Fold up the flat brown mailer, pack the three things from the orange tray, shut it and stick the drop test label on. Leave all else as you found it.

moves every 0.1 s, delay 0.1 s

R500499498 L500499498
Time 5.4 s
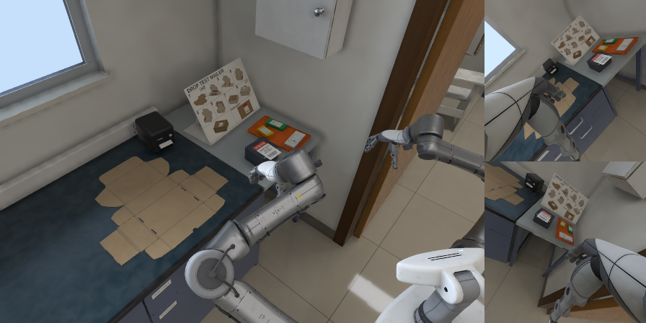C543 R641718486500600500444500583104t509490633i525612635m507613635r489613631e730702432 L531704430500600500556500417104t509510633i525388635m506387635r489387631e488678343

R500498498 L500498498
R500495499e499498502 L500495499e500497501
R500490499e499493502 L500491499e500492501
R500485498e499488502 L500486498e500487501
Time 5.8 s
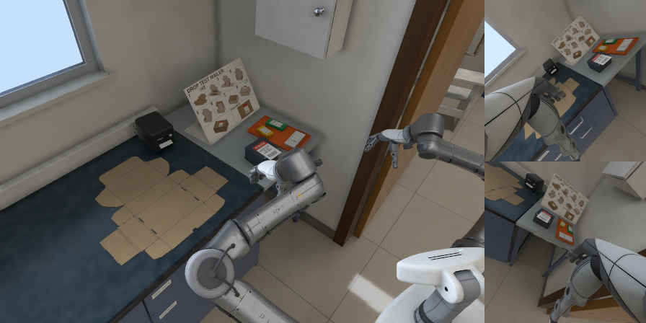C543 R641716486500600500444500583104t509490633i525612635m507613635r489613631e730700432 L531702430500600500556500417104t509510633i525388635m506387635r489387631e489676343

R500481498e499485503 L500482498e500484501
R500478498e498484503 L499478499e500481502
R500475499e497483505 L499474499e501479502
R500474499e497482505 L500474498e501478501
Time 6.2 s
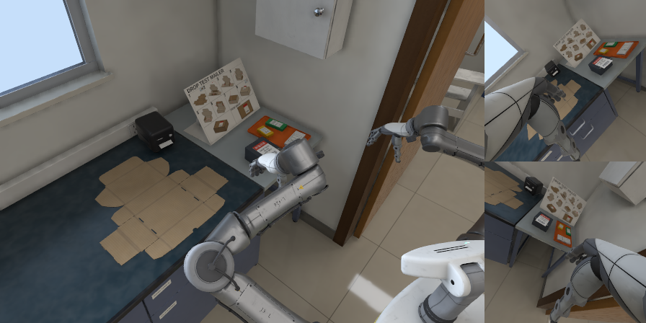C543 R640707486500600500444500583104t509490633i525612635m507613635r489613631e730693432 L530693430500600500556500417104t509510633i525388635m506387635r489387631e489667343

R500475498e498481504 L500476498e501478501
R500477498e499481502 L500478498e500479501
R500478499e499481502 L500478499e500480502
R501478499e499481502 L500478499e500480502
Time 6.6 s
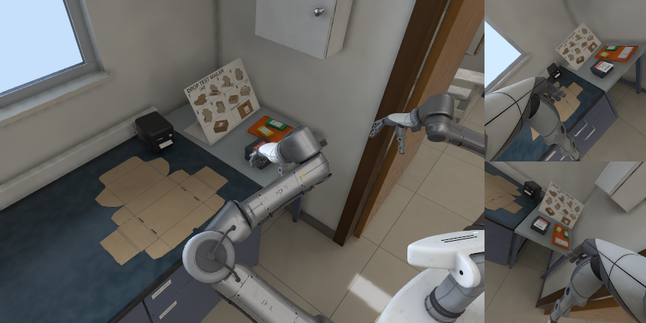C543 R640698486500600500444500583104t509490633i525612635m507613635r489613631e730683433 L531683430500600500556500417104t509510633i525388635m506387635r489387631e489658343

R500478498e499481502 L499478499e500480501
R500479498e499481502 L499479498e500481501
R500478498e498482503 L500478498e500480501
R500478499e499482502 L500478498e500480501
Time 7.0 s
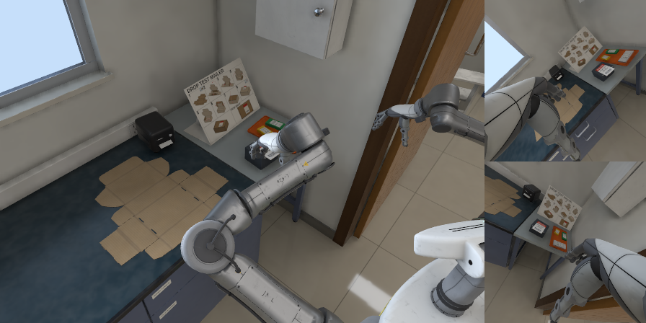C543 R640688485500600500444500583104t509490633i525612635m507613635r489613631e730674433 L531674430500600500556500417104t509510633i525388635m506387635r489387631e489649343

R500479499e499482502 L500479498e500481501
R500480498e499483502 L500480498e500482501
R500479498e499483503 L500480499e500482502
R500478498e498482503 L500479499e500481502
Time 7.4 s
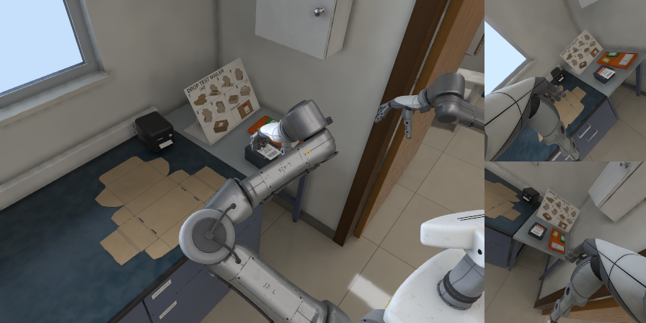C543 R640680486500600500444500583104t509490633i525612635m507613635r489613631e730666432 L531665430500600500556500417104t509510633i525388635m506387635r489387631e489640343

R500478498e499482502 L500479498e500480501
R501478498e498483503 L499478498e500480501
R500478498e498482503 L499478498e500480501
R500479499e499481502 L500479498e500481501
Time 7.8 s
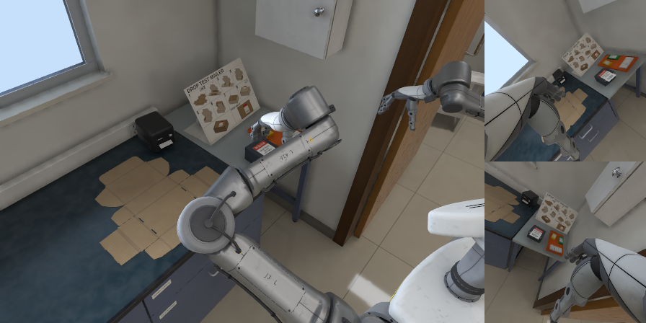C543 R641671486500600500444500583104t509490633i525612635m507613635r489613631e730657433 L531656430500600500556500417104t509510633i525388635m506387635r489387631e489631343

R500479498e499482502 L500480498e500481502
R500478498e498482503 L500478498e500480502
R500478498e498481503 L500477498e500479502
R500477498e498481503 L500477498e500479501
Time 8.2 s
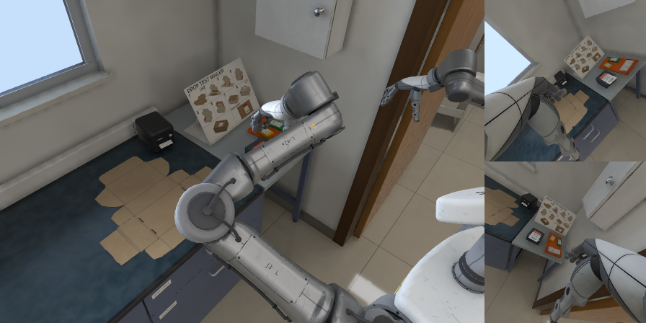C543 R640662486500600500444500583104t509490633i525612635m507613635r489613631e730648432 L531647430500600500556500417104t509510633i525388635m506387635r489387631e489622343

R500477498e498481503 L500478499e500480501
R500479498e499482502 L499479499e500481501
R500480498e499483502 L499480498e500482501
R500481498e499484502 L500482498e499483501
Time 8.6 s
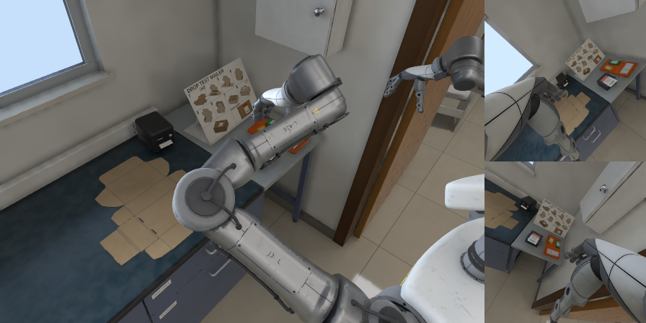C543 R640653486500600500444500583104t509490633i525612635m507613635r489613631e730639432 L530639430500600500556500417104t509510633i525388635m506387635r489387631e489613343

R501484498e501482500 L500485498e499484502
R501490498e501487500 L500490498e499488502
R500494498e499495502 L500495498
hold
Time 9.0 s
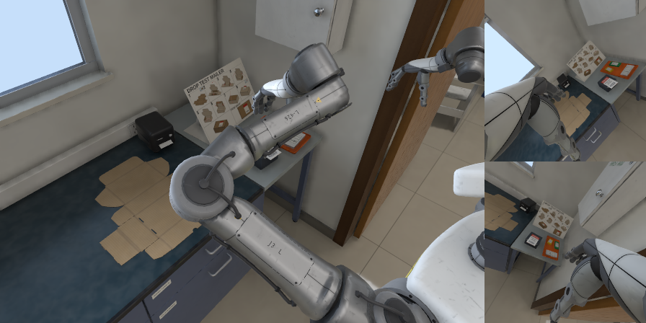C543 R641649485500600500444500583104t509490633i525612635m507613635r489613631e731632431 L531634430500600500556500417104t509510633i525388635m506387635r489387631e488608343

hold
hold
hold
hold
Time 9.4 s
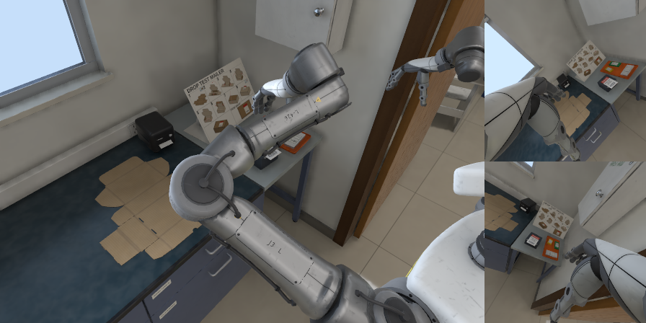C543 R640649486500600500444500583104t509490633i525612635m507613635r489613631e731632432 L531634431500600500556500417104t509510633i525388635m506387635r489387631e488608343

R500499498 B502503502
B508509506
L497499498 B517518512
B525527518
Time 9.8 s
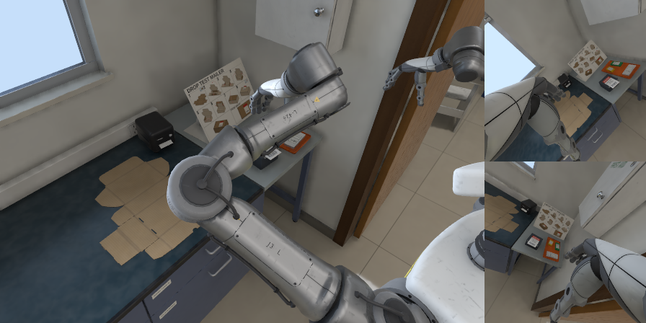C543 R634649486499600500442500582104t509490633i525612635m507613635r489613631e723633435 L525634429499600500558500418104t509510633i525388635m506387635r489387631e483608341

B532535523
B537541527
B541546530
B542548531
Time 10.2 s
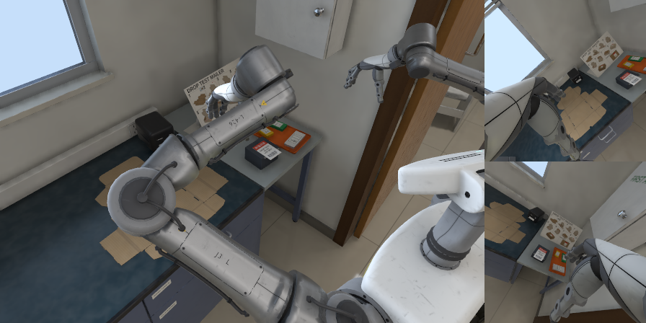C543 R596649490500600500436500577104t509490633i525612635m507613635r489613631e691633445 L492634424500600500564500423104t509510633i525388635m506387635r489387631e458608332

B543549532
B542547531
B540544529
B535540526
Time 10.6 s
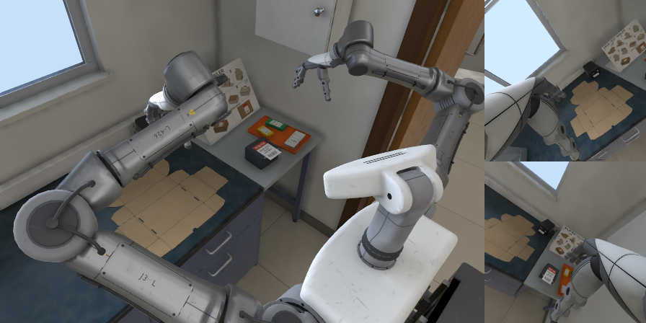C543 R554649489500600500429500571104t509490633i525612635m507613635r489613631e653632453 L456634414500600500571500429104t509510633i525388635m506387635r489387631e431608321

B529533522
B522525517
B515515511
B506507505
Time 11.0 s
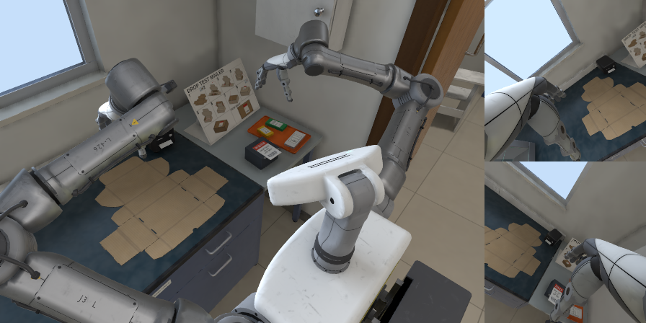C543 R529648486501600500426500567104t509490633i525612635m507613635r489613631e631632455 L436634407501600500574500433104t509510633i525388635m506387635r489387631e417608312

hold
hold
hold
hold
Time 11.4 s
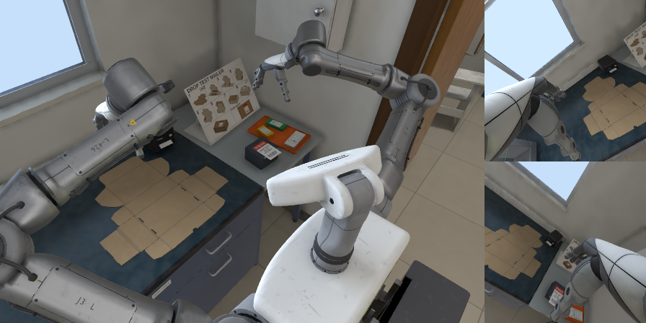C543 R531649487500600500426500567104t509490633i525612635m507613635r489613631e630632456 L437634407500600500574500433104t509510633i525388635m506387635r489387631e416608312

hold
hold
hold
hold
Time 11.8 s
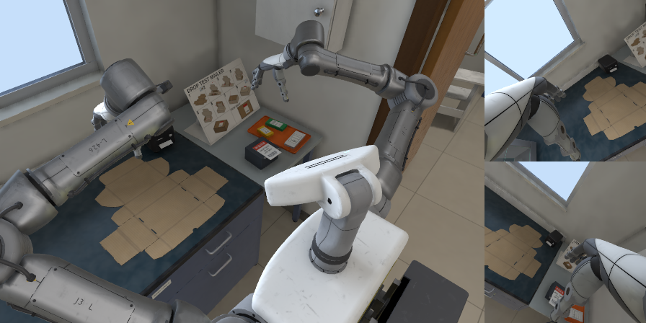C543 R530649487500600500426500567104t509490633i525612635m507613635r489613631e630632456 L436634407500600500574500433104t509510633i525388635m506387635r489387631e416608312

R501499499 L501499498
R498499502500500501500
R494499509500500502500
R490499516501500504500e487519513
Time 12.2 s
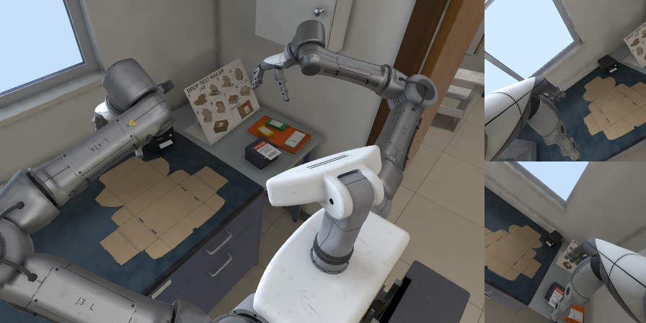C543 R529649489499600500426499567104t509490633i525612635m507613635r489613631e629634457 L436634407500600500574500433104t509510633i525388635m506387635r489387631e416608312

R487501523501500506500e483526516
R484504530501500507500e478531518
R480508537501501507500e473536519
R477514541501502507500e468542519
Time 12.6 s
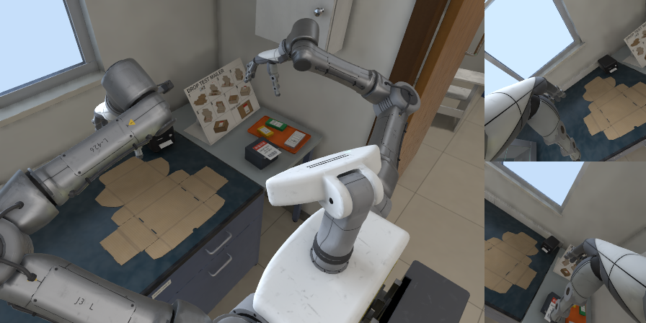C543 R522650502489599500426492567104t509490633i525612635m507613635r489613631e620646464 L437634407500600500574500433104t509510633i525388635m506387635r489387631e416608312

R474521544501502507500e461546518
R471530545500503506500e457547515
R468540543500504504500e452550511
R465550539500504502500e446552507 L500499498
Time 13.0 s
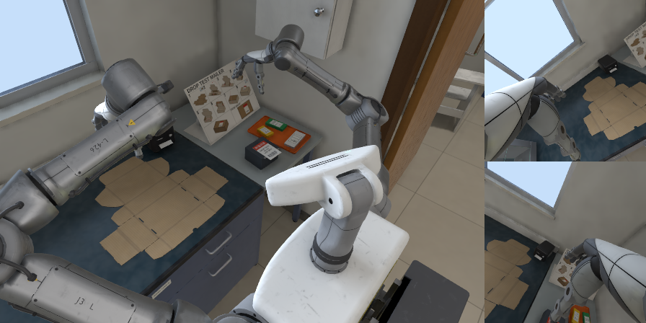C543 R509663522481598499430487570104t509490633i525612635m507613635r489613631e603666471 L436634407500600500574500433104t509510633i525388635m506387635r489387631e416608312

R462560533499503500500e443552501
R460568524498503497500e441550495
R458573514498503495500e440546490
R457576504498501493500e441543484
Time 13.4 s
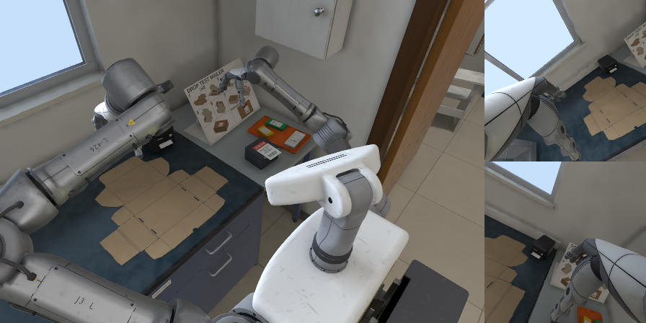C543 R493692534484599495432493573104t509490633i525612635m506613635r489613631e579686470 L436634407500600500574500433104t509510633i525388635m506387635r489387631e416608312

R458575494498499491500e443538480
R460572484498498490500e446533477
R462567478499498490500e450529475
R466560474499497490500e455524473
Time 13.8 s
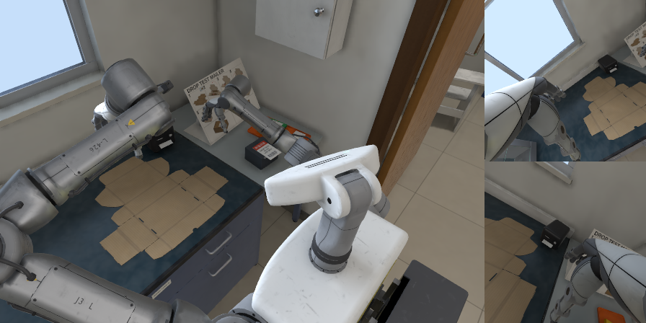C543 R476723529497599490430506571104t509490633i525612635m506613635r489613631e557701461 L436634407500600500574500433104t509510633i525388635m506387635r489387631e416608312

R472552472499496490500e461518476
R477542473500496492500e468513480
R482531477500496494500e475510482
R488521482500497495500e481505487
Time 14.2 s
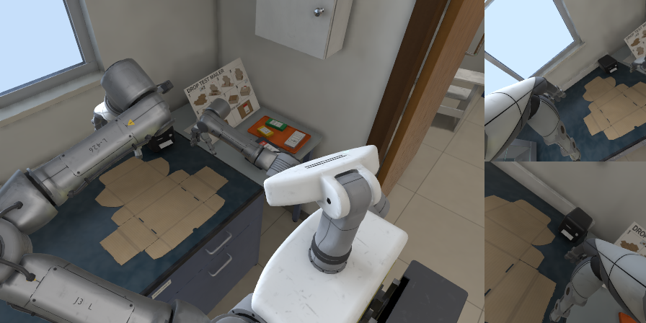C543 R466742519510599488427515567104t509490633i525612635m506613635r489613631e544708452 L436634407500600500574500433104t509510633i525388635m506387635r489387631e416608312

R494511489e488502493
R498503495
R500500498
hold
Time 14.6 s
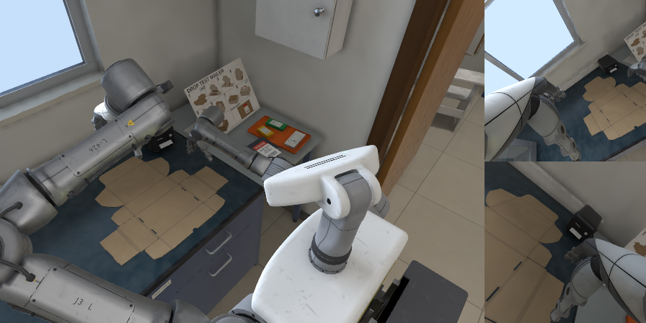C543 R464745516513599488427517566104t509490633i525612635m506613635r489613631e542709450 L436634407500600500574500433104t509510633i525388635m506387635r489387631e416608312

hold
hold
hold
R501498498
R501497498
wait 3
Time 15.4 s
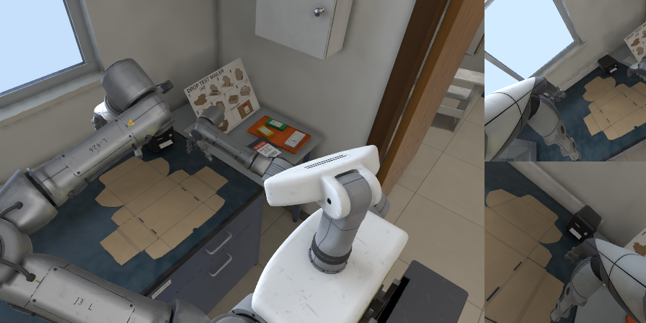C543 R464745516513599488427517566104t509490633i525612635m506613635r489613631e542709450 L436634407500600500574500433104t509510633i525388635m506387635r489387631e416608312

L500500500
L498501505501501500500
L493504516502502499500e496515514
L487508528503504498500e493528523
L479515538505505498500e492539529
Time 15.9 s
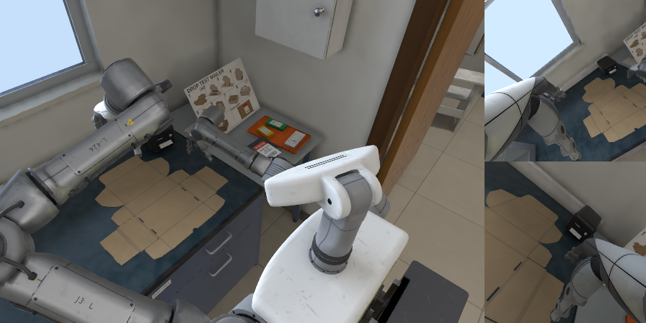C543 R464745516513599488427517566104t509490633i525612635m506613635r489613631e542709450 L434635412501600501573500432104t509510633i525388635m506387635r489387631e415613317

L472524544506505498500e492551533
L464535547506504498500e494563536
L457548546506502498500e498573537
L451564542505500498500e503582533
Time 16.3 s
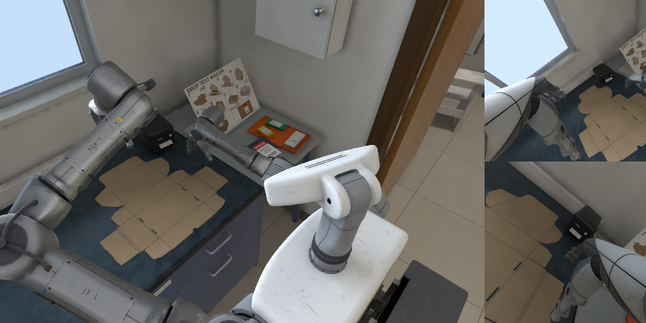C543 R464745516513599488427517566104t509490633i525612635m506613635r489613631e542709450 L421647432505600508568502427104t509510633i525388635m506387635r489387631e413638332

L449582534502498498500e510587528
L450597522499497499500e517589524
L456609509496496499500e523587517
L464616497493495499500e529582512
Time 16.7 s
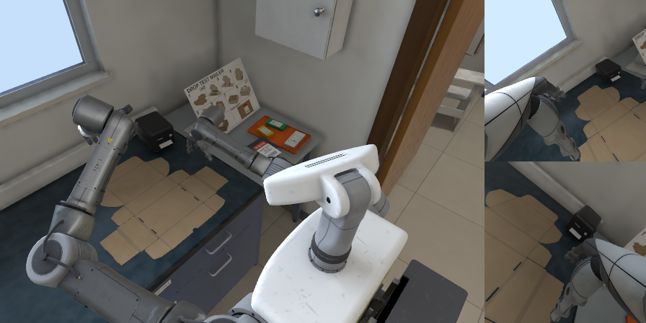C543 R464745516513599488427517566104t509490633i525612635m506613635r489613631e542709450 L400683445510599507570499428104t509510633i525388635m506387635r489387631e419673341

R501498498 L475614487491496499500e532573507
L486605481491497500500e531561504
L495590478491498500500e528548502
L500568480492499500500e523534502
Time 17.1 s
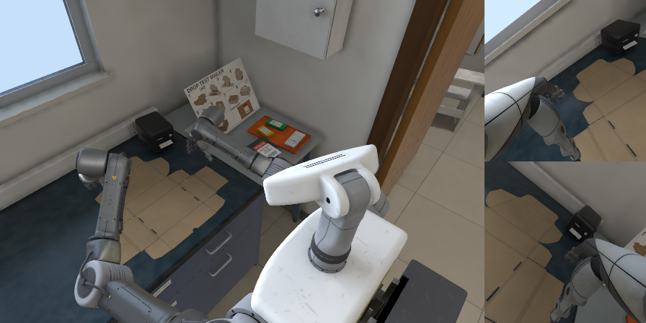C543 R464745516513599488427517566104t509490633i525612635m506613635r489613631e542709450 L391730440512599495573487433104t509510633i525388635m506387635r489387631e431699343

L502543486495500500500e515520502
L501519493498500500500e508508503
Le503500503
L501499498
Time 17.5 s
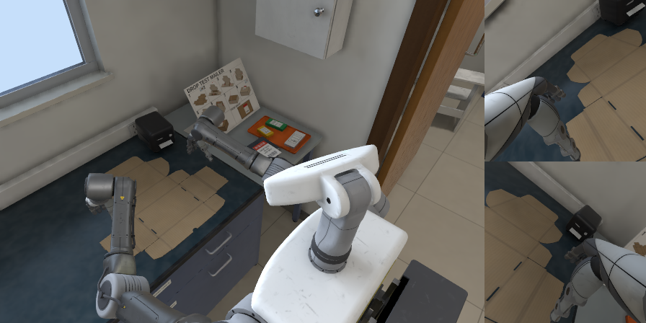C543 R464745516513599488427517566104t509490633i525612635m506613635r489613631e542709450 L391745435513598488573482434104t509510633i525388635m506387635r489387631e435705342

hold
hold
hold
L500498498
L500497497
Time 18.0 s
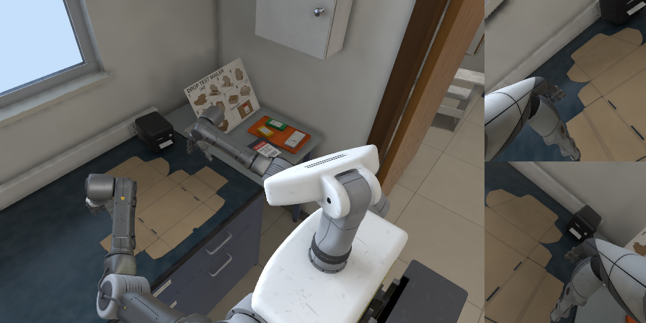C543 R464745516513599488427517566104t509490633i525612635m506613635r489613631e542709450 L391745435513598488573482434104t509510633i525388635m506387635r489387631e435706342

hold
hold
R500501498 L500502499
R500514498 L500514498
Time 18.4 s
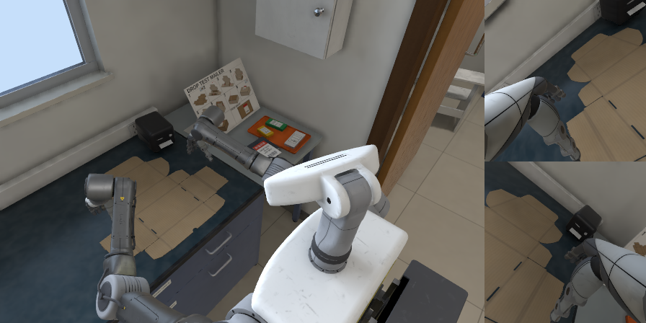C543 R464745516513599488427517566104t509490633i525612635m506613635r489613631e542709450 L391745435513598488573482434104t509510633i525388635m506387635r489387631e435706342

R499529498500499499500 L500529498
R499539498 L500539498500499501500
R499541498 L500542498
R501539498 L501540498
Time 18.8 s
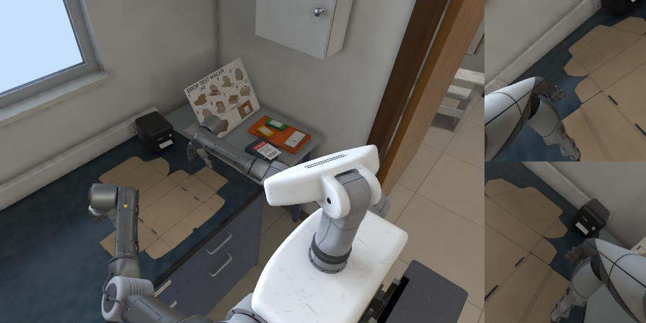C543 R463761516514598488427519565104t509490633i525612635m506613635r489613631e540712447 L390761434513598488574482435104t509510633i525388635m506387635r489387631e439710342

R501534498 L502535498
R501525498 L502526498
R501517498 L501517499
R501508498 L500508499
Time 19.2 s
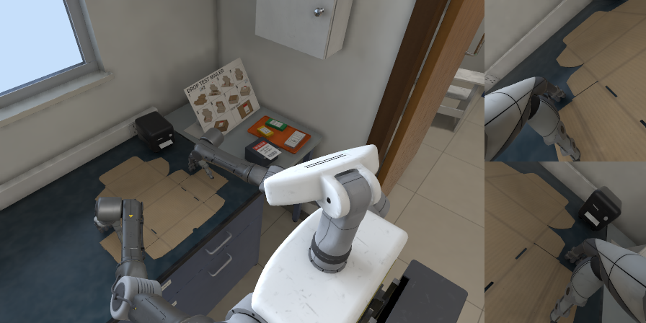C543 R463772516513598489426517565104t509490633i525612635m507612635r489613631e539713445 L390772435512599489574483434104t509510633i525388635m506389635r489387631e442712344

hold
hold
Lm500498501
R501504497m500501501 L503504498
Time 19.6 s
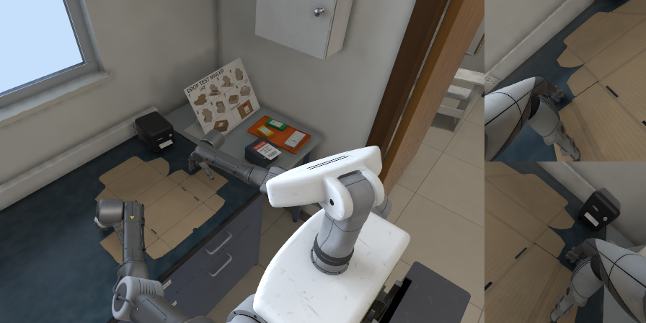C543 R463772516512599490426516566104t509490633i525612635m506612635r489613631e539714444 L390772435511599490574485434104t509510633i525388635m506389635r489387631e442712344

R501503491m500502501 L508503499m500496501
R501501486 L513501501
R502501484 L516501500
R504501484m502498501 L515502496m502500501
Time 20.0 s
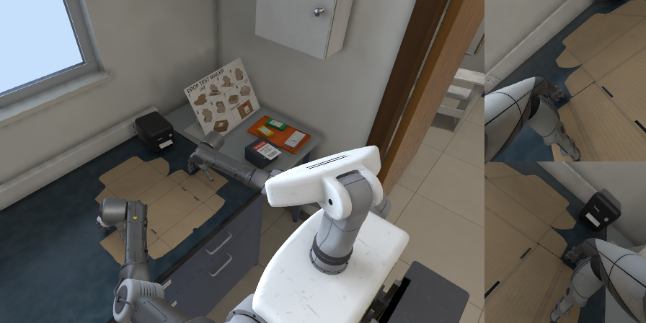C543 R463772512512599490427516566104t509490633i525612635m505616635r489613631e542717443 L394772435511599489574485435104t509510633i525388635m505383635r489387631e443714342

R508501480 L514502487m502503501
R512501474498500499500m502496502 L513502479499501498500m502505501
R514501469 L513502472m501507501e496515474
R515502467498501499500m501495501 L513502469498501497500m500507501
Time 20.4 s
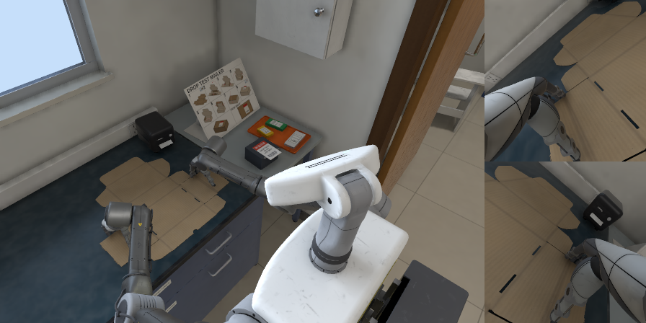C543 R467772502512599490427516566104t509490633i525613635m507615636r489613631e550726438 L399772428510599490574485434104t509510633i525387635m508384635r489387631e443721333

R515502466m500495501 L513502468
R516502466498501498500 L513502469499501498500m500505501
R516502466498501498500m500496500 L513502468i500501500m499504501
R515502466 L513502468498501498500m499504501
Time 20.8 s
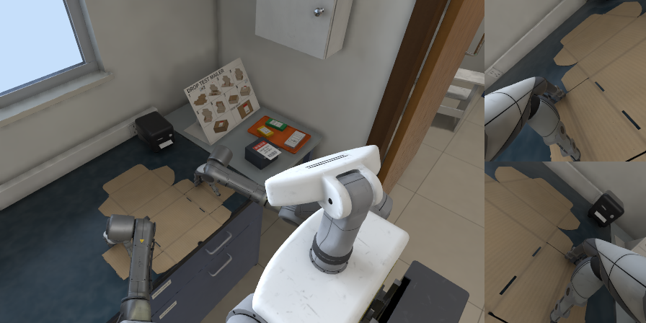C543 R473772489512599490428516567104t509490633i525612635m507613636r489613631e558735430 L405772415511599490573485433104t509510633i525388635m508387635r489387631e444729319

R515502466498501498500 L513502469498501498500
R516502465 L513502469498501498500m499503501
R516501466498501499500m500499501 L514502468
R516502466 L514502468498501498500
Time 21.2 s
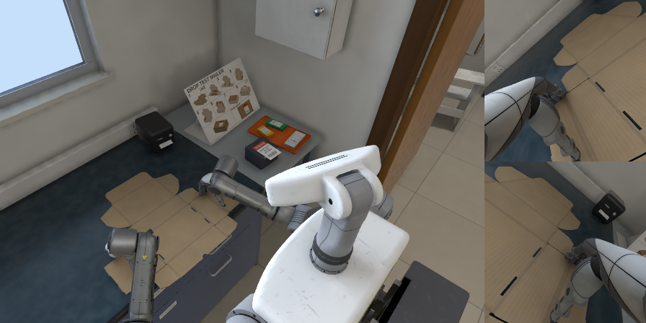C543 R479771475511599489429516568104t509490633i525613635m506613635r489613631e565741422 L410772403511599489572485432104t509510633i525388635m507388635r489387631e446734307

R515502466498501498500 L513502469
R514502467 L513502471499501498500m499502501
R513502472 L511502474
R511503477498501499500 L509502479498501499500
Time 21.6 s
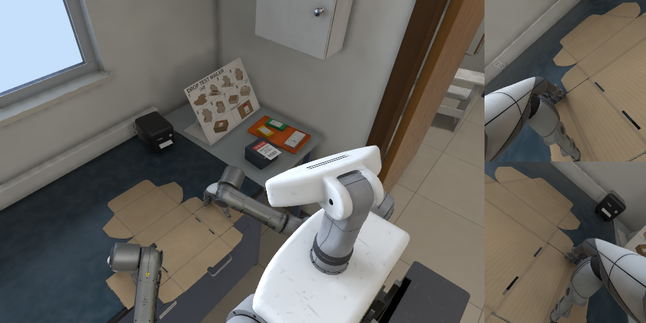C543 R485771462512599489430516569104t509490633i525613635m506613635r489613631e571746413 L415772391511599490570485431104t509510633i525388635m506387636r489387631e449738295

R507503486 L505503487
hold
hold
hold
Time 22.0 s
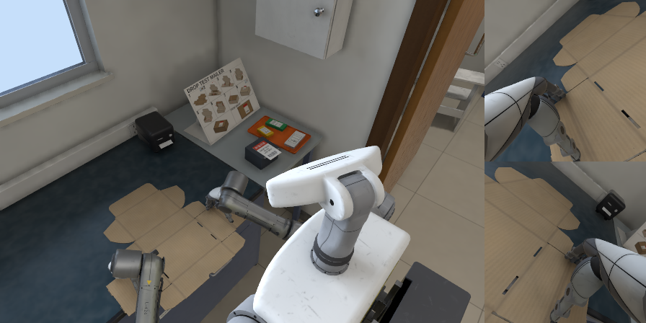C543 R486771459511599489430516570104t509490633i525613635m506613635r489613631e572747411 L416772388510599489570485430104t509510633i525388635m506387635r489387631e449738293

R501497498 L501497498e494497502
R501492500 L500492499m500504500
R498491513499499499500m500498500 L492491506
R496494524m500501499e493490521 L486494511500499499500m500499499
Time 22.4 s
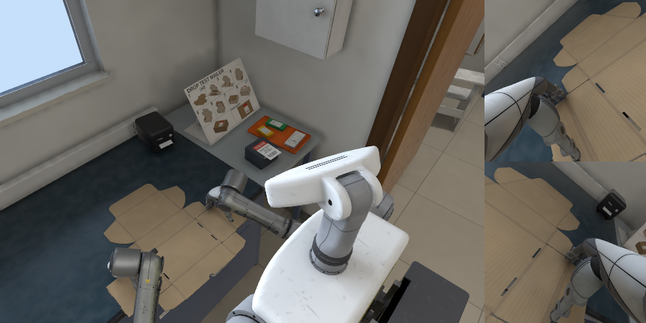C543 R486769461512599488430517569104t509490633i525613635m507610636r489613631e571746413 L414770389511599488570483431104t509510633i525388635m506391636r489387631e447737294

R497503519m500502499 L489502509m500497500
R499509508 L496509504
R501507498 L502507499
R503503493 L507503496
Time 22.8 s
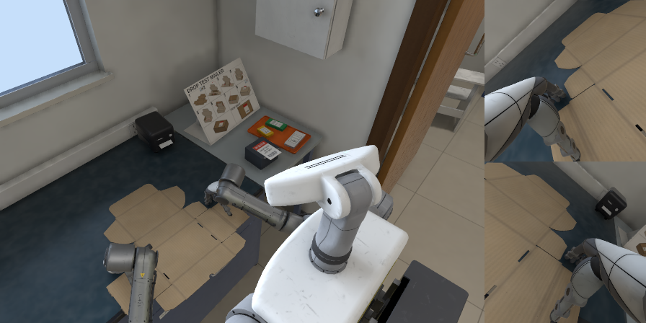C543 R485772466513598488430518569104t509490633i525613635m507613635r489613631e570745417 L411772392512599488570483431104t509510633i525388635m506388635r489387631e446736297

R504502490 L510503496m501499500
R504502488 L511503496
R504501485 L510502493m501502500
R503501484m500498501 L508502490499501499500m501504501
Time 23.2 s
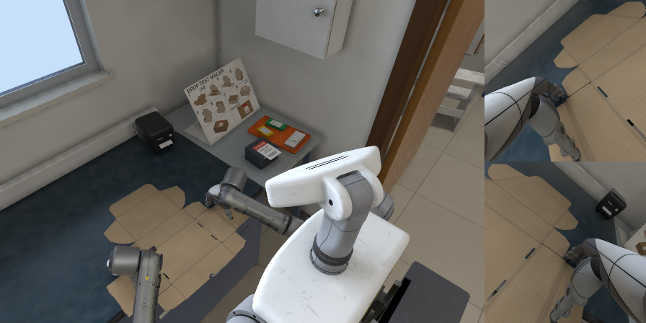C543 R486772461512599489430516569104t509490633i525613635m506614634r489613631e572746413 L415772390511599489571484431104t509510633i525388635m506384634r489387631e448738294

R501501488 L504502492
R500501495499500499500 L502502496m500505501
Rm500497501
Lm499505501
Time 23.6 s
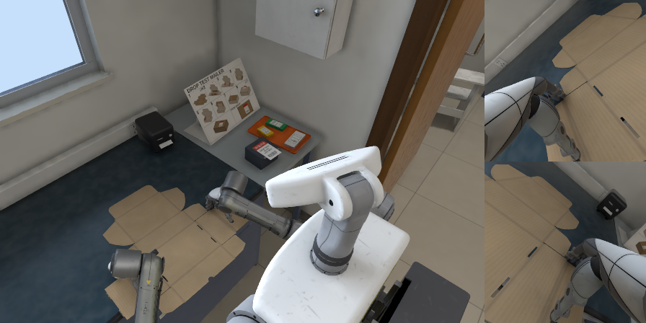C543 R486772459512599489430517570104t509490633i524612635m506613635r489613631e573747412 L416772388511599489570484431104t509510633i524388635m507386634r489387631e448738293

R501498498t501504501i501499501m500497501r500498500 L501499499t501496501i501504501m499505501r500502500
R504482498499496500500t501507501i501495501m500494501r500495500 L498486501499503498500t501493501i501508501m499507501r500505500
R507467495500491502500t501509500i501492500m500491500r500492500 L495473505500508498500t501491501i501511501m500509501r500508500
R511472480501481506500t502510500i500492500m500490500r500490500 L498472515502517499500t502491500i500504500m500509500r500510500
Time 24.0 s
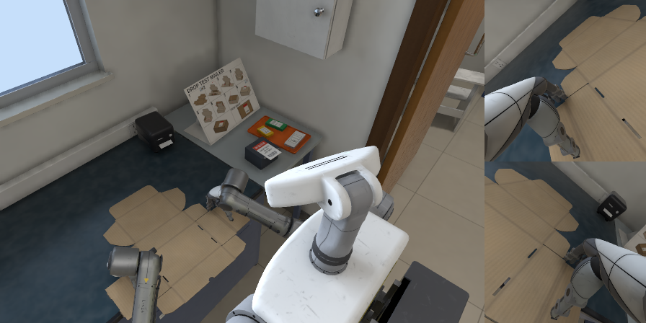C543 R487765458512599489426516565093t510497634i525605637m506607636r489608631e573746414 L414767389512599488566483427092t510503634i525397636m506393635r489392631e445736294

R514487463502471509500t502510500i500494499m500490500r500490500 L503482524503526498500t500497500i500503500m500505500r500505500
R516496454503466511500t502510500i500494499m500490500r500490500 L507490529504530498500t500498500i500503500m500504500r500505500
R516499453502464511500t502510500i500492499m500490499r500490500 L509495530505530498500t500498500i500501500m500501500
R516500453502464511500t502510500i500491500m500489500r500489500 L509498531505530498500t500488501i500505501m500503500
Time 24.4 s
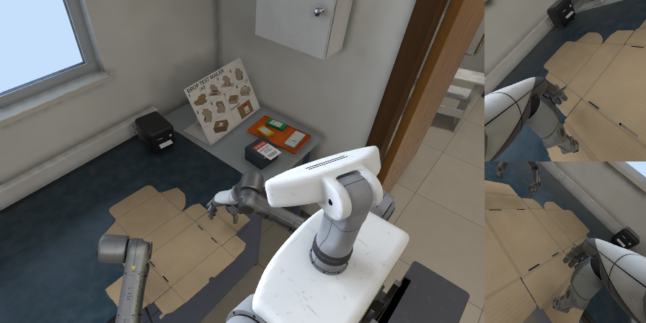C543 R493762441501600497403501525068t512510634i525596635m506594635r489594631e592747411 L417762401509599488531486406082t511498634i525400636m506400636r489400631e437729300

R516501454501465512500t502510500i500490500m500489500r500489500 L509499531505530498500t500500499i500501500m500502500
R519503454500469517500t502509500i500490500m500489500r500489500 L509499530505530497500t500499500
R523505454497473522500t501509500i500489500m500490500r500489500 L509498530505530497500t500490500i499506500m500505500
R528507457493479528500t500502500i500490500m500495500r500495500e565483477 L510497530506531498500t500502500i500500499m500500499
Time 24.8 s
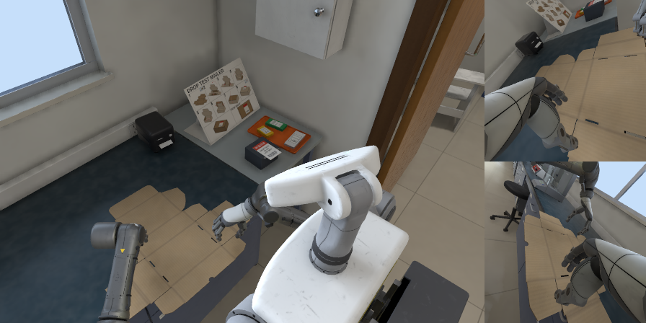C543 R499763421479598495405478479043t514522634i525583635m506579635r489580631e614743408 L420762414508599490486491401073t512492635i525403636m506403636r489400631e431721311

R529510462489486532500t500502500i500495500m500496500r500496500 L509498530505530498500m500499500
R526514470488492532500t500499500i500499500m500499500e555475485 L508499529505528498500
R522518477489495529500t500507499i500497499m500497499r500499500e532487478 L508500527504526498500i500498500
R516523486489499528500t500501500i500498500m500499500e506507460 L507509524504524498500
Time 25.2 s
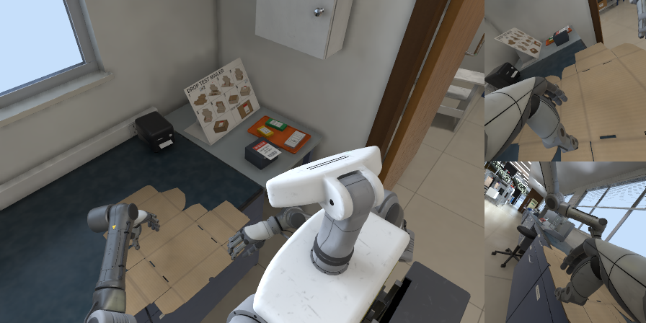C543 R508768407441577476428437471036t514524634i525577635m506576635r489576631e636735398 L424762427507600493446498416079t511496634i525402635m506401635r489400631e430711328

R508528494489504528500t500501500i500499500e482522448 L506522521504521498500
R503523499491505522500t500509498i500495499m500497499e476520461 L504529513503514499500
R500510500496503511500t500500501i501500500m500501500 L502528505
R500502499t500498501i500501501 L500519499500501501500
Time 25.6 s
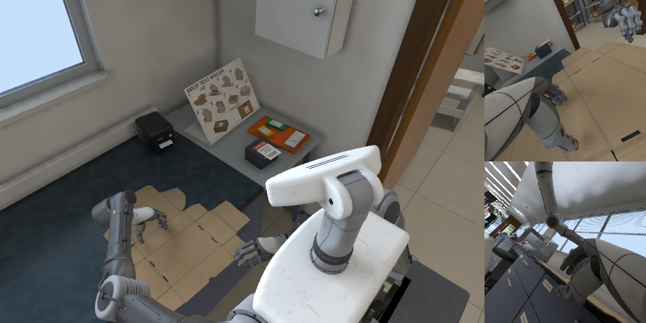C543 R510776405420553473450415483027t515530633i525573635m506574635r489576631e629741382 L426773433508600495429502429079t511497634i525401635m506401635r489400631e436706343

Ri500503501 L500508498
hold
hold
hold
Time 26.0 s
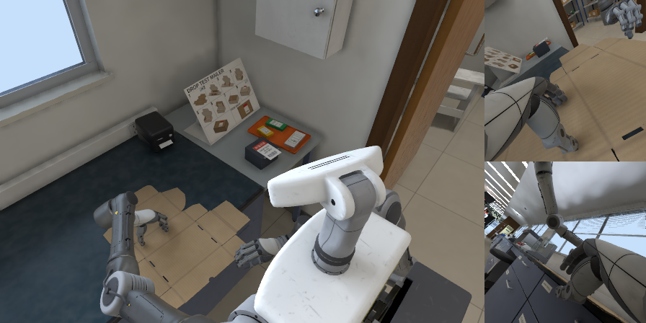C543 R510776405420553473450415483034t514526634i525576636m506576635r489576631e629742382 L426773434507600495429502429080t511497634i525401635m507402635r489401631e437706344

Lt500499500m500499501
hold
R499500500
Lt500499500
R499500500 Lm499499501
hold
Lt500498500
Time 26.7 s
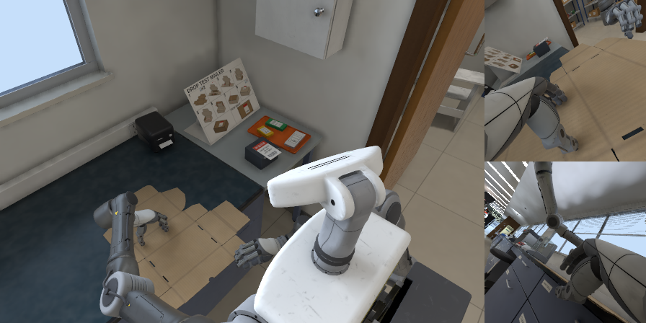C543 R510776405420553473450415483034t514526634i525576636m506576635r489576631e629742382 L426773434507600496429502429080t511497634i525401635m507401635r489401631e437706343

R497500501499501501500
R488500505498508507500
R479500506497514511500
R474500498498512509500
R472500489499507505500
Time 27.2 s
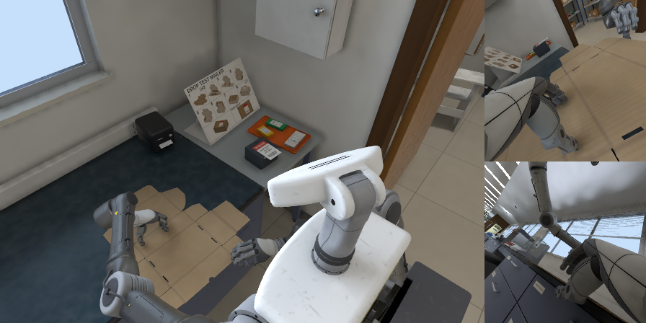C543 R503776408412544482457410492034t514526634i525576636m506576635r489576631e620746373 L426773434507600496429502429080t511497634i525401635m507401635r489401631e437706343

R471500483e484507493
R472500480e491504505
R473500479e491504504
R473499479e484505493 Lm499500502
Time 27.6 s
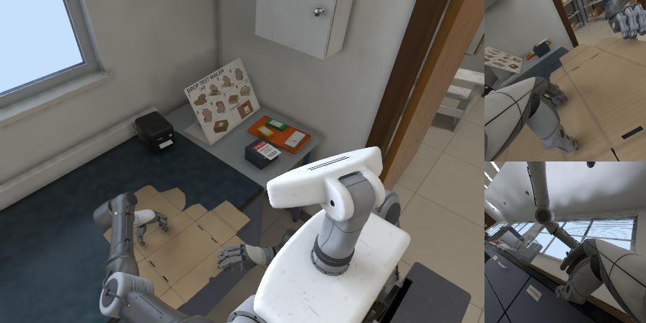C543 R491776401410541485460409493034t514526634i525576636m506576635r489576631e614749372 L426773434507600496429502429080t511497634i525401635m507401635r489401631e437706343

R473499479
R474500480
R476500482 Lm498499501
R479495484500500499500
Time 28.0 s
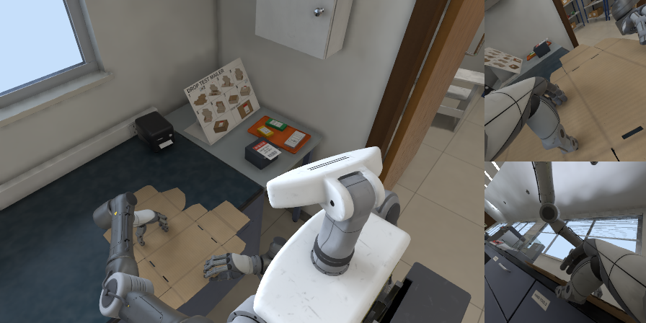C543 R479776392410541485460409494034t514526634i525576636m506576635r489576631e606751367 L426773434508600496429503429079t511497634i525401635m507401636r489401631e437706343

R487478491501500495500
R493464497502500491500e523495536
R496462502502500491500e523493549
R496466504501500492500e513494543
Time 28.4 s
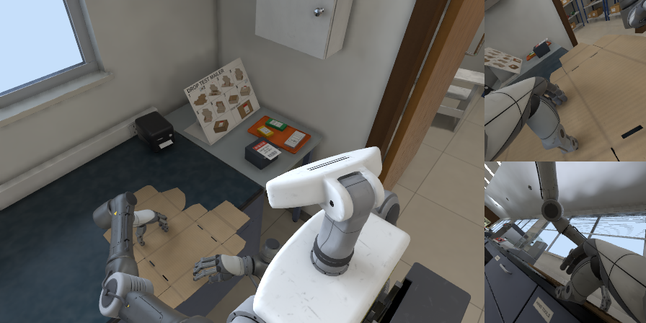C543 R474767389414549485451413492035t514525634i525576636m506576635r489576631e612749379 L426773434507600496429502430079t511497634i525401635m506401635r489401631e437706343

R494466503501500494500e500499514 Lt500498501m499500501
R490461505502500493500t500502499e481507477
R485456510503501489500e464511469
R480455516503502487500e455511492
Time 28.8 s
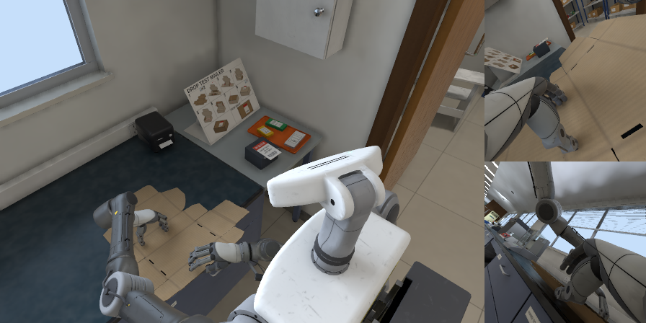C543 R471752391421559485442419490036t514524634i525576636m506576635r489576631e605751377 L426773434507600496429502429079t511497634i525401635m506402635r489401631e437706344

R476455520502502486500t501504500e451508523
R473458523502501486500e448502548 Li500502500m500501500
R470462526503501487500e447494564 Lt500494500i500505501m500502500
R467467528503501487500e443487563 Lt500489500i500507501m500504500
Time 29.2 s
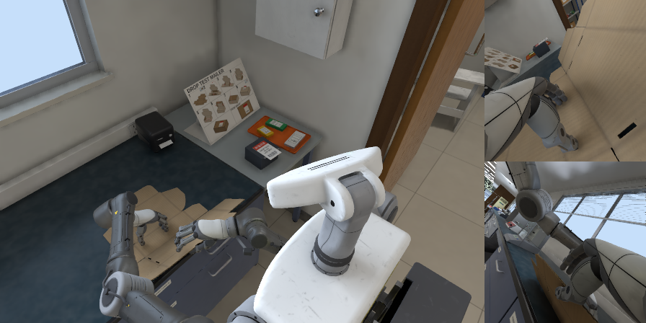C543 R461734400434574488426433488035t514525634i525576636m506576635r489576631e584752395 L426773434507600495429502429079t511496634i525402635m507401635r489401631e437706343

R465471529503500487500e439482554 Lt500489500
R466476528502500488500e443478545 Lt500491500i500501500m499503500
R469481526502500489500e452476538 Lt500494500i500498499
Re474486520 Lt500496500i500497499m499502500
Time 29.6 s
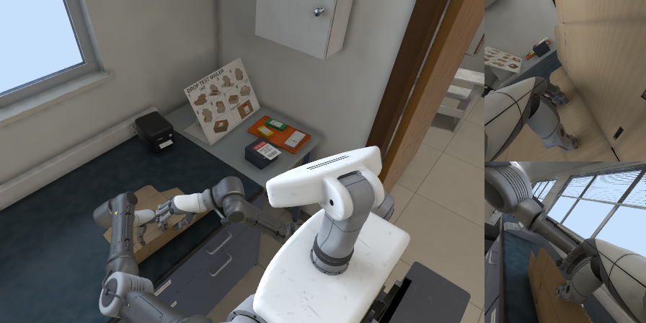C543 R447724413450586491415449486034t514526634i525576636m506576635r489576631e560743416 L426773434507600495429502429075t511495634i525408636m507401635r489401631e437706343

R506501495500500502500 Lt500497500i500497500
R523510481499501508500 Lt500498500i500497500
R530516475499501511500t500502499 Lt500499500
R530520474499500512500t500501499 Lm500501501
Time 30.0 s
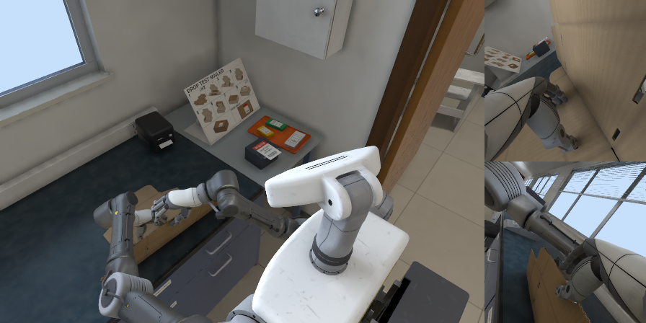C543 R450725410446584491417446487033t515527634i525576636m506576635r489576631e570748408 L426773434507600495429501429077t511496634i525404636m507401634r489401631e437706343

R529524474498500511500 Li500499500
R528528476498500511500t500499500i500496500m500497500r500496500 Lt500499500
R528533478498499512500t500498501i500494500m500495500r500495500
R527539480497499513500i500494500r500495500
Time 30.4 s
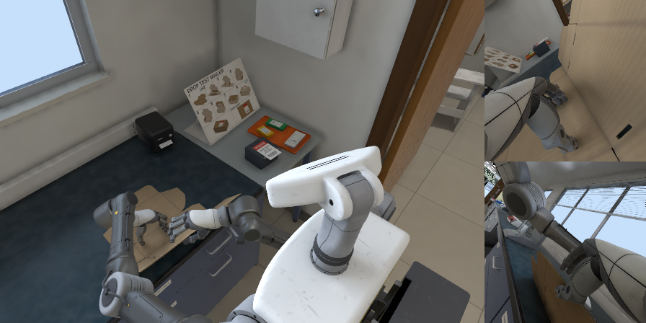C543 R462735399433573490428432488031t515527634i525574636m506574635r489574631e594752392 L426773434507600495429502429078t511496634i525403636m507401635r489401631e437706343

R525543482497499513500t500499500i500494500m500495500r500495500
R522545484498500512500i500494500m500495500r500495500 Lt500500501
R518545487498500511500i500494500m500495500r500495500
R514544491497500511500i500494500m500495500r500495500 L499494494t500501500i500498500m500499500r500499500
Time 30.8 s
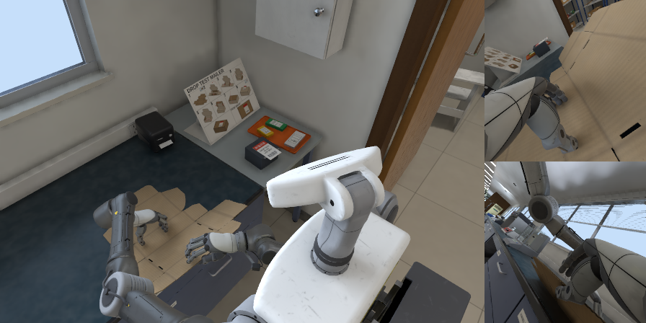C543 R472753392420559488442419490025t514526634i525566636m506568635r489568631e613747395 L426773434507600495429502429078t511496634i525403636m507402635r489401631e437706343

R511541495498500510500i500494499m500495500r500495500 L497476490t499507501i500493501m500493501r500494500
R508536497499500508500i500493499m500495500r500495500 L491458485501496497500t498512499i500489500m500488500r500491500
R506530497499499507500i500494500m500495500r500495500e483490538 L484452478502490493500t498512498i500490499m500488500r500491500
R504524498499499506500m500495500r500495500e481494528 L474458473503480488500i500494499r500492500
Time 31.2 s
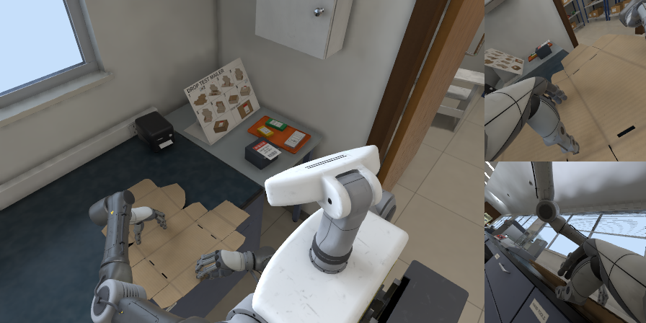C543 R476769390413547486453412493018t514525634i525558635m506562635r489561632e612741413 L423762430509599496432504426097t509505634i525393636m507392635r489393631e429707332

R501518500499500504500m500495500r500495500 L464469470504470482500i500496499
R500511499499500503500t500504500i499498499m500499500 L458478468505464477500t500501500
Rt501514498i498493498m500498499 L457482466505462476500
R500500499t501504500i501500500m500498500 L457483466505462476500
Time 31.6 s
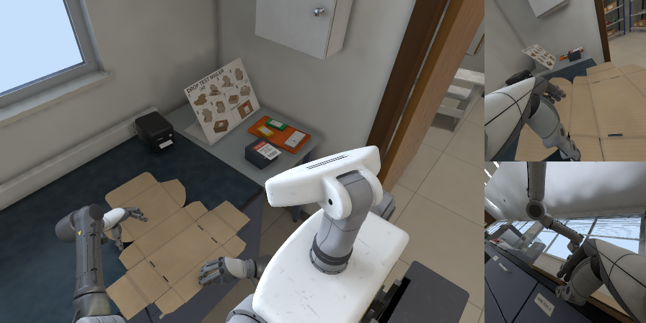C543 R476776390410541485459409494012t515528634i524554635m506557635r489556632e608741417 L409750418534593512474522406104t509511633i525388635m507387635r489387631e425713311

Rt500503501i501501500 L458482467505461476500
Rt500505499i500496498m500499499r500497500 L461485470504462476500
Rt502518495i498493497m500497498r500496500 L465491476502464474500
Rt503528490i497489495m500495497 L473500489498467470500
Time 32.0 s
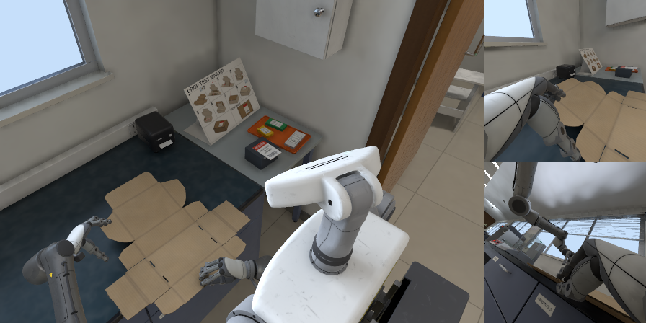C543 R476776390410541485459409494003t516533634i524550634m506555634r489554632e608741417 L392742407550577541535525410104t509510633i525387635m507387635r489387631e428721293

Rt503527489i497489494m500495497 L482510503494472466500
Rt503527490i496486494m500494498 L489517513492476463500
Rt503527490r500495498 L492521518490478462500
Rt502527490i499485493 L494523520490479461500
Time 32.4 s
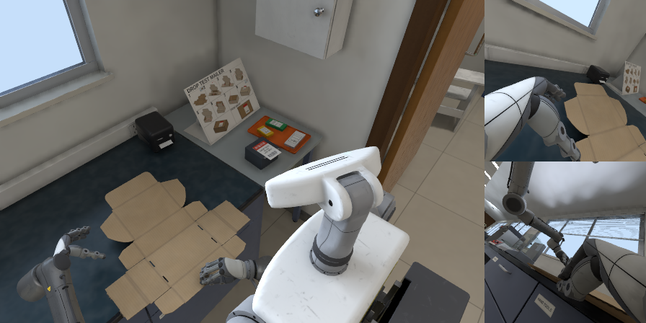C543 R476775390410541485460409494000t516535633i523550634m507552634r489552632e608741417 L385747409564552557571488431104t509510633i525387635m507387635r489387631e431723299

R501501499501500499500t502527489i496486493 L496523519490479461500
Rt502527489r500497499 L496522518490481464500
Rt502527490 L497519516491483468500
Rt502527490m499494497 L499514512493488478500
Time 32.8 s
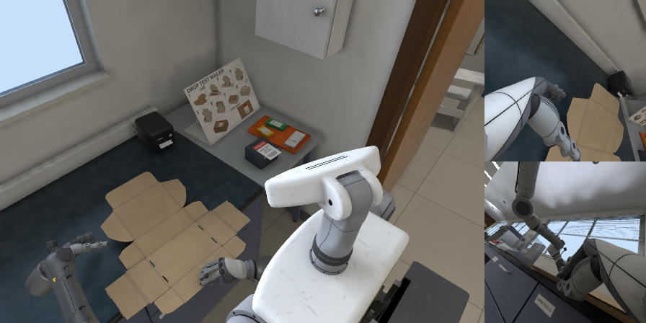C543 R476775390410541485460409494000t516536633i525551635m507552634r488551631e608741417 L383756418567523570566439457104t509510633i525387635m507387635r489387631e432721312

Rt502527490 L500506505496494490500
Rt502527490
Rt502527490
Rt502527490
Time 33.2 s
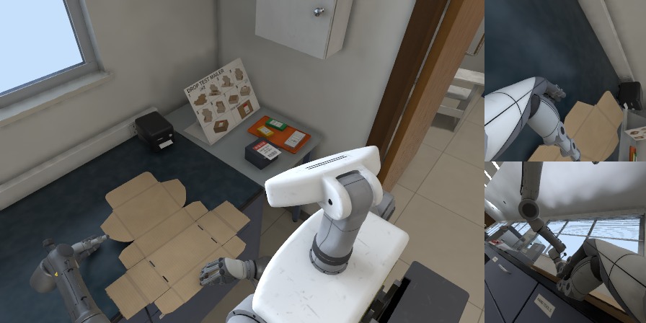C543 R476775390410541485460409494000t516536634i525551635m506552634r488551632e608741417 L382758421564517575559427465104t509510633i525387635m507387635r489387631e432720314

Rt502527490 L506500505
Rt502527489 L514500515
Rt502527489 L520501522
Rt502527490 L521501524500501500500
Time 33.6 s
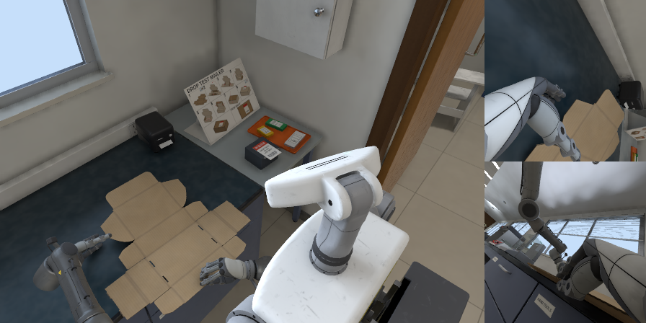C543 R476775390410541485460409494000t516536634i525551635m506552634r488551632e608741417 L386759425564517574560428465104t509510633i525387635m507387635r489387631e434721317

Rt502527490 L521497517504502505500
R500500500t502527490 L524490507510505514500e511515488
Rt502527489 L526483496513508521500
Rt502527489 L528476490514510524500
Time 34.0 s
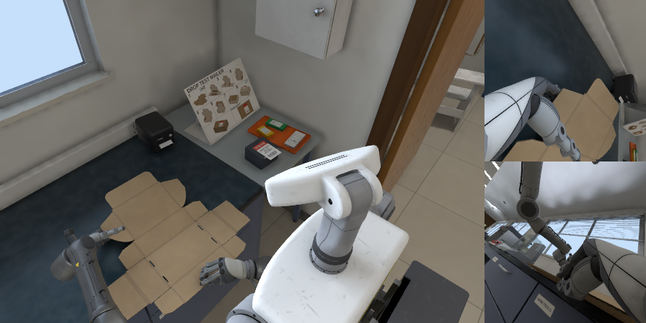C543 R476775390410541485460409494000t516536634i525551635m506552634r488551632e608741417 L395757431566520572567440456104t509510633i525387635m507387635r489387631e439727313

Rt502527489 L529473486514511523500
Rt502527489 L528473482512511520500
Rt502527489 L527475477510510516500i500501500
Rt502527489r500498499 L527477474509509513500
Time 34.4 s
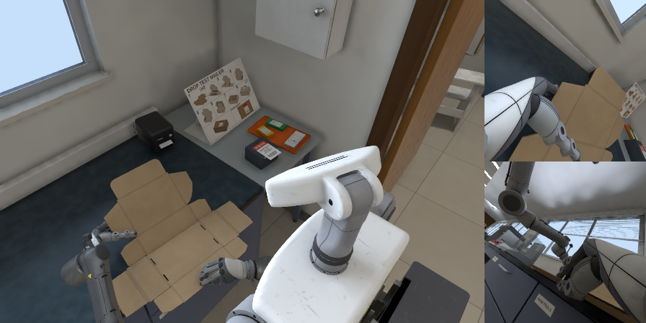C543 R476776390410541486460409494000t516536634i525551635m506552634r488550631e608741417 L407746424568530567573472438104t509510633i525387634m507387635r489387631e443733300

Rt502527489 L525481471509511513500i500502501
Rt502527489 L522486468508517515500i500502501
Rt502527489r501499499 L519491467506522518500
Rt502527489 L517494468503526520500
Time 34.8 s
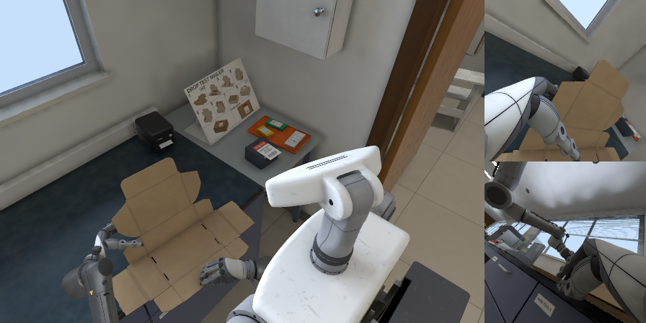C543 R476776390410541486460409494000t516536634i525551635m506552634r488549631e608741417 L417740411573538557563495423104t509510633i525388635m507387635r489387631e441733287

Rt502527489 L515498472501528520500i500501500
Rt502527489 L513501477500528520500
Rt502527489 L511504483499528520500i500502500
Rt502527489 L510506487498528521500i500504501
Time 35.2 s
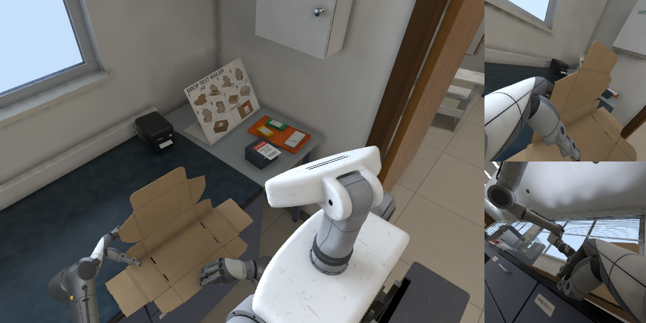C543 R476776390410541486459409494000t516536634i525551635m506552634r489550631e608741417 L423741399575560529528511405104t509510633i524387634m507387635r489387631e433725285

Rt502527489r500499500 L509508491498528521500i500506502
Rt502527489m500494496 L507510494498527521500i500506502
Rt502527489 L505512498499526521500i500507502
Rt502527489 L504514501499526522500
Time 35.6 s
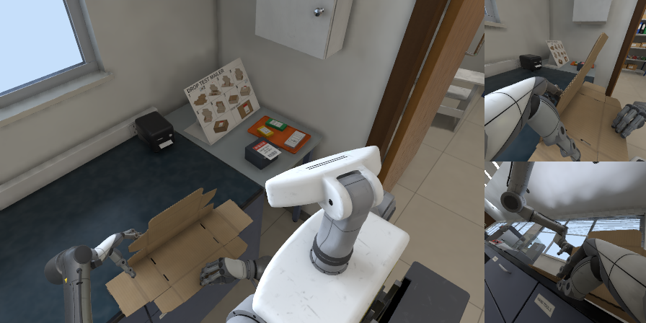C543 R476775390410541486460409494000t516536634i525551635m507552634r489550631e608741417 L425746395559581500485511402104t509510633i524391636m507387635r489387631e426718293

Rt502527489 L503515504500525523500i500505501
Rt502527489 L501516506500525524500i500504501
Rt502527489 L500515507501524524500i500504501
Rt502527489 L499515509501524523500
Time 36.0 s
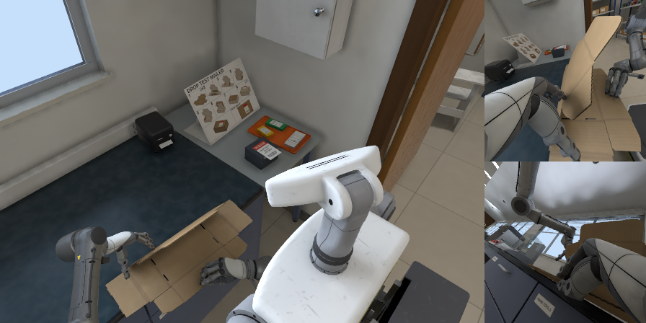C543 R476775390410541486460409494000t516536634i525551635m507552634r489551631e608741417 L424754396525596485448500415103t509510633i524396637m507387635r489387631e423713303

Rt502527489 L499517508502520520500i500502500
Rt502527489 L499520505504513516500
Rt502527489 L500517502504507510500
Rt502527489 L499513499i498502501
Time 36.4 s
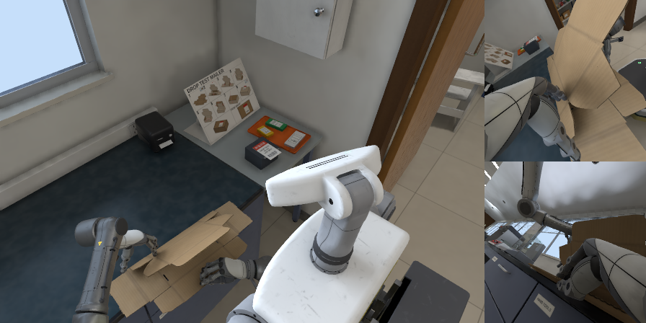C543 R476775390410541486460409494000t516536634i525551635m507553634r489551631e607741417 L423759400496599488430489430102t509510633i527398637m507387635r489387631e423712306

Rt502527489 L498505498497495498500i497502501
Rt502527489 L498490496494486488500
Rt502527489 L490478498494484486500i496499499
Rt502527489 L476472504496490491500i498498499
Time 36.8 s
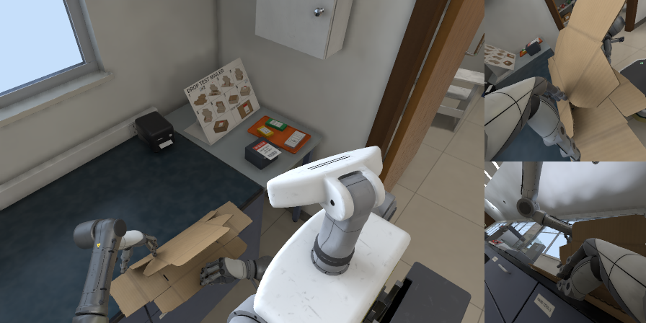C543 R476776390410541486460409494000t516536634i525551635m507553634r489551631e608741417 L422757399509598485436494423101t509510633i524398638m507387635r489387631e422711306

Rt502527489 L465476503498496496500i500496499
Rt502527489 L460485496i501500500
Rt502527489 L459495485500499500500i501501500
Rt502527489m498492496 L462502475
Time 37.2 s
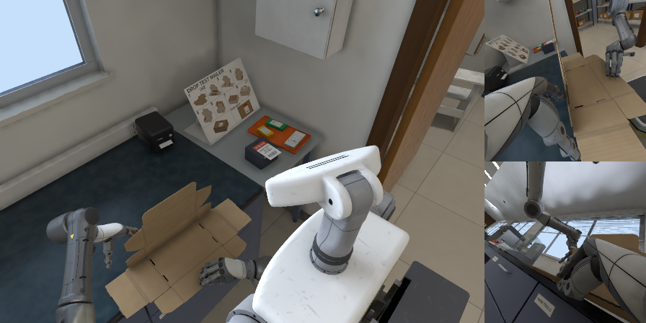C543 R476776390410541486460409494000t516536634i525551635m507553634r489551632e608741417 L407749399516597483440496420103t509510633i523395637m507387635r489387631e418703310

Rt502527489 L466507471i501496499
Rt502527489 L469508471i501497500
Rt502527489m500493497 L477506479i501493499
Rt502527489 L489502489i501495499
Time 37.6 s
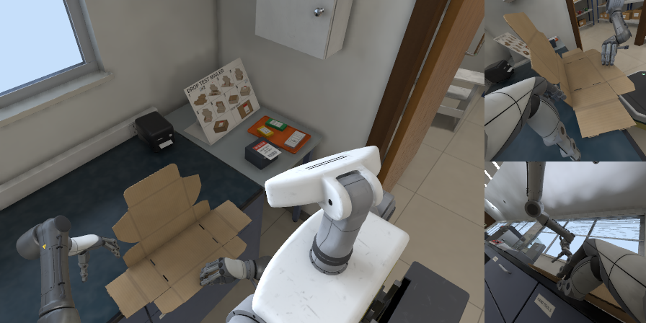C543 R476775390410541485460409494000t516536634i525551635m506552633r489551631e608741417 L392752387516597484441496419104t509510633i524392636m507387635r489387631e416701306

Rt502527489
Rt502527489m499493496
Rt502527489
Rt502527489
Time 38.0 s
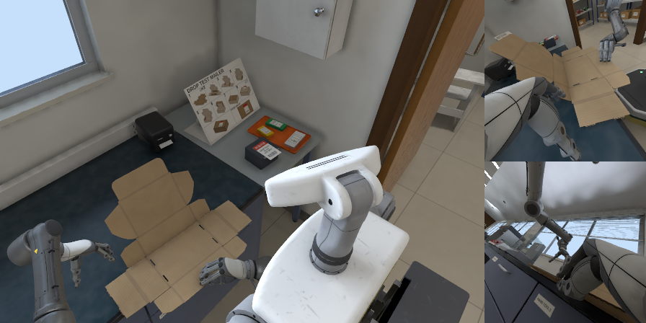C543 R476775390410541486460409494000t516536634i525551635m507553634r489551631e608741417 L391753386516597483441496420104t509510633i525388635m507387635r489387631e416701306

Rt502527489 L501499500
Rt502527489 L502500501
Rt503527489m499492496
Rt503527489 L501499500
Rt503527489
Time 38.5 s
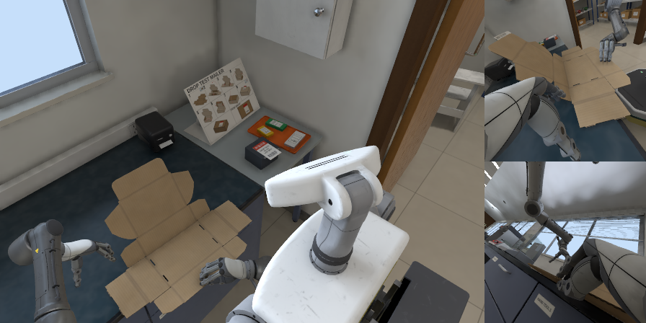C543 R476775390410541486460409494000t516536634i525551635m507553634r489551631e608741417 L391753386516597483441496420104t509510633i525388635m507387635r489387631e416701306

Rt503527489
Rt503527489 L503500498501500501500
Rt503527489 L517504489507503506500
Rt503527489 L533509478514505512500
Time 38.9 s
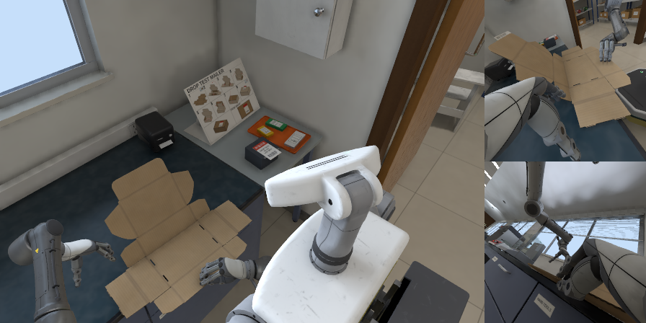C543 R476776390410541486460409494000t516536634i525551635m507553634r489551631e608741417 L392753386514598485440496420104t509510633i525388635m507387635r489387631e416703300

Rt503527489 L544511474517506514500
Rt503527489 L548512479517506514500
Rt503527489 L546511498513505510500
Rt502520493i496488495m498494497 L543510518508503506500
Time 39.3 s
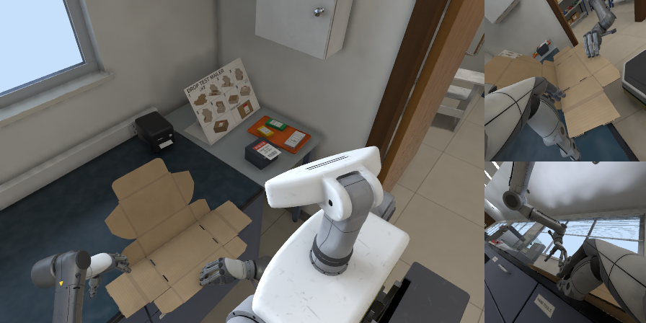C543 R476775389410541486460409494000t516536634i525551635m507553634r489551631e608741417 L409758378493600507434501425104t509510633i525388635m507387635r489387631e425716277

R499503502500501499500t501507498i499496498m499498499r500499500 L539508532
R497504502500503500500t500499500i501500500m501500500r500501500 L536506537501499501500
Ri501500500m501501500 L533504538
R499500500i500501500m501502500r500501500 L533504537
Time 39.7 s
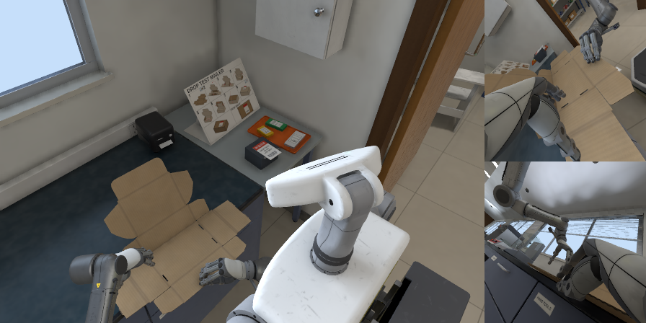C543 R475777390409540488460408495003t516534634i525552635m507553634r489552632e607742415 L425762392489599512434502425104t509510633i525388635m507387635r489387631e430722287

R503499502500499499500t500501499i500502500r500501500 L532506537500499500500
R506500505500499498500t500498499i500504500m500504500r500503500 L530509538
R507501506500498498500t499494499i501510499m500509500r500508500 L523519534
R507500506501498498500t499494500i500514499m500512501r500512500 L513528528501499501500
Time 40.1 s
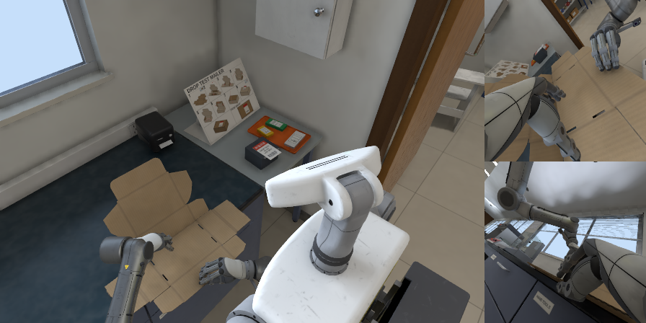C543 R476777392410542487458409494007t516533633i525556635m508556634r489555632e609741417 L438765408490599511434502424104t509510633i525388635m507387635r489387631e435727301

R506499505t499497501i500510500m499509501r500514499 L503531517e515510517
R505498504500499499500t500501501i499505501r500509499 L497527508
R503488501500499498500t500503501r500503500 L497516502
R500478501t501503500
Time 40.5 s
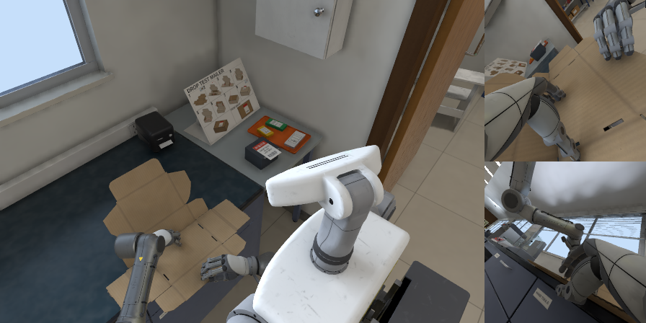C543 R479776393411544485456410493022t515529634i525568635m507567635r489569631e611738420 L439774415489599513435503424104t509511633i525388635m508388634r489387631e439729306

R496473504500500497500t501503500 L497514498m498499502
R492472507500500497500t501505500 Lt500498501
R489473510501500497500
R486476514501500498500t502509499 Li500499500
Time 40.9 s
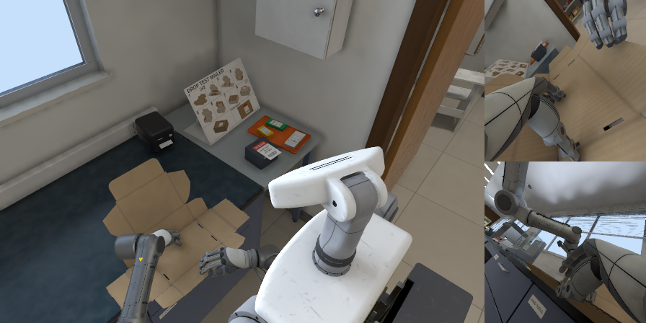C543 R477766395414548485453412492025t514526635i525568635m507567635r489569631e615739417 L439774415489598514435504424104t509511633i525388635m507388635r489387631e439729306

R482480517500500499500t502510498 Lm499498502
R479484520500500499500t502510498
R479491522t502509498
R479497523t502509498 Lt500497501m499497501
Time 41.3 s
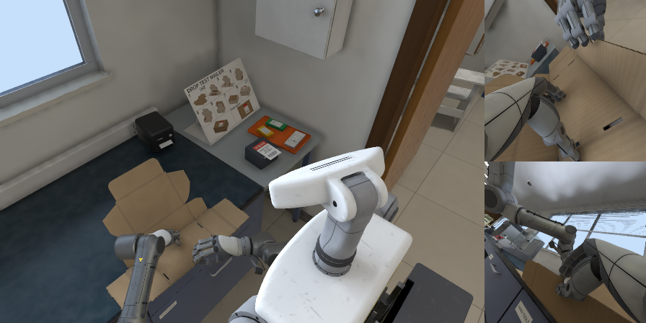C543 R471758402415550485450414492021t515530635i525568635m507567635r489569631e610739419 L439774415489598514435504424104t509511633i525388635m507388635r489387631e439729306

R481503524
R483508523 Lm499497501
R487510520
R491510515t500499500e486492519 Lt500497501i501498499m499497501
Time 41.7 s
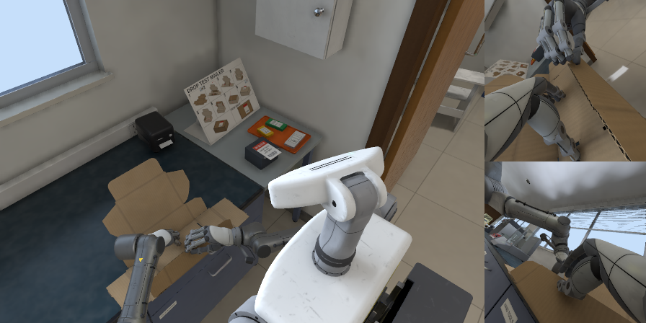C543 R463760412415550485450413492012t517540632i525568635m507567635r489569631e602736429 L439774415489598514435504424104t509511633i524388635m506388635r489387631e439729306

R495507509t499496501
R499503502t499494502
R507494489t498492503 Lm499496501
R515488477t498491503
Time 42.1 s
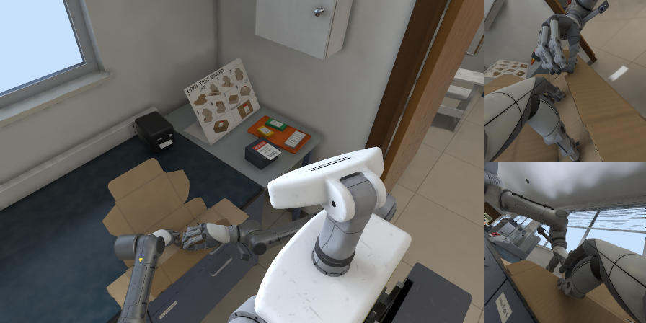C543 R462761414415550485451413492011t517540632i525568635m507567635r489569631e602736430 L439774415489598514435504424104t509511633i524389635m506388635r489387631e439729306

R522490469t498491502
R526495469t499492501i500501500m500502500r499501500
R531492482498500497500t498490500i500505500m500505500r499505500
R535483498495500493500i500508500m500508500r500508500 Lt500496501i502497499
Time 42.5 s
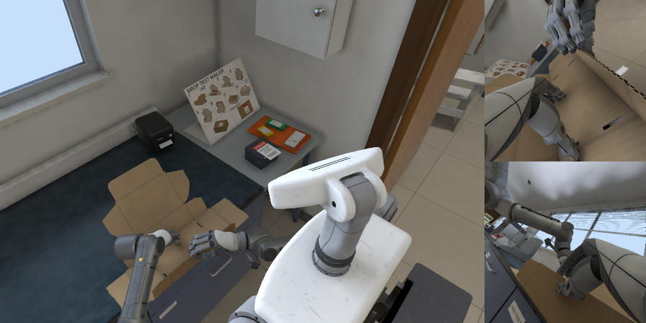C543 R472758402415551486450414492023t515529635i525568635m507568635r489569632e615739415 L439774415489598514435504424104t509511633i524389635m506388635r489387631e439729306

R536473514492501490500t499493499i500510500m500510500r500510500
R533469527490503489500t499493499i500510500m500511500r500510500 Li502497499m500495501
R530479539486508490500t499491499i500511500m500511500r500511500 L498514497497500500500
R528491547482513492500i500508500m500508500r500508500
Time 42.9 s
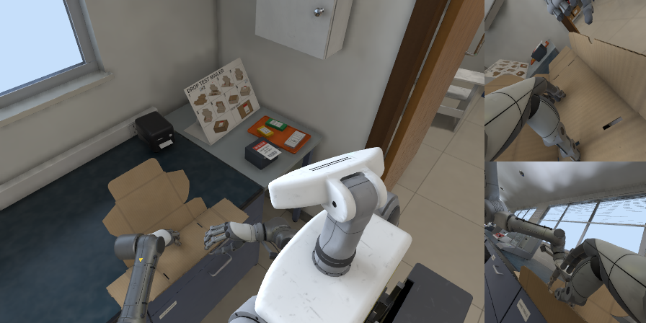C543 R488747409423561481438422504046t513519634i525581635m507581635r489582632e629737405 L439774415489598514435503424104t509510633i525387635m506387635r489387631e439729306

R526499551480515494500 Li501498499
R525501553480515495500i500502500
R523502554479516495500e502504480
R518504555479515495500e492510482
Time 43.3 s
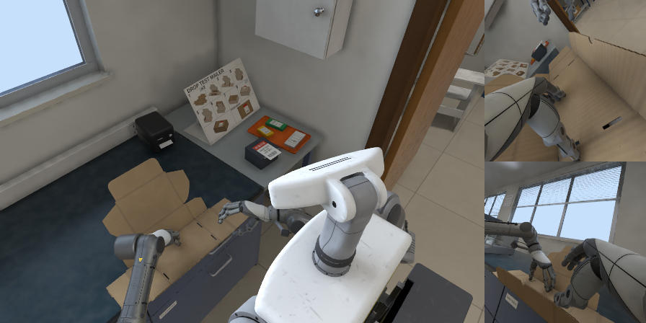C543 R500746430424562479436434539057t513514634i525587635m507587635r489588632e634736397 L439774415489598514435503424104t509510633i525388635m507387636r489387631e439729306

R501509553478513497500e477515498 Lm499496500
R482515552478510499500e464517513 Li500497498
R471518551479508500500e456516521
R467518549479507500500e453512525
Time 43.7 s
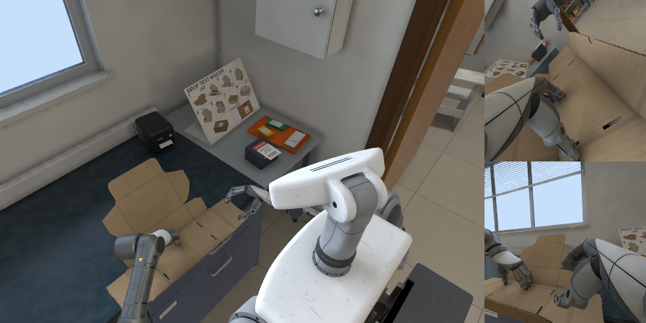C543 R499750452422556472442454568057t513514634i525588635m507587635r489588632e622742402 L439774415489598514435503424104t509510633i525388635m506387635r489387631e439729306

R466518548479507500500e453509526 Li501496498
R466518548480507501500e452506526 Li501495498
R466518548480507501500e452503526 Lm500496501
R466518547480507501500
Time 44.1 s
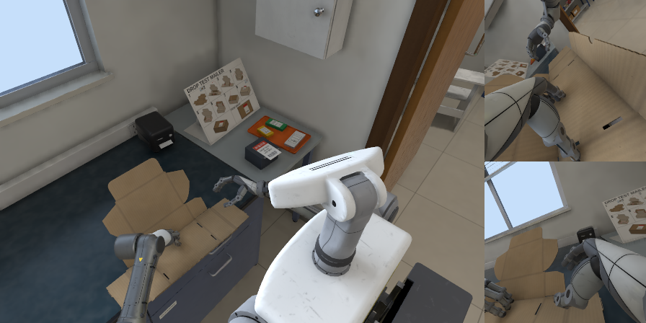C543 R485757472419544463449477583057t513514634i525588635m507587635r489588632e603743415 L439774415489598513435503424104t509510633i525387635m506387635r489387631e439729306

R468518543481506500500 Li501495498
R473515537484506500500 Li501494497
R483509523490504499500 Lt501496501
R493504509497502499500 Lt501495501
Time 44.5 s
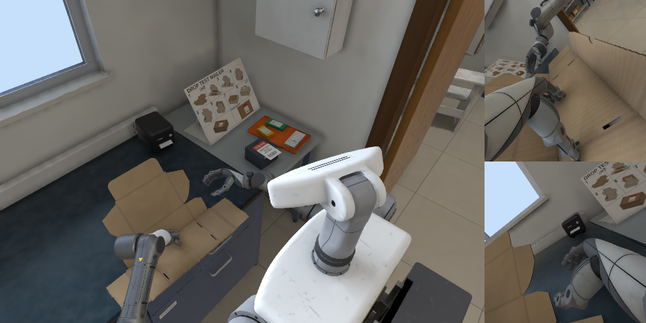C543 R474763489415532458456499590057t513514634i525588635m507587635r489588632e588741424 L439774415489598513435503424104t509510633i525387634m507387635r489387631e439729306

R498501502
Li500494497
Lt501494501
hold
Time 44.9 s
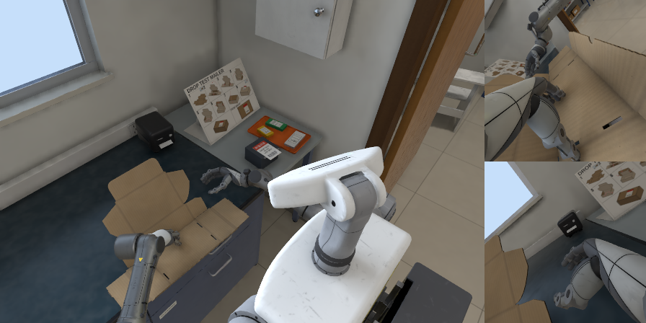C543 R473764490415533459456500590057t513514634i525588635m507587635r489588632e588741424 L439774415489598513435503424104t509510633i525385634m506387635r489387631e439729306

R498500501 Lt501495501
R498501501
hold
hold
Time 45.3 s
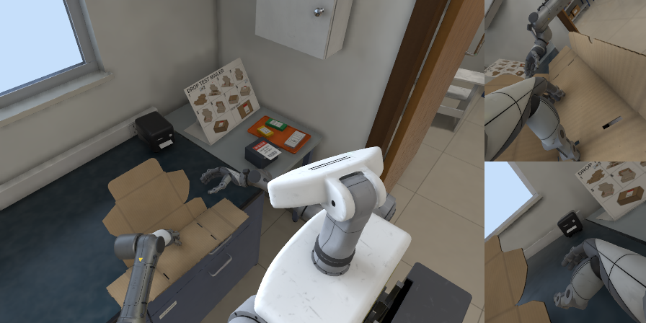C543 R472764490415533459457500590057t513514634i525588635m507587635r489588632e587741425 L439774415489598513435503424104t509510632i525385634m506387635r489387631e439729306

Lt501495501
hold
R493502503 Li501496498m500497501
R482505508500498500500
R473508505500496500500
R470509496500495500500 Li500496498m500498502
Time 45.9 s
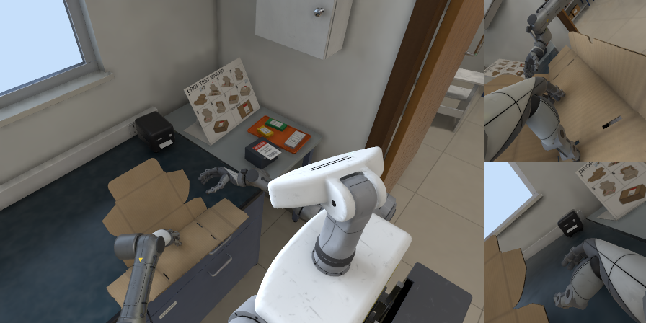C543 R468765492416532457455500589057t513514634i525588635m507587635r489588632e580739429 L439774415489598513435503424104t509510632i525385634m507386635r489387631e439729306

R472507486500494499500
R478504478500494499500
R489502475500496500500 L500515498i500498499m499499501
R504502476 Li500501501
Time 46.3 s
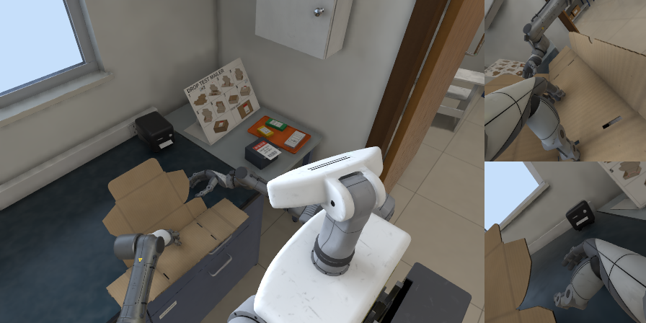C543 R457768485420532450447500585057t513514634i525588635m507587635r489588632e574739428 L439774415489598514435503424104t509510632i525385634m507386636r489387631e439729306

R513499477500498500500 Li500502501
R515497475500494500500
R511494473500490500500
R504490473500489500500 Li500502501
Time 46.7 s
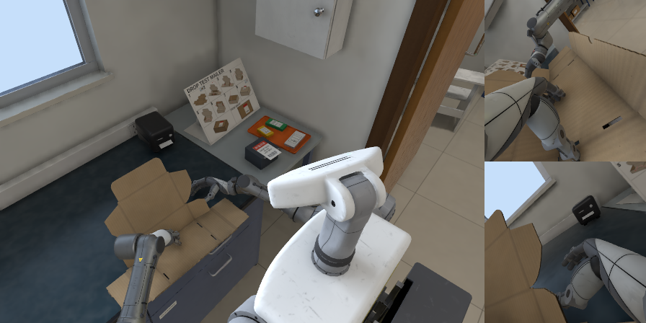C543 R462767474423533446443500582057t513515634i525588635m507587635r489588632e583742424 L439774415489598514435503424104t509510632i525386634m506387635r489387631e439729306

R497490472500489500500
R493492472499491500500t500499501 Li500502501m500499501
R490496471499492500500t500501500i500499500r500498500 Li500502501
R489500472500494500500t500506500i500497500m500499500
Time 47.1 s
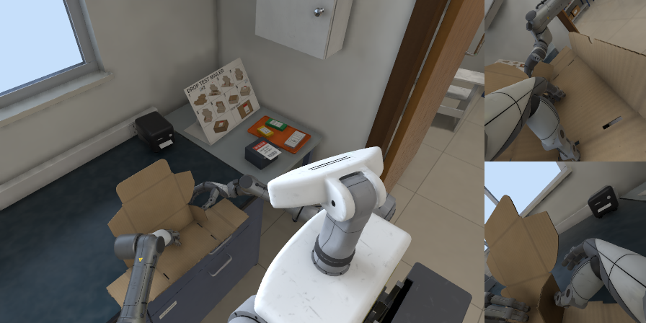C543 R461763461431533435431500573056t513515634i525588635m507587635r489588632e583742424 L439774415489598514435503424104t509510632i525387635m506387635r489387631e439729306

R489504475500496500500t501513499i500493500m500497500r500496500
R490507478t501522496i499488498m500493499 Lt501495501i500502501
R491507483t501519496i499489498m500493499r500495500
R493507487t500510498m500496500
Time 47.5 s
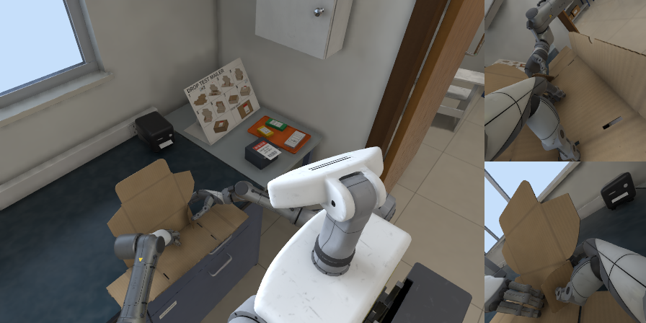C543 R457765451435533432428500569033t516531632i524579634m507582634r489584632e582744420 L439774415489598514435503424104t509511632i525387635m506387635r489387631e439729306

R494506490t499507499i500489499m500493500r500496500
R496505493t498506499i500489499m500493500r500494500 Li500503501
R496504495t498508498i500489498m500493499r500492500
R497503497t498510497i499490498m500494499r500492500
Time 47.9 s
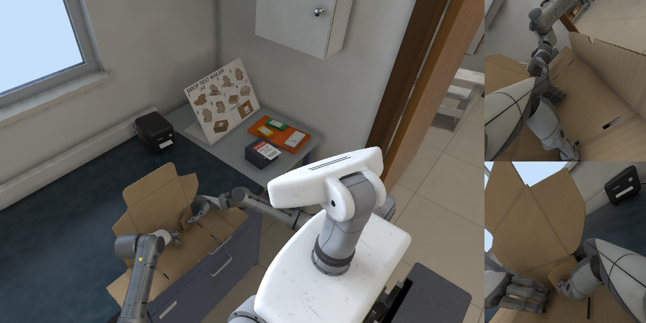C543 R455767448434533432428500569015t517541631i524570634m507574634r489577632e580745418 L439774415489598514435503424104t509511632i525387635m506387635r489387631e439729306

R497501498t498509497i499491498m500494499r500493500 Lm500499502
R497501498t497509497i499492498m500495499
R497501498t497511496i499490497m500495499r500496500
R497501498t497511496 Li500503501
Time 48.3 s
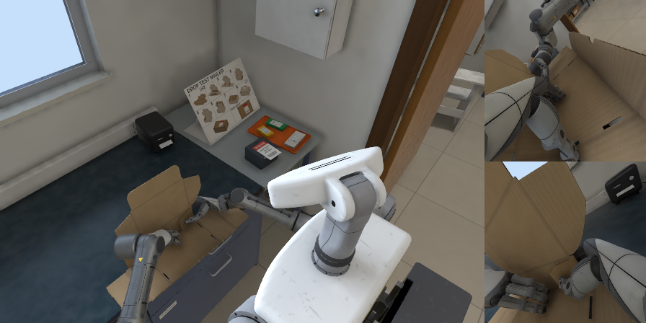C543 R454768447434533432428500570006t518544630i524566633m507567633r489569632e580745418 L439774415489598514435503424104t509511632i525387635m506387635r489387631e439729306

Rt497512496i499489497m500497500r500498500
Rt497512496i499488497r500498500
R499501499t497509497i500491498
R506502505t499503499i500497499m500499500r500501500
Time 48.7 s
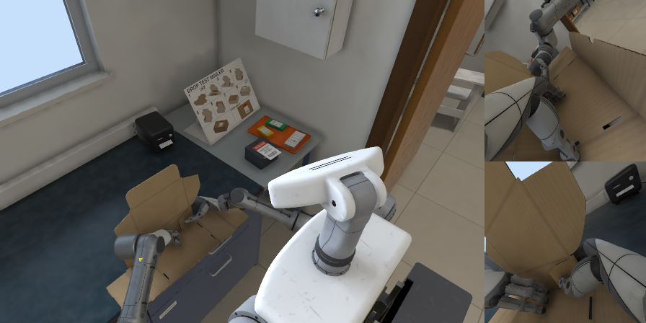C543 R454768447434533432428500570005t518545630i524566634m507565633r489566632e580745418 L439774415489598514435503424104t509511632i525388635m506387635r489387631e439729306

R515502514t500501499i500499499m500499499r500501500
R528500525t500501499i499499499m500499499 Lm500499501
R539496533i499499499m500500499
R544493536t500499500i499499499m500500499r500501500
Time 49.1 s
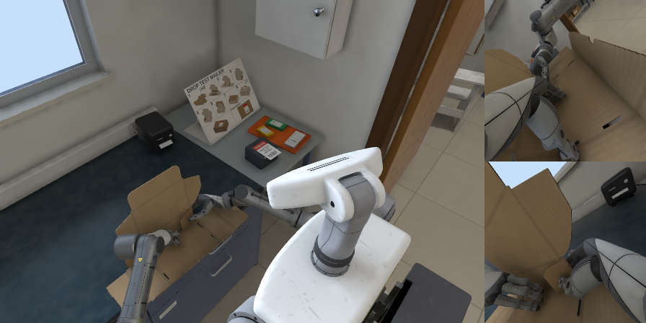C543 R462768454434533432428500569006t518545630i524568634m507567634r489567632e587742422 L439774415489598514435503424104t509510632i525388635m507387635r489387631e439729306

R545492534t499497501i500501500m500502500r500503500
R546493525t498487502i501509501m500508501r500510500 Li501502501
R547494512t497481503i501514502m500512502r500510500
R546498491t496480503i501515502m500514502r500511500
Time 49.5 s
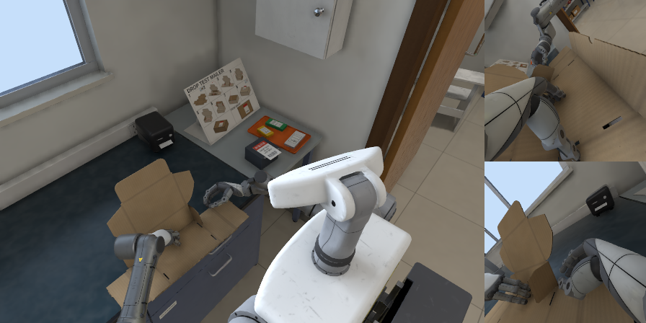C543 R482765466434533432428500570019t517537631i524573634m507571634r489573632e601739425 L439774415489598514435503424104t509510632i525388635m507387635r489387631e439729306

R544500473t497483502i500514501m500513501r500512500
R543502464t498488501m500509501r500510500 Li500501500
R542502462i500504500
R541502461i500499500
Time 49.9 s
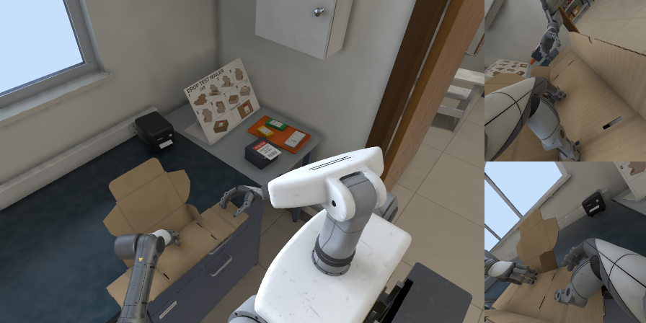C543 R501764455434533433428500570055t513516634i525589636m507586635r489587632e620739412 L439774415489598514435503424104t509511632i525389635m507387635r489387631e439729306

R538502464i500499500 Li500499500
R524501477t500499500
Li501499500
Lm500499501
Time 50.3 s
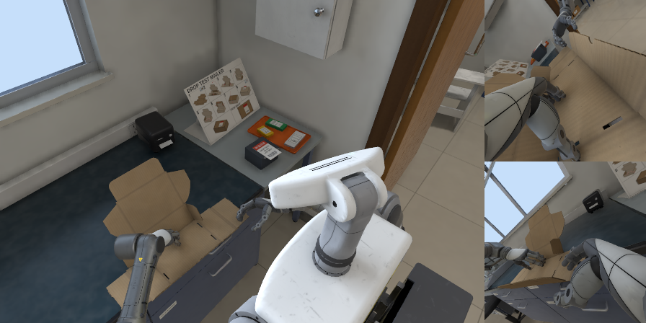C543 R514765443434533433428500570057t513514634i525588636m507587636r489588632e630737402 L439774415489598514435503424104t509510632i525388635m506387635r489387631e439729306

R499501501
R502501497
R514501482
R523503467
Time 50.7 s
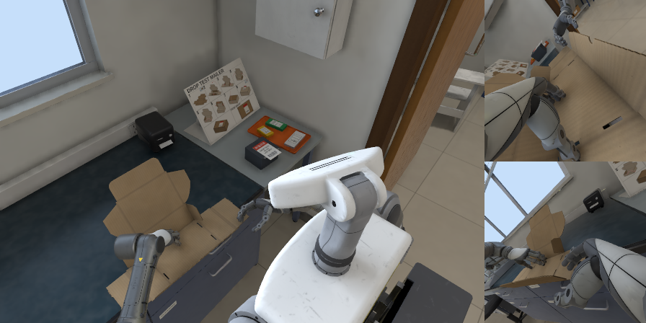C543 R515765442434533432428500569057t513514634i525588636m507587636r489588632e633736400 L439774415489598514435503424104t509511632i525388635m507387635r489387631e439729306

R507505460
R483507464
R475505481
R479502500
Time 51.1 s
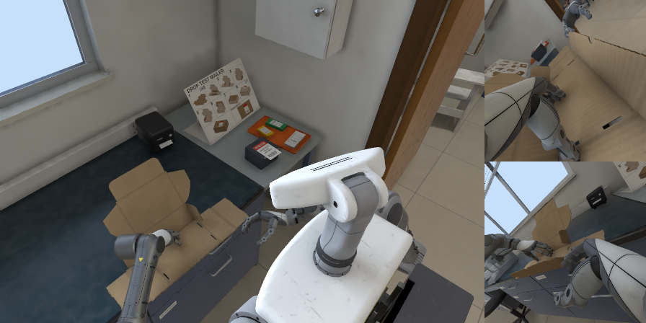C543 R515767426434533432428500569057t513514634i525588636m507587636r489588632e634738391 L439774415489598514435503424104t509510632i525388635m506387635r489387631e439729306

R480499512
R476496515
R473494511
R471493505 Lm500500501
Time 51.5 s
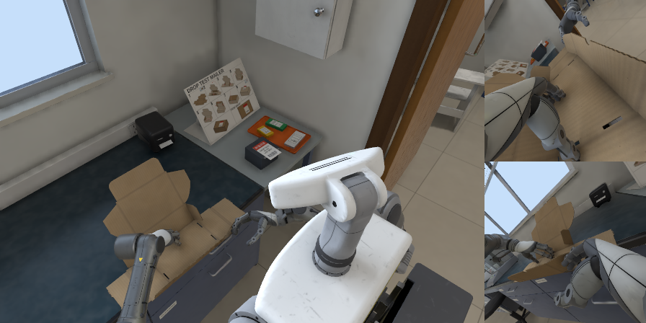C543 R506766431435533432428500569057t513514634i524587636m507587636r489588632e626741397 L439774415489598514435503424104t509510632i525388635m507387635r489387631e439729306

R468495499
R467497496t500502500i501499500m500499500r500498500e473512501
R469499492t500504500i501498500m500498500 Li500501500
R473501488t501510499i500495500m500496499r500495500
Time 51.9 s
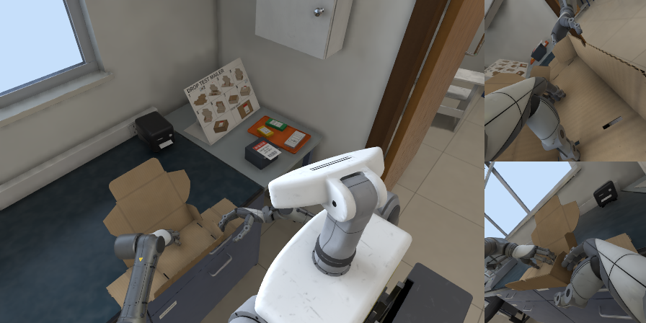C543 R493764431435533432428500569055t513515634i525585635m507587636r489587632e616745399 L439774415489598513435503424104t509510632i525388635m507387635r489387631e439729306

R479503488t501518497i499490499m500494499
R483504489t501519496i499489498m499493498r500495500
R487505490t501522494i499487497m499492498r500494500
R490504491t500518495i500490498m500494499
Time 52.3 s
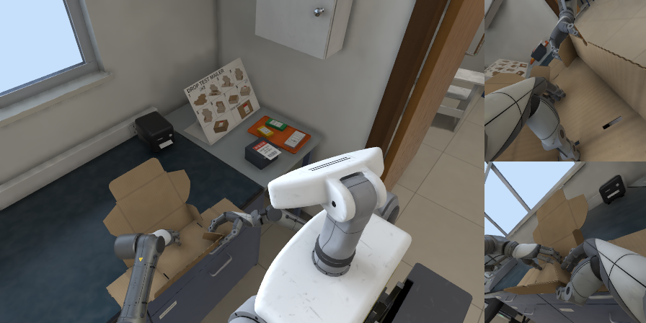C543 R484766426435533432428500569030t515530632i524575634m506579634r489582632e610748396 L439774415489598513435503424104t509510632i525387634m506387635r489387631e439729306

R492503494t500516496i500489498m500492499r500495500
R494502496t498511498i500490498m500493500r500494500
R496501497t498509498i499491498m500493499r500492500
R497501497t497508498r500493500 Lm500501502
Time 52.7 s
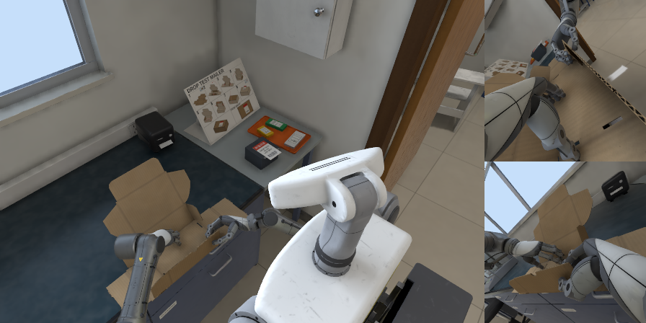C543 R482767423435533432428500569008t518543630i524564632m506570633r489574632e608749395 L439774415489598513435503424104t509510632i525387634m506387635r489387631e439729306

R497501496t497508498i500495499
R497501495t497510497i500493499m500497500r500496500
Rt497511496m500497500 Li500502500
Rt497513495i499491497m500496500r500497499 Li500503501
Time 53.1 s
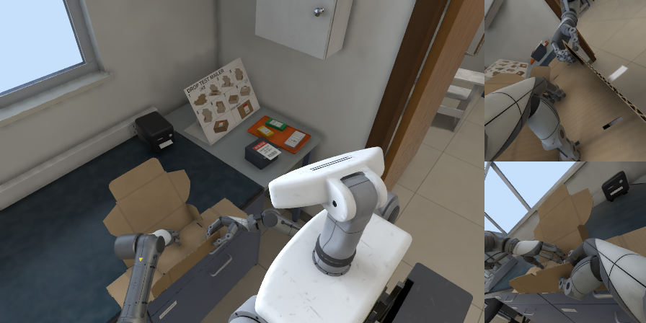C543 R482767423434533432428500570005t518543630i524564633m506565632r489567632e608749394 L439774415489598514435503424104t509511632i525388635m506387635r489387631e439729306

Rt497514495i499490497m500496500r500497499 Li500506502
R498501499t498511497i499492498m500498500r500498500 Li500508503
R504501505t499504499i500498500m500500499r500501501 Li500507502
R513500514t500501500i500499500r500501501 Li500507502m500500502
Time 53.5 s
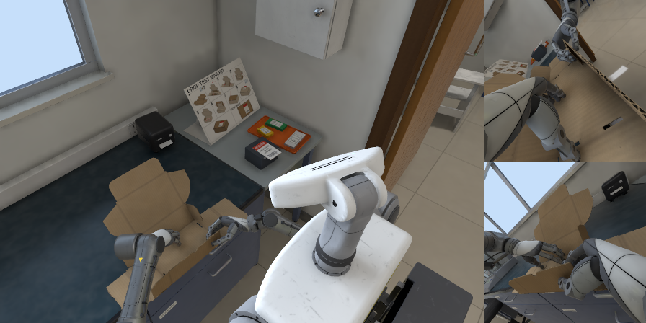C543 R482767423434533432428500570005t517542631i524563634m506563633r489564631e609748395 L439774415489598514435503424104t509511632i525389635m506388635r489387631e439729306

R524499526t500501499i500500499m500501500r500502500 Li500506501
R533497535t500501499e523487520
R538492536502500500500t500501499i500501500m500502501r500502500e526485518 Li500503500
R538487532505499501500t499497500i500504501m500504501r500504500e527483515 Lm500499501
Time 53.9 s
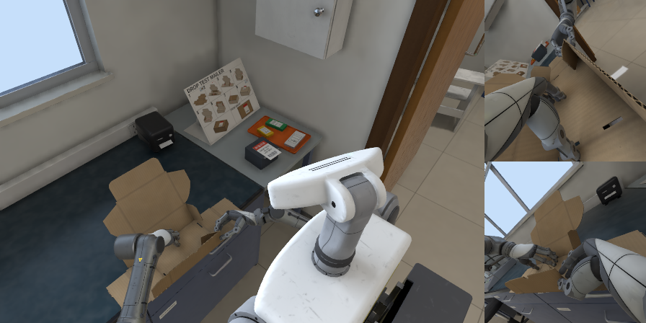C543 R493766434434533432428500570006t517542631i524564633m506564633r489566632e618743402 L439774416489598514435504424104t509511632i524392636m506388636r489387631e439729306

R532487524517497504500t498488502i500510502m500510502r500510500e523486509 Li500501500
R525490517529496506500t497486503i500511502m500511502r500510500 Li501500500
R519493512535496507500t498488502r500507500 Li501499500
R515495509537496507500t499493501i501504500 Li501498499
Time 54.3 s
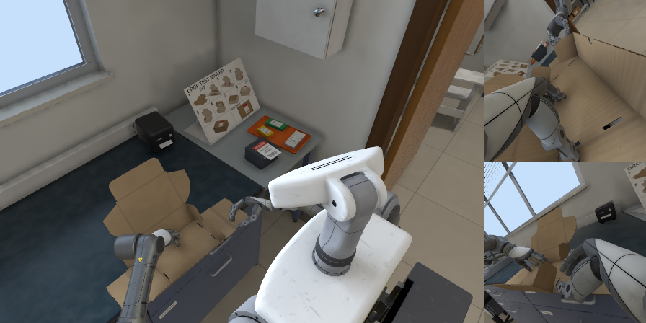C543 R506761444434549443426475563029t515530633i524574635m506575635r489577632e627739403 L439774416489598514435504424104t509511632i524392636m506388636r489387631e439729306

R513497508537496507500m500502500 Li501498499m500498500
R513498507537495507500t500498500i500502500
R514498507537495508500 Li501497499
R514502507536496508500
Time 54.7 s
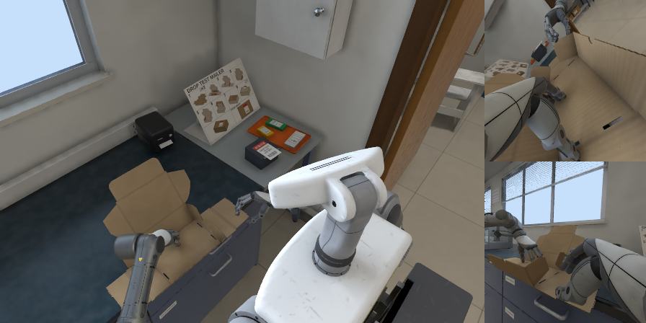C543 R512761448431567471428440533036t514525634i525577635m506577635r489578632e630738398 L439774415489598514435503424104t509511632i525391636m506387635r489387631e439729306

R512513506532496506500 Li501496499
R509526504526497505500
R505534501515498503500 Li501496499
R501535499
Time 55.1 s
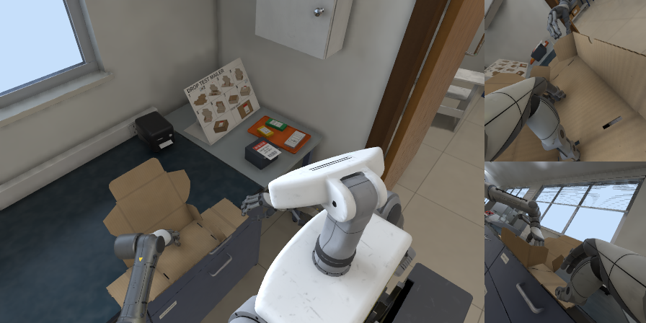C543 R517768451426567498433426501037t514524634i525578635m506578635r489578632e627742391 L439774415489598513435503424104t509510632i525389635m506387635r489387631e439729306

R499523499
R500509500500500499500
Li501496499m500500502
hold
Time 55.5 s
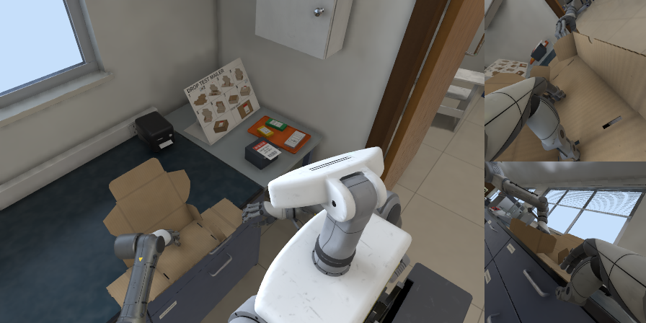C543 R517776451426567499433426499037t514524634i525578635m506578635r489578632e625743390 L439774415489598513435503424104t509510632i525389635m507386635r489387631e439729306

hold
Lm500501501
hold
R500500501
Li500501500
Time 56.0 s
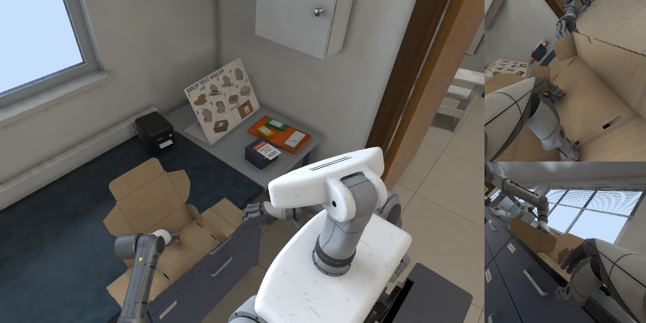C543 R517776451426567499433426499037t514524634i525578635m506578635r489578632e625743390 L439774415489598513435503424104t509510632i525385634m506387635r489387631e439729306

hold
Lm500501502
Li500502501
hold
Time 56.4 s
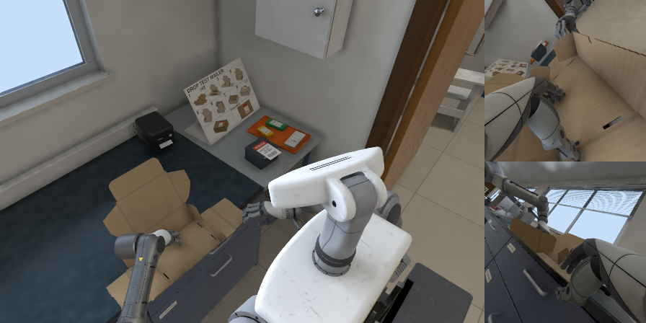C543 R517776451426567499433426499037t514524634i525578635m506578635r489578632e625743390 L439774415489598513435503424104t509510632i525386634m506387635r489387631e439729306

hold
Li499503500
hold
Li499503501
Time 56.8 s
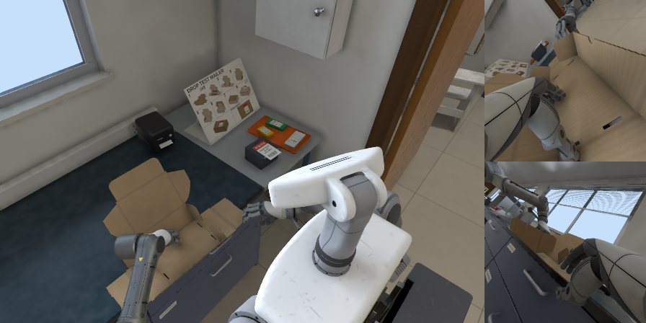C543 R517776451426567499433426499037t514524634i525578635m506578635r489578632e625743390 L439774415489598514435503424104t509511632i525388634m506387635r489387631e439729306

Li500506502
Li500508503
Li500507502
R495500502 Li500507502m500500502
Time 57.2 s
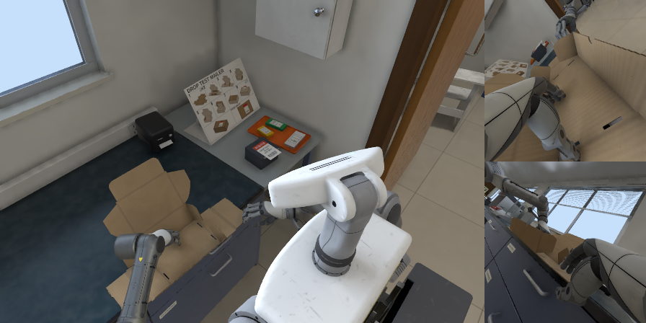C543 R517776451426567499433426499037t514524634i525578635m506578635r489578632e625743390 L439774415489598514435503424104t509511632i524389635m506388635r489387631e439729306

R482500509
R473496514500499500500 Li500507502
R476482513500497500500
R482468509500493499500
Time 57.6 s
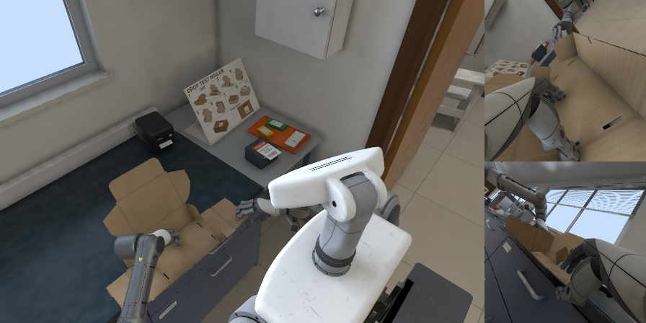C543 R509772455426567497433426498037t514524634i525578635m506578635r489578632e619744397 L439774416489598514435504424104t509511632i524390636m506388636r489387631e439729306

R479464507501485499500
R471467507501477498500
R465470506500472498500t500500501 Lm500499501
R463471504500471497500 Li501506501
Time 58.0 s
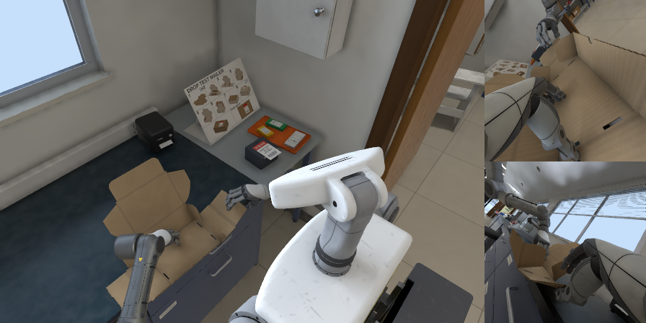C543 R498759457432569476435427477039t514522634i525578635m506578635r489578632e610739420 L439774416489598514435504424104t509511632i524390636m506388636r489387631e439729306

R464470500501472497500 Li501505501
R465470494502475497500t501503500
R466473486502479498500 Li500506501
R467476480502484497500t501504499 Li500507502
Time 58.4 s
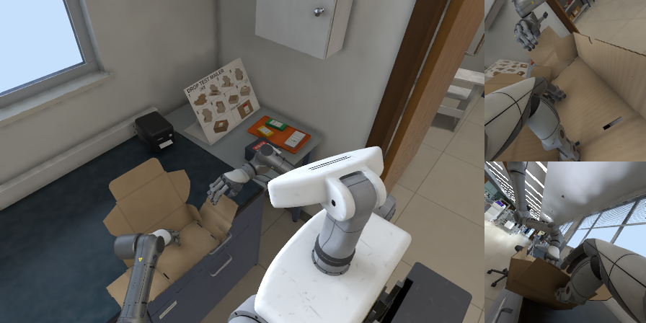C543 R484747454447572455446431453039t514522635i525578635m506578635r489578632e590730439 L439774416489598514435504424104t509511632i525390635m507388636r489387631e439729306

R469480474502490497500 Li500508502m500498500
R470486470 Li500509502
R470493468501499500500
R472502470 Li500510502
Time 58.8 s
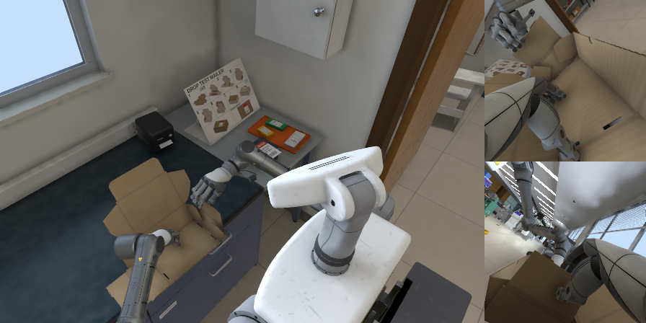C543 R471741442454575452448433446037t514524634i525578635m506578635r489578632e580730441 L439774416489598514435504424104t509511632i525390635m507388635r489387631e439729306

R476511475500500500500 Li500511502
R486512486t500499500i500503500m500503500r500503500 Li500512503
R505498506t499494500i500506500m500506500r500506500 Li500513503
R520482519500504499500t499495500i500502500m500502500r500502500
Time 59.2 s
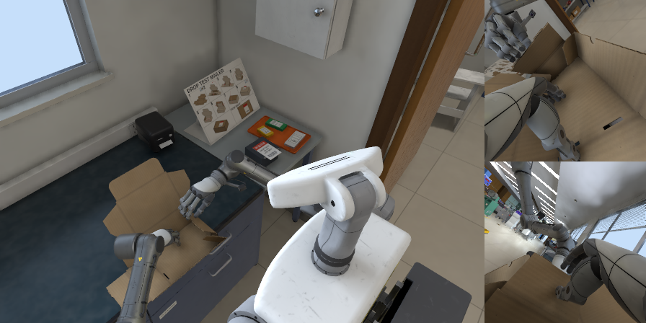C543 R466743437454575452448434446041t514524634i525581635m506581635r489581632e576731439 L439774416489599514435503424104t509511632i524390635m506388635r489387631e439729306

R524475517502515496500t499492500i500503500m500504500r500504500
R519475506505525493500t498491500i500505500m500506500r500506500 Li500512502m500497500
R512479497506528489500t498487500i500509500m500509500r500509500
R504484492506527485500t498489500i500508500m500507500r500507499
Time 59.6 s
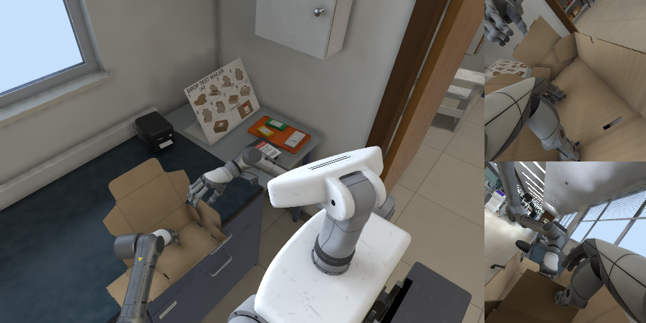C543 R474733441451583471427444461060t512511634i525587635m506588635r489588632e593730440 L439774416489599514435504424104t509511632i524390635m506387635r489387631e439729306

R496491487506525480500e497502498 Li501513503
R490497484505523478500r500502500e474507497 Li501514503
R488500483505523477500e459506498 Li501513503m500499500
R488500484505522476500t500502500e451501501 Li501512503
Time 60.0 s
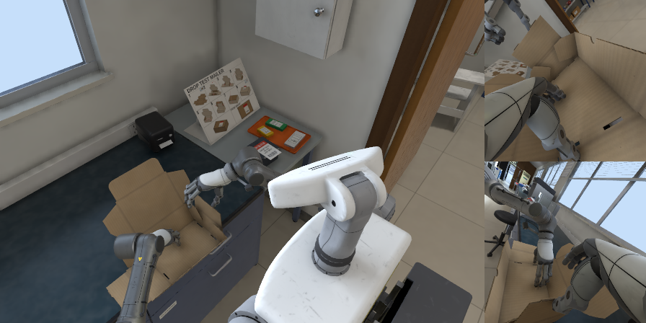C543 R472732436474596491405473488071t511504634i525592635m506592635r489593631e586731439 L439774416490599513435503424104t509511632i524390635m506385635r489387631e439729306

R489500486505520478500t501503500e448496502 Lm500501500
R491500489505517482500t501504500
R495500494503510489500t501504500
Rt501503500 Lm500501500
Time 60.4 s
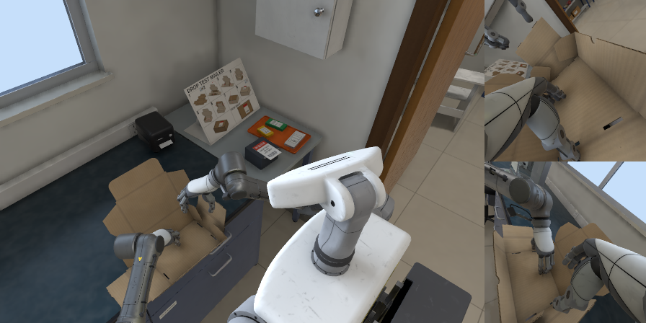C543 R470732432498600500401498510068t512508634i525592635m506592635r489593632e569730440 L439774416490599513435503424104t509511632i524390636m506386635r489387631e439729307

Lm500502500
hold
R498505498500503500500 L499511497
R493520492500513500500 L499501497
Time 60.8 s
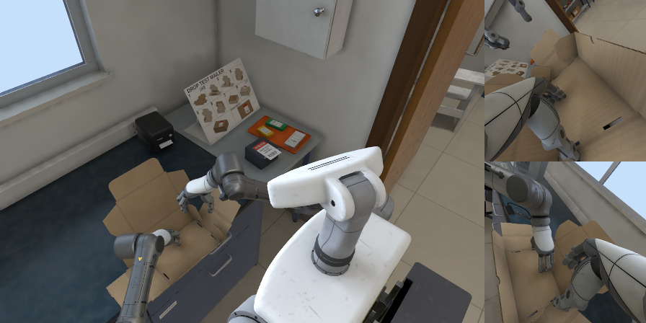C543 R470733432498600500401498512066t512509634i525592635m506592635r489593632e568730439 L439774416490599513435503424104t509511632i524390636m506387635r489387631e439729306

R490535487500521499500 L498489493498499500500t501491503i501507502m500503500r500502500
R488542487501524499500 L496479481500497498500t501491502i500505500m500506500r500506500
R488544489501521499500 L494475471502493494500t501491500i500502498m500509500r500509500
R491546492501515500500 L488479466505486487500t501492499i500504498m500510500r500510500
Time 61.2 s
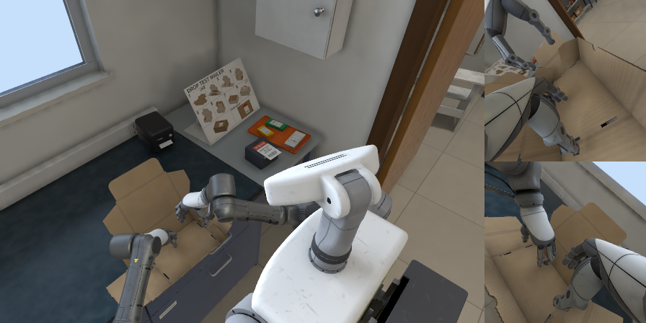C543 R464749428500600500409500542066t512509634i525592635m506592635r489593632e565739425 L437767409493599513439506421087t510499635i525399637m506393635r489393631e437729299

R494548497500510500500 L480484467508480482500t501493499i500506499m500510500r500510500
R497548499 L477488468509477479500t501493500i500508500m500510500r500510500
R500545500 L476489468509477479500i500510500m500511500r500511500
R502538500 L477490468509477479500t501496500i500504500m500505500r500505500e522513463
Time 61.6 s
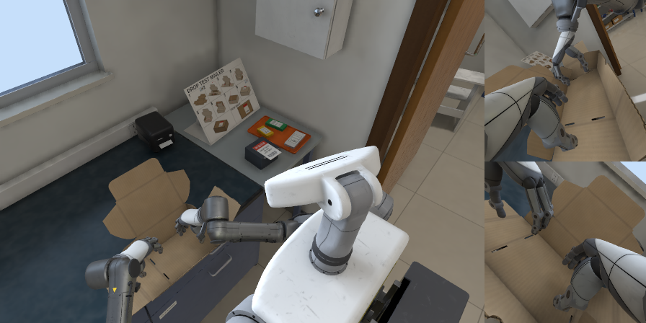C543 R462769427501600499414501550066t512509634i525592635m506592635r489593632e569744417 L429761396515595526472530409067t512491634i525408636m506407635r489407631e442733280

R502527499 L477490469509477479500t501497500i500504500m500505500r500505500e525513467
R502515499 L477492471508477478500t501497500e525511473
R502511499500500499500m500501501 L475495479508478477500t500493500i500505500
Rt500500501 L470501495507479476500t500501500i500501500
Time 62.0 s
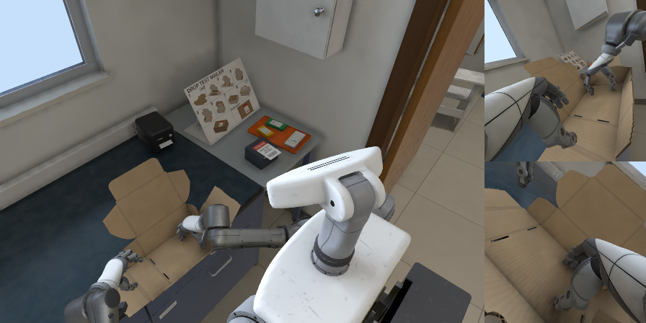C543 R462774427499600500413499550066t512510633i524592635m506592635r489593632e570745416 L420757386532583545514543411058t513486634i525413636m506412635r489411631e452738268

L466505508505480475500t500501500
Ri501500501 L465508516504480475500t500501500
L464509520504480475500
L464510521504480474500
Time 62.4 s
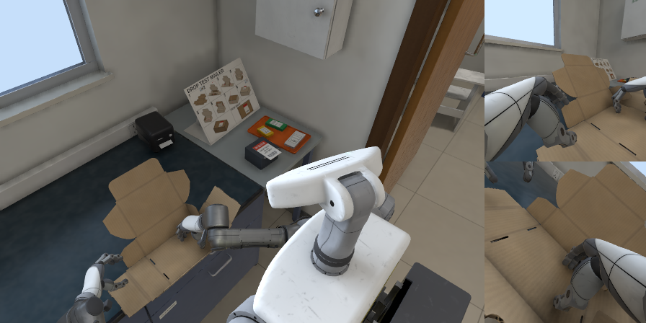C543 R462774427500600500413499550065t512509634i524591636m506591635r489593632e570745416 L406759392545564562554535424058t513486634i525413636m506412635r489411631e454741277

Rt500501500m501502501 L465510521505480474500
Rt500501500 L465510521504480475500
R502512499 L467509521504481476500
Rt500502500i501501500 L470508519504483478500
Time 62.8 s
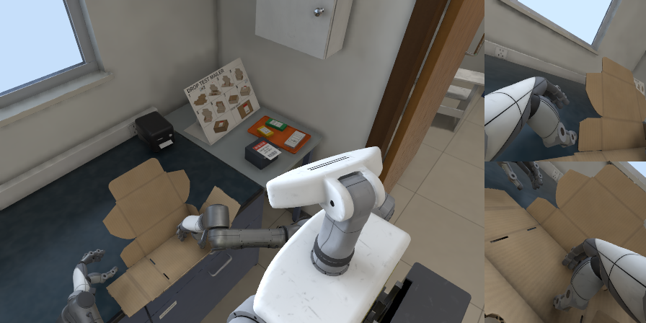C543 R462774427499600500414499550065t512509634i524591636m506591635r489593632e570745416 L391762402547542578582513444058t513486634i525413636m506412635r489411631e454741291

L477507515503486483500
Ri502502500m501503501 L487504508501491491500
hold
hold
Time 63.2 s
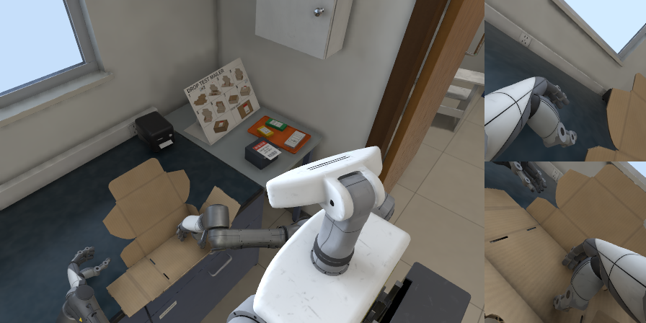C543 R462774427499600501414499551065t512509634i525591636m507591635r489593632e570745416 L385764406542532585590500455058t513486634i525413636m506412635r489411631e454741297

Rt500503501i501502500
hold
hold
Rm500503501 L500500501
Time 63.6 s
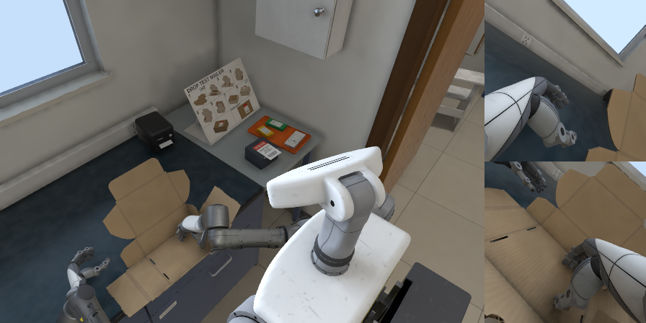C543 R462774427500600500414500551065t512510634i525591636m507591635r489593632e569745416 L385764406542532585590500456058t513486634i525413636m506412635r489411631e455741297

L499500501
Rm500504501
hold
Ri500502500
hold
Rt500503500 L503505510500501500500
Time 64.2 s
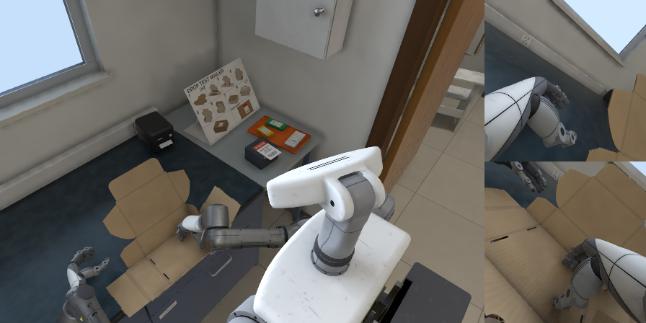C543 R462774427500600500414500550065t512510634i525592635m506591635r489593632e569745416 L384764406542532585590500456058t513486634i525413636m506412635r489411631e454741297

L507511523
Rm501504502 L517511530500503500500
L526506527499505500500
L529503513499504500500
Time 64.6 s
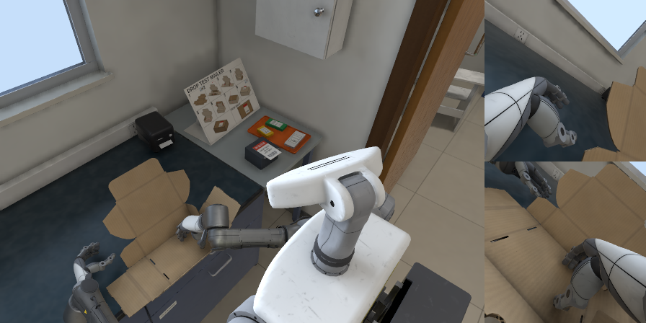C543 R462774427500600500413500550065t512510634i525592635m506591635r489593632e570745416 L390768415545532583588500453058t513486634i525413636m506412635r489411631e455741304

Rt501503500m501505502 L525501497500502500500
L524498488500504500500
L526495487500507500500
L528493492500510500500t500501500
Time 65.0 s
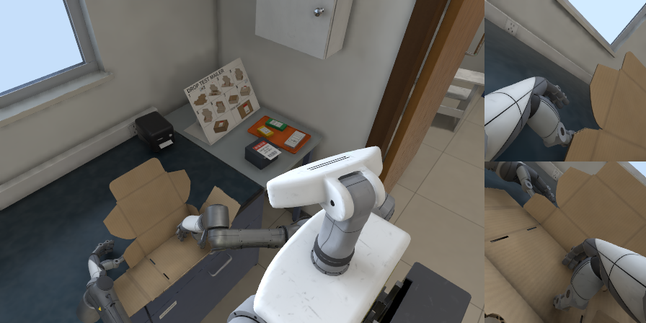C543 R462774427500600501414499550066t512510634i525592635m506591635r489593632e570745416 L401767414549533580585500448057t513485634i525413636m506412635r489411631e461744298

L528491498500511500500
Ri500501500m501505502 L527490505500510500500t500502500
L529493509500509499500t500501500i500501500m500501500r500501500
Rm501506502 L530497512501508499500t500499500r500502500
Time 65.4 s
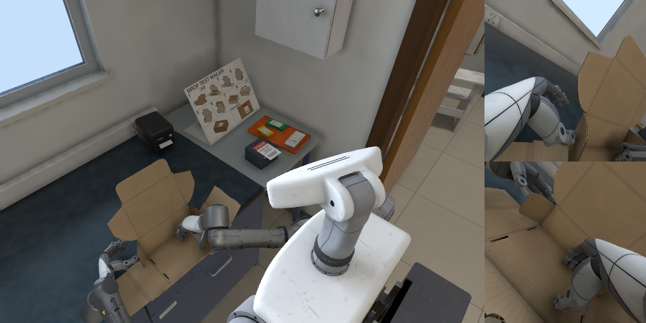C543 R462774427500600501414499550066t512510634i525592635m506591635r489593632e570745416 L413764413560533572577500436056t513484634i525413636m506412635r489411631e462745296

Rt501504500 L527501513501506500500t500494500i500504500m500502500r500505500
L523505512t501485498i499508499m500504499
Ri499500500 L519507511t502478496i499512498m500507499r500505500e502501501
Ri499500499 L516506510t501479495i499512498m500507499r500504500e499500499
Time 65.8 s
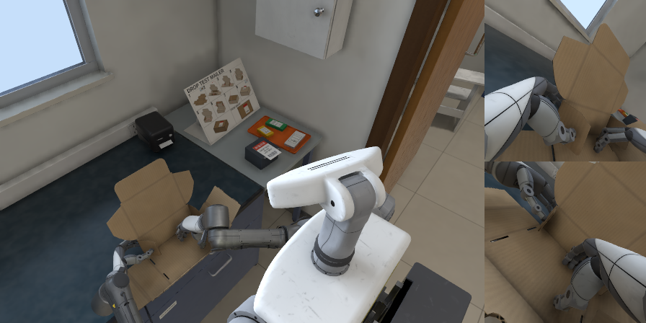C543 R462774427500600501414499550066t512510634i525592635m506591635r489593632e570745416 L424765418565533568572500431042t514475633i524418635m506415635r489416631e464746297

L512506508t500483495i499513497m500506499e501501502
L509505506t499487497i499514497m500507499r500502500e504502504
Ri501500501m501506502 L507504505t497494499i500512497m500507499r500505500e504501504
L505503504t497495499i500510498m500506499r500507500e502501504
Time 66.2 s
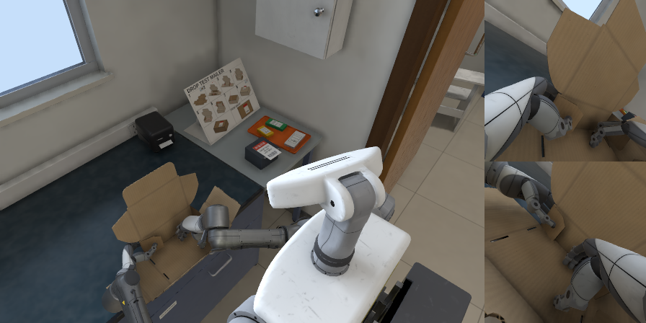C543 R462774427500600501414499550066t512510634i524592635m506591635r489593632e570745416 L429767421565533568572501431012t518456629i523431633m506424634r489420631e466746298

L503502503t496497499i500506499e501500504
Ri500499500m501507502 L502501503t497493498i499509499m500505500r500505500e498499503
L502501504499501500500t496492498i499509498m500505500r500505500e494498501
Lt496492498i499509498r500505500e494499500
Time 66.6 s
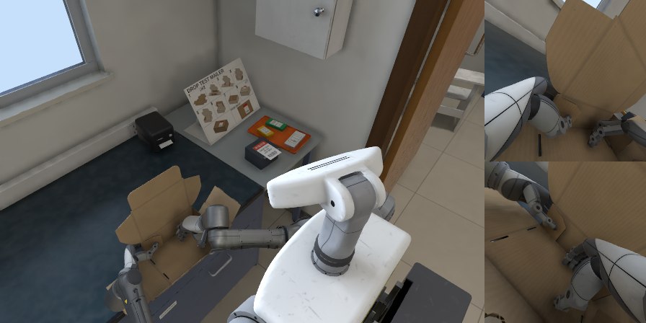C543 R462774427500600501414499550066t512510634i525592635m506591635r489593632e570745416 L429767422565532569572501431007t518456629i524434633m506431633r489428632e465746298

Rt501504501 Lt496490497i499511497m500503500r500504500
Lt496490497m500503500r500503500
L503502503t496489496i499513496m500503499r500503500
Ri500498500 Lt495488496i499514496m500503499
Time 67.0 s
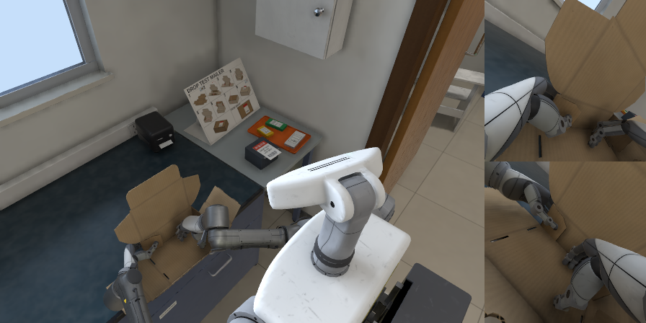C543 R462774427500600501414500550066t512510634i525592635m506591635r489593632e569745416 L429767422565533568572500431005t518455630i524434634m506435633r489434632e464746298

L501502501t497492497i500509497
Rt501504500 L495502493t499498499i500502499m500500501r500499500
L486502482t500499500i499500500
L475500468t500500499m500499500r500498500
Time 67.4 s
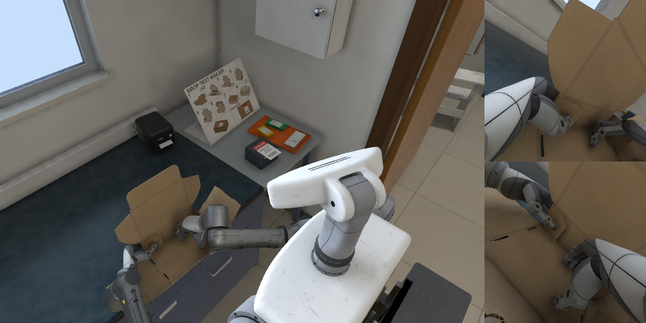C543 R462774427500600500414499550065t512510634i525591635m507592635r489593632e569745416 L427768419566533568572500430006t518455630i524433634m506434634r489434632e462745296

Rm501507502 L469496458t500501500i499500500r500498500
L467493453t500501500m500500499r500498500
Rm501508502 L470492452t499505501i500497500m500497500r500496500
L480492452t498514503i501491501m500491501r500490500
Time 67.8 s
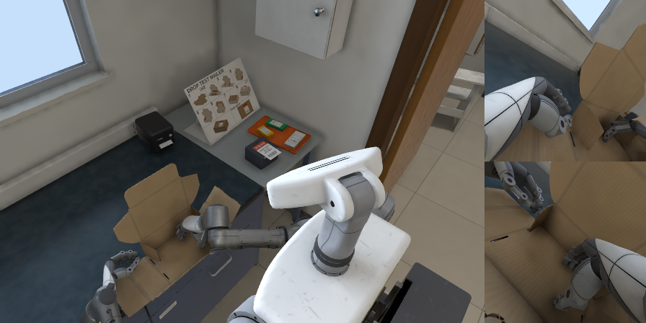C543 R462774427500600501414499550065t512510634i525591635m507592635r489593632e570745416 L414766400565533568572500431009t518457630i523432634m506432634r489431632e457743283

Ri499500500 L495495453t497519503i501487501m500488501r500490500
Ri499500500 L516498455t497519502i501486500m500487501r500489500
Ri500501500 L533501458t497517501i501488500m500488501r500488500
L540502460
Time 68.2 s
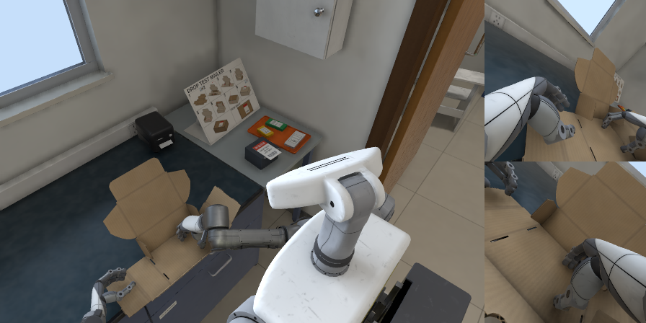C543 R462774427500600501414499550065t512510634i524591635m506592635r489593632e570745416 L418764380565534568572500431048t514480634i525415635m506417635r489416632e463743265

L541502461i500498500m500496500
L541502461r500499500
L541502461t500501500
L542502464
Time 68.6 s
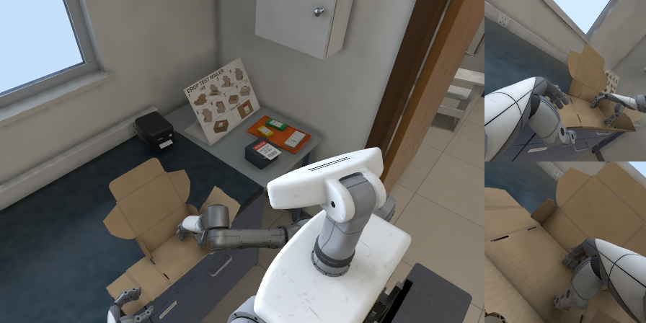C543 R462774427500600501414499550065t512510634i525591635m506592635r489593632e570745416 L435765363565534568572500431057t513485634i525413635m506413635r489412632e479742247

L543504475
L542506501
L534507522e523510513
L514505525e508510518
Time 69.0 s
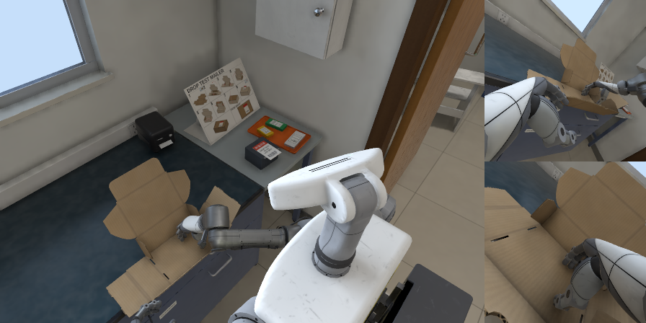C543 R463774427500600501414499550065t512511634i525592635m507592635r489593632e570745416 L452767361565533568572500431057t513486634i525413635m506413635r489412632e493743242

L496502520
L486498520i500499500
L484495524
L489493528
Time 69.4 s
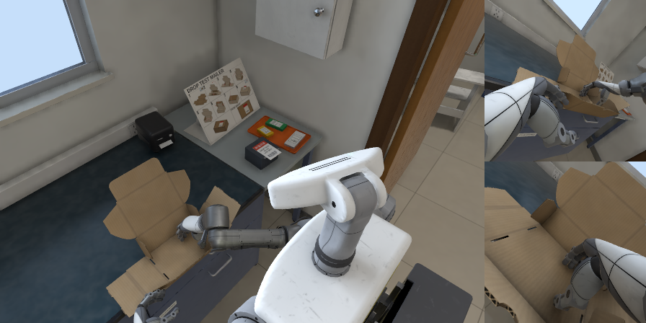C543 R462774427500600501414499550065t512511634i525592635m507592635r489593632e570745416 L448767370566533568572500430057t513486634i525413635m506413635r489412632e488745250

L495494530
Rt500503500 L500495532
L503497532t500499500i501500500r500502500
L508499531t500495500i500502500m500501500
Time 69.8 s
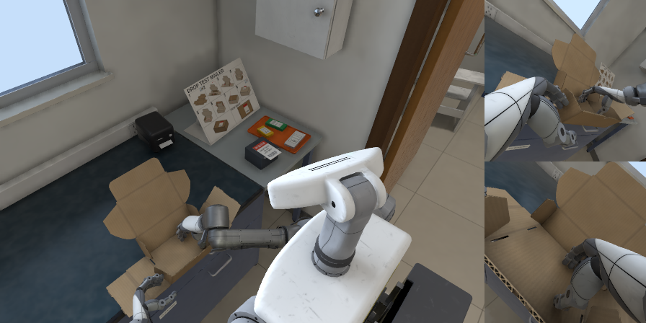C543 R462774427500600501414499550065t512510634i525592635m507592635r489593632e570745416 L448765383566533568572500430056t513486634i525414635m506413635r489412632e485749260

Rm501507502 L510502526t501488499i500506500m500503500r500505500
L511504521t501480497i499511499m500506499
L510504517t501482497i500511499m500507499r500505500
Rt500503501 L509504513t501477494i499513497m500509498r500506500
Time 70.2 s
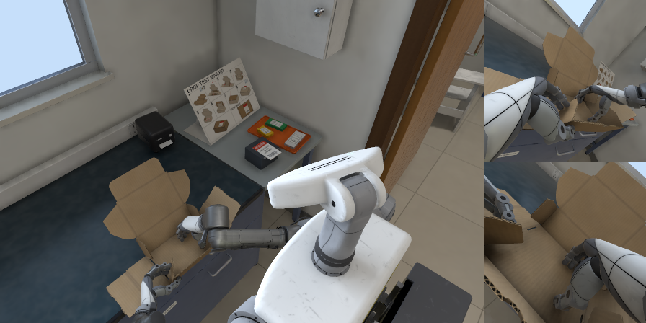C543 R462774427500600501414499550065t512510634i525592635m507592635r489593632e570745416 L452766392566533568572500430034t515471632i524423634m506419634r489417632e487751268

L508503510t500483495i499510498m500506499
L506502507t500484495i499511497m500508499r500504500
L504502506t498489497i500510498m500507499r500506500
L504501505t498490498m500506500r500507500
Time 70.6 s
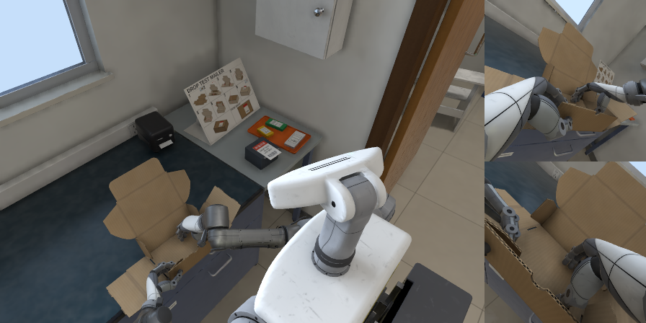C543 R462773427500600501414500550065t512511634i525592635m506592635r489593632e569745416 L454767395566533568572500430010t517459630i523436632m506429633r489424632e488751270

L503501504t498488497i500505500m500505500r500507500
L503501503t498487496i500504500m500504500r500505500
Rt500502500 L504501503t498486495i500506499m500504499r500505500
Lt498485495i500508498m500504500
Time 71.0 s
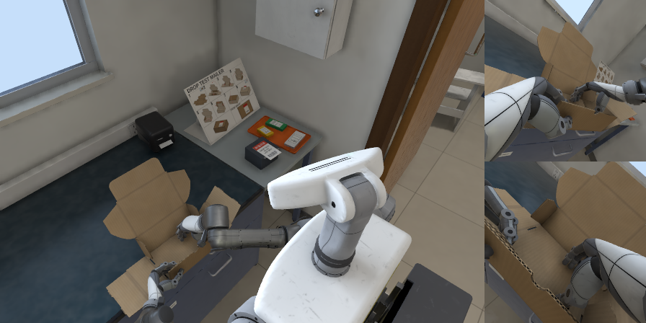C543 R462773427500600501414500550065t512511634i525592635m506592635r489593632e569745416 L455767395566533568572500431006t518457630i524437633m506434633r489432632e489752271

Lt497486495m500503500r500503500
Lt497485495i499510497m500503500r500503500
Rt500502500 L501500502t498490496i499507498m500502499r500501500
L494500495t500498499i500501500m500500499r500499500e498499497
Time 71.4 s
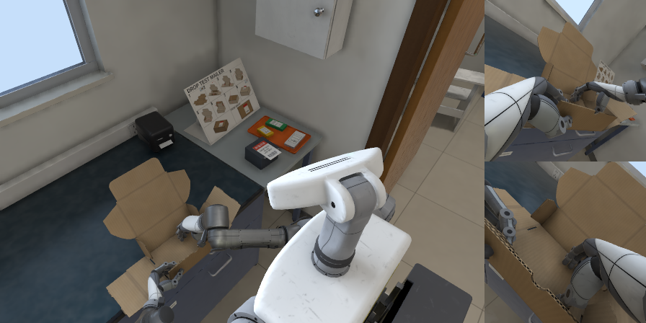C543 R462773427500600501414500550065t512510634i525592635m506592635r489593632e569745416 L455767395566533568572500431005t518457631i525437633m506437633r489436632e489752270

L485500486t500499500
R502512500t500502500 L476500476t500499499i500500499m500499500r500498500
L469499473501501499500i500499500m500498501
L463497482503503497500t500499499i500499500m500498501r500498500
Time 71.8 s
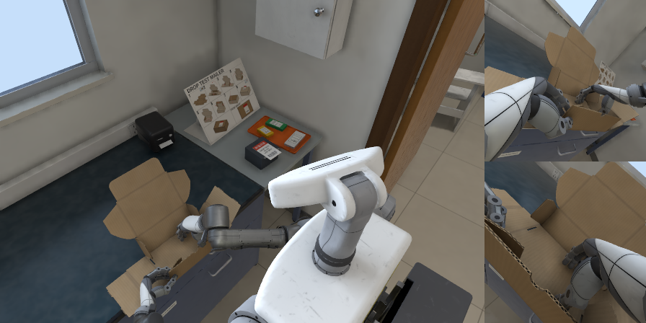C543 R462774427500600501414499550065t512511634i525592635m507592635r489593632e570745416 L447767387566532568571500430008t517460631i525436633m506436632r489433632e483749265

L460494493504505495500t500501499i500496500m500496500r500496500
L461492503505507494500t498511502i500490501m500491501r500490500
L468493507505507495500t497516503i500486502m500487502r500490500
L483496505503504497500t497518503i500485502m500486502r500489500
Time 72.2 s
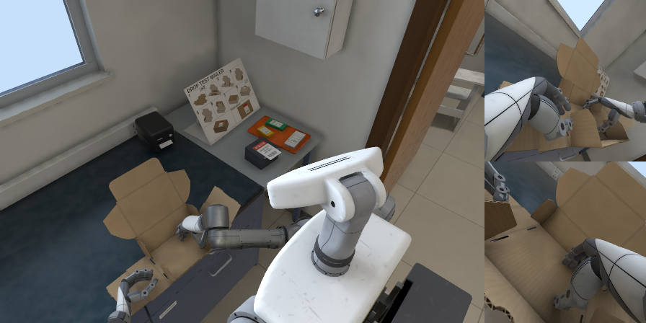C543 R462774427500600501414499550065t512510634i525592635m506591635r489593632e570745416 L431764387574522563565500424026t516468632i525426635m506426634r489424632e467745269

Lt497516501i500486501m500487501r500488500
L500499500t498512500i500490500m500490500r500490500
Rm501508502 Li500495500m500494500
Lt499504500
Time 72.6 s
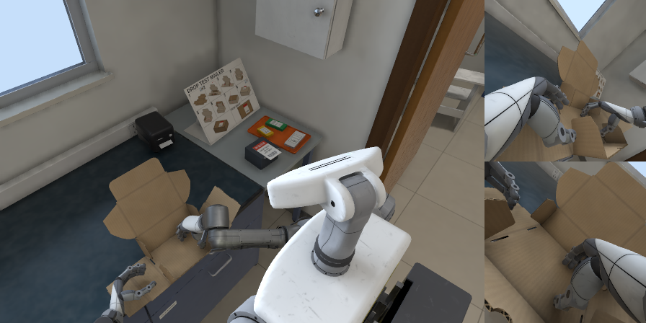C543 R462774427500600501414499550065t512510634i525592635m506592635r489593632e570745416 L430763387575521563564500423057t513485634i525412635m506412635r489412632e465745270

hold
Lt500502501i500498500
Lt498512501i500484497m500491499r500496499
Ri500499500 Lt496527498i500465490m500474495r500488498
Lt494543486i500458482m500458485r500467491
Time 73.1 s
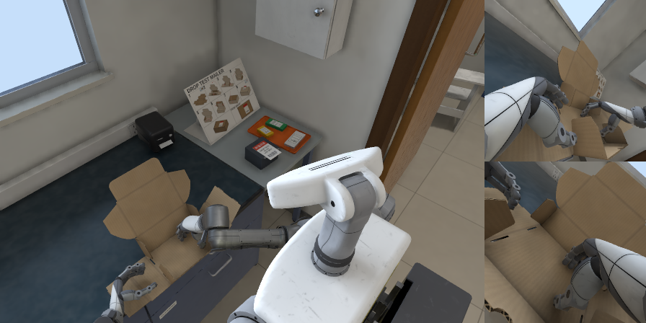C543 R462774427500600501414499550065t512510634i525592635m506592635r489593632e570745416 L430763387575521563564500423075t511495635i525401634m506406634r489409631e465745270

Lt496536483i500465480m500463483r500458484
Lt498522485m500473483r500463481
Lt499509492i500492493
Lt500504496r500491492
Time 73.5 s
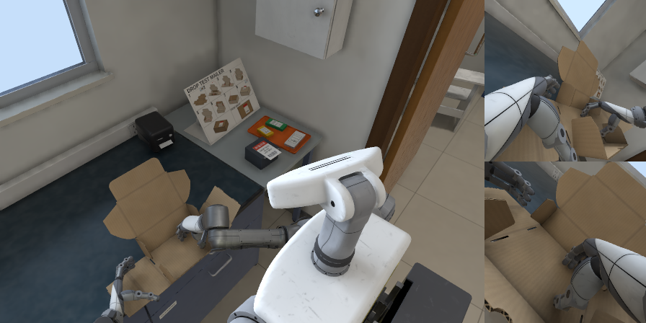C543 R462774427500600501414499550065t512510634i525592635m506592635r489593632e570745416 L430763387575521563564500423104t506537617i525359613m507361615r489362613e465745270

hold
L498501505501501500500
L491503516502504501500
L485505526502506501500
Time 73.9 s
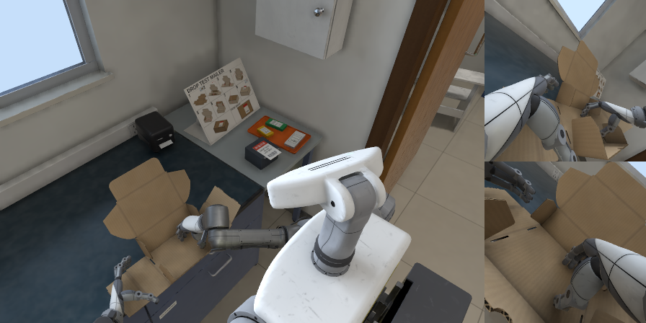C543 R462774427500600501414499550065t512510634i525592635m506592635r489593632e570745416 L429764388576520562563501423104t506539615i525358612m507357612r489357608e463745274

Rt500501500 L481506530502507500500
L484506530502507501500
Ri500501500 L490505531501507502500
L501504529500505502500
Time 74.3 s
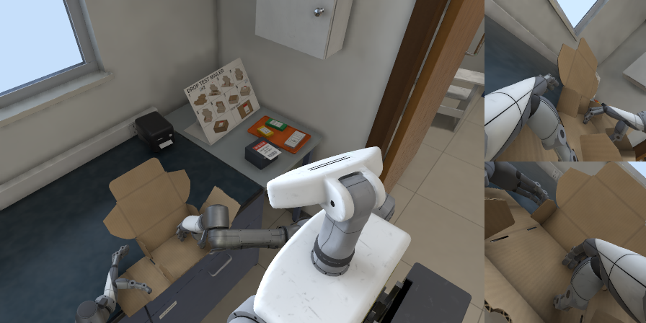C543 R462774427500600501414499550065t512510634i525591635m506591635r489593632e570745416 L423766401582519554555504416104t506539615i525358612m507357612r489357608e452740293

Rm501509502 L515504523500503502500
Rt500502501 L524504510500502503500
L527503493500501504500
L526504483501498504500
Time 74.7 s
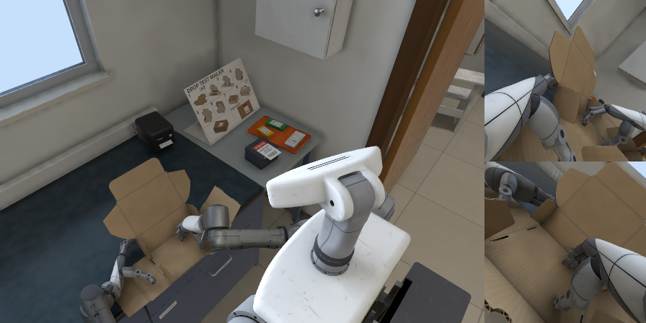C543 R462774427500600501414499550065t512510634i525592635m506592635r489593632e570745416 L429768408584521550550507414104t506539615i525358611m507357612r489357608e456742294

L524504484503494503500
L521504492504490501500i500501501
L516503501503488499500i500501502
L509500505502489496500i500502503m500501501r500501501
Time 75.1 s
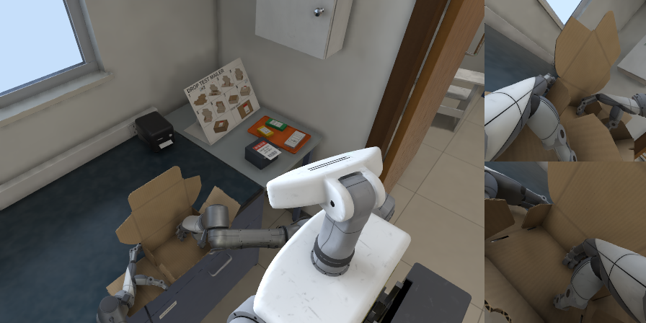C543 R462773427500600501414500550065t512511634i525592635m506592635r489593632e569745416 L438769403577522560559512420104t506539615i525356610m507357612r489357608e469748285

Rt500501500 L504496505499494491500i500503503
L501494504497497487500t500499501i500502502m500503503r500502503
L500491504496498485500t499495504i499504502m500501500r500505505
L500491504495498485500t499495504
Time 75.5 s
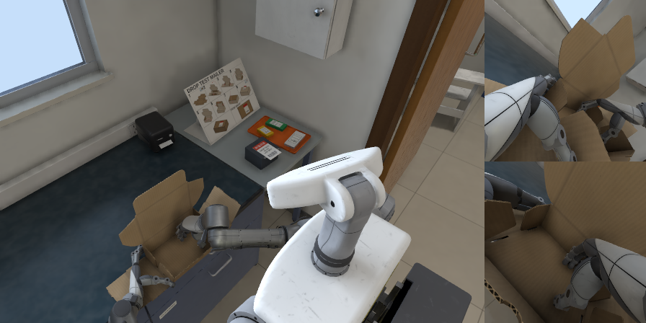C543 R462774427500600501414500550065t512510634i525592635m506591635r489593632e570745416 L439768404574513566566502425104t506540614i525358612m507359614r489359610e471749284

L499493505494498486500t499494505i500504503m500501500r500504503
L498496505495498487500t499493505r500501501
L498498504495498488500t499493505i500502502
L499501503496498490500t499492505i499502501
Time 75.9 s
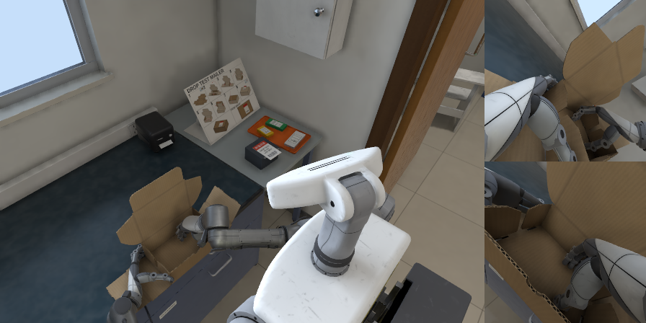C543 R462774427500600501414499550065t512510634i525592635m506591635r489593632e570745416 L438765405576504565565485426104t506539615i525361615m506360614r489361613e469748284

L501504503498498493500t499491506i499503502m500502501r499502501
L502506503500498496500t499491506i499504502m500503502
Lt499490507i500504503m500503502
Rt500501500 Lt499489508i500504503
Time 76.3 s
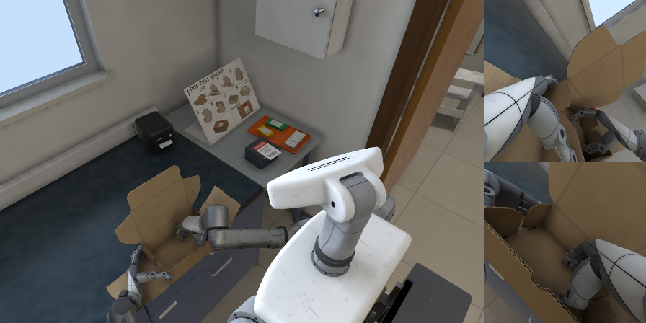C543 R462774427500600501414499550065t512511634i525592635m506592635r489593632e570745416 L437765405575500566565480426104t506538615i525364616m507362615r493362613e469748284

Lt499488508i500504503m500502502r496502501
Lt498487509i499504503m499502502
Lt499488508
Lt499489507i500502501r496500501
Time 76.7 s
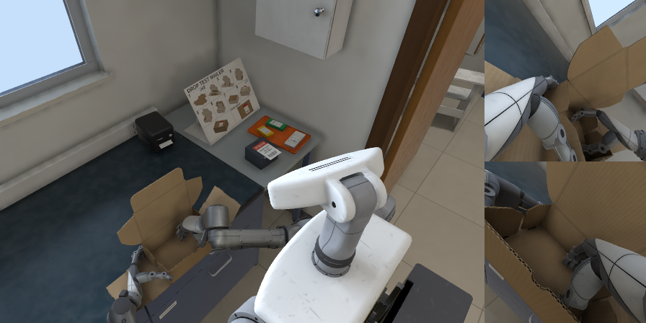C543 R462774427500600501414499550065t512510634i525592635m506592635r489593632e570745416 L437765405575500566565480426104t506538616i525367619m507364617r493363613e469748284

Lt499493504i500499499m499500500
R501509500 L502505503t499494504
R501497500 Lt499494504
R501482500t500503500i500498500m501502501r500498500e496497507 Lt499494504i500499500r495501501
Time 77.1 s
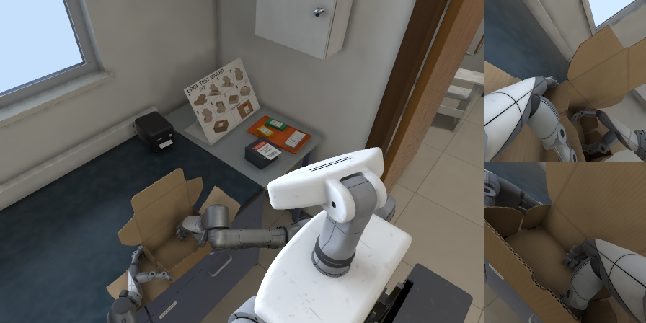C543 R463773427500600501414500550065t512511634i525592635m506593636r489593632e570745416 L437765405575500566565480427104t506538615i525366618m507363617r494362613e469748284

R500464501t501505500i500495500m500492499r500495500e490493511 Lt499494504
R502453501500499500500i500495500e488491514 Lt499496503m499500501
R507451504499492502500t501504500i500495500r500495500 Lt500497502
R514456510499484505500i500496500m499495499r500496500 Lt500498502
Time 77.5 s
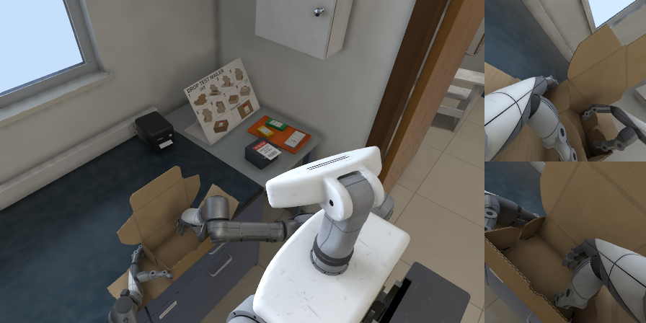C543 R463758427499600500413499549056t513516634i525587635m507589636r489588632e567741422 L437765406574501567566480427104t506536617i525364618m508363617r494362613e470749284

R523468518498474508500t500504500m500498500 Lt500498501
R529479523497466511500t501515498i499492499m500495499 Lt500499501i500499500
R532483525497463513500t500501500i500499500m500498500
R532484525497463513500t499496500m500498500
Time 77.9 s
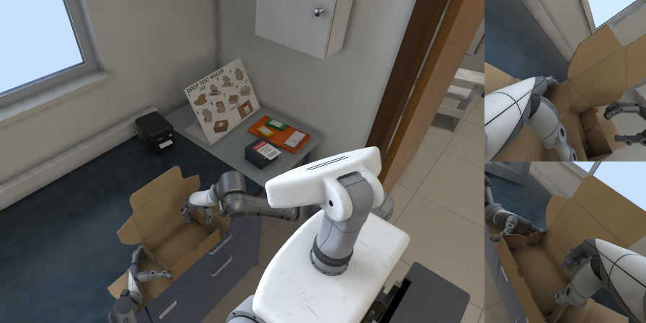C543 R472746435487599496401488510041t514525633i524580635m507585635r489585632e587731439 L437765406574501567566481427104t506536617i525363618m508363617r494362613e470749284

R531484525497463513500e548450541 Lm499500500
R531484526497463513500e535451535 Lt500498501
R531484527496463513500i500501500e519460527
R531485529496466512500e505474518 Lr495501501
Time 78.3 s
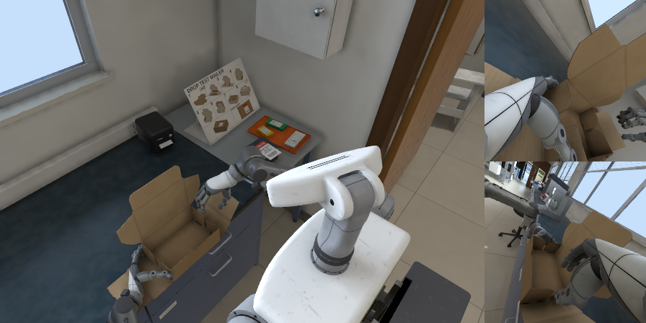C543 R485740445476595483414470458049t513518634i525583635m507584635r489585632e603712453 L437765406574501567566481428104t506537616i525363617m508362617r494362613e470749284

R533490533495474512500
R536498537493484511500 Lt500499501
R538505539492492509500
R537512537490497508500
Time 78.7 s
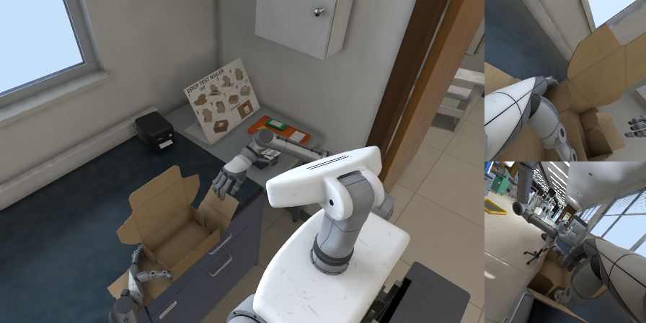C543 R499737459467588467438453437049t513518634i525584635m507584635r489585632e607709454 L437765406574501567566481428104t506537616i525363617m508362617r494362613e470749284

R530526531486499511500
R521540523482500516500
R512548512480500518500 Lr495501501
R505546504481500517500
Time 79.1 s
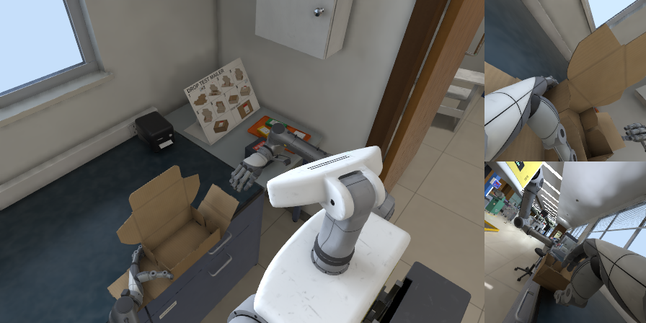C543 R510749470451571449451429449049t513518634i525584635m507584635r489585632e600719448 L438765406574501567566481428104t506538616i525363617m508362617r494362613e470749284

R500528499489500510500
R499509498497499503500
R500500498500499500500
hold
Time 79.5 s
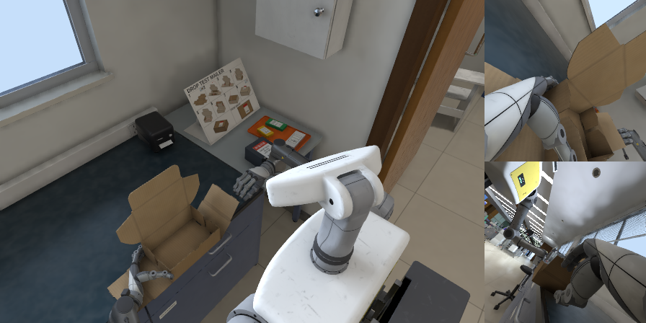C543 R511758470443556440462417460049t513518634i525584635m507584635r489585632e592723447 L438766406574501567566481428104t506538616i525363617m508362617r494362613e470749284

R497500497
R485500488499499501500
R472500478498498502500e486507495
R465499474497498503500
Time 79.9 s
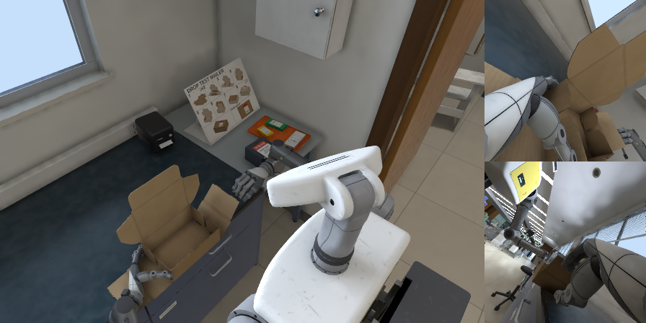C543 R506758467443554439463416461049t513518634i525584635m507584635r489585632e590725446 L438766406574501567566481428104t506538616i525363617m508362617r494362613e470749284

R465498473497499503500
R467494471497499503500
R470492469497500503500
R472493468496500503500e492511487
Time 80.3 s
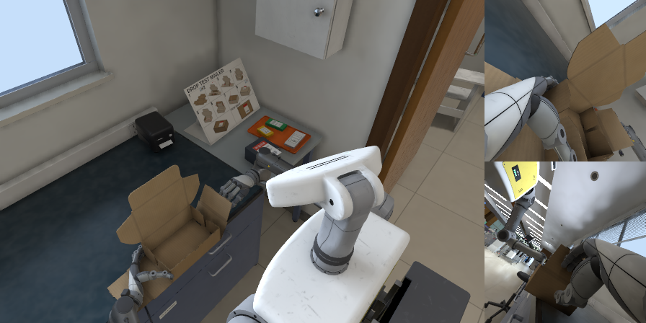C543 R492757455442549435467413463049t513518634i525584635m507584635r489585632e584730441 L438766406574501567566481428104t506538616i525363617m508362617r494362613e470749284

R473495468499500501500e493509489
R475498472508500493500e502503497
R480500476517500485500e511494507
R486503483522501482500e514487515
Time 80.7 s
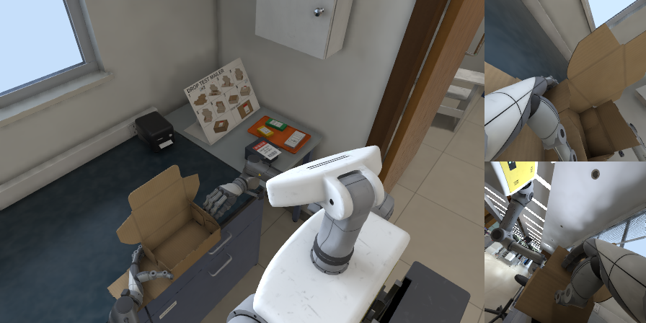C543 R481756443446556438462417458048t513518634i525583635m507582634r489585632e584731440 L438766406574501567566481428104t506538616i525363617m508362617r494362613e470749284

R491506488523501481500t500502500i500498500m500500501r500498500
R493509491523500480500t500503500i500498500m500500501r500497500
R494510493522500482500t500507500i500496500m500498501r500494500
R497510495521502486500t500506500m500499500
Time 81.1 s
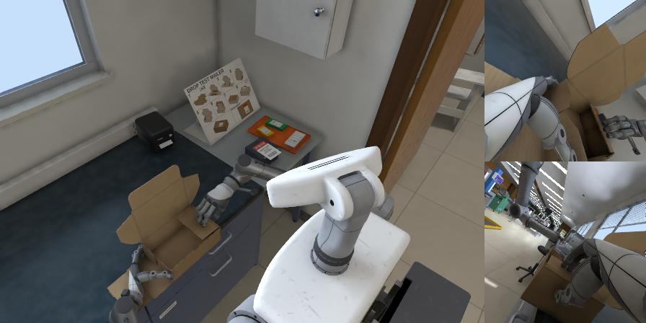C543 R477760439467586461443449436046t514520634i525582635m507583635r489582632e586723448 L438766406574501567566481428104t506538616i525363617m508362617r494362613e470749284

R500510496521503490500t500504500i500498500
R502509496520502493500t500504499i500497499m500497499r500497500
R503509497518502496500t500504499i500496500m500496500
R503510498515502499500t500504499i500496500r500497500
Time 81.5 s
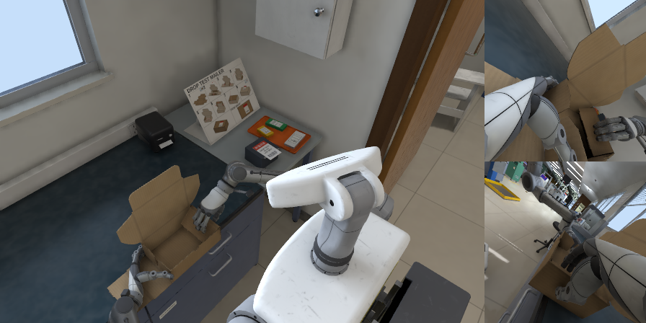C543 R477764439479597489435478427037t515526633i525579635m507580635r489577632e588720450 L438766406574501567566481427104t506538616i525363617m508362617r494362613e470749284

R504511498513502501500t500502500m500498500
R504510498511501502500t500502500i500496500m500498500r500497500
R503510497509501502500t500502500m500498500
R502508497507500501500t500503500i500495500m500497500r500497500
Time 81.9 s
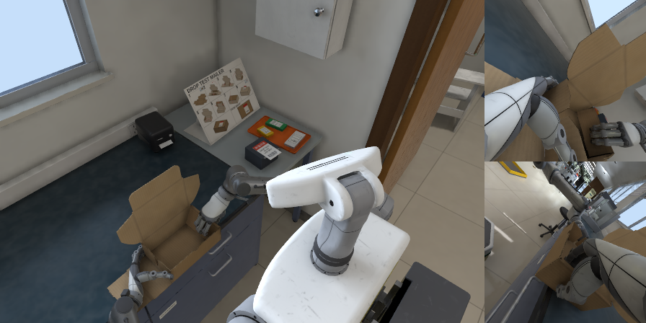C543 R479768438478597507433490426032t515529633i525577635m507577635r489574632e591722448 L438766406574501567566481427104t506538616i525363617m508362617r494362613e470749284

R502506499505500500500t500504499i500495499m500497499
R503503502503500500500t500506499i500494499m500497500r500498500
R503501503t500506499i500494499m500497500r500498500
Rt500506499m500497500r500497499
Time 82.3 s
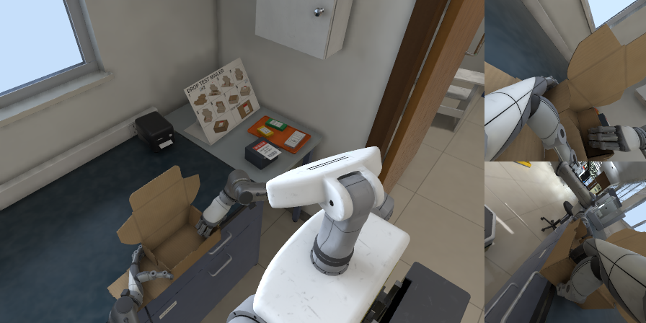C543 R479770439477596513433494426024t516534632i525574635m507574635r489572632e592723447 L438766406574501567566481427104t506538616i525363617m508362617r494362613e470749284

R502500502499500501500t500507498i499492498m500496499
R502499502495500504500t500508498i499491498m500495499r500497499
R503498503492500507500t500509498i499490498m500495499 Lt500499501i500500499m499500500r495499500
R503498503491500508500t500510498m500495499
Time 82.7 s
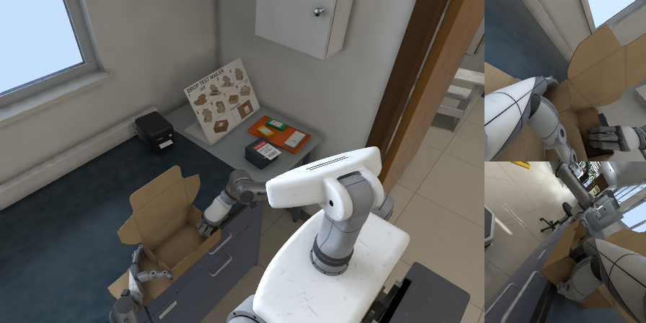C543 R480770439473596509434488426022t516535632i525573635m507573635r489571631e595723447 L438766406574501567566481427104t506537616i525363617m508362617r494362613e470749284

R503498503491500508500t500512497i499489498m499494498r500497499
R502497502491500508500t500513496i499488497m499493498r500496499 Lt500498501r495500500
R502497502491501507500t500514496i499487497m500492498 Lt500496503i500501501m499501501
Rt501516495 Lt500496503
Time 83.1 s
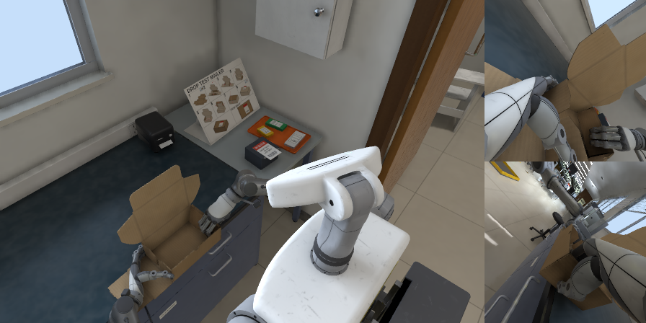C543 R480770439463593497436472428020t516536633i525571635m506572635r489572632e598723445 L438766406574501567566481427104t506537616i525363617m508362617r494361613e470749284

R501498501498500502500t501517494i498487496m500492497r500495498 Lt500496503
Rt501519494i498487496m499491497r500495498 Lt500497502r495501501
R500498500t501519493
Rt501520493i499487496r500496499 Lt500498501
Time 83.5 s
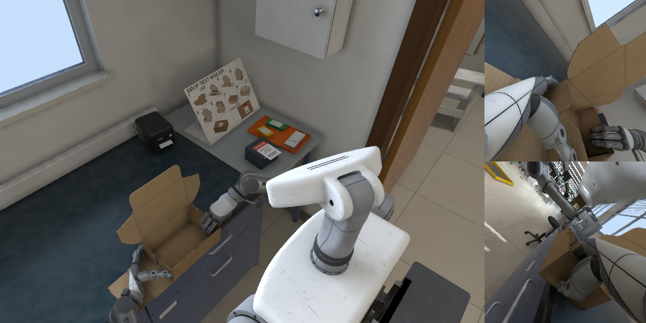C543 R480769440460592494437468429015t516537633i524568635m506569635r489570631e599723445 L438765406574501567566481427104t506536617i525363617m508362617r494362613e470749284

Rt501520492m500492497
R499498498t500510497i499495498m500497499r500499500 Lt500499501
R498498496t500499500i499501500m500501500r500501500
R497498495502500498500i500502500
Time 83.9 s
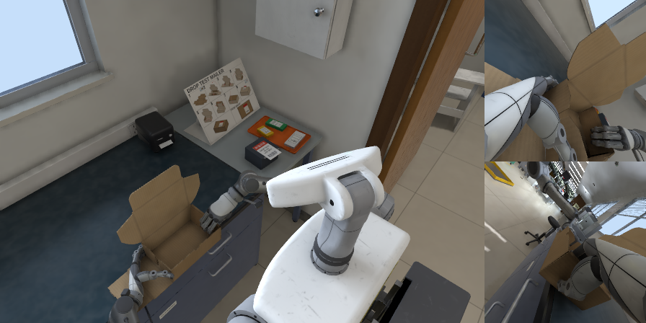C543 R480769440460592494437468429014t516537633i525567635m506568635r489570631e599723445 L438765406574501567566481427104t506537616i525363617m508362617r494362613e470749284

R497500495505500495500t500500499i500502500m500502500r500502500
R497501496508500493500t500502499i500502500m500502500r500502500
R497502496510500492500
R497502496511500491500r500499500
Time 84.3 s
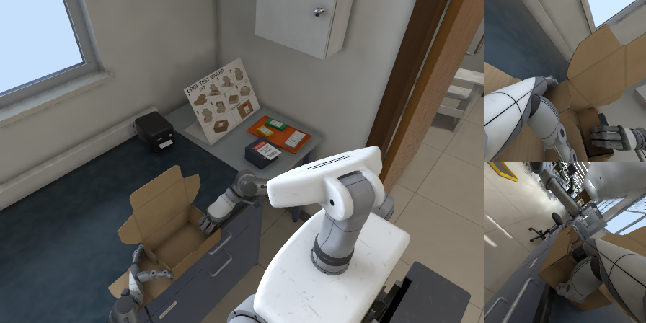C543 R480770439468595502435479427022t516532633i524571635m506571635r489572631e595723447 L438766406574501567566481427104t506537616i525363617m508362617r494362613e470749284

R498502497510500492500t500500501i500501500r500501500
R499501499507500494500t500498501m500497500r500497500
R501501501m500496500r500496500
R503501502t500501500m500501500
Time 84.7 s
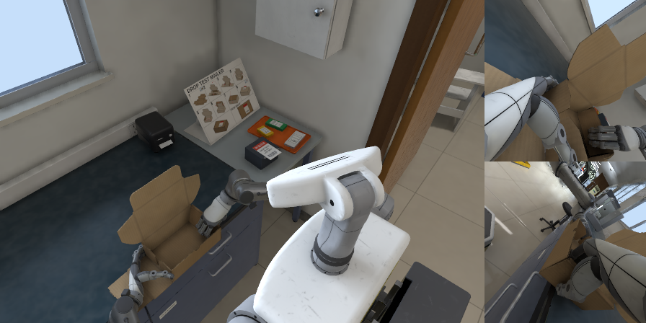C543 R479770438477597513433494426025t515530634i524572635m506570635r489570631e592722448 L438766406574501567566481427104t506537616i525364617m508362617r494362613e470749284

Rt501513497i500494499m500498499
R501499501497500503500t502524492i499487496m500494497r500497499
R501498501493500506500t503528489i499484495m500492497r500496499
R502497501491500508500t502525490r500495499
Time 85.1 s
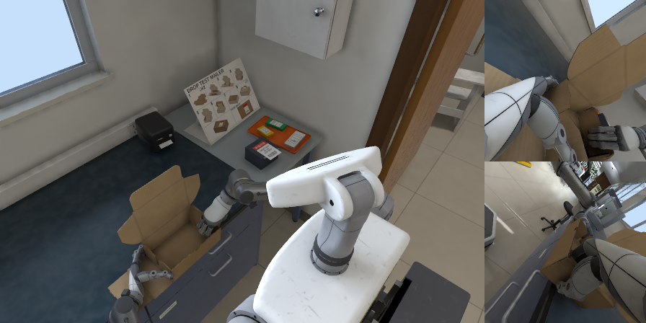C543 R480771439475596510434491426016t516537633i525569634m506569634r489568631e594722448 L438766406574501567566481427104t506537616i525364617m508362617r494362613e470749284

R502497501491500508500t502524491i498487496m500493498
R501498501491500508500t501523491i498488496m500493498r500495498
R500497500491500508500t501521492i499491497r500497499
R499497499493500506500t501521491i499490497m499495498 Lt500497502r495501501
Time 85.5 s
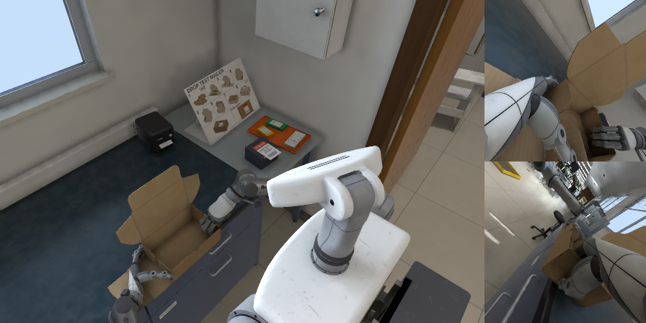C543 R481770440464593498436474428005t517542632i524562633m507564634r489566631e599722447 L438766406575501567566481427104t506538615i525364617m508362617r494362613e470749284

Rt501521491m499494498
Rt501521491r500495498
Rt500522491 Lt500497502
Rt500522490 Lr497501501
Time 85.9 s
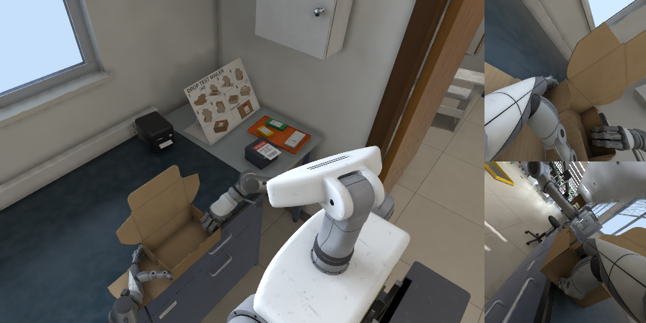C543 R481769440461592495437469429005t517542632i524562634m506564634r489566631e599722446 L438765406574501567566481427104t506538616i525363617m508362617r494362614e470749284

R499499498501498499500t500522490 L499500498i500499500m499500500r497500500
R499499498505494497500t500522491m500494497 L497494496t500499501i500497498m499498498r497498498
R500499499507491495500t500521491 L495491494500498499500t500501499i500495495m499496495r497498497
R501499499508490494500t500522491i498487495m500492496 L494491494500497504500t500502498m499496495r497497497
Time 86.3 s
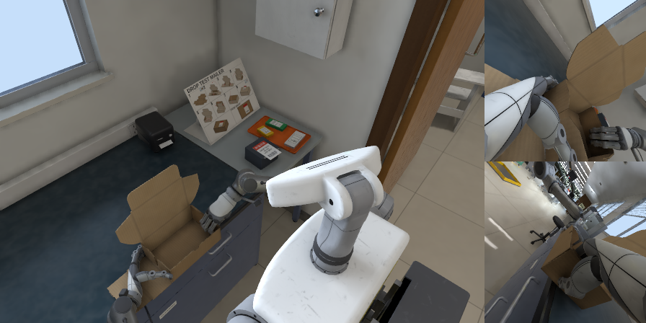C543 R480770440466594497441476423004t518543632i524563634m506564634r489565630e596720449 L436764405574500567566480428104t506537616i525360615m507360615r491361612e470749282

R501499499506493496500t499521491r500497499 L492493491499498508500m500497497r497496496
R501499499503497498500t499521491m500492497 L489495486499499508500t500499500i500501500m500499500r498499500
Rt499521491i499485494 L495494475501500509500t500495503i500505504m500504504r499505505
Rt499521491r500499500 L508490464503500511500t500494507i500508508m500508508r500509508
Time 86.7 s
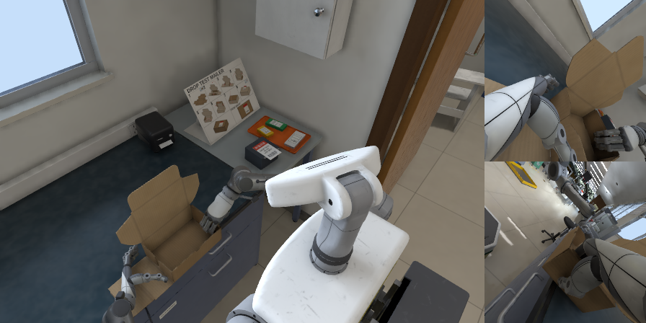C543 R481770440470595501445483418004t518543632i524564634m506563634r489563630e593718451 L433762399572510569569488429104t506535617i525360614m506358614r489359611e469748276

Rt499521491 L514484464504499518500t501491508i500510509m500510509r500511509
Rt498521491i498486495 L512477474502498527500t501489507i500510509m500511509r500511509
Rt498521491r500498499 L508473484500498533500t501488505i500510508m500511508r500511508
Rt498522491i498487495 L506472489500498534500t501491504i500511508m500511508r500511508
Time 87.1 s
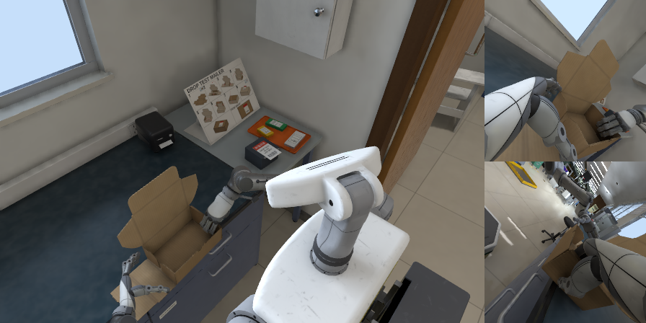C543 R481770440470595501445483418004t517543632i525563634m507563634r489564630e593718451 L437754387562534571571516431104t507523626i525373625m506372625r489374623e475747263

Rt498522491 L506474492501499534500i500511507m500511507r500510507
Rt498522491 L508475494501500534500i500511507m500511507r500510506
Rt498522490 L511479506500506531500t500499500i500511505m500511505r500511503
Rt498522490m499492496 L515486522499515528500t500497501i500512503m500511503r500511501e465492512
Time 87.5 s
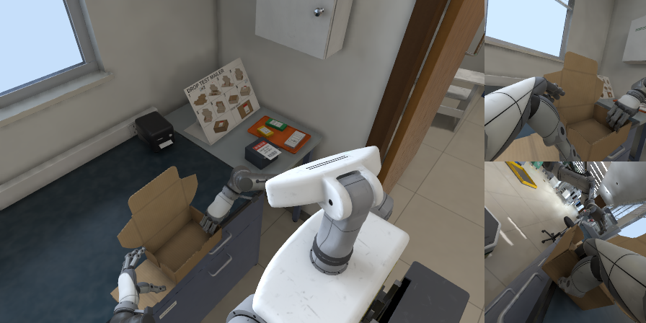C543 R481770440470595501445483418004t517543633i525563634m507563634r489564630e593718451 L439745386540559570553548430104t508517629i525386634m506386635r489387631e476746259

Rt497521490 L516491534499522526500t501495503i500511501m500510501r500511500e447486522
Rt497521491 L516493538498525524500t501493503i500506499m500510500r500510500e441482530
Rt497521491 L517493539498525524500t501492503m500510500r500510500
Rt497521491 L518492539498525524500t501490502i500504499m500511500r500506500
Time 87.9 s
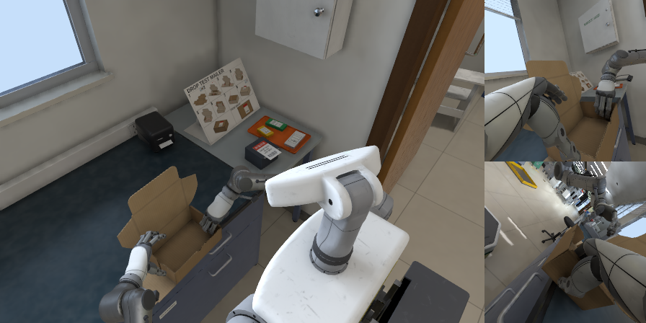C543 R481770440470595500445483418004t517543632i525563634m506563634r489564630e593718451 L446743401536575556506558418094t509510633i525400636m506400635r489401631e454740271

Rt497521491m500491496 L518493539496525523500t502490501i500507500m500505500r500506500
Rt496521491r500498500 L518495541494524523500t502490500i500504500m500505500r500505500
Rt496521491 L517499545488522522500t502490500i500504500m500504500
Rt496521491 L514504548481518520500t502490500i500504500m500503500
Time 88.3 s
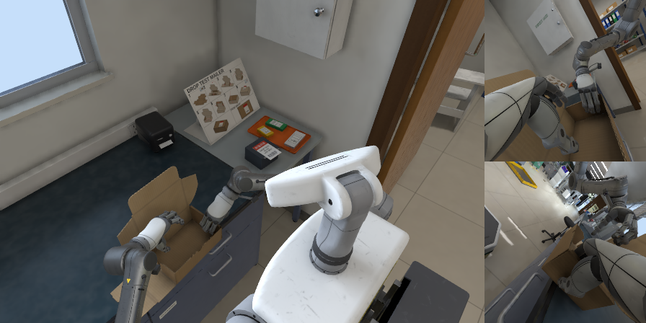C543 R481770440470595501445483418004t517543633i525563634m506563634r489564631e593718451 L453742418524590536459543420074t511497634i525406636m506408636r489408631e435727296

Rt496521491r500497499 L513507550478514519500t501495500
Rt496521491 L515510550478512518500t501496500
Rt495521491 L516514541484508513500t500494500i500503500m500502500
Rt495521491 L517518529492504507500t500499500i500501500m500501500
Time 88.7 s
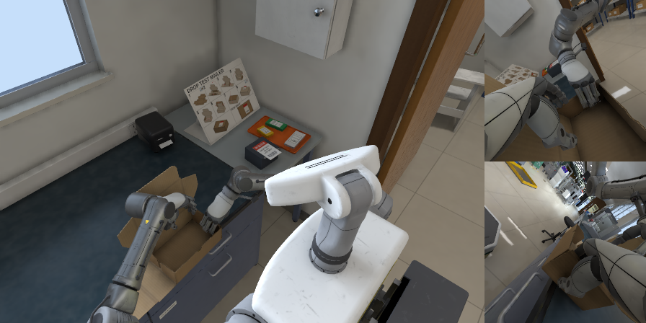C543 R481770440470595500445483418004t517543633i525563634m506563634r489563631e593718451 L458748437504600504438506422063t512489634i525410636m506409636r489409631e432711331

Rt495521491m500491495 L513515516t500499500
Rt495521491 L507506505t500501500i500499500m500499500
Rt495521491
Rt495521491
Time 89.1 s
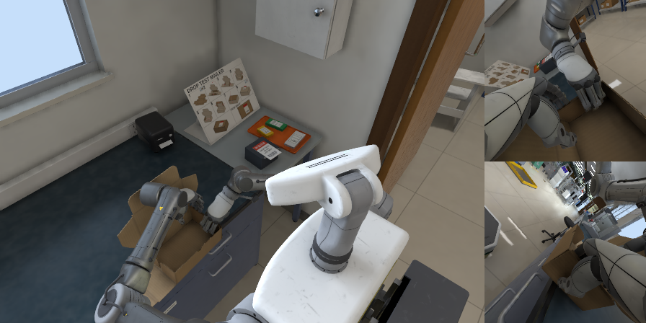C543 R481770440470595501445483418004t517543633i525563634m506563634r489563631e593718451 L462752442502600502437503422063t512488634i525410636m506409636r489409631e435711336

Rt494521491 L500500499
Rt494521491
Rt494521491
R501498497t494521491
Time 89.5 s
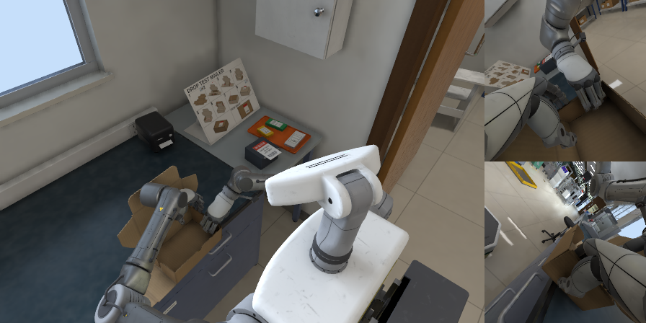C543 R481770440470595500445483418004t517543633i525563634m506563634r489563631e594718451 L462752442502600503437504422063t512489634i525410636m506409636r489409631e435711336

Rt494521491
Rt493521491
R500498499t493521491
Rt493520491
Rt493520491
Rt493520491i498488495 L502503496500497500500
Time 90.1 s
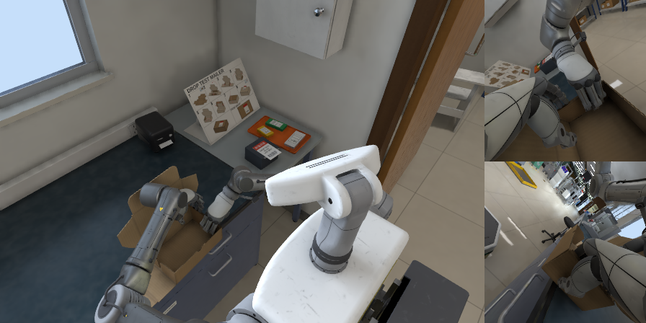C543 R481770440470595500445483418004t517542633i525563634m506562634r489563631e594718451 L462752442502600503437504422063t512489634i525410636m506409636r489409631e435711336

Rt493521491 L503507494500495500500
R500499498t492521491 L502509494
R500499498t492521491i499487495m500490495 L501511496
R500499499t492522491 L499513497
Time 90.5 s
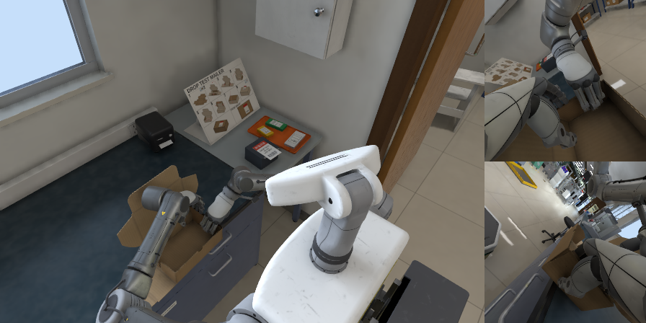C543 R481770440470595500445483418004t517542633i524563634m506562634r489563631e594718451 L463754441503600504441505419064t512489634i525410636m506408635r489409631e436714333

Rt492522490 L498515496m500501501
Rt492522490 L497517496m500501501
Rt492522490 L496520495497499502500
R499498500t492522490 L496521495m500502502
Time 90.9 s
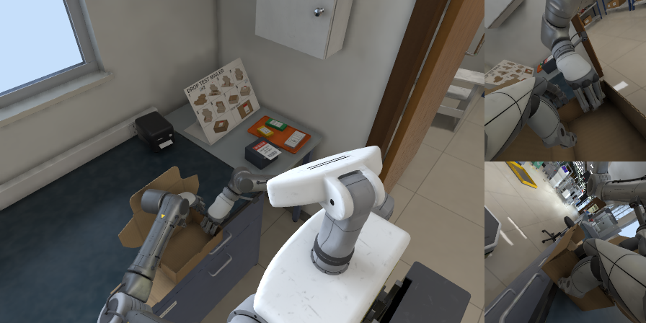C543 R481771440470595501445483418004t517542633i525562634m507562634r489562630e593718450 L463755441504600507441508420064t512489634i526409635m507408634r489409631e436715332

Rt492522490 L497522495i499500500
Rt492522490 L497522496
Rt492522490 Li499501501m500504503
Rt492522491
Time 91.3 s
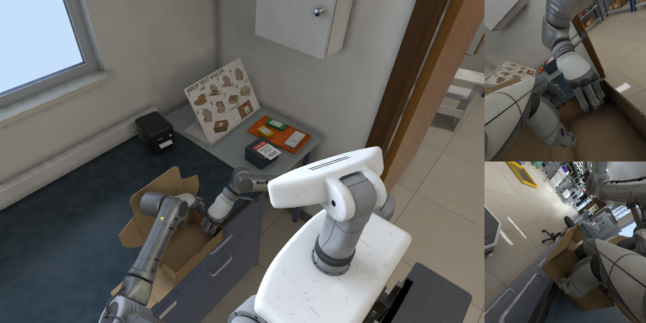C543 R481771440470595501445483418004t517542633i525562634m507562634r489562630e593719450 L463755440505599509441510420065t512489634i526408635m507407634r489409631e436716331

Rt492522491 Li498502501m499505503
Rt492522491 Lm499505503
Rt496517494i498491497m499493496 L497520496m499505503
R500496500t498506498i499497499m500497499r500499500 L498515497m499506503
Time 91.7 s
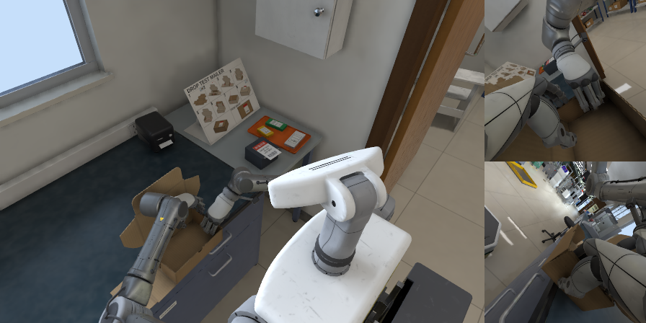C543 R481771440470595501445483418004t517542633i525562634m507562634r489562630e593719451 L463755440505599509441511420064t512489634i525409635m507408634r489409631e436716331

R500494500t500499500i501500500m500501500r500501500 L498508498
Ri501501500 L499502499m500505503
Rt500500499m500501499r500501500 L498495497t500498500i500502500m500504501r500502500
Rt500500499i499500499r500501500 L492486483499497501500t501495500i501505500m500505500r500505500
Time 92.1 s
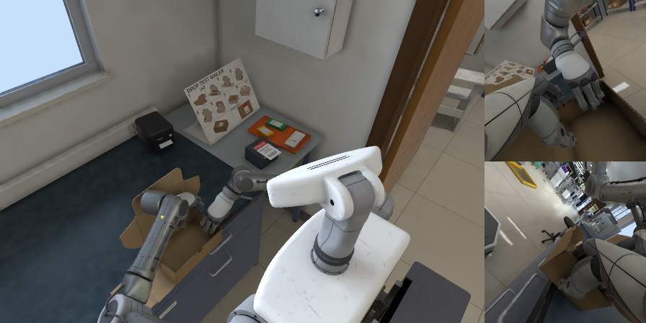C543 R481769440469595501445483418008t517540633i526564635m507564634r489564631e594718451 L463754440504600506441507420063t512489634i524410636m507410637r489409631e436715332

R501495498t500499500i499501500m500501500r500501500 L486477467504495498500t501492500i501508500m500507499r500508500
R500478496t499494500i500505499m500504500r500506500 L485478451512491494500t502490500i501510500m500507499r500510500e493523436
R500460497500501500500t498488501i500510500m500509501r500509500 L488485442519488490500t501496500i500505500m500506499r500505500e507537416
R498452497499506498500t498486501i500512501m499512501r500511500 L491492438523486488500t500497500i500504500m500505500r500505500
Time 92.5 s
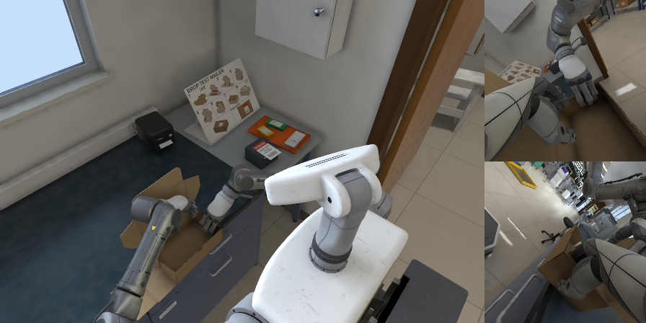C543 R481763440469595501445483418015t516536633i525567634m508567634r489568631e594715453 L457746426508598518450520416044t514479634i525420636m507419636r489418631e433724307

R494455496498512496500t498487501i500512501m499513501r500512501 L492495439523485488500t500501500i500501500m500501500
R489469494496520493500t498489501i500511501m499512501r500512501e490502500 L491499440521485490500t500493499i500506499m500502499
R486485492495528491500t498489500i500511500m500511500r500512500e486515491 L489505441518485493500t500499500i500501500m500501500
R484493491494532490500t498489500i500511500m500511500r500511500e481521487 L488511443514486496500t500499500i500501500m500501500
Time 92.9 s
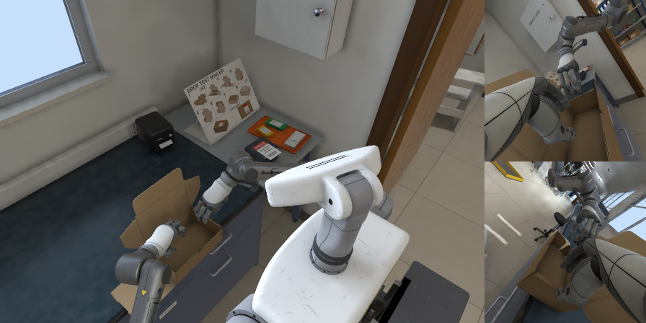C543 R478747438477597503427485434047t513519634i525583636m507583635r488583632e591715454 L453744402515585551474553419037t514476634i525424635m507422635r489422631e449736268

R484495490495532490500i500507500m500507500e476523485 L487516444511487498500i500498500
R484495490495532490500e472523482 L486519446509488498500
R484497490496533491500 L485519446508488499500
R485501489497533494500 L484519447508487499500
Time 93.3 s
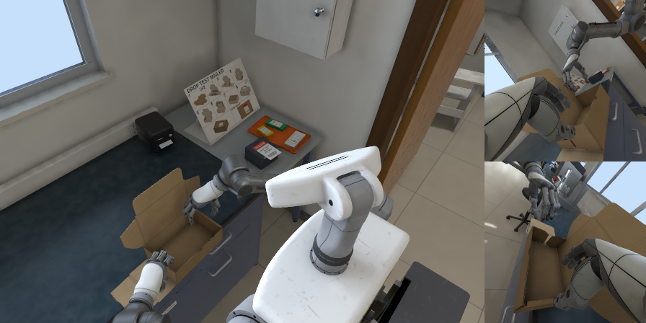C543 R472745434493600501403494476065t512510634i525592636m507592635r488592632e580724447 L447750379507575565491566425038t514477634i525423635m507422635r489422631e463732240

R486505488499533497500 L482521451508487499500
R487507488500531498500 L478521459507488500500
R489508488501527499500 L475521468505490501500
R494506493501517500500 L482513482502494501500
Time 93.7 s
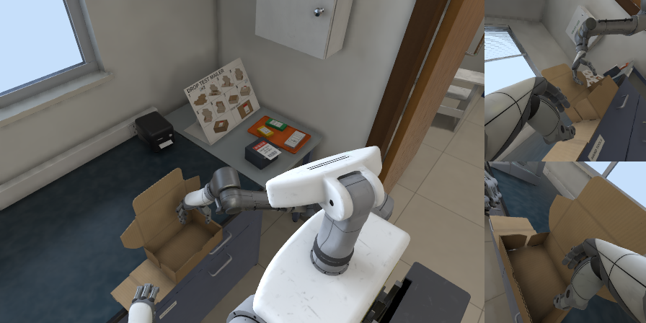C543 R466747430498600500403498523065t512510634i525592636m507592635r488592632e569734435 L438758361495568574505574433038t514477634i525422635m507422635r489422631e458716225

hold
hold
R502500499 L502499500
hold
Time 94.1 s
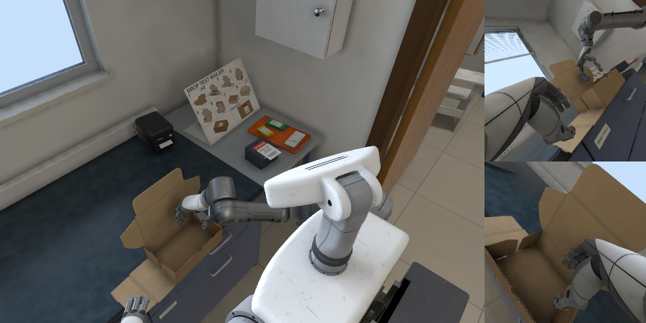C543 R465748429498600500406498533065t512510634i525592636m507592635r488592632e568735432 L435761358492567574506574433038t514477634i525422635m507422635r489422631e457714224

hold
hold
hold
R502500501 L502498500
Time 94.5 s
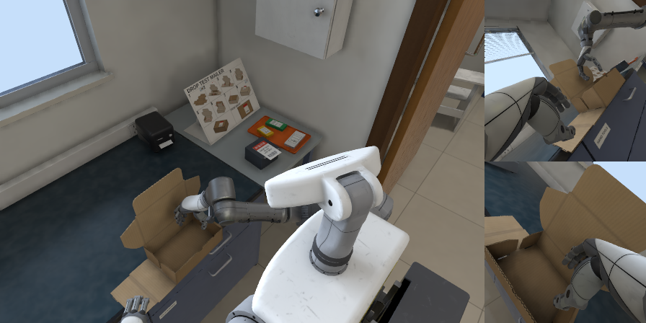C543 R465748428498600501405498532065t512510634i525592636m507592635r488592632e568735432 L434761358492567574506574433038t514477634i525423635m507422635r489422631e456714224

L503498500
R502500501
hold
hold
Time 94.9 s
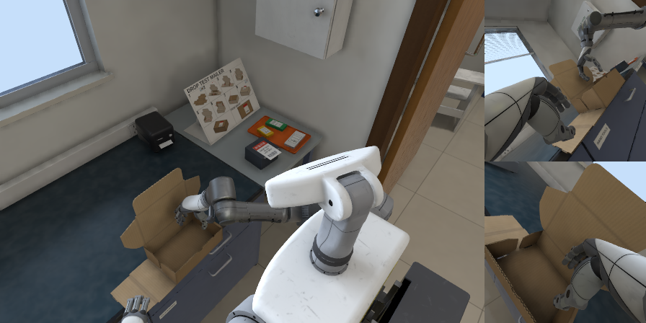C543 R465748429498600501405498532065t512510634i525592636m507592635r488592632e569735432 L435761358492567574506574433038t514477634i525423635m507422635r489422631e457715224

L501499500
L501500500
L499504501499499500500
L495512503497498501500
L493519504495497501500
L494523504495497501500e537536514
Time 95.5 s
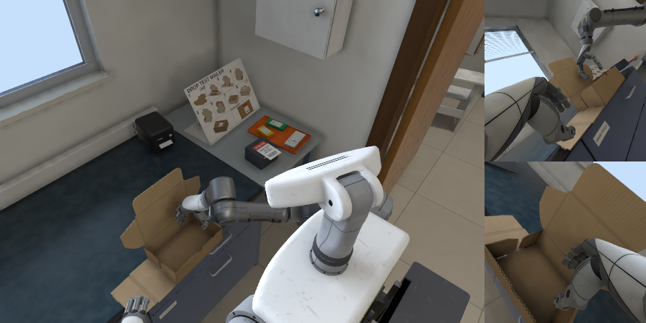C543 R465748429498600501405498532065t512510634i525592636m507592635r488592632e569735432 L433764358490569572507572431038t514477634i525422635m507422635r489422631e462720226

L498523502496499500500e547540518
L503519499499502499500e552538521
L506515496502502499500e549532522
L508509496504502499500e542524520
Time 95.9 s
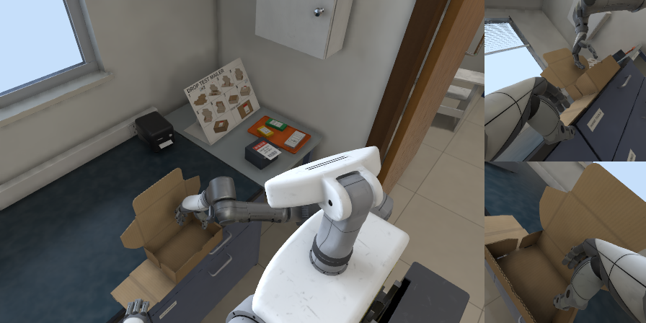C543 R465748429498600501405498532065t512510634i525592636m507592635r488592632e569735432 L433774359491571569508570429038t514477634i525422635m507422635r489422631e483736234

L508504496505502500500e532517517
L506501497504501500500e521510511
Le509505506
L501500499
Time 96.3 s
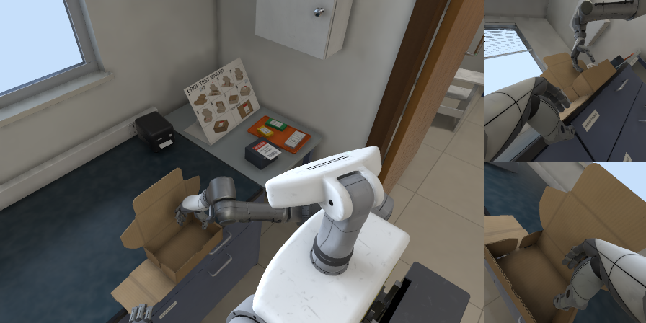C543 R465748429498600501405498532065t512510634i525592636m507592635r488592632e569735432 L435776358492567574507574433038t514477634i525422635m507422635r489422631e493741239

hold
hold
R501519499500502499500 L501499500
R500539499500504499500
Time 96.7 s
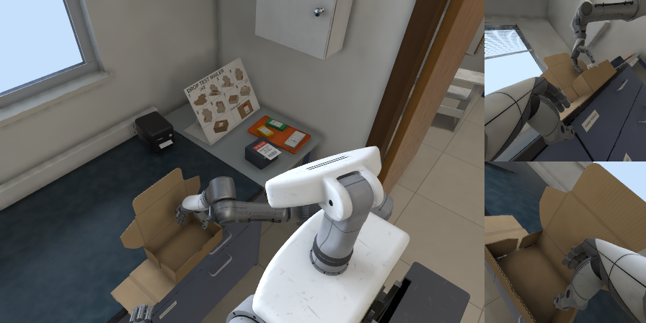C543 R465751429499600500406499533065t512510634i525592636m507592635r488592632e569736431 L435776357493567574507574433038t514477634i525422635m507422635r489422631e493741239

R499550499500506499500
R500550499500506500500
R500544498500505500500
R500533499500504500500 L499499502
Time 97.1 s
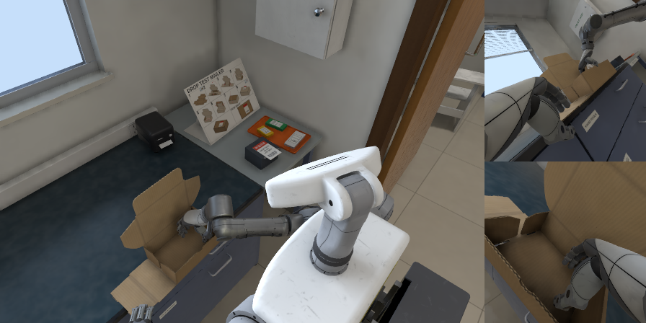C543 R464772428500600500409500541065t512510634i525592636m507592635r488592632e573742423 L435776357493567574507574433038t514477634i525422635m507422635r489422631e493741239

R501519500 L491499513
L483497523500501500500
L483485523500503500500
Ri499501500 L488471518500505500500
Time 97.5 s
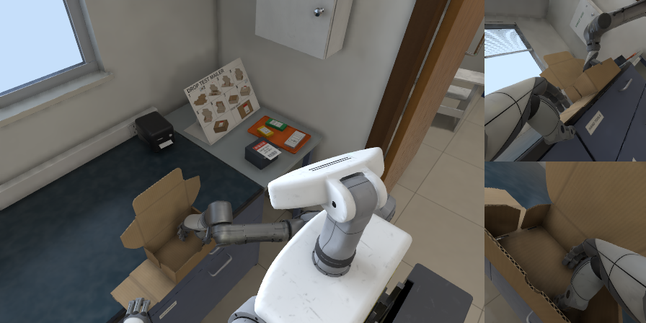C543 R464774429500600500409500542065t512509634i525590635m507591635r488592632e573742422 L430773365494567574506574433038t514477634i525422635m507422635r489422631e485742244

R503511499i499502500 L490465519499513500500
Ri499503500m500502501 L490465525498521501500t500499500
Rt500501500 L490468531498527501500
L494470534497529500500
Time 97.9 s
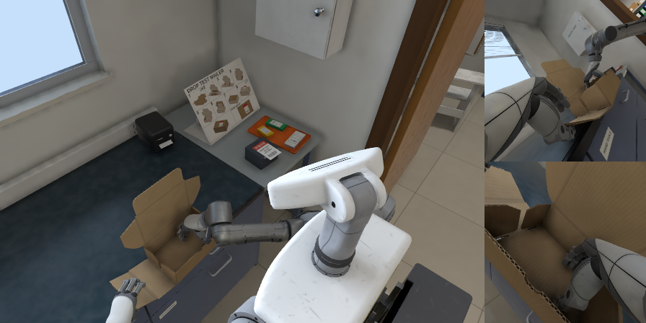C543 R464774428500600500409500542065t512509634i525590635m506591635r488592632e573742422 L427759375513569572487573433039t514478634i525422635m507422635r489422631e463738251

Rm500502501 L500468534497529500500t500498500
Ri499503501 L508467531497528501500t500497500
Rt500502501i499504501m500503502 L517470530497523502500
L522474530497518502500t501497500
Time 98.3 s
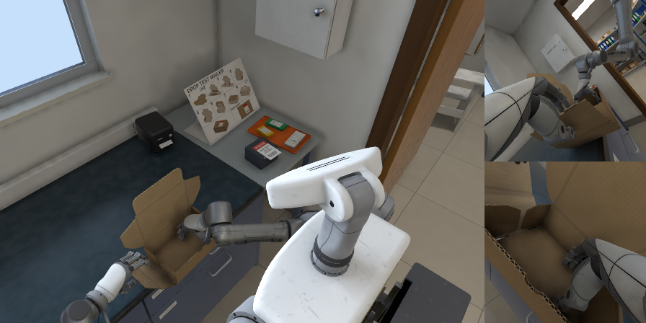C543 R464774428499600501409499542065t512509634i525590636m506590635r488592632e573742422 L431747387538572558460569440039t514477634i525422635m507422635r489422631e441731270

Rm501504501 L526479532497511501500t501497500e481490531
Rt500502500i500504500 L527484533498505501500
L527491533499502501500
Ri500504500 L526499532
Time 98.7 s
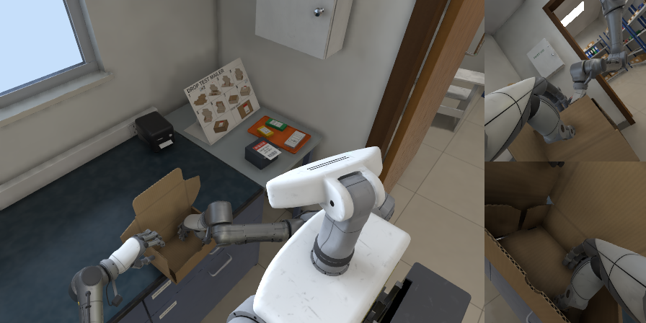C543 R464774428499600501409499542065t512510634i525591636m506591635r488592632e573742421 L442741401542575551453567442037t514476634i525422635m507422635r489422631e436728282

L523509528
L516514519t500498500i500498500m500498500r500498500
Ri500504499m500504501 L499501499t500502500i500495500m500495500r500495500
L484485478t499505500i500494500m500494500r500494500
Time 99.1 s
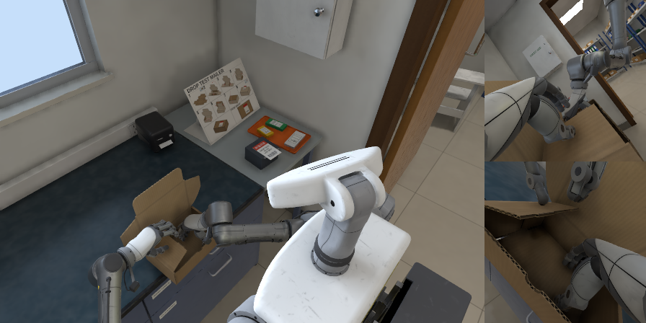C543 R464774428499600500409499542065t512510634i525592636m507591635r488592632e573742421 L447743408542575551453566442039t514475634i525420635m507420635r489420631e438730287

L477484465t499507500m500496500
Ri500499500 L479492460499500501500t499506499
Rt500503501i500497501 L480496459498500501500
L480497459
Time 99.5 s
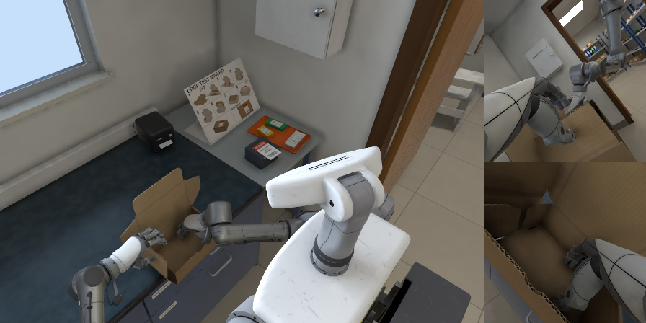C543 R464774428500600501409500542067t512509634i525595635m506591635r488592632e572742422 L438738392541576551452565441051t513483634i525416635m507416635r489416631e436727274

Ri500496500m500505502 L477499460t500499500
Rt500502500i500499500m500503501 L475503462
Rt500507499i500496500m500499500 L475506466501501499500e499492481
Rt501513499i500494500m500497500 L478505472502501498500e499494486
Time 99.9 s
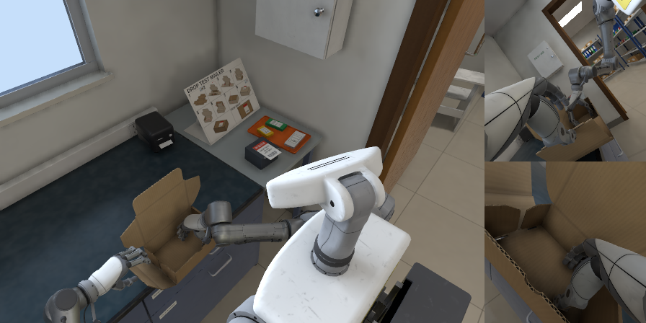C543 R464774428500600501409500542066t512510634i525593635m506591635r488592632e572742422 L428739376541575551452566442050t513483634i525416635m507416635r489416631e436724263

Rt501514499i500493500 L486503483
Rt501511500i500495500m500498500 L495501494
Rt500508500i500496500m500499500
Rt500506500i500497500
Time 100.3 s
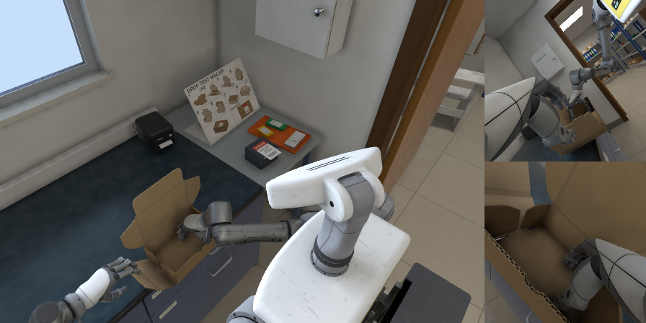C543 R464774428500600500409500542065t512510634i525593635m506591635r488592632e573742422 L424740371543574552453567443050t513483634i525416635m507416635r489416631e436723261

Rt500504500i500498500
Rm500500501
Rt500503500i500499500 L500500500
hold
Rt500502501 L500500501
Rm500501501 L500500501
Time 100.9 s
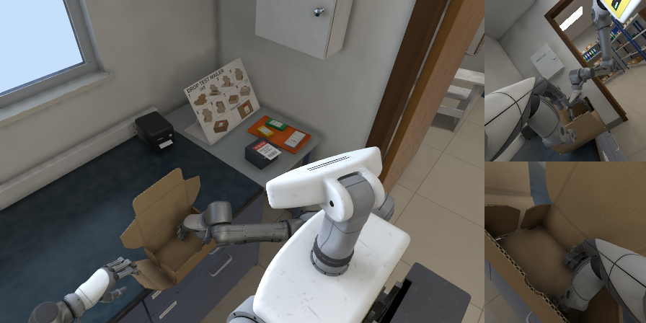C543 R464774428500600500409500542066t512510634i525593635m506590635r488592632e573742422 L424740371543574552453567443050t513483634i525416635m507416635r489416631e436723262

hold
Rt500501500
L496508494502500499500
L486522482506500496500
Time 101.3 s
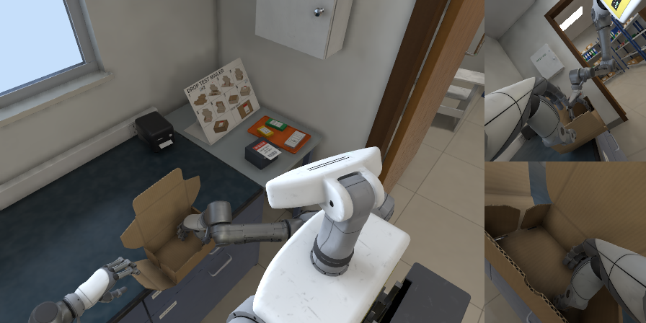C543 R464774428500600500409500542066t512510634i525593635m506590635r488592632e572742422 L423742370543573552453568444050t513483634i525416635m507416635r489416631e436723261

L481536477510500492500
L485545483513500489500
L499538499512500489500
L516519518508500493500
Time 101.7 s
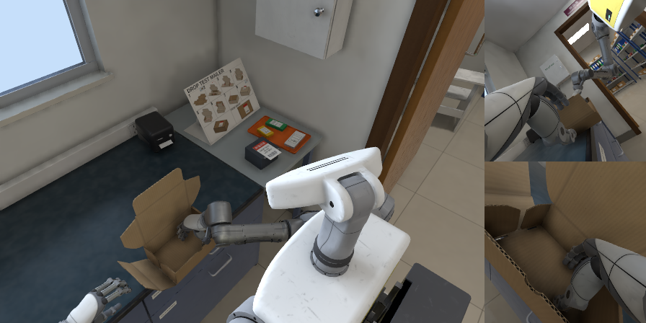C543 R463774428500600501409500542066t512509634i525592635m506590635r488592632e572742422 L418757365552556564464583457050t513483634i525416635m507416635r489416631e442731268

L525504530504500497500
L528500533503500498500e509510515
L527497533503500497500
L526493533503500497500
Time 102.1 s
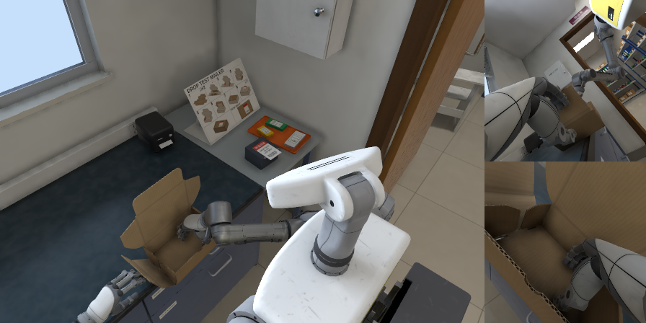C543 R464774428500600500409500542066t512510634i525593635m506590635r488592632e572742421 L429757378555550567468587462050t513483634i525416635m507416635r489416631e447736275

L527492533503500498500
L527494533503500498500
L525497530497499502500
L522499526487499510500
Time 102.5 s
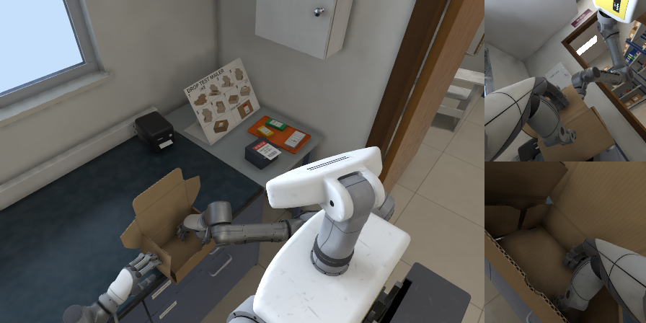C543 R464774428500600500409500542066t512510634i525593635m506590635r488592632e572742421 L440755391556548568470588463050t513483634i525416635m507416635r489416631e451739282

L516502520480500517500e478486492
L511505513477500519500e470479492
L508508509476500519500t500497500i500503500m500502500r500503500
L506509508477500519500t500496500i500502500m500501500
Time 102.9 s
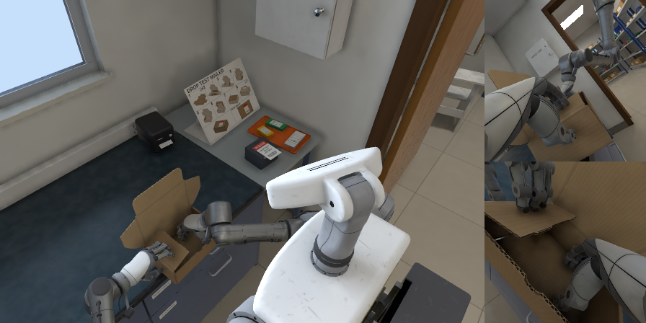C543 R464774428500600501409500542066t512510634i525593635m506590635r488592632e572742422 L445758397540579547450561439049t513482634i525417635m507417635r489416631e441732280

L505510506480499519500t500493500i500503500m500501500r500505500
L504509503484498519500t500495500
L504509500488497519500t500495499i500504499m500503500r500504500
L504509499492497518500t500496499i500504500m500504500r500503500
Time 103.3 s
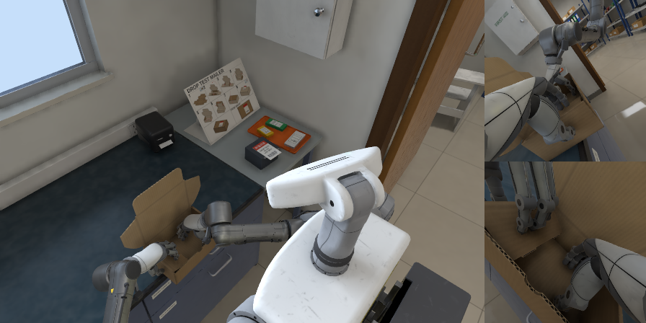C543 R464774428500600500409500542066t512510634i525593635m506590635r488592632e572743422 L446763398514596526439529426041t514476634i525420635m507418635r489422631e434726282

L503510498495498517500t500497499
L503511498497498515500t500497500i500503500m500502500r500502500
L503512497499498512500t500497500i500504500m500502500r500502500
L503511497500499510500t500497500r500503500
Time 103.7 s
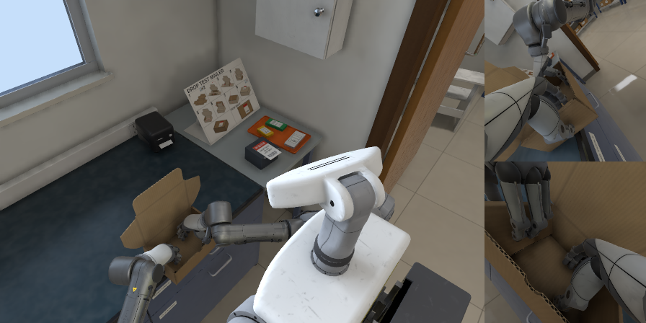C543 R464774428500600500409500542066t512510634i525593635m506591635r488592632e572743422 L446767397493597521437512423034t515472633i525422635m506422635r489425631e436728282

L503510498500500508500t500497500i500504500m500502500
L502508498499500506500t500497500i500504500m500502500r500502500
L500506498499500504500t500496499i499505499m500503500r500502500
L498503497499500502500t500494499i499506499m500503500r500502500
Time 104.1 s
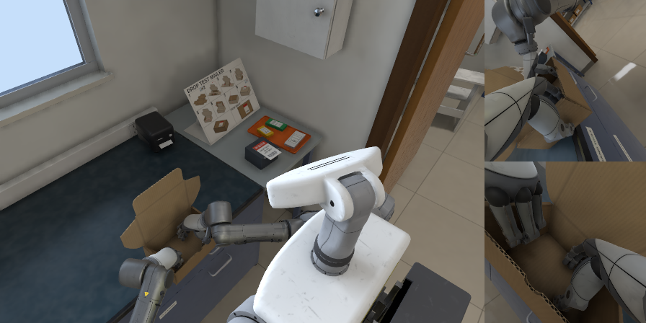C543 R464774428500600500409500542066t512510634i525593635m506591635r488592632e572743422 L446770396484596521437506423029t515470633i525425635m506425635r489427631e438730282

L498501497t500493499i500506499m500503500r500502500
L498500498500500500500t500494499i500506499m500503500r500502500
L498500498503500498500t500493498i500508498m500504499
L498499498507500495500t500492498i499510498m500505499
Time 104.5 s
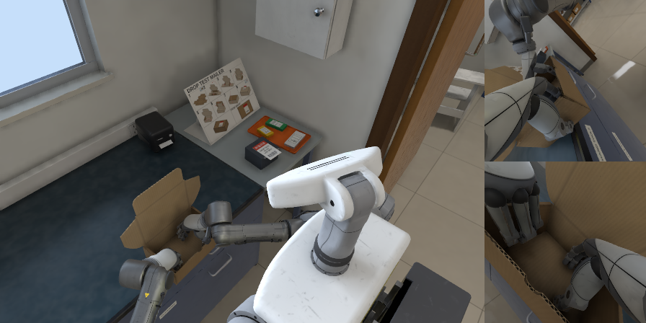C543 R464774428500600500409500542066t512510634i525593635m506591635r488592632e572743421 L446770395485596522437508423024t516466633i525426635m507426635r489428631e438730280

L498498497509500493500t500491498i499510498m500506499r500503499
L498498497509500492500t500490497i499510498
L498497498509500492500t500489497i499511498m500506498r500503499
L497497498510500493500t500487496m500507497e504501487
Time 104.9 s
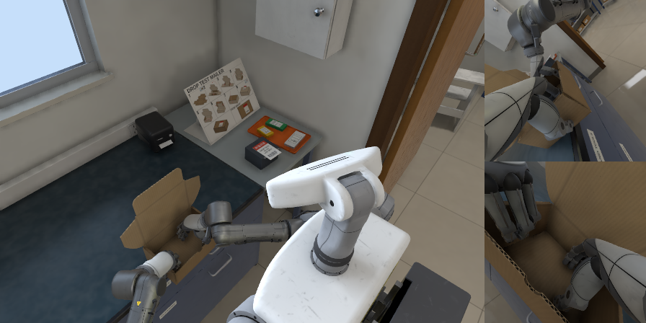C543 R464774428500600500409500542066t512510634i525593635m506590635r488592632e572743421 L446770395495594534438524425021t516465633i525428635m507428635r489429631e439730274

L498497498508500494500t501485496i499511497
Lt501484495i499512497m499507498r500504499
Lt501483494i499513496m499508497
Lt501482494i498514496
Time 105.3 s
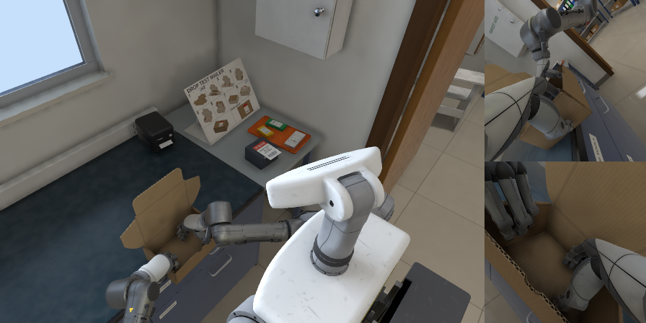C543 R464774428500600500409500542066t512510634i525593635m506590635r488592632e572743422 L445769395500592540440532427020t516464633i525429636m506428635r489428631e440730272

Lt501480493m500509497
Lt501479493i498515495r500505499
Lt501480493i499514495
L500497501t500491498i499506499m500504499r500502499
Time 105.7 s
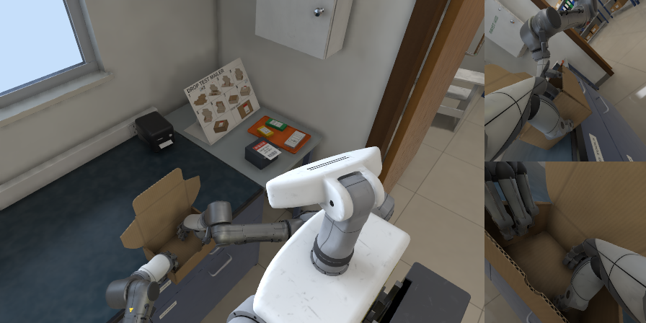C543 R464774428500600500409500542066t512510634i525593635m506590635r488592632e572743422 L445769395500592540440532427019t516464633i525429635m507429635r489429632e440730272

L502497502t500501500i500499500m499500500r500499500
L503497503498500502500m500499500
L503499504494500505500i500499500
L503501504491500507500
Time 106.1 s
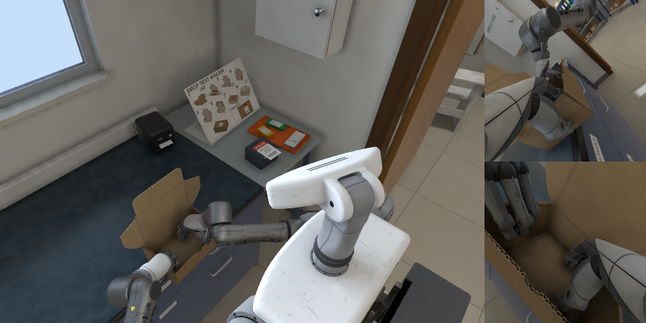C543 R464774428500600501409500542066t512510634i525593635m506591635r488592632e572743422 L446769395497593537439527426025t515469634i525427636m507427636r489428631e440730274

L503503503490500508500
L502503503490500509500t501496499
L502502503490500508500t500499500i500502499r500501500
L501502501493500505500t501488497i499509497m499504498r500505500
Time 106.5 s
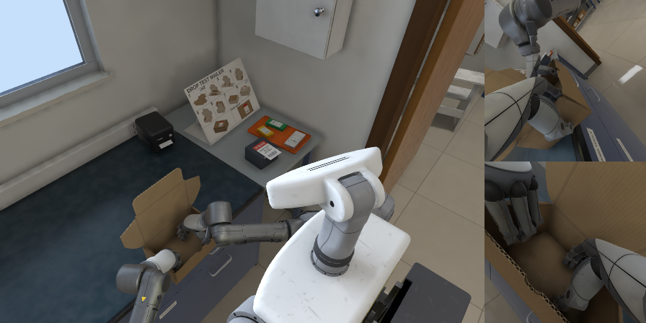C543 R464774428500600500409500542066t512510634i525593635m506591635r488592632e572743422 L446770396485596523437509423025t515469634i525427636m507428636r489428631e438730281

L498502498t502477493i499515496m499508497r500506500
Lt503470489i498517495m500509497
L498501498t502473489r500506498
L498500498503500498500t502473489i498518494m500509497r500507498
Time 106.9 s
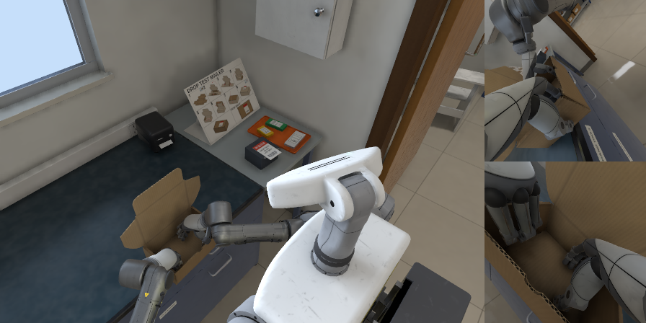C543 R464774428500600500409500542066t512510634i525593635m506591635r488592632e572743421 L446770395484596521436506423020t516465633i524429635m507429635r489431632e437730281

L498499498507499495500t502474490
L498498498509499493500t502475490r500506498
L499497498510500492500t502475490i498515495m499507497r500506498
L499497499510500492500t501476490i499512496m500506498
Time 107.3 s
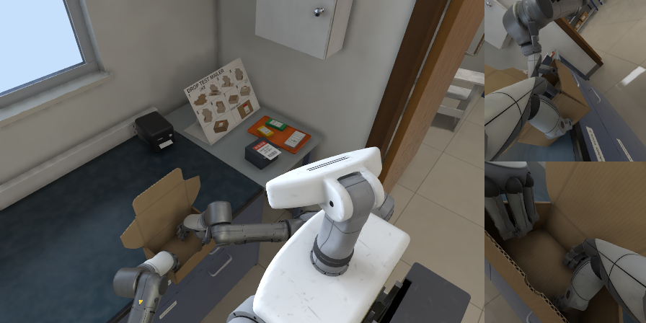C543 R464774428500600501409500542066t512509634i525592635m506590635r488592632e572743422 L445770395492595532438520424007t517461632i524438633m506436633r489435631e439730275

L500496499510500492500t501476490m500504499r500503499
L501496500507500495500t501476490i499508498m500503500
Lt501475490m500504499
L502496502501500499500t501475489i499509497m500506498r500504499
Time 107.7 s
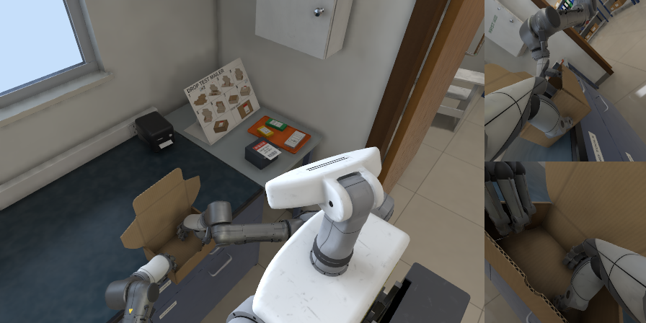C543 R464774428500600501409500542066t512509634i525592635m506590635r488592632e573743422 L445770394499592540440532427005t517460632i524439634m506437634r489435631e439729271

Lt501474489i499510496
Lt501474489m499506498
Lt500474489i499509497r500505498
R503501499 L502497501498503502500t500474489
R503488499t500503501m500500501r500499500 L502498501495506505500t500474489m500506497
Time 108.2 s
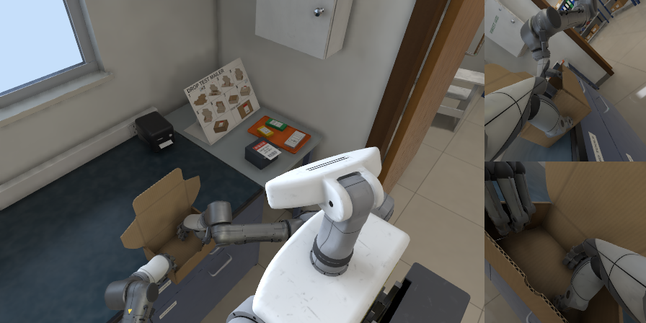C543 R464774428500600500409500542066t512510634i525593635m506590635r488592632e573743422 L445770394500592540440532427005t517460633i525439634m506437634r489435631e438729272

R502470500t500506500i500498500m500498500 L502499500493508507500t500475489i498510496m500507497
R501454500500499500500t500501500m500499500e488489515 L502499498493509507500t499476489i498512495e488491514
R500452497500491503500t500499500m500501500e493485522 L501499498495507505500t499477490
R498458495501480506500m500501500 Lt499477490m500507497
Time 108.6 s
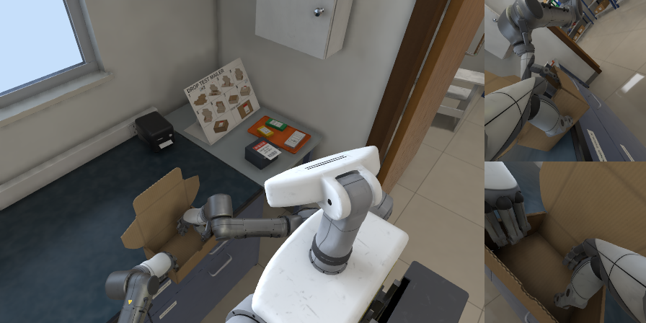C543 R464760428500600500409500540061t512513634i525591635m506590635r489591632e570739427 L445770394495595532429519432004t517458632i525438635m506438634r489438630e434725276

R498467494501471509500t500498500 L501499499499501501500t499477490
R497474494501467510500 Lt499477490
R492482493501465507500 Lt498477490
R485489490501465503500 L501500500t498477490
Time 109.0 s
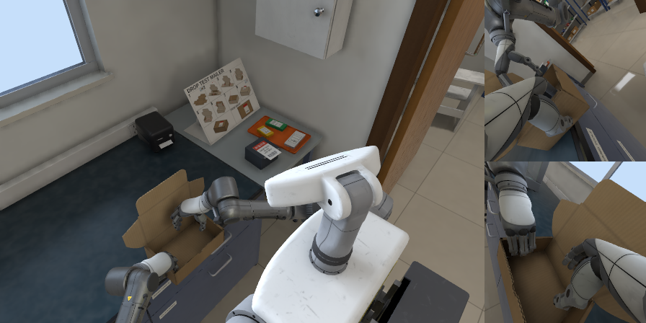C543 R462748426488599500401488499063t512511634i525591635m506591635r488591632e574730441 L445769394494595530428517433004t517458633i525438635m507438634r489438630e433725277

R479494488501464499500 Lt498477490i498511496
R476497487501464496500 Lt498477490
R473499485502465494500 Lt498477490
R472500482502466494500e443469507 Lt498475489i498513495m499509496
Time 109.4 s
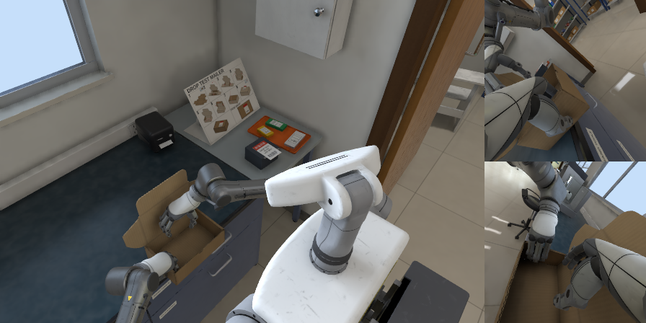C543 R452746421492600497414492449063t512511634i525591635m506591635r488591632e558714453 L445770394495595530428517433004t517458633i524438635m507438634r489438630e433725277

R474506479501475496500e450483494 Lt498475490
R479515478500487498500 Lt497475490
R487514484 Lt497475489i499513496
R496506493500499501500 Lt497475489
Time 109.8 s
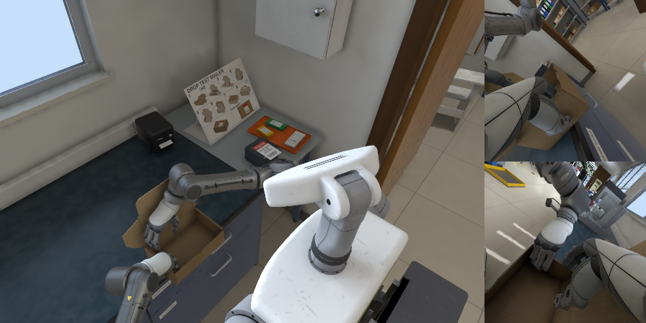C543 R442751412499600497433497426063t512511634i525591635m506591635r488591632e543710449 L445770394495595530427517433004t517458633i524438635m506438634r489438630e433725277

Lt497475488
Lt497475489m500509495
Lt496475489
Lt496476489
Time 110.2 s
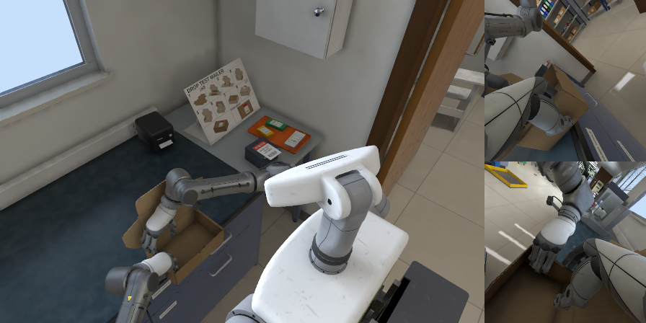C543 R441752412498600497433496425063t512511634i525591635m506591635r488591632e543710449 L445770394495595530428517433004t517458633i525438635m506438633r489438630e433725277

Lt496475489
R500499499 L502499499t496475489i498512495
Lt496475489m500510495
Lt495476489
L501499500t495476489
Lt495476488
R500499501 L500499501t495475489
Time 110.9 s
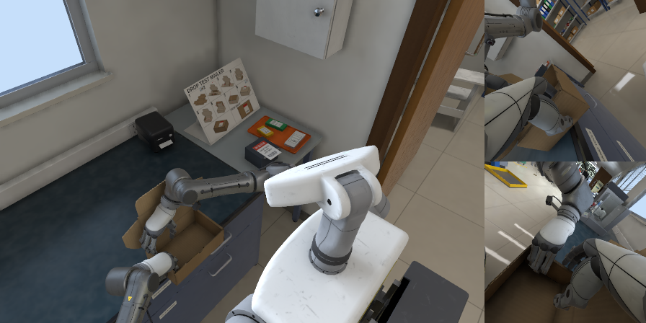C543 R441752411498600497433496425063t512511634i525591635m506591635r488591632e542710449 L445770394495595530428517433004t517458633i524438635m506438633r489438630e433725277

R496499504 L496499504t495476489
R494499506 L494499506t494476489
R496499504 Lt494475489
Lt494475489i499511496
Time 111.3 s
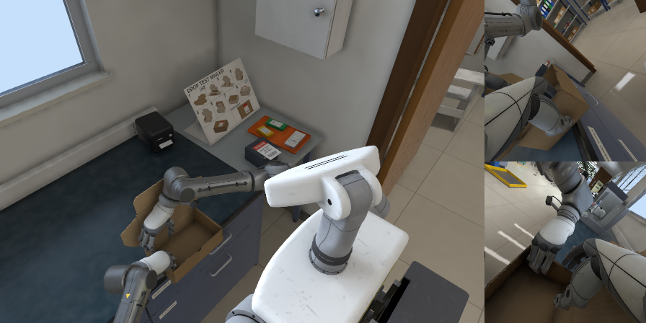C543 R439752413498600497433496425063t512511634i525591635m506591635r488591632e541709449 L443770395495595530428517433004t517458633i524438635m506439633r489438630e432724279

L501498499t494476489
Lt494476489
Lt493476489
Lt493476489
R503502499500502500500 Lt493476489m500510494
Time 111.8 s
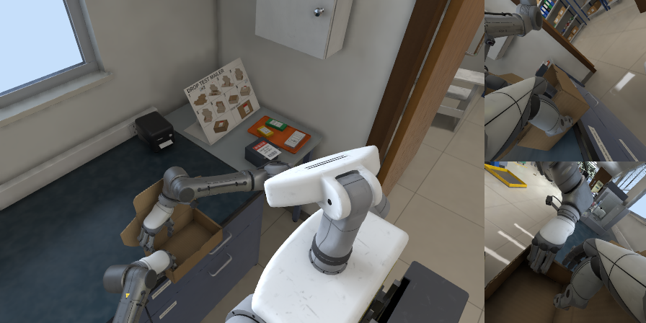C543 R439752413498600497433496425063t512511634i525591635m506591635r488591632e541709449 L443770395495595530428517433004t517458633i524438635m506439633r489438630e432724278

R505506498500504500500 L501499500t493476489
R504509498500504500500 L501500500t493476489
R502509499 Lt492476489
R502509500 L501500500t492476489i499510496
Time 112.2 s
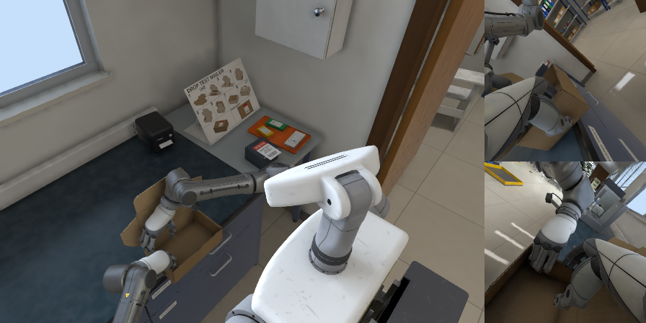C543 R440754413498600497430496429063t512511634i525590635m506590635r488591632e543712448 L443770395495595530428517433004t517459633i524438635m507439633r489438630e432724279

R503511501i500500501 L501500500t492476489
R503514502 Lt492475489r500501500
R504517502i500500501m500502501 L501501500t492475489
R504518502 Lt492475489i499509497
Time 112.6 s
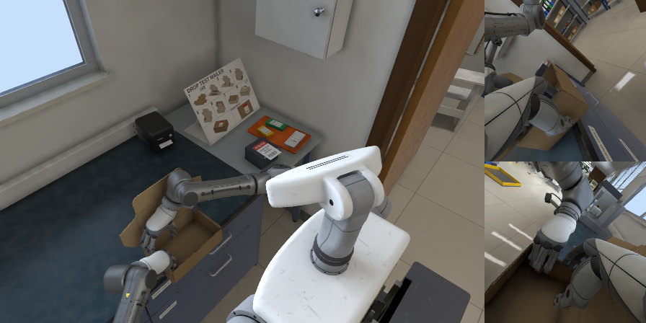C543 R440755413495600495430493429064t512511634i525592635m506590635r488591632e544713448 L443770395494595530428517433004t517459633i525438635m507439633r489438630e432724279

R504520502 Lt492475489r500502499
Ri500496502 Lt492475489
Lt491475489
R503518501i499490502m500499500 Lt491475489
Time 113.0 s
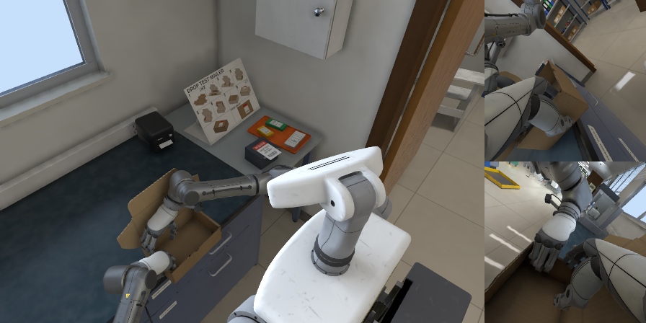C543 R440756413494600493430491429069t512511634i526600635m506592636r488591632e545714448 L443770395494595530428517433004t517459633i525439635m507440632r489439630e432724279

Ri499484502 Lt491475488
Ri498480501 Lt492474488
Ri498476501 Lt492473488i498508497
R504512502i497473501 Lt492473488
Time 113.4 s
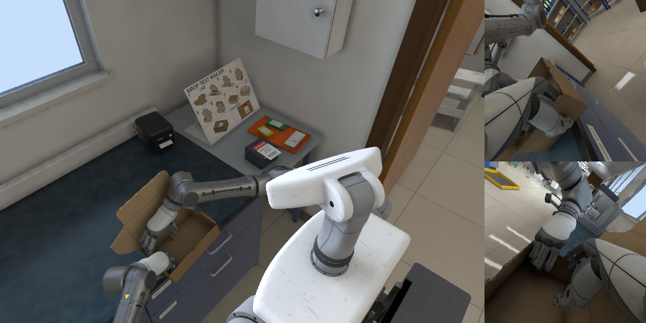C543 R440756413494600492430490429071t512511634i526604635m506591636r488591632e545714447 L443770395494595530428517433004t517460633i525439635m507441632r489440629e432724278

R504507501i497472500 L502498502t492473488
R503500501i498471499 L502496502t491473488
R502493501i498475498 Lt491475489
R501488500m500501500 Lt491477490
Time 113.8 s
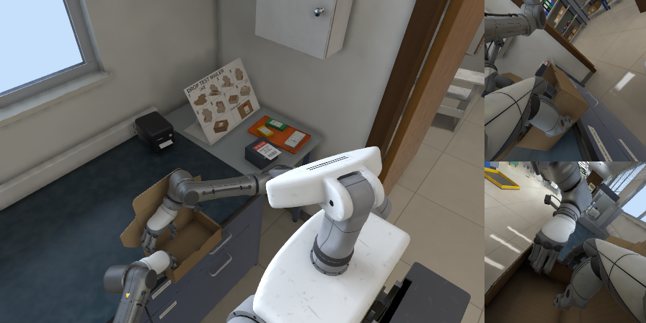C543 R441755413496600494430493429058t512511634i524580635m506590635r488591632e544712448 L443770396495595530427517433004t517458632i525438635m507438633r489438630e432724279

R501488498i501509501 Lt491477490r500503499
Ri502517502 Lt491477490
Ri501515501 Lt491477490m498511495
Ri500508500 Lt491477490m498511494
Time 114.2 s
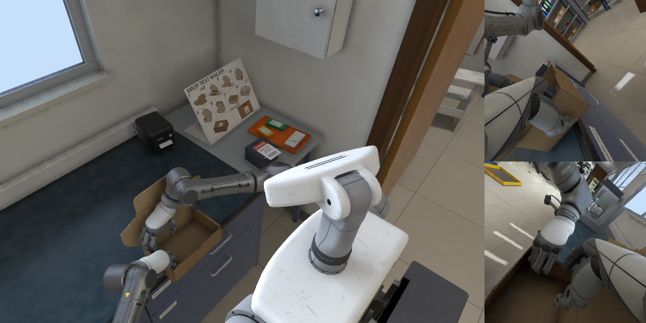C543 R441752413498600497430496429061t512511634i525586636m506591636r488591632e543711449 L443769395494595530427517433004t517458632i525438635m507438633r489439630e432724279

R500501500i500503500 Lt491477490
R499505499500498500500 Lt491477490
R499508499 Lt491477490m500511494
R500509499 L501500499t491477490
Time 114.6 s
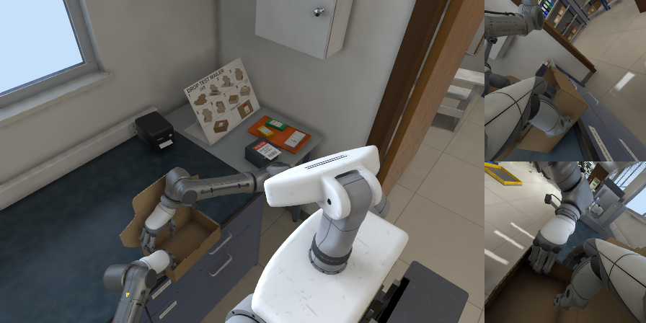C543 R440753413498600497431497428063t512511634i525591636m506591636r488591632e542711448 L443769395494595530427517433004t517458632i525437635m506439633r489439630e432724279

R501509500 Lt491477490
R502511501501500500500 L501499500t491477490
R503513502i499500500 Lt491477490
R503515503 L501499501t491476490
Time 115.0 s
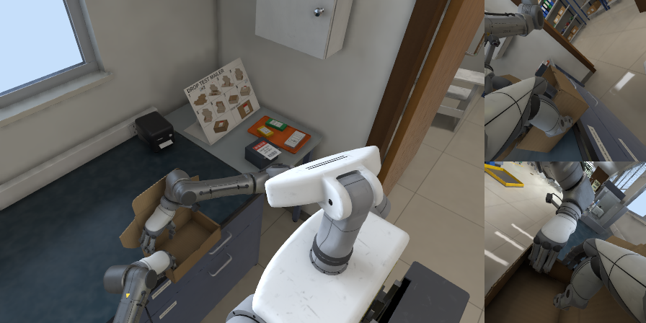C543 R440755413496600496432495427064t512511634i526591635m506591636r488591632e543712448 L443770395494595530427517433004t517459633i525438635m506439633r489439630e432724279

R503518503 Lt491476490r500503499
R503519503i498498501 Lt491476490i499509497
R503519503 Lt491476489
R503519503i498494502 Lt491475489
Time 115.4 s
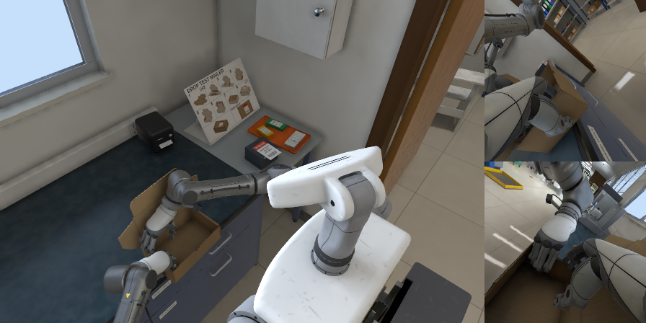C543 R440755413495600494432492427066t512511634i526596634m506591636r488591632e543713448 L443770395494595530427517433004t517459633i525438635m506440633r489440630e432724279

Ri497492502 L501500501t491475489i499508497
R503518502i497488502 Lt491474489
Ri496484501 Lt491474488
R503514502i496480501 L502499502t491474488r500500501
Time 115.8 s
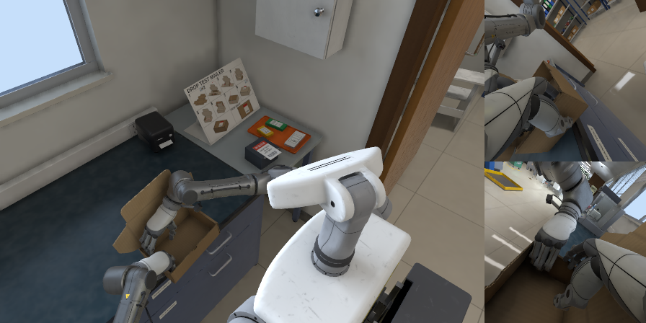C543 R440756413494600492432490427070t512511634i527604635m506591636r488591632e544713447 L443770395494595530428517433004t517460633i525439635m506441632r489442629e432724279

R503507502i496476501 L502497502t491474488
R502499501i496474500 L502496502t491474488
R501492501i497476499 L501496501t491475489r500502500
R501488500i498485498 Lt491476490m500511494r500504498
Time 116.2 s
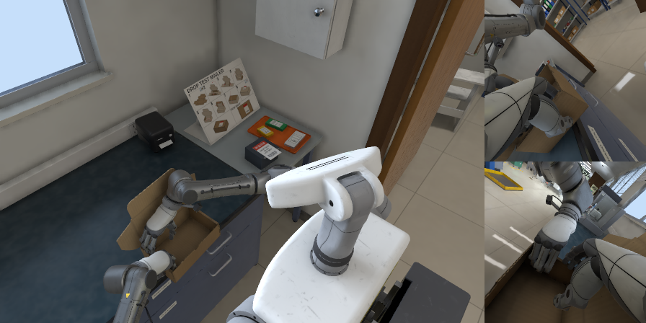C543 R440755413496600494432493427060t512511634i523584636m506591636r488591632e543712448 L443770396495595530428517433004t517458632i525438635m506439633r489440631e432724279

R501488498i501505500 Lt491477490r500505498
Ri502513501 Lt491477490i499510497
Ri502513501 Lt491477490
Lt491477490
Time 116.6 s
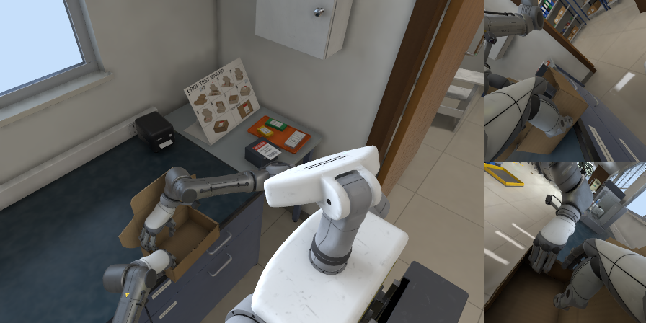C543 R440752413498600497431497427061t512511634i524586635m506591636r488591632e542710449 L443769395494595530427517433004t517458632i526437636m507439633r489441631e432724279

R500501500500499500500 Lt491477490
R497505499500496500500 Lt491477490
R496508498500495500500 Lt491477490
R498509498500496500500 Lt491477490
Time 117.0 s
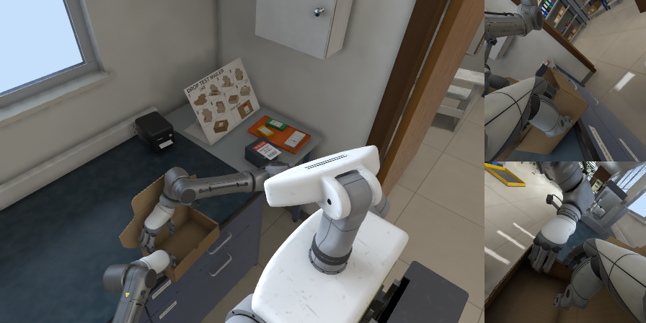C543 R439753413498600497434497425063t512511634i525590635m506591636r488591632e540710448 L443769395494595530428517433004t517458632i526437636m507439633r489441631e432724279

R500509500 L501500500t491477490
R502511501 Lt491476490
R503513502 L501498500t491476490
R503515503m500501500 L501498500t491476490i498509497
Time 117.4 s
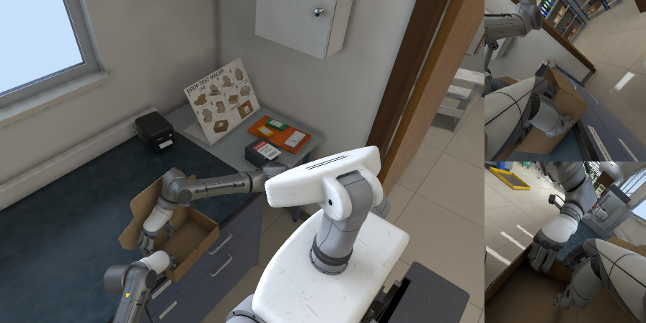C543 R438755412497600496436495423063t512511634i525591635m506590635r488591632e540710447 L443770395494595530428517433004t517459633i526438636m507440633r489441631e432724279

R504517503 Lt491476490
R504519503503501498500 L501499500t491476489
R504519503 Lt492475489
R503519502i498495502 L501499501t492475489
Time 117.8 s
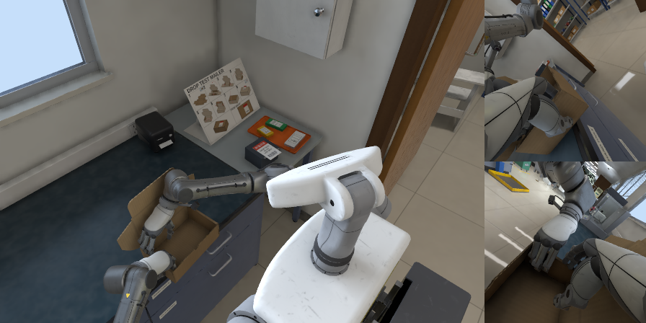C543 R439755413495600493436492423066t512511634i526596634m506591635r488591632e541711447 L443770395494595530428517433004t517460633i525438636m507440632r489442630e432724279

R503518502i498491502 Lt492475489
Ri497488502 Lt492474489
Ri497482502 Lt492474489
R503512503i497477502 L501498502t492473489m499507496
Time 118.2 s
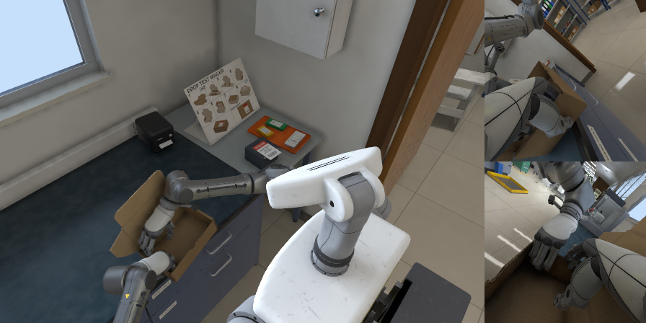C543 R438756412495600492436491424071t512511634i526605634m506591635r488591632e541712447 L443770395494595530428517433004t517460633i525438636m506442632r489444629e432724278

R503505502i497474501 L501496502t492473488
R502498502i497472501 L501495501t492473489r500500501
R502491501i497474499 Lt492475489i499509496m500509495r500501500
R502488500 Lt491476489r500505498
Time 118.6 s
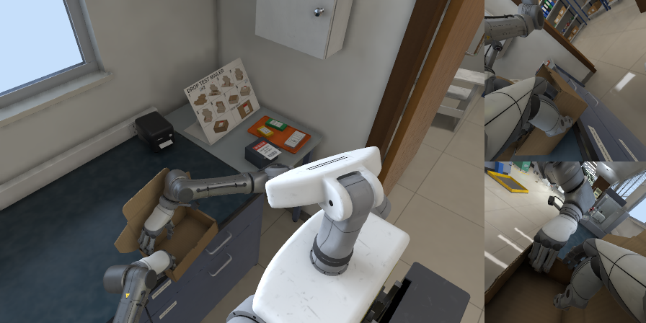C543 R439754413496600494436493424062t512511634i524586636m506591635r488591632e541710448 L443770396495595530428517433004t517458633i525437636m506439633r489440631e432724279

R502490499i500500499 Lt491477489r500507497
Ri502513501 L502499499t491477490
Ri502514501 Lt491477490
Ri501509500 Lt491477490
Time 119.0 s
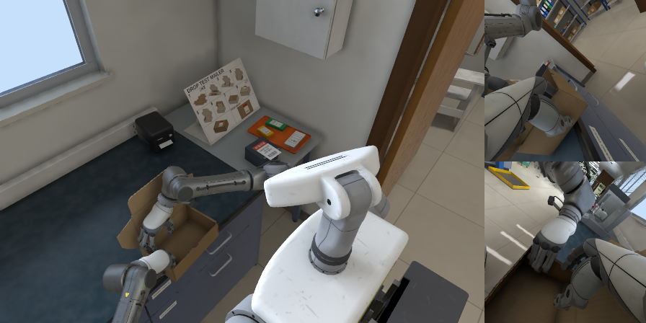C543 R439752413498600497436496424060t512511634i524584636m506591635r488591632e540709449 L443769395494595530427517433004t517458633i526437635m506439633r489441631e432724279

R501498501 Lt495486495i499506498m500507496r500504499
R503494503500498500500 L501501499t499498499i500501499m500501499r500501500
R505491506t500498500i500503500m500502500r500502500 L501502499t500501500i500499500m500499500r500499500
R507490509t499495500i500506500m500505500r500505500
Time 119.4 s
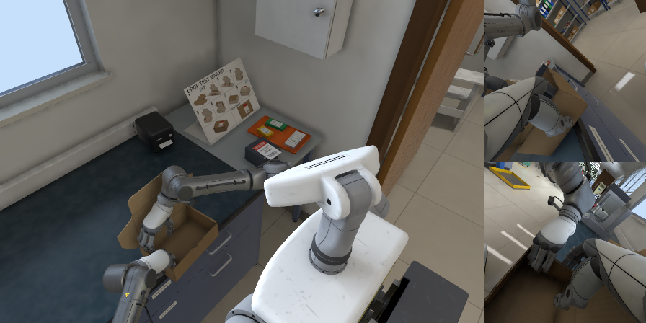C543 R439750414498600497437497423063t512511634i525590635m506591635r488591632e540708450 L443769395494595530427517433006t517460633i526436635m506439633r489441631e432724278

R511491514 Li500499500m500499500r500499500
R517494523 Lt500500499i500499500m500499500r500499500
R525497531500499500500t501504500i500496500m500496500r500496500 L501493500t500503500i500496500m500496500r500496500
R532499536500498500500t500505500i500496500m500498500 L501478500t498510501i500492500m500491501r500492499
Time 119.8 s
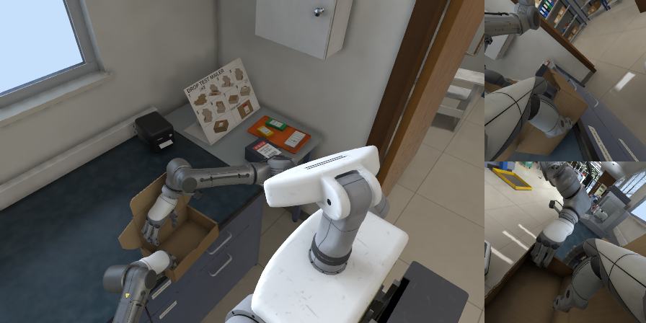C543 R445747422498600497437497422073t511506634i525596635m506595635r488596632e547706455 L443769395495595530428517433009t517461633i526434636m506437633r489439631e432724278

R536500538t500500499i500499500r500500499 L501464500t498514501i499490500m500488501r500487500
R537500538500498499500t500501500i500498500m500498500r500499500 L500457500499499499500t498514501i499489500m500487502r500490500
R537500539500497499500t500506500i500495500 L494461501495497498500t498512500i499490500m500487501r500486500
R537501539t500501500i500499500m500499500r500499500 L482475502487493495500t498510500i500490500m500488501r500488500
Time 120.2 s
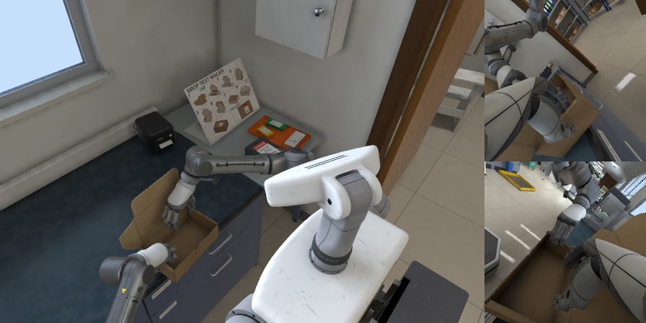C543 R460747438498600498440497420066t512510634i525591635m506592635r488593631e562703461 L443754395495596529428517432038t514476634i525422636m506422635r489426631e426718280

R535505538499498499500t500500499i500501500m500499500r500499500 L472488502482490493500t498510500i500490500m500489500r500487500
R530510535t500498500 L471499498483490493500t499508500i500492500r500490500
R523512527 L478504496487492495500
R512506513501500500500 L489503496
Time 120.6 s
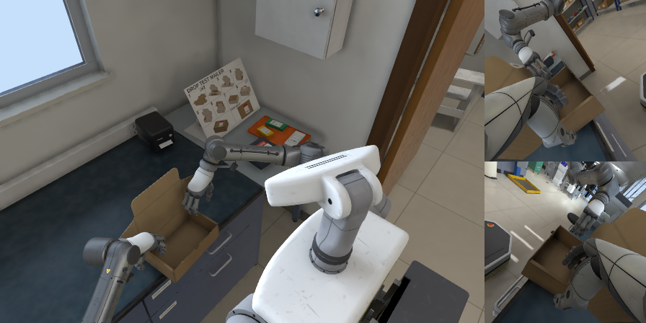C543 R474751454498600496442496419064t512511634i525591635m506591635r488591631e573701463 L432751395501600506439506421062t512488634i525410636m506409635r489410631e420710287

hold
R500499499
hold
R500501499 L501500499
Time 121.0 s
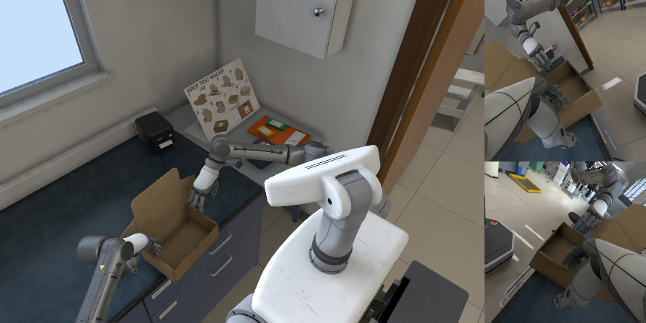C543 R475752456498600497442497419064t512511634i525591635m506591635r489591631e574701463 L430752394502600503441504419063t512489634i525409636m506409635r489409631e420710287

R501503497 L501503498
R502503496 L501504497
hold
hold
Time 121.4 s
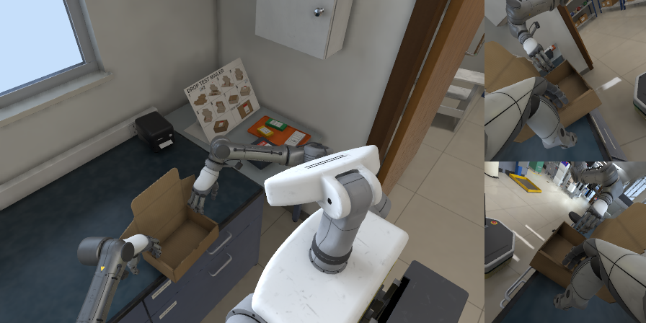C543 R476753455498600497442497419064t512511634i525591635m506591635r489591631e574702463 L430753393502600503441504419063t512489634i525409636m506409635r489409631e420711287

hold
R500501500 L501501499
R500504499 L501504499
R501507499 L501507499
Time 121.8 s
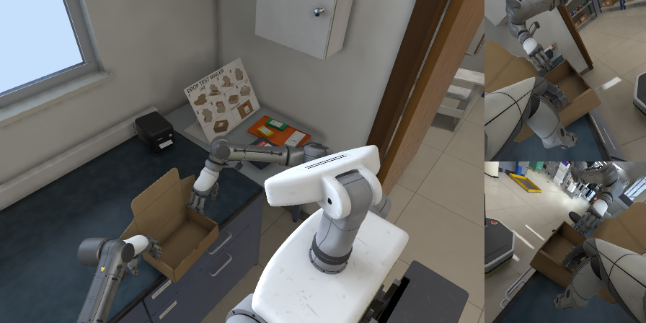C543 R476754455498600497442497419064t512511634i525591635m506591635r489591631e574702463 L431754393502600503441504419063t512489634i525409636m506409635r489409631e421711287

R501508500 L500508498
R502511501 L499510497
R503514501 L499513497
R503516502m500500502 L498516497m501501502
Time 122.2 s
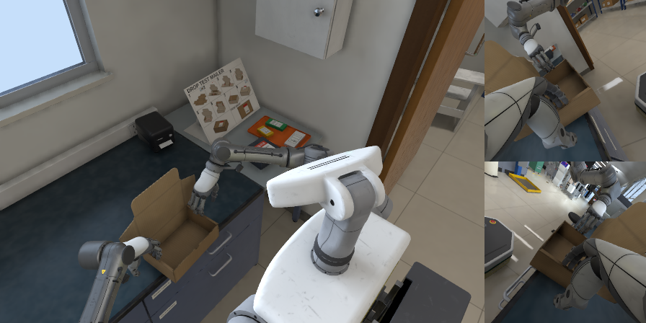C543 R476755455496600497442495419064t512511634i525591635m506591633r489591631e574703462 L431755393502600505441506420064t512489634i525409635m506408633r489409631e422712286

R503519503i500499500m500500503 L498518496
R503520503 L498520496i500501500
R504522503m500499504 L498522496m501503504
Rm500498505 L498522496m501503505
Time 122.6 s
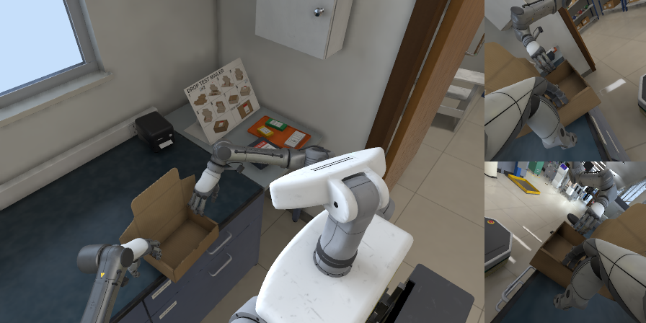C543 R476756455494600495442492419065t512511634i525592635m507592632r489591631e574704461 L430756393503600509441509420065t512489634i525408635m506407632r489409631e422713285

Ri501498501
R503521503i501497501m500497506 Li500502500m501504505
Lm500504506
R503520502m499497507 L498520497i500503500m500505506
R502514501i500497500 L499514498m500505506
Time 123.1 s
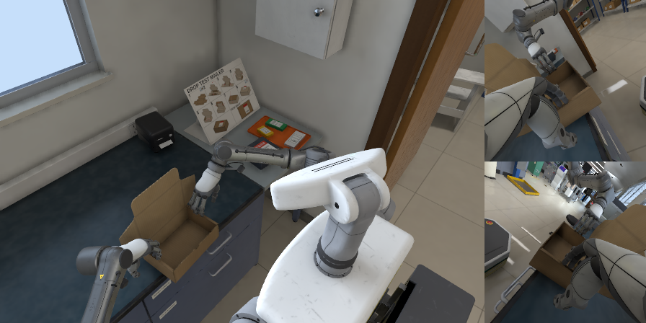C543 R476756455493600494442491419065t512511634i525591636m507592633r489591631e574704461 L430756393504599510441510420065t512489634i525408635m506407633r489409631e422713285

R501507500 L500507500m500505506
R500501500 L501501500
R500494498503502495500t500499500i500502500m500500504r500501500 L501494499494499501500t500498500i500502500m500503502r500502500e498497506
R497483491503510496500m499501502 L500481495498492497500t500497500m500503498r500503500
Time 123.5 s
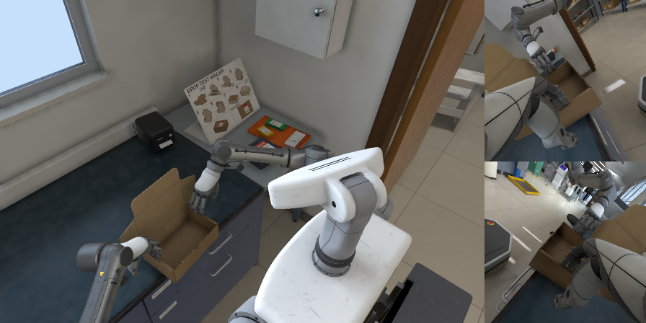C543 R476754455496600495442493419062t512511634i525589636m507590638r489591631e574703462 L431754393504600506441507420062t512489634i525411635m507410638r489409631e421712286

R494474482502519497500i500502500m499502500 L499470491504484492500m500501498
R492477472502528498500m500502497 L499474485510475486500m500500498
R490489467502535499500m501501496 L500487482513469482500
R487496466501537500500 L499496481514466480500
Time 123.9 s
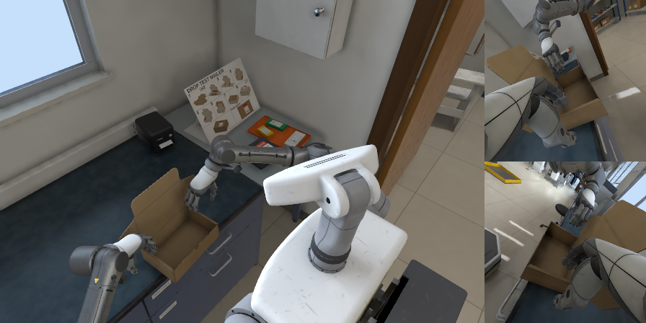C543 R472746447499600498419498442065t512510634i525591636m506591638r489592631e579704462 L430745390516597517468522408058t513486634i525412635m507412636r489412631e428717271

R485500469500538500500 L498498482515466479500e555541459
R485507474500538500500 L498499484515466479500e566546470
R485516479501538500500 L496499485515466478500e573547483
R485526483501537499500 L485501493513469474500e563539501
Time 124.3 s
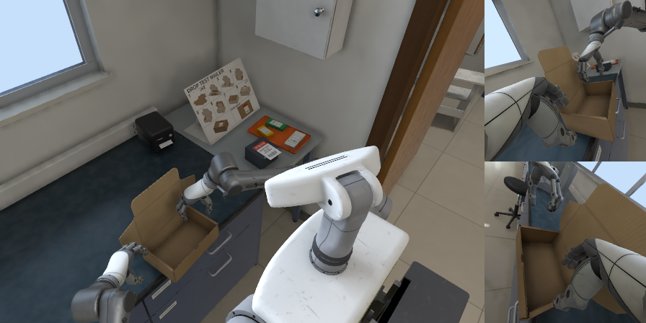C543 R466747436499600499400499494065t512510634i525591636m507592636r489592631e574720450 L430742384528583548524542413058t513486634i525413635m507412635r489412631e453735257

R486534486501535499500 L472504501511473470500
R490546491501524499500 L462507509510476467500
R495553495501511499500 L459508512510477465500
R500550498501504500500 L458507514510478464500
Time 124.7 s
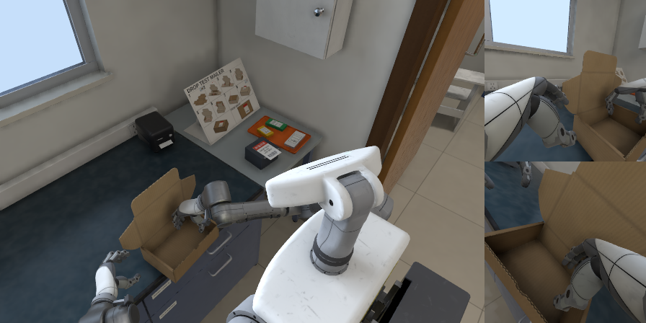C543 R460763431500600499407501536065t512510634i525591636m507592636r489592631e569734435 L417743386538558572572531438058t513486634i525413635m507412635r489412631e467745267

R502540499 L459506517509479466500
R502523500501500500500 L461504527507484476500
R503511500 L467503537504490487500
Ri500501500 L486503544501497495500
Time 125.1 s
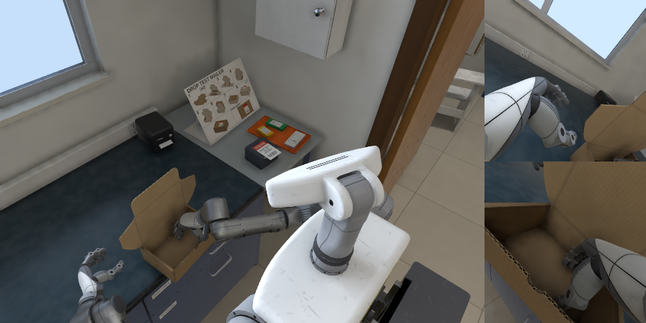C543 R460774430499600500407499537065t512510634i525591636m507591635r489592631e570736431 L400744396537532587592502460058t513486634i525413635m507412635r489412631e468748287

L506501542500502499500
Rt500501500 L511500526e496499516
Ri499502500m500502501
L501499501
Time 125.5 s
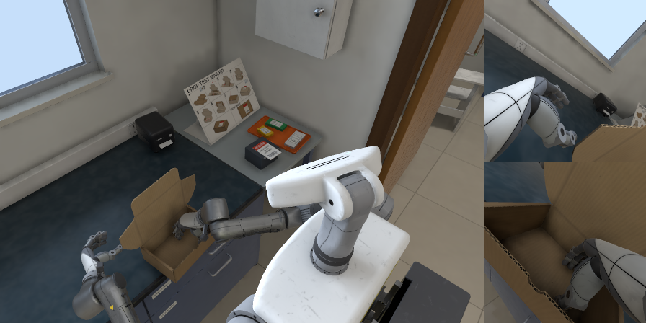C543 R460774430499600500407499537065t512510634i525591635m507591635r489592631e570737431 L401745410539531587591500459057t513486634i525413635m507412635r489412631e466747294

Ri499502500m499502501 L500499500500500500500
Rt500501501
Ri500502500m500503501
hold
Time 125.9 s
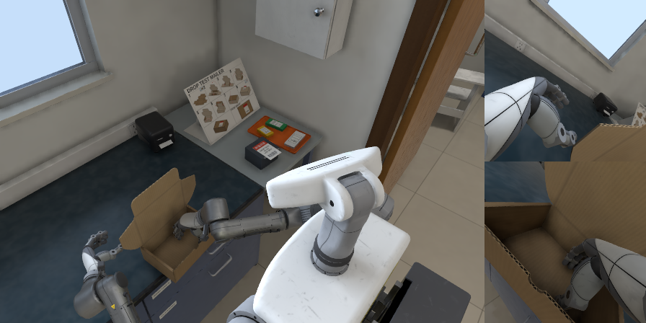C543 R460774430499600500407499537065t512510634i524591635m506591635r489592631e570737431 L401744410539531587591500459057t513486634i525413635m507412635r489412631e466747294

hold
L500500501
Rt500501500
hold
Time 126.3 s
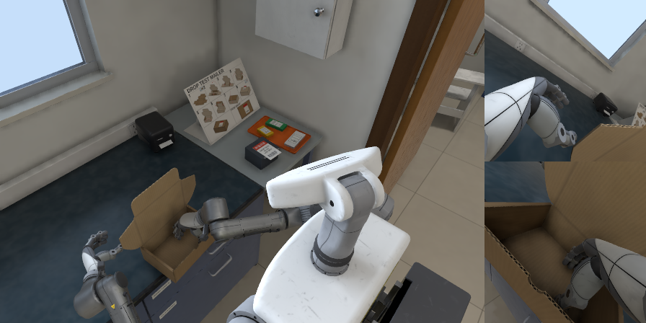C543 R460774430500600500407500537065t512510634i525592635m507591635r489592631e570737431 L401744410539531587591500459057t513486634i525413635m507412635r489412631e466747295

hold
Rm500503501 L508500497500502500500
Rm500504501 L516500494500504500500
L522499491502505503500
Ri501502500 L527498489504505506500
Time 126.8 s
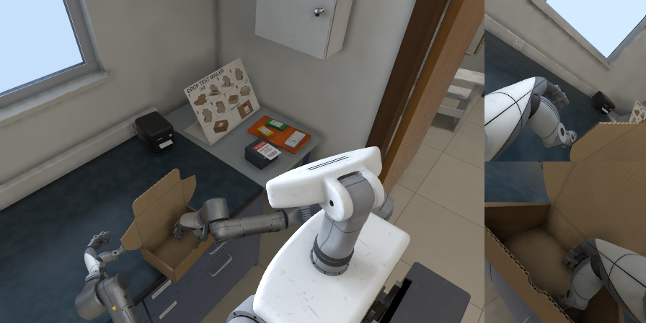C543 R460774430500600500407500537065t512510634i525592635m507591635r489592631e570737431 L405744408542531585590500456057t513485634i525413635m507412635r489412631e468748290

L529499493505506507500
L529501499504507506500
L529502507502508503500t499503500
Rm499504502 L528501514500507501500t500502501i500502500m500502500r500502500
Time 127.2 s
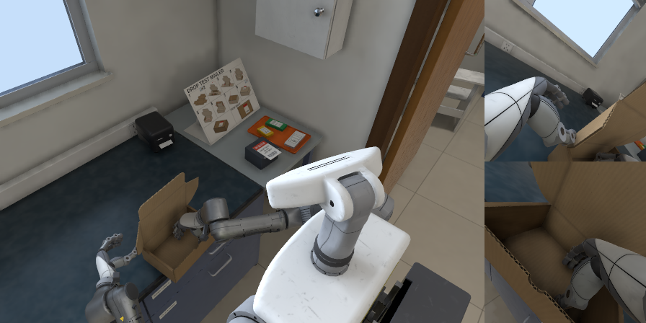C543 R460774430500600500407500537065t512510634i525593635m507591635r489592631e570737431 L417744406547530583585511448053t513482633i525413635m507412635r489412631e470749284

L525501519499504499500t499504501
Ri500500501m499505502 L521500520498502498500t500501501
Ri500499500 L516500520498500497500r500504500e505501517
L510500519497500496500t500493499i500503500m500502500r500506500e498499513
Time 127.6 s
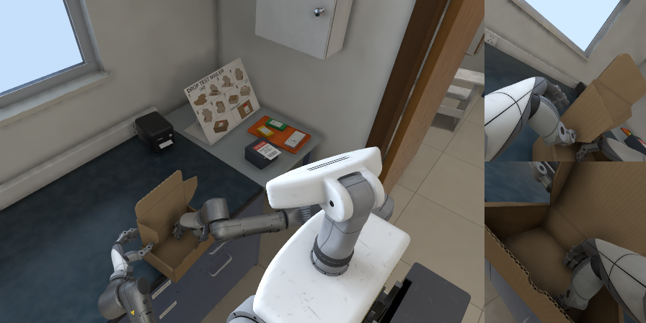C543 R460774430499600500407499537066t512510634i525593636m506591635r489592631e570737431 L427745413552531580582509443054t513484634i525414635m507414635r489414631e473750289

Ri499498499 L506500517497500496500t501484497i499508499m500505499e494498511
Ri499499500 L503499514497500496500t500492499i499504500m500502500e493498510
L501499511497499496500t500496500i500503500m500503500r500503500e493497508
Rm500506501 L500500509497499496500t499498500i500502500m500503500r500504500e493497506
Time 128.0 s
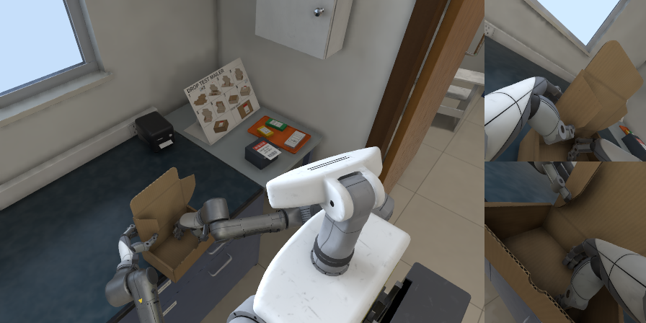C543 R460774430499600500407499537065t512510634i524591635m506591635r489592631e570737431 L429745419554531579582502443039t515474633i524420635m507418635r489419631e470749293

L500500507498500497500t500497500i500503500r500504500
L500500506498500497500t500496500i500503500m500503500r500504500
Rm500506502 L500500505497500497500t500496500
Ri501500500 L499500504497500497500t500496500i500502500m500503500r500503500
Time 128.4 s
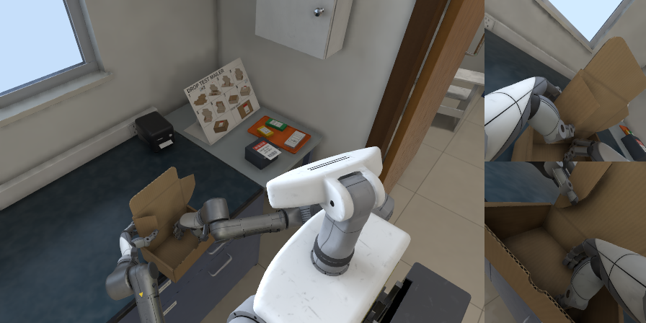C543 R460774430500600500407499537065t512510634i524591635m506591635r489592631e570736431 L429745422555531578582495443034t515472633i524423635m506421635r489425631e468748295

L498500503498500497500t500496500i500503500m500503500r500503500
L498500502498500497500t500495499i500504500m500503500
L499500501t500493498i500504499m500503499r500503500
Rm500507501 Lt500492498i500504499m500504499
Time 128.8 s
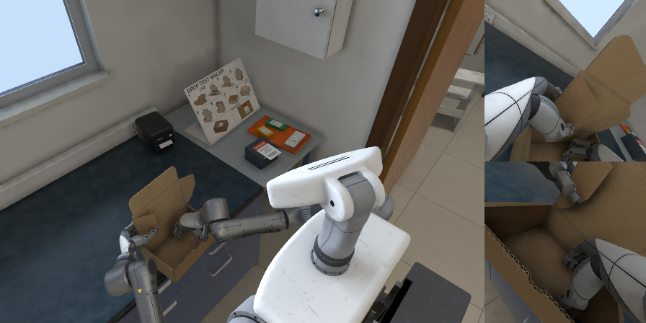C543 R460773430499600500407499537065t512510634i525591635m507591635r489592631e570737431 L429745423557531576582490443027t515470634i524427635m506425635r489428631e467747297

Lt500491498i500504499r500502500
Lt500492498i500503500m500502500
Ri499500500 L500500500t500491498i500504500m500502500r500502500
Lt500492498i500504500m500503500
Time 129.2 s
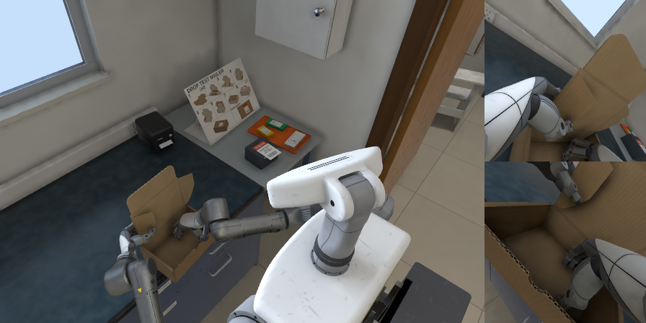C543 R460774430500600500407500537065t512510634i525591635m507592635r489592631e570737431 L429745423557531576582490443017t516463632i524432634m506429634r489430631e467747297

Lt500491498i499504499m500504500r500502500
Lt500491498i499505499m500504500r500503500
Lt500490497i499506498m500504499r500503500
Rm499507502 L499500499t500493498i500504499
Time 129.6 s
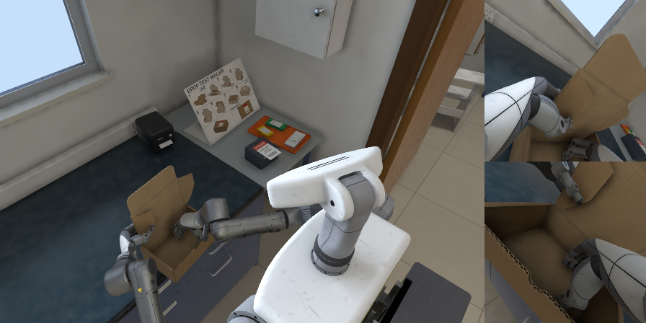C543 R460774430500600500407500537065t512510634i525592635m507592635r489592631e570737431 L429745423556531576582490444007t517458632i524435634m506433634r489433631e468747297

L496500495t500498499i500501500m500499500r500499500
L491500488t500500499i500500499
L485499480t500501500i500499500
L480499474m500498500r500498500
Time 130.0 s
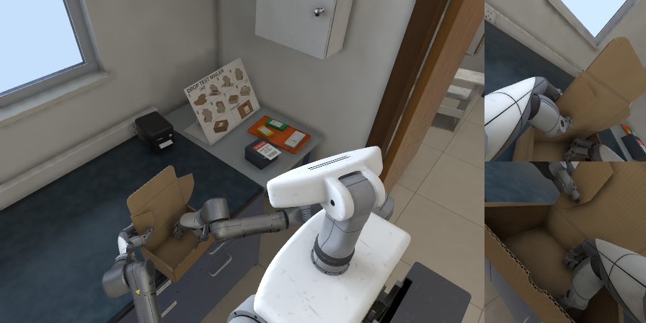C543 R460774430499600500407499537065t512510634i524592635m506591635r489592631e570737431 L426745420556531576582490444009t517459632i524435633m506433634r489433631e465747293

L477499470t500500499i500499500r500498500
L476499469t500501499i500497500m500496500r500496500
L476500469t499508501i500493501m500493501r500492500
R503509501m500508502 L480499469499500502500t499507502i500495501m500497501r500497500
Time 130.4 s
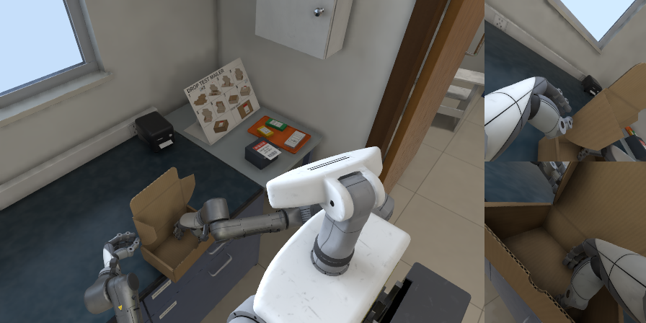C543 R460774430499600500407499537065t512510634i524592635m506591635r489592631e570737431 L416745407556531577582490444014t517461631i524432634m506430634r489430631e458744281

R503497501t500500501 L506497470498498514500t498510502i501493501m500496501r500496500
R502482501t500502500i500498500m500502501r500498500 L533495470496497527500t498511502i501492501m500494501r500494500
R502464501t500501500i501500500m500498499r500496500 L550492469495497534500t498513501i500489501m500490500r500490500
R503452501t500511499i500494500m500492498 L555491469495497536500t498513500i500489500m500489500r500489500
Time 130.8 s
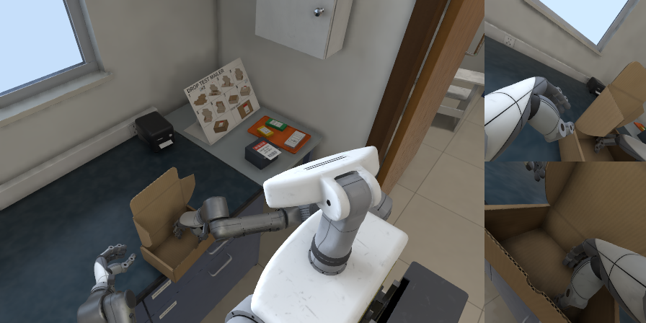C543 R460769430500600500407500537065t512511634i524591635m506595637r489591631e569735433 L420744394543548576584510446035t515474634i525422635m507422635r489422631e471747269

R505449503499499502500t500500499i500499500m500499499r500499500 L555492474493498536500t498512500i500489500m500489500r500489500
R509451509496497505500t500500499i500498500m500498500r500499500e506484521 L552494485488501533500t498510500i500491500m500492500r500491500e555509496
R522466524491493512500t500499500i500499500 L542497510479505525500i500496500m500495500r500495500e516507523
R534483537486488519500t500500501i500499500m500496500 L532499533471508516500i500499500e474505552
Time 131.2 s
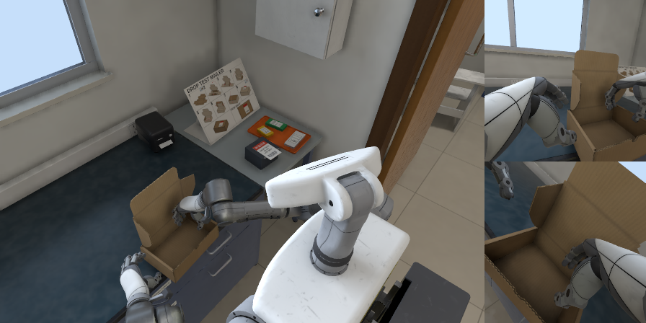C543 R463748433493600496406495534059t513514633i525588635m506591635r489588631e575729441 L441743384512573567571541443063t512488634i525409636m507410635r489409631e492751268

R541493545484487523500 L526500546466509511500e448499574
R541495545484487524500t500499500 L524501548465509508500e433487581
R536495541484490522500e562465514 L518503544469506506500e438478576
R530495538484493519500e540473509 L512507539475503505500e449473566
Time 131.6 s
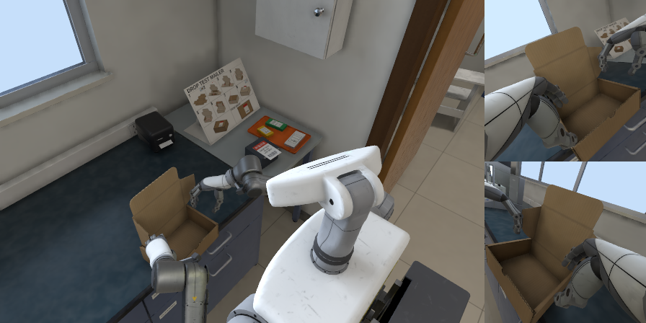C543 R478744450466590471406471520057t513514634i525587635m506588635r489588631e607718447 L451745401503597525558518421065t512490634i525409636m507408635r489408631e469748299

R520497538481499516500e518491500 L508514537481500503500e458471555
R501499539474509510500 L501527536488495501500e467474538
R485503538467516504500 L496540531495492500500e485486522
R478505535465519500500 L495549518e496497504
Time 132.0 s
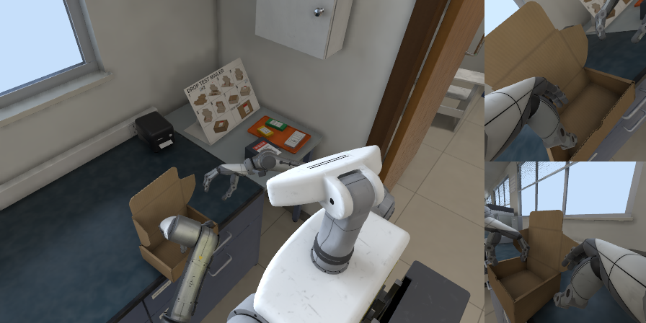C543 R482742465448567448415462536058t513514634i525587635m506588635r489588631e608718447 L453754417499600500561500421065t512490634i525409636m507408635r489408631e456738317

R476506533466520498500 L498550506501498499500e495500493
R474505532466521497500 L500544500e498502490
R469505529471518498500 L501532499e503504492
R460504524482512499500 L501516498e504503495
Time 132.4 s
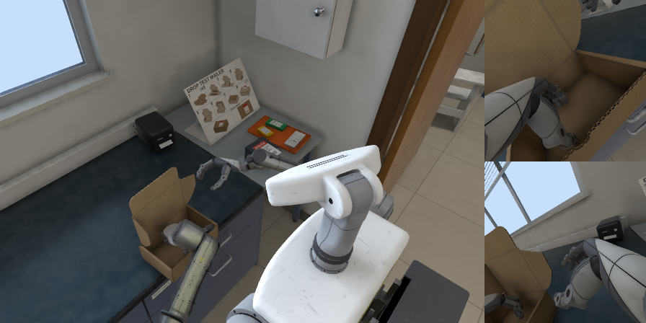C543 R471744479432538437430492571058t513514634i525587635m506588635r489588631e596721448 L452773420499600499564500423065t512490634i525409635m506409635r489408631e455738315

R454503511492506499500 Le503502497
R458502491498501499500 L501512498500500499500i501499500
R470501480500498499500
R485500485
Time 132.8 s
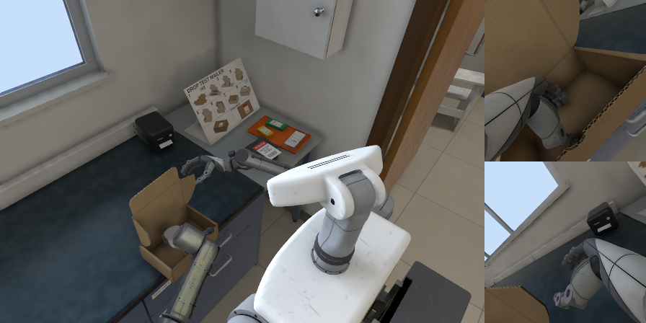C543 R454744481429530437434501575058t513514634i525587635m506588635r489588631e581722449 L452774421499600500564501423065t512491634i524410635m506409635r489408631e455738314

hold
R500500499 Li501497500m500498501
hold
R501500498
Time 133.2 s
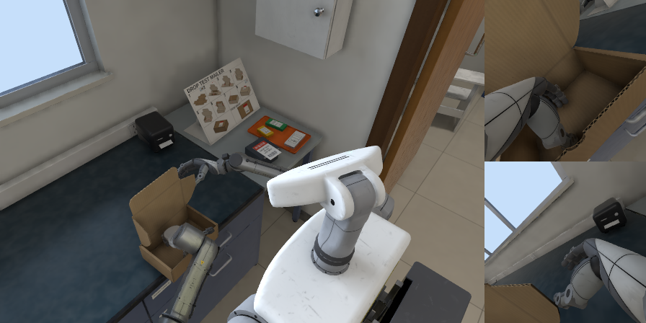C543 R451744478429531436433501574058t513514634i525587635m506588635r489588631e581722449 L452774421499600500564501423065t512490634i525410635m506409635r489408631e455738315

R506500493500499499500 Li501496501
R512499487500497500500 Lt500499501
R516498481503496503500
R517498476505495506500 Lm500497501
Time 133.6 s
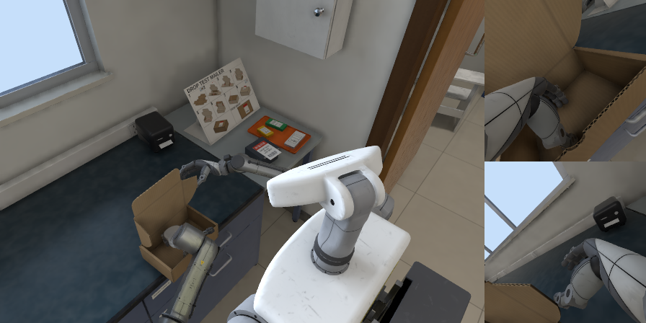C543 R455744475431531435431500573057t513515634i525587635m506588635r489588631e586723448 L452773421499600500564501423065t512490634i525410636m506409635r489408631e455738314

R514499473505494506500 Lt500499500
R507500472503493505500 Li501495500
R498501470501492502500
R492501469500494500500t500498500r500498500
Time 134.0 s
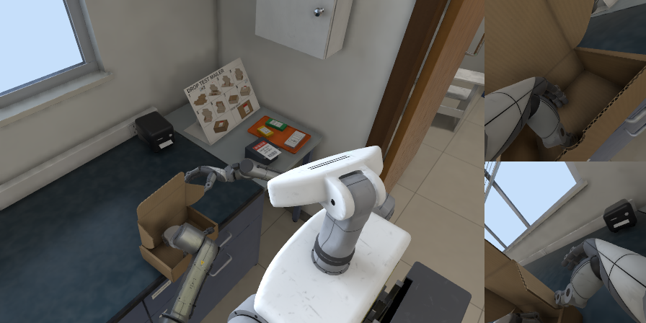C543 R460744464434530431426490566053t513518634i525587635m506588635r489588631e590727443 L452773421499600500564501423065t512490634i525409636m506409635r489408631e455738314

R489500471499496499500i500498500m500498500
R487500475498499497500t500501501i500497500m500497500r500498500
R485500481497500496500t500500501i500499500m500499500r500497500e493496506 Li501495500m500497501
R485500486497500496500t500508500i500496500m500498500r500495500
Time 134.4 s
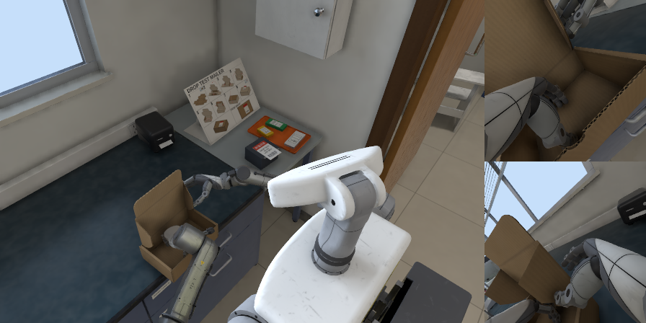C543 R456744452439531427422494563052t513517634i525585635m506586635r489586631e588727444 L452773420499600500564501423065t512490634i525409636m506409635r489408631e455738314

R486500491497500496500t501513498i500493499m500497499r500495500
R488499494498501496500t500507499i500497500m500498500 Li501494499
R490499496498501496500t500505499i500497500m500497500r500496500
R491500497497500497500t500503500i500498500m500497500r500496500 Lm501496501
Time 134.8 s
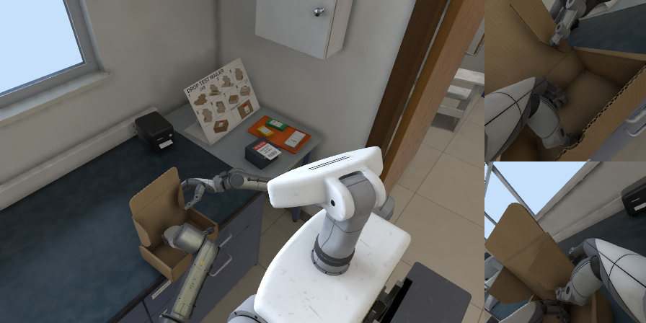C543 R450745449440531426422501563040t515526633i525580635m506583635r489580631e584726445 L452773421499600500564501423067t512490634i525405635m506409635r489408631e455738315

R493500498498500497500t500503500i500497500m500497500 Li500503501
R495500498498500497500t500504500i500497500m500497500r500497500 Li499505501m501496502
R495500498498500497500t500504500i500497500m500497500
R495500499498500497500i500497500m500497500r500497500 Li499505500
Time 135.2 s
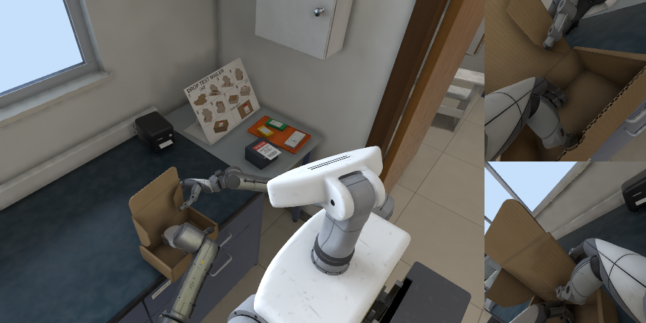C543 R448745448442531425422506563034t515528633i525577635m506579635r489576631e582725446 L452773421499600500564500423067t512490634i525404635m506409635r489408631e455738315

R496500500498500497500t500504499i500497499m500497499r500497500 Li499505500m501495502
Rt500506499i500496500m500497500r500497500 Li499505500
Rt500507499i500497500m500497500r500498500 Lt500498501i500505500
R499500500t500507499i500497500m500497500
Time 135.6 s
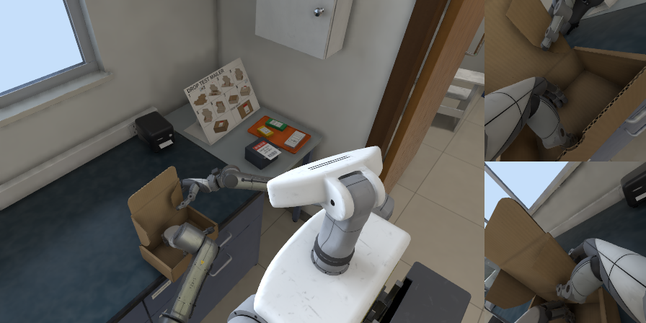C543 R447745448443531424423510562026t516531633i525572635m506576635r489572631e580725446 L452773421499600500564501423066t512490634i525407635m507409635r489408631e455738315

Rt500509498i500496499m500496499r500498500 Lm501494502
Rt500509498i499495499r500497500 Lt500498500
R500500500t500509498i499495499m500497500r500497500
Rt500509498i500496499m500497500r500497500 Li500501500
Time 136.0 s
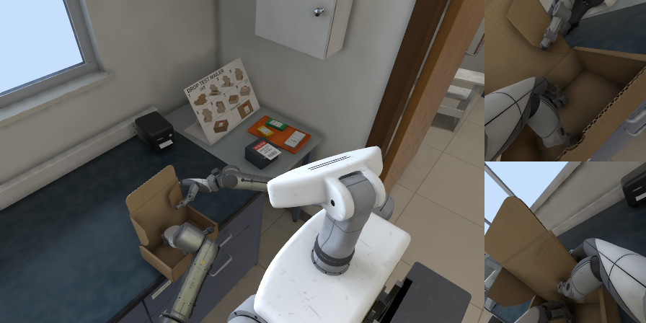C543 R447745448443531424423510562015t517538632i524567634m506571634r489569631e580725446 L452773421499600500564500423064t512490634i525410635m507409635r489408631e455738315

Rt500509497i500496499m500496500 Li499500500
Rt500509497i500494499m500496499r500497500 Li500499500
R501500502t500504499i500497500m500499500r500499500
R505500507t500499500i500501500m500502500r500501500 Lm500494502
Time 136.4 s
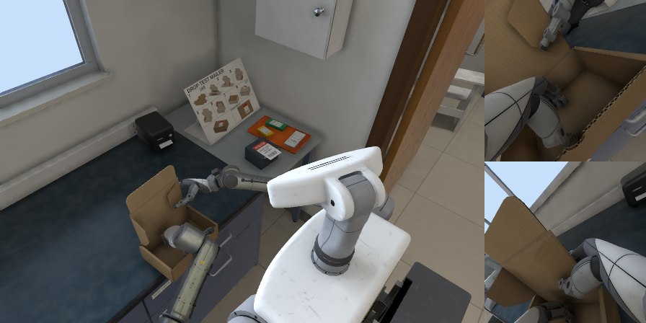C543 R447745448443531424423510562007t517543631i524565634m506567634r489566631e581725446 L452773421499600500564501423064t512490634i525410635m507409635r489408631e455738315

R510500514r500501500
R516500522t500498500m500502500r500501500 Li500498501
R520499527i500501500m500502500r500501500 Li500498500
R522499530t500499500i500502500r500502500 Lm500494501
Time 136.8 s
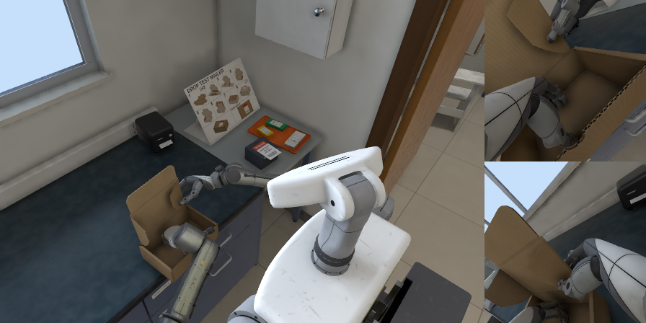C543 R452745456443531424423510563013t517539632i524566634m506569634r489568631e585722448 L452773421499600500564501423064t512490634i525410636m506409635r489408631e455738315

R522499532t499497500i500504500m500504500r500505500 Lt500499500i500497500
R521499532t498489501i500509501m500508501r500510500
R517499527t497484502i500513501m500511501r500511500
R509500515t497484502i500512501m500511501r500511500 Lt500499500
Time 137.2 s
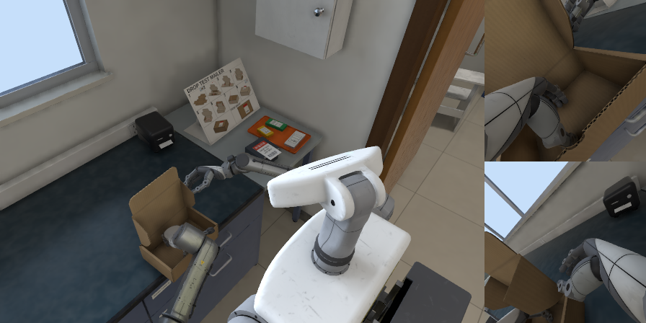C543 R462745469443531424423510563026t516532633i524574635m506576635r489576632e588720450 L452773421499600500564501423065t512490634i525409635m506408635r489408631e455738315

R502500504m500506501 Lm501493502
Rt499495500m500502500 Li501498500
Rt500498500
Rt500498500
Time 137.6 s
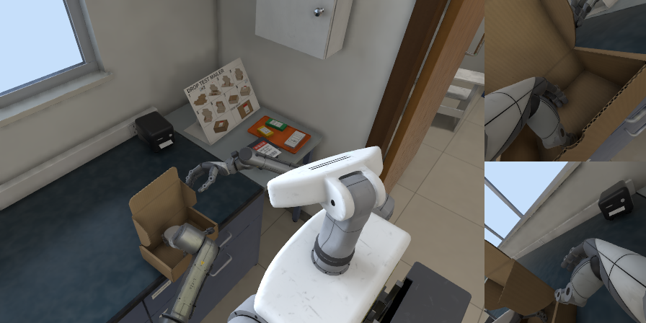C543 R463745471443531424423510563048t513519634i524583635m506584635r489584632e588719451 L452773420499600500564501423065t512490634i525409635m506408635r489408631e455738314

hold
R498501499
hold
hold
Li500498500
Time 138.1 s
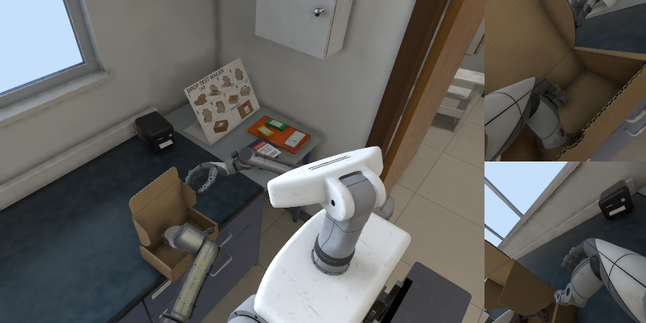C543 R463745471443531424423510562049t513518634i524583635m506584635r489584631e588720450 L452773420499600500564501423065t512490634i525408635m507408635r489408631e455738315

hold
R500500501t500499500i500502500m500501500r500501500 L501511498
R507497506t499496500i500505500m500504500r500505500 L501503498
R515494513t499492500i500508500m500508500r500508500 L501492498500500499500
R524493517502500498500i500507500m500507500r500507500 L501489505507496506500i499500500
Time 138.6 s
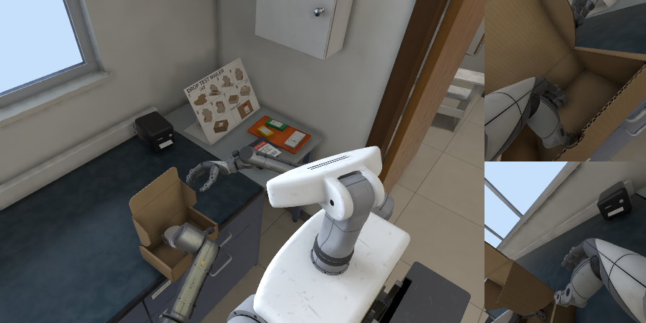C543 R466744474443531424423510563058t513514634i524588635m506588635r489589632e590719451 L452773420499600500564500423068t512489634i525407635m507403637r489408631e455738315

R529492518504500497500 L502491513516492514500t500501500i500501500m500501499e514507500
R532493516506499496500t500498500 L501495518519490518500m499505498e517507502
R532495515508499495500 L496498521518491517500i500501500m499506499
R532497515510498494500 L487500521512495511500
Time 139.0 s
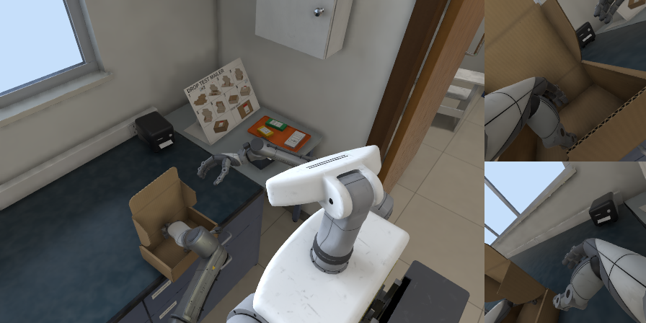C543 R479742482445541427423510563066t512510634i524592635m506592635r489593632e600713454 L450770429476595521570532436066t512490634i525408635m506407635r489408631e461741316

R532498514511498493500 L479500520m500501500
R531498514511498493500e521480507 L475500518
R532498513511498493500 L475500518501500500500
R533498513511498493500 L476500517e490488517
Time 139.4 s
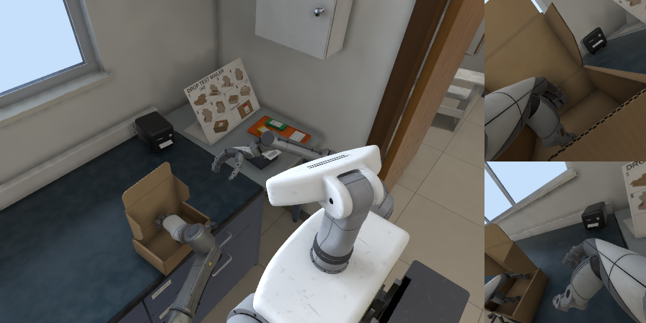C543 R493742489452557434422507563066t512509634i524592635m506592635r489593632e610705456 L441770438472593524569537438064t512489634i525408635m506409635r489408631e459738322

R532498513511499493500 L476500517t500501500e490487516
R532498513511499493500 L479500514e493489514
R531498513511498493500 L484499510t500502500m500498500
R532498512511498493500 L496489497500502499500
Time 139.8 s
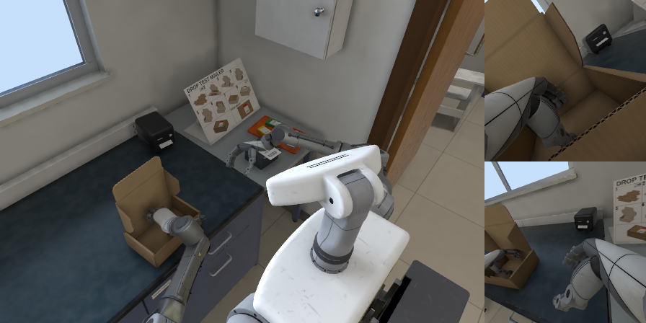C543 R508742495460572444422505562066t512509634i524592635m506592635r489593632e619696456 L432770444472593524569537438064t512489634i525408635m506409635r489408631e456733328

R532498512511498493500 L508475483498506498500
R532497512511498493500 L509461476497509497500e479496480
R532497512511498493500 L502453475496511496500t500499500m500501500e470488482
R532499512511499493500 L497458469495513494500e467486476
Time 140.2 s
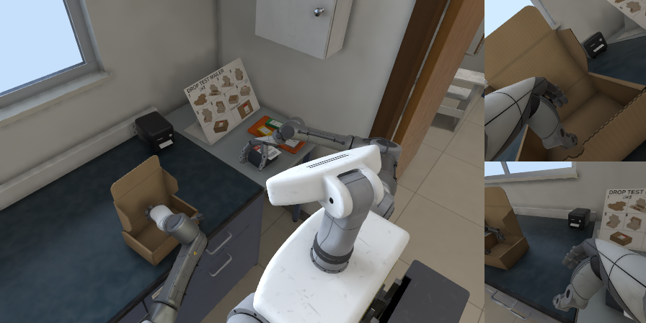C543 R522742501469584456421503561066t512509634i524592635m506592635r489593632e627689455 L434755436479595524563532429066t512490634i525408635m506408635r489408631e447731320

R532500513511499493500 L496467460495514494500e468486466
R532498513511498493500 L495477451495513495500e470487456
R532498512511498492500 L494484446496513495500e473487449
R532499512511499492500 L493489444497513494500e475485445
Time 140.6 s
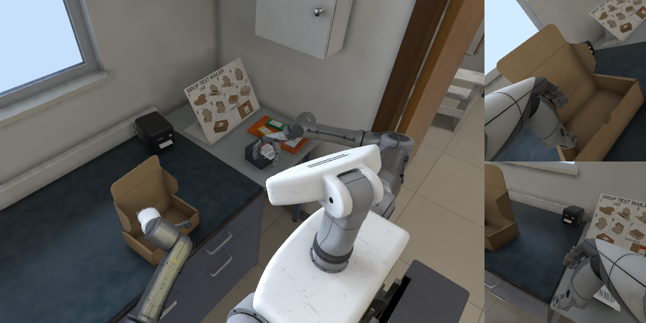C543 R536743508480593469420502560066t512509634i524592635m506592635r489593632e634681454 L432745417490597520550523416065t512490634i525408635m506408635r489408631e435726301

R532499512511499493500 L492491445497513494500e476480443
R532499512511499493500 L484494448498511494500
R532499512511498493500 L474497452500508494500
R531499512511498493500 L466500455502506494500
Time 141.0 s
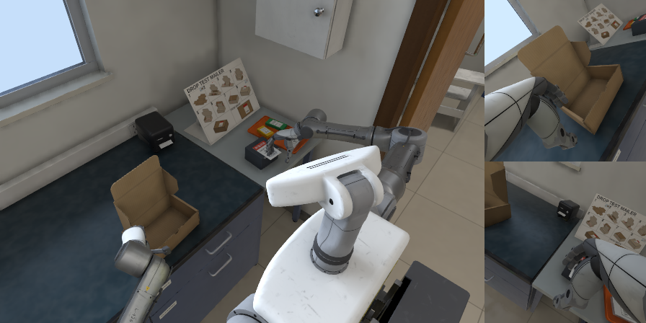C543 R550743514490598485419501558066t512509634i524592635m506592635r489593632e641673451 L426743396501598519538518409065t512490634i525408635m506408635r489408631e426717276

R530500511511499493500 L461502457503505495500
R527500510509499494500 L459503459504504495500
R523499509508499495500 L459503460504504495500
R514499505505500496500 L459503461504504495500
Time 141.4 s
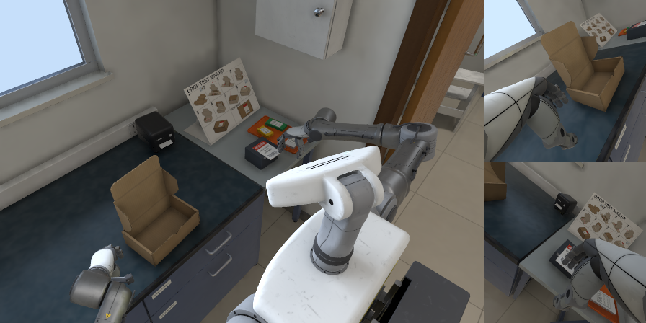C543 R562743520499600498418500557066t512509634i524592635m506592635r489593632e645667448 L409744379509597524532520407065t512490634i525408635m506408635r489408631e423704255

R505499501502500498500 L460504460504504495500
L459504460504504495500
L459503460504504495500
L459503460503503495500
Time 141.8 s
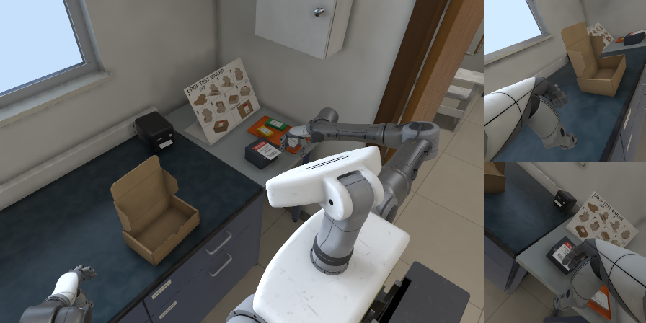C543 R564743520500600500418500557066t512509634i524592635m506592635r489593632e645667448 L392746363518594529528523407065t512490634i525408635m506408635r489408631e420684245

L460502461503503496500
L464502465504504496500
L470502470503504496500
L482502481502502497500
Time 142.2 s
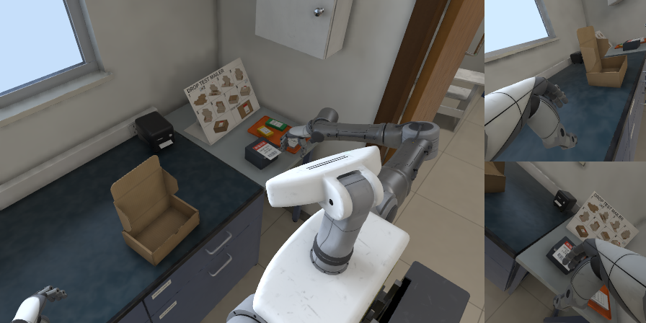C543 R563743520500600500418500557066t512509634i524592635m506592635r489593632e645667448 L376747348524591533525527407065t512490634i525408635m506408635r489408631e420683243

L494501492
hold
hold
hold
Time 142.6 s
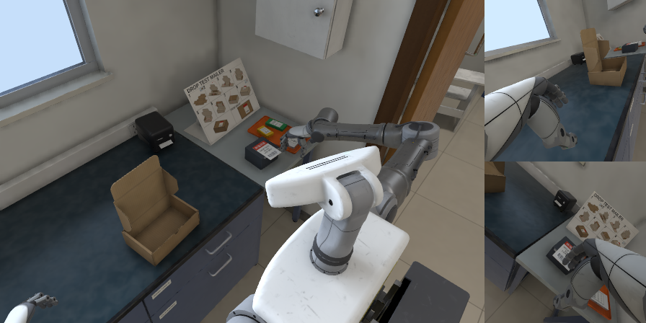C543 R564743520500600500418501557066t512509634i524592635m506592635r489593632e645667448 L374747346525591534525527407065t512490634i525408635m506408635r489408631e421685243

hold
hold
R502498499 L501499498
hold
hold
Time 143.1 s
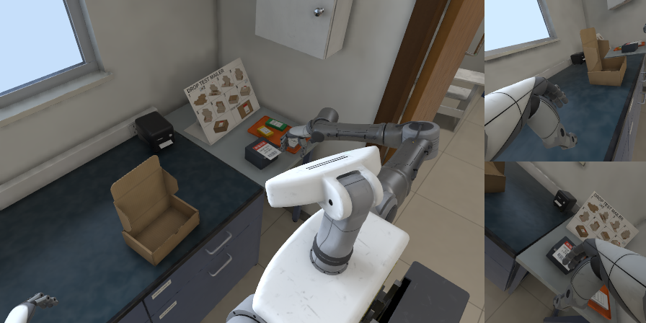C543 R564743520501600500418501557066t512509634i524592635m506592635r489593632e645666448 L374747346525591533525527407065t512490634i525408635m506408635r489408631e421684243

hold
hold
B503495500
B508486500
B515474501
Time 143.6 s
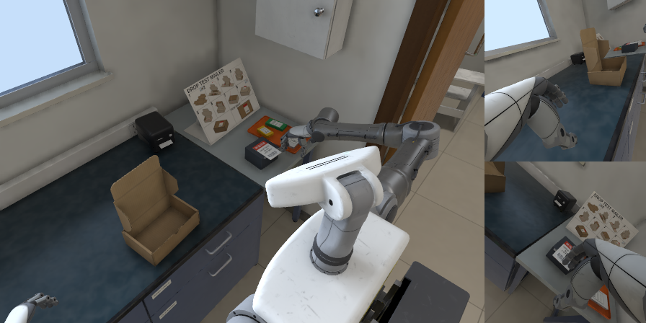C543 R564742521501600500418500557066t512509634i524592635m506592635r489593632e646666451 L374747347525591534525528407065t512490634i525408635m506408635r489408631e421684246

B521463501
B526454501
B529449500
B531446500
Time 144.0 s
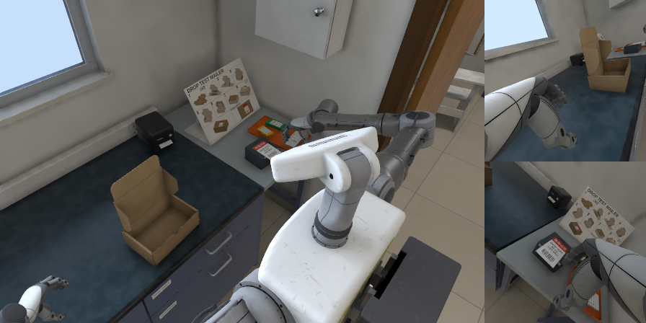C543 R568743541501600500418501557066t512509634i524592635m506592635r489593632e650667472 L378747366525591534525527407065t512490634i525408635m506408635r489408631e426685266

B531446501
B529449501
B525455501
B521463500
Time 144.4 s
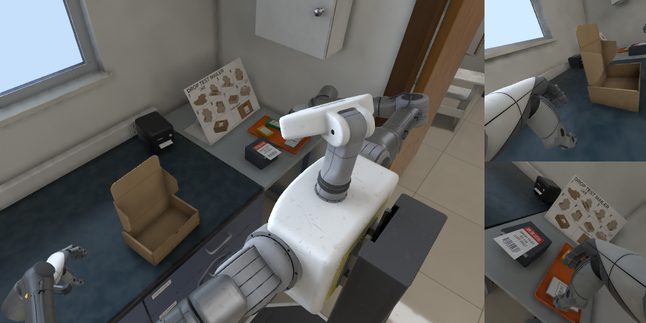C543 R573743566500600500418501557066t512509634i524592635m506592635r489593632e655666496 L384747391525591533525527407065t512490634i525408635m506408635r489408631e431684290

B515473500
B508485500
hold
hold
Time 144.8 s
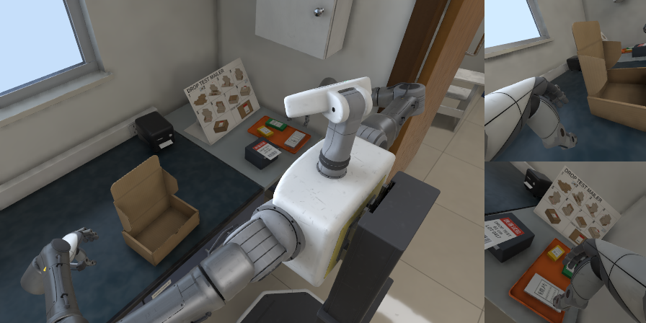C543 R575743577500600499418501557066t512509634i524592635m506592635r489593632e657666505 L386747402525591533525527407065t512490634i525408635m506408635r489408631e434684298

hold
hold
hold
hold
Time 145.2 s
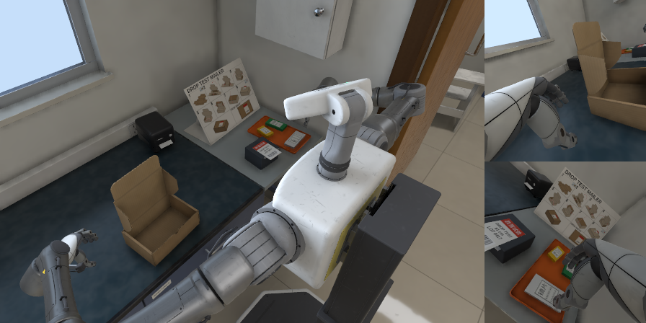C543 R575743576500600500417501557066t512509634i524592635m506592635r489593632e657666505 L386747401525591534526527407065t512490634i525408635m506408635r489408631e433684298

hold
hold
hold
hold
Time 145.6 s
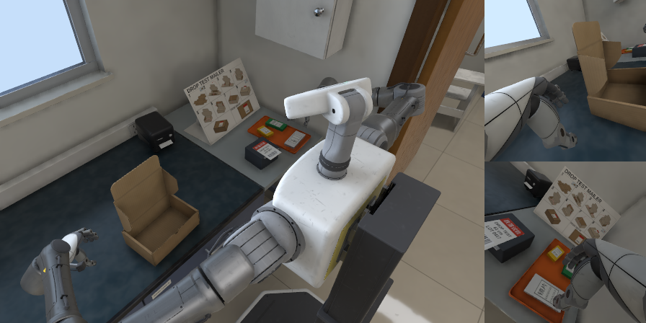C543 R575743576500600500418500557066t512509634i524592635m506592635r489593632e657666505 L386747401525591534526527407065t512490634i525408635m506408635r489408631e433684298

R499513501502500503500
R497526503504501506500
R496534504505501508500
R496535505506501508500
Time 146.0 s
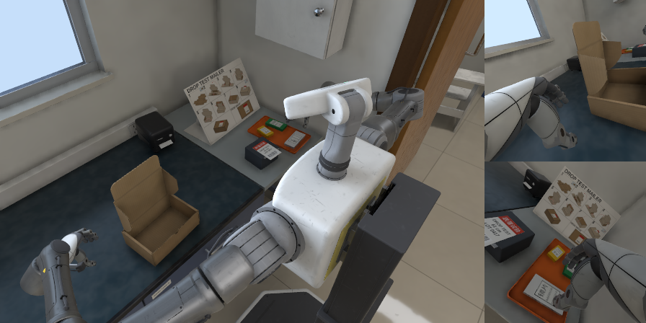C543 R574750578495600503418494557067t512509634i524592635m506592635r489593632e657677503 L386747401525591534526527407065t512490634i525408635m506408635r489408631e433684298

R497535504505501507500
R498533502504500505500
R498527501503500503500
R499520500
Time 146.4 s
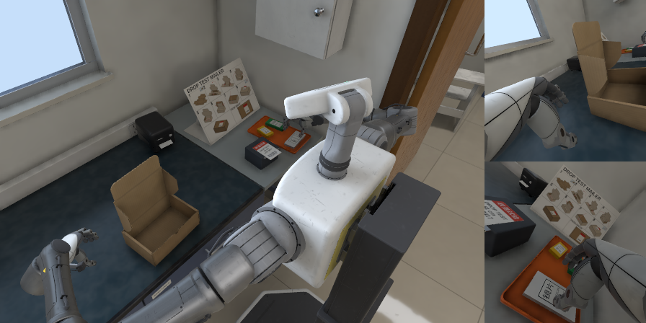C543 R572765580486599509419484557067t512509634i524592635m506592635r489593632e654690500 L386747401525591533526527407065t512490634i525408635m506408635r489408631e433684298

R499510501
R497502502
R496501502
R496501503
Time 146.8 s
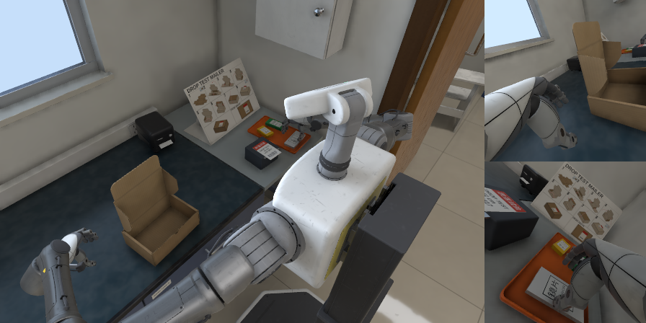C543 R571768580486599510420483557068t512508634i524592635m506592635r489593632e653692500 L386747401525591534526527407065t512490634i525408635m506408635r489408631e433684298

R498498502
R501495499t501503500
R507495495
R511499491500500500500t500501500
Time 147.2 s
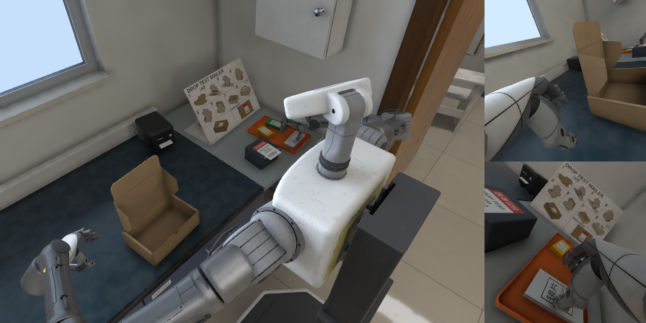C543 R570767581486599510420483557066t512509634i524592635m506592635r489593632e653692500 L386747401525591533526527407065t512490634i525408635m506408635r489408631e433684298

R508506494497500496500
R502513499494500491500t500499500
R498512502493500490500
R498508501494500492500
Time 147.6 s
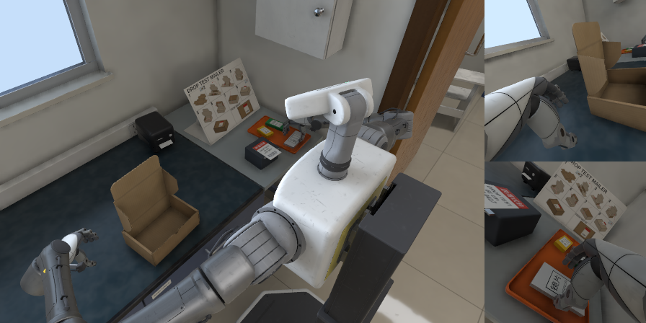C543 R573771579494600504419493558067t512509634i524592635m506592635r489593632e650691503 L386747401525591534526527407065t512490634i525408635m506408635r489408631e433684298

R499503500497500495500
hold
hold
R501499499t500501500i500498500m500498500r500498500
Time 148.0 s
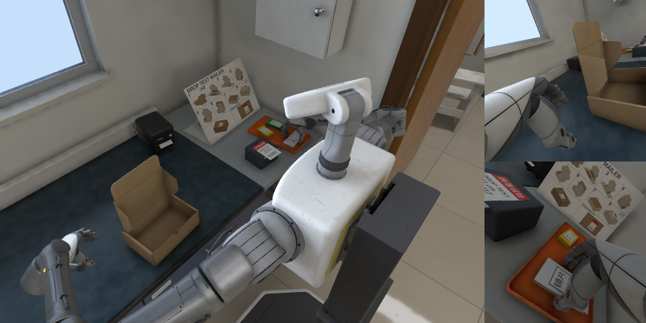C543 R573773579500600500418500558067t512509634i524592635m506592635r489593632e649691504 L386747401525591534525527407065t512490634i525408635m506408635r489408631e433684298

Rt501505500i500495500m500495500r500495500
Ri500495500
Rt501505500i500495500m500495500r500495500
Rt501504500i500495500m500495500r500495500
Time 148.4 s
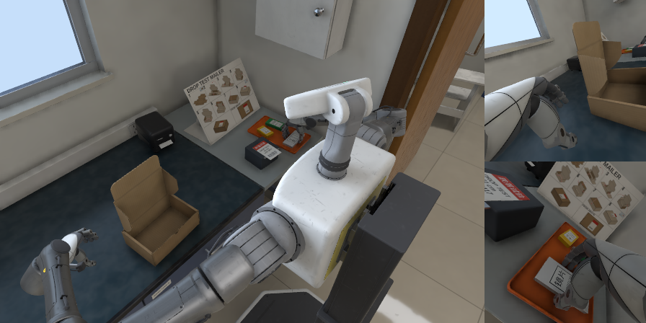C543 R573773579500600500418500558058t512513634i524587635m506588635r489588632e649691504 L386747401525591534526527407065t512490634i525408635m506408635r489408631e433684298

Rt501504500i500495500m500495500r500495500
Rt500499500i501500500m500495500r500495500
Rt500504500i500498500m500499500r500496500
Rt501513499i500494500m500499500
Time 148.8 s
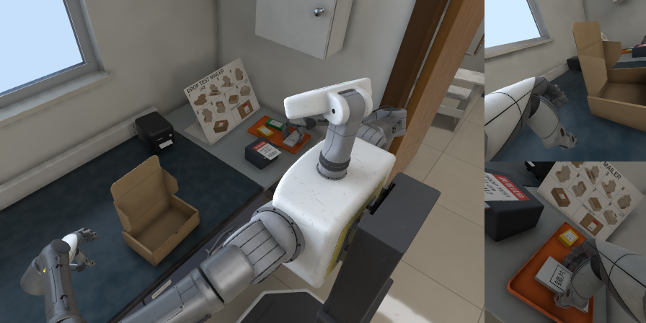C543 R573773579500600500418500558054t512514634i525584635m506583635r489582632e649691504 L386747401525591534526527407065t512490634i525408635m506408635r489408631e433684298

Rt502523497i499489499m500497499
R500497499t502523496i499489498m500495499r500497499
R500488499t502524496i499487498m500493499r500496499
R501477499t502523496i499486498
R501469499t502523496m500492498
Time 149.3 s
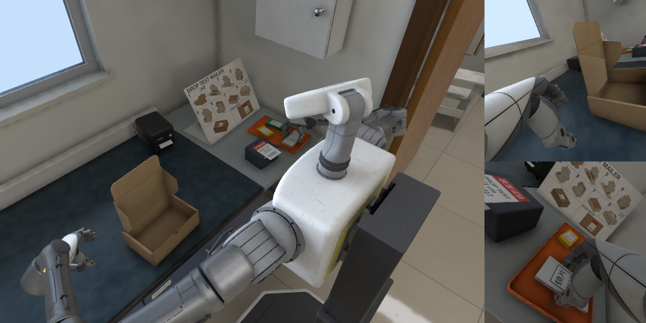C543 R573770579500600500418500558051t513516634i525583636m506583635r489582632e650688505 L386747401525591533526527407065t512490634i525408635m506408635r489408631e433684298

R501468499t502523496m500493498
R500479499t501523496
Rt501523496
Rt501523496
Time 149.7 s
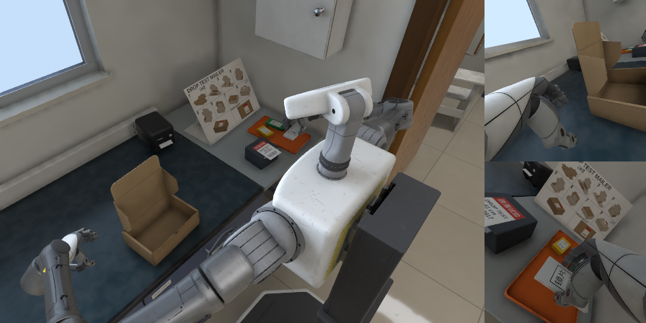C543 R573760579500600500418500558051t513516634i525583636m506583635r489582631e652682505 L386747401525591534526527407065t512490634i525408635m506408635r489408631e433684298

Rt501523496
Rt501523496
R501498499t501523496
R498488493t501523496
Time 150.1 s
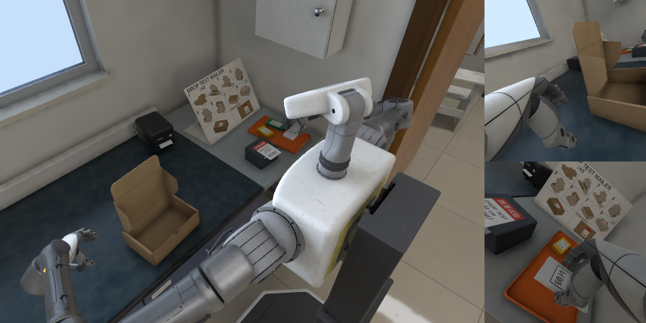C543 R573760579500600500418500558051t513516634i525583636m506583635r489582631e652682505 L386747401525591534526527407065t512490634i525408635m506408635r489408631e433684298

R493470482t501523496
R484462470t501523496
R475469460t501523496
R467482455t501523496
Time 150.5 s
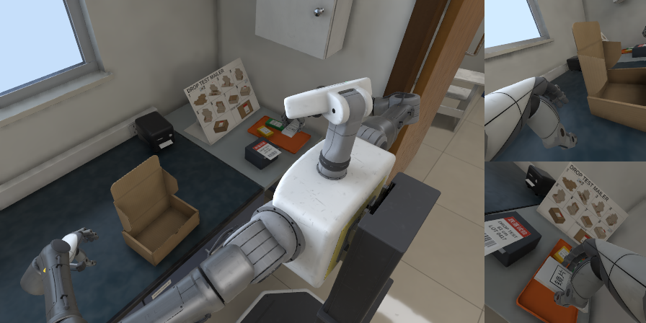C543 R566748568500600501418500558051t513516634i525583636m506583635r489582631e656675504 L386747401525591534526527407065t512490634i525408635m506408635r489408631e433684298

R462493454t501523496
R460499454t501523496
R460500454t501523496
R460499453t501523496
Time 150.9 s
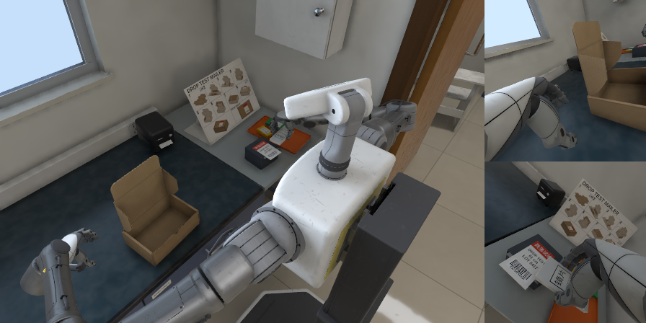C543 R549746549500600500419500558051t513516634i525583636m506583635r489582631e653687503 L386747401525591533526527407065t512490634i525408635m506408635r489408631e433684298

R460499453t501523496
R460499453499501501500t501523496
R460499454t501523496
R461499454t501523496
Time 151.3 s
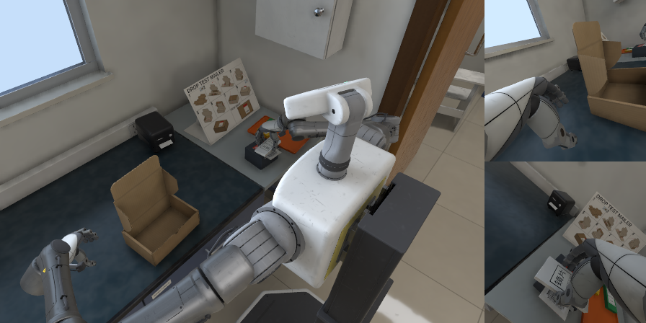C543 R532746529500600500419500559051t513516634i525583636m506583635r489582631e641702504 L386747401525591533526527407065t512490634i525408635m506408635r489408631e433684298

R461500454t501523496
R460500453t501523496
R460499453t501523496
R461499454t501523496
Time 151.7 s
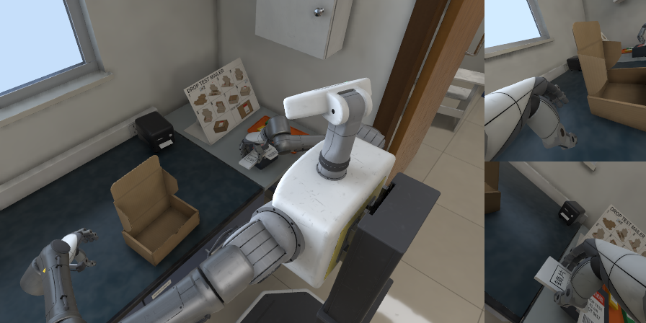C543 R514746509500600500419500559051t513516634i525583636m506583635r489582631e621717503 L386747401525591533526527407065t512490634i525408635m506408635r489408631e433684298

R461499454t501523496
R461499454500500500500t501523496
R461499454t501523496
R461500454t501523496e441516485
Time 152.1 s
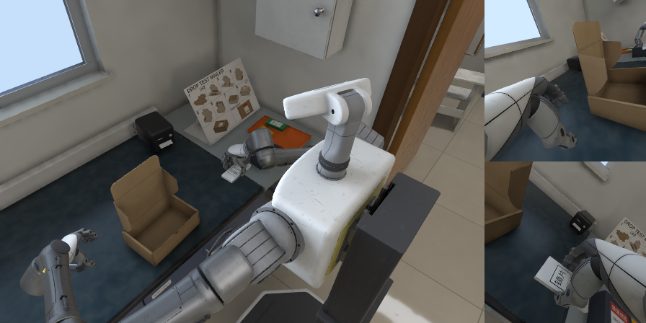C543 R497746490500600500419500559051t513516634i525583636m506583635r489582631e597728499 L386747401525591534526527407065t512490634i525408635m506408635r489408631e433684298

R461499454t501523496e442512482
R462499455t501523496e443509479
R462499454500501500500t501523496e445508476
R463500453t501523496e447506473
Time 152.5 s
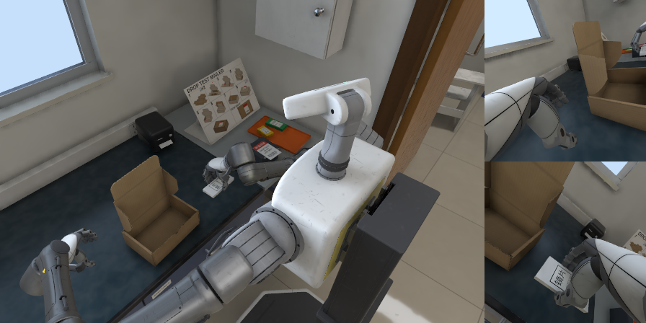C543 R479747470500600500420500560051t513516634i525583636m506583635r489582631e572733490 L386747401525591534526527407065t512490634i525408635m506408635r489408631e433684298

R464501452t501523496e451503471
R465502452t501523496e455501470
R466502451t501523496e454491478
R465501452t501523496e455486480
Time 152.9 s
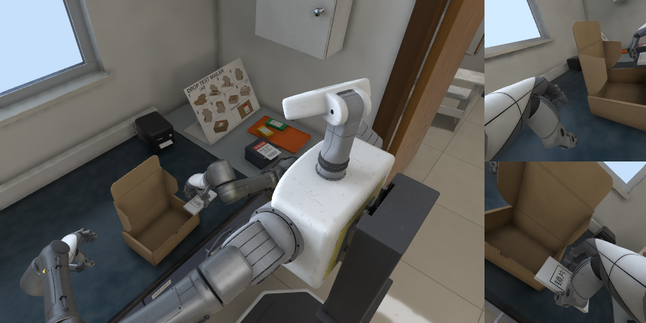C543 R463748450501600500420500560051t513516634i525583636m506583635r489582631e552733478 L386747401525591534526527407065t512490634i525408635m506408635r489408631e433684298

R462502456t501523496e457487474
R456503468t501523496e460487474
R449505486t500523496e463483480
R452515500t500523496e473485487
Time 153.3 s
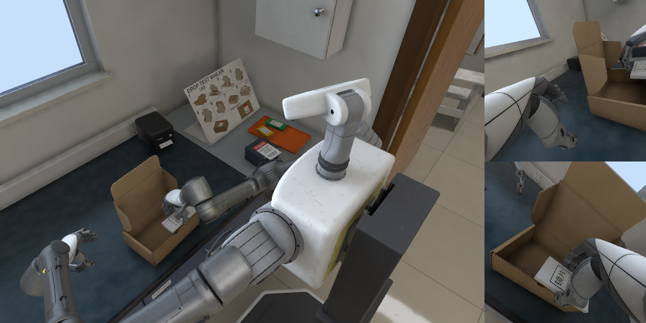C543 R444750436501600501420501560051t513516634i525583636m506583635r489582631e534726468 L386747401525591534526527407065t512490634i525408635m506408635r489408631e433684298

R464532506t500523496e487493490
R480543506t500523496e499502492
R493544504t500523496r500497500e506508494
R500536503t500523496e508509495
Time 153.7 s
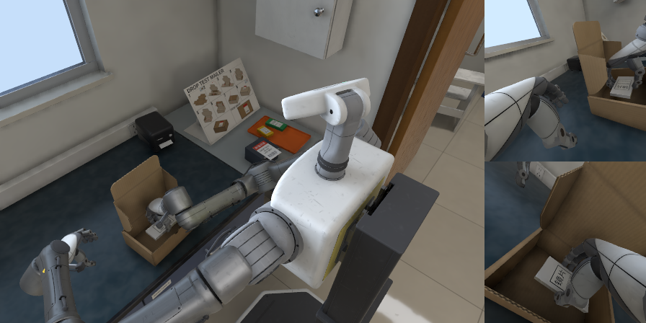C543 R433766437501600501420501560051t513516634i525583636m506583635r489582632e531725464 L386747401525591534526527407065t512490634i525408635m506408635r489408631e433684298

R502523502t500523496e506506497
R502512502t500523496r500496499
R502507501t500523496
R502504501t500512498i500494499m500497499r500498500
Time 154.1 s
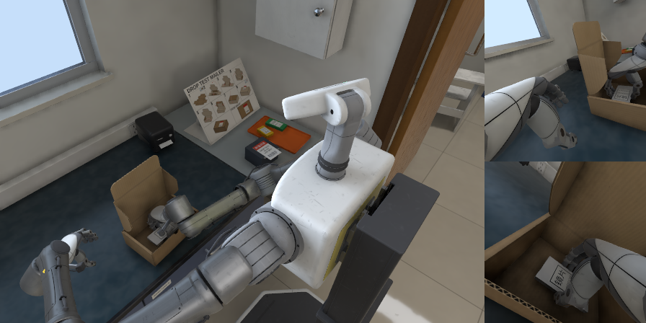C543 R433773438500600500420500560051t513516634i525583636m506583635r489582632e533727463 L386747401525591534526527407065t512490634i525408635m506408635r489408631e433684298

Rt500501500i500500501m500500501r500500501
Rt500499500i500501500m500501500r500501500
Ri500501500r500501500
Rm500501500r500501500
Rt500499500i500502500m500501500r500502500
Rt499496500i500506500m500505500r500505500
Rt499492500i500511500m500510500r500510499
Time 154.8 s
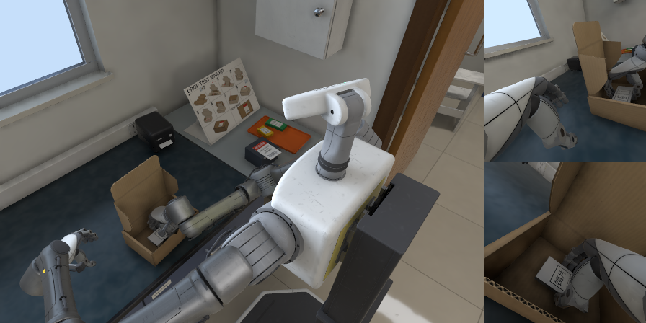C543 R433773438500600500420500560056t512513634i525585636m506585635r489585632e533728463 L386747401525591534526527407065t512490634i525408635m506408635r489408631e433684298

Rt499495500i500512500m500512500
Rt500498500i500510499m500510500
R501498500i499506499m500508500r500503500
R501481500t499496500i500503500m500509500r500505500
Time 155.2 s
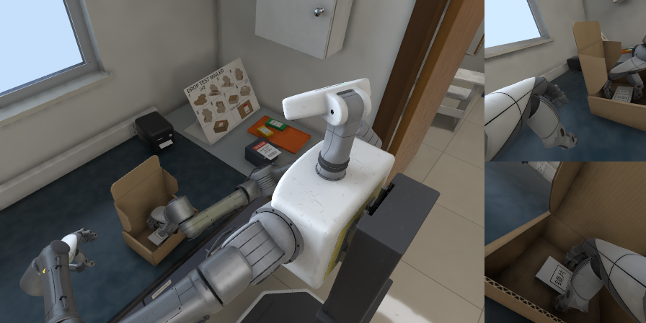C543 R433773438500600500420500560073t511507634i525598635m506596635r489594631e533728463 L386747401525591534526527407065t512490634i525408635m506408635r489408631e433684298

R502459500t499493499i500503500m500509499r500508500
R511447498t499492500i500504501m500505500r500508500e493490510
R522447496i500503500m500501500e498493511
R538458497e509503511
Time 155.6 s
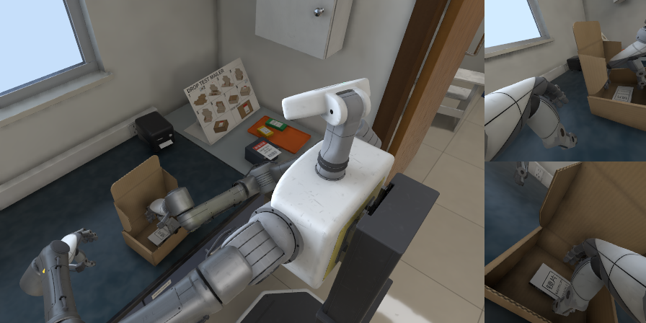C543 R436757437499600500420500560089t510500634i525603636m507606635r489603631e532725467 L386747401525591534526527407065t512490634i525408635m506408635r489408631e433684298

R552473499r500501500e521512512
R554485514e530513520
R548492532m500499500e533501538
R543496545e536494548
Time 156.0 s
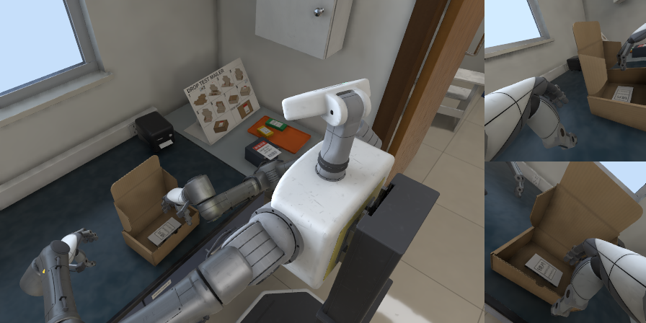C543 R455747440499600500420499560090t510498634i525604635m507605635r489604631e545729477 L386747401525591534526527407065t512490634i525408635m506408635r489408631e433684298

R539497551e540494544
R537498553e544496537
R535498553500501499500e546494534
R533500554500502499500e546492531
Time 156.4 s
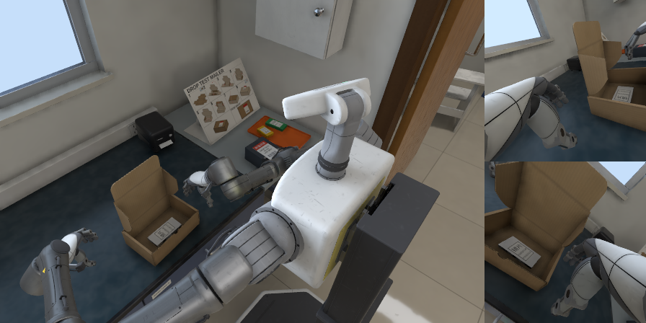C543 R472746462500600500420500560089t510498634i525604635m506604635r489604631e564727494 L386747401525591534526527407065t512490634i525408635m506408635r489408631e433684298

R531500556500502499500e547489528
R529501556500503500500e547487525
R529501556500503500500
R529501556501503500500
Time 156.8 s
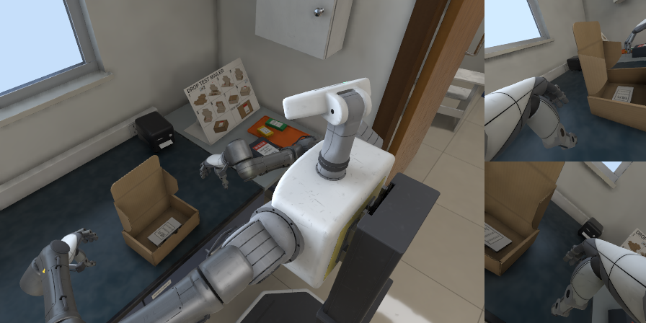C543 R484746485500600500422500563089t510498634i525604635m506604635r489604631e585722505 L386747401525591534526527407065t512490634i525408635m506408635r489408631e433684298

R528500556501503500500e543488512
R528500556500503500500
R529501557500503500500
R529501557501503500500
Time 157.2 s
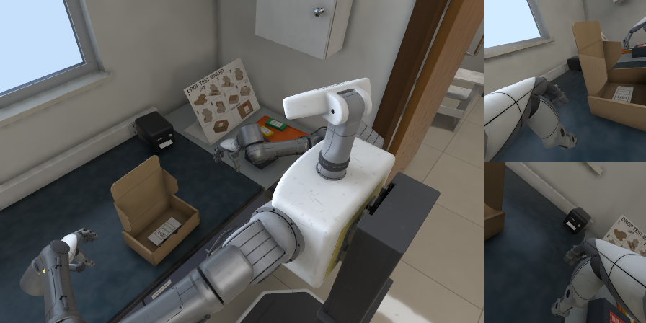C543 R496746509500600499425501566089t510498634i525604635m506604635r489604631e603715510 L386747401525591534526527407065t512490634i525408635m506408635r489408631e433684298

R528501556501503500500
R529501556500503500500
R529500556500503501500
R528500556501504501500e524478506
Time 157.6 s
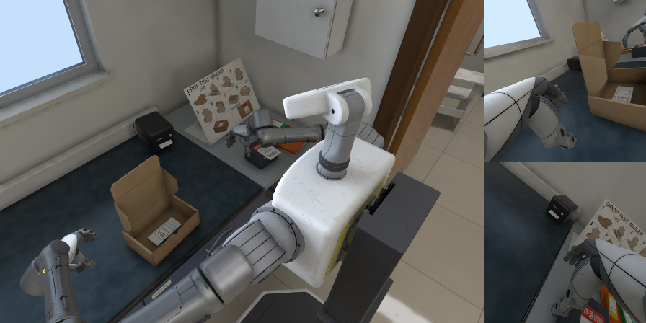C543 R508747534501600499427501569089t510498634i525604635m506604635r489604631e617706513 L386747401525591534526527407065t512490634i525408635m506408635r489408631e433684298

R528501556501504500500
R528501556501503500500
R528501556501503501500
R529500556501503501500
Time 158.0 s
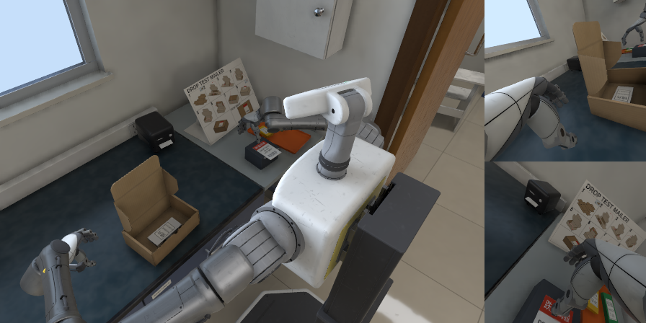C543 R520748558500600500430501572089t510498634i525604635m506604635r489604631e624697515 L386747401525591534526527407065t512490634i525408635m506408635r489408631e433684298

R529500555500503500500
R528501555500503500500
R527502554501503500500
R522509543
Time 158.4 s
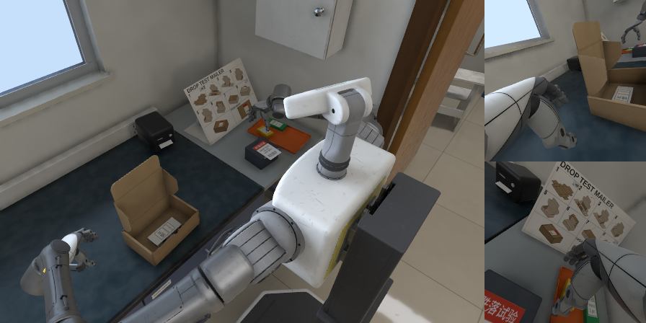C543 R532749582500600499433501575089t510498634i525604635m506604635r489604631e625692517 L386747401525591534526527407065t512490634i525408635m506408635r489408631e433684298

R516517530501502500500
R509516515
R503507504
hold
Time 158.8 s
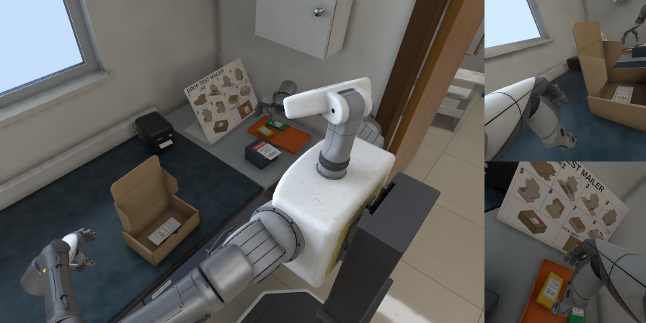C543 R538754593500600499435501576089t510498634i525604635m506604635r489604631e622693518 L386747401525591533526527407065t512490634i525408635m506408635r489408631e433684298

R500499498
R500500499
R500511499
R500524499
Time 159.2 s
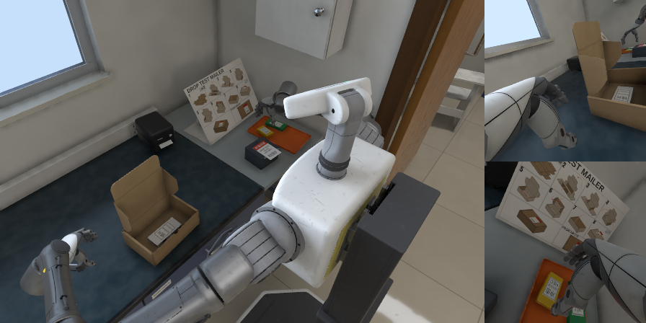C543 R538755593500600500435500576089t510498634i525604635m506604635r489604631e622694517 L386747401525591534526527407065t512490634i525408635m506408635r489408631e433684298

R500532498
R500533499501501500500
R501529499
R501522499
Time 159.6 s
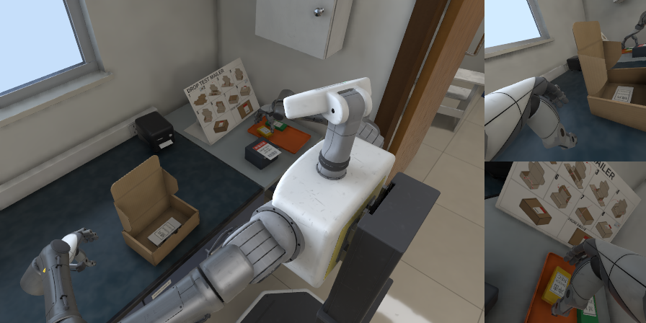C543 R538768593500600500436500577089t510498634i525604635m506604635r489604631e618702515 L386747401525591534526527407065t512490634i525408635m506408635r489408631e433684298

R500512499
hold
hold
Ri500498500m500498500r500499500
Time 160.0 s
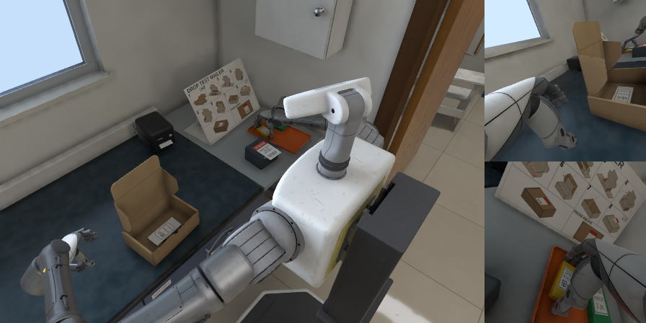C543 R538773593500600500436500577089t510498634i525604635m506604635r489604631e617703514 L386747401525591534526527407065t512490634i525408635m506408635r489408631e433684298

Rt500503499i500495500m500495500r500496500
Ri500494500m500494500r500495500
Rt501504500i500494500m500494500r500495500
Rt501506500i500494500m500495500r500495500
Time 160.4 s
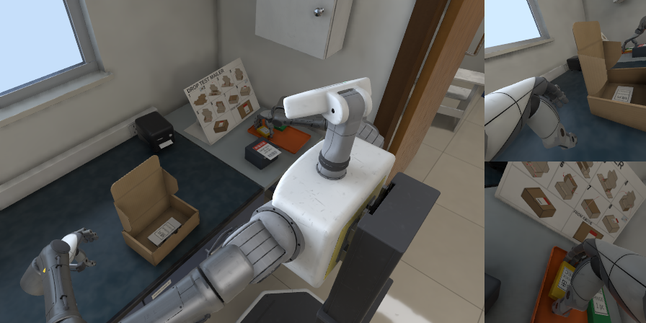C543 R538773593500600500436500577080t511502633i525597635m506598635r489599631e617703514 L386747401525591534526527407065t512490634i525408635m506408635r489408631e433684298

Rt501506500i500494500m500495500r500495500
Rt500503500i500498500m500499500r500494500
Rt500512501i500494500m500498500r500495500
Rt501521500i499490500m500495500r500498500
Rt501525500i499488500m500494500r500498500
R501498499t501525499i499486500m500493500r500497500
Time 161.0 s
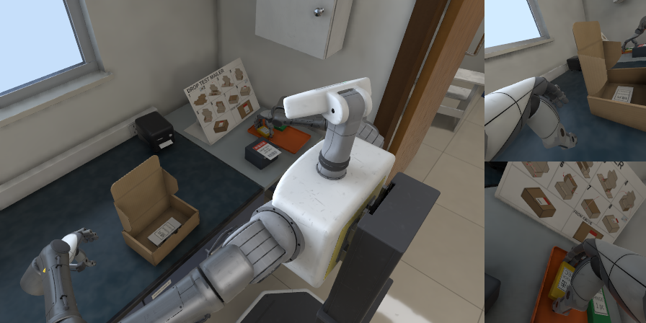C543 R538773593500600500436500577075t511504634i525595635m506596635r489596631e617703514 L386747401525591534526527407065t512490634i525408635m506408635r489408631e433684298

R501490499t501525499
R501479500t501524499
R501470500t501524499m500492499e506483508
R500467499t501524499
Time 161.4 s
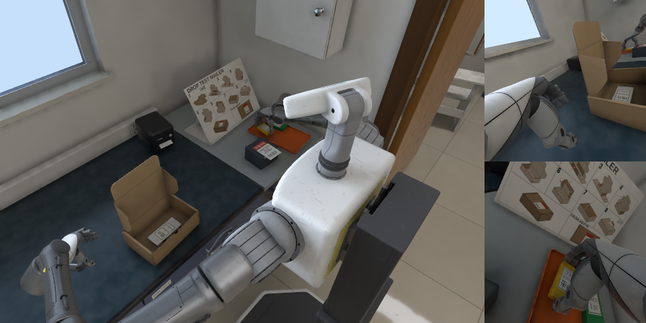C543 R538766593500600501436500577075t511504634i525595635m507595635r489596631e620699516 L386747401525591534526527407065t512490634i525408635m506408635r489408631e433684298

R500476499t501524498
Rt501525498m500493499
R501499499t501525499
Rt501524499
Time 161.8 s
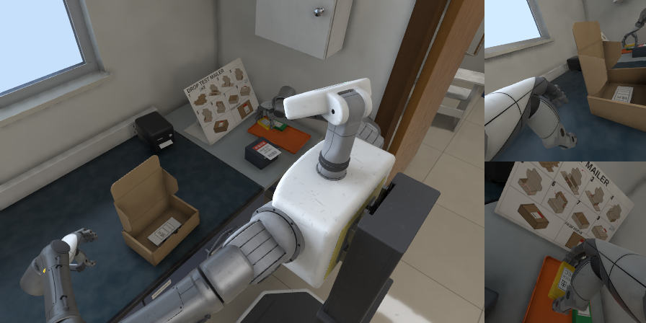C543 R538760593500600500436500577075t511504634i525595635m507595635r489596631e621696517 L386747401525591534526527407065t512490634i525408635m506408635r489408631e433684298

Rt501524499
Rt501524499
Rt501525499
R502499499t501525499
Rt501524499
Rt501524499
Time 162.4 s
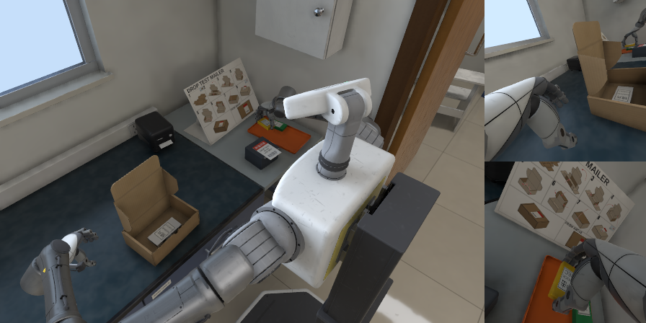C543 R538760593500600500436500577075t511504634i525594635m507595635r489596631e622696517 L386747401525591534526527407065t512490634i525408635m506408635r489408631e433684298

Rt501524499
Rt500525499
R499491495t500525499
R494473485t500524499
R489462471500499500500t500524499
R482467458500498500500t500525499
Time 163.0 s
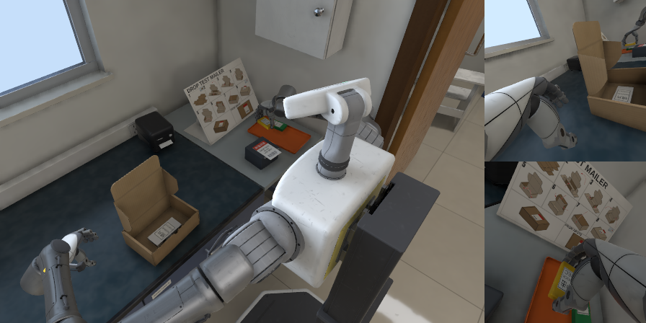C543 R536753589500600500436500577075t511504634i525594635m507595635r489596631e625693517 L386747401525591533526527407065t512490634i525408635m506408635r489408631e433684298

R477480450499498500500t500525499
R474491446499497500500t500525499
R473497444499497500500t500525499
R473500443499497500500t500525499
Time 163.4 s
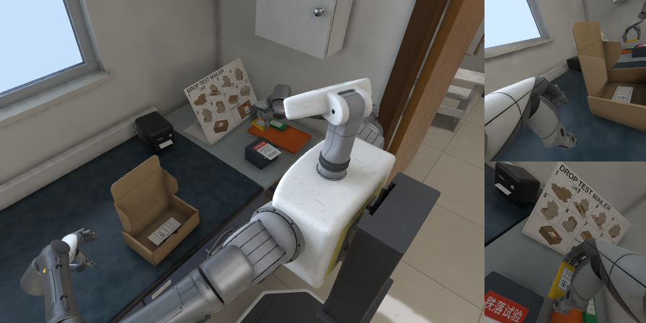C543 R526746568500600501433499574075t511504634i525594635m507595635r489596631e626696515 L386747401525591534526527407065t512490634i525408635m506408635r489408631e433684298

R473500443499497500500t500525499e486516497
R473500443499496500500t500525499e482516498
R473500444499496500500t500525499
R473499444500497500500t500525499
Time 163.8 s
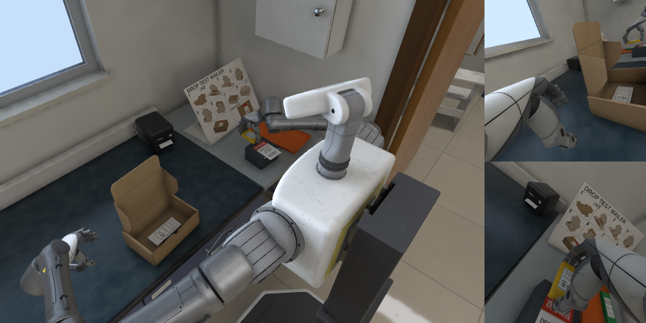C543 R514746544500600500430500571075t511504634i525594635m507595635r489596631e620703514 L386747401525591534526527407065t512490634i525408635m506408635r489408631e433684298

R473499444500497500500t500525499
R474500444499497500500t500525499
R474499445499496500500t500525499
R474499445t500525499e463519492
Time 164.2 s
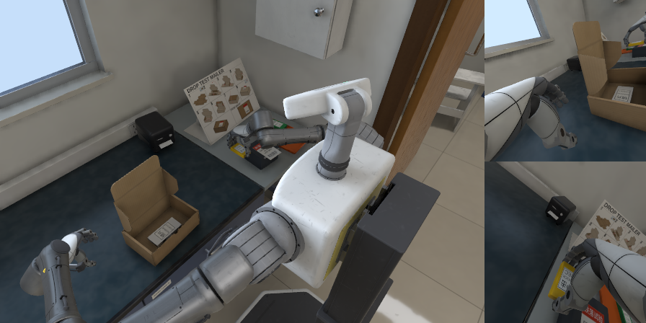C543 R502746520500600500427500568075t511504634i525594635m507595635r489596631e607714511 L386747401525591534526527407065t512490634i525408635m506408635r489408631e433684298

R474499445499497500500t500525499e459518491
R474500444499496500500t500524499e457519488
R474500444500496500500t500525499e456519485
R474499445500497500500t500525499e454517482
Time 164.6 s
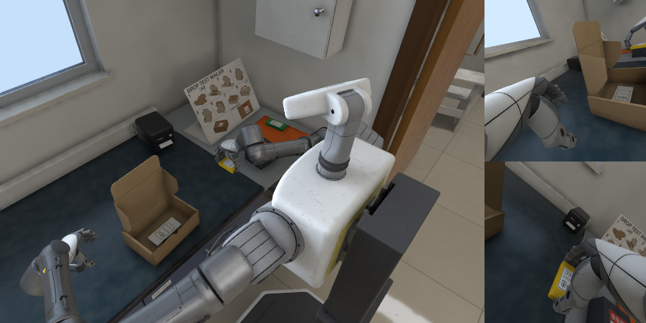C543 R491747497500600500424500565075t511504634i525594635m507595635r489596631e589722506 L386747401525591534526527407065t512490634i525408635m506408635r489408631e433684298

R474499445499497500500t500525499e454515479
R474500445499497500500t500524499e454513477
R473500445500497500500t500525499e453510474
R472501447500497500500t500525499e453508472
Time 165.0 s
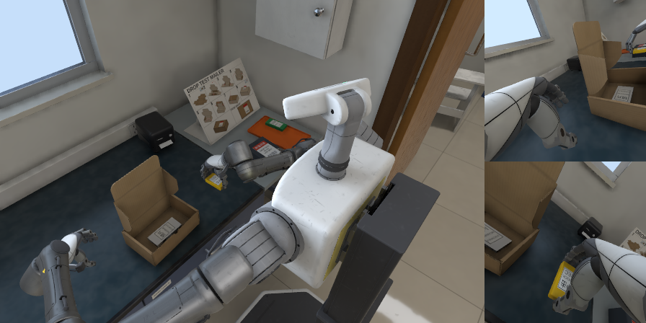C543 R479747473500600500421500562075t511504634i525594635m507595635r489596631e570728496 L386747401525591534526527407065t512490634i525408635m506408635r489408631e433684298

R470501448t500525499e453506469
R468501449t500524498e453504467
R466501449t500524498e452495471
R465502451t500525499e452486477
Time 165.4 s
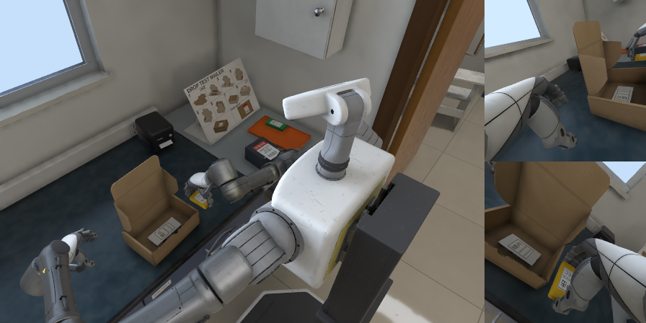C543 R464748451500600500420500560075t511504634i525594635m507595635r489596631e549729483 L386747401525591534526527407065t512490634i525408635m506408635r489408631e433684298

R461502459t499524499e455485476
R453503475t499524499e460484476
R449508491t499525499
R454521502t499525499
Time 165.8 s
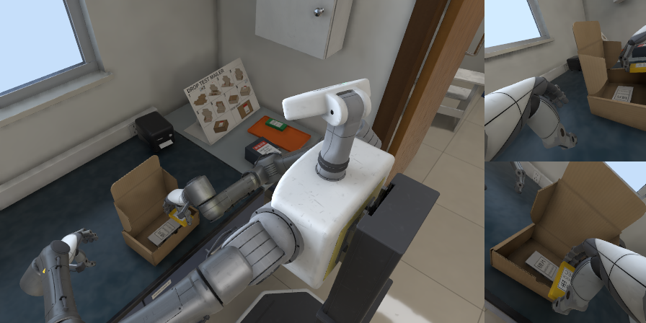C543 R445749436501600501420500560075t511504634i525594635m507595635r489596631e531722473 L386747401525591534526527407065t512490634i525408635m506408635r489408631e433684298

R466534507t499525499
R484540506t499525499
R497537503t499525499r501497500e505508495
R502526502t499525499
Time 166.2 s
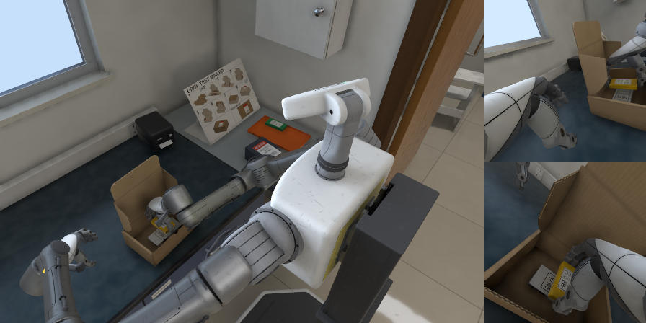C543 R433764437501600500420501560075t511504634i525594635m507595635r489596631e529722468 L386747401525591534526527407065t512490634i525408635m506408635r489408631e433684298

R502514502t499525499
R502508502t499525498
R502504501t499515500i500492500m500496500r500498500
Rt500502500i500499500m500499500r500499500
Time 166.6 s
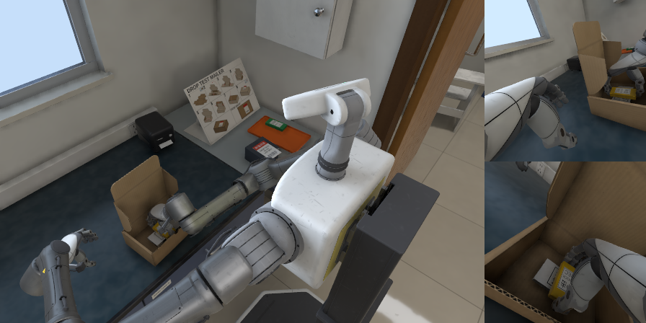C543 R433770438500600500420500560075t511504634i525594635m507595635r489596631e531724468 L386747401525591534526527407065t512490634i525408635m506408635r489408631e433684298

Rt500499500i500501500m500501500r500501500
hold
Rt500500501i500501500m500501500r500501500
Rt500499500i500501500m500501500r500502500
Rt499497500i500504500m500504500r500504500
Rt499495500i500507500m500507500r500507500
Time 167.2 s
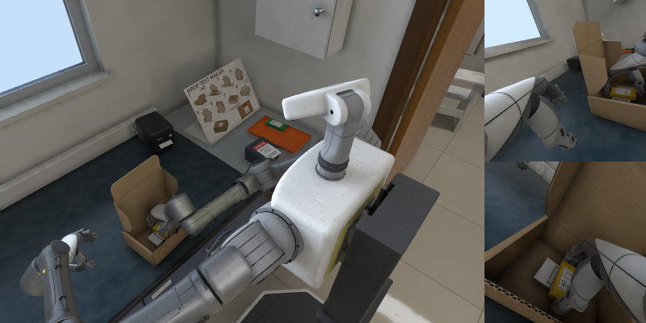C543 R433771438500600500420500560081t510500634i525598635m507598635r489599631e531724468 L386747401525591534526527407065t512490634i525408635m506408635r489408631e433684298

Rt499497500
R501499501t500500499
Rt500501500
hold
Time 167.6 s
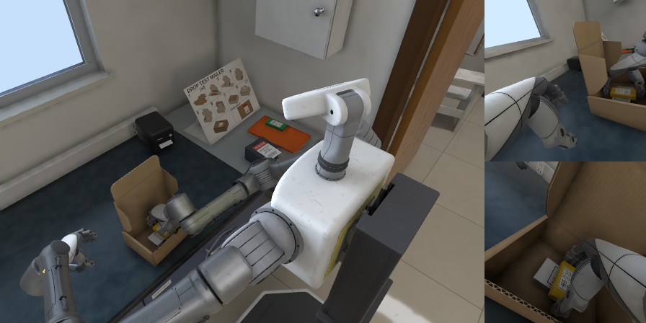C543 R433771438500600500420500560090t510498634i525603635m507604635r489604631e531724468 L386747401525591534526527407065t512490634i525408635m506408635r489408631e433684298

hold
Rr499500500
R502497500
R502479500
R503457500e491488507
R516450497e496490511
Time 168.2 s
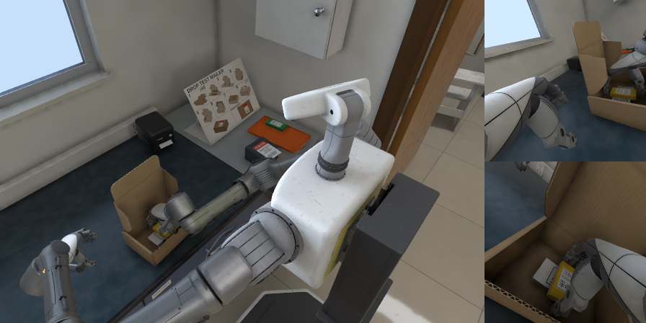C543 R433765438500600500420500560089t510498634i525603635m507604635r488604631e530722470 L386747401525591534526527407065t512490634i525408635m506408635r489408631e433684298

R533454494i500499500m500499500r500499500e505498512
R548466499t501504500i500495500m500495500r500495500e517507515
R556478508t501507500i500492500m500492500r500492500e525507524
R553488525t502509500i500490500m500490500r500490500e530498539
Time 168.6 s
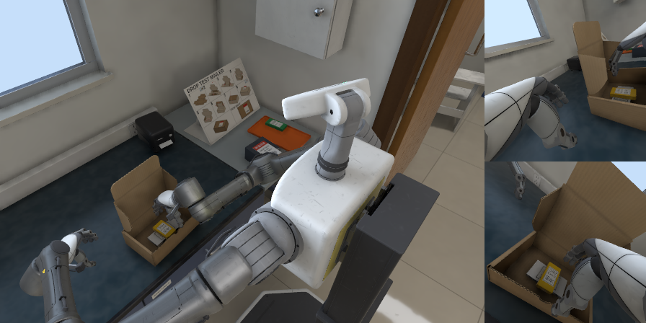C543 R448748437499600500420499560084t510500634i525600635m507601635r488601631e537724478 L386747401525591534526527407065t512490634i525408635m506408635r489408631e433684298

R545494541t502510500i500495500m500495500r500495500e536494544
R541498551t501504500i500495500m500495500r500495500e543495542
R539499554500501498500t501504500m500496500e547496538
R537498554500504499500t500503500m500498500e547495532
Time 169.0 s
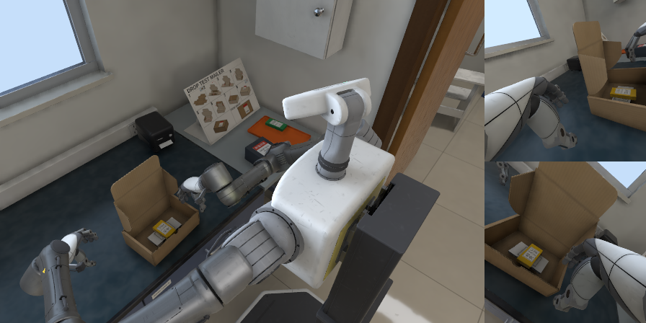C543 R467746455499600500420499560066t512510634i525591635m507592635r488592631e556722496 L386747401525591534526527407065t512490634i525408635m506408635r489408631e433684298

R536499555500508499500t500499500e546494527
R534500556500513499500t500501500m500499500e543494521
R532501557500516499500m500499500e540494517
R531501557501517500500t500501500e538494514
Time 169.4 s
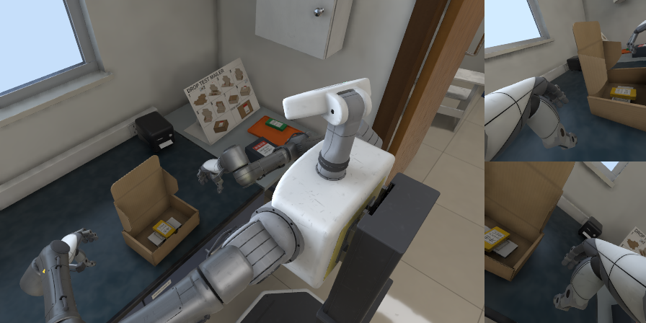C543 R482746478500600499429500571063t512511634i525590635m507590635r488591631e576720505 L386747401525591534526527407065t512490634i525408635m506408635r489408631e433684298

R531501557501517500500e537493513
R532500557501517500500e535491511
R532500557501517499500e533490509
R531501557501517499500e530489508
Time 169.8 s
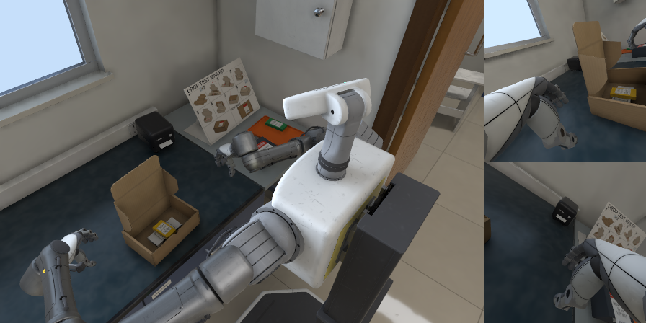C543 R495746503500600500449500586062t512512634i525590635m507590635r488591631e592716510 L386747401525591534526527407065t512490634i525408635m506408635r489408631e433684298

R531501557500518500500e528489507
R531501557501518500500e526489506
R531501557501517500500e523489505
R531501556501517500500e520489505
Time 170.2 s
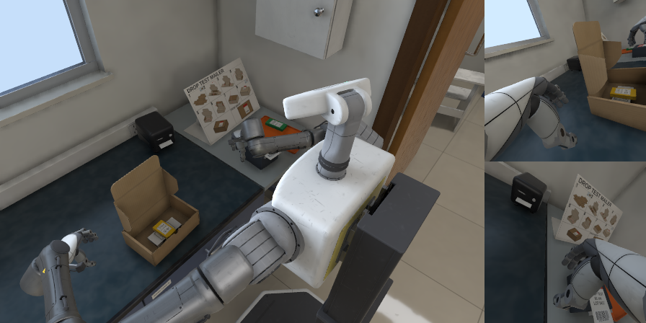C543 R508747527500600499473501596062t512512634i525590635m507590635r488591631e604711513 L386747401525591534526527407065t512490634i525408635m506408635r489408631e433684298

R532500556501517500500e517489504
R532500557501517500500e513489504
R531500557501517500500e509490504
R531501556501517500500e505491504
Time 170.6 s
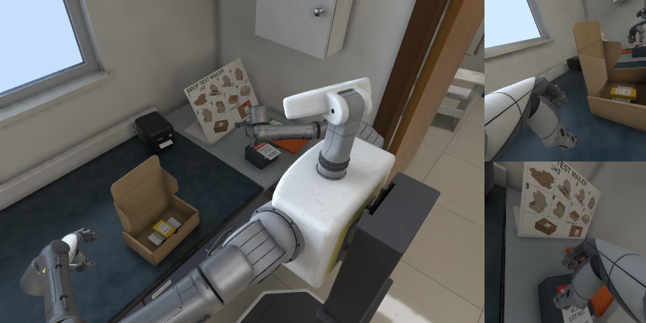C543 R522747552500600499498501600062t512512634i525590635m507590635r488591631e611706514 L386747401525591534526527407065t512490634i525408635m506408635r489408631e433684298

R531501556501517500500e502491505
R531501556501517500500e497492506
R531500557501517500500
R531500557501517500500
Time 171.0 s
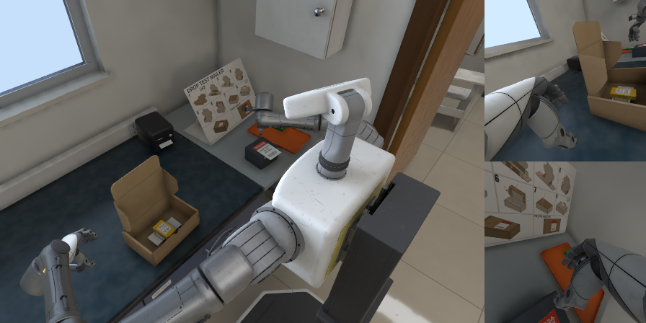C543 R535748576500600499523501597062t512512634i525590635m507590635r488591631e612702517 L386747401525591534526527407065t512490634i525408635m506408635r489408631e433684298

R530501556501517499500
R530501556502517499500
R530502554502517500500
R525509544502514500500
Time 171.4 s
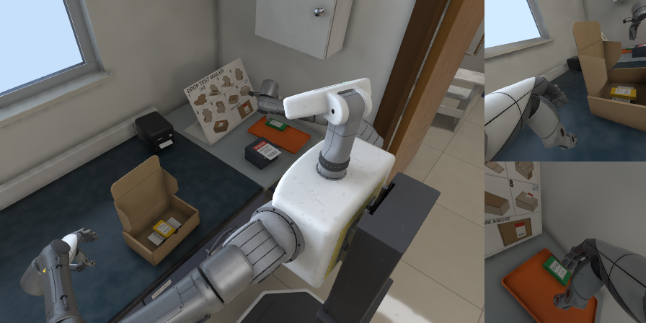C543 R548749600500600499547501588062t512512634i525590635m507590635r488591631e603699520 L386747401525591534526527407065t512490634i525408635m506408635r489408631e433684298

R517518531501509499500
R509515516502505499500
R502506505
hold
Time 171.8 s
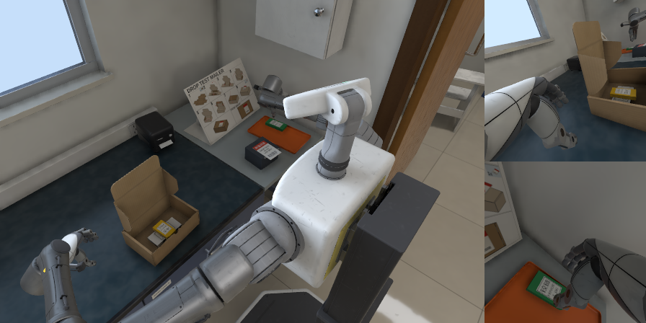C543 R555754612500600499558501582062t512512634i525590635m507590635r488591631e596699521 L386747401525591533526527407065t512490634i525408635m506408635r489408631e433684298

hold
R500499499
hold
hold
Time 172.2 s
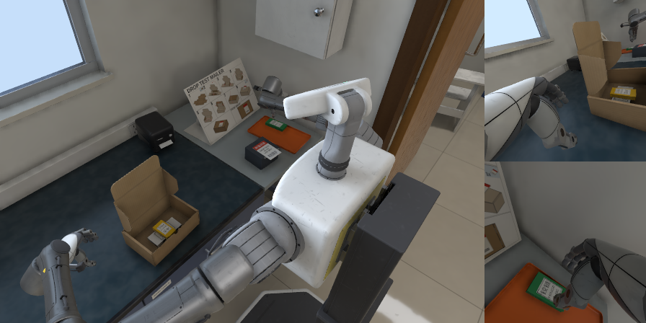C543 R555754612500600500557500582062t512512634i525590635m507590635r488591631e596699521 L386747401525591534526527407065t512490634i525408635m506408635r489408631e433684298

R499500499
hold
hold
hold
R499510499494500504500
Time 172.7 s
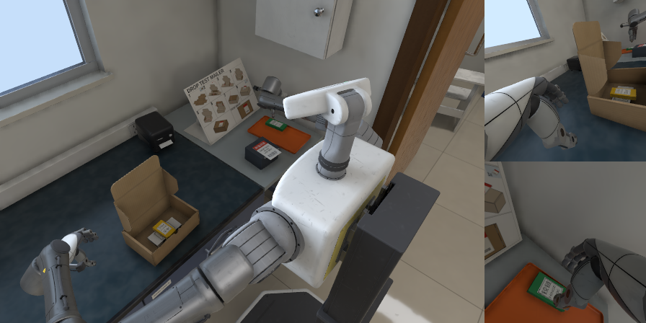C543 R554754612500600500557499582062t512512634i525590635m507590635r488591631e596699520 L386747401525591534526527407065t512490634i525408635m506408635r489408631e433684298

R498521500489500507500
R498525500490500507500
R499523500493499505500
R500520499
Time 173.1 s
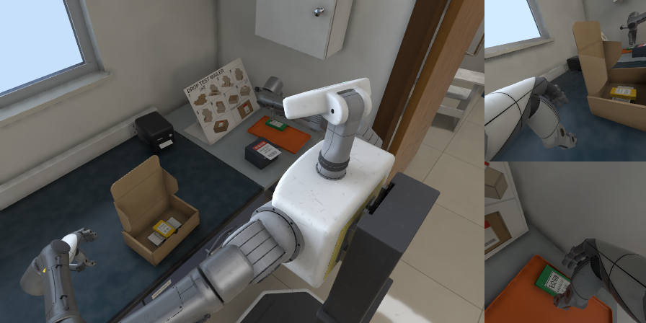C543 R553765612491599486556517581062t512512634i525590635m507590635r488591631e588700520 L386747401525591533526527407065t512490634i525408635m506408635r489408631e433684298

R500515498500500501500
R497508494
R495502490
R494499488500500500500
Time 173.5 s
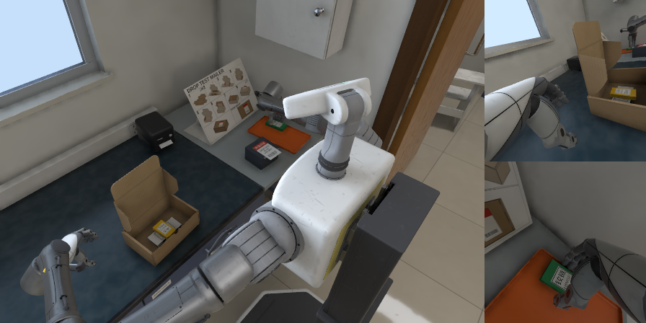C543 R551769610490599486556517581062t512512634i525590635m507590635r488591631e588702519 L386747401525591534526527407065t512490634i525408635m506408635r489408631e433684298

R494500488500500500500
R495503491504500497500
R498508494509500494500
R499510496510500493500
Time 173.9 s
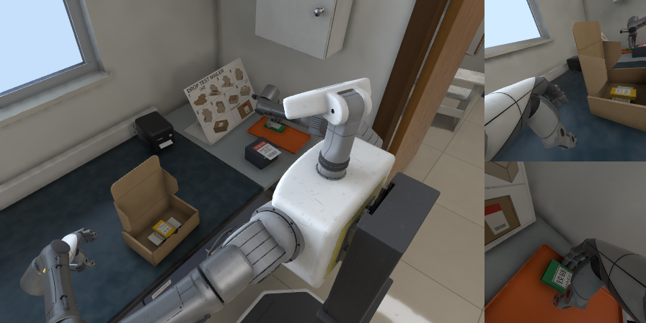C543 R549771607495600492557509582062t512512634i525590635m507590635r488591631e590706517 L386747401525591534526527407065t512490634i525408635m506408635r489408631e433684298

R499508497508500495500
R499504498504500497500
R501501499502500499500
R501499499
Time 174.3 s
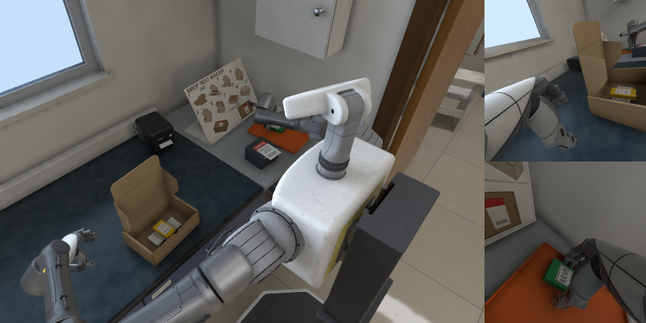C543 R549773606500600500557500582062t512512634i525590635m507590635r488591631e590708516 L386747401525591534526527407065t512490634i525408635m506408635r489408631e433684298

Rt500502500i500498500m500498500r500498500
Rt501505500i500495500m500495500r500495500
Ri500495500
Rt501504500i500495500m500495500r500495500
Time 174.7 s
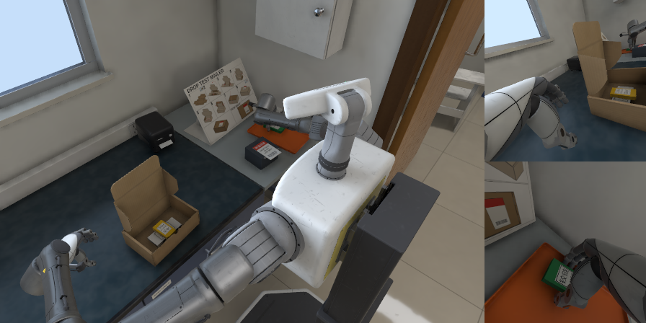C543 R549773606500600500557500582054t513516634i525586635m507586635r488587631e590708516 L386747401525591534526527407065t512490634i525408635m506408635r489408631e433684298

Rt501504500i500495500m500495500r500495500
Ri500495500m500495500r500495500
Rt500499500i500495500m499500500r500495500
Rt500505500i499498500m500499500r500499500
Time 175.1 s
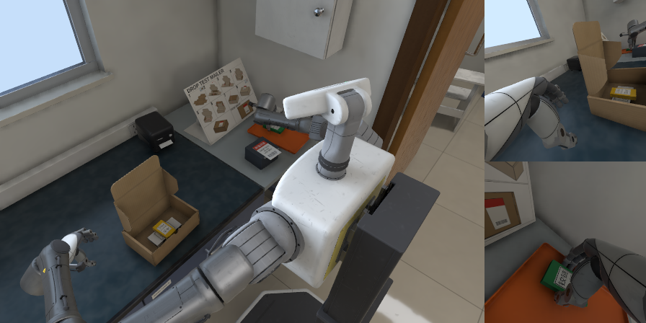C543 R549773606500600500557500582050t513516634i525581636m507582635r488582631e590708516 L386747401525591534526527407065t512490634i525408635m506408635r489408631e433684298

Rt501515498i499495499m500497499r500499500
Rt502524496i499491498m500494499r500498499
R501497500t502523496i499489498
R501488500t502523495i499487497m500492498e501493504
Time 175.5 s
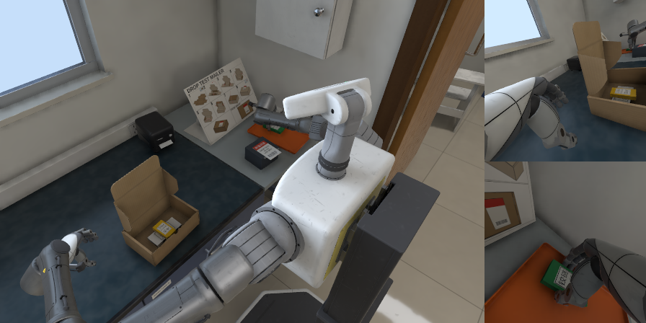C543 R549773606500600500557500582047t513519634i525581635m506582635r488583631e590708516 L386747401525591534526527407065t512490634i525408635m506408635r489408631e433684298

R501477499t502522495
R501469499t501522495
R501468499t501523495i499488498
R500479499t501523495
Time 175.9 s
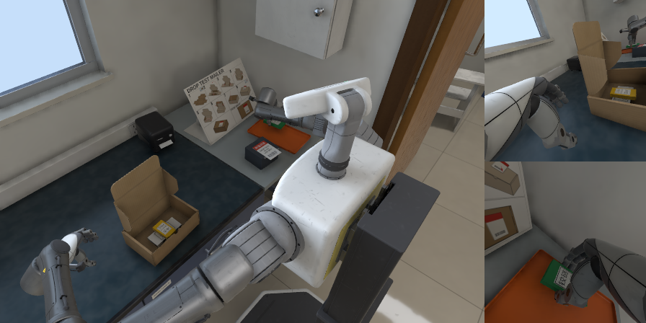C543 R549762606500600501557499582047t513518634i525581635m507582635r488583631e594704518 L386747401525591534525527407065t512490634i525408635m506408635r489408631e433684298

Rt501523495
Rt501523496
Rt501523496
Rt501523496
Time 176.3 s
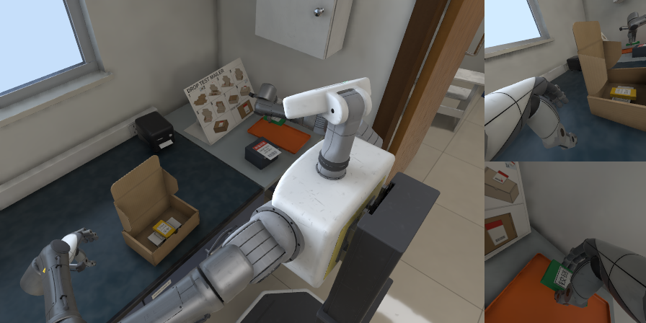C543 R549760607500600500557500582047t513518634i525581635m507582635r488583631e595703518 L386747401525591534526527407065t512490634i525408635m506408635r489408631e433684298

R501498499t501523496
Rt501523495
R502498499t501523495
Rt501523495
Rt501523495
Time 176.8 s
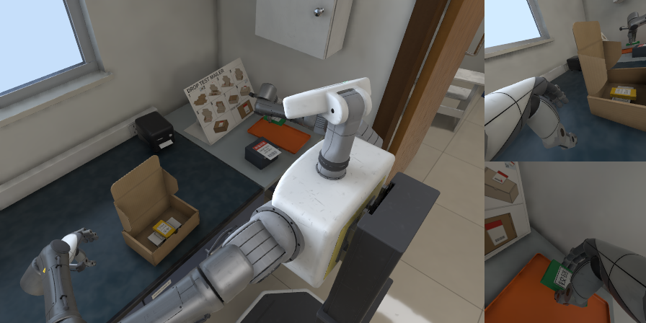C543 R549760606500600500557500582047t513519634i525581635m507582635r488583631e595703518 L386747401525591534526527407065t512490634i525408635m506408635r489408631e433684298

Rt501523495
Rt501523495
R498488493t501523495
R493469482500499500500t501523495
R487462468500496500500t501523495e517495502
R482470456499491500500t501523495e518499499
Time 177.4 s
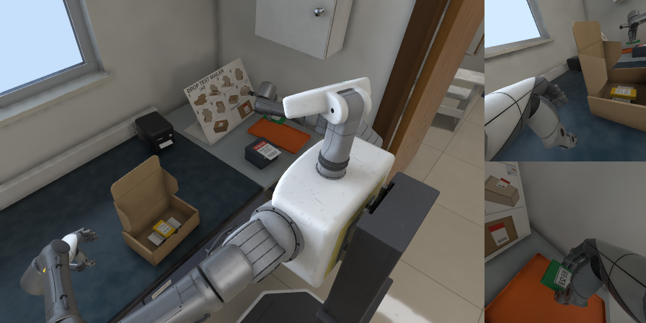C543 R547752602500600501556499583047t513519634i525581635m507582635r488583631e600702519 L386747401525591534526527407065t512490634i525408635m506408635r489408631e433684298

R476483449499487500500t501523495i500488498e515505495
R474493447499484500500t501523495e511508494
R472499445499482500500t501523495e508510493
R472500445498482500500t501523495e504511493
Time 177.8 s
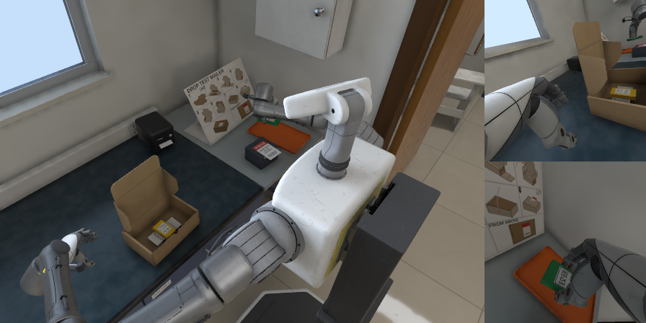C543 R536746580500600501538499592047t513519634i525581635m507582635r488583631e607705516 L386747401525591534526527407065t512490634i525408635m506408635r489408631e433684298

R472499444498482500500t500523495e500510494
R472500444499482500500t500523495e497510495
R473500445499482500500t500523495e494509495
R473500445499482500500t500523495e491510495
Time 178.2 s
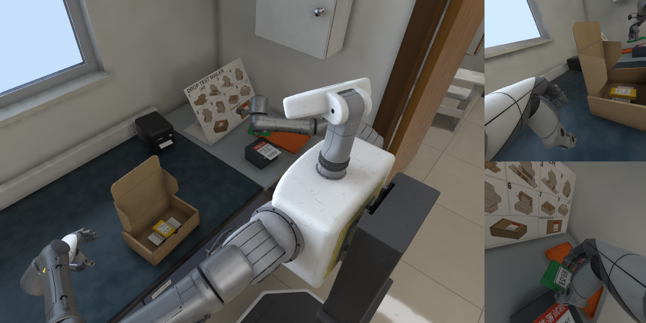C543 R524746557500600501513499599047t513519634i526581635m507582635r488583631e607710513 L386747401525591534526527407065t512490634i525408635m506408635r489408631e433684298

R472499444499482500500t500523495e487510495
R472499445499482500500t500523495e484510496
R471499445499482500500t500523495e482509496
R472500445499482500500t500523495e479510495
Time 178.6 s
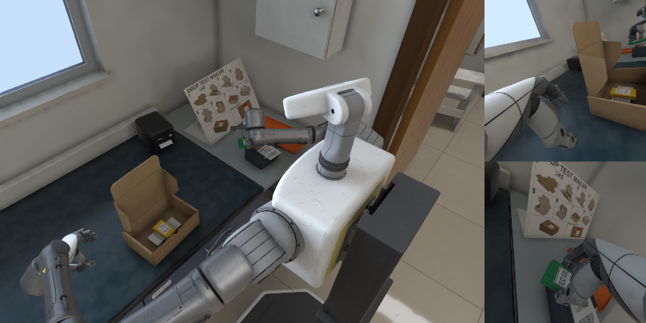C543 R512746534500600501487499599047t513519634i526581635m507582635r488583631e601714511 L386747401525591534526527407065t512490634i525408635m506408635r489408631e433684298

R472500444499482500500t500523495e477510494
R472500445499482500500t500523495e475510494
R473499445499482500500t500523495e473509493
R473499445499482500500t500523495e471509492
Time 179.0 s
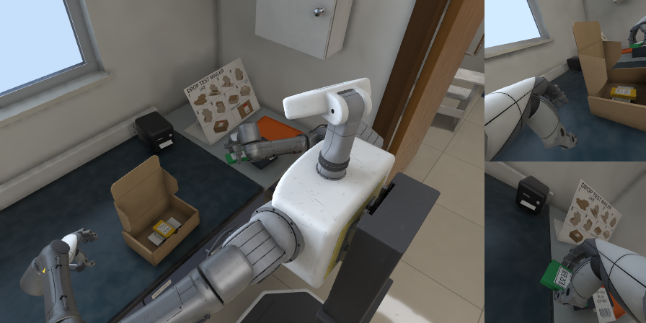C543 R499746510501600501461499592047t513519634i526581635m507582635r488583631e591718509 L386747401525591534526527407065t512490634i525408635m506408635r489408631e433684298

R473499446499482500500t500523495e469508491
R472499446499482501500t500523495e467507491
R472500445499482501500t500523495e466506489
R473500446499482500500t500523495e465504488
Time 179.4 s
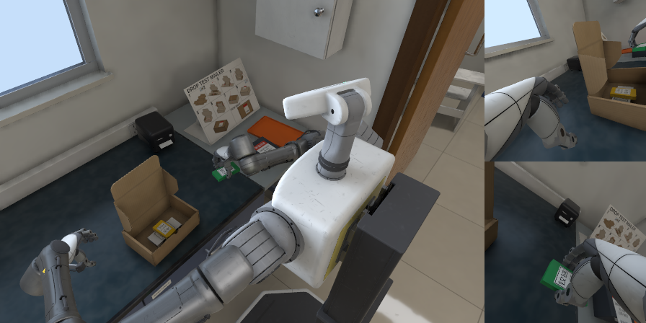C543 R486746487500600501438499579047t513519634i526581635m507582635r488583631e577721504 L386747401525591534526527407065t512490634i525408635m506408635r489408631e433684298

R473499446499483500500t500523495e463503485
R472500446499486500500t500523495e461504482
R470501447499490501500t500523495e458504477
R468501449499494501500t500523495e455504471
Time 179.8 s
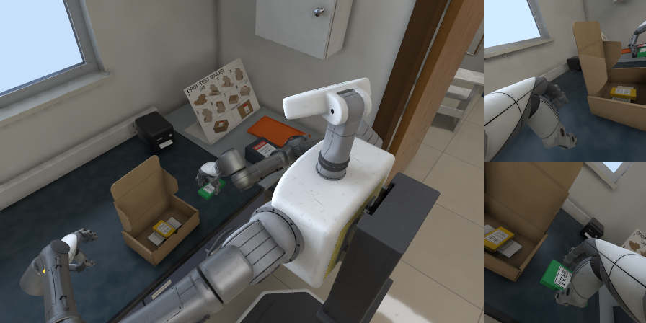C543 R474747464501600501422500563047t513519634i526581635m507582635r488583631e559723497 L386747401525591534526527407065t512490634i525408635m506408635r489408631e433684298

R467501450t500523495e454503466
R466502450t500523495e455501463
R462502457t500523495r501497500e457497464
R455502467t500523495e459491467
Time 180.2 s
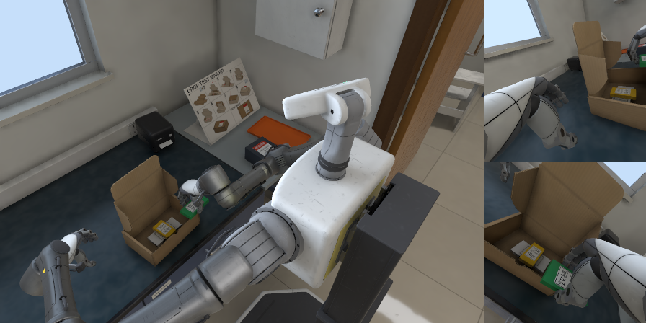C543 R458748443501600500420500560047t513519634i526581635m507582635r488583631e540723482 L386747401525591534526527407065t512490634i525408635m506408635r489408631e433684298

R450506482t500523495e464487474
R449513498t500523495e471485481
R459524507t501523495e483491487
R478533507t501523495e496501491
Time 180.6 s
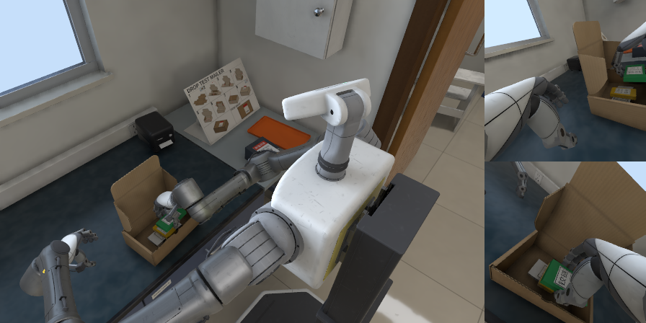C543 R437753437501600500420501560047t513519634i526581635m507582635r489583631e527718472 L386747401525591534526527407065t512490634i525408635m506408635r489408631e433684298

R494532504t501523495
R501521502t501523495
R502512502t501523495
R501507501t501523495
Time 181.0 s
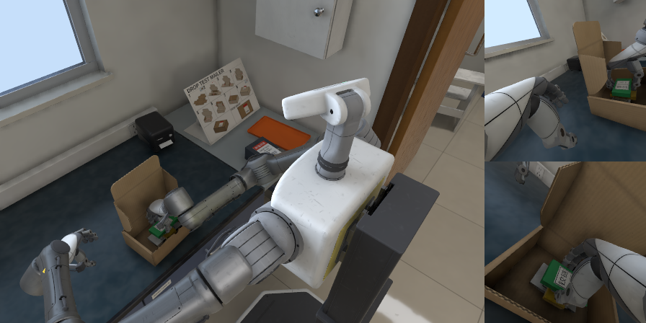C543 R433764438500600500420500560047t513519634i526581635m507582635r489583631e529721471 L386747401525591534526527407065t512490634i525408635m506408635r489408631e433684298

R501504501t500512498i499494499m499496499r500498500
Rt500499500i500499500m500499500r500499500
Ri500501500m500501500r500501500
hold
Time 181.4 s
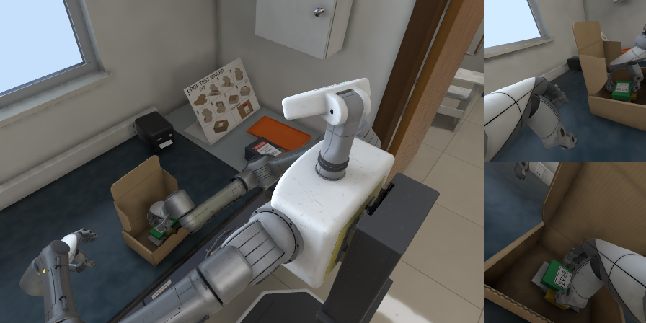C543 R433766438500600500420500560049t513516634i526581635m507582635r489583631e529721470 L386747401525591534526527407065t512490634i525408635m506408635r489408631e433684298

Rt500501500i500501500m500502500r500502500
Rt500499500i500501500r500502500
Rt499496500i500506500m500506500r500505500
Rt499493500i500508500m500510500r500507500
Rt499495500m500510500
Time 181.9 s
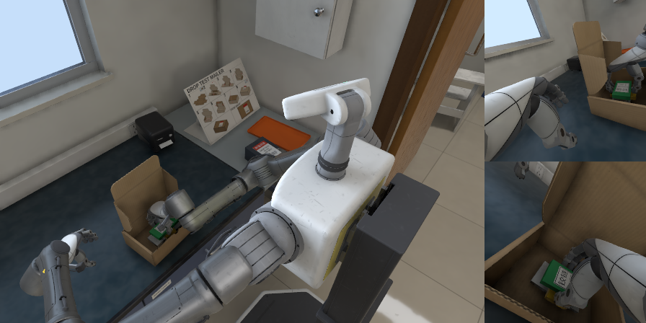C543 R433766438500600500420500560060t512512634i526588635m507589635r489589632e529721470 L386747401525591534526527407065t512490634i525408635m506408635r489408631e433684298

R502500501t500498500i499503500m500507500
Rm499500500
Rt500501500m500497500
Rt500502500i500499500m500500501
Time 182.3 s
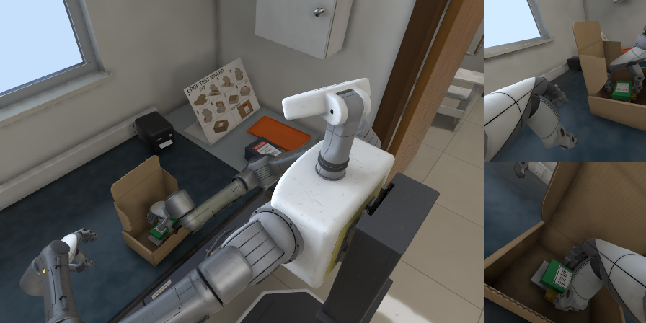C543 R433766438500600500420500560065t512510634i525591635m506593635r489592631e530721471 L386747401525591534526527407065t512490634i525408635m506408635r489408631e433684298

Rt500506500i500497500m500499500
R501496500t500498500i500503500m500501500r499502500 L500499502500499498500t500502500i500499500m500498500r500498500
R502479500t499493500i500507500m500503500r499506500 L491503515502495490500t499505500i500495500m500495500r500495500
R504462499501500501500t498490500i500509500m500506500r500507500e492489507 L481508529504490480500t499508500i500492500m500492500r500492500
R512455495504500505500e496491509 L474512538505486473500t498510500i500490500m500490500r500490500
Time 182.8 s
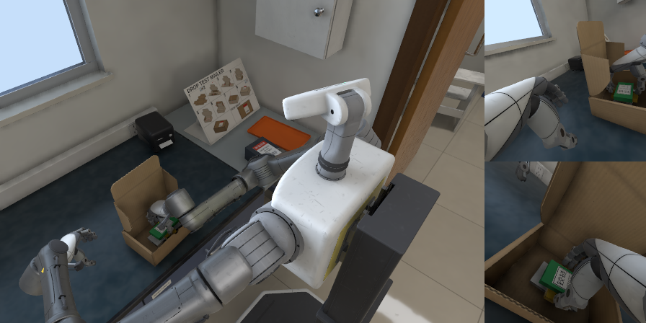C543 R434761438500600500420500560071t512508634i525595635m507595636r488596632e529719472 L383748405533587537533526409072t511493634i525405636m506405635r489404631e431690306

R521454489508500510500e501497507 L473514541505485470500t498511500i500490500m500489500r500490500
R526453486512500515500e502499505 L480514543506485470500t498511500i500492500m500489500r500491500
R524452485514500519500e499496504 L491515545507486472500t499508499i500492500m500491500r500492500
R516451489515500520500e493490504 L508515545508489476500i500495499r500494500
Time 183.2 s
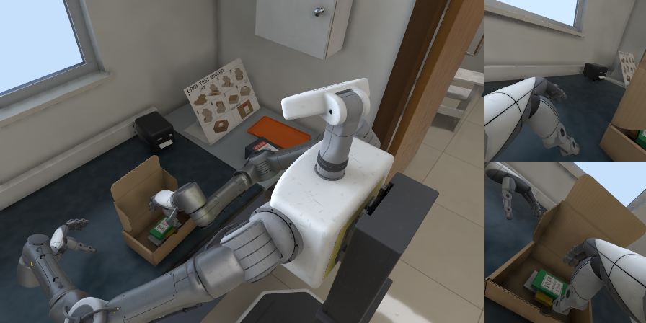C543 R441741434482597513422477558079t511503634i525598635m507599635r489599631e529718475 L374754424558562553560512421100t509507634i525392636m506391636r489391632e427700333

R508449493516500520500e487484504 L523516543508491481500
R502448496516500520500e484480504 L531515540507493485500t500501500
R496450498516500521500e483477504 L535513539507495488500
R484459505515500520500e483475506 L536509540505496492500
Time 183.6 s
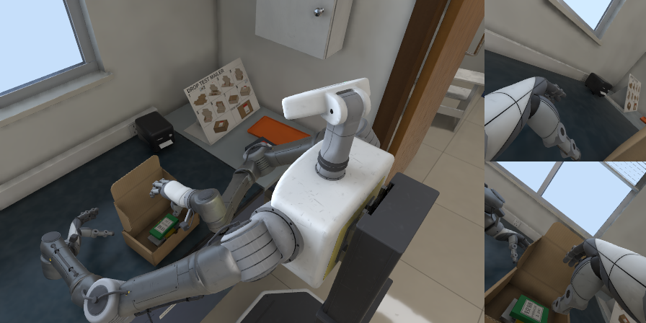C543 R442719432454582534434443549080t511503634i525598635m507599635r489599631e524711477 L384759443566538565570502429104t509510633i525388635m507387636r489387632e432710342

R470469512514500519500e485475507 L535506539503497495500
R461481519513500518500e489478507 L531502534
R459492522512500517500e492482505 L527500528
R464503522511500516500e494489502 L521499516
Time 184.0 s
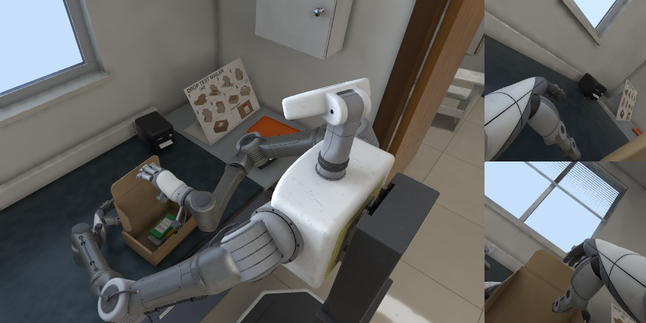C543 R428707439436559549453419535080t511503634i525598635m507599635r489599631e518701479 L398762458566531569572500431104t509510633i525388635m507387636r489387632e435714345

R471509520510499515500 L517498506
R484507512507499510500 L510499500
R496502504
L502498500
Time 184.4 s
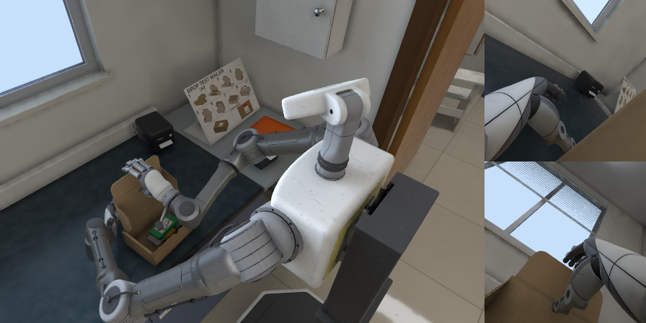C543 R417709445427540555467409524080t511503634i525598635m507599635r489599631e517700479 L403762461565531569572500431104t509510633i525388635m507387636r489387632e436715343

R502499501
R501501501500500501500
R498511502504500505500
R496519503508500510500
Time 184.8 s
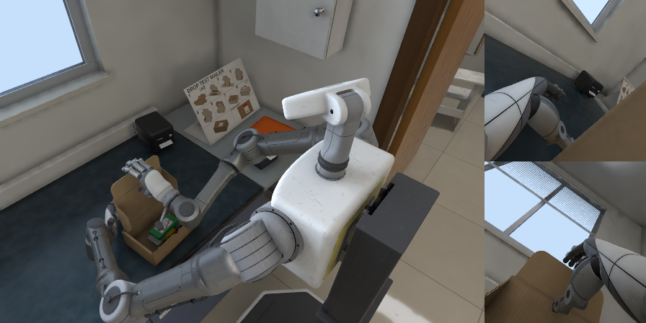C543 R417710446426539555469408523080t511503634i525598635m507599635r489599631e517701478 L403762461566531569572500431104t509510633i525388635m506387636r489387632e436715343

R496517504509500513500
R497510504509500513500
R496507504508500512500 L501498500
R495508505507500509500t500506500i500493501m500498500r500499500e495503486
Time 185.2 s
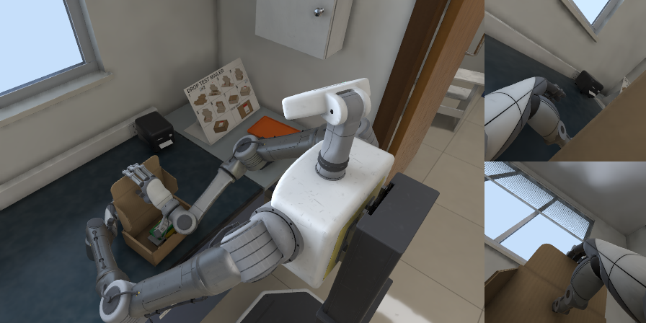C543 R415715447421517559486402510081t511503634i525603635m507599635r489601631e517705472 L403762461565531569572500431104t509510633i525388635m507387636r489387632e436715343

R498511503504500505500t500512500i500489501m500496500e497503489
R503513499502500502500t500513500i499487501m500496500e501508491 Lt500503499
R509518495t499506501i499488502r500497501e507516491
R512522493t499493499i500491501m500499500r500492500e512522490
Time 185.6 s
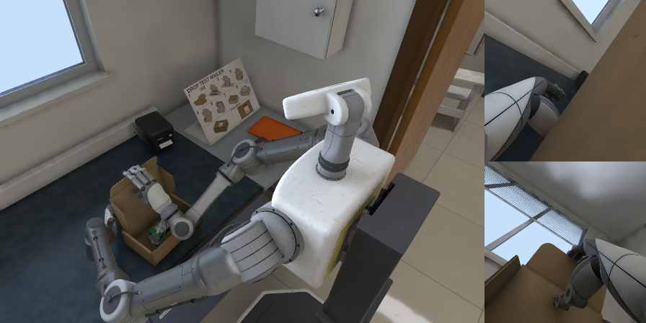C543 R414719447420508560493400505069t513515634i525603634m506597635r489603631e517708469 L403762461566531569572500431104t509509633i525388635m507387636r489387632e436715343

R513523493498500497500i500491501r500492500e514523492 Lt500503499
R513520492496500495500t499496499i500496501r500499500e515522495
R514518491494500492500t500506500i500496501m500497500r500498500
R513516492492500490500t501514500i500494501m500495500r500498500 Lt500503499
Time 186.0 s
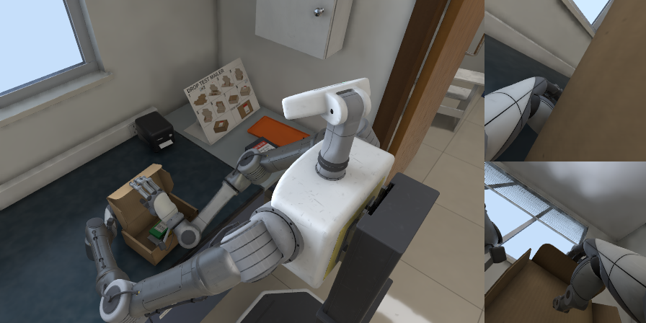C543 R419728443421514559488401509074t512508634i525599635m507597635r489598631e523717467 L403762461566531569572500431104t509510633i525388635m507387636r489387632e436715343

R511515494491500488500t501519499i499490501m500492500
R509514495490500486500t500512499i499491501r500497500
R506511497490500487500t499506499m500493499r500497500
R506507498491500488500t498495500i500498500m500496499
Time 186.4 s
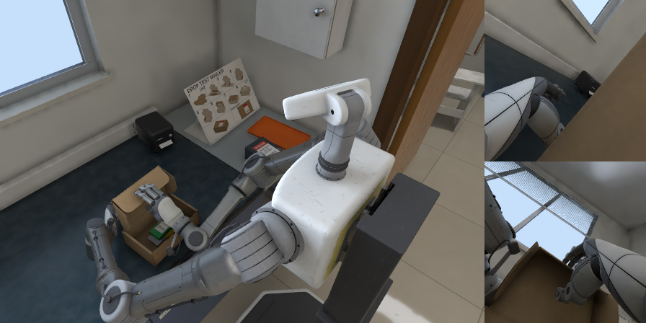C543 R424734440425535556472406521054t514525633i524595636m507596636r489595631e527720469 L403762461566531569572500431104t509511633i525388635m507387636r489387632e436715343

R510491494493500489500t498494500i500497499m500493499
R516473490493500491500t499498500i500495499m500492500r500498500e501496508 L501499500t500501499
R519461488492500490500t499503500i500494499m500492500e497493507
R517456489491501488500t499501500i500498500m500496500e494492504 Lt500499501
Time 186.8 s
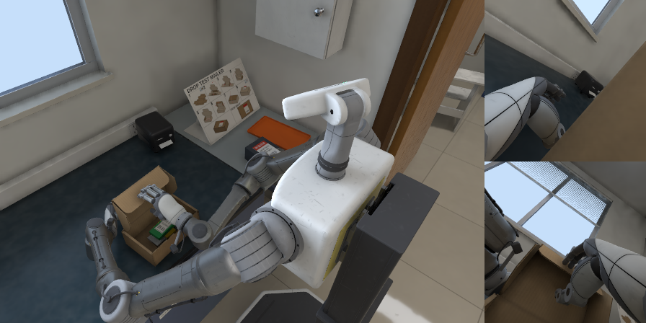C543 R428729437431552551459415531052t514521633i524590635m507590635r489593631e528719472 L403762461566531569572500431104t509511632i525388635m507387636r489387632e436715343

R511452493489501484500t500503500i500497500m500495500r500499500e489489499
R503451498486500481500t499494500i501496500m500498500r500493500e484485495
R491453508483500477500t499494501e478480491
R479460516482500475500i500498500e471468494
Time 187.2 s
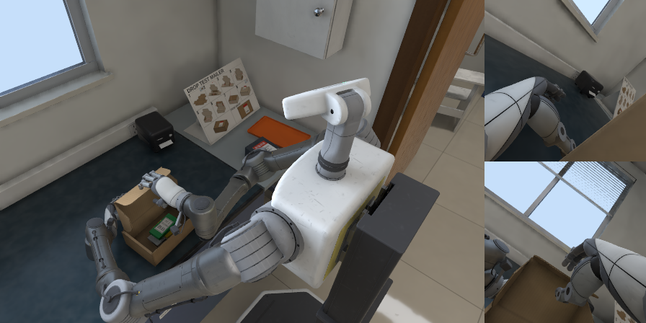C543 R432711435448576539439435546048t514520634i525586635m507585635r489588631e522713470 L403762461566531569572500431104t509511633i525388635m507387636r489387632e436715343

R472474521483500477500e472461501
R470487523486500481500e478467501
R482495516492500489500e488481500
R495498506497500497500
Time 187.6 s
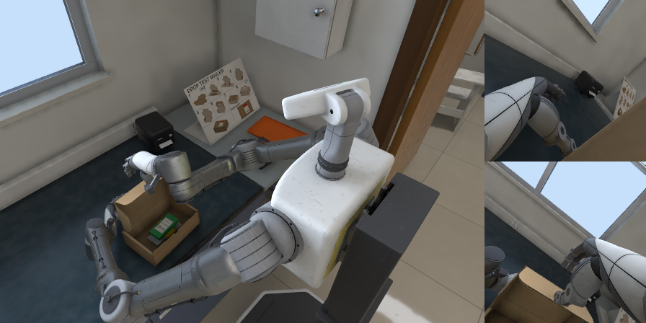C543 R421703443476595518423470557052t513517634i525584635m507585635r489586631e513701470 L403762461566531569572500431104t509510633i525388635m507387636r489387632e436715343

hold
hold
hold
hold
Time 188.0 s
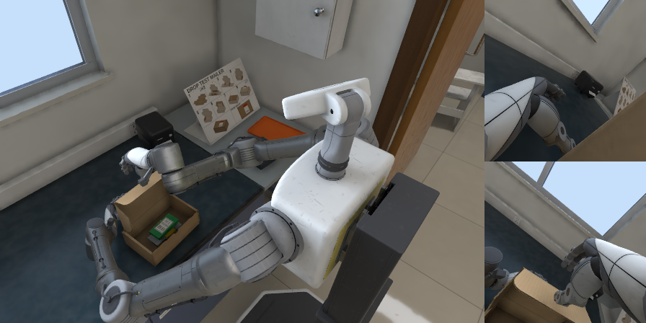C543 R421703443477596517423471557052t513517634i525584635m507585635r489586631e513701471 L403762461566531569572500431104t509510633i525388635m507387636r489387632e436715343

L502498501
R501499500
L502498501
hold
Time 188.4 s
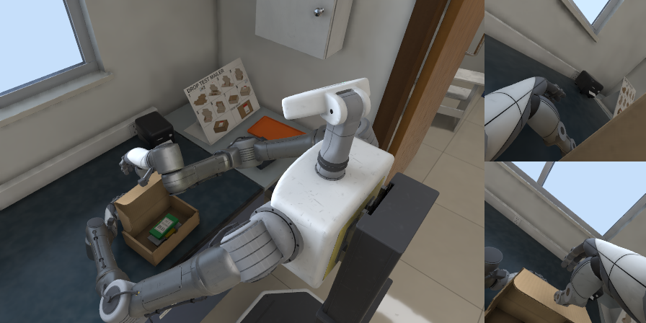C543 R420703443477596518423471557052t513517634i525584635m507585635r489586631e513701471 L403762461566531569572500431104t509510633i525388635m507387636r489387632e436715343

hold
hold
R495505506499501499500 L501498500500501500500
R489512510498501498500
R493517507498500497500 L501499501
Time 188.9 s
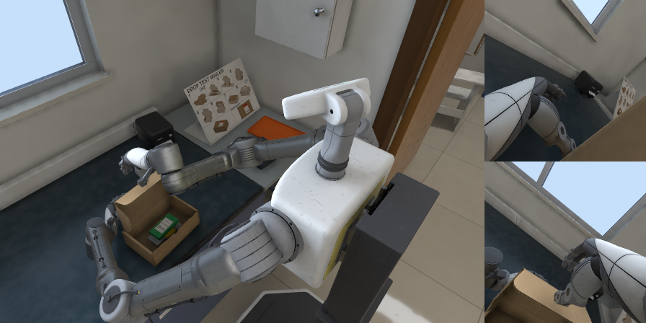C543 R418705444478596517423472558052t513517634i525584635m507585635r489586631e513700470 L403762461566531568572500430104t509510633i525388635m507387636r489387632e436715344

R502518500498500497500
R510517494496500496500e503503503
R514516490495500494500e502498507
R516518490496500495500e503497509
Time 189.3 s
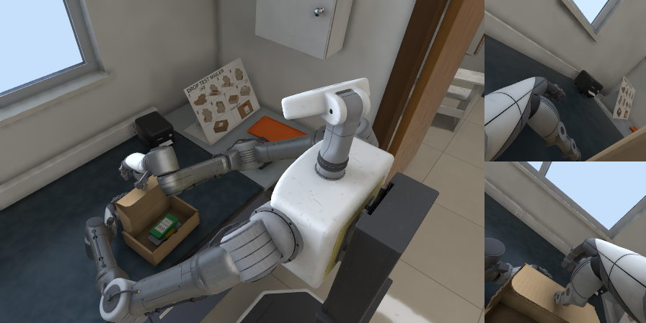C543 R420712444484598512422480559051t513517634i525584635m507585635r489586631e514702471 L403762462566531568572500430104t509510633i525388635m507387636r489387632e436715344

R516519489e505500509
R516520489t500500499e506506505
R516521490
R515522490
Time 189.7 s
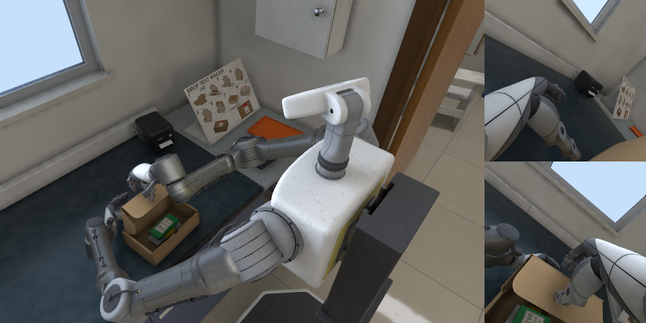C543 R426721439487599510421484560050t513518634i525584635m507585635r489586631e517705474 L403762462566531568572500430104t509510633i525388635m507387636r489387632e436715344

R514523491t500498500
R513524491
R513524492501500501500m500499501
R512525492503500504500t500499501
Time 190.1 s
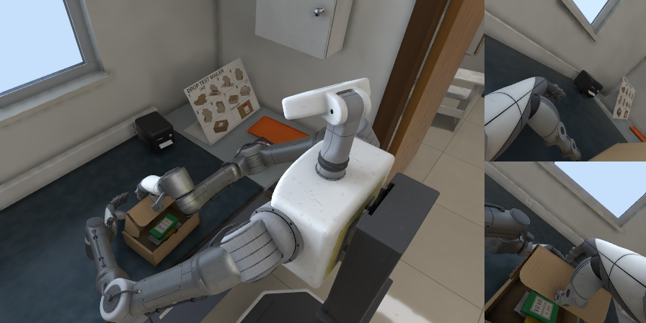C543 R431731435487599510421484560052t513517633i525585635m507585635r489586631e521712472 L403762462566531568572500430104t509510633i525388635m507387636r489387632e436715344

R511527493505500507500e512513501
R510528494507500509500
R510528494508500511500
R511526493509500512500t500502500i501499500
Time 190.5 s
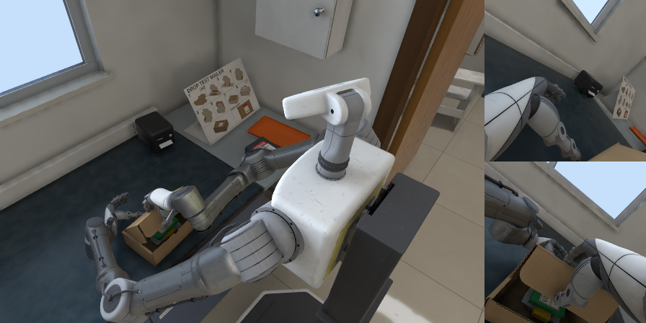C543 R435742432476595518424470558054t513514634i525585635m507585636r489586631e527718472 L403762462566531568572500430104t509510633i525388635m507387636r489387632e436715344

R513523492507500509500t500501500i501502500m500502499r500503500
R510515494501499501500t500497499i500507500m500506499r500506500
R506507497494499493500t499496499i500507500m499507499r500506500e500501500
R504503498491500488500i500505500
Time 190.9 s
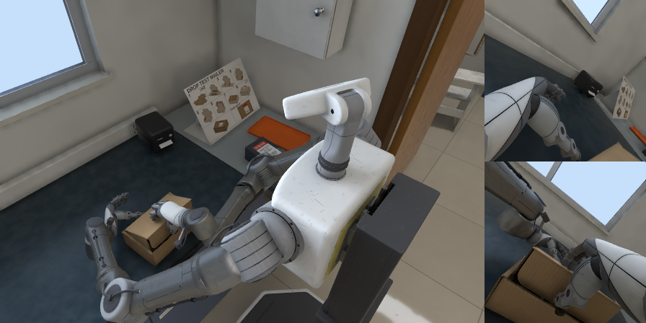C543 R439749429469592523426461555064t512510634i525591635m507591635r489590631e530721471 L403762462566531568572500430104t509510633i525388635m507387636r489387632e436715344

R505505497491500487500
R506508496491500488500
R506511496492500490500t500501501m500498501
R505511497494500493500i499498500m501496501
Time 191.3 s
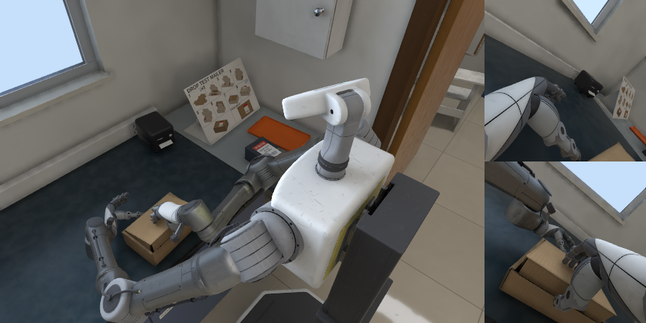C543 R441753427486598511421482559070t512509633i525595635m506596635r489592631e530723469 L403762462566531568572500430104t509510633i525388635m507387636r489387632e436715344

R504509498497500495500t500501500m501495501
R502505500i500498500m501495500
Rm500495500
Rm500495500
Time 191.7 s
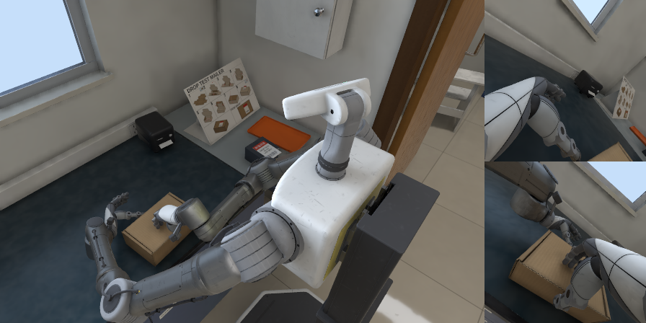C543 R442756426492599507420489560066t512510634i525592635m507594635r489592631e530723468 L403762462566531568572500430104t509510633i525388635m507387636r489387632e436715344

Rm500495500
R502501500m500494500
Re505508493
Re510516483
Re513520478
Rm499495500e510515482
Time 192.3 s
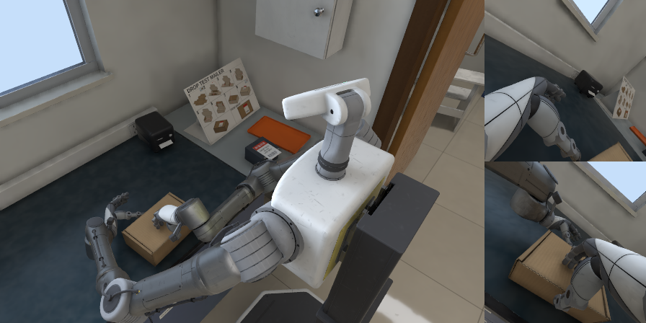C543 R442756426492599507420489560065t512510634i525592635m507592635r489592631e534728463 L403762462566531568572500430104t509510633i525388635m507387636r489387632e436715344

hold
hold
hold
R509481503500500501500t501504500i500496500r500496500e495490515 L487495494t500497501i500501501m500503500r500503500
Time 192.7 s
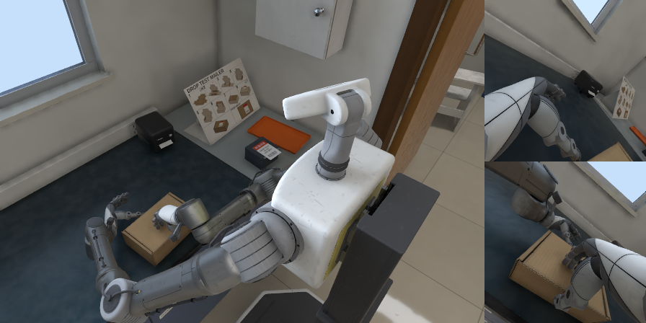C543 R442756426491599507420489560065t512510634i525592635m506591635r489592631e535730461 L403762462566531568572500430104t509510633i525388635m507387636r489387632e436715344

R519464507502500504500t501507500i500493500m500493500r500493500e497488523 L474491486499500502500t501494501i500504501m500507500r500507500
R537466515505500508500t502510500i500490500m500492500r500490500e514498528 L469488479497501505500t501491501i500508501m500510500r500510500
R554480520508500510500t502511500i500490500m500491500r500490500e533509532 L471486473495502509500t502490500i500510500m500510500r500510500
R563489523510500512500t502510500i500489500m500490500r500489500e547516530 L473485468494503511500t502490500i500510500m500510500r500510500
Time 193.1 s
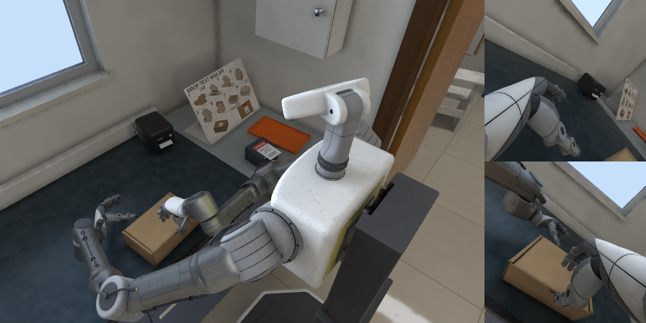C543 R453745431483598512422480559047t513519634i525583635m506582635r489583631e541730473 L392759455565536567571501430091t510502634i525395636m506396636r489396632e432709343

R564492524510501513500i500495500m500495500r500495500e552514529 L476485467493505513500t502491500i500509500m500510500r500510500
R564494524510501513500t500502500i500496500m500496500r500496500e561517522 L481484466493508516500t502491500i500510500m500511500r500511500
R563496525510500512500t500502500i500498500e577524509 L488483465493511519500t502490500i500510500m500511500r500511500
R564496525510500512500t500503500i500497500e591525500 L503482469494516523500t502490500i500510500m500511500r500511500
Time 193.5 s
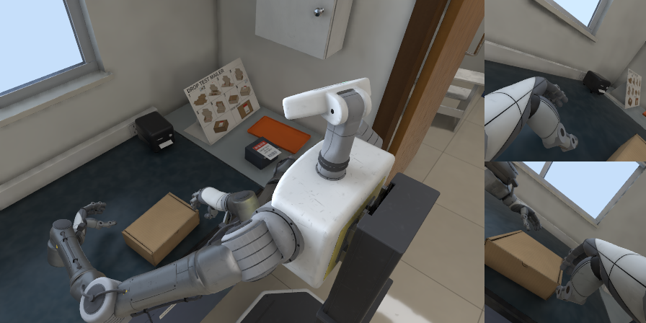C543 R479741441465590525428457554032t515526634i525575635m506574635r489575631e569738481 L382754440561556556563509423065t512490634i525408636m506410636r489410632e427700335

R564496527510501513500t500499500i500499500e590509508 L517482475496521526500t502490500i500510500m500505500r500505500
R559501533510502512500t500501500i500499500e581488525 L525484479497524526500t501492500i500505500m500505500r500505500
R552506541508502510500t500500501i500501500e572472536 L527485481497525526500t500498500i500505500m500504500r500504500
R546510548507503508500e566463537 L527485481497525526500t500502500i500501500m500501500
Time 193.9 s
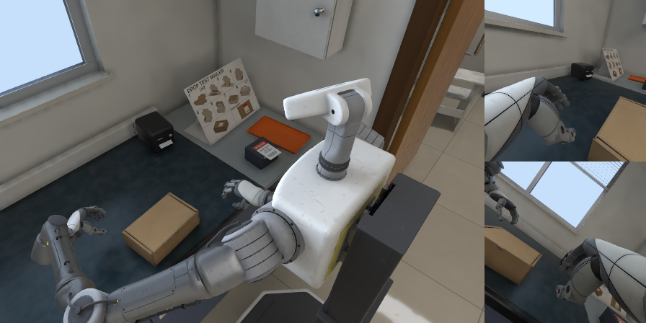C543 R504740454451579537437438547030t515528634i525573635m506574635r489574631e604735489 L388748429549580535531522407044t514479634i525418636m506419636r489418632e426693323

R542512551506504507500e559457534 L528485480497525526500t500494499i500506499m500502499
R540512551506504506500e552453529 L528485479497525526500t500499500i500502500m500501500
R540512551506504506500e546452524 L528486480497524525500t500498500i500502500
R540512551506504506500e540454519 L525488483497521522500i500499500
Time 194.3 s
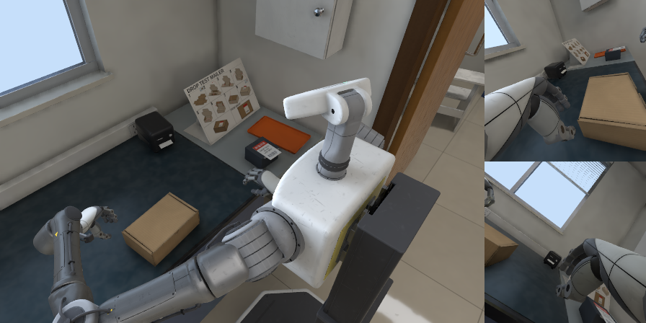C543 R521745476445570546446428544030t515528635i525574635m506574635r489574631e628715502 L398743419523596518487522403039t514477634i525422635m506421635r489421632e426684312

R539513551505504506500e534457514 L521491486498517517500i500499500
R538513551505504506500e527461510 L513495492499510509500
R539513551506504506500e522465507 L505498497499504503500
R538512551506504506500e518471504
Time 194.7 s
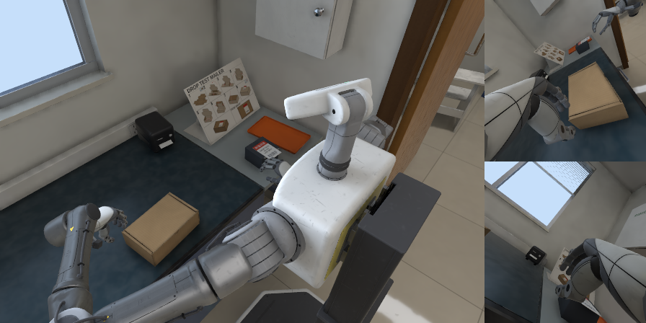C543 R538750498442561554456420541030t515528635i525574635m506574635r489574631e640698507 L404740414505599513464514408040t514477634i525422635m506421636r489421632e427679308

R537512549505504505500e513477503
R534511543505504505500
R528509535504504504500
R516505520 L501499499
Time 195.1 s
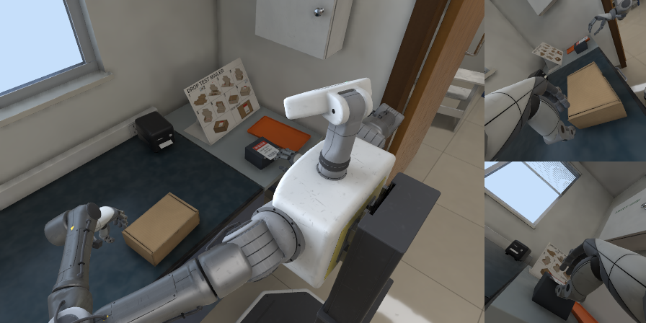C543 R553755518440551561464414537030t515528635i525574635m506574635r489574631e645690507 L404740414505599513463514408040t514477634i525422635m506421636r489421632e427679308

R505501507
hold
hold
hold
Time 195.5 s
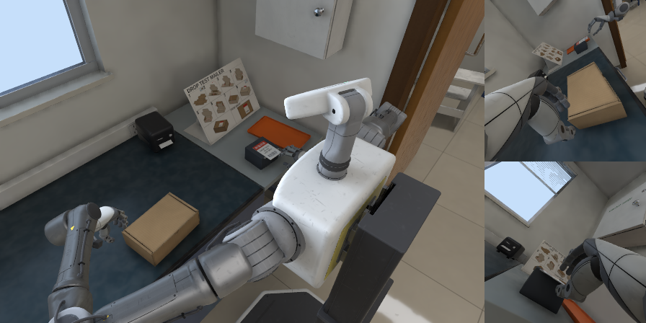C543 R555756522440550562465414536030t515528635i525574635m506574635r489574631e646690507 L404740414505599513463514408040t514477634i525422635m506421636r489421632e427679308

hold
R501499498
hold
hold
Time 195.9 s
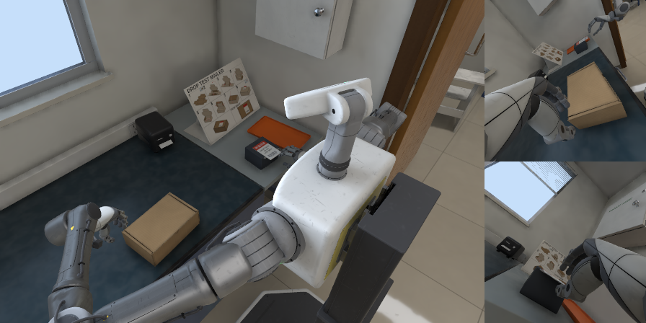C543 R555756521441550563465414537030t515528635i525574635m506574635r489574631e646690507 L404740414505599513463514408040t514477634i525422635m506421636r489421632e427679308

hold
R493504506
R486507513
R483507517
R483505517 L500499499
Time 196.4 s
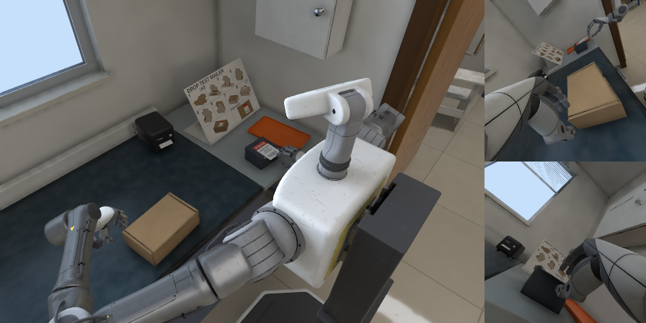C543 R552758525440550563465414536030t515528635i525574635m506574635r489574631e643692508 L404740414505599513463514408040t514477634i525422635m506421636r489421632e427679308

R486502515e488503506
R489500512
R494500506
hold
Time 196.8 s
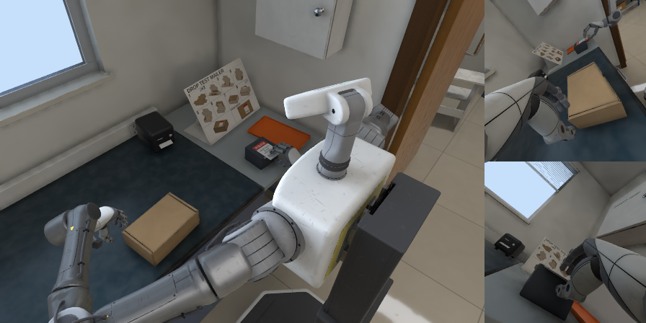C543 R546759532440550563465414536030t515528635i525574635m506574635r489574631e639693510 L404740414505599513463514408040t514477634i525422635m506421636r489421632e427679308

hold
Rt501503499i500498500m500499500r500499500
Rt501507499i500495500m500495500r500495500
Rt501506500
Ri500495500m500495500r500495500
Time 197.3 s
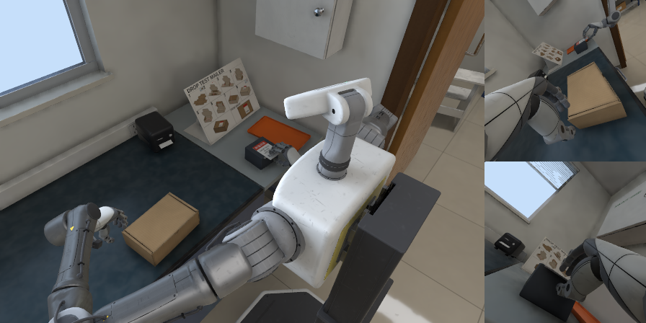C543 R546759532441550563465414537020t516533634i525570635m506570635r489570631e639693510 L404740414505599513463514408040t514477634i525422635m506421636r489421632e427679308

Rt500503500i500495500m500495500r500495500
Rt501504500i500495500m500495500r500495500
Rt501504500i500495500m500495500r500495500
Rt501504500i500495500m500495500r500495500
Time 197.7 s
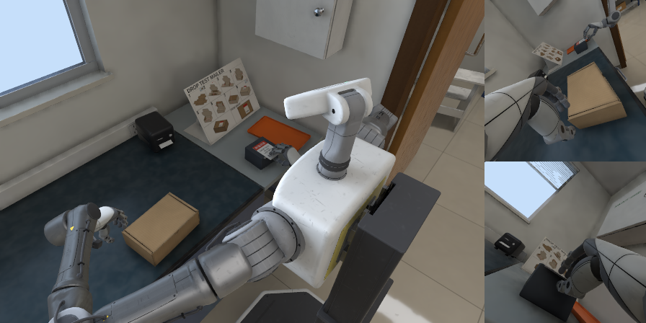C543 R546759532441550563465414537010t516538634i525564636m506564635r489564631e639693510 L404740414505599513463514408040t514477634i525422635m506421636r489421632e427679308

Rt501504500i500494500m501500500r500495500
Rt501504500i500500499r500495500
Rt501504500i499501499r500495500
Rt501504500r499500500
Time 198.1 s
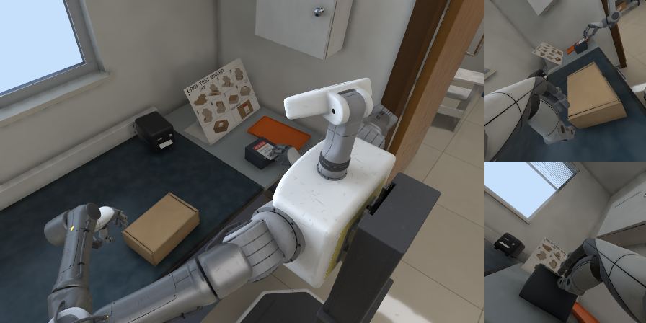C543 R546759532441550563465414536005t517542634i525563635m507564635r489559632e639693510 L404740414505599513463514408040t514477634i525422635m506421636r489421632e427679308

Rt500500499i500499500m500499500r500499499
Rt500506497i500495499m499497499r500497499
R500498500t500506498r500498499
R501490499t500506498
R501480498t500505499r500498499
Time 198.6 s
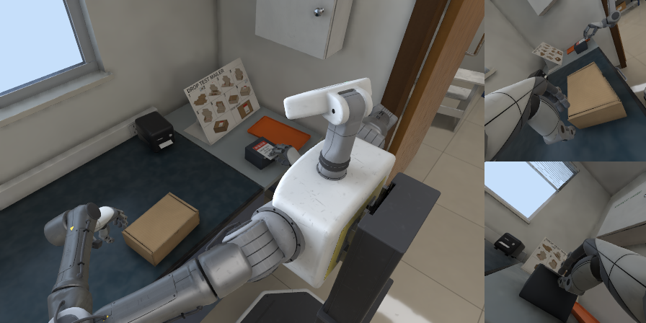C543 R546759532441550563465414536001t518544633i525561635m506562635r489559631e640692510 L404740414505599513463514408040t514477634i525422635m506421636r489421632e427679308

R501472498t500505499i499497499
R502468499t500506498i499497499m500499500
R502467499t500507497i499495498m500498499
R501468499501500501500t500508497m500497499e504477505
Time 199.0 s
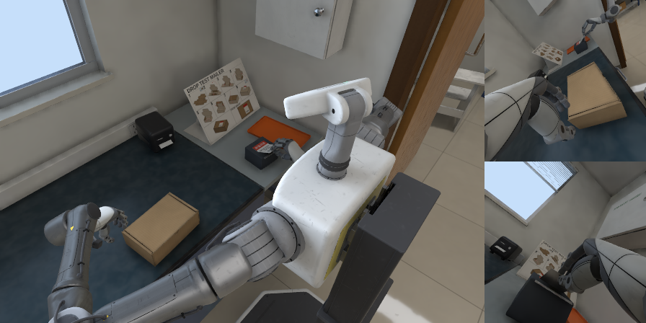C543 R546747531441551563465414537000t518547633i524560635m506561635r489557631e644683511 L404740414505599513463514408040t514477634i525422635m506421636r489421632e427679308

R501470499t500509497i499494498
R501473499t500510497m500497499
R501483499t500511496i499493498
Rt500512495i499492497m500496498r500499500
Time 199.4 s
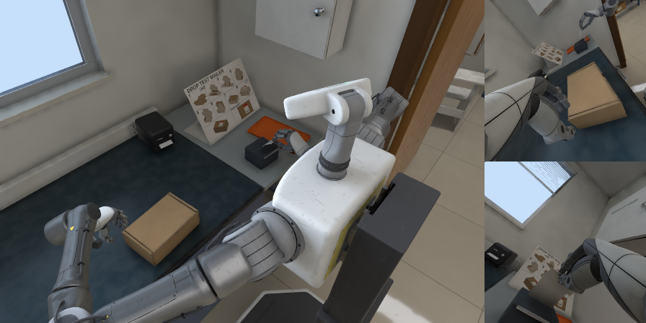C543 R546735531441550563465414536000t518547633i524560635m506561635r489557631e645675512 L404740414505599513463514408040t514477634i525422635m506421636r489421632e427679308

Rt500513495i499491497m500495498
Rt500514494
R498499497t500515494m500494498r500499500
R485499487t500516493i498490496
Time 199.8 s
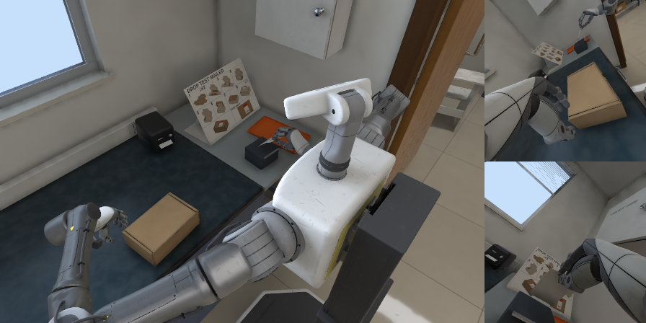C543 R546735531440550563466413536000t518548633i525559635m506560635r489556631e645675512 L404740414505599513463514408040t514477634i525422635m506421636r489421632e427679308

R472499475500499500500t500516493m500494497r500498499
R463498468500498500500t500516493e479532503
R461498466500498500500t500516493e474535503
R460498465500498500500t500516493e472539500 L501500499
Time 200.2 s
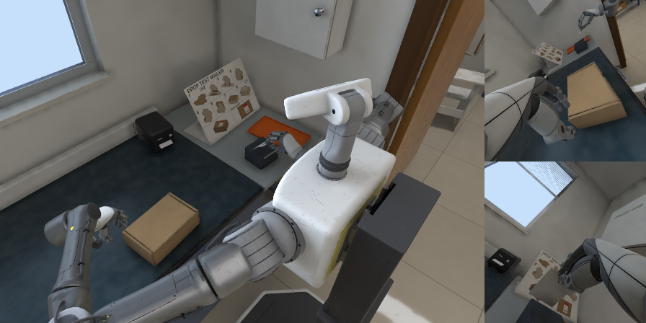C543 R533734521440550562465413536000t518548633i525559635m507560635r489555630e637688513 L404740414505599513463514408040t514477634i525422635m506421636r489421632e427679308

R460498465500497500500t500516493e470540497
R460497465t500516493e466538497
R461498465500498500500t500516493e463538495
R460499465500497500500t500516493e461536492
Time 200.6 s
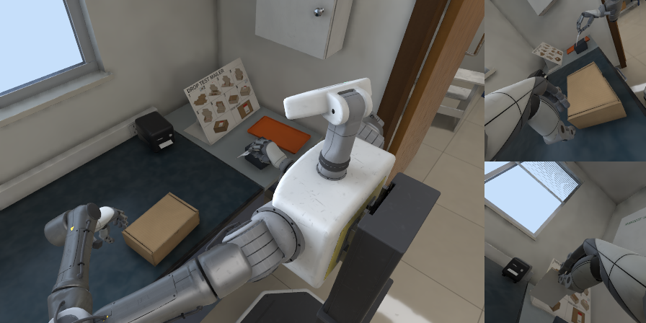C543 R516734506438550561464413535000t518548633i525559635m507560634r489555630e623705511 L404740414505599513463514408040t514477634i525422635m506421636r489421632e427679308

R461499465t500516493e459534490
R461498465500498501500t500516493e457532488
R461498465500497500500t499516493e456530486
R460498465t499516493e454527484
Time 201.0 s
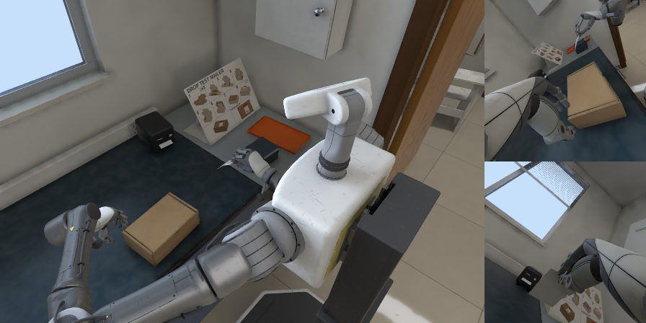C543 R498734491436550559463413533000t518548633i525559635m507560634r489554630e605720506 L404740414505599513463514408040t514477634i525422635m506421636r489421632e427679308

R461498466499498500500t499516493e454523482
R461498466499497501500t499516493m499494497e455520481
R461498465t499516493e455518479
R461497466500498500500t499516493e455515477
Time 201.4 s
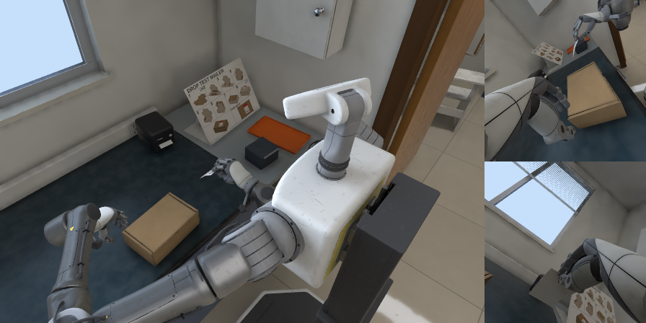C543 R480733477435550557462413533000t518548633i525559635m506560634r489554630e585729497 L404740414505599513463514408040t514477634i525422635m506421636r489421632e427679308

R461497466500498500500t499516493e456511476
R462498466500497500500t499516493e457508476
R462498466t499516493e459506475
R462498466499497500500t499516493e459504473
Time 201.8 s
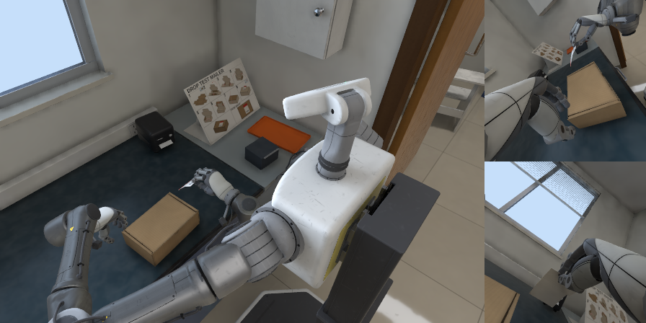C543 R463733462433550556461413531000t518548633i525559635m506560634r489554630e566734486 L404740414505599513463514408040t514477634i525422635m506421636r489421632e427679308

R461498466t499516493e460502472
R462499467500498500500t499515493e462500471
R464500469500498500500t499515493e465497472
R474509475499498500500t498515493
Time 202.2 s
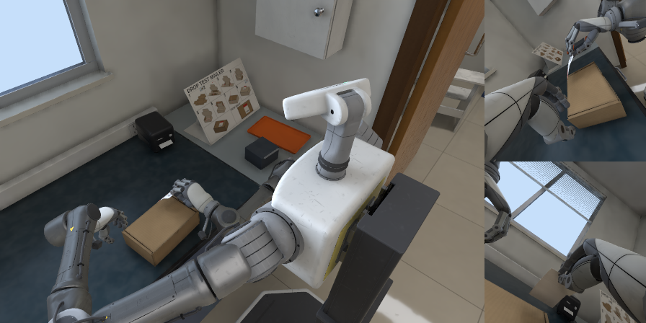C543 R445732447432550554461413530000t518548633i525559635m506560634r489554630e549734474 L404740414505599513463514408040t514477634i525422635m506421636r489421632e427679308

R486518483499498500500t498516494 L503499502
R500521488t498516494 L512501514498499501500
R509519491t498516493 L522503526494498502500
R513519493t498515493 L529504534492497503500
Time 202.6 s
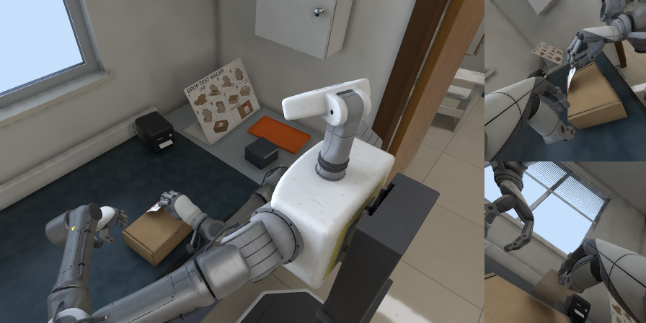C543 R440740440431550552460413530000t518548633i525559635m506560634r489554630e548736467 L407741417504599510464511407040t514477634i525422635m506421636r489421632e426680312

R512519494t498515493 L531505536492497503500
R510518494t498515493e504504496 L532505536492497503500
R508515494t498515493 L531505536493497503500
R505508497t498515493 L530505535493498503500
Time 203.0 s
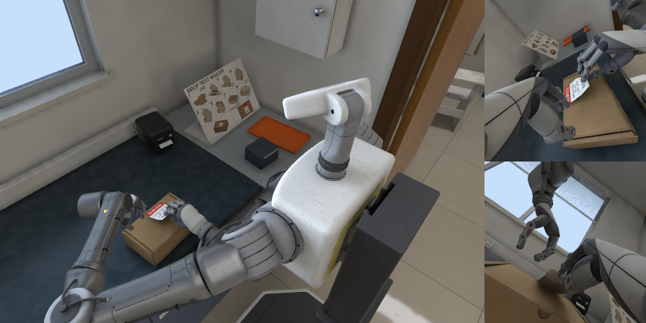C543 R444748437431550552460413530000t518547633i525559635m506560634r489554630e550738465 L419743432500600498468498405040t514477634i525421635m506421636r489421632e423685326

Rt498515494 L527504531493498503500
Rt498516494 L517502519
Rt498516494 L507500507
Rt497516493
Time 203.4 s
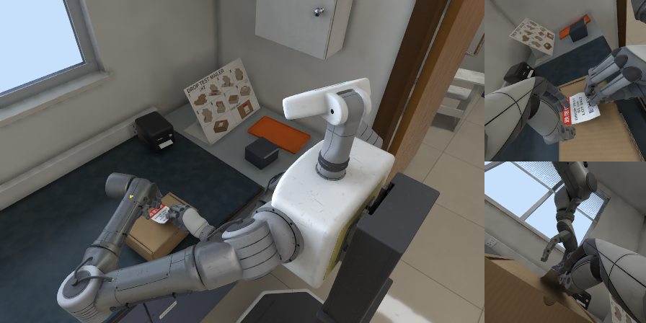C543 R445749437431550552460414530000t518547633i525559635m506559634r489554630e551739465 L428745442497599490471489405040t514477634i525421635m506421636r489421632e422689336

Rt497515493 L501499499500500501500
Rt497515493
Rt497515493
Rt497515494
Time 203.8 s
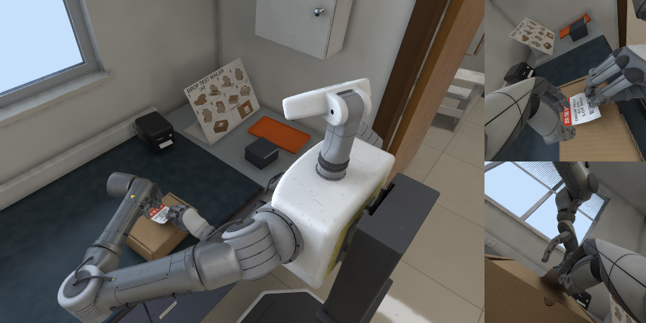C543 R445749436431550552460414530000t518547633i525559635m506559634r489554630e551739465 L428745442497599490471489405040t514477634i525421635m506421636r489421632e422689336

Rt497515494
Rt497515494
R502499501t497515494
Rt497515494
Rt497515494
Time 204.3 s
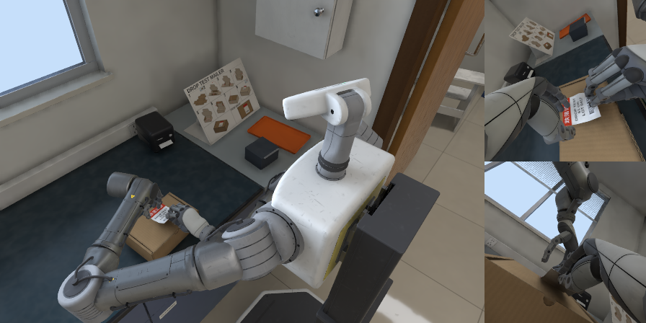C543 R445749437431550552460414530000t518547633i525559635m506559634r489554630e551739465 L428745442497599490471489405040t514477634i525421635m506421636r489421632e422689336

Rt497515493
Rt496515493
R502499498t496515493
R504499495t496515494
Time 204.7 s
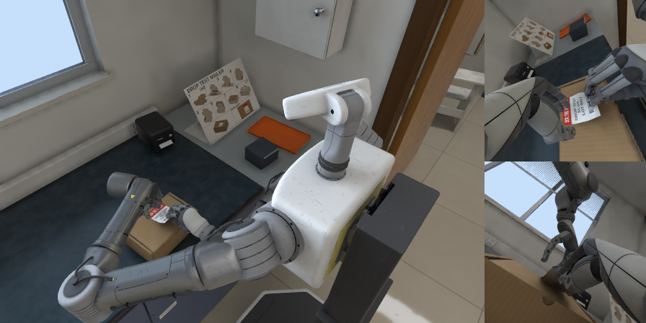C543 R445749437431550552460414530000t518547633i525559635m506559634r489554630e551739465 L428745442497599490471489405040t514477634i525421635m506421636r489421632e422689336

R504499495t496515494
Rt496515494
Rt496515494i499491497
Rt496515494
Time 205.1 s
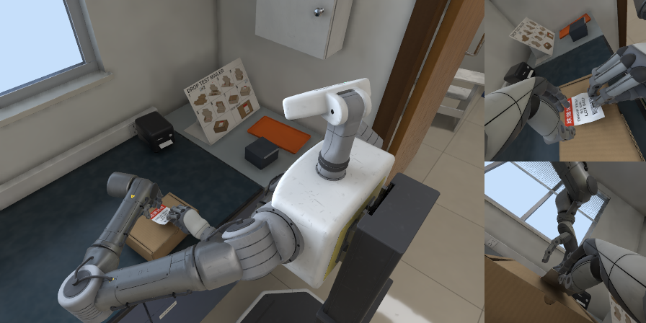C543 R446749435431550552460414530000t518547633i525559635m506559634r489554630e551739464 L428745442497599490471489405040t514477634i525421635m506421636r489421632e422689336

Rt496515494
Rt496515493 L502505500
Rt496515493i498492496 L502517499
Rt496515493 L502525499
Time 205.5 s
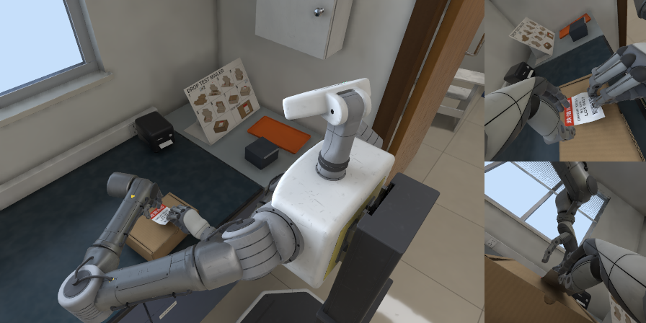C543 R446749435431550552460414530000t518547633i525558635m506559634r489554630e551739464 L428747442497599490471489405040t514477634i525421635m506421636r489421632e423691336

Rt496515494 L501524499
Rt498508498i499496499m500497499 L501516499
Rt500499500i500499500m500499500
R501499500i501500500m500501500r500501500 L501509498m500497501
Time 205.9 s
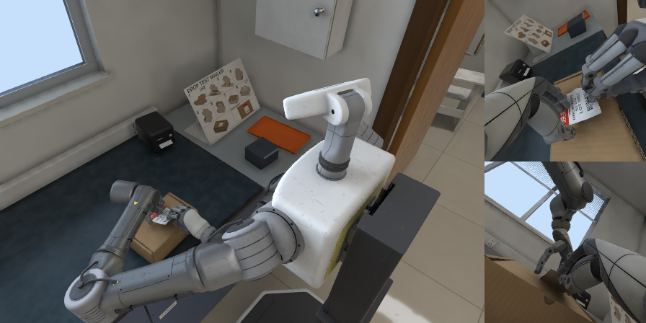C543 R446749435431550552460414530000t518547633i525559635m506560635r489554630e551739464 L428754442497600491471491405037t514477634i524424635m506424634r489421632e424694336

Ri500501500 Li501497501
Rt500500499m500502500r500502500 Li501496501m501496501
Rt500499500i500502500m500502500r500502500 Li501495502m501495502
Rt499495500i500505500m500505500r500506500 Lm500494502
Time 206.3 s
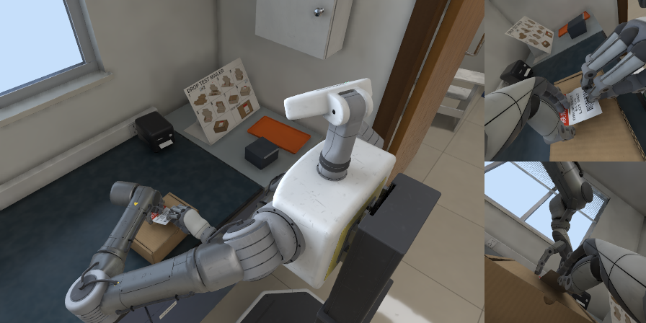C543 R446749435431550552460414530000t518545633i525560635m506561634r489556630e551739464 L428754442497600492471491405037t514477634i525424634m507424634r489421632e424694336

Rt498489500i500507500m500506500r500510501 Li500494502m500494502
Rt498487501m500505501r500509501 Lm500494502
Rt498489501m500502501r500506501 Li500493502m500494502
Rt499493501 Lm500493502
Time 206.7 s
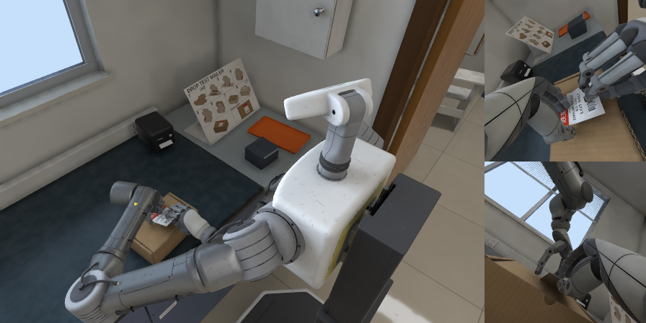C543 R446749435431550552460414530017t516534634i525567635m506567635r489566631e551739464 L428754442497600492471492405037t514477634i525424635m506423635r489421632e424694336

Li501492501
Rr500501500 Li501492501
Li501491501
Rt500501500 Li501491502m501494503
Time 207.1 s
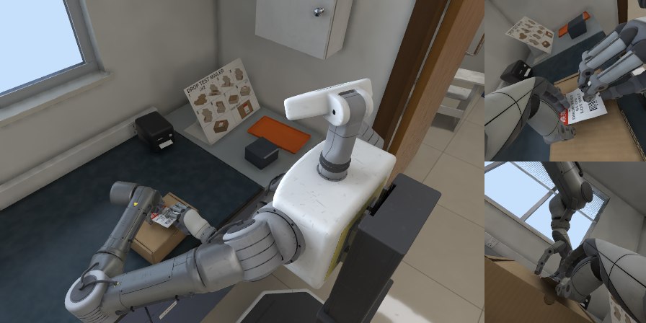C543 R446749435431550552460414530022t515529634i525567635m506567635r489568631e551739464 L428754442497600492471492405038t514477634i525423635m506422635r489421632e424694336

Rt500502500
Rt500503500 Lm500493503
R500500501t500503500 Li501490501
hold
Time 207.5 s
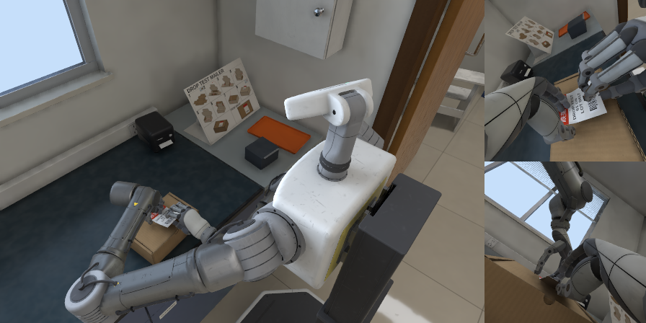C543 R446749435431550552460414530020t515531634i525567635m506567635r489568631e551739464 L428754442497600492471492405038t514477634i525423635m507422635r489421632e424694336

R500500501t500502500
Li501489502
hold
Rt500501500
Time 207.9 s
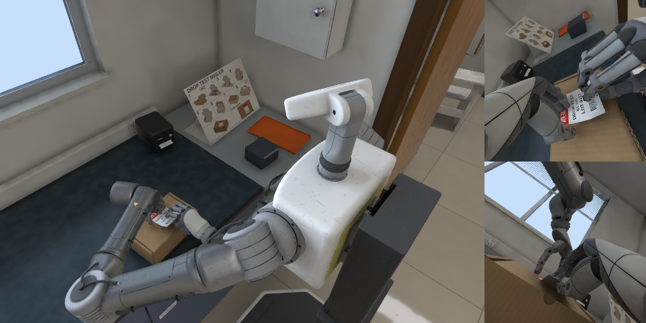C543 R446749435431550552460414530018t516533634i525567635m506567635r489568631e551739464 L428754442496600492471491405039t514477634i525423635m506422635r489421632e424694336

R501498500 Li501488501m500493503
R502496499
R503497498
R504498497 Li501488501
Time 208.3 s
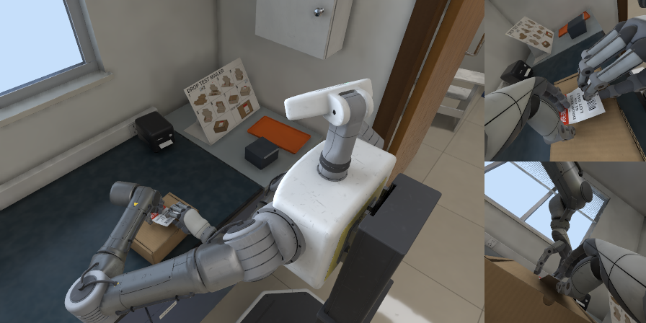C543 R446748435431550552460414530018t516533635i525567635m506567635r489568631e551739464 L428754442497600492471492405039t514477634i525423635m506422635r489421632e424694336

R505498496
R506498496 Li501488501m500492503
R507498495 Li501487501
R508498494
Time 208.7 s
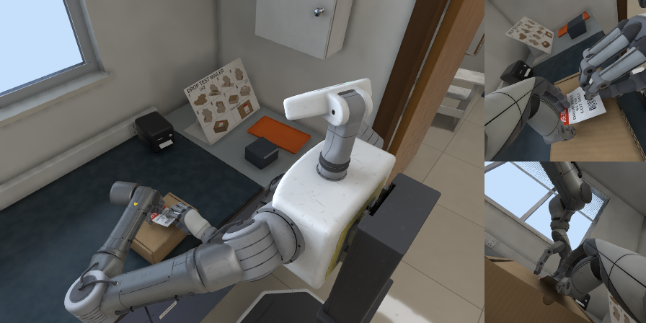C543 R447749434431550552460414530019t515532635i525567635m506567635r489568631e552739464 L428754442497600492470492405039t514477634i525422635m507422635r489421632e424694336

R510497493t501502499
R510498494
R504500498t500499500
Li501490501
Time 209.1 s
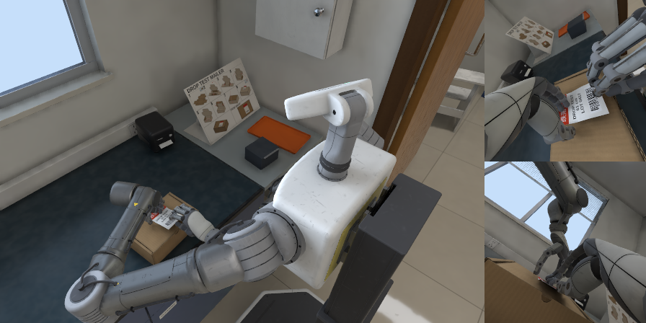C543 R450748432431550552460413530017t516534634i525567635m506567635r489568631e553740463 L428754442496600492471492405041t514477634i525420635m506421635r489421632e424694336

hold
Li501491501
R501500500t500498500i500502500m500502500r500502500
R504500498t499495500i500506500m500506500r500505500 L501511499i501491502
R507500495t499492500i500509500m500509500r500509500 L501512499
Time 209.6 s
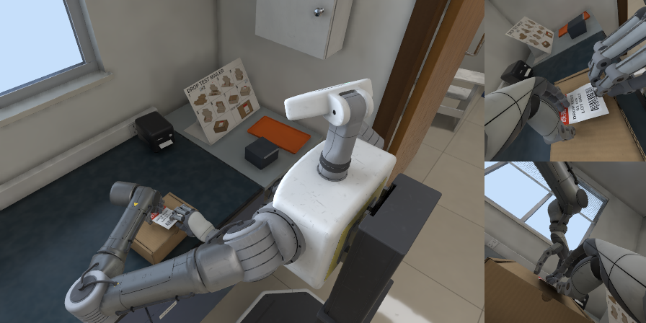C543 R450748432431550552460414530020t516532634i525569635m506568635r489569631e554741463 L428754442496600492471492405040t514477634i525420635m506421635r489421632e424694336

R509499494t499491500i500509500m500509500r500509500 Li501491502
R510498493e502501499 L501513498i501491501
R513496492
R513495491
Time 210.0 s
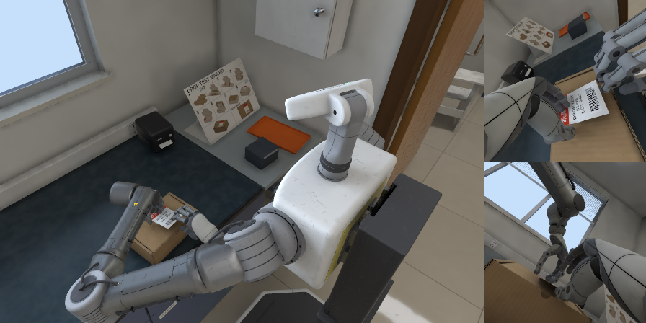C543 R454747428431550552460414530039t514523634i525578635m506578635r488579631e555741462 L428753442497600493471492405040t514477634i525421636m507421636r489421632e424694336

R509497494 Li501492501
hold
hold
Lm500492502
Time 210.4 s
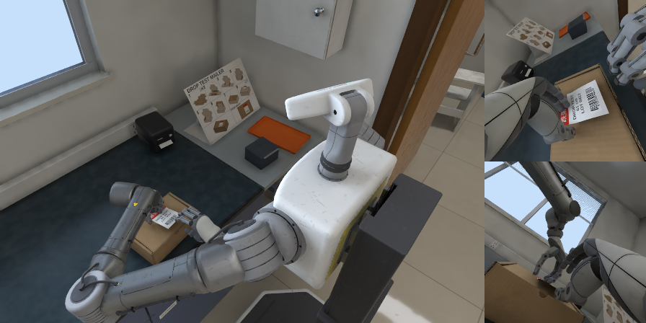C543 R457746426431550552460414530040t514523634i525579635m506579635r488579631e556742461 L428754442497600493471492405040t514477634i525421636m507422635r489421632e424694336

hold
hold
R510496511499498498500t500497500i500503500m500503500r500503500 L502507498
R521493521497496495500t499493500i500507500m500507500r500507500 L502501497
R528492528496495494500t498491500i500509500m500510500r500509500e527495538 L502496499
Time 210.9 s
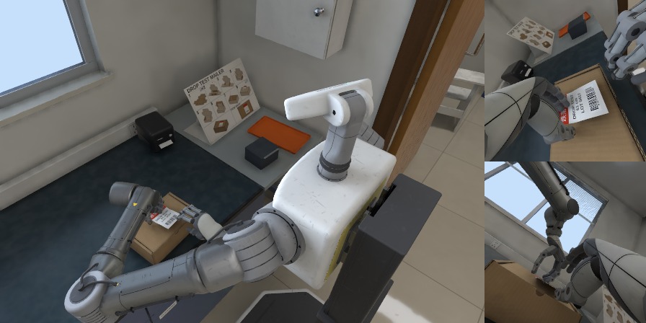C543 R461745430431554549456416531046t514520634i525582635m506582635r488583631e561742467 L428753441497600492471491405042t514477634i525418636m507419636r489421632e424693336

R531491529496495494500t498490500i500510501m500510500r500510500e528491540 L504492499i501495500
R531490529496495494500t498489500i500511501m500510500r500511500e530489539 L510491494i500503499m500497501
R530490528496495494500t498490500i500510500m500510500r500510500e532487536 L516492489i499507499m500505499
R530491528497496494500e532484536 L517497487i499507499m500507498
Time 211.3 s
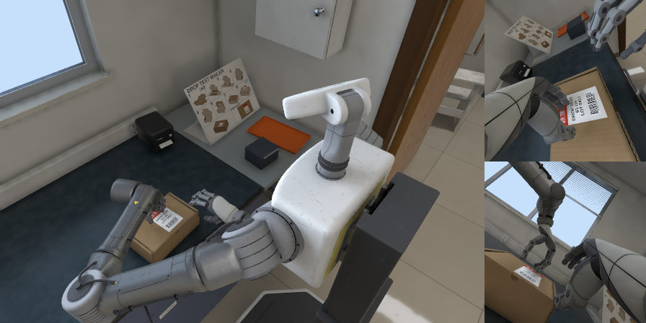C543 R474742442434563539445423532073t511506634i525596636m506595635r488596631e574738484 L431751439497599490471490405045t514477634i525417636m507415637r489421632e424692333

R529492528497496494500e531481534 L514501489
R525493525497496495500e529482530 L509506494
R520494520497497496500e524484524 L504509499
R512497511 L501511500
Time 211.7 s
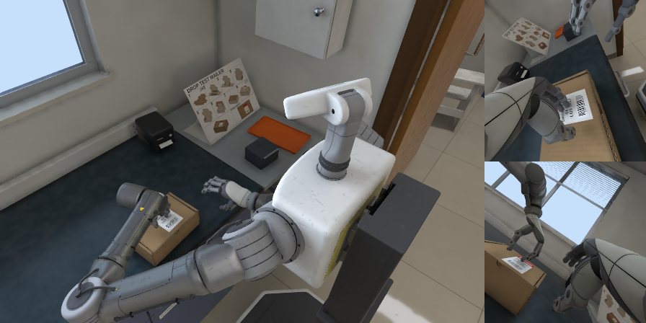C543 R485739452437570532437429532079t511503634i525599635m506599635r488599631e587730496 L435753436496599490471489405040t514477634i525421635m507421635r489421632e425693331

R505498504 L500510499
hold
L500506498
Li500499501
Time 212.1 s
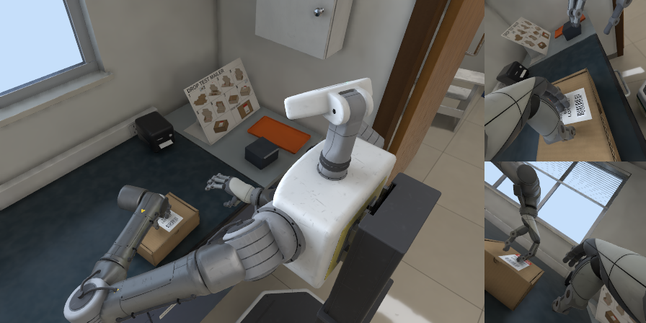C543 R486739453437571532437429532079t511503634i525599635m506599635r488599631e588729497 L435754437497600491471491405039t514477634i525422635m507422634r489421632e425694331

L500504498
L500498498
L502491497m500498501
L509489494
L516491489m500501500
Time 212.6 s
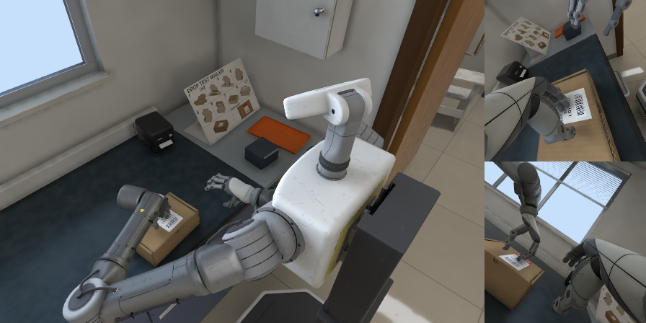C543 R486739453437571532437429532079t511503634i525599635m506599635r488599631e588730497 L435752436497599490471490405040t514477634i525421636m507421636r489421632e425693330

L517497487m500501500
L514501490
L509506494
L504509498
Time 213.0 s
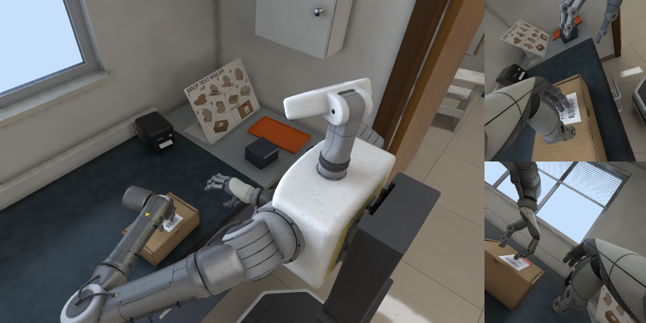C543 R486739453437571532437429532079t511503634i525599635m506599635r488599631e588730497 L441751431496599490471489405040t514477634i525421636m507421636r489421632e426694326

L501510500
L501509500
L501506499m500499500
Li500499500
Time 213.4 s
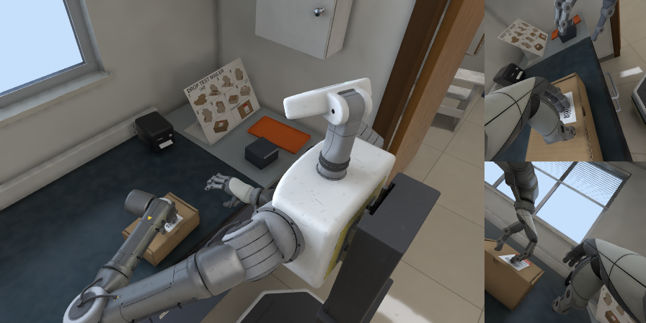C543 R486739453437571532437429532079t511503634i525599635m506599635r488599631e588730497 L442754431497599491471490405038t514477634i525422635m506423635r489421632e427695326

hold
R500500500
Lm500497501
Li501498501
Lm500496501
hold
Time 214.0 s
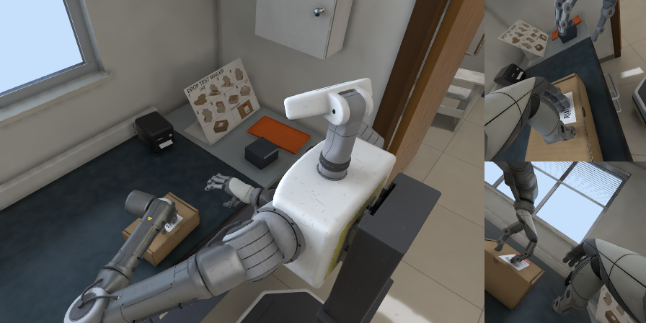C543 R486739453437571532437429532079t511503634i525599635m506599635r488599631e588730497 L442754432497600491471491405039t514477634i525422635m506422635r489421632e427696326

Li500497501
Lm500496501
L501502498
L500495498e496493502
L495482496500499500500t499504500i501493500m500493501r500496500
L486467491502498499500t499507500i500492500m500493500r500493500
L475464481505497499500t498510500i500492500m500493500r500490500
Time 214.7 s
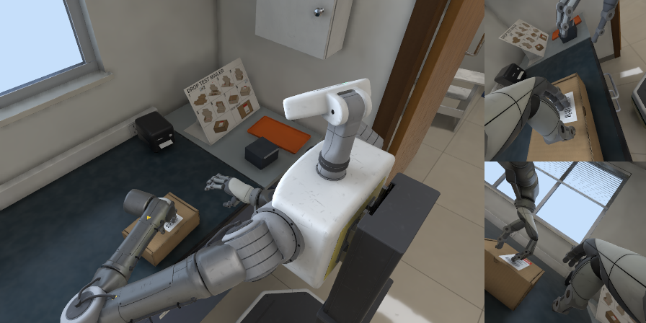C543 R486739454437571532437429532079t511503634i525599635m506599635r488599631e588730497 L440749430497600491472491404047t514479634i525417636m506416636r489419632e425689323

L464473471507496499500t498511500i500492500m500493500r500490500
L458481464508495498500t498511500i500491500m500491500r500489500
L456484462508494498500t498511500i500490500m500490500r500489500
L456485463508494498500t498510500i500490500m500490500r500489500
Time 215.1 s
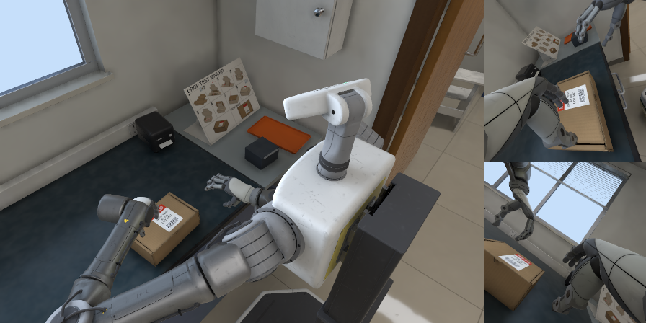C543 R486739453437571532437429532079t511503634i525599635m506599635r488599631e588730497 L424738418500600502478502402071t512492634i525405636m506405636r489405632e427676305

L457485464509494498500t499507500i500493500m500493500
L460486466508495499500
L465488470507495499500
L476492479504497499500
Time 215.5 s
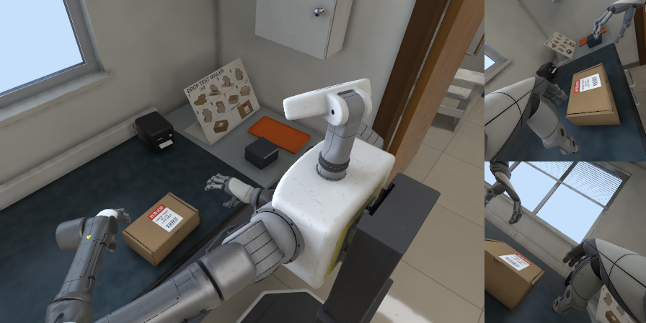C543 R486739453437571532437429532079t511503634i525599635m506599635r488599631e588730497 L406732404501599515486515402088t510501634i525397636m507397636r489396632e432665293

L490496491
L499498499500500500500
hold
L502499500
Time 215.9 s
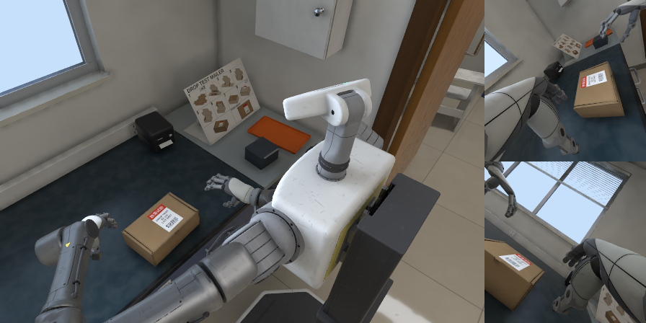C543 R486739453437571532437429532079t511503634i525599635m506599635r488599631e588730497 L401731400502598518488518402089t510501634i525397636m507397636r489396632e433665292

hold
hold
hold
hold
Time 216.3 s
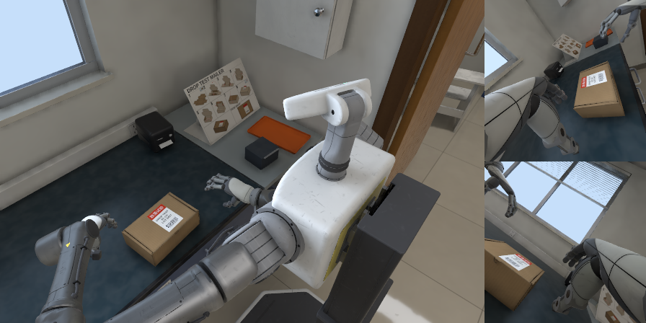C543 R486739453437571532437429532079t511503634i525599635m506599635r488599631e588730497 L401731400502598517488518402089t510501634i525397636m507397636r489396632e433664292

hold
hold
hold
hold
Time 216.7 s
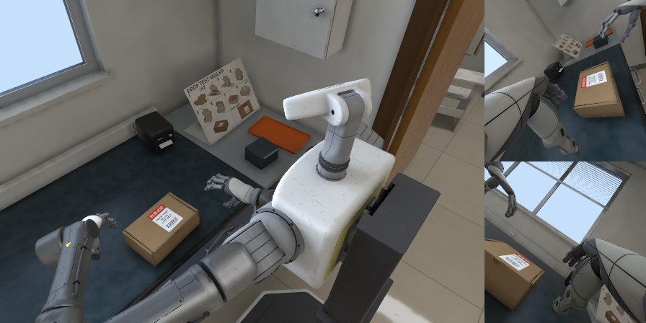C543 R486739453437571532437429532079t511503634i525599635m506599635r488599631e588730497 L401731400502598517488518402089t510501634i525397636m507397636r489396632e433664292

hold
hold
hold
hold
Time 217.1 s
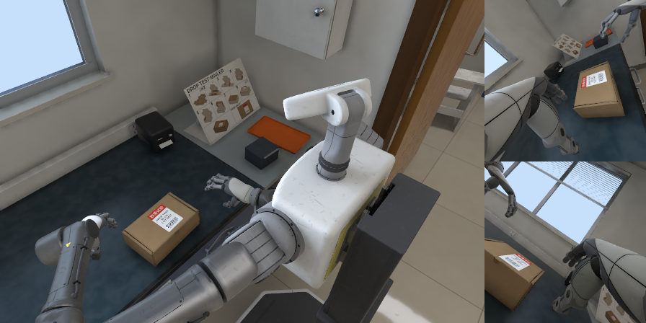C543 R486739453437571532437429532079t511503634i525599635m506599635r488599631e588730497 L401731400502598517488518402089t510501634i525397636m507397636r489396632e433664292

done
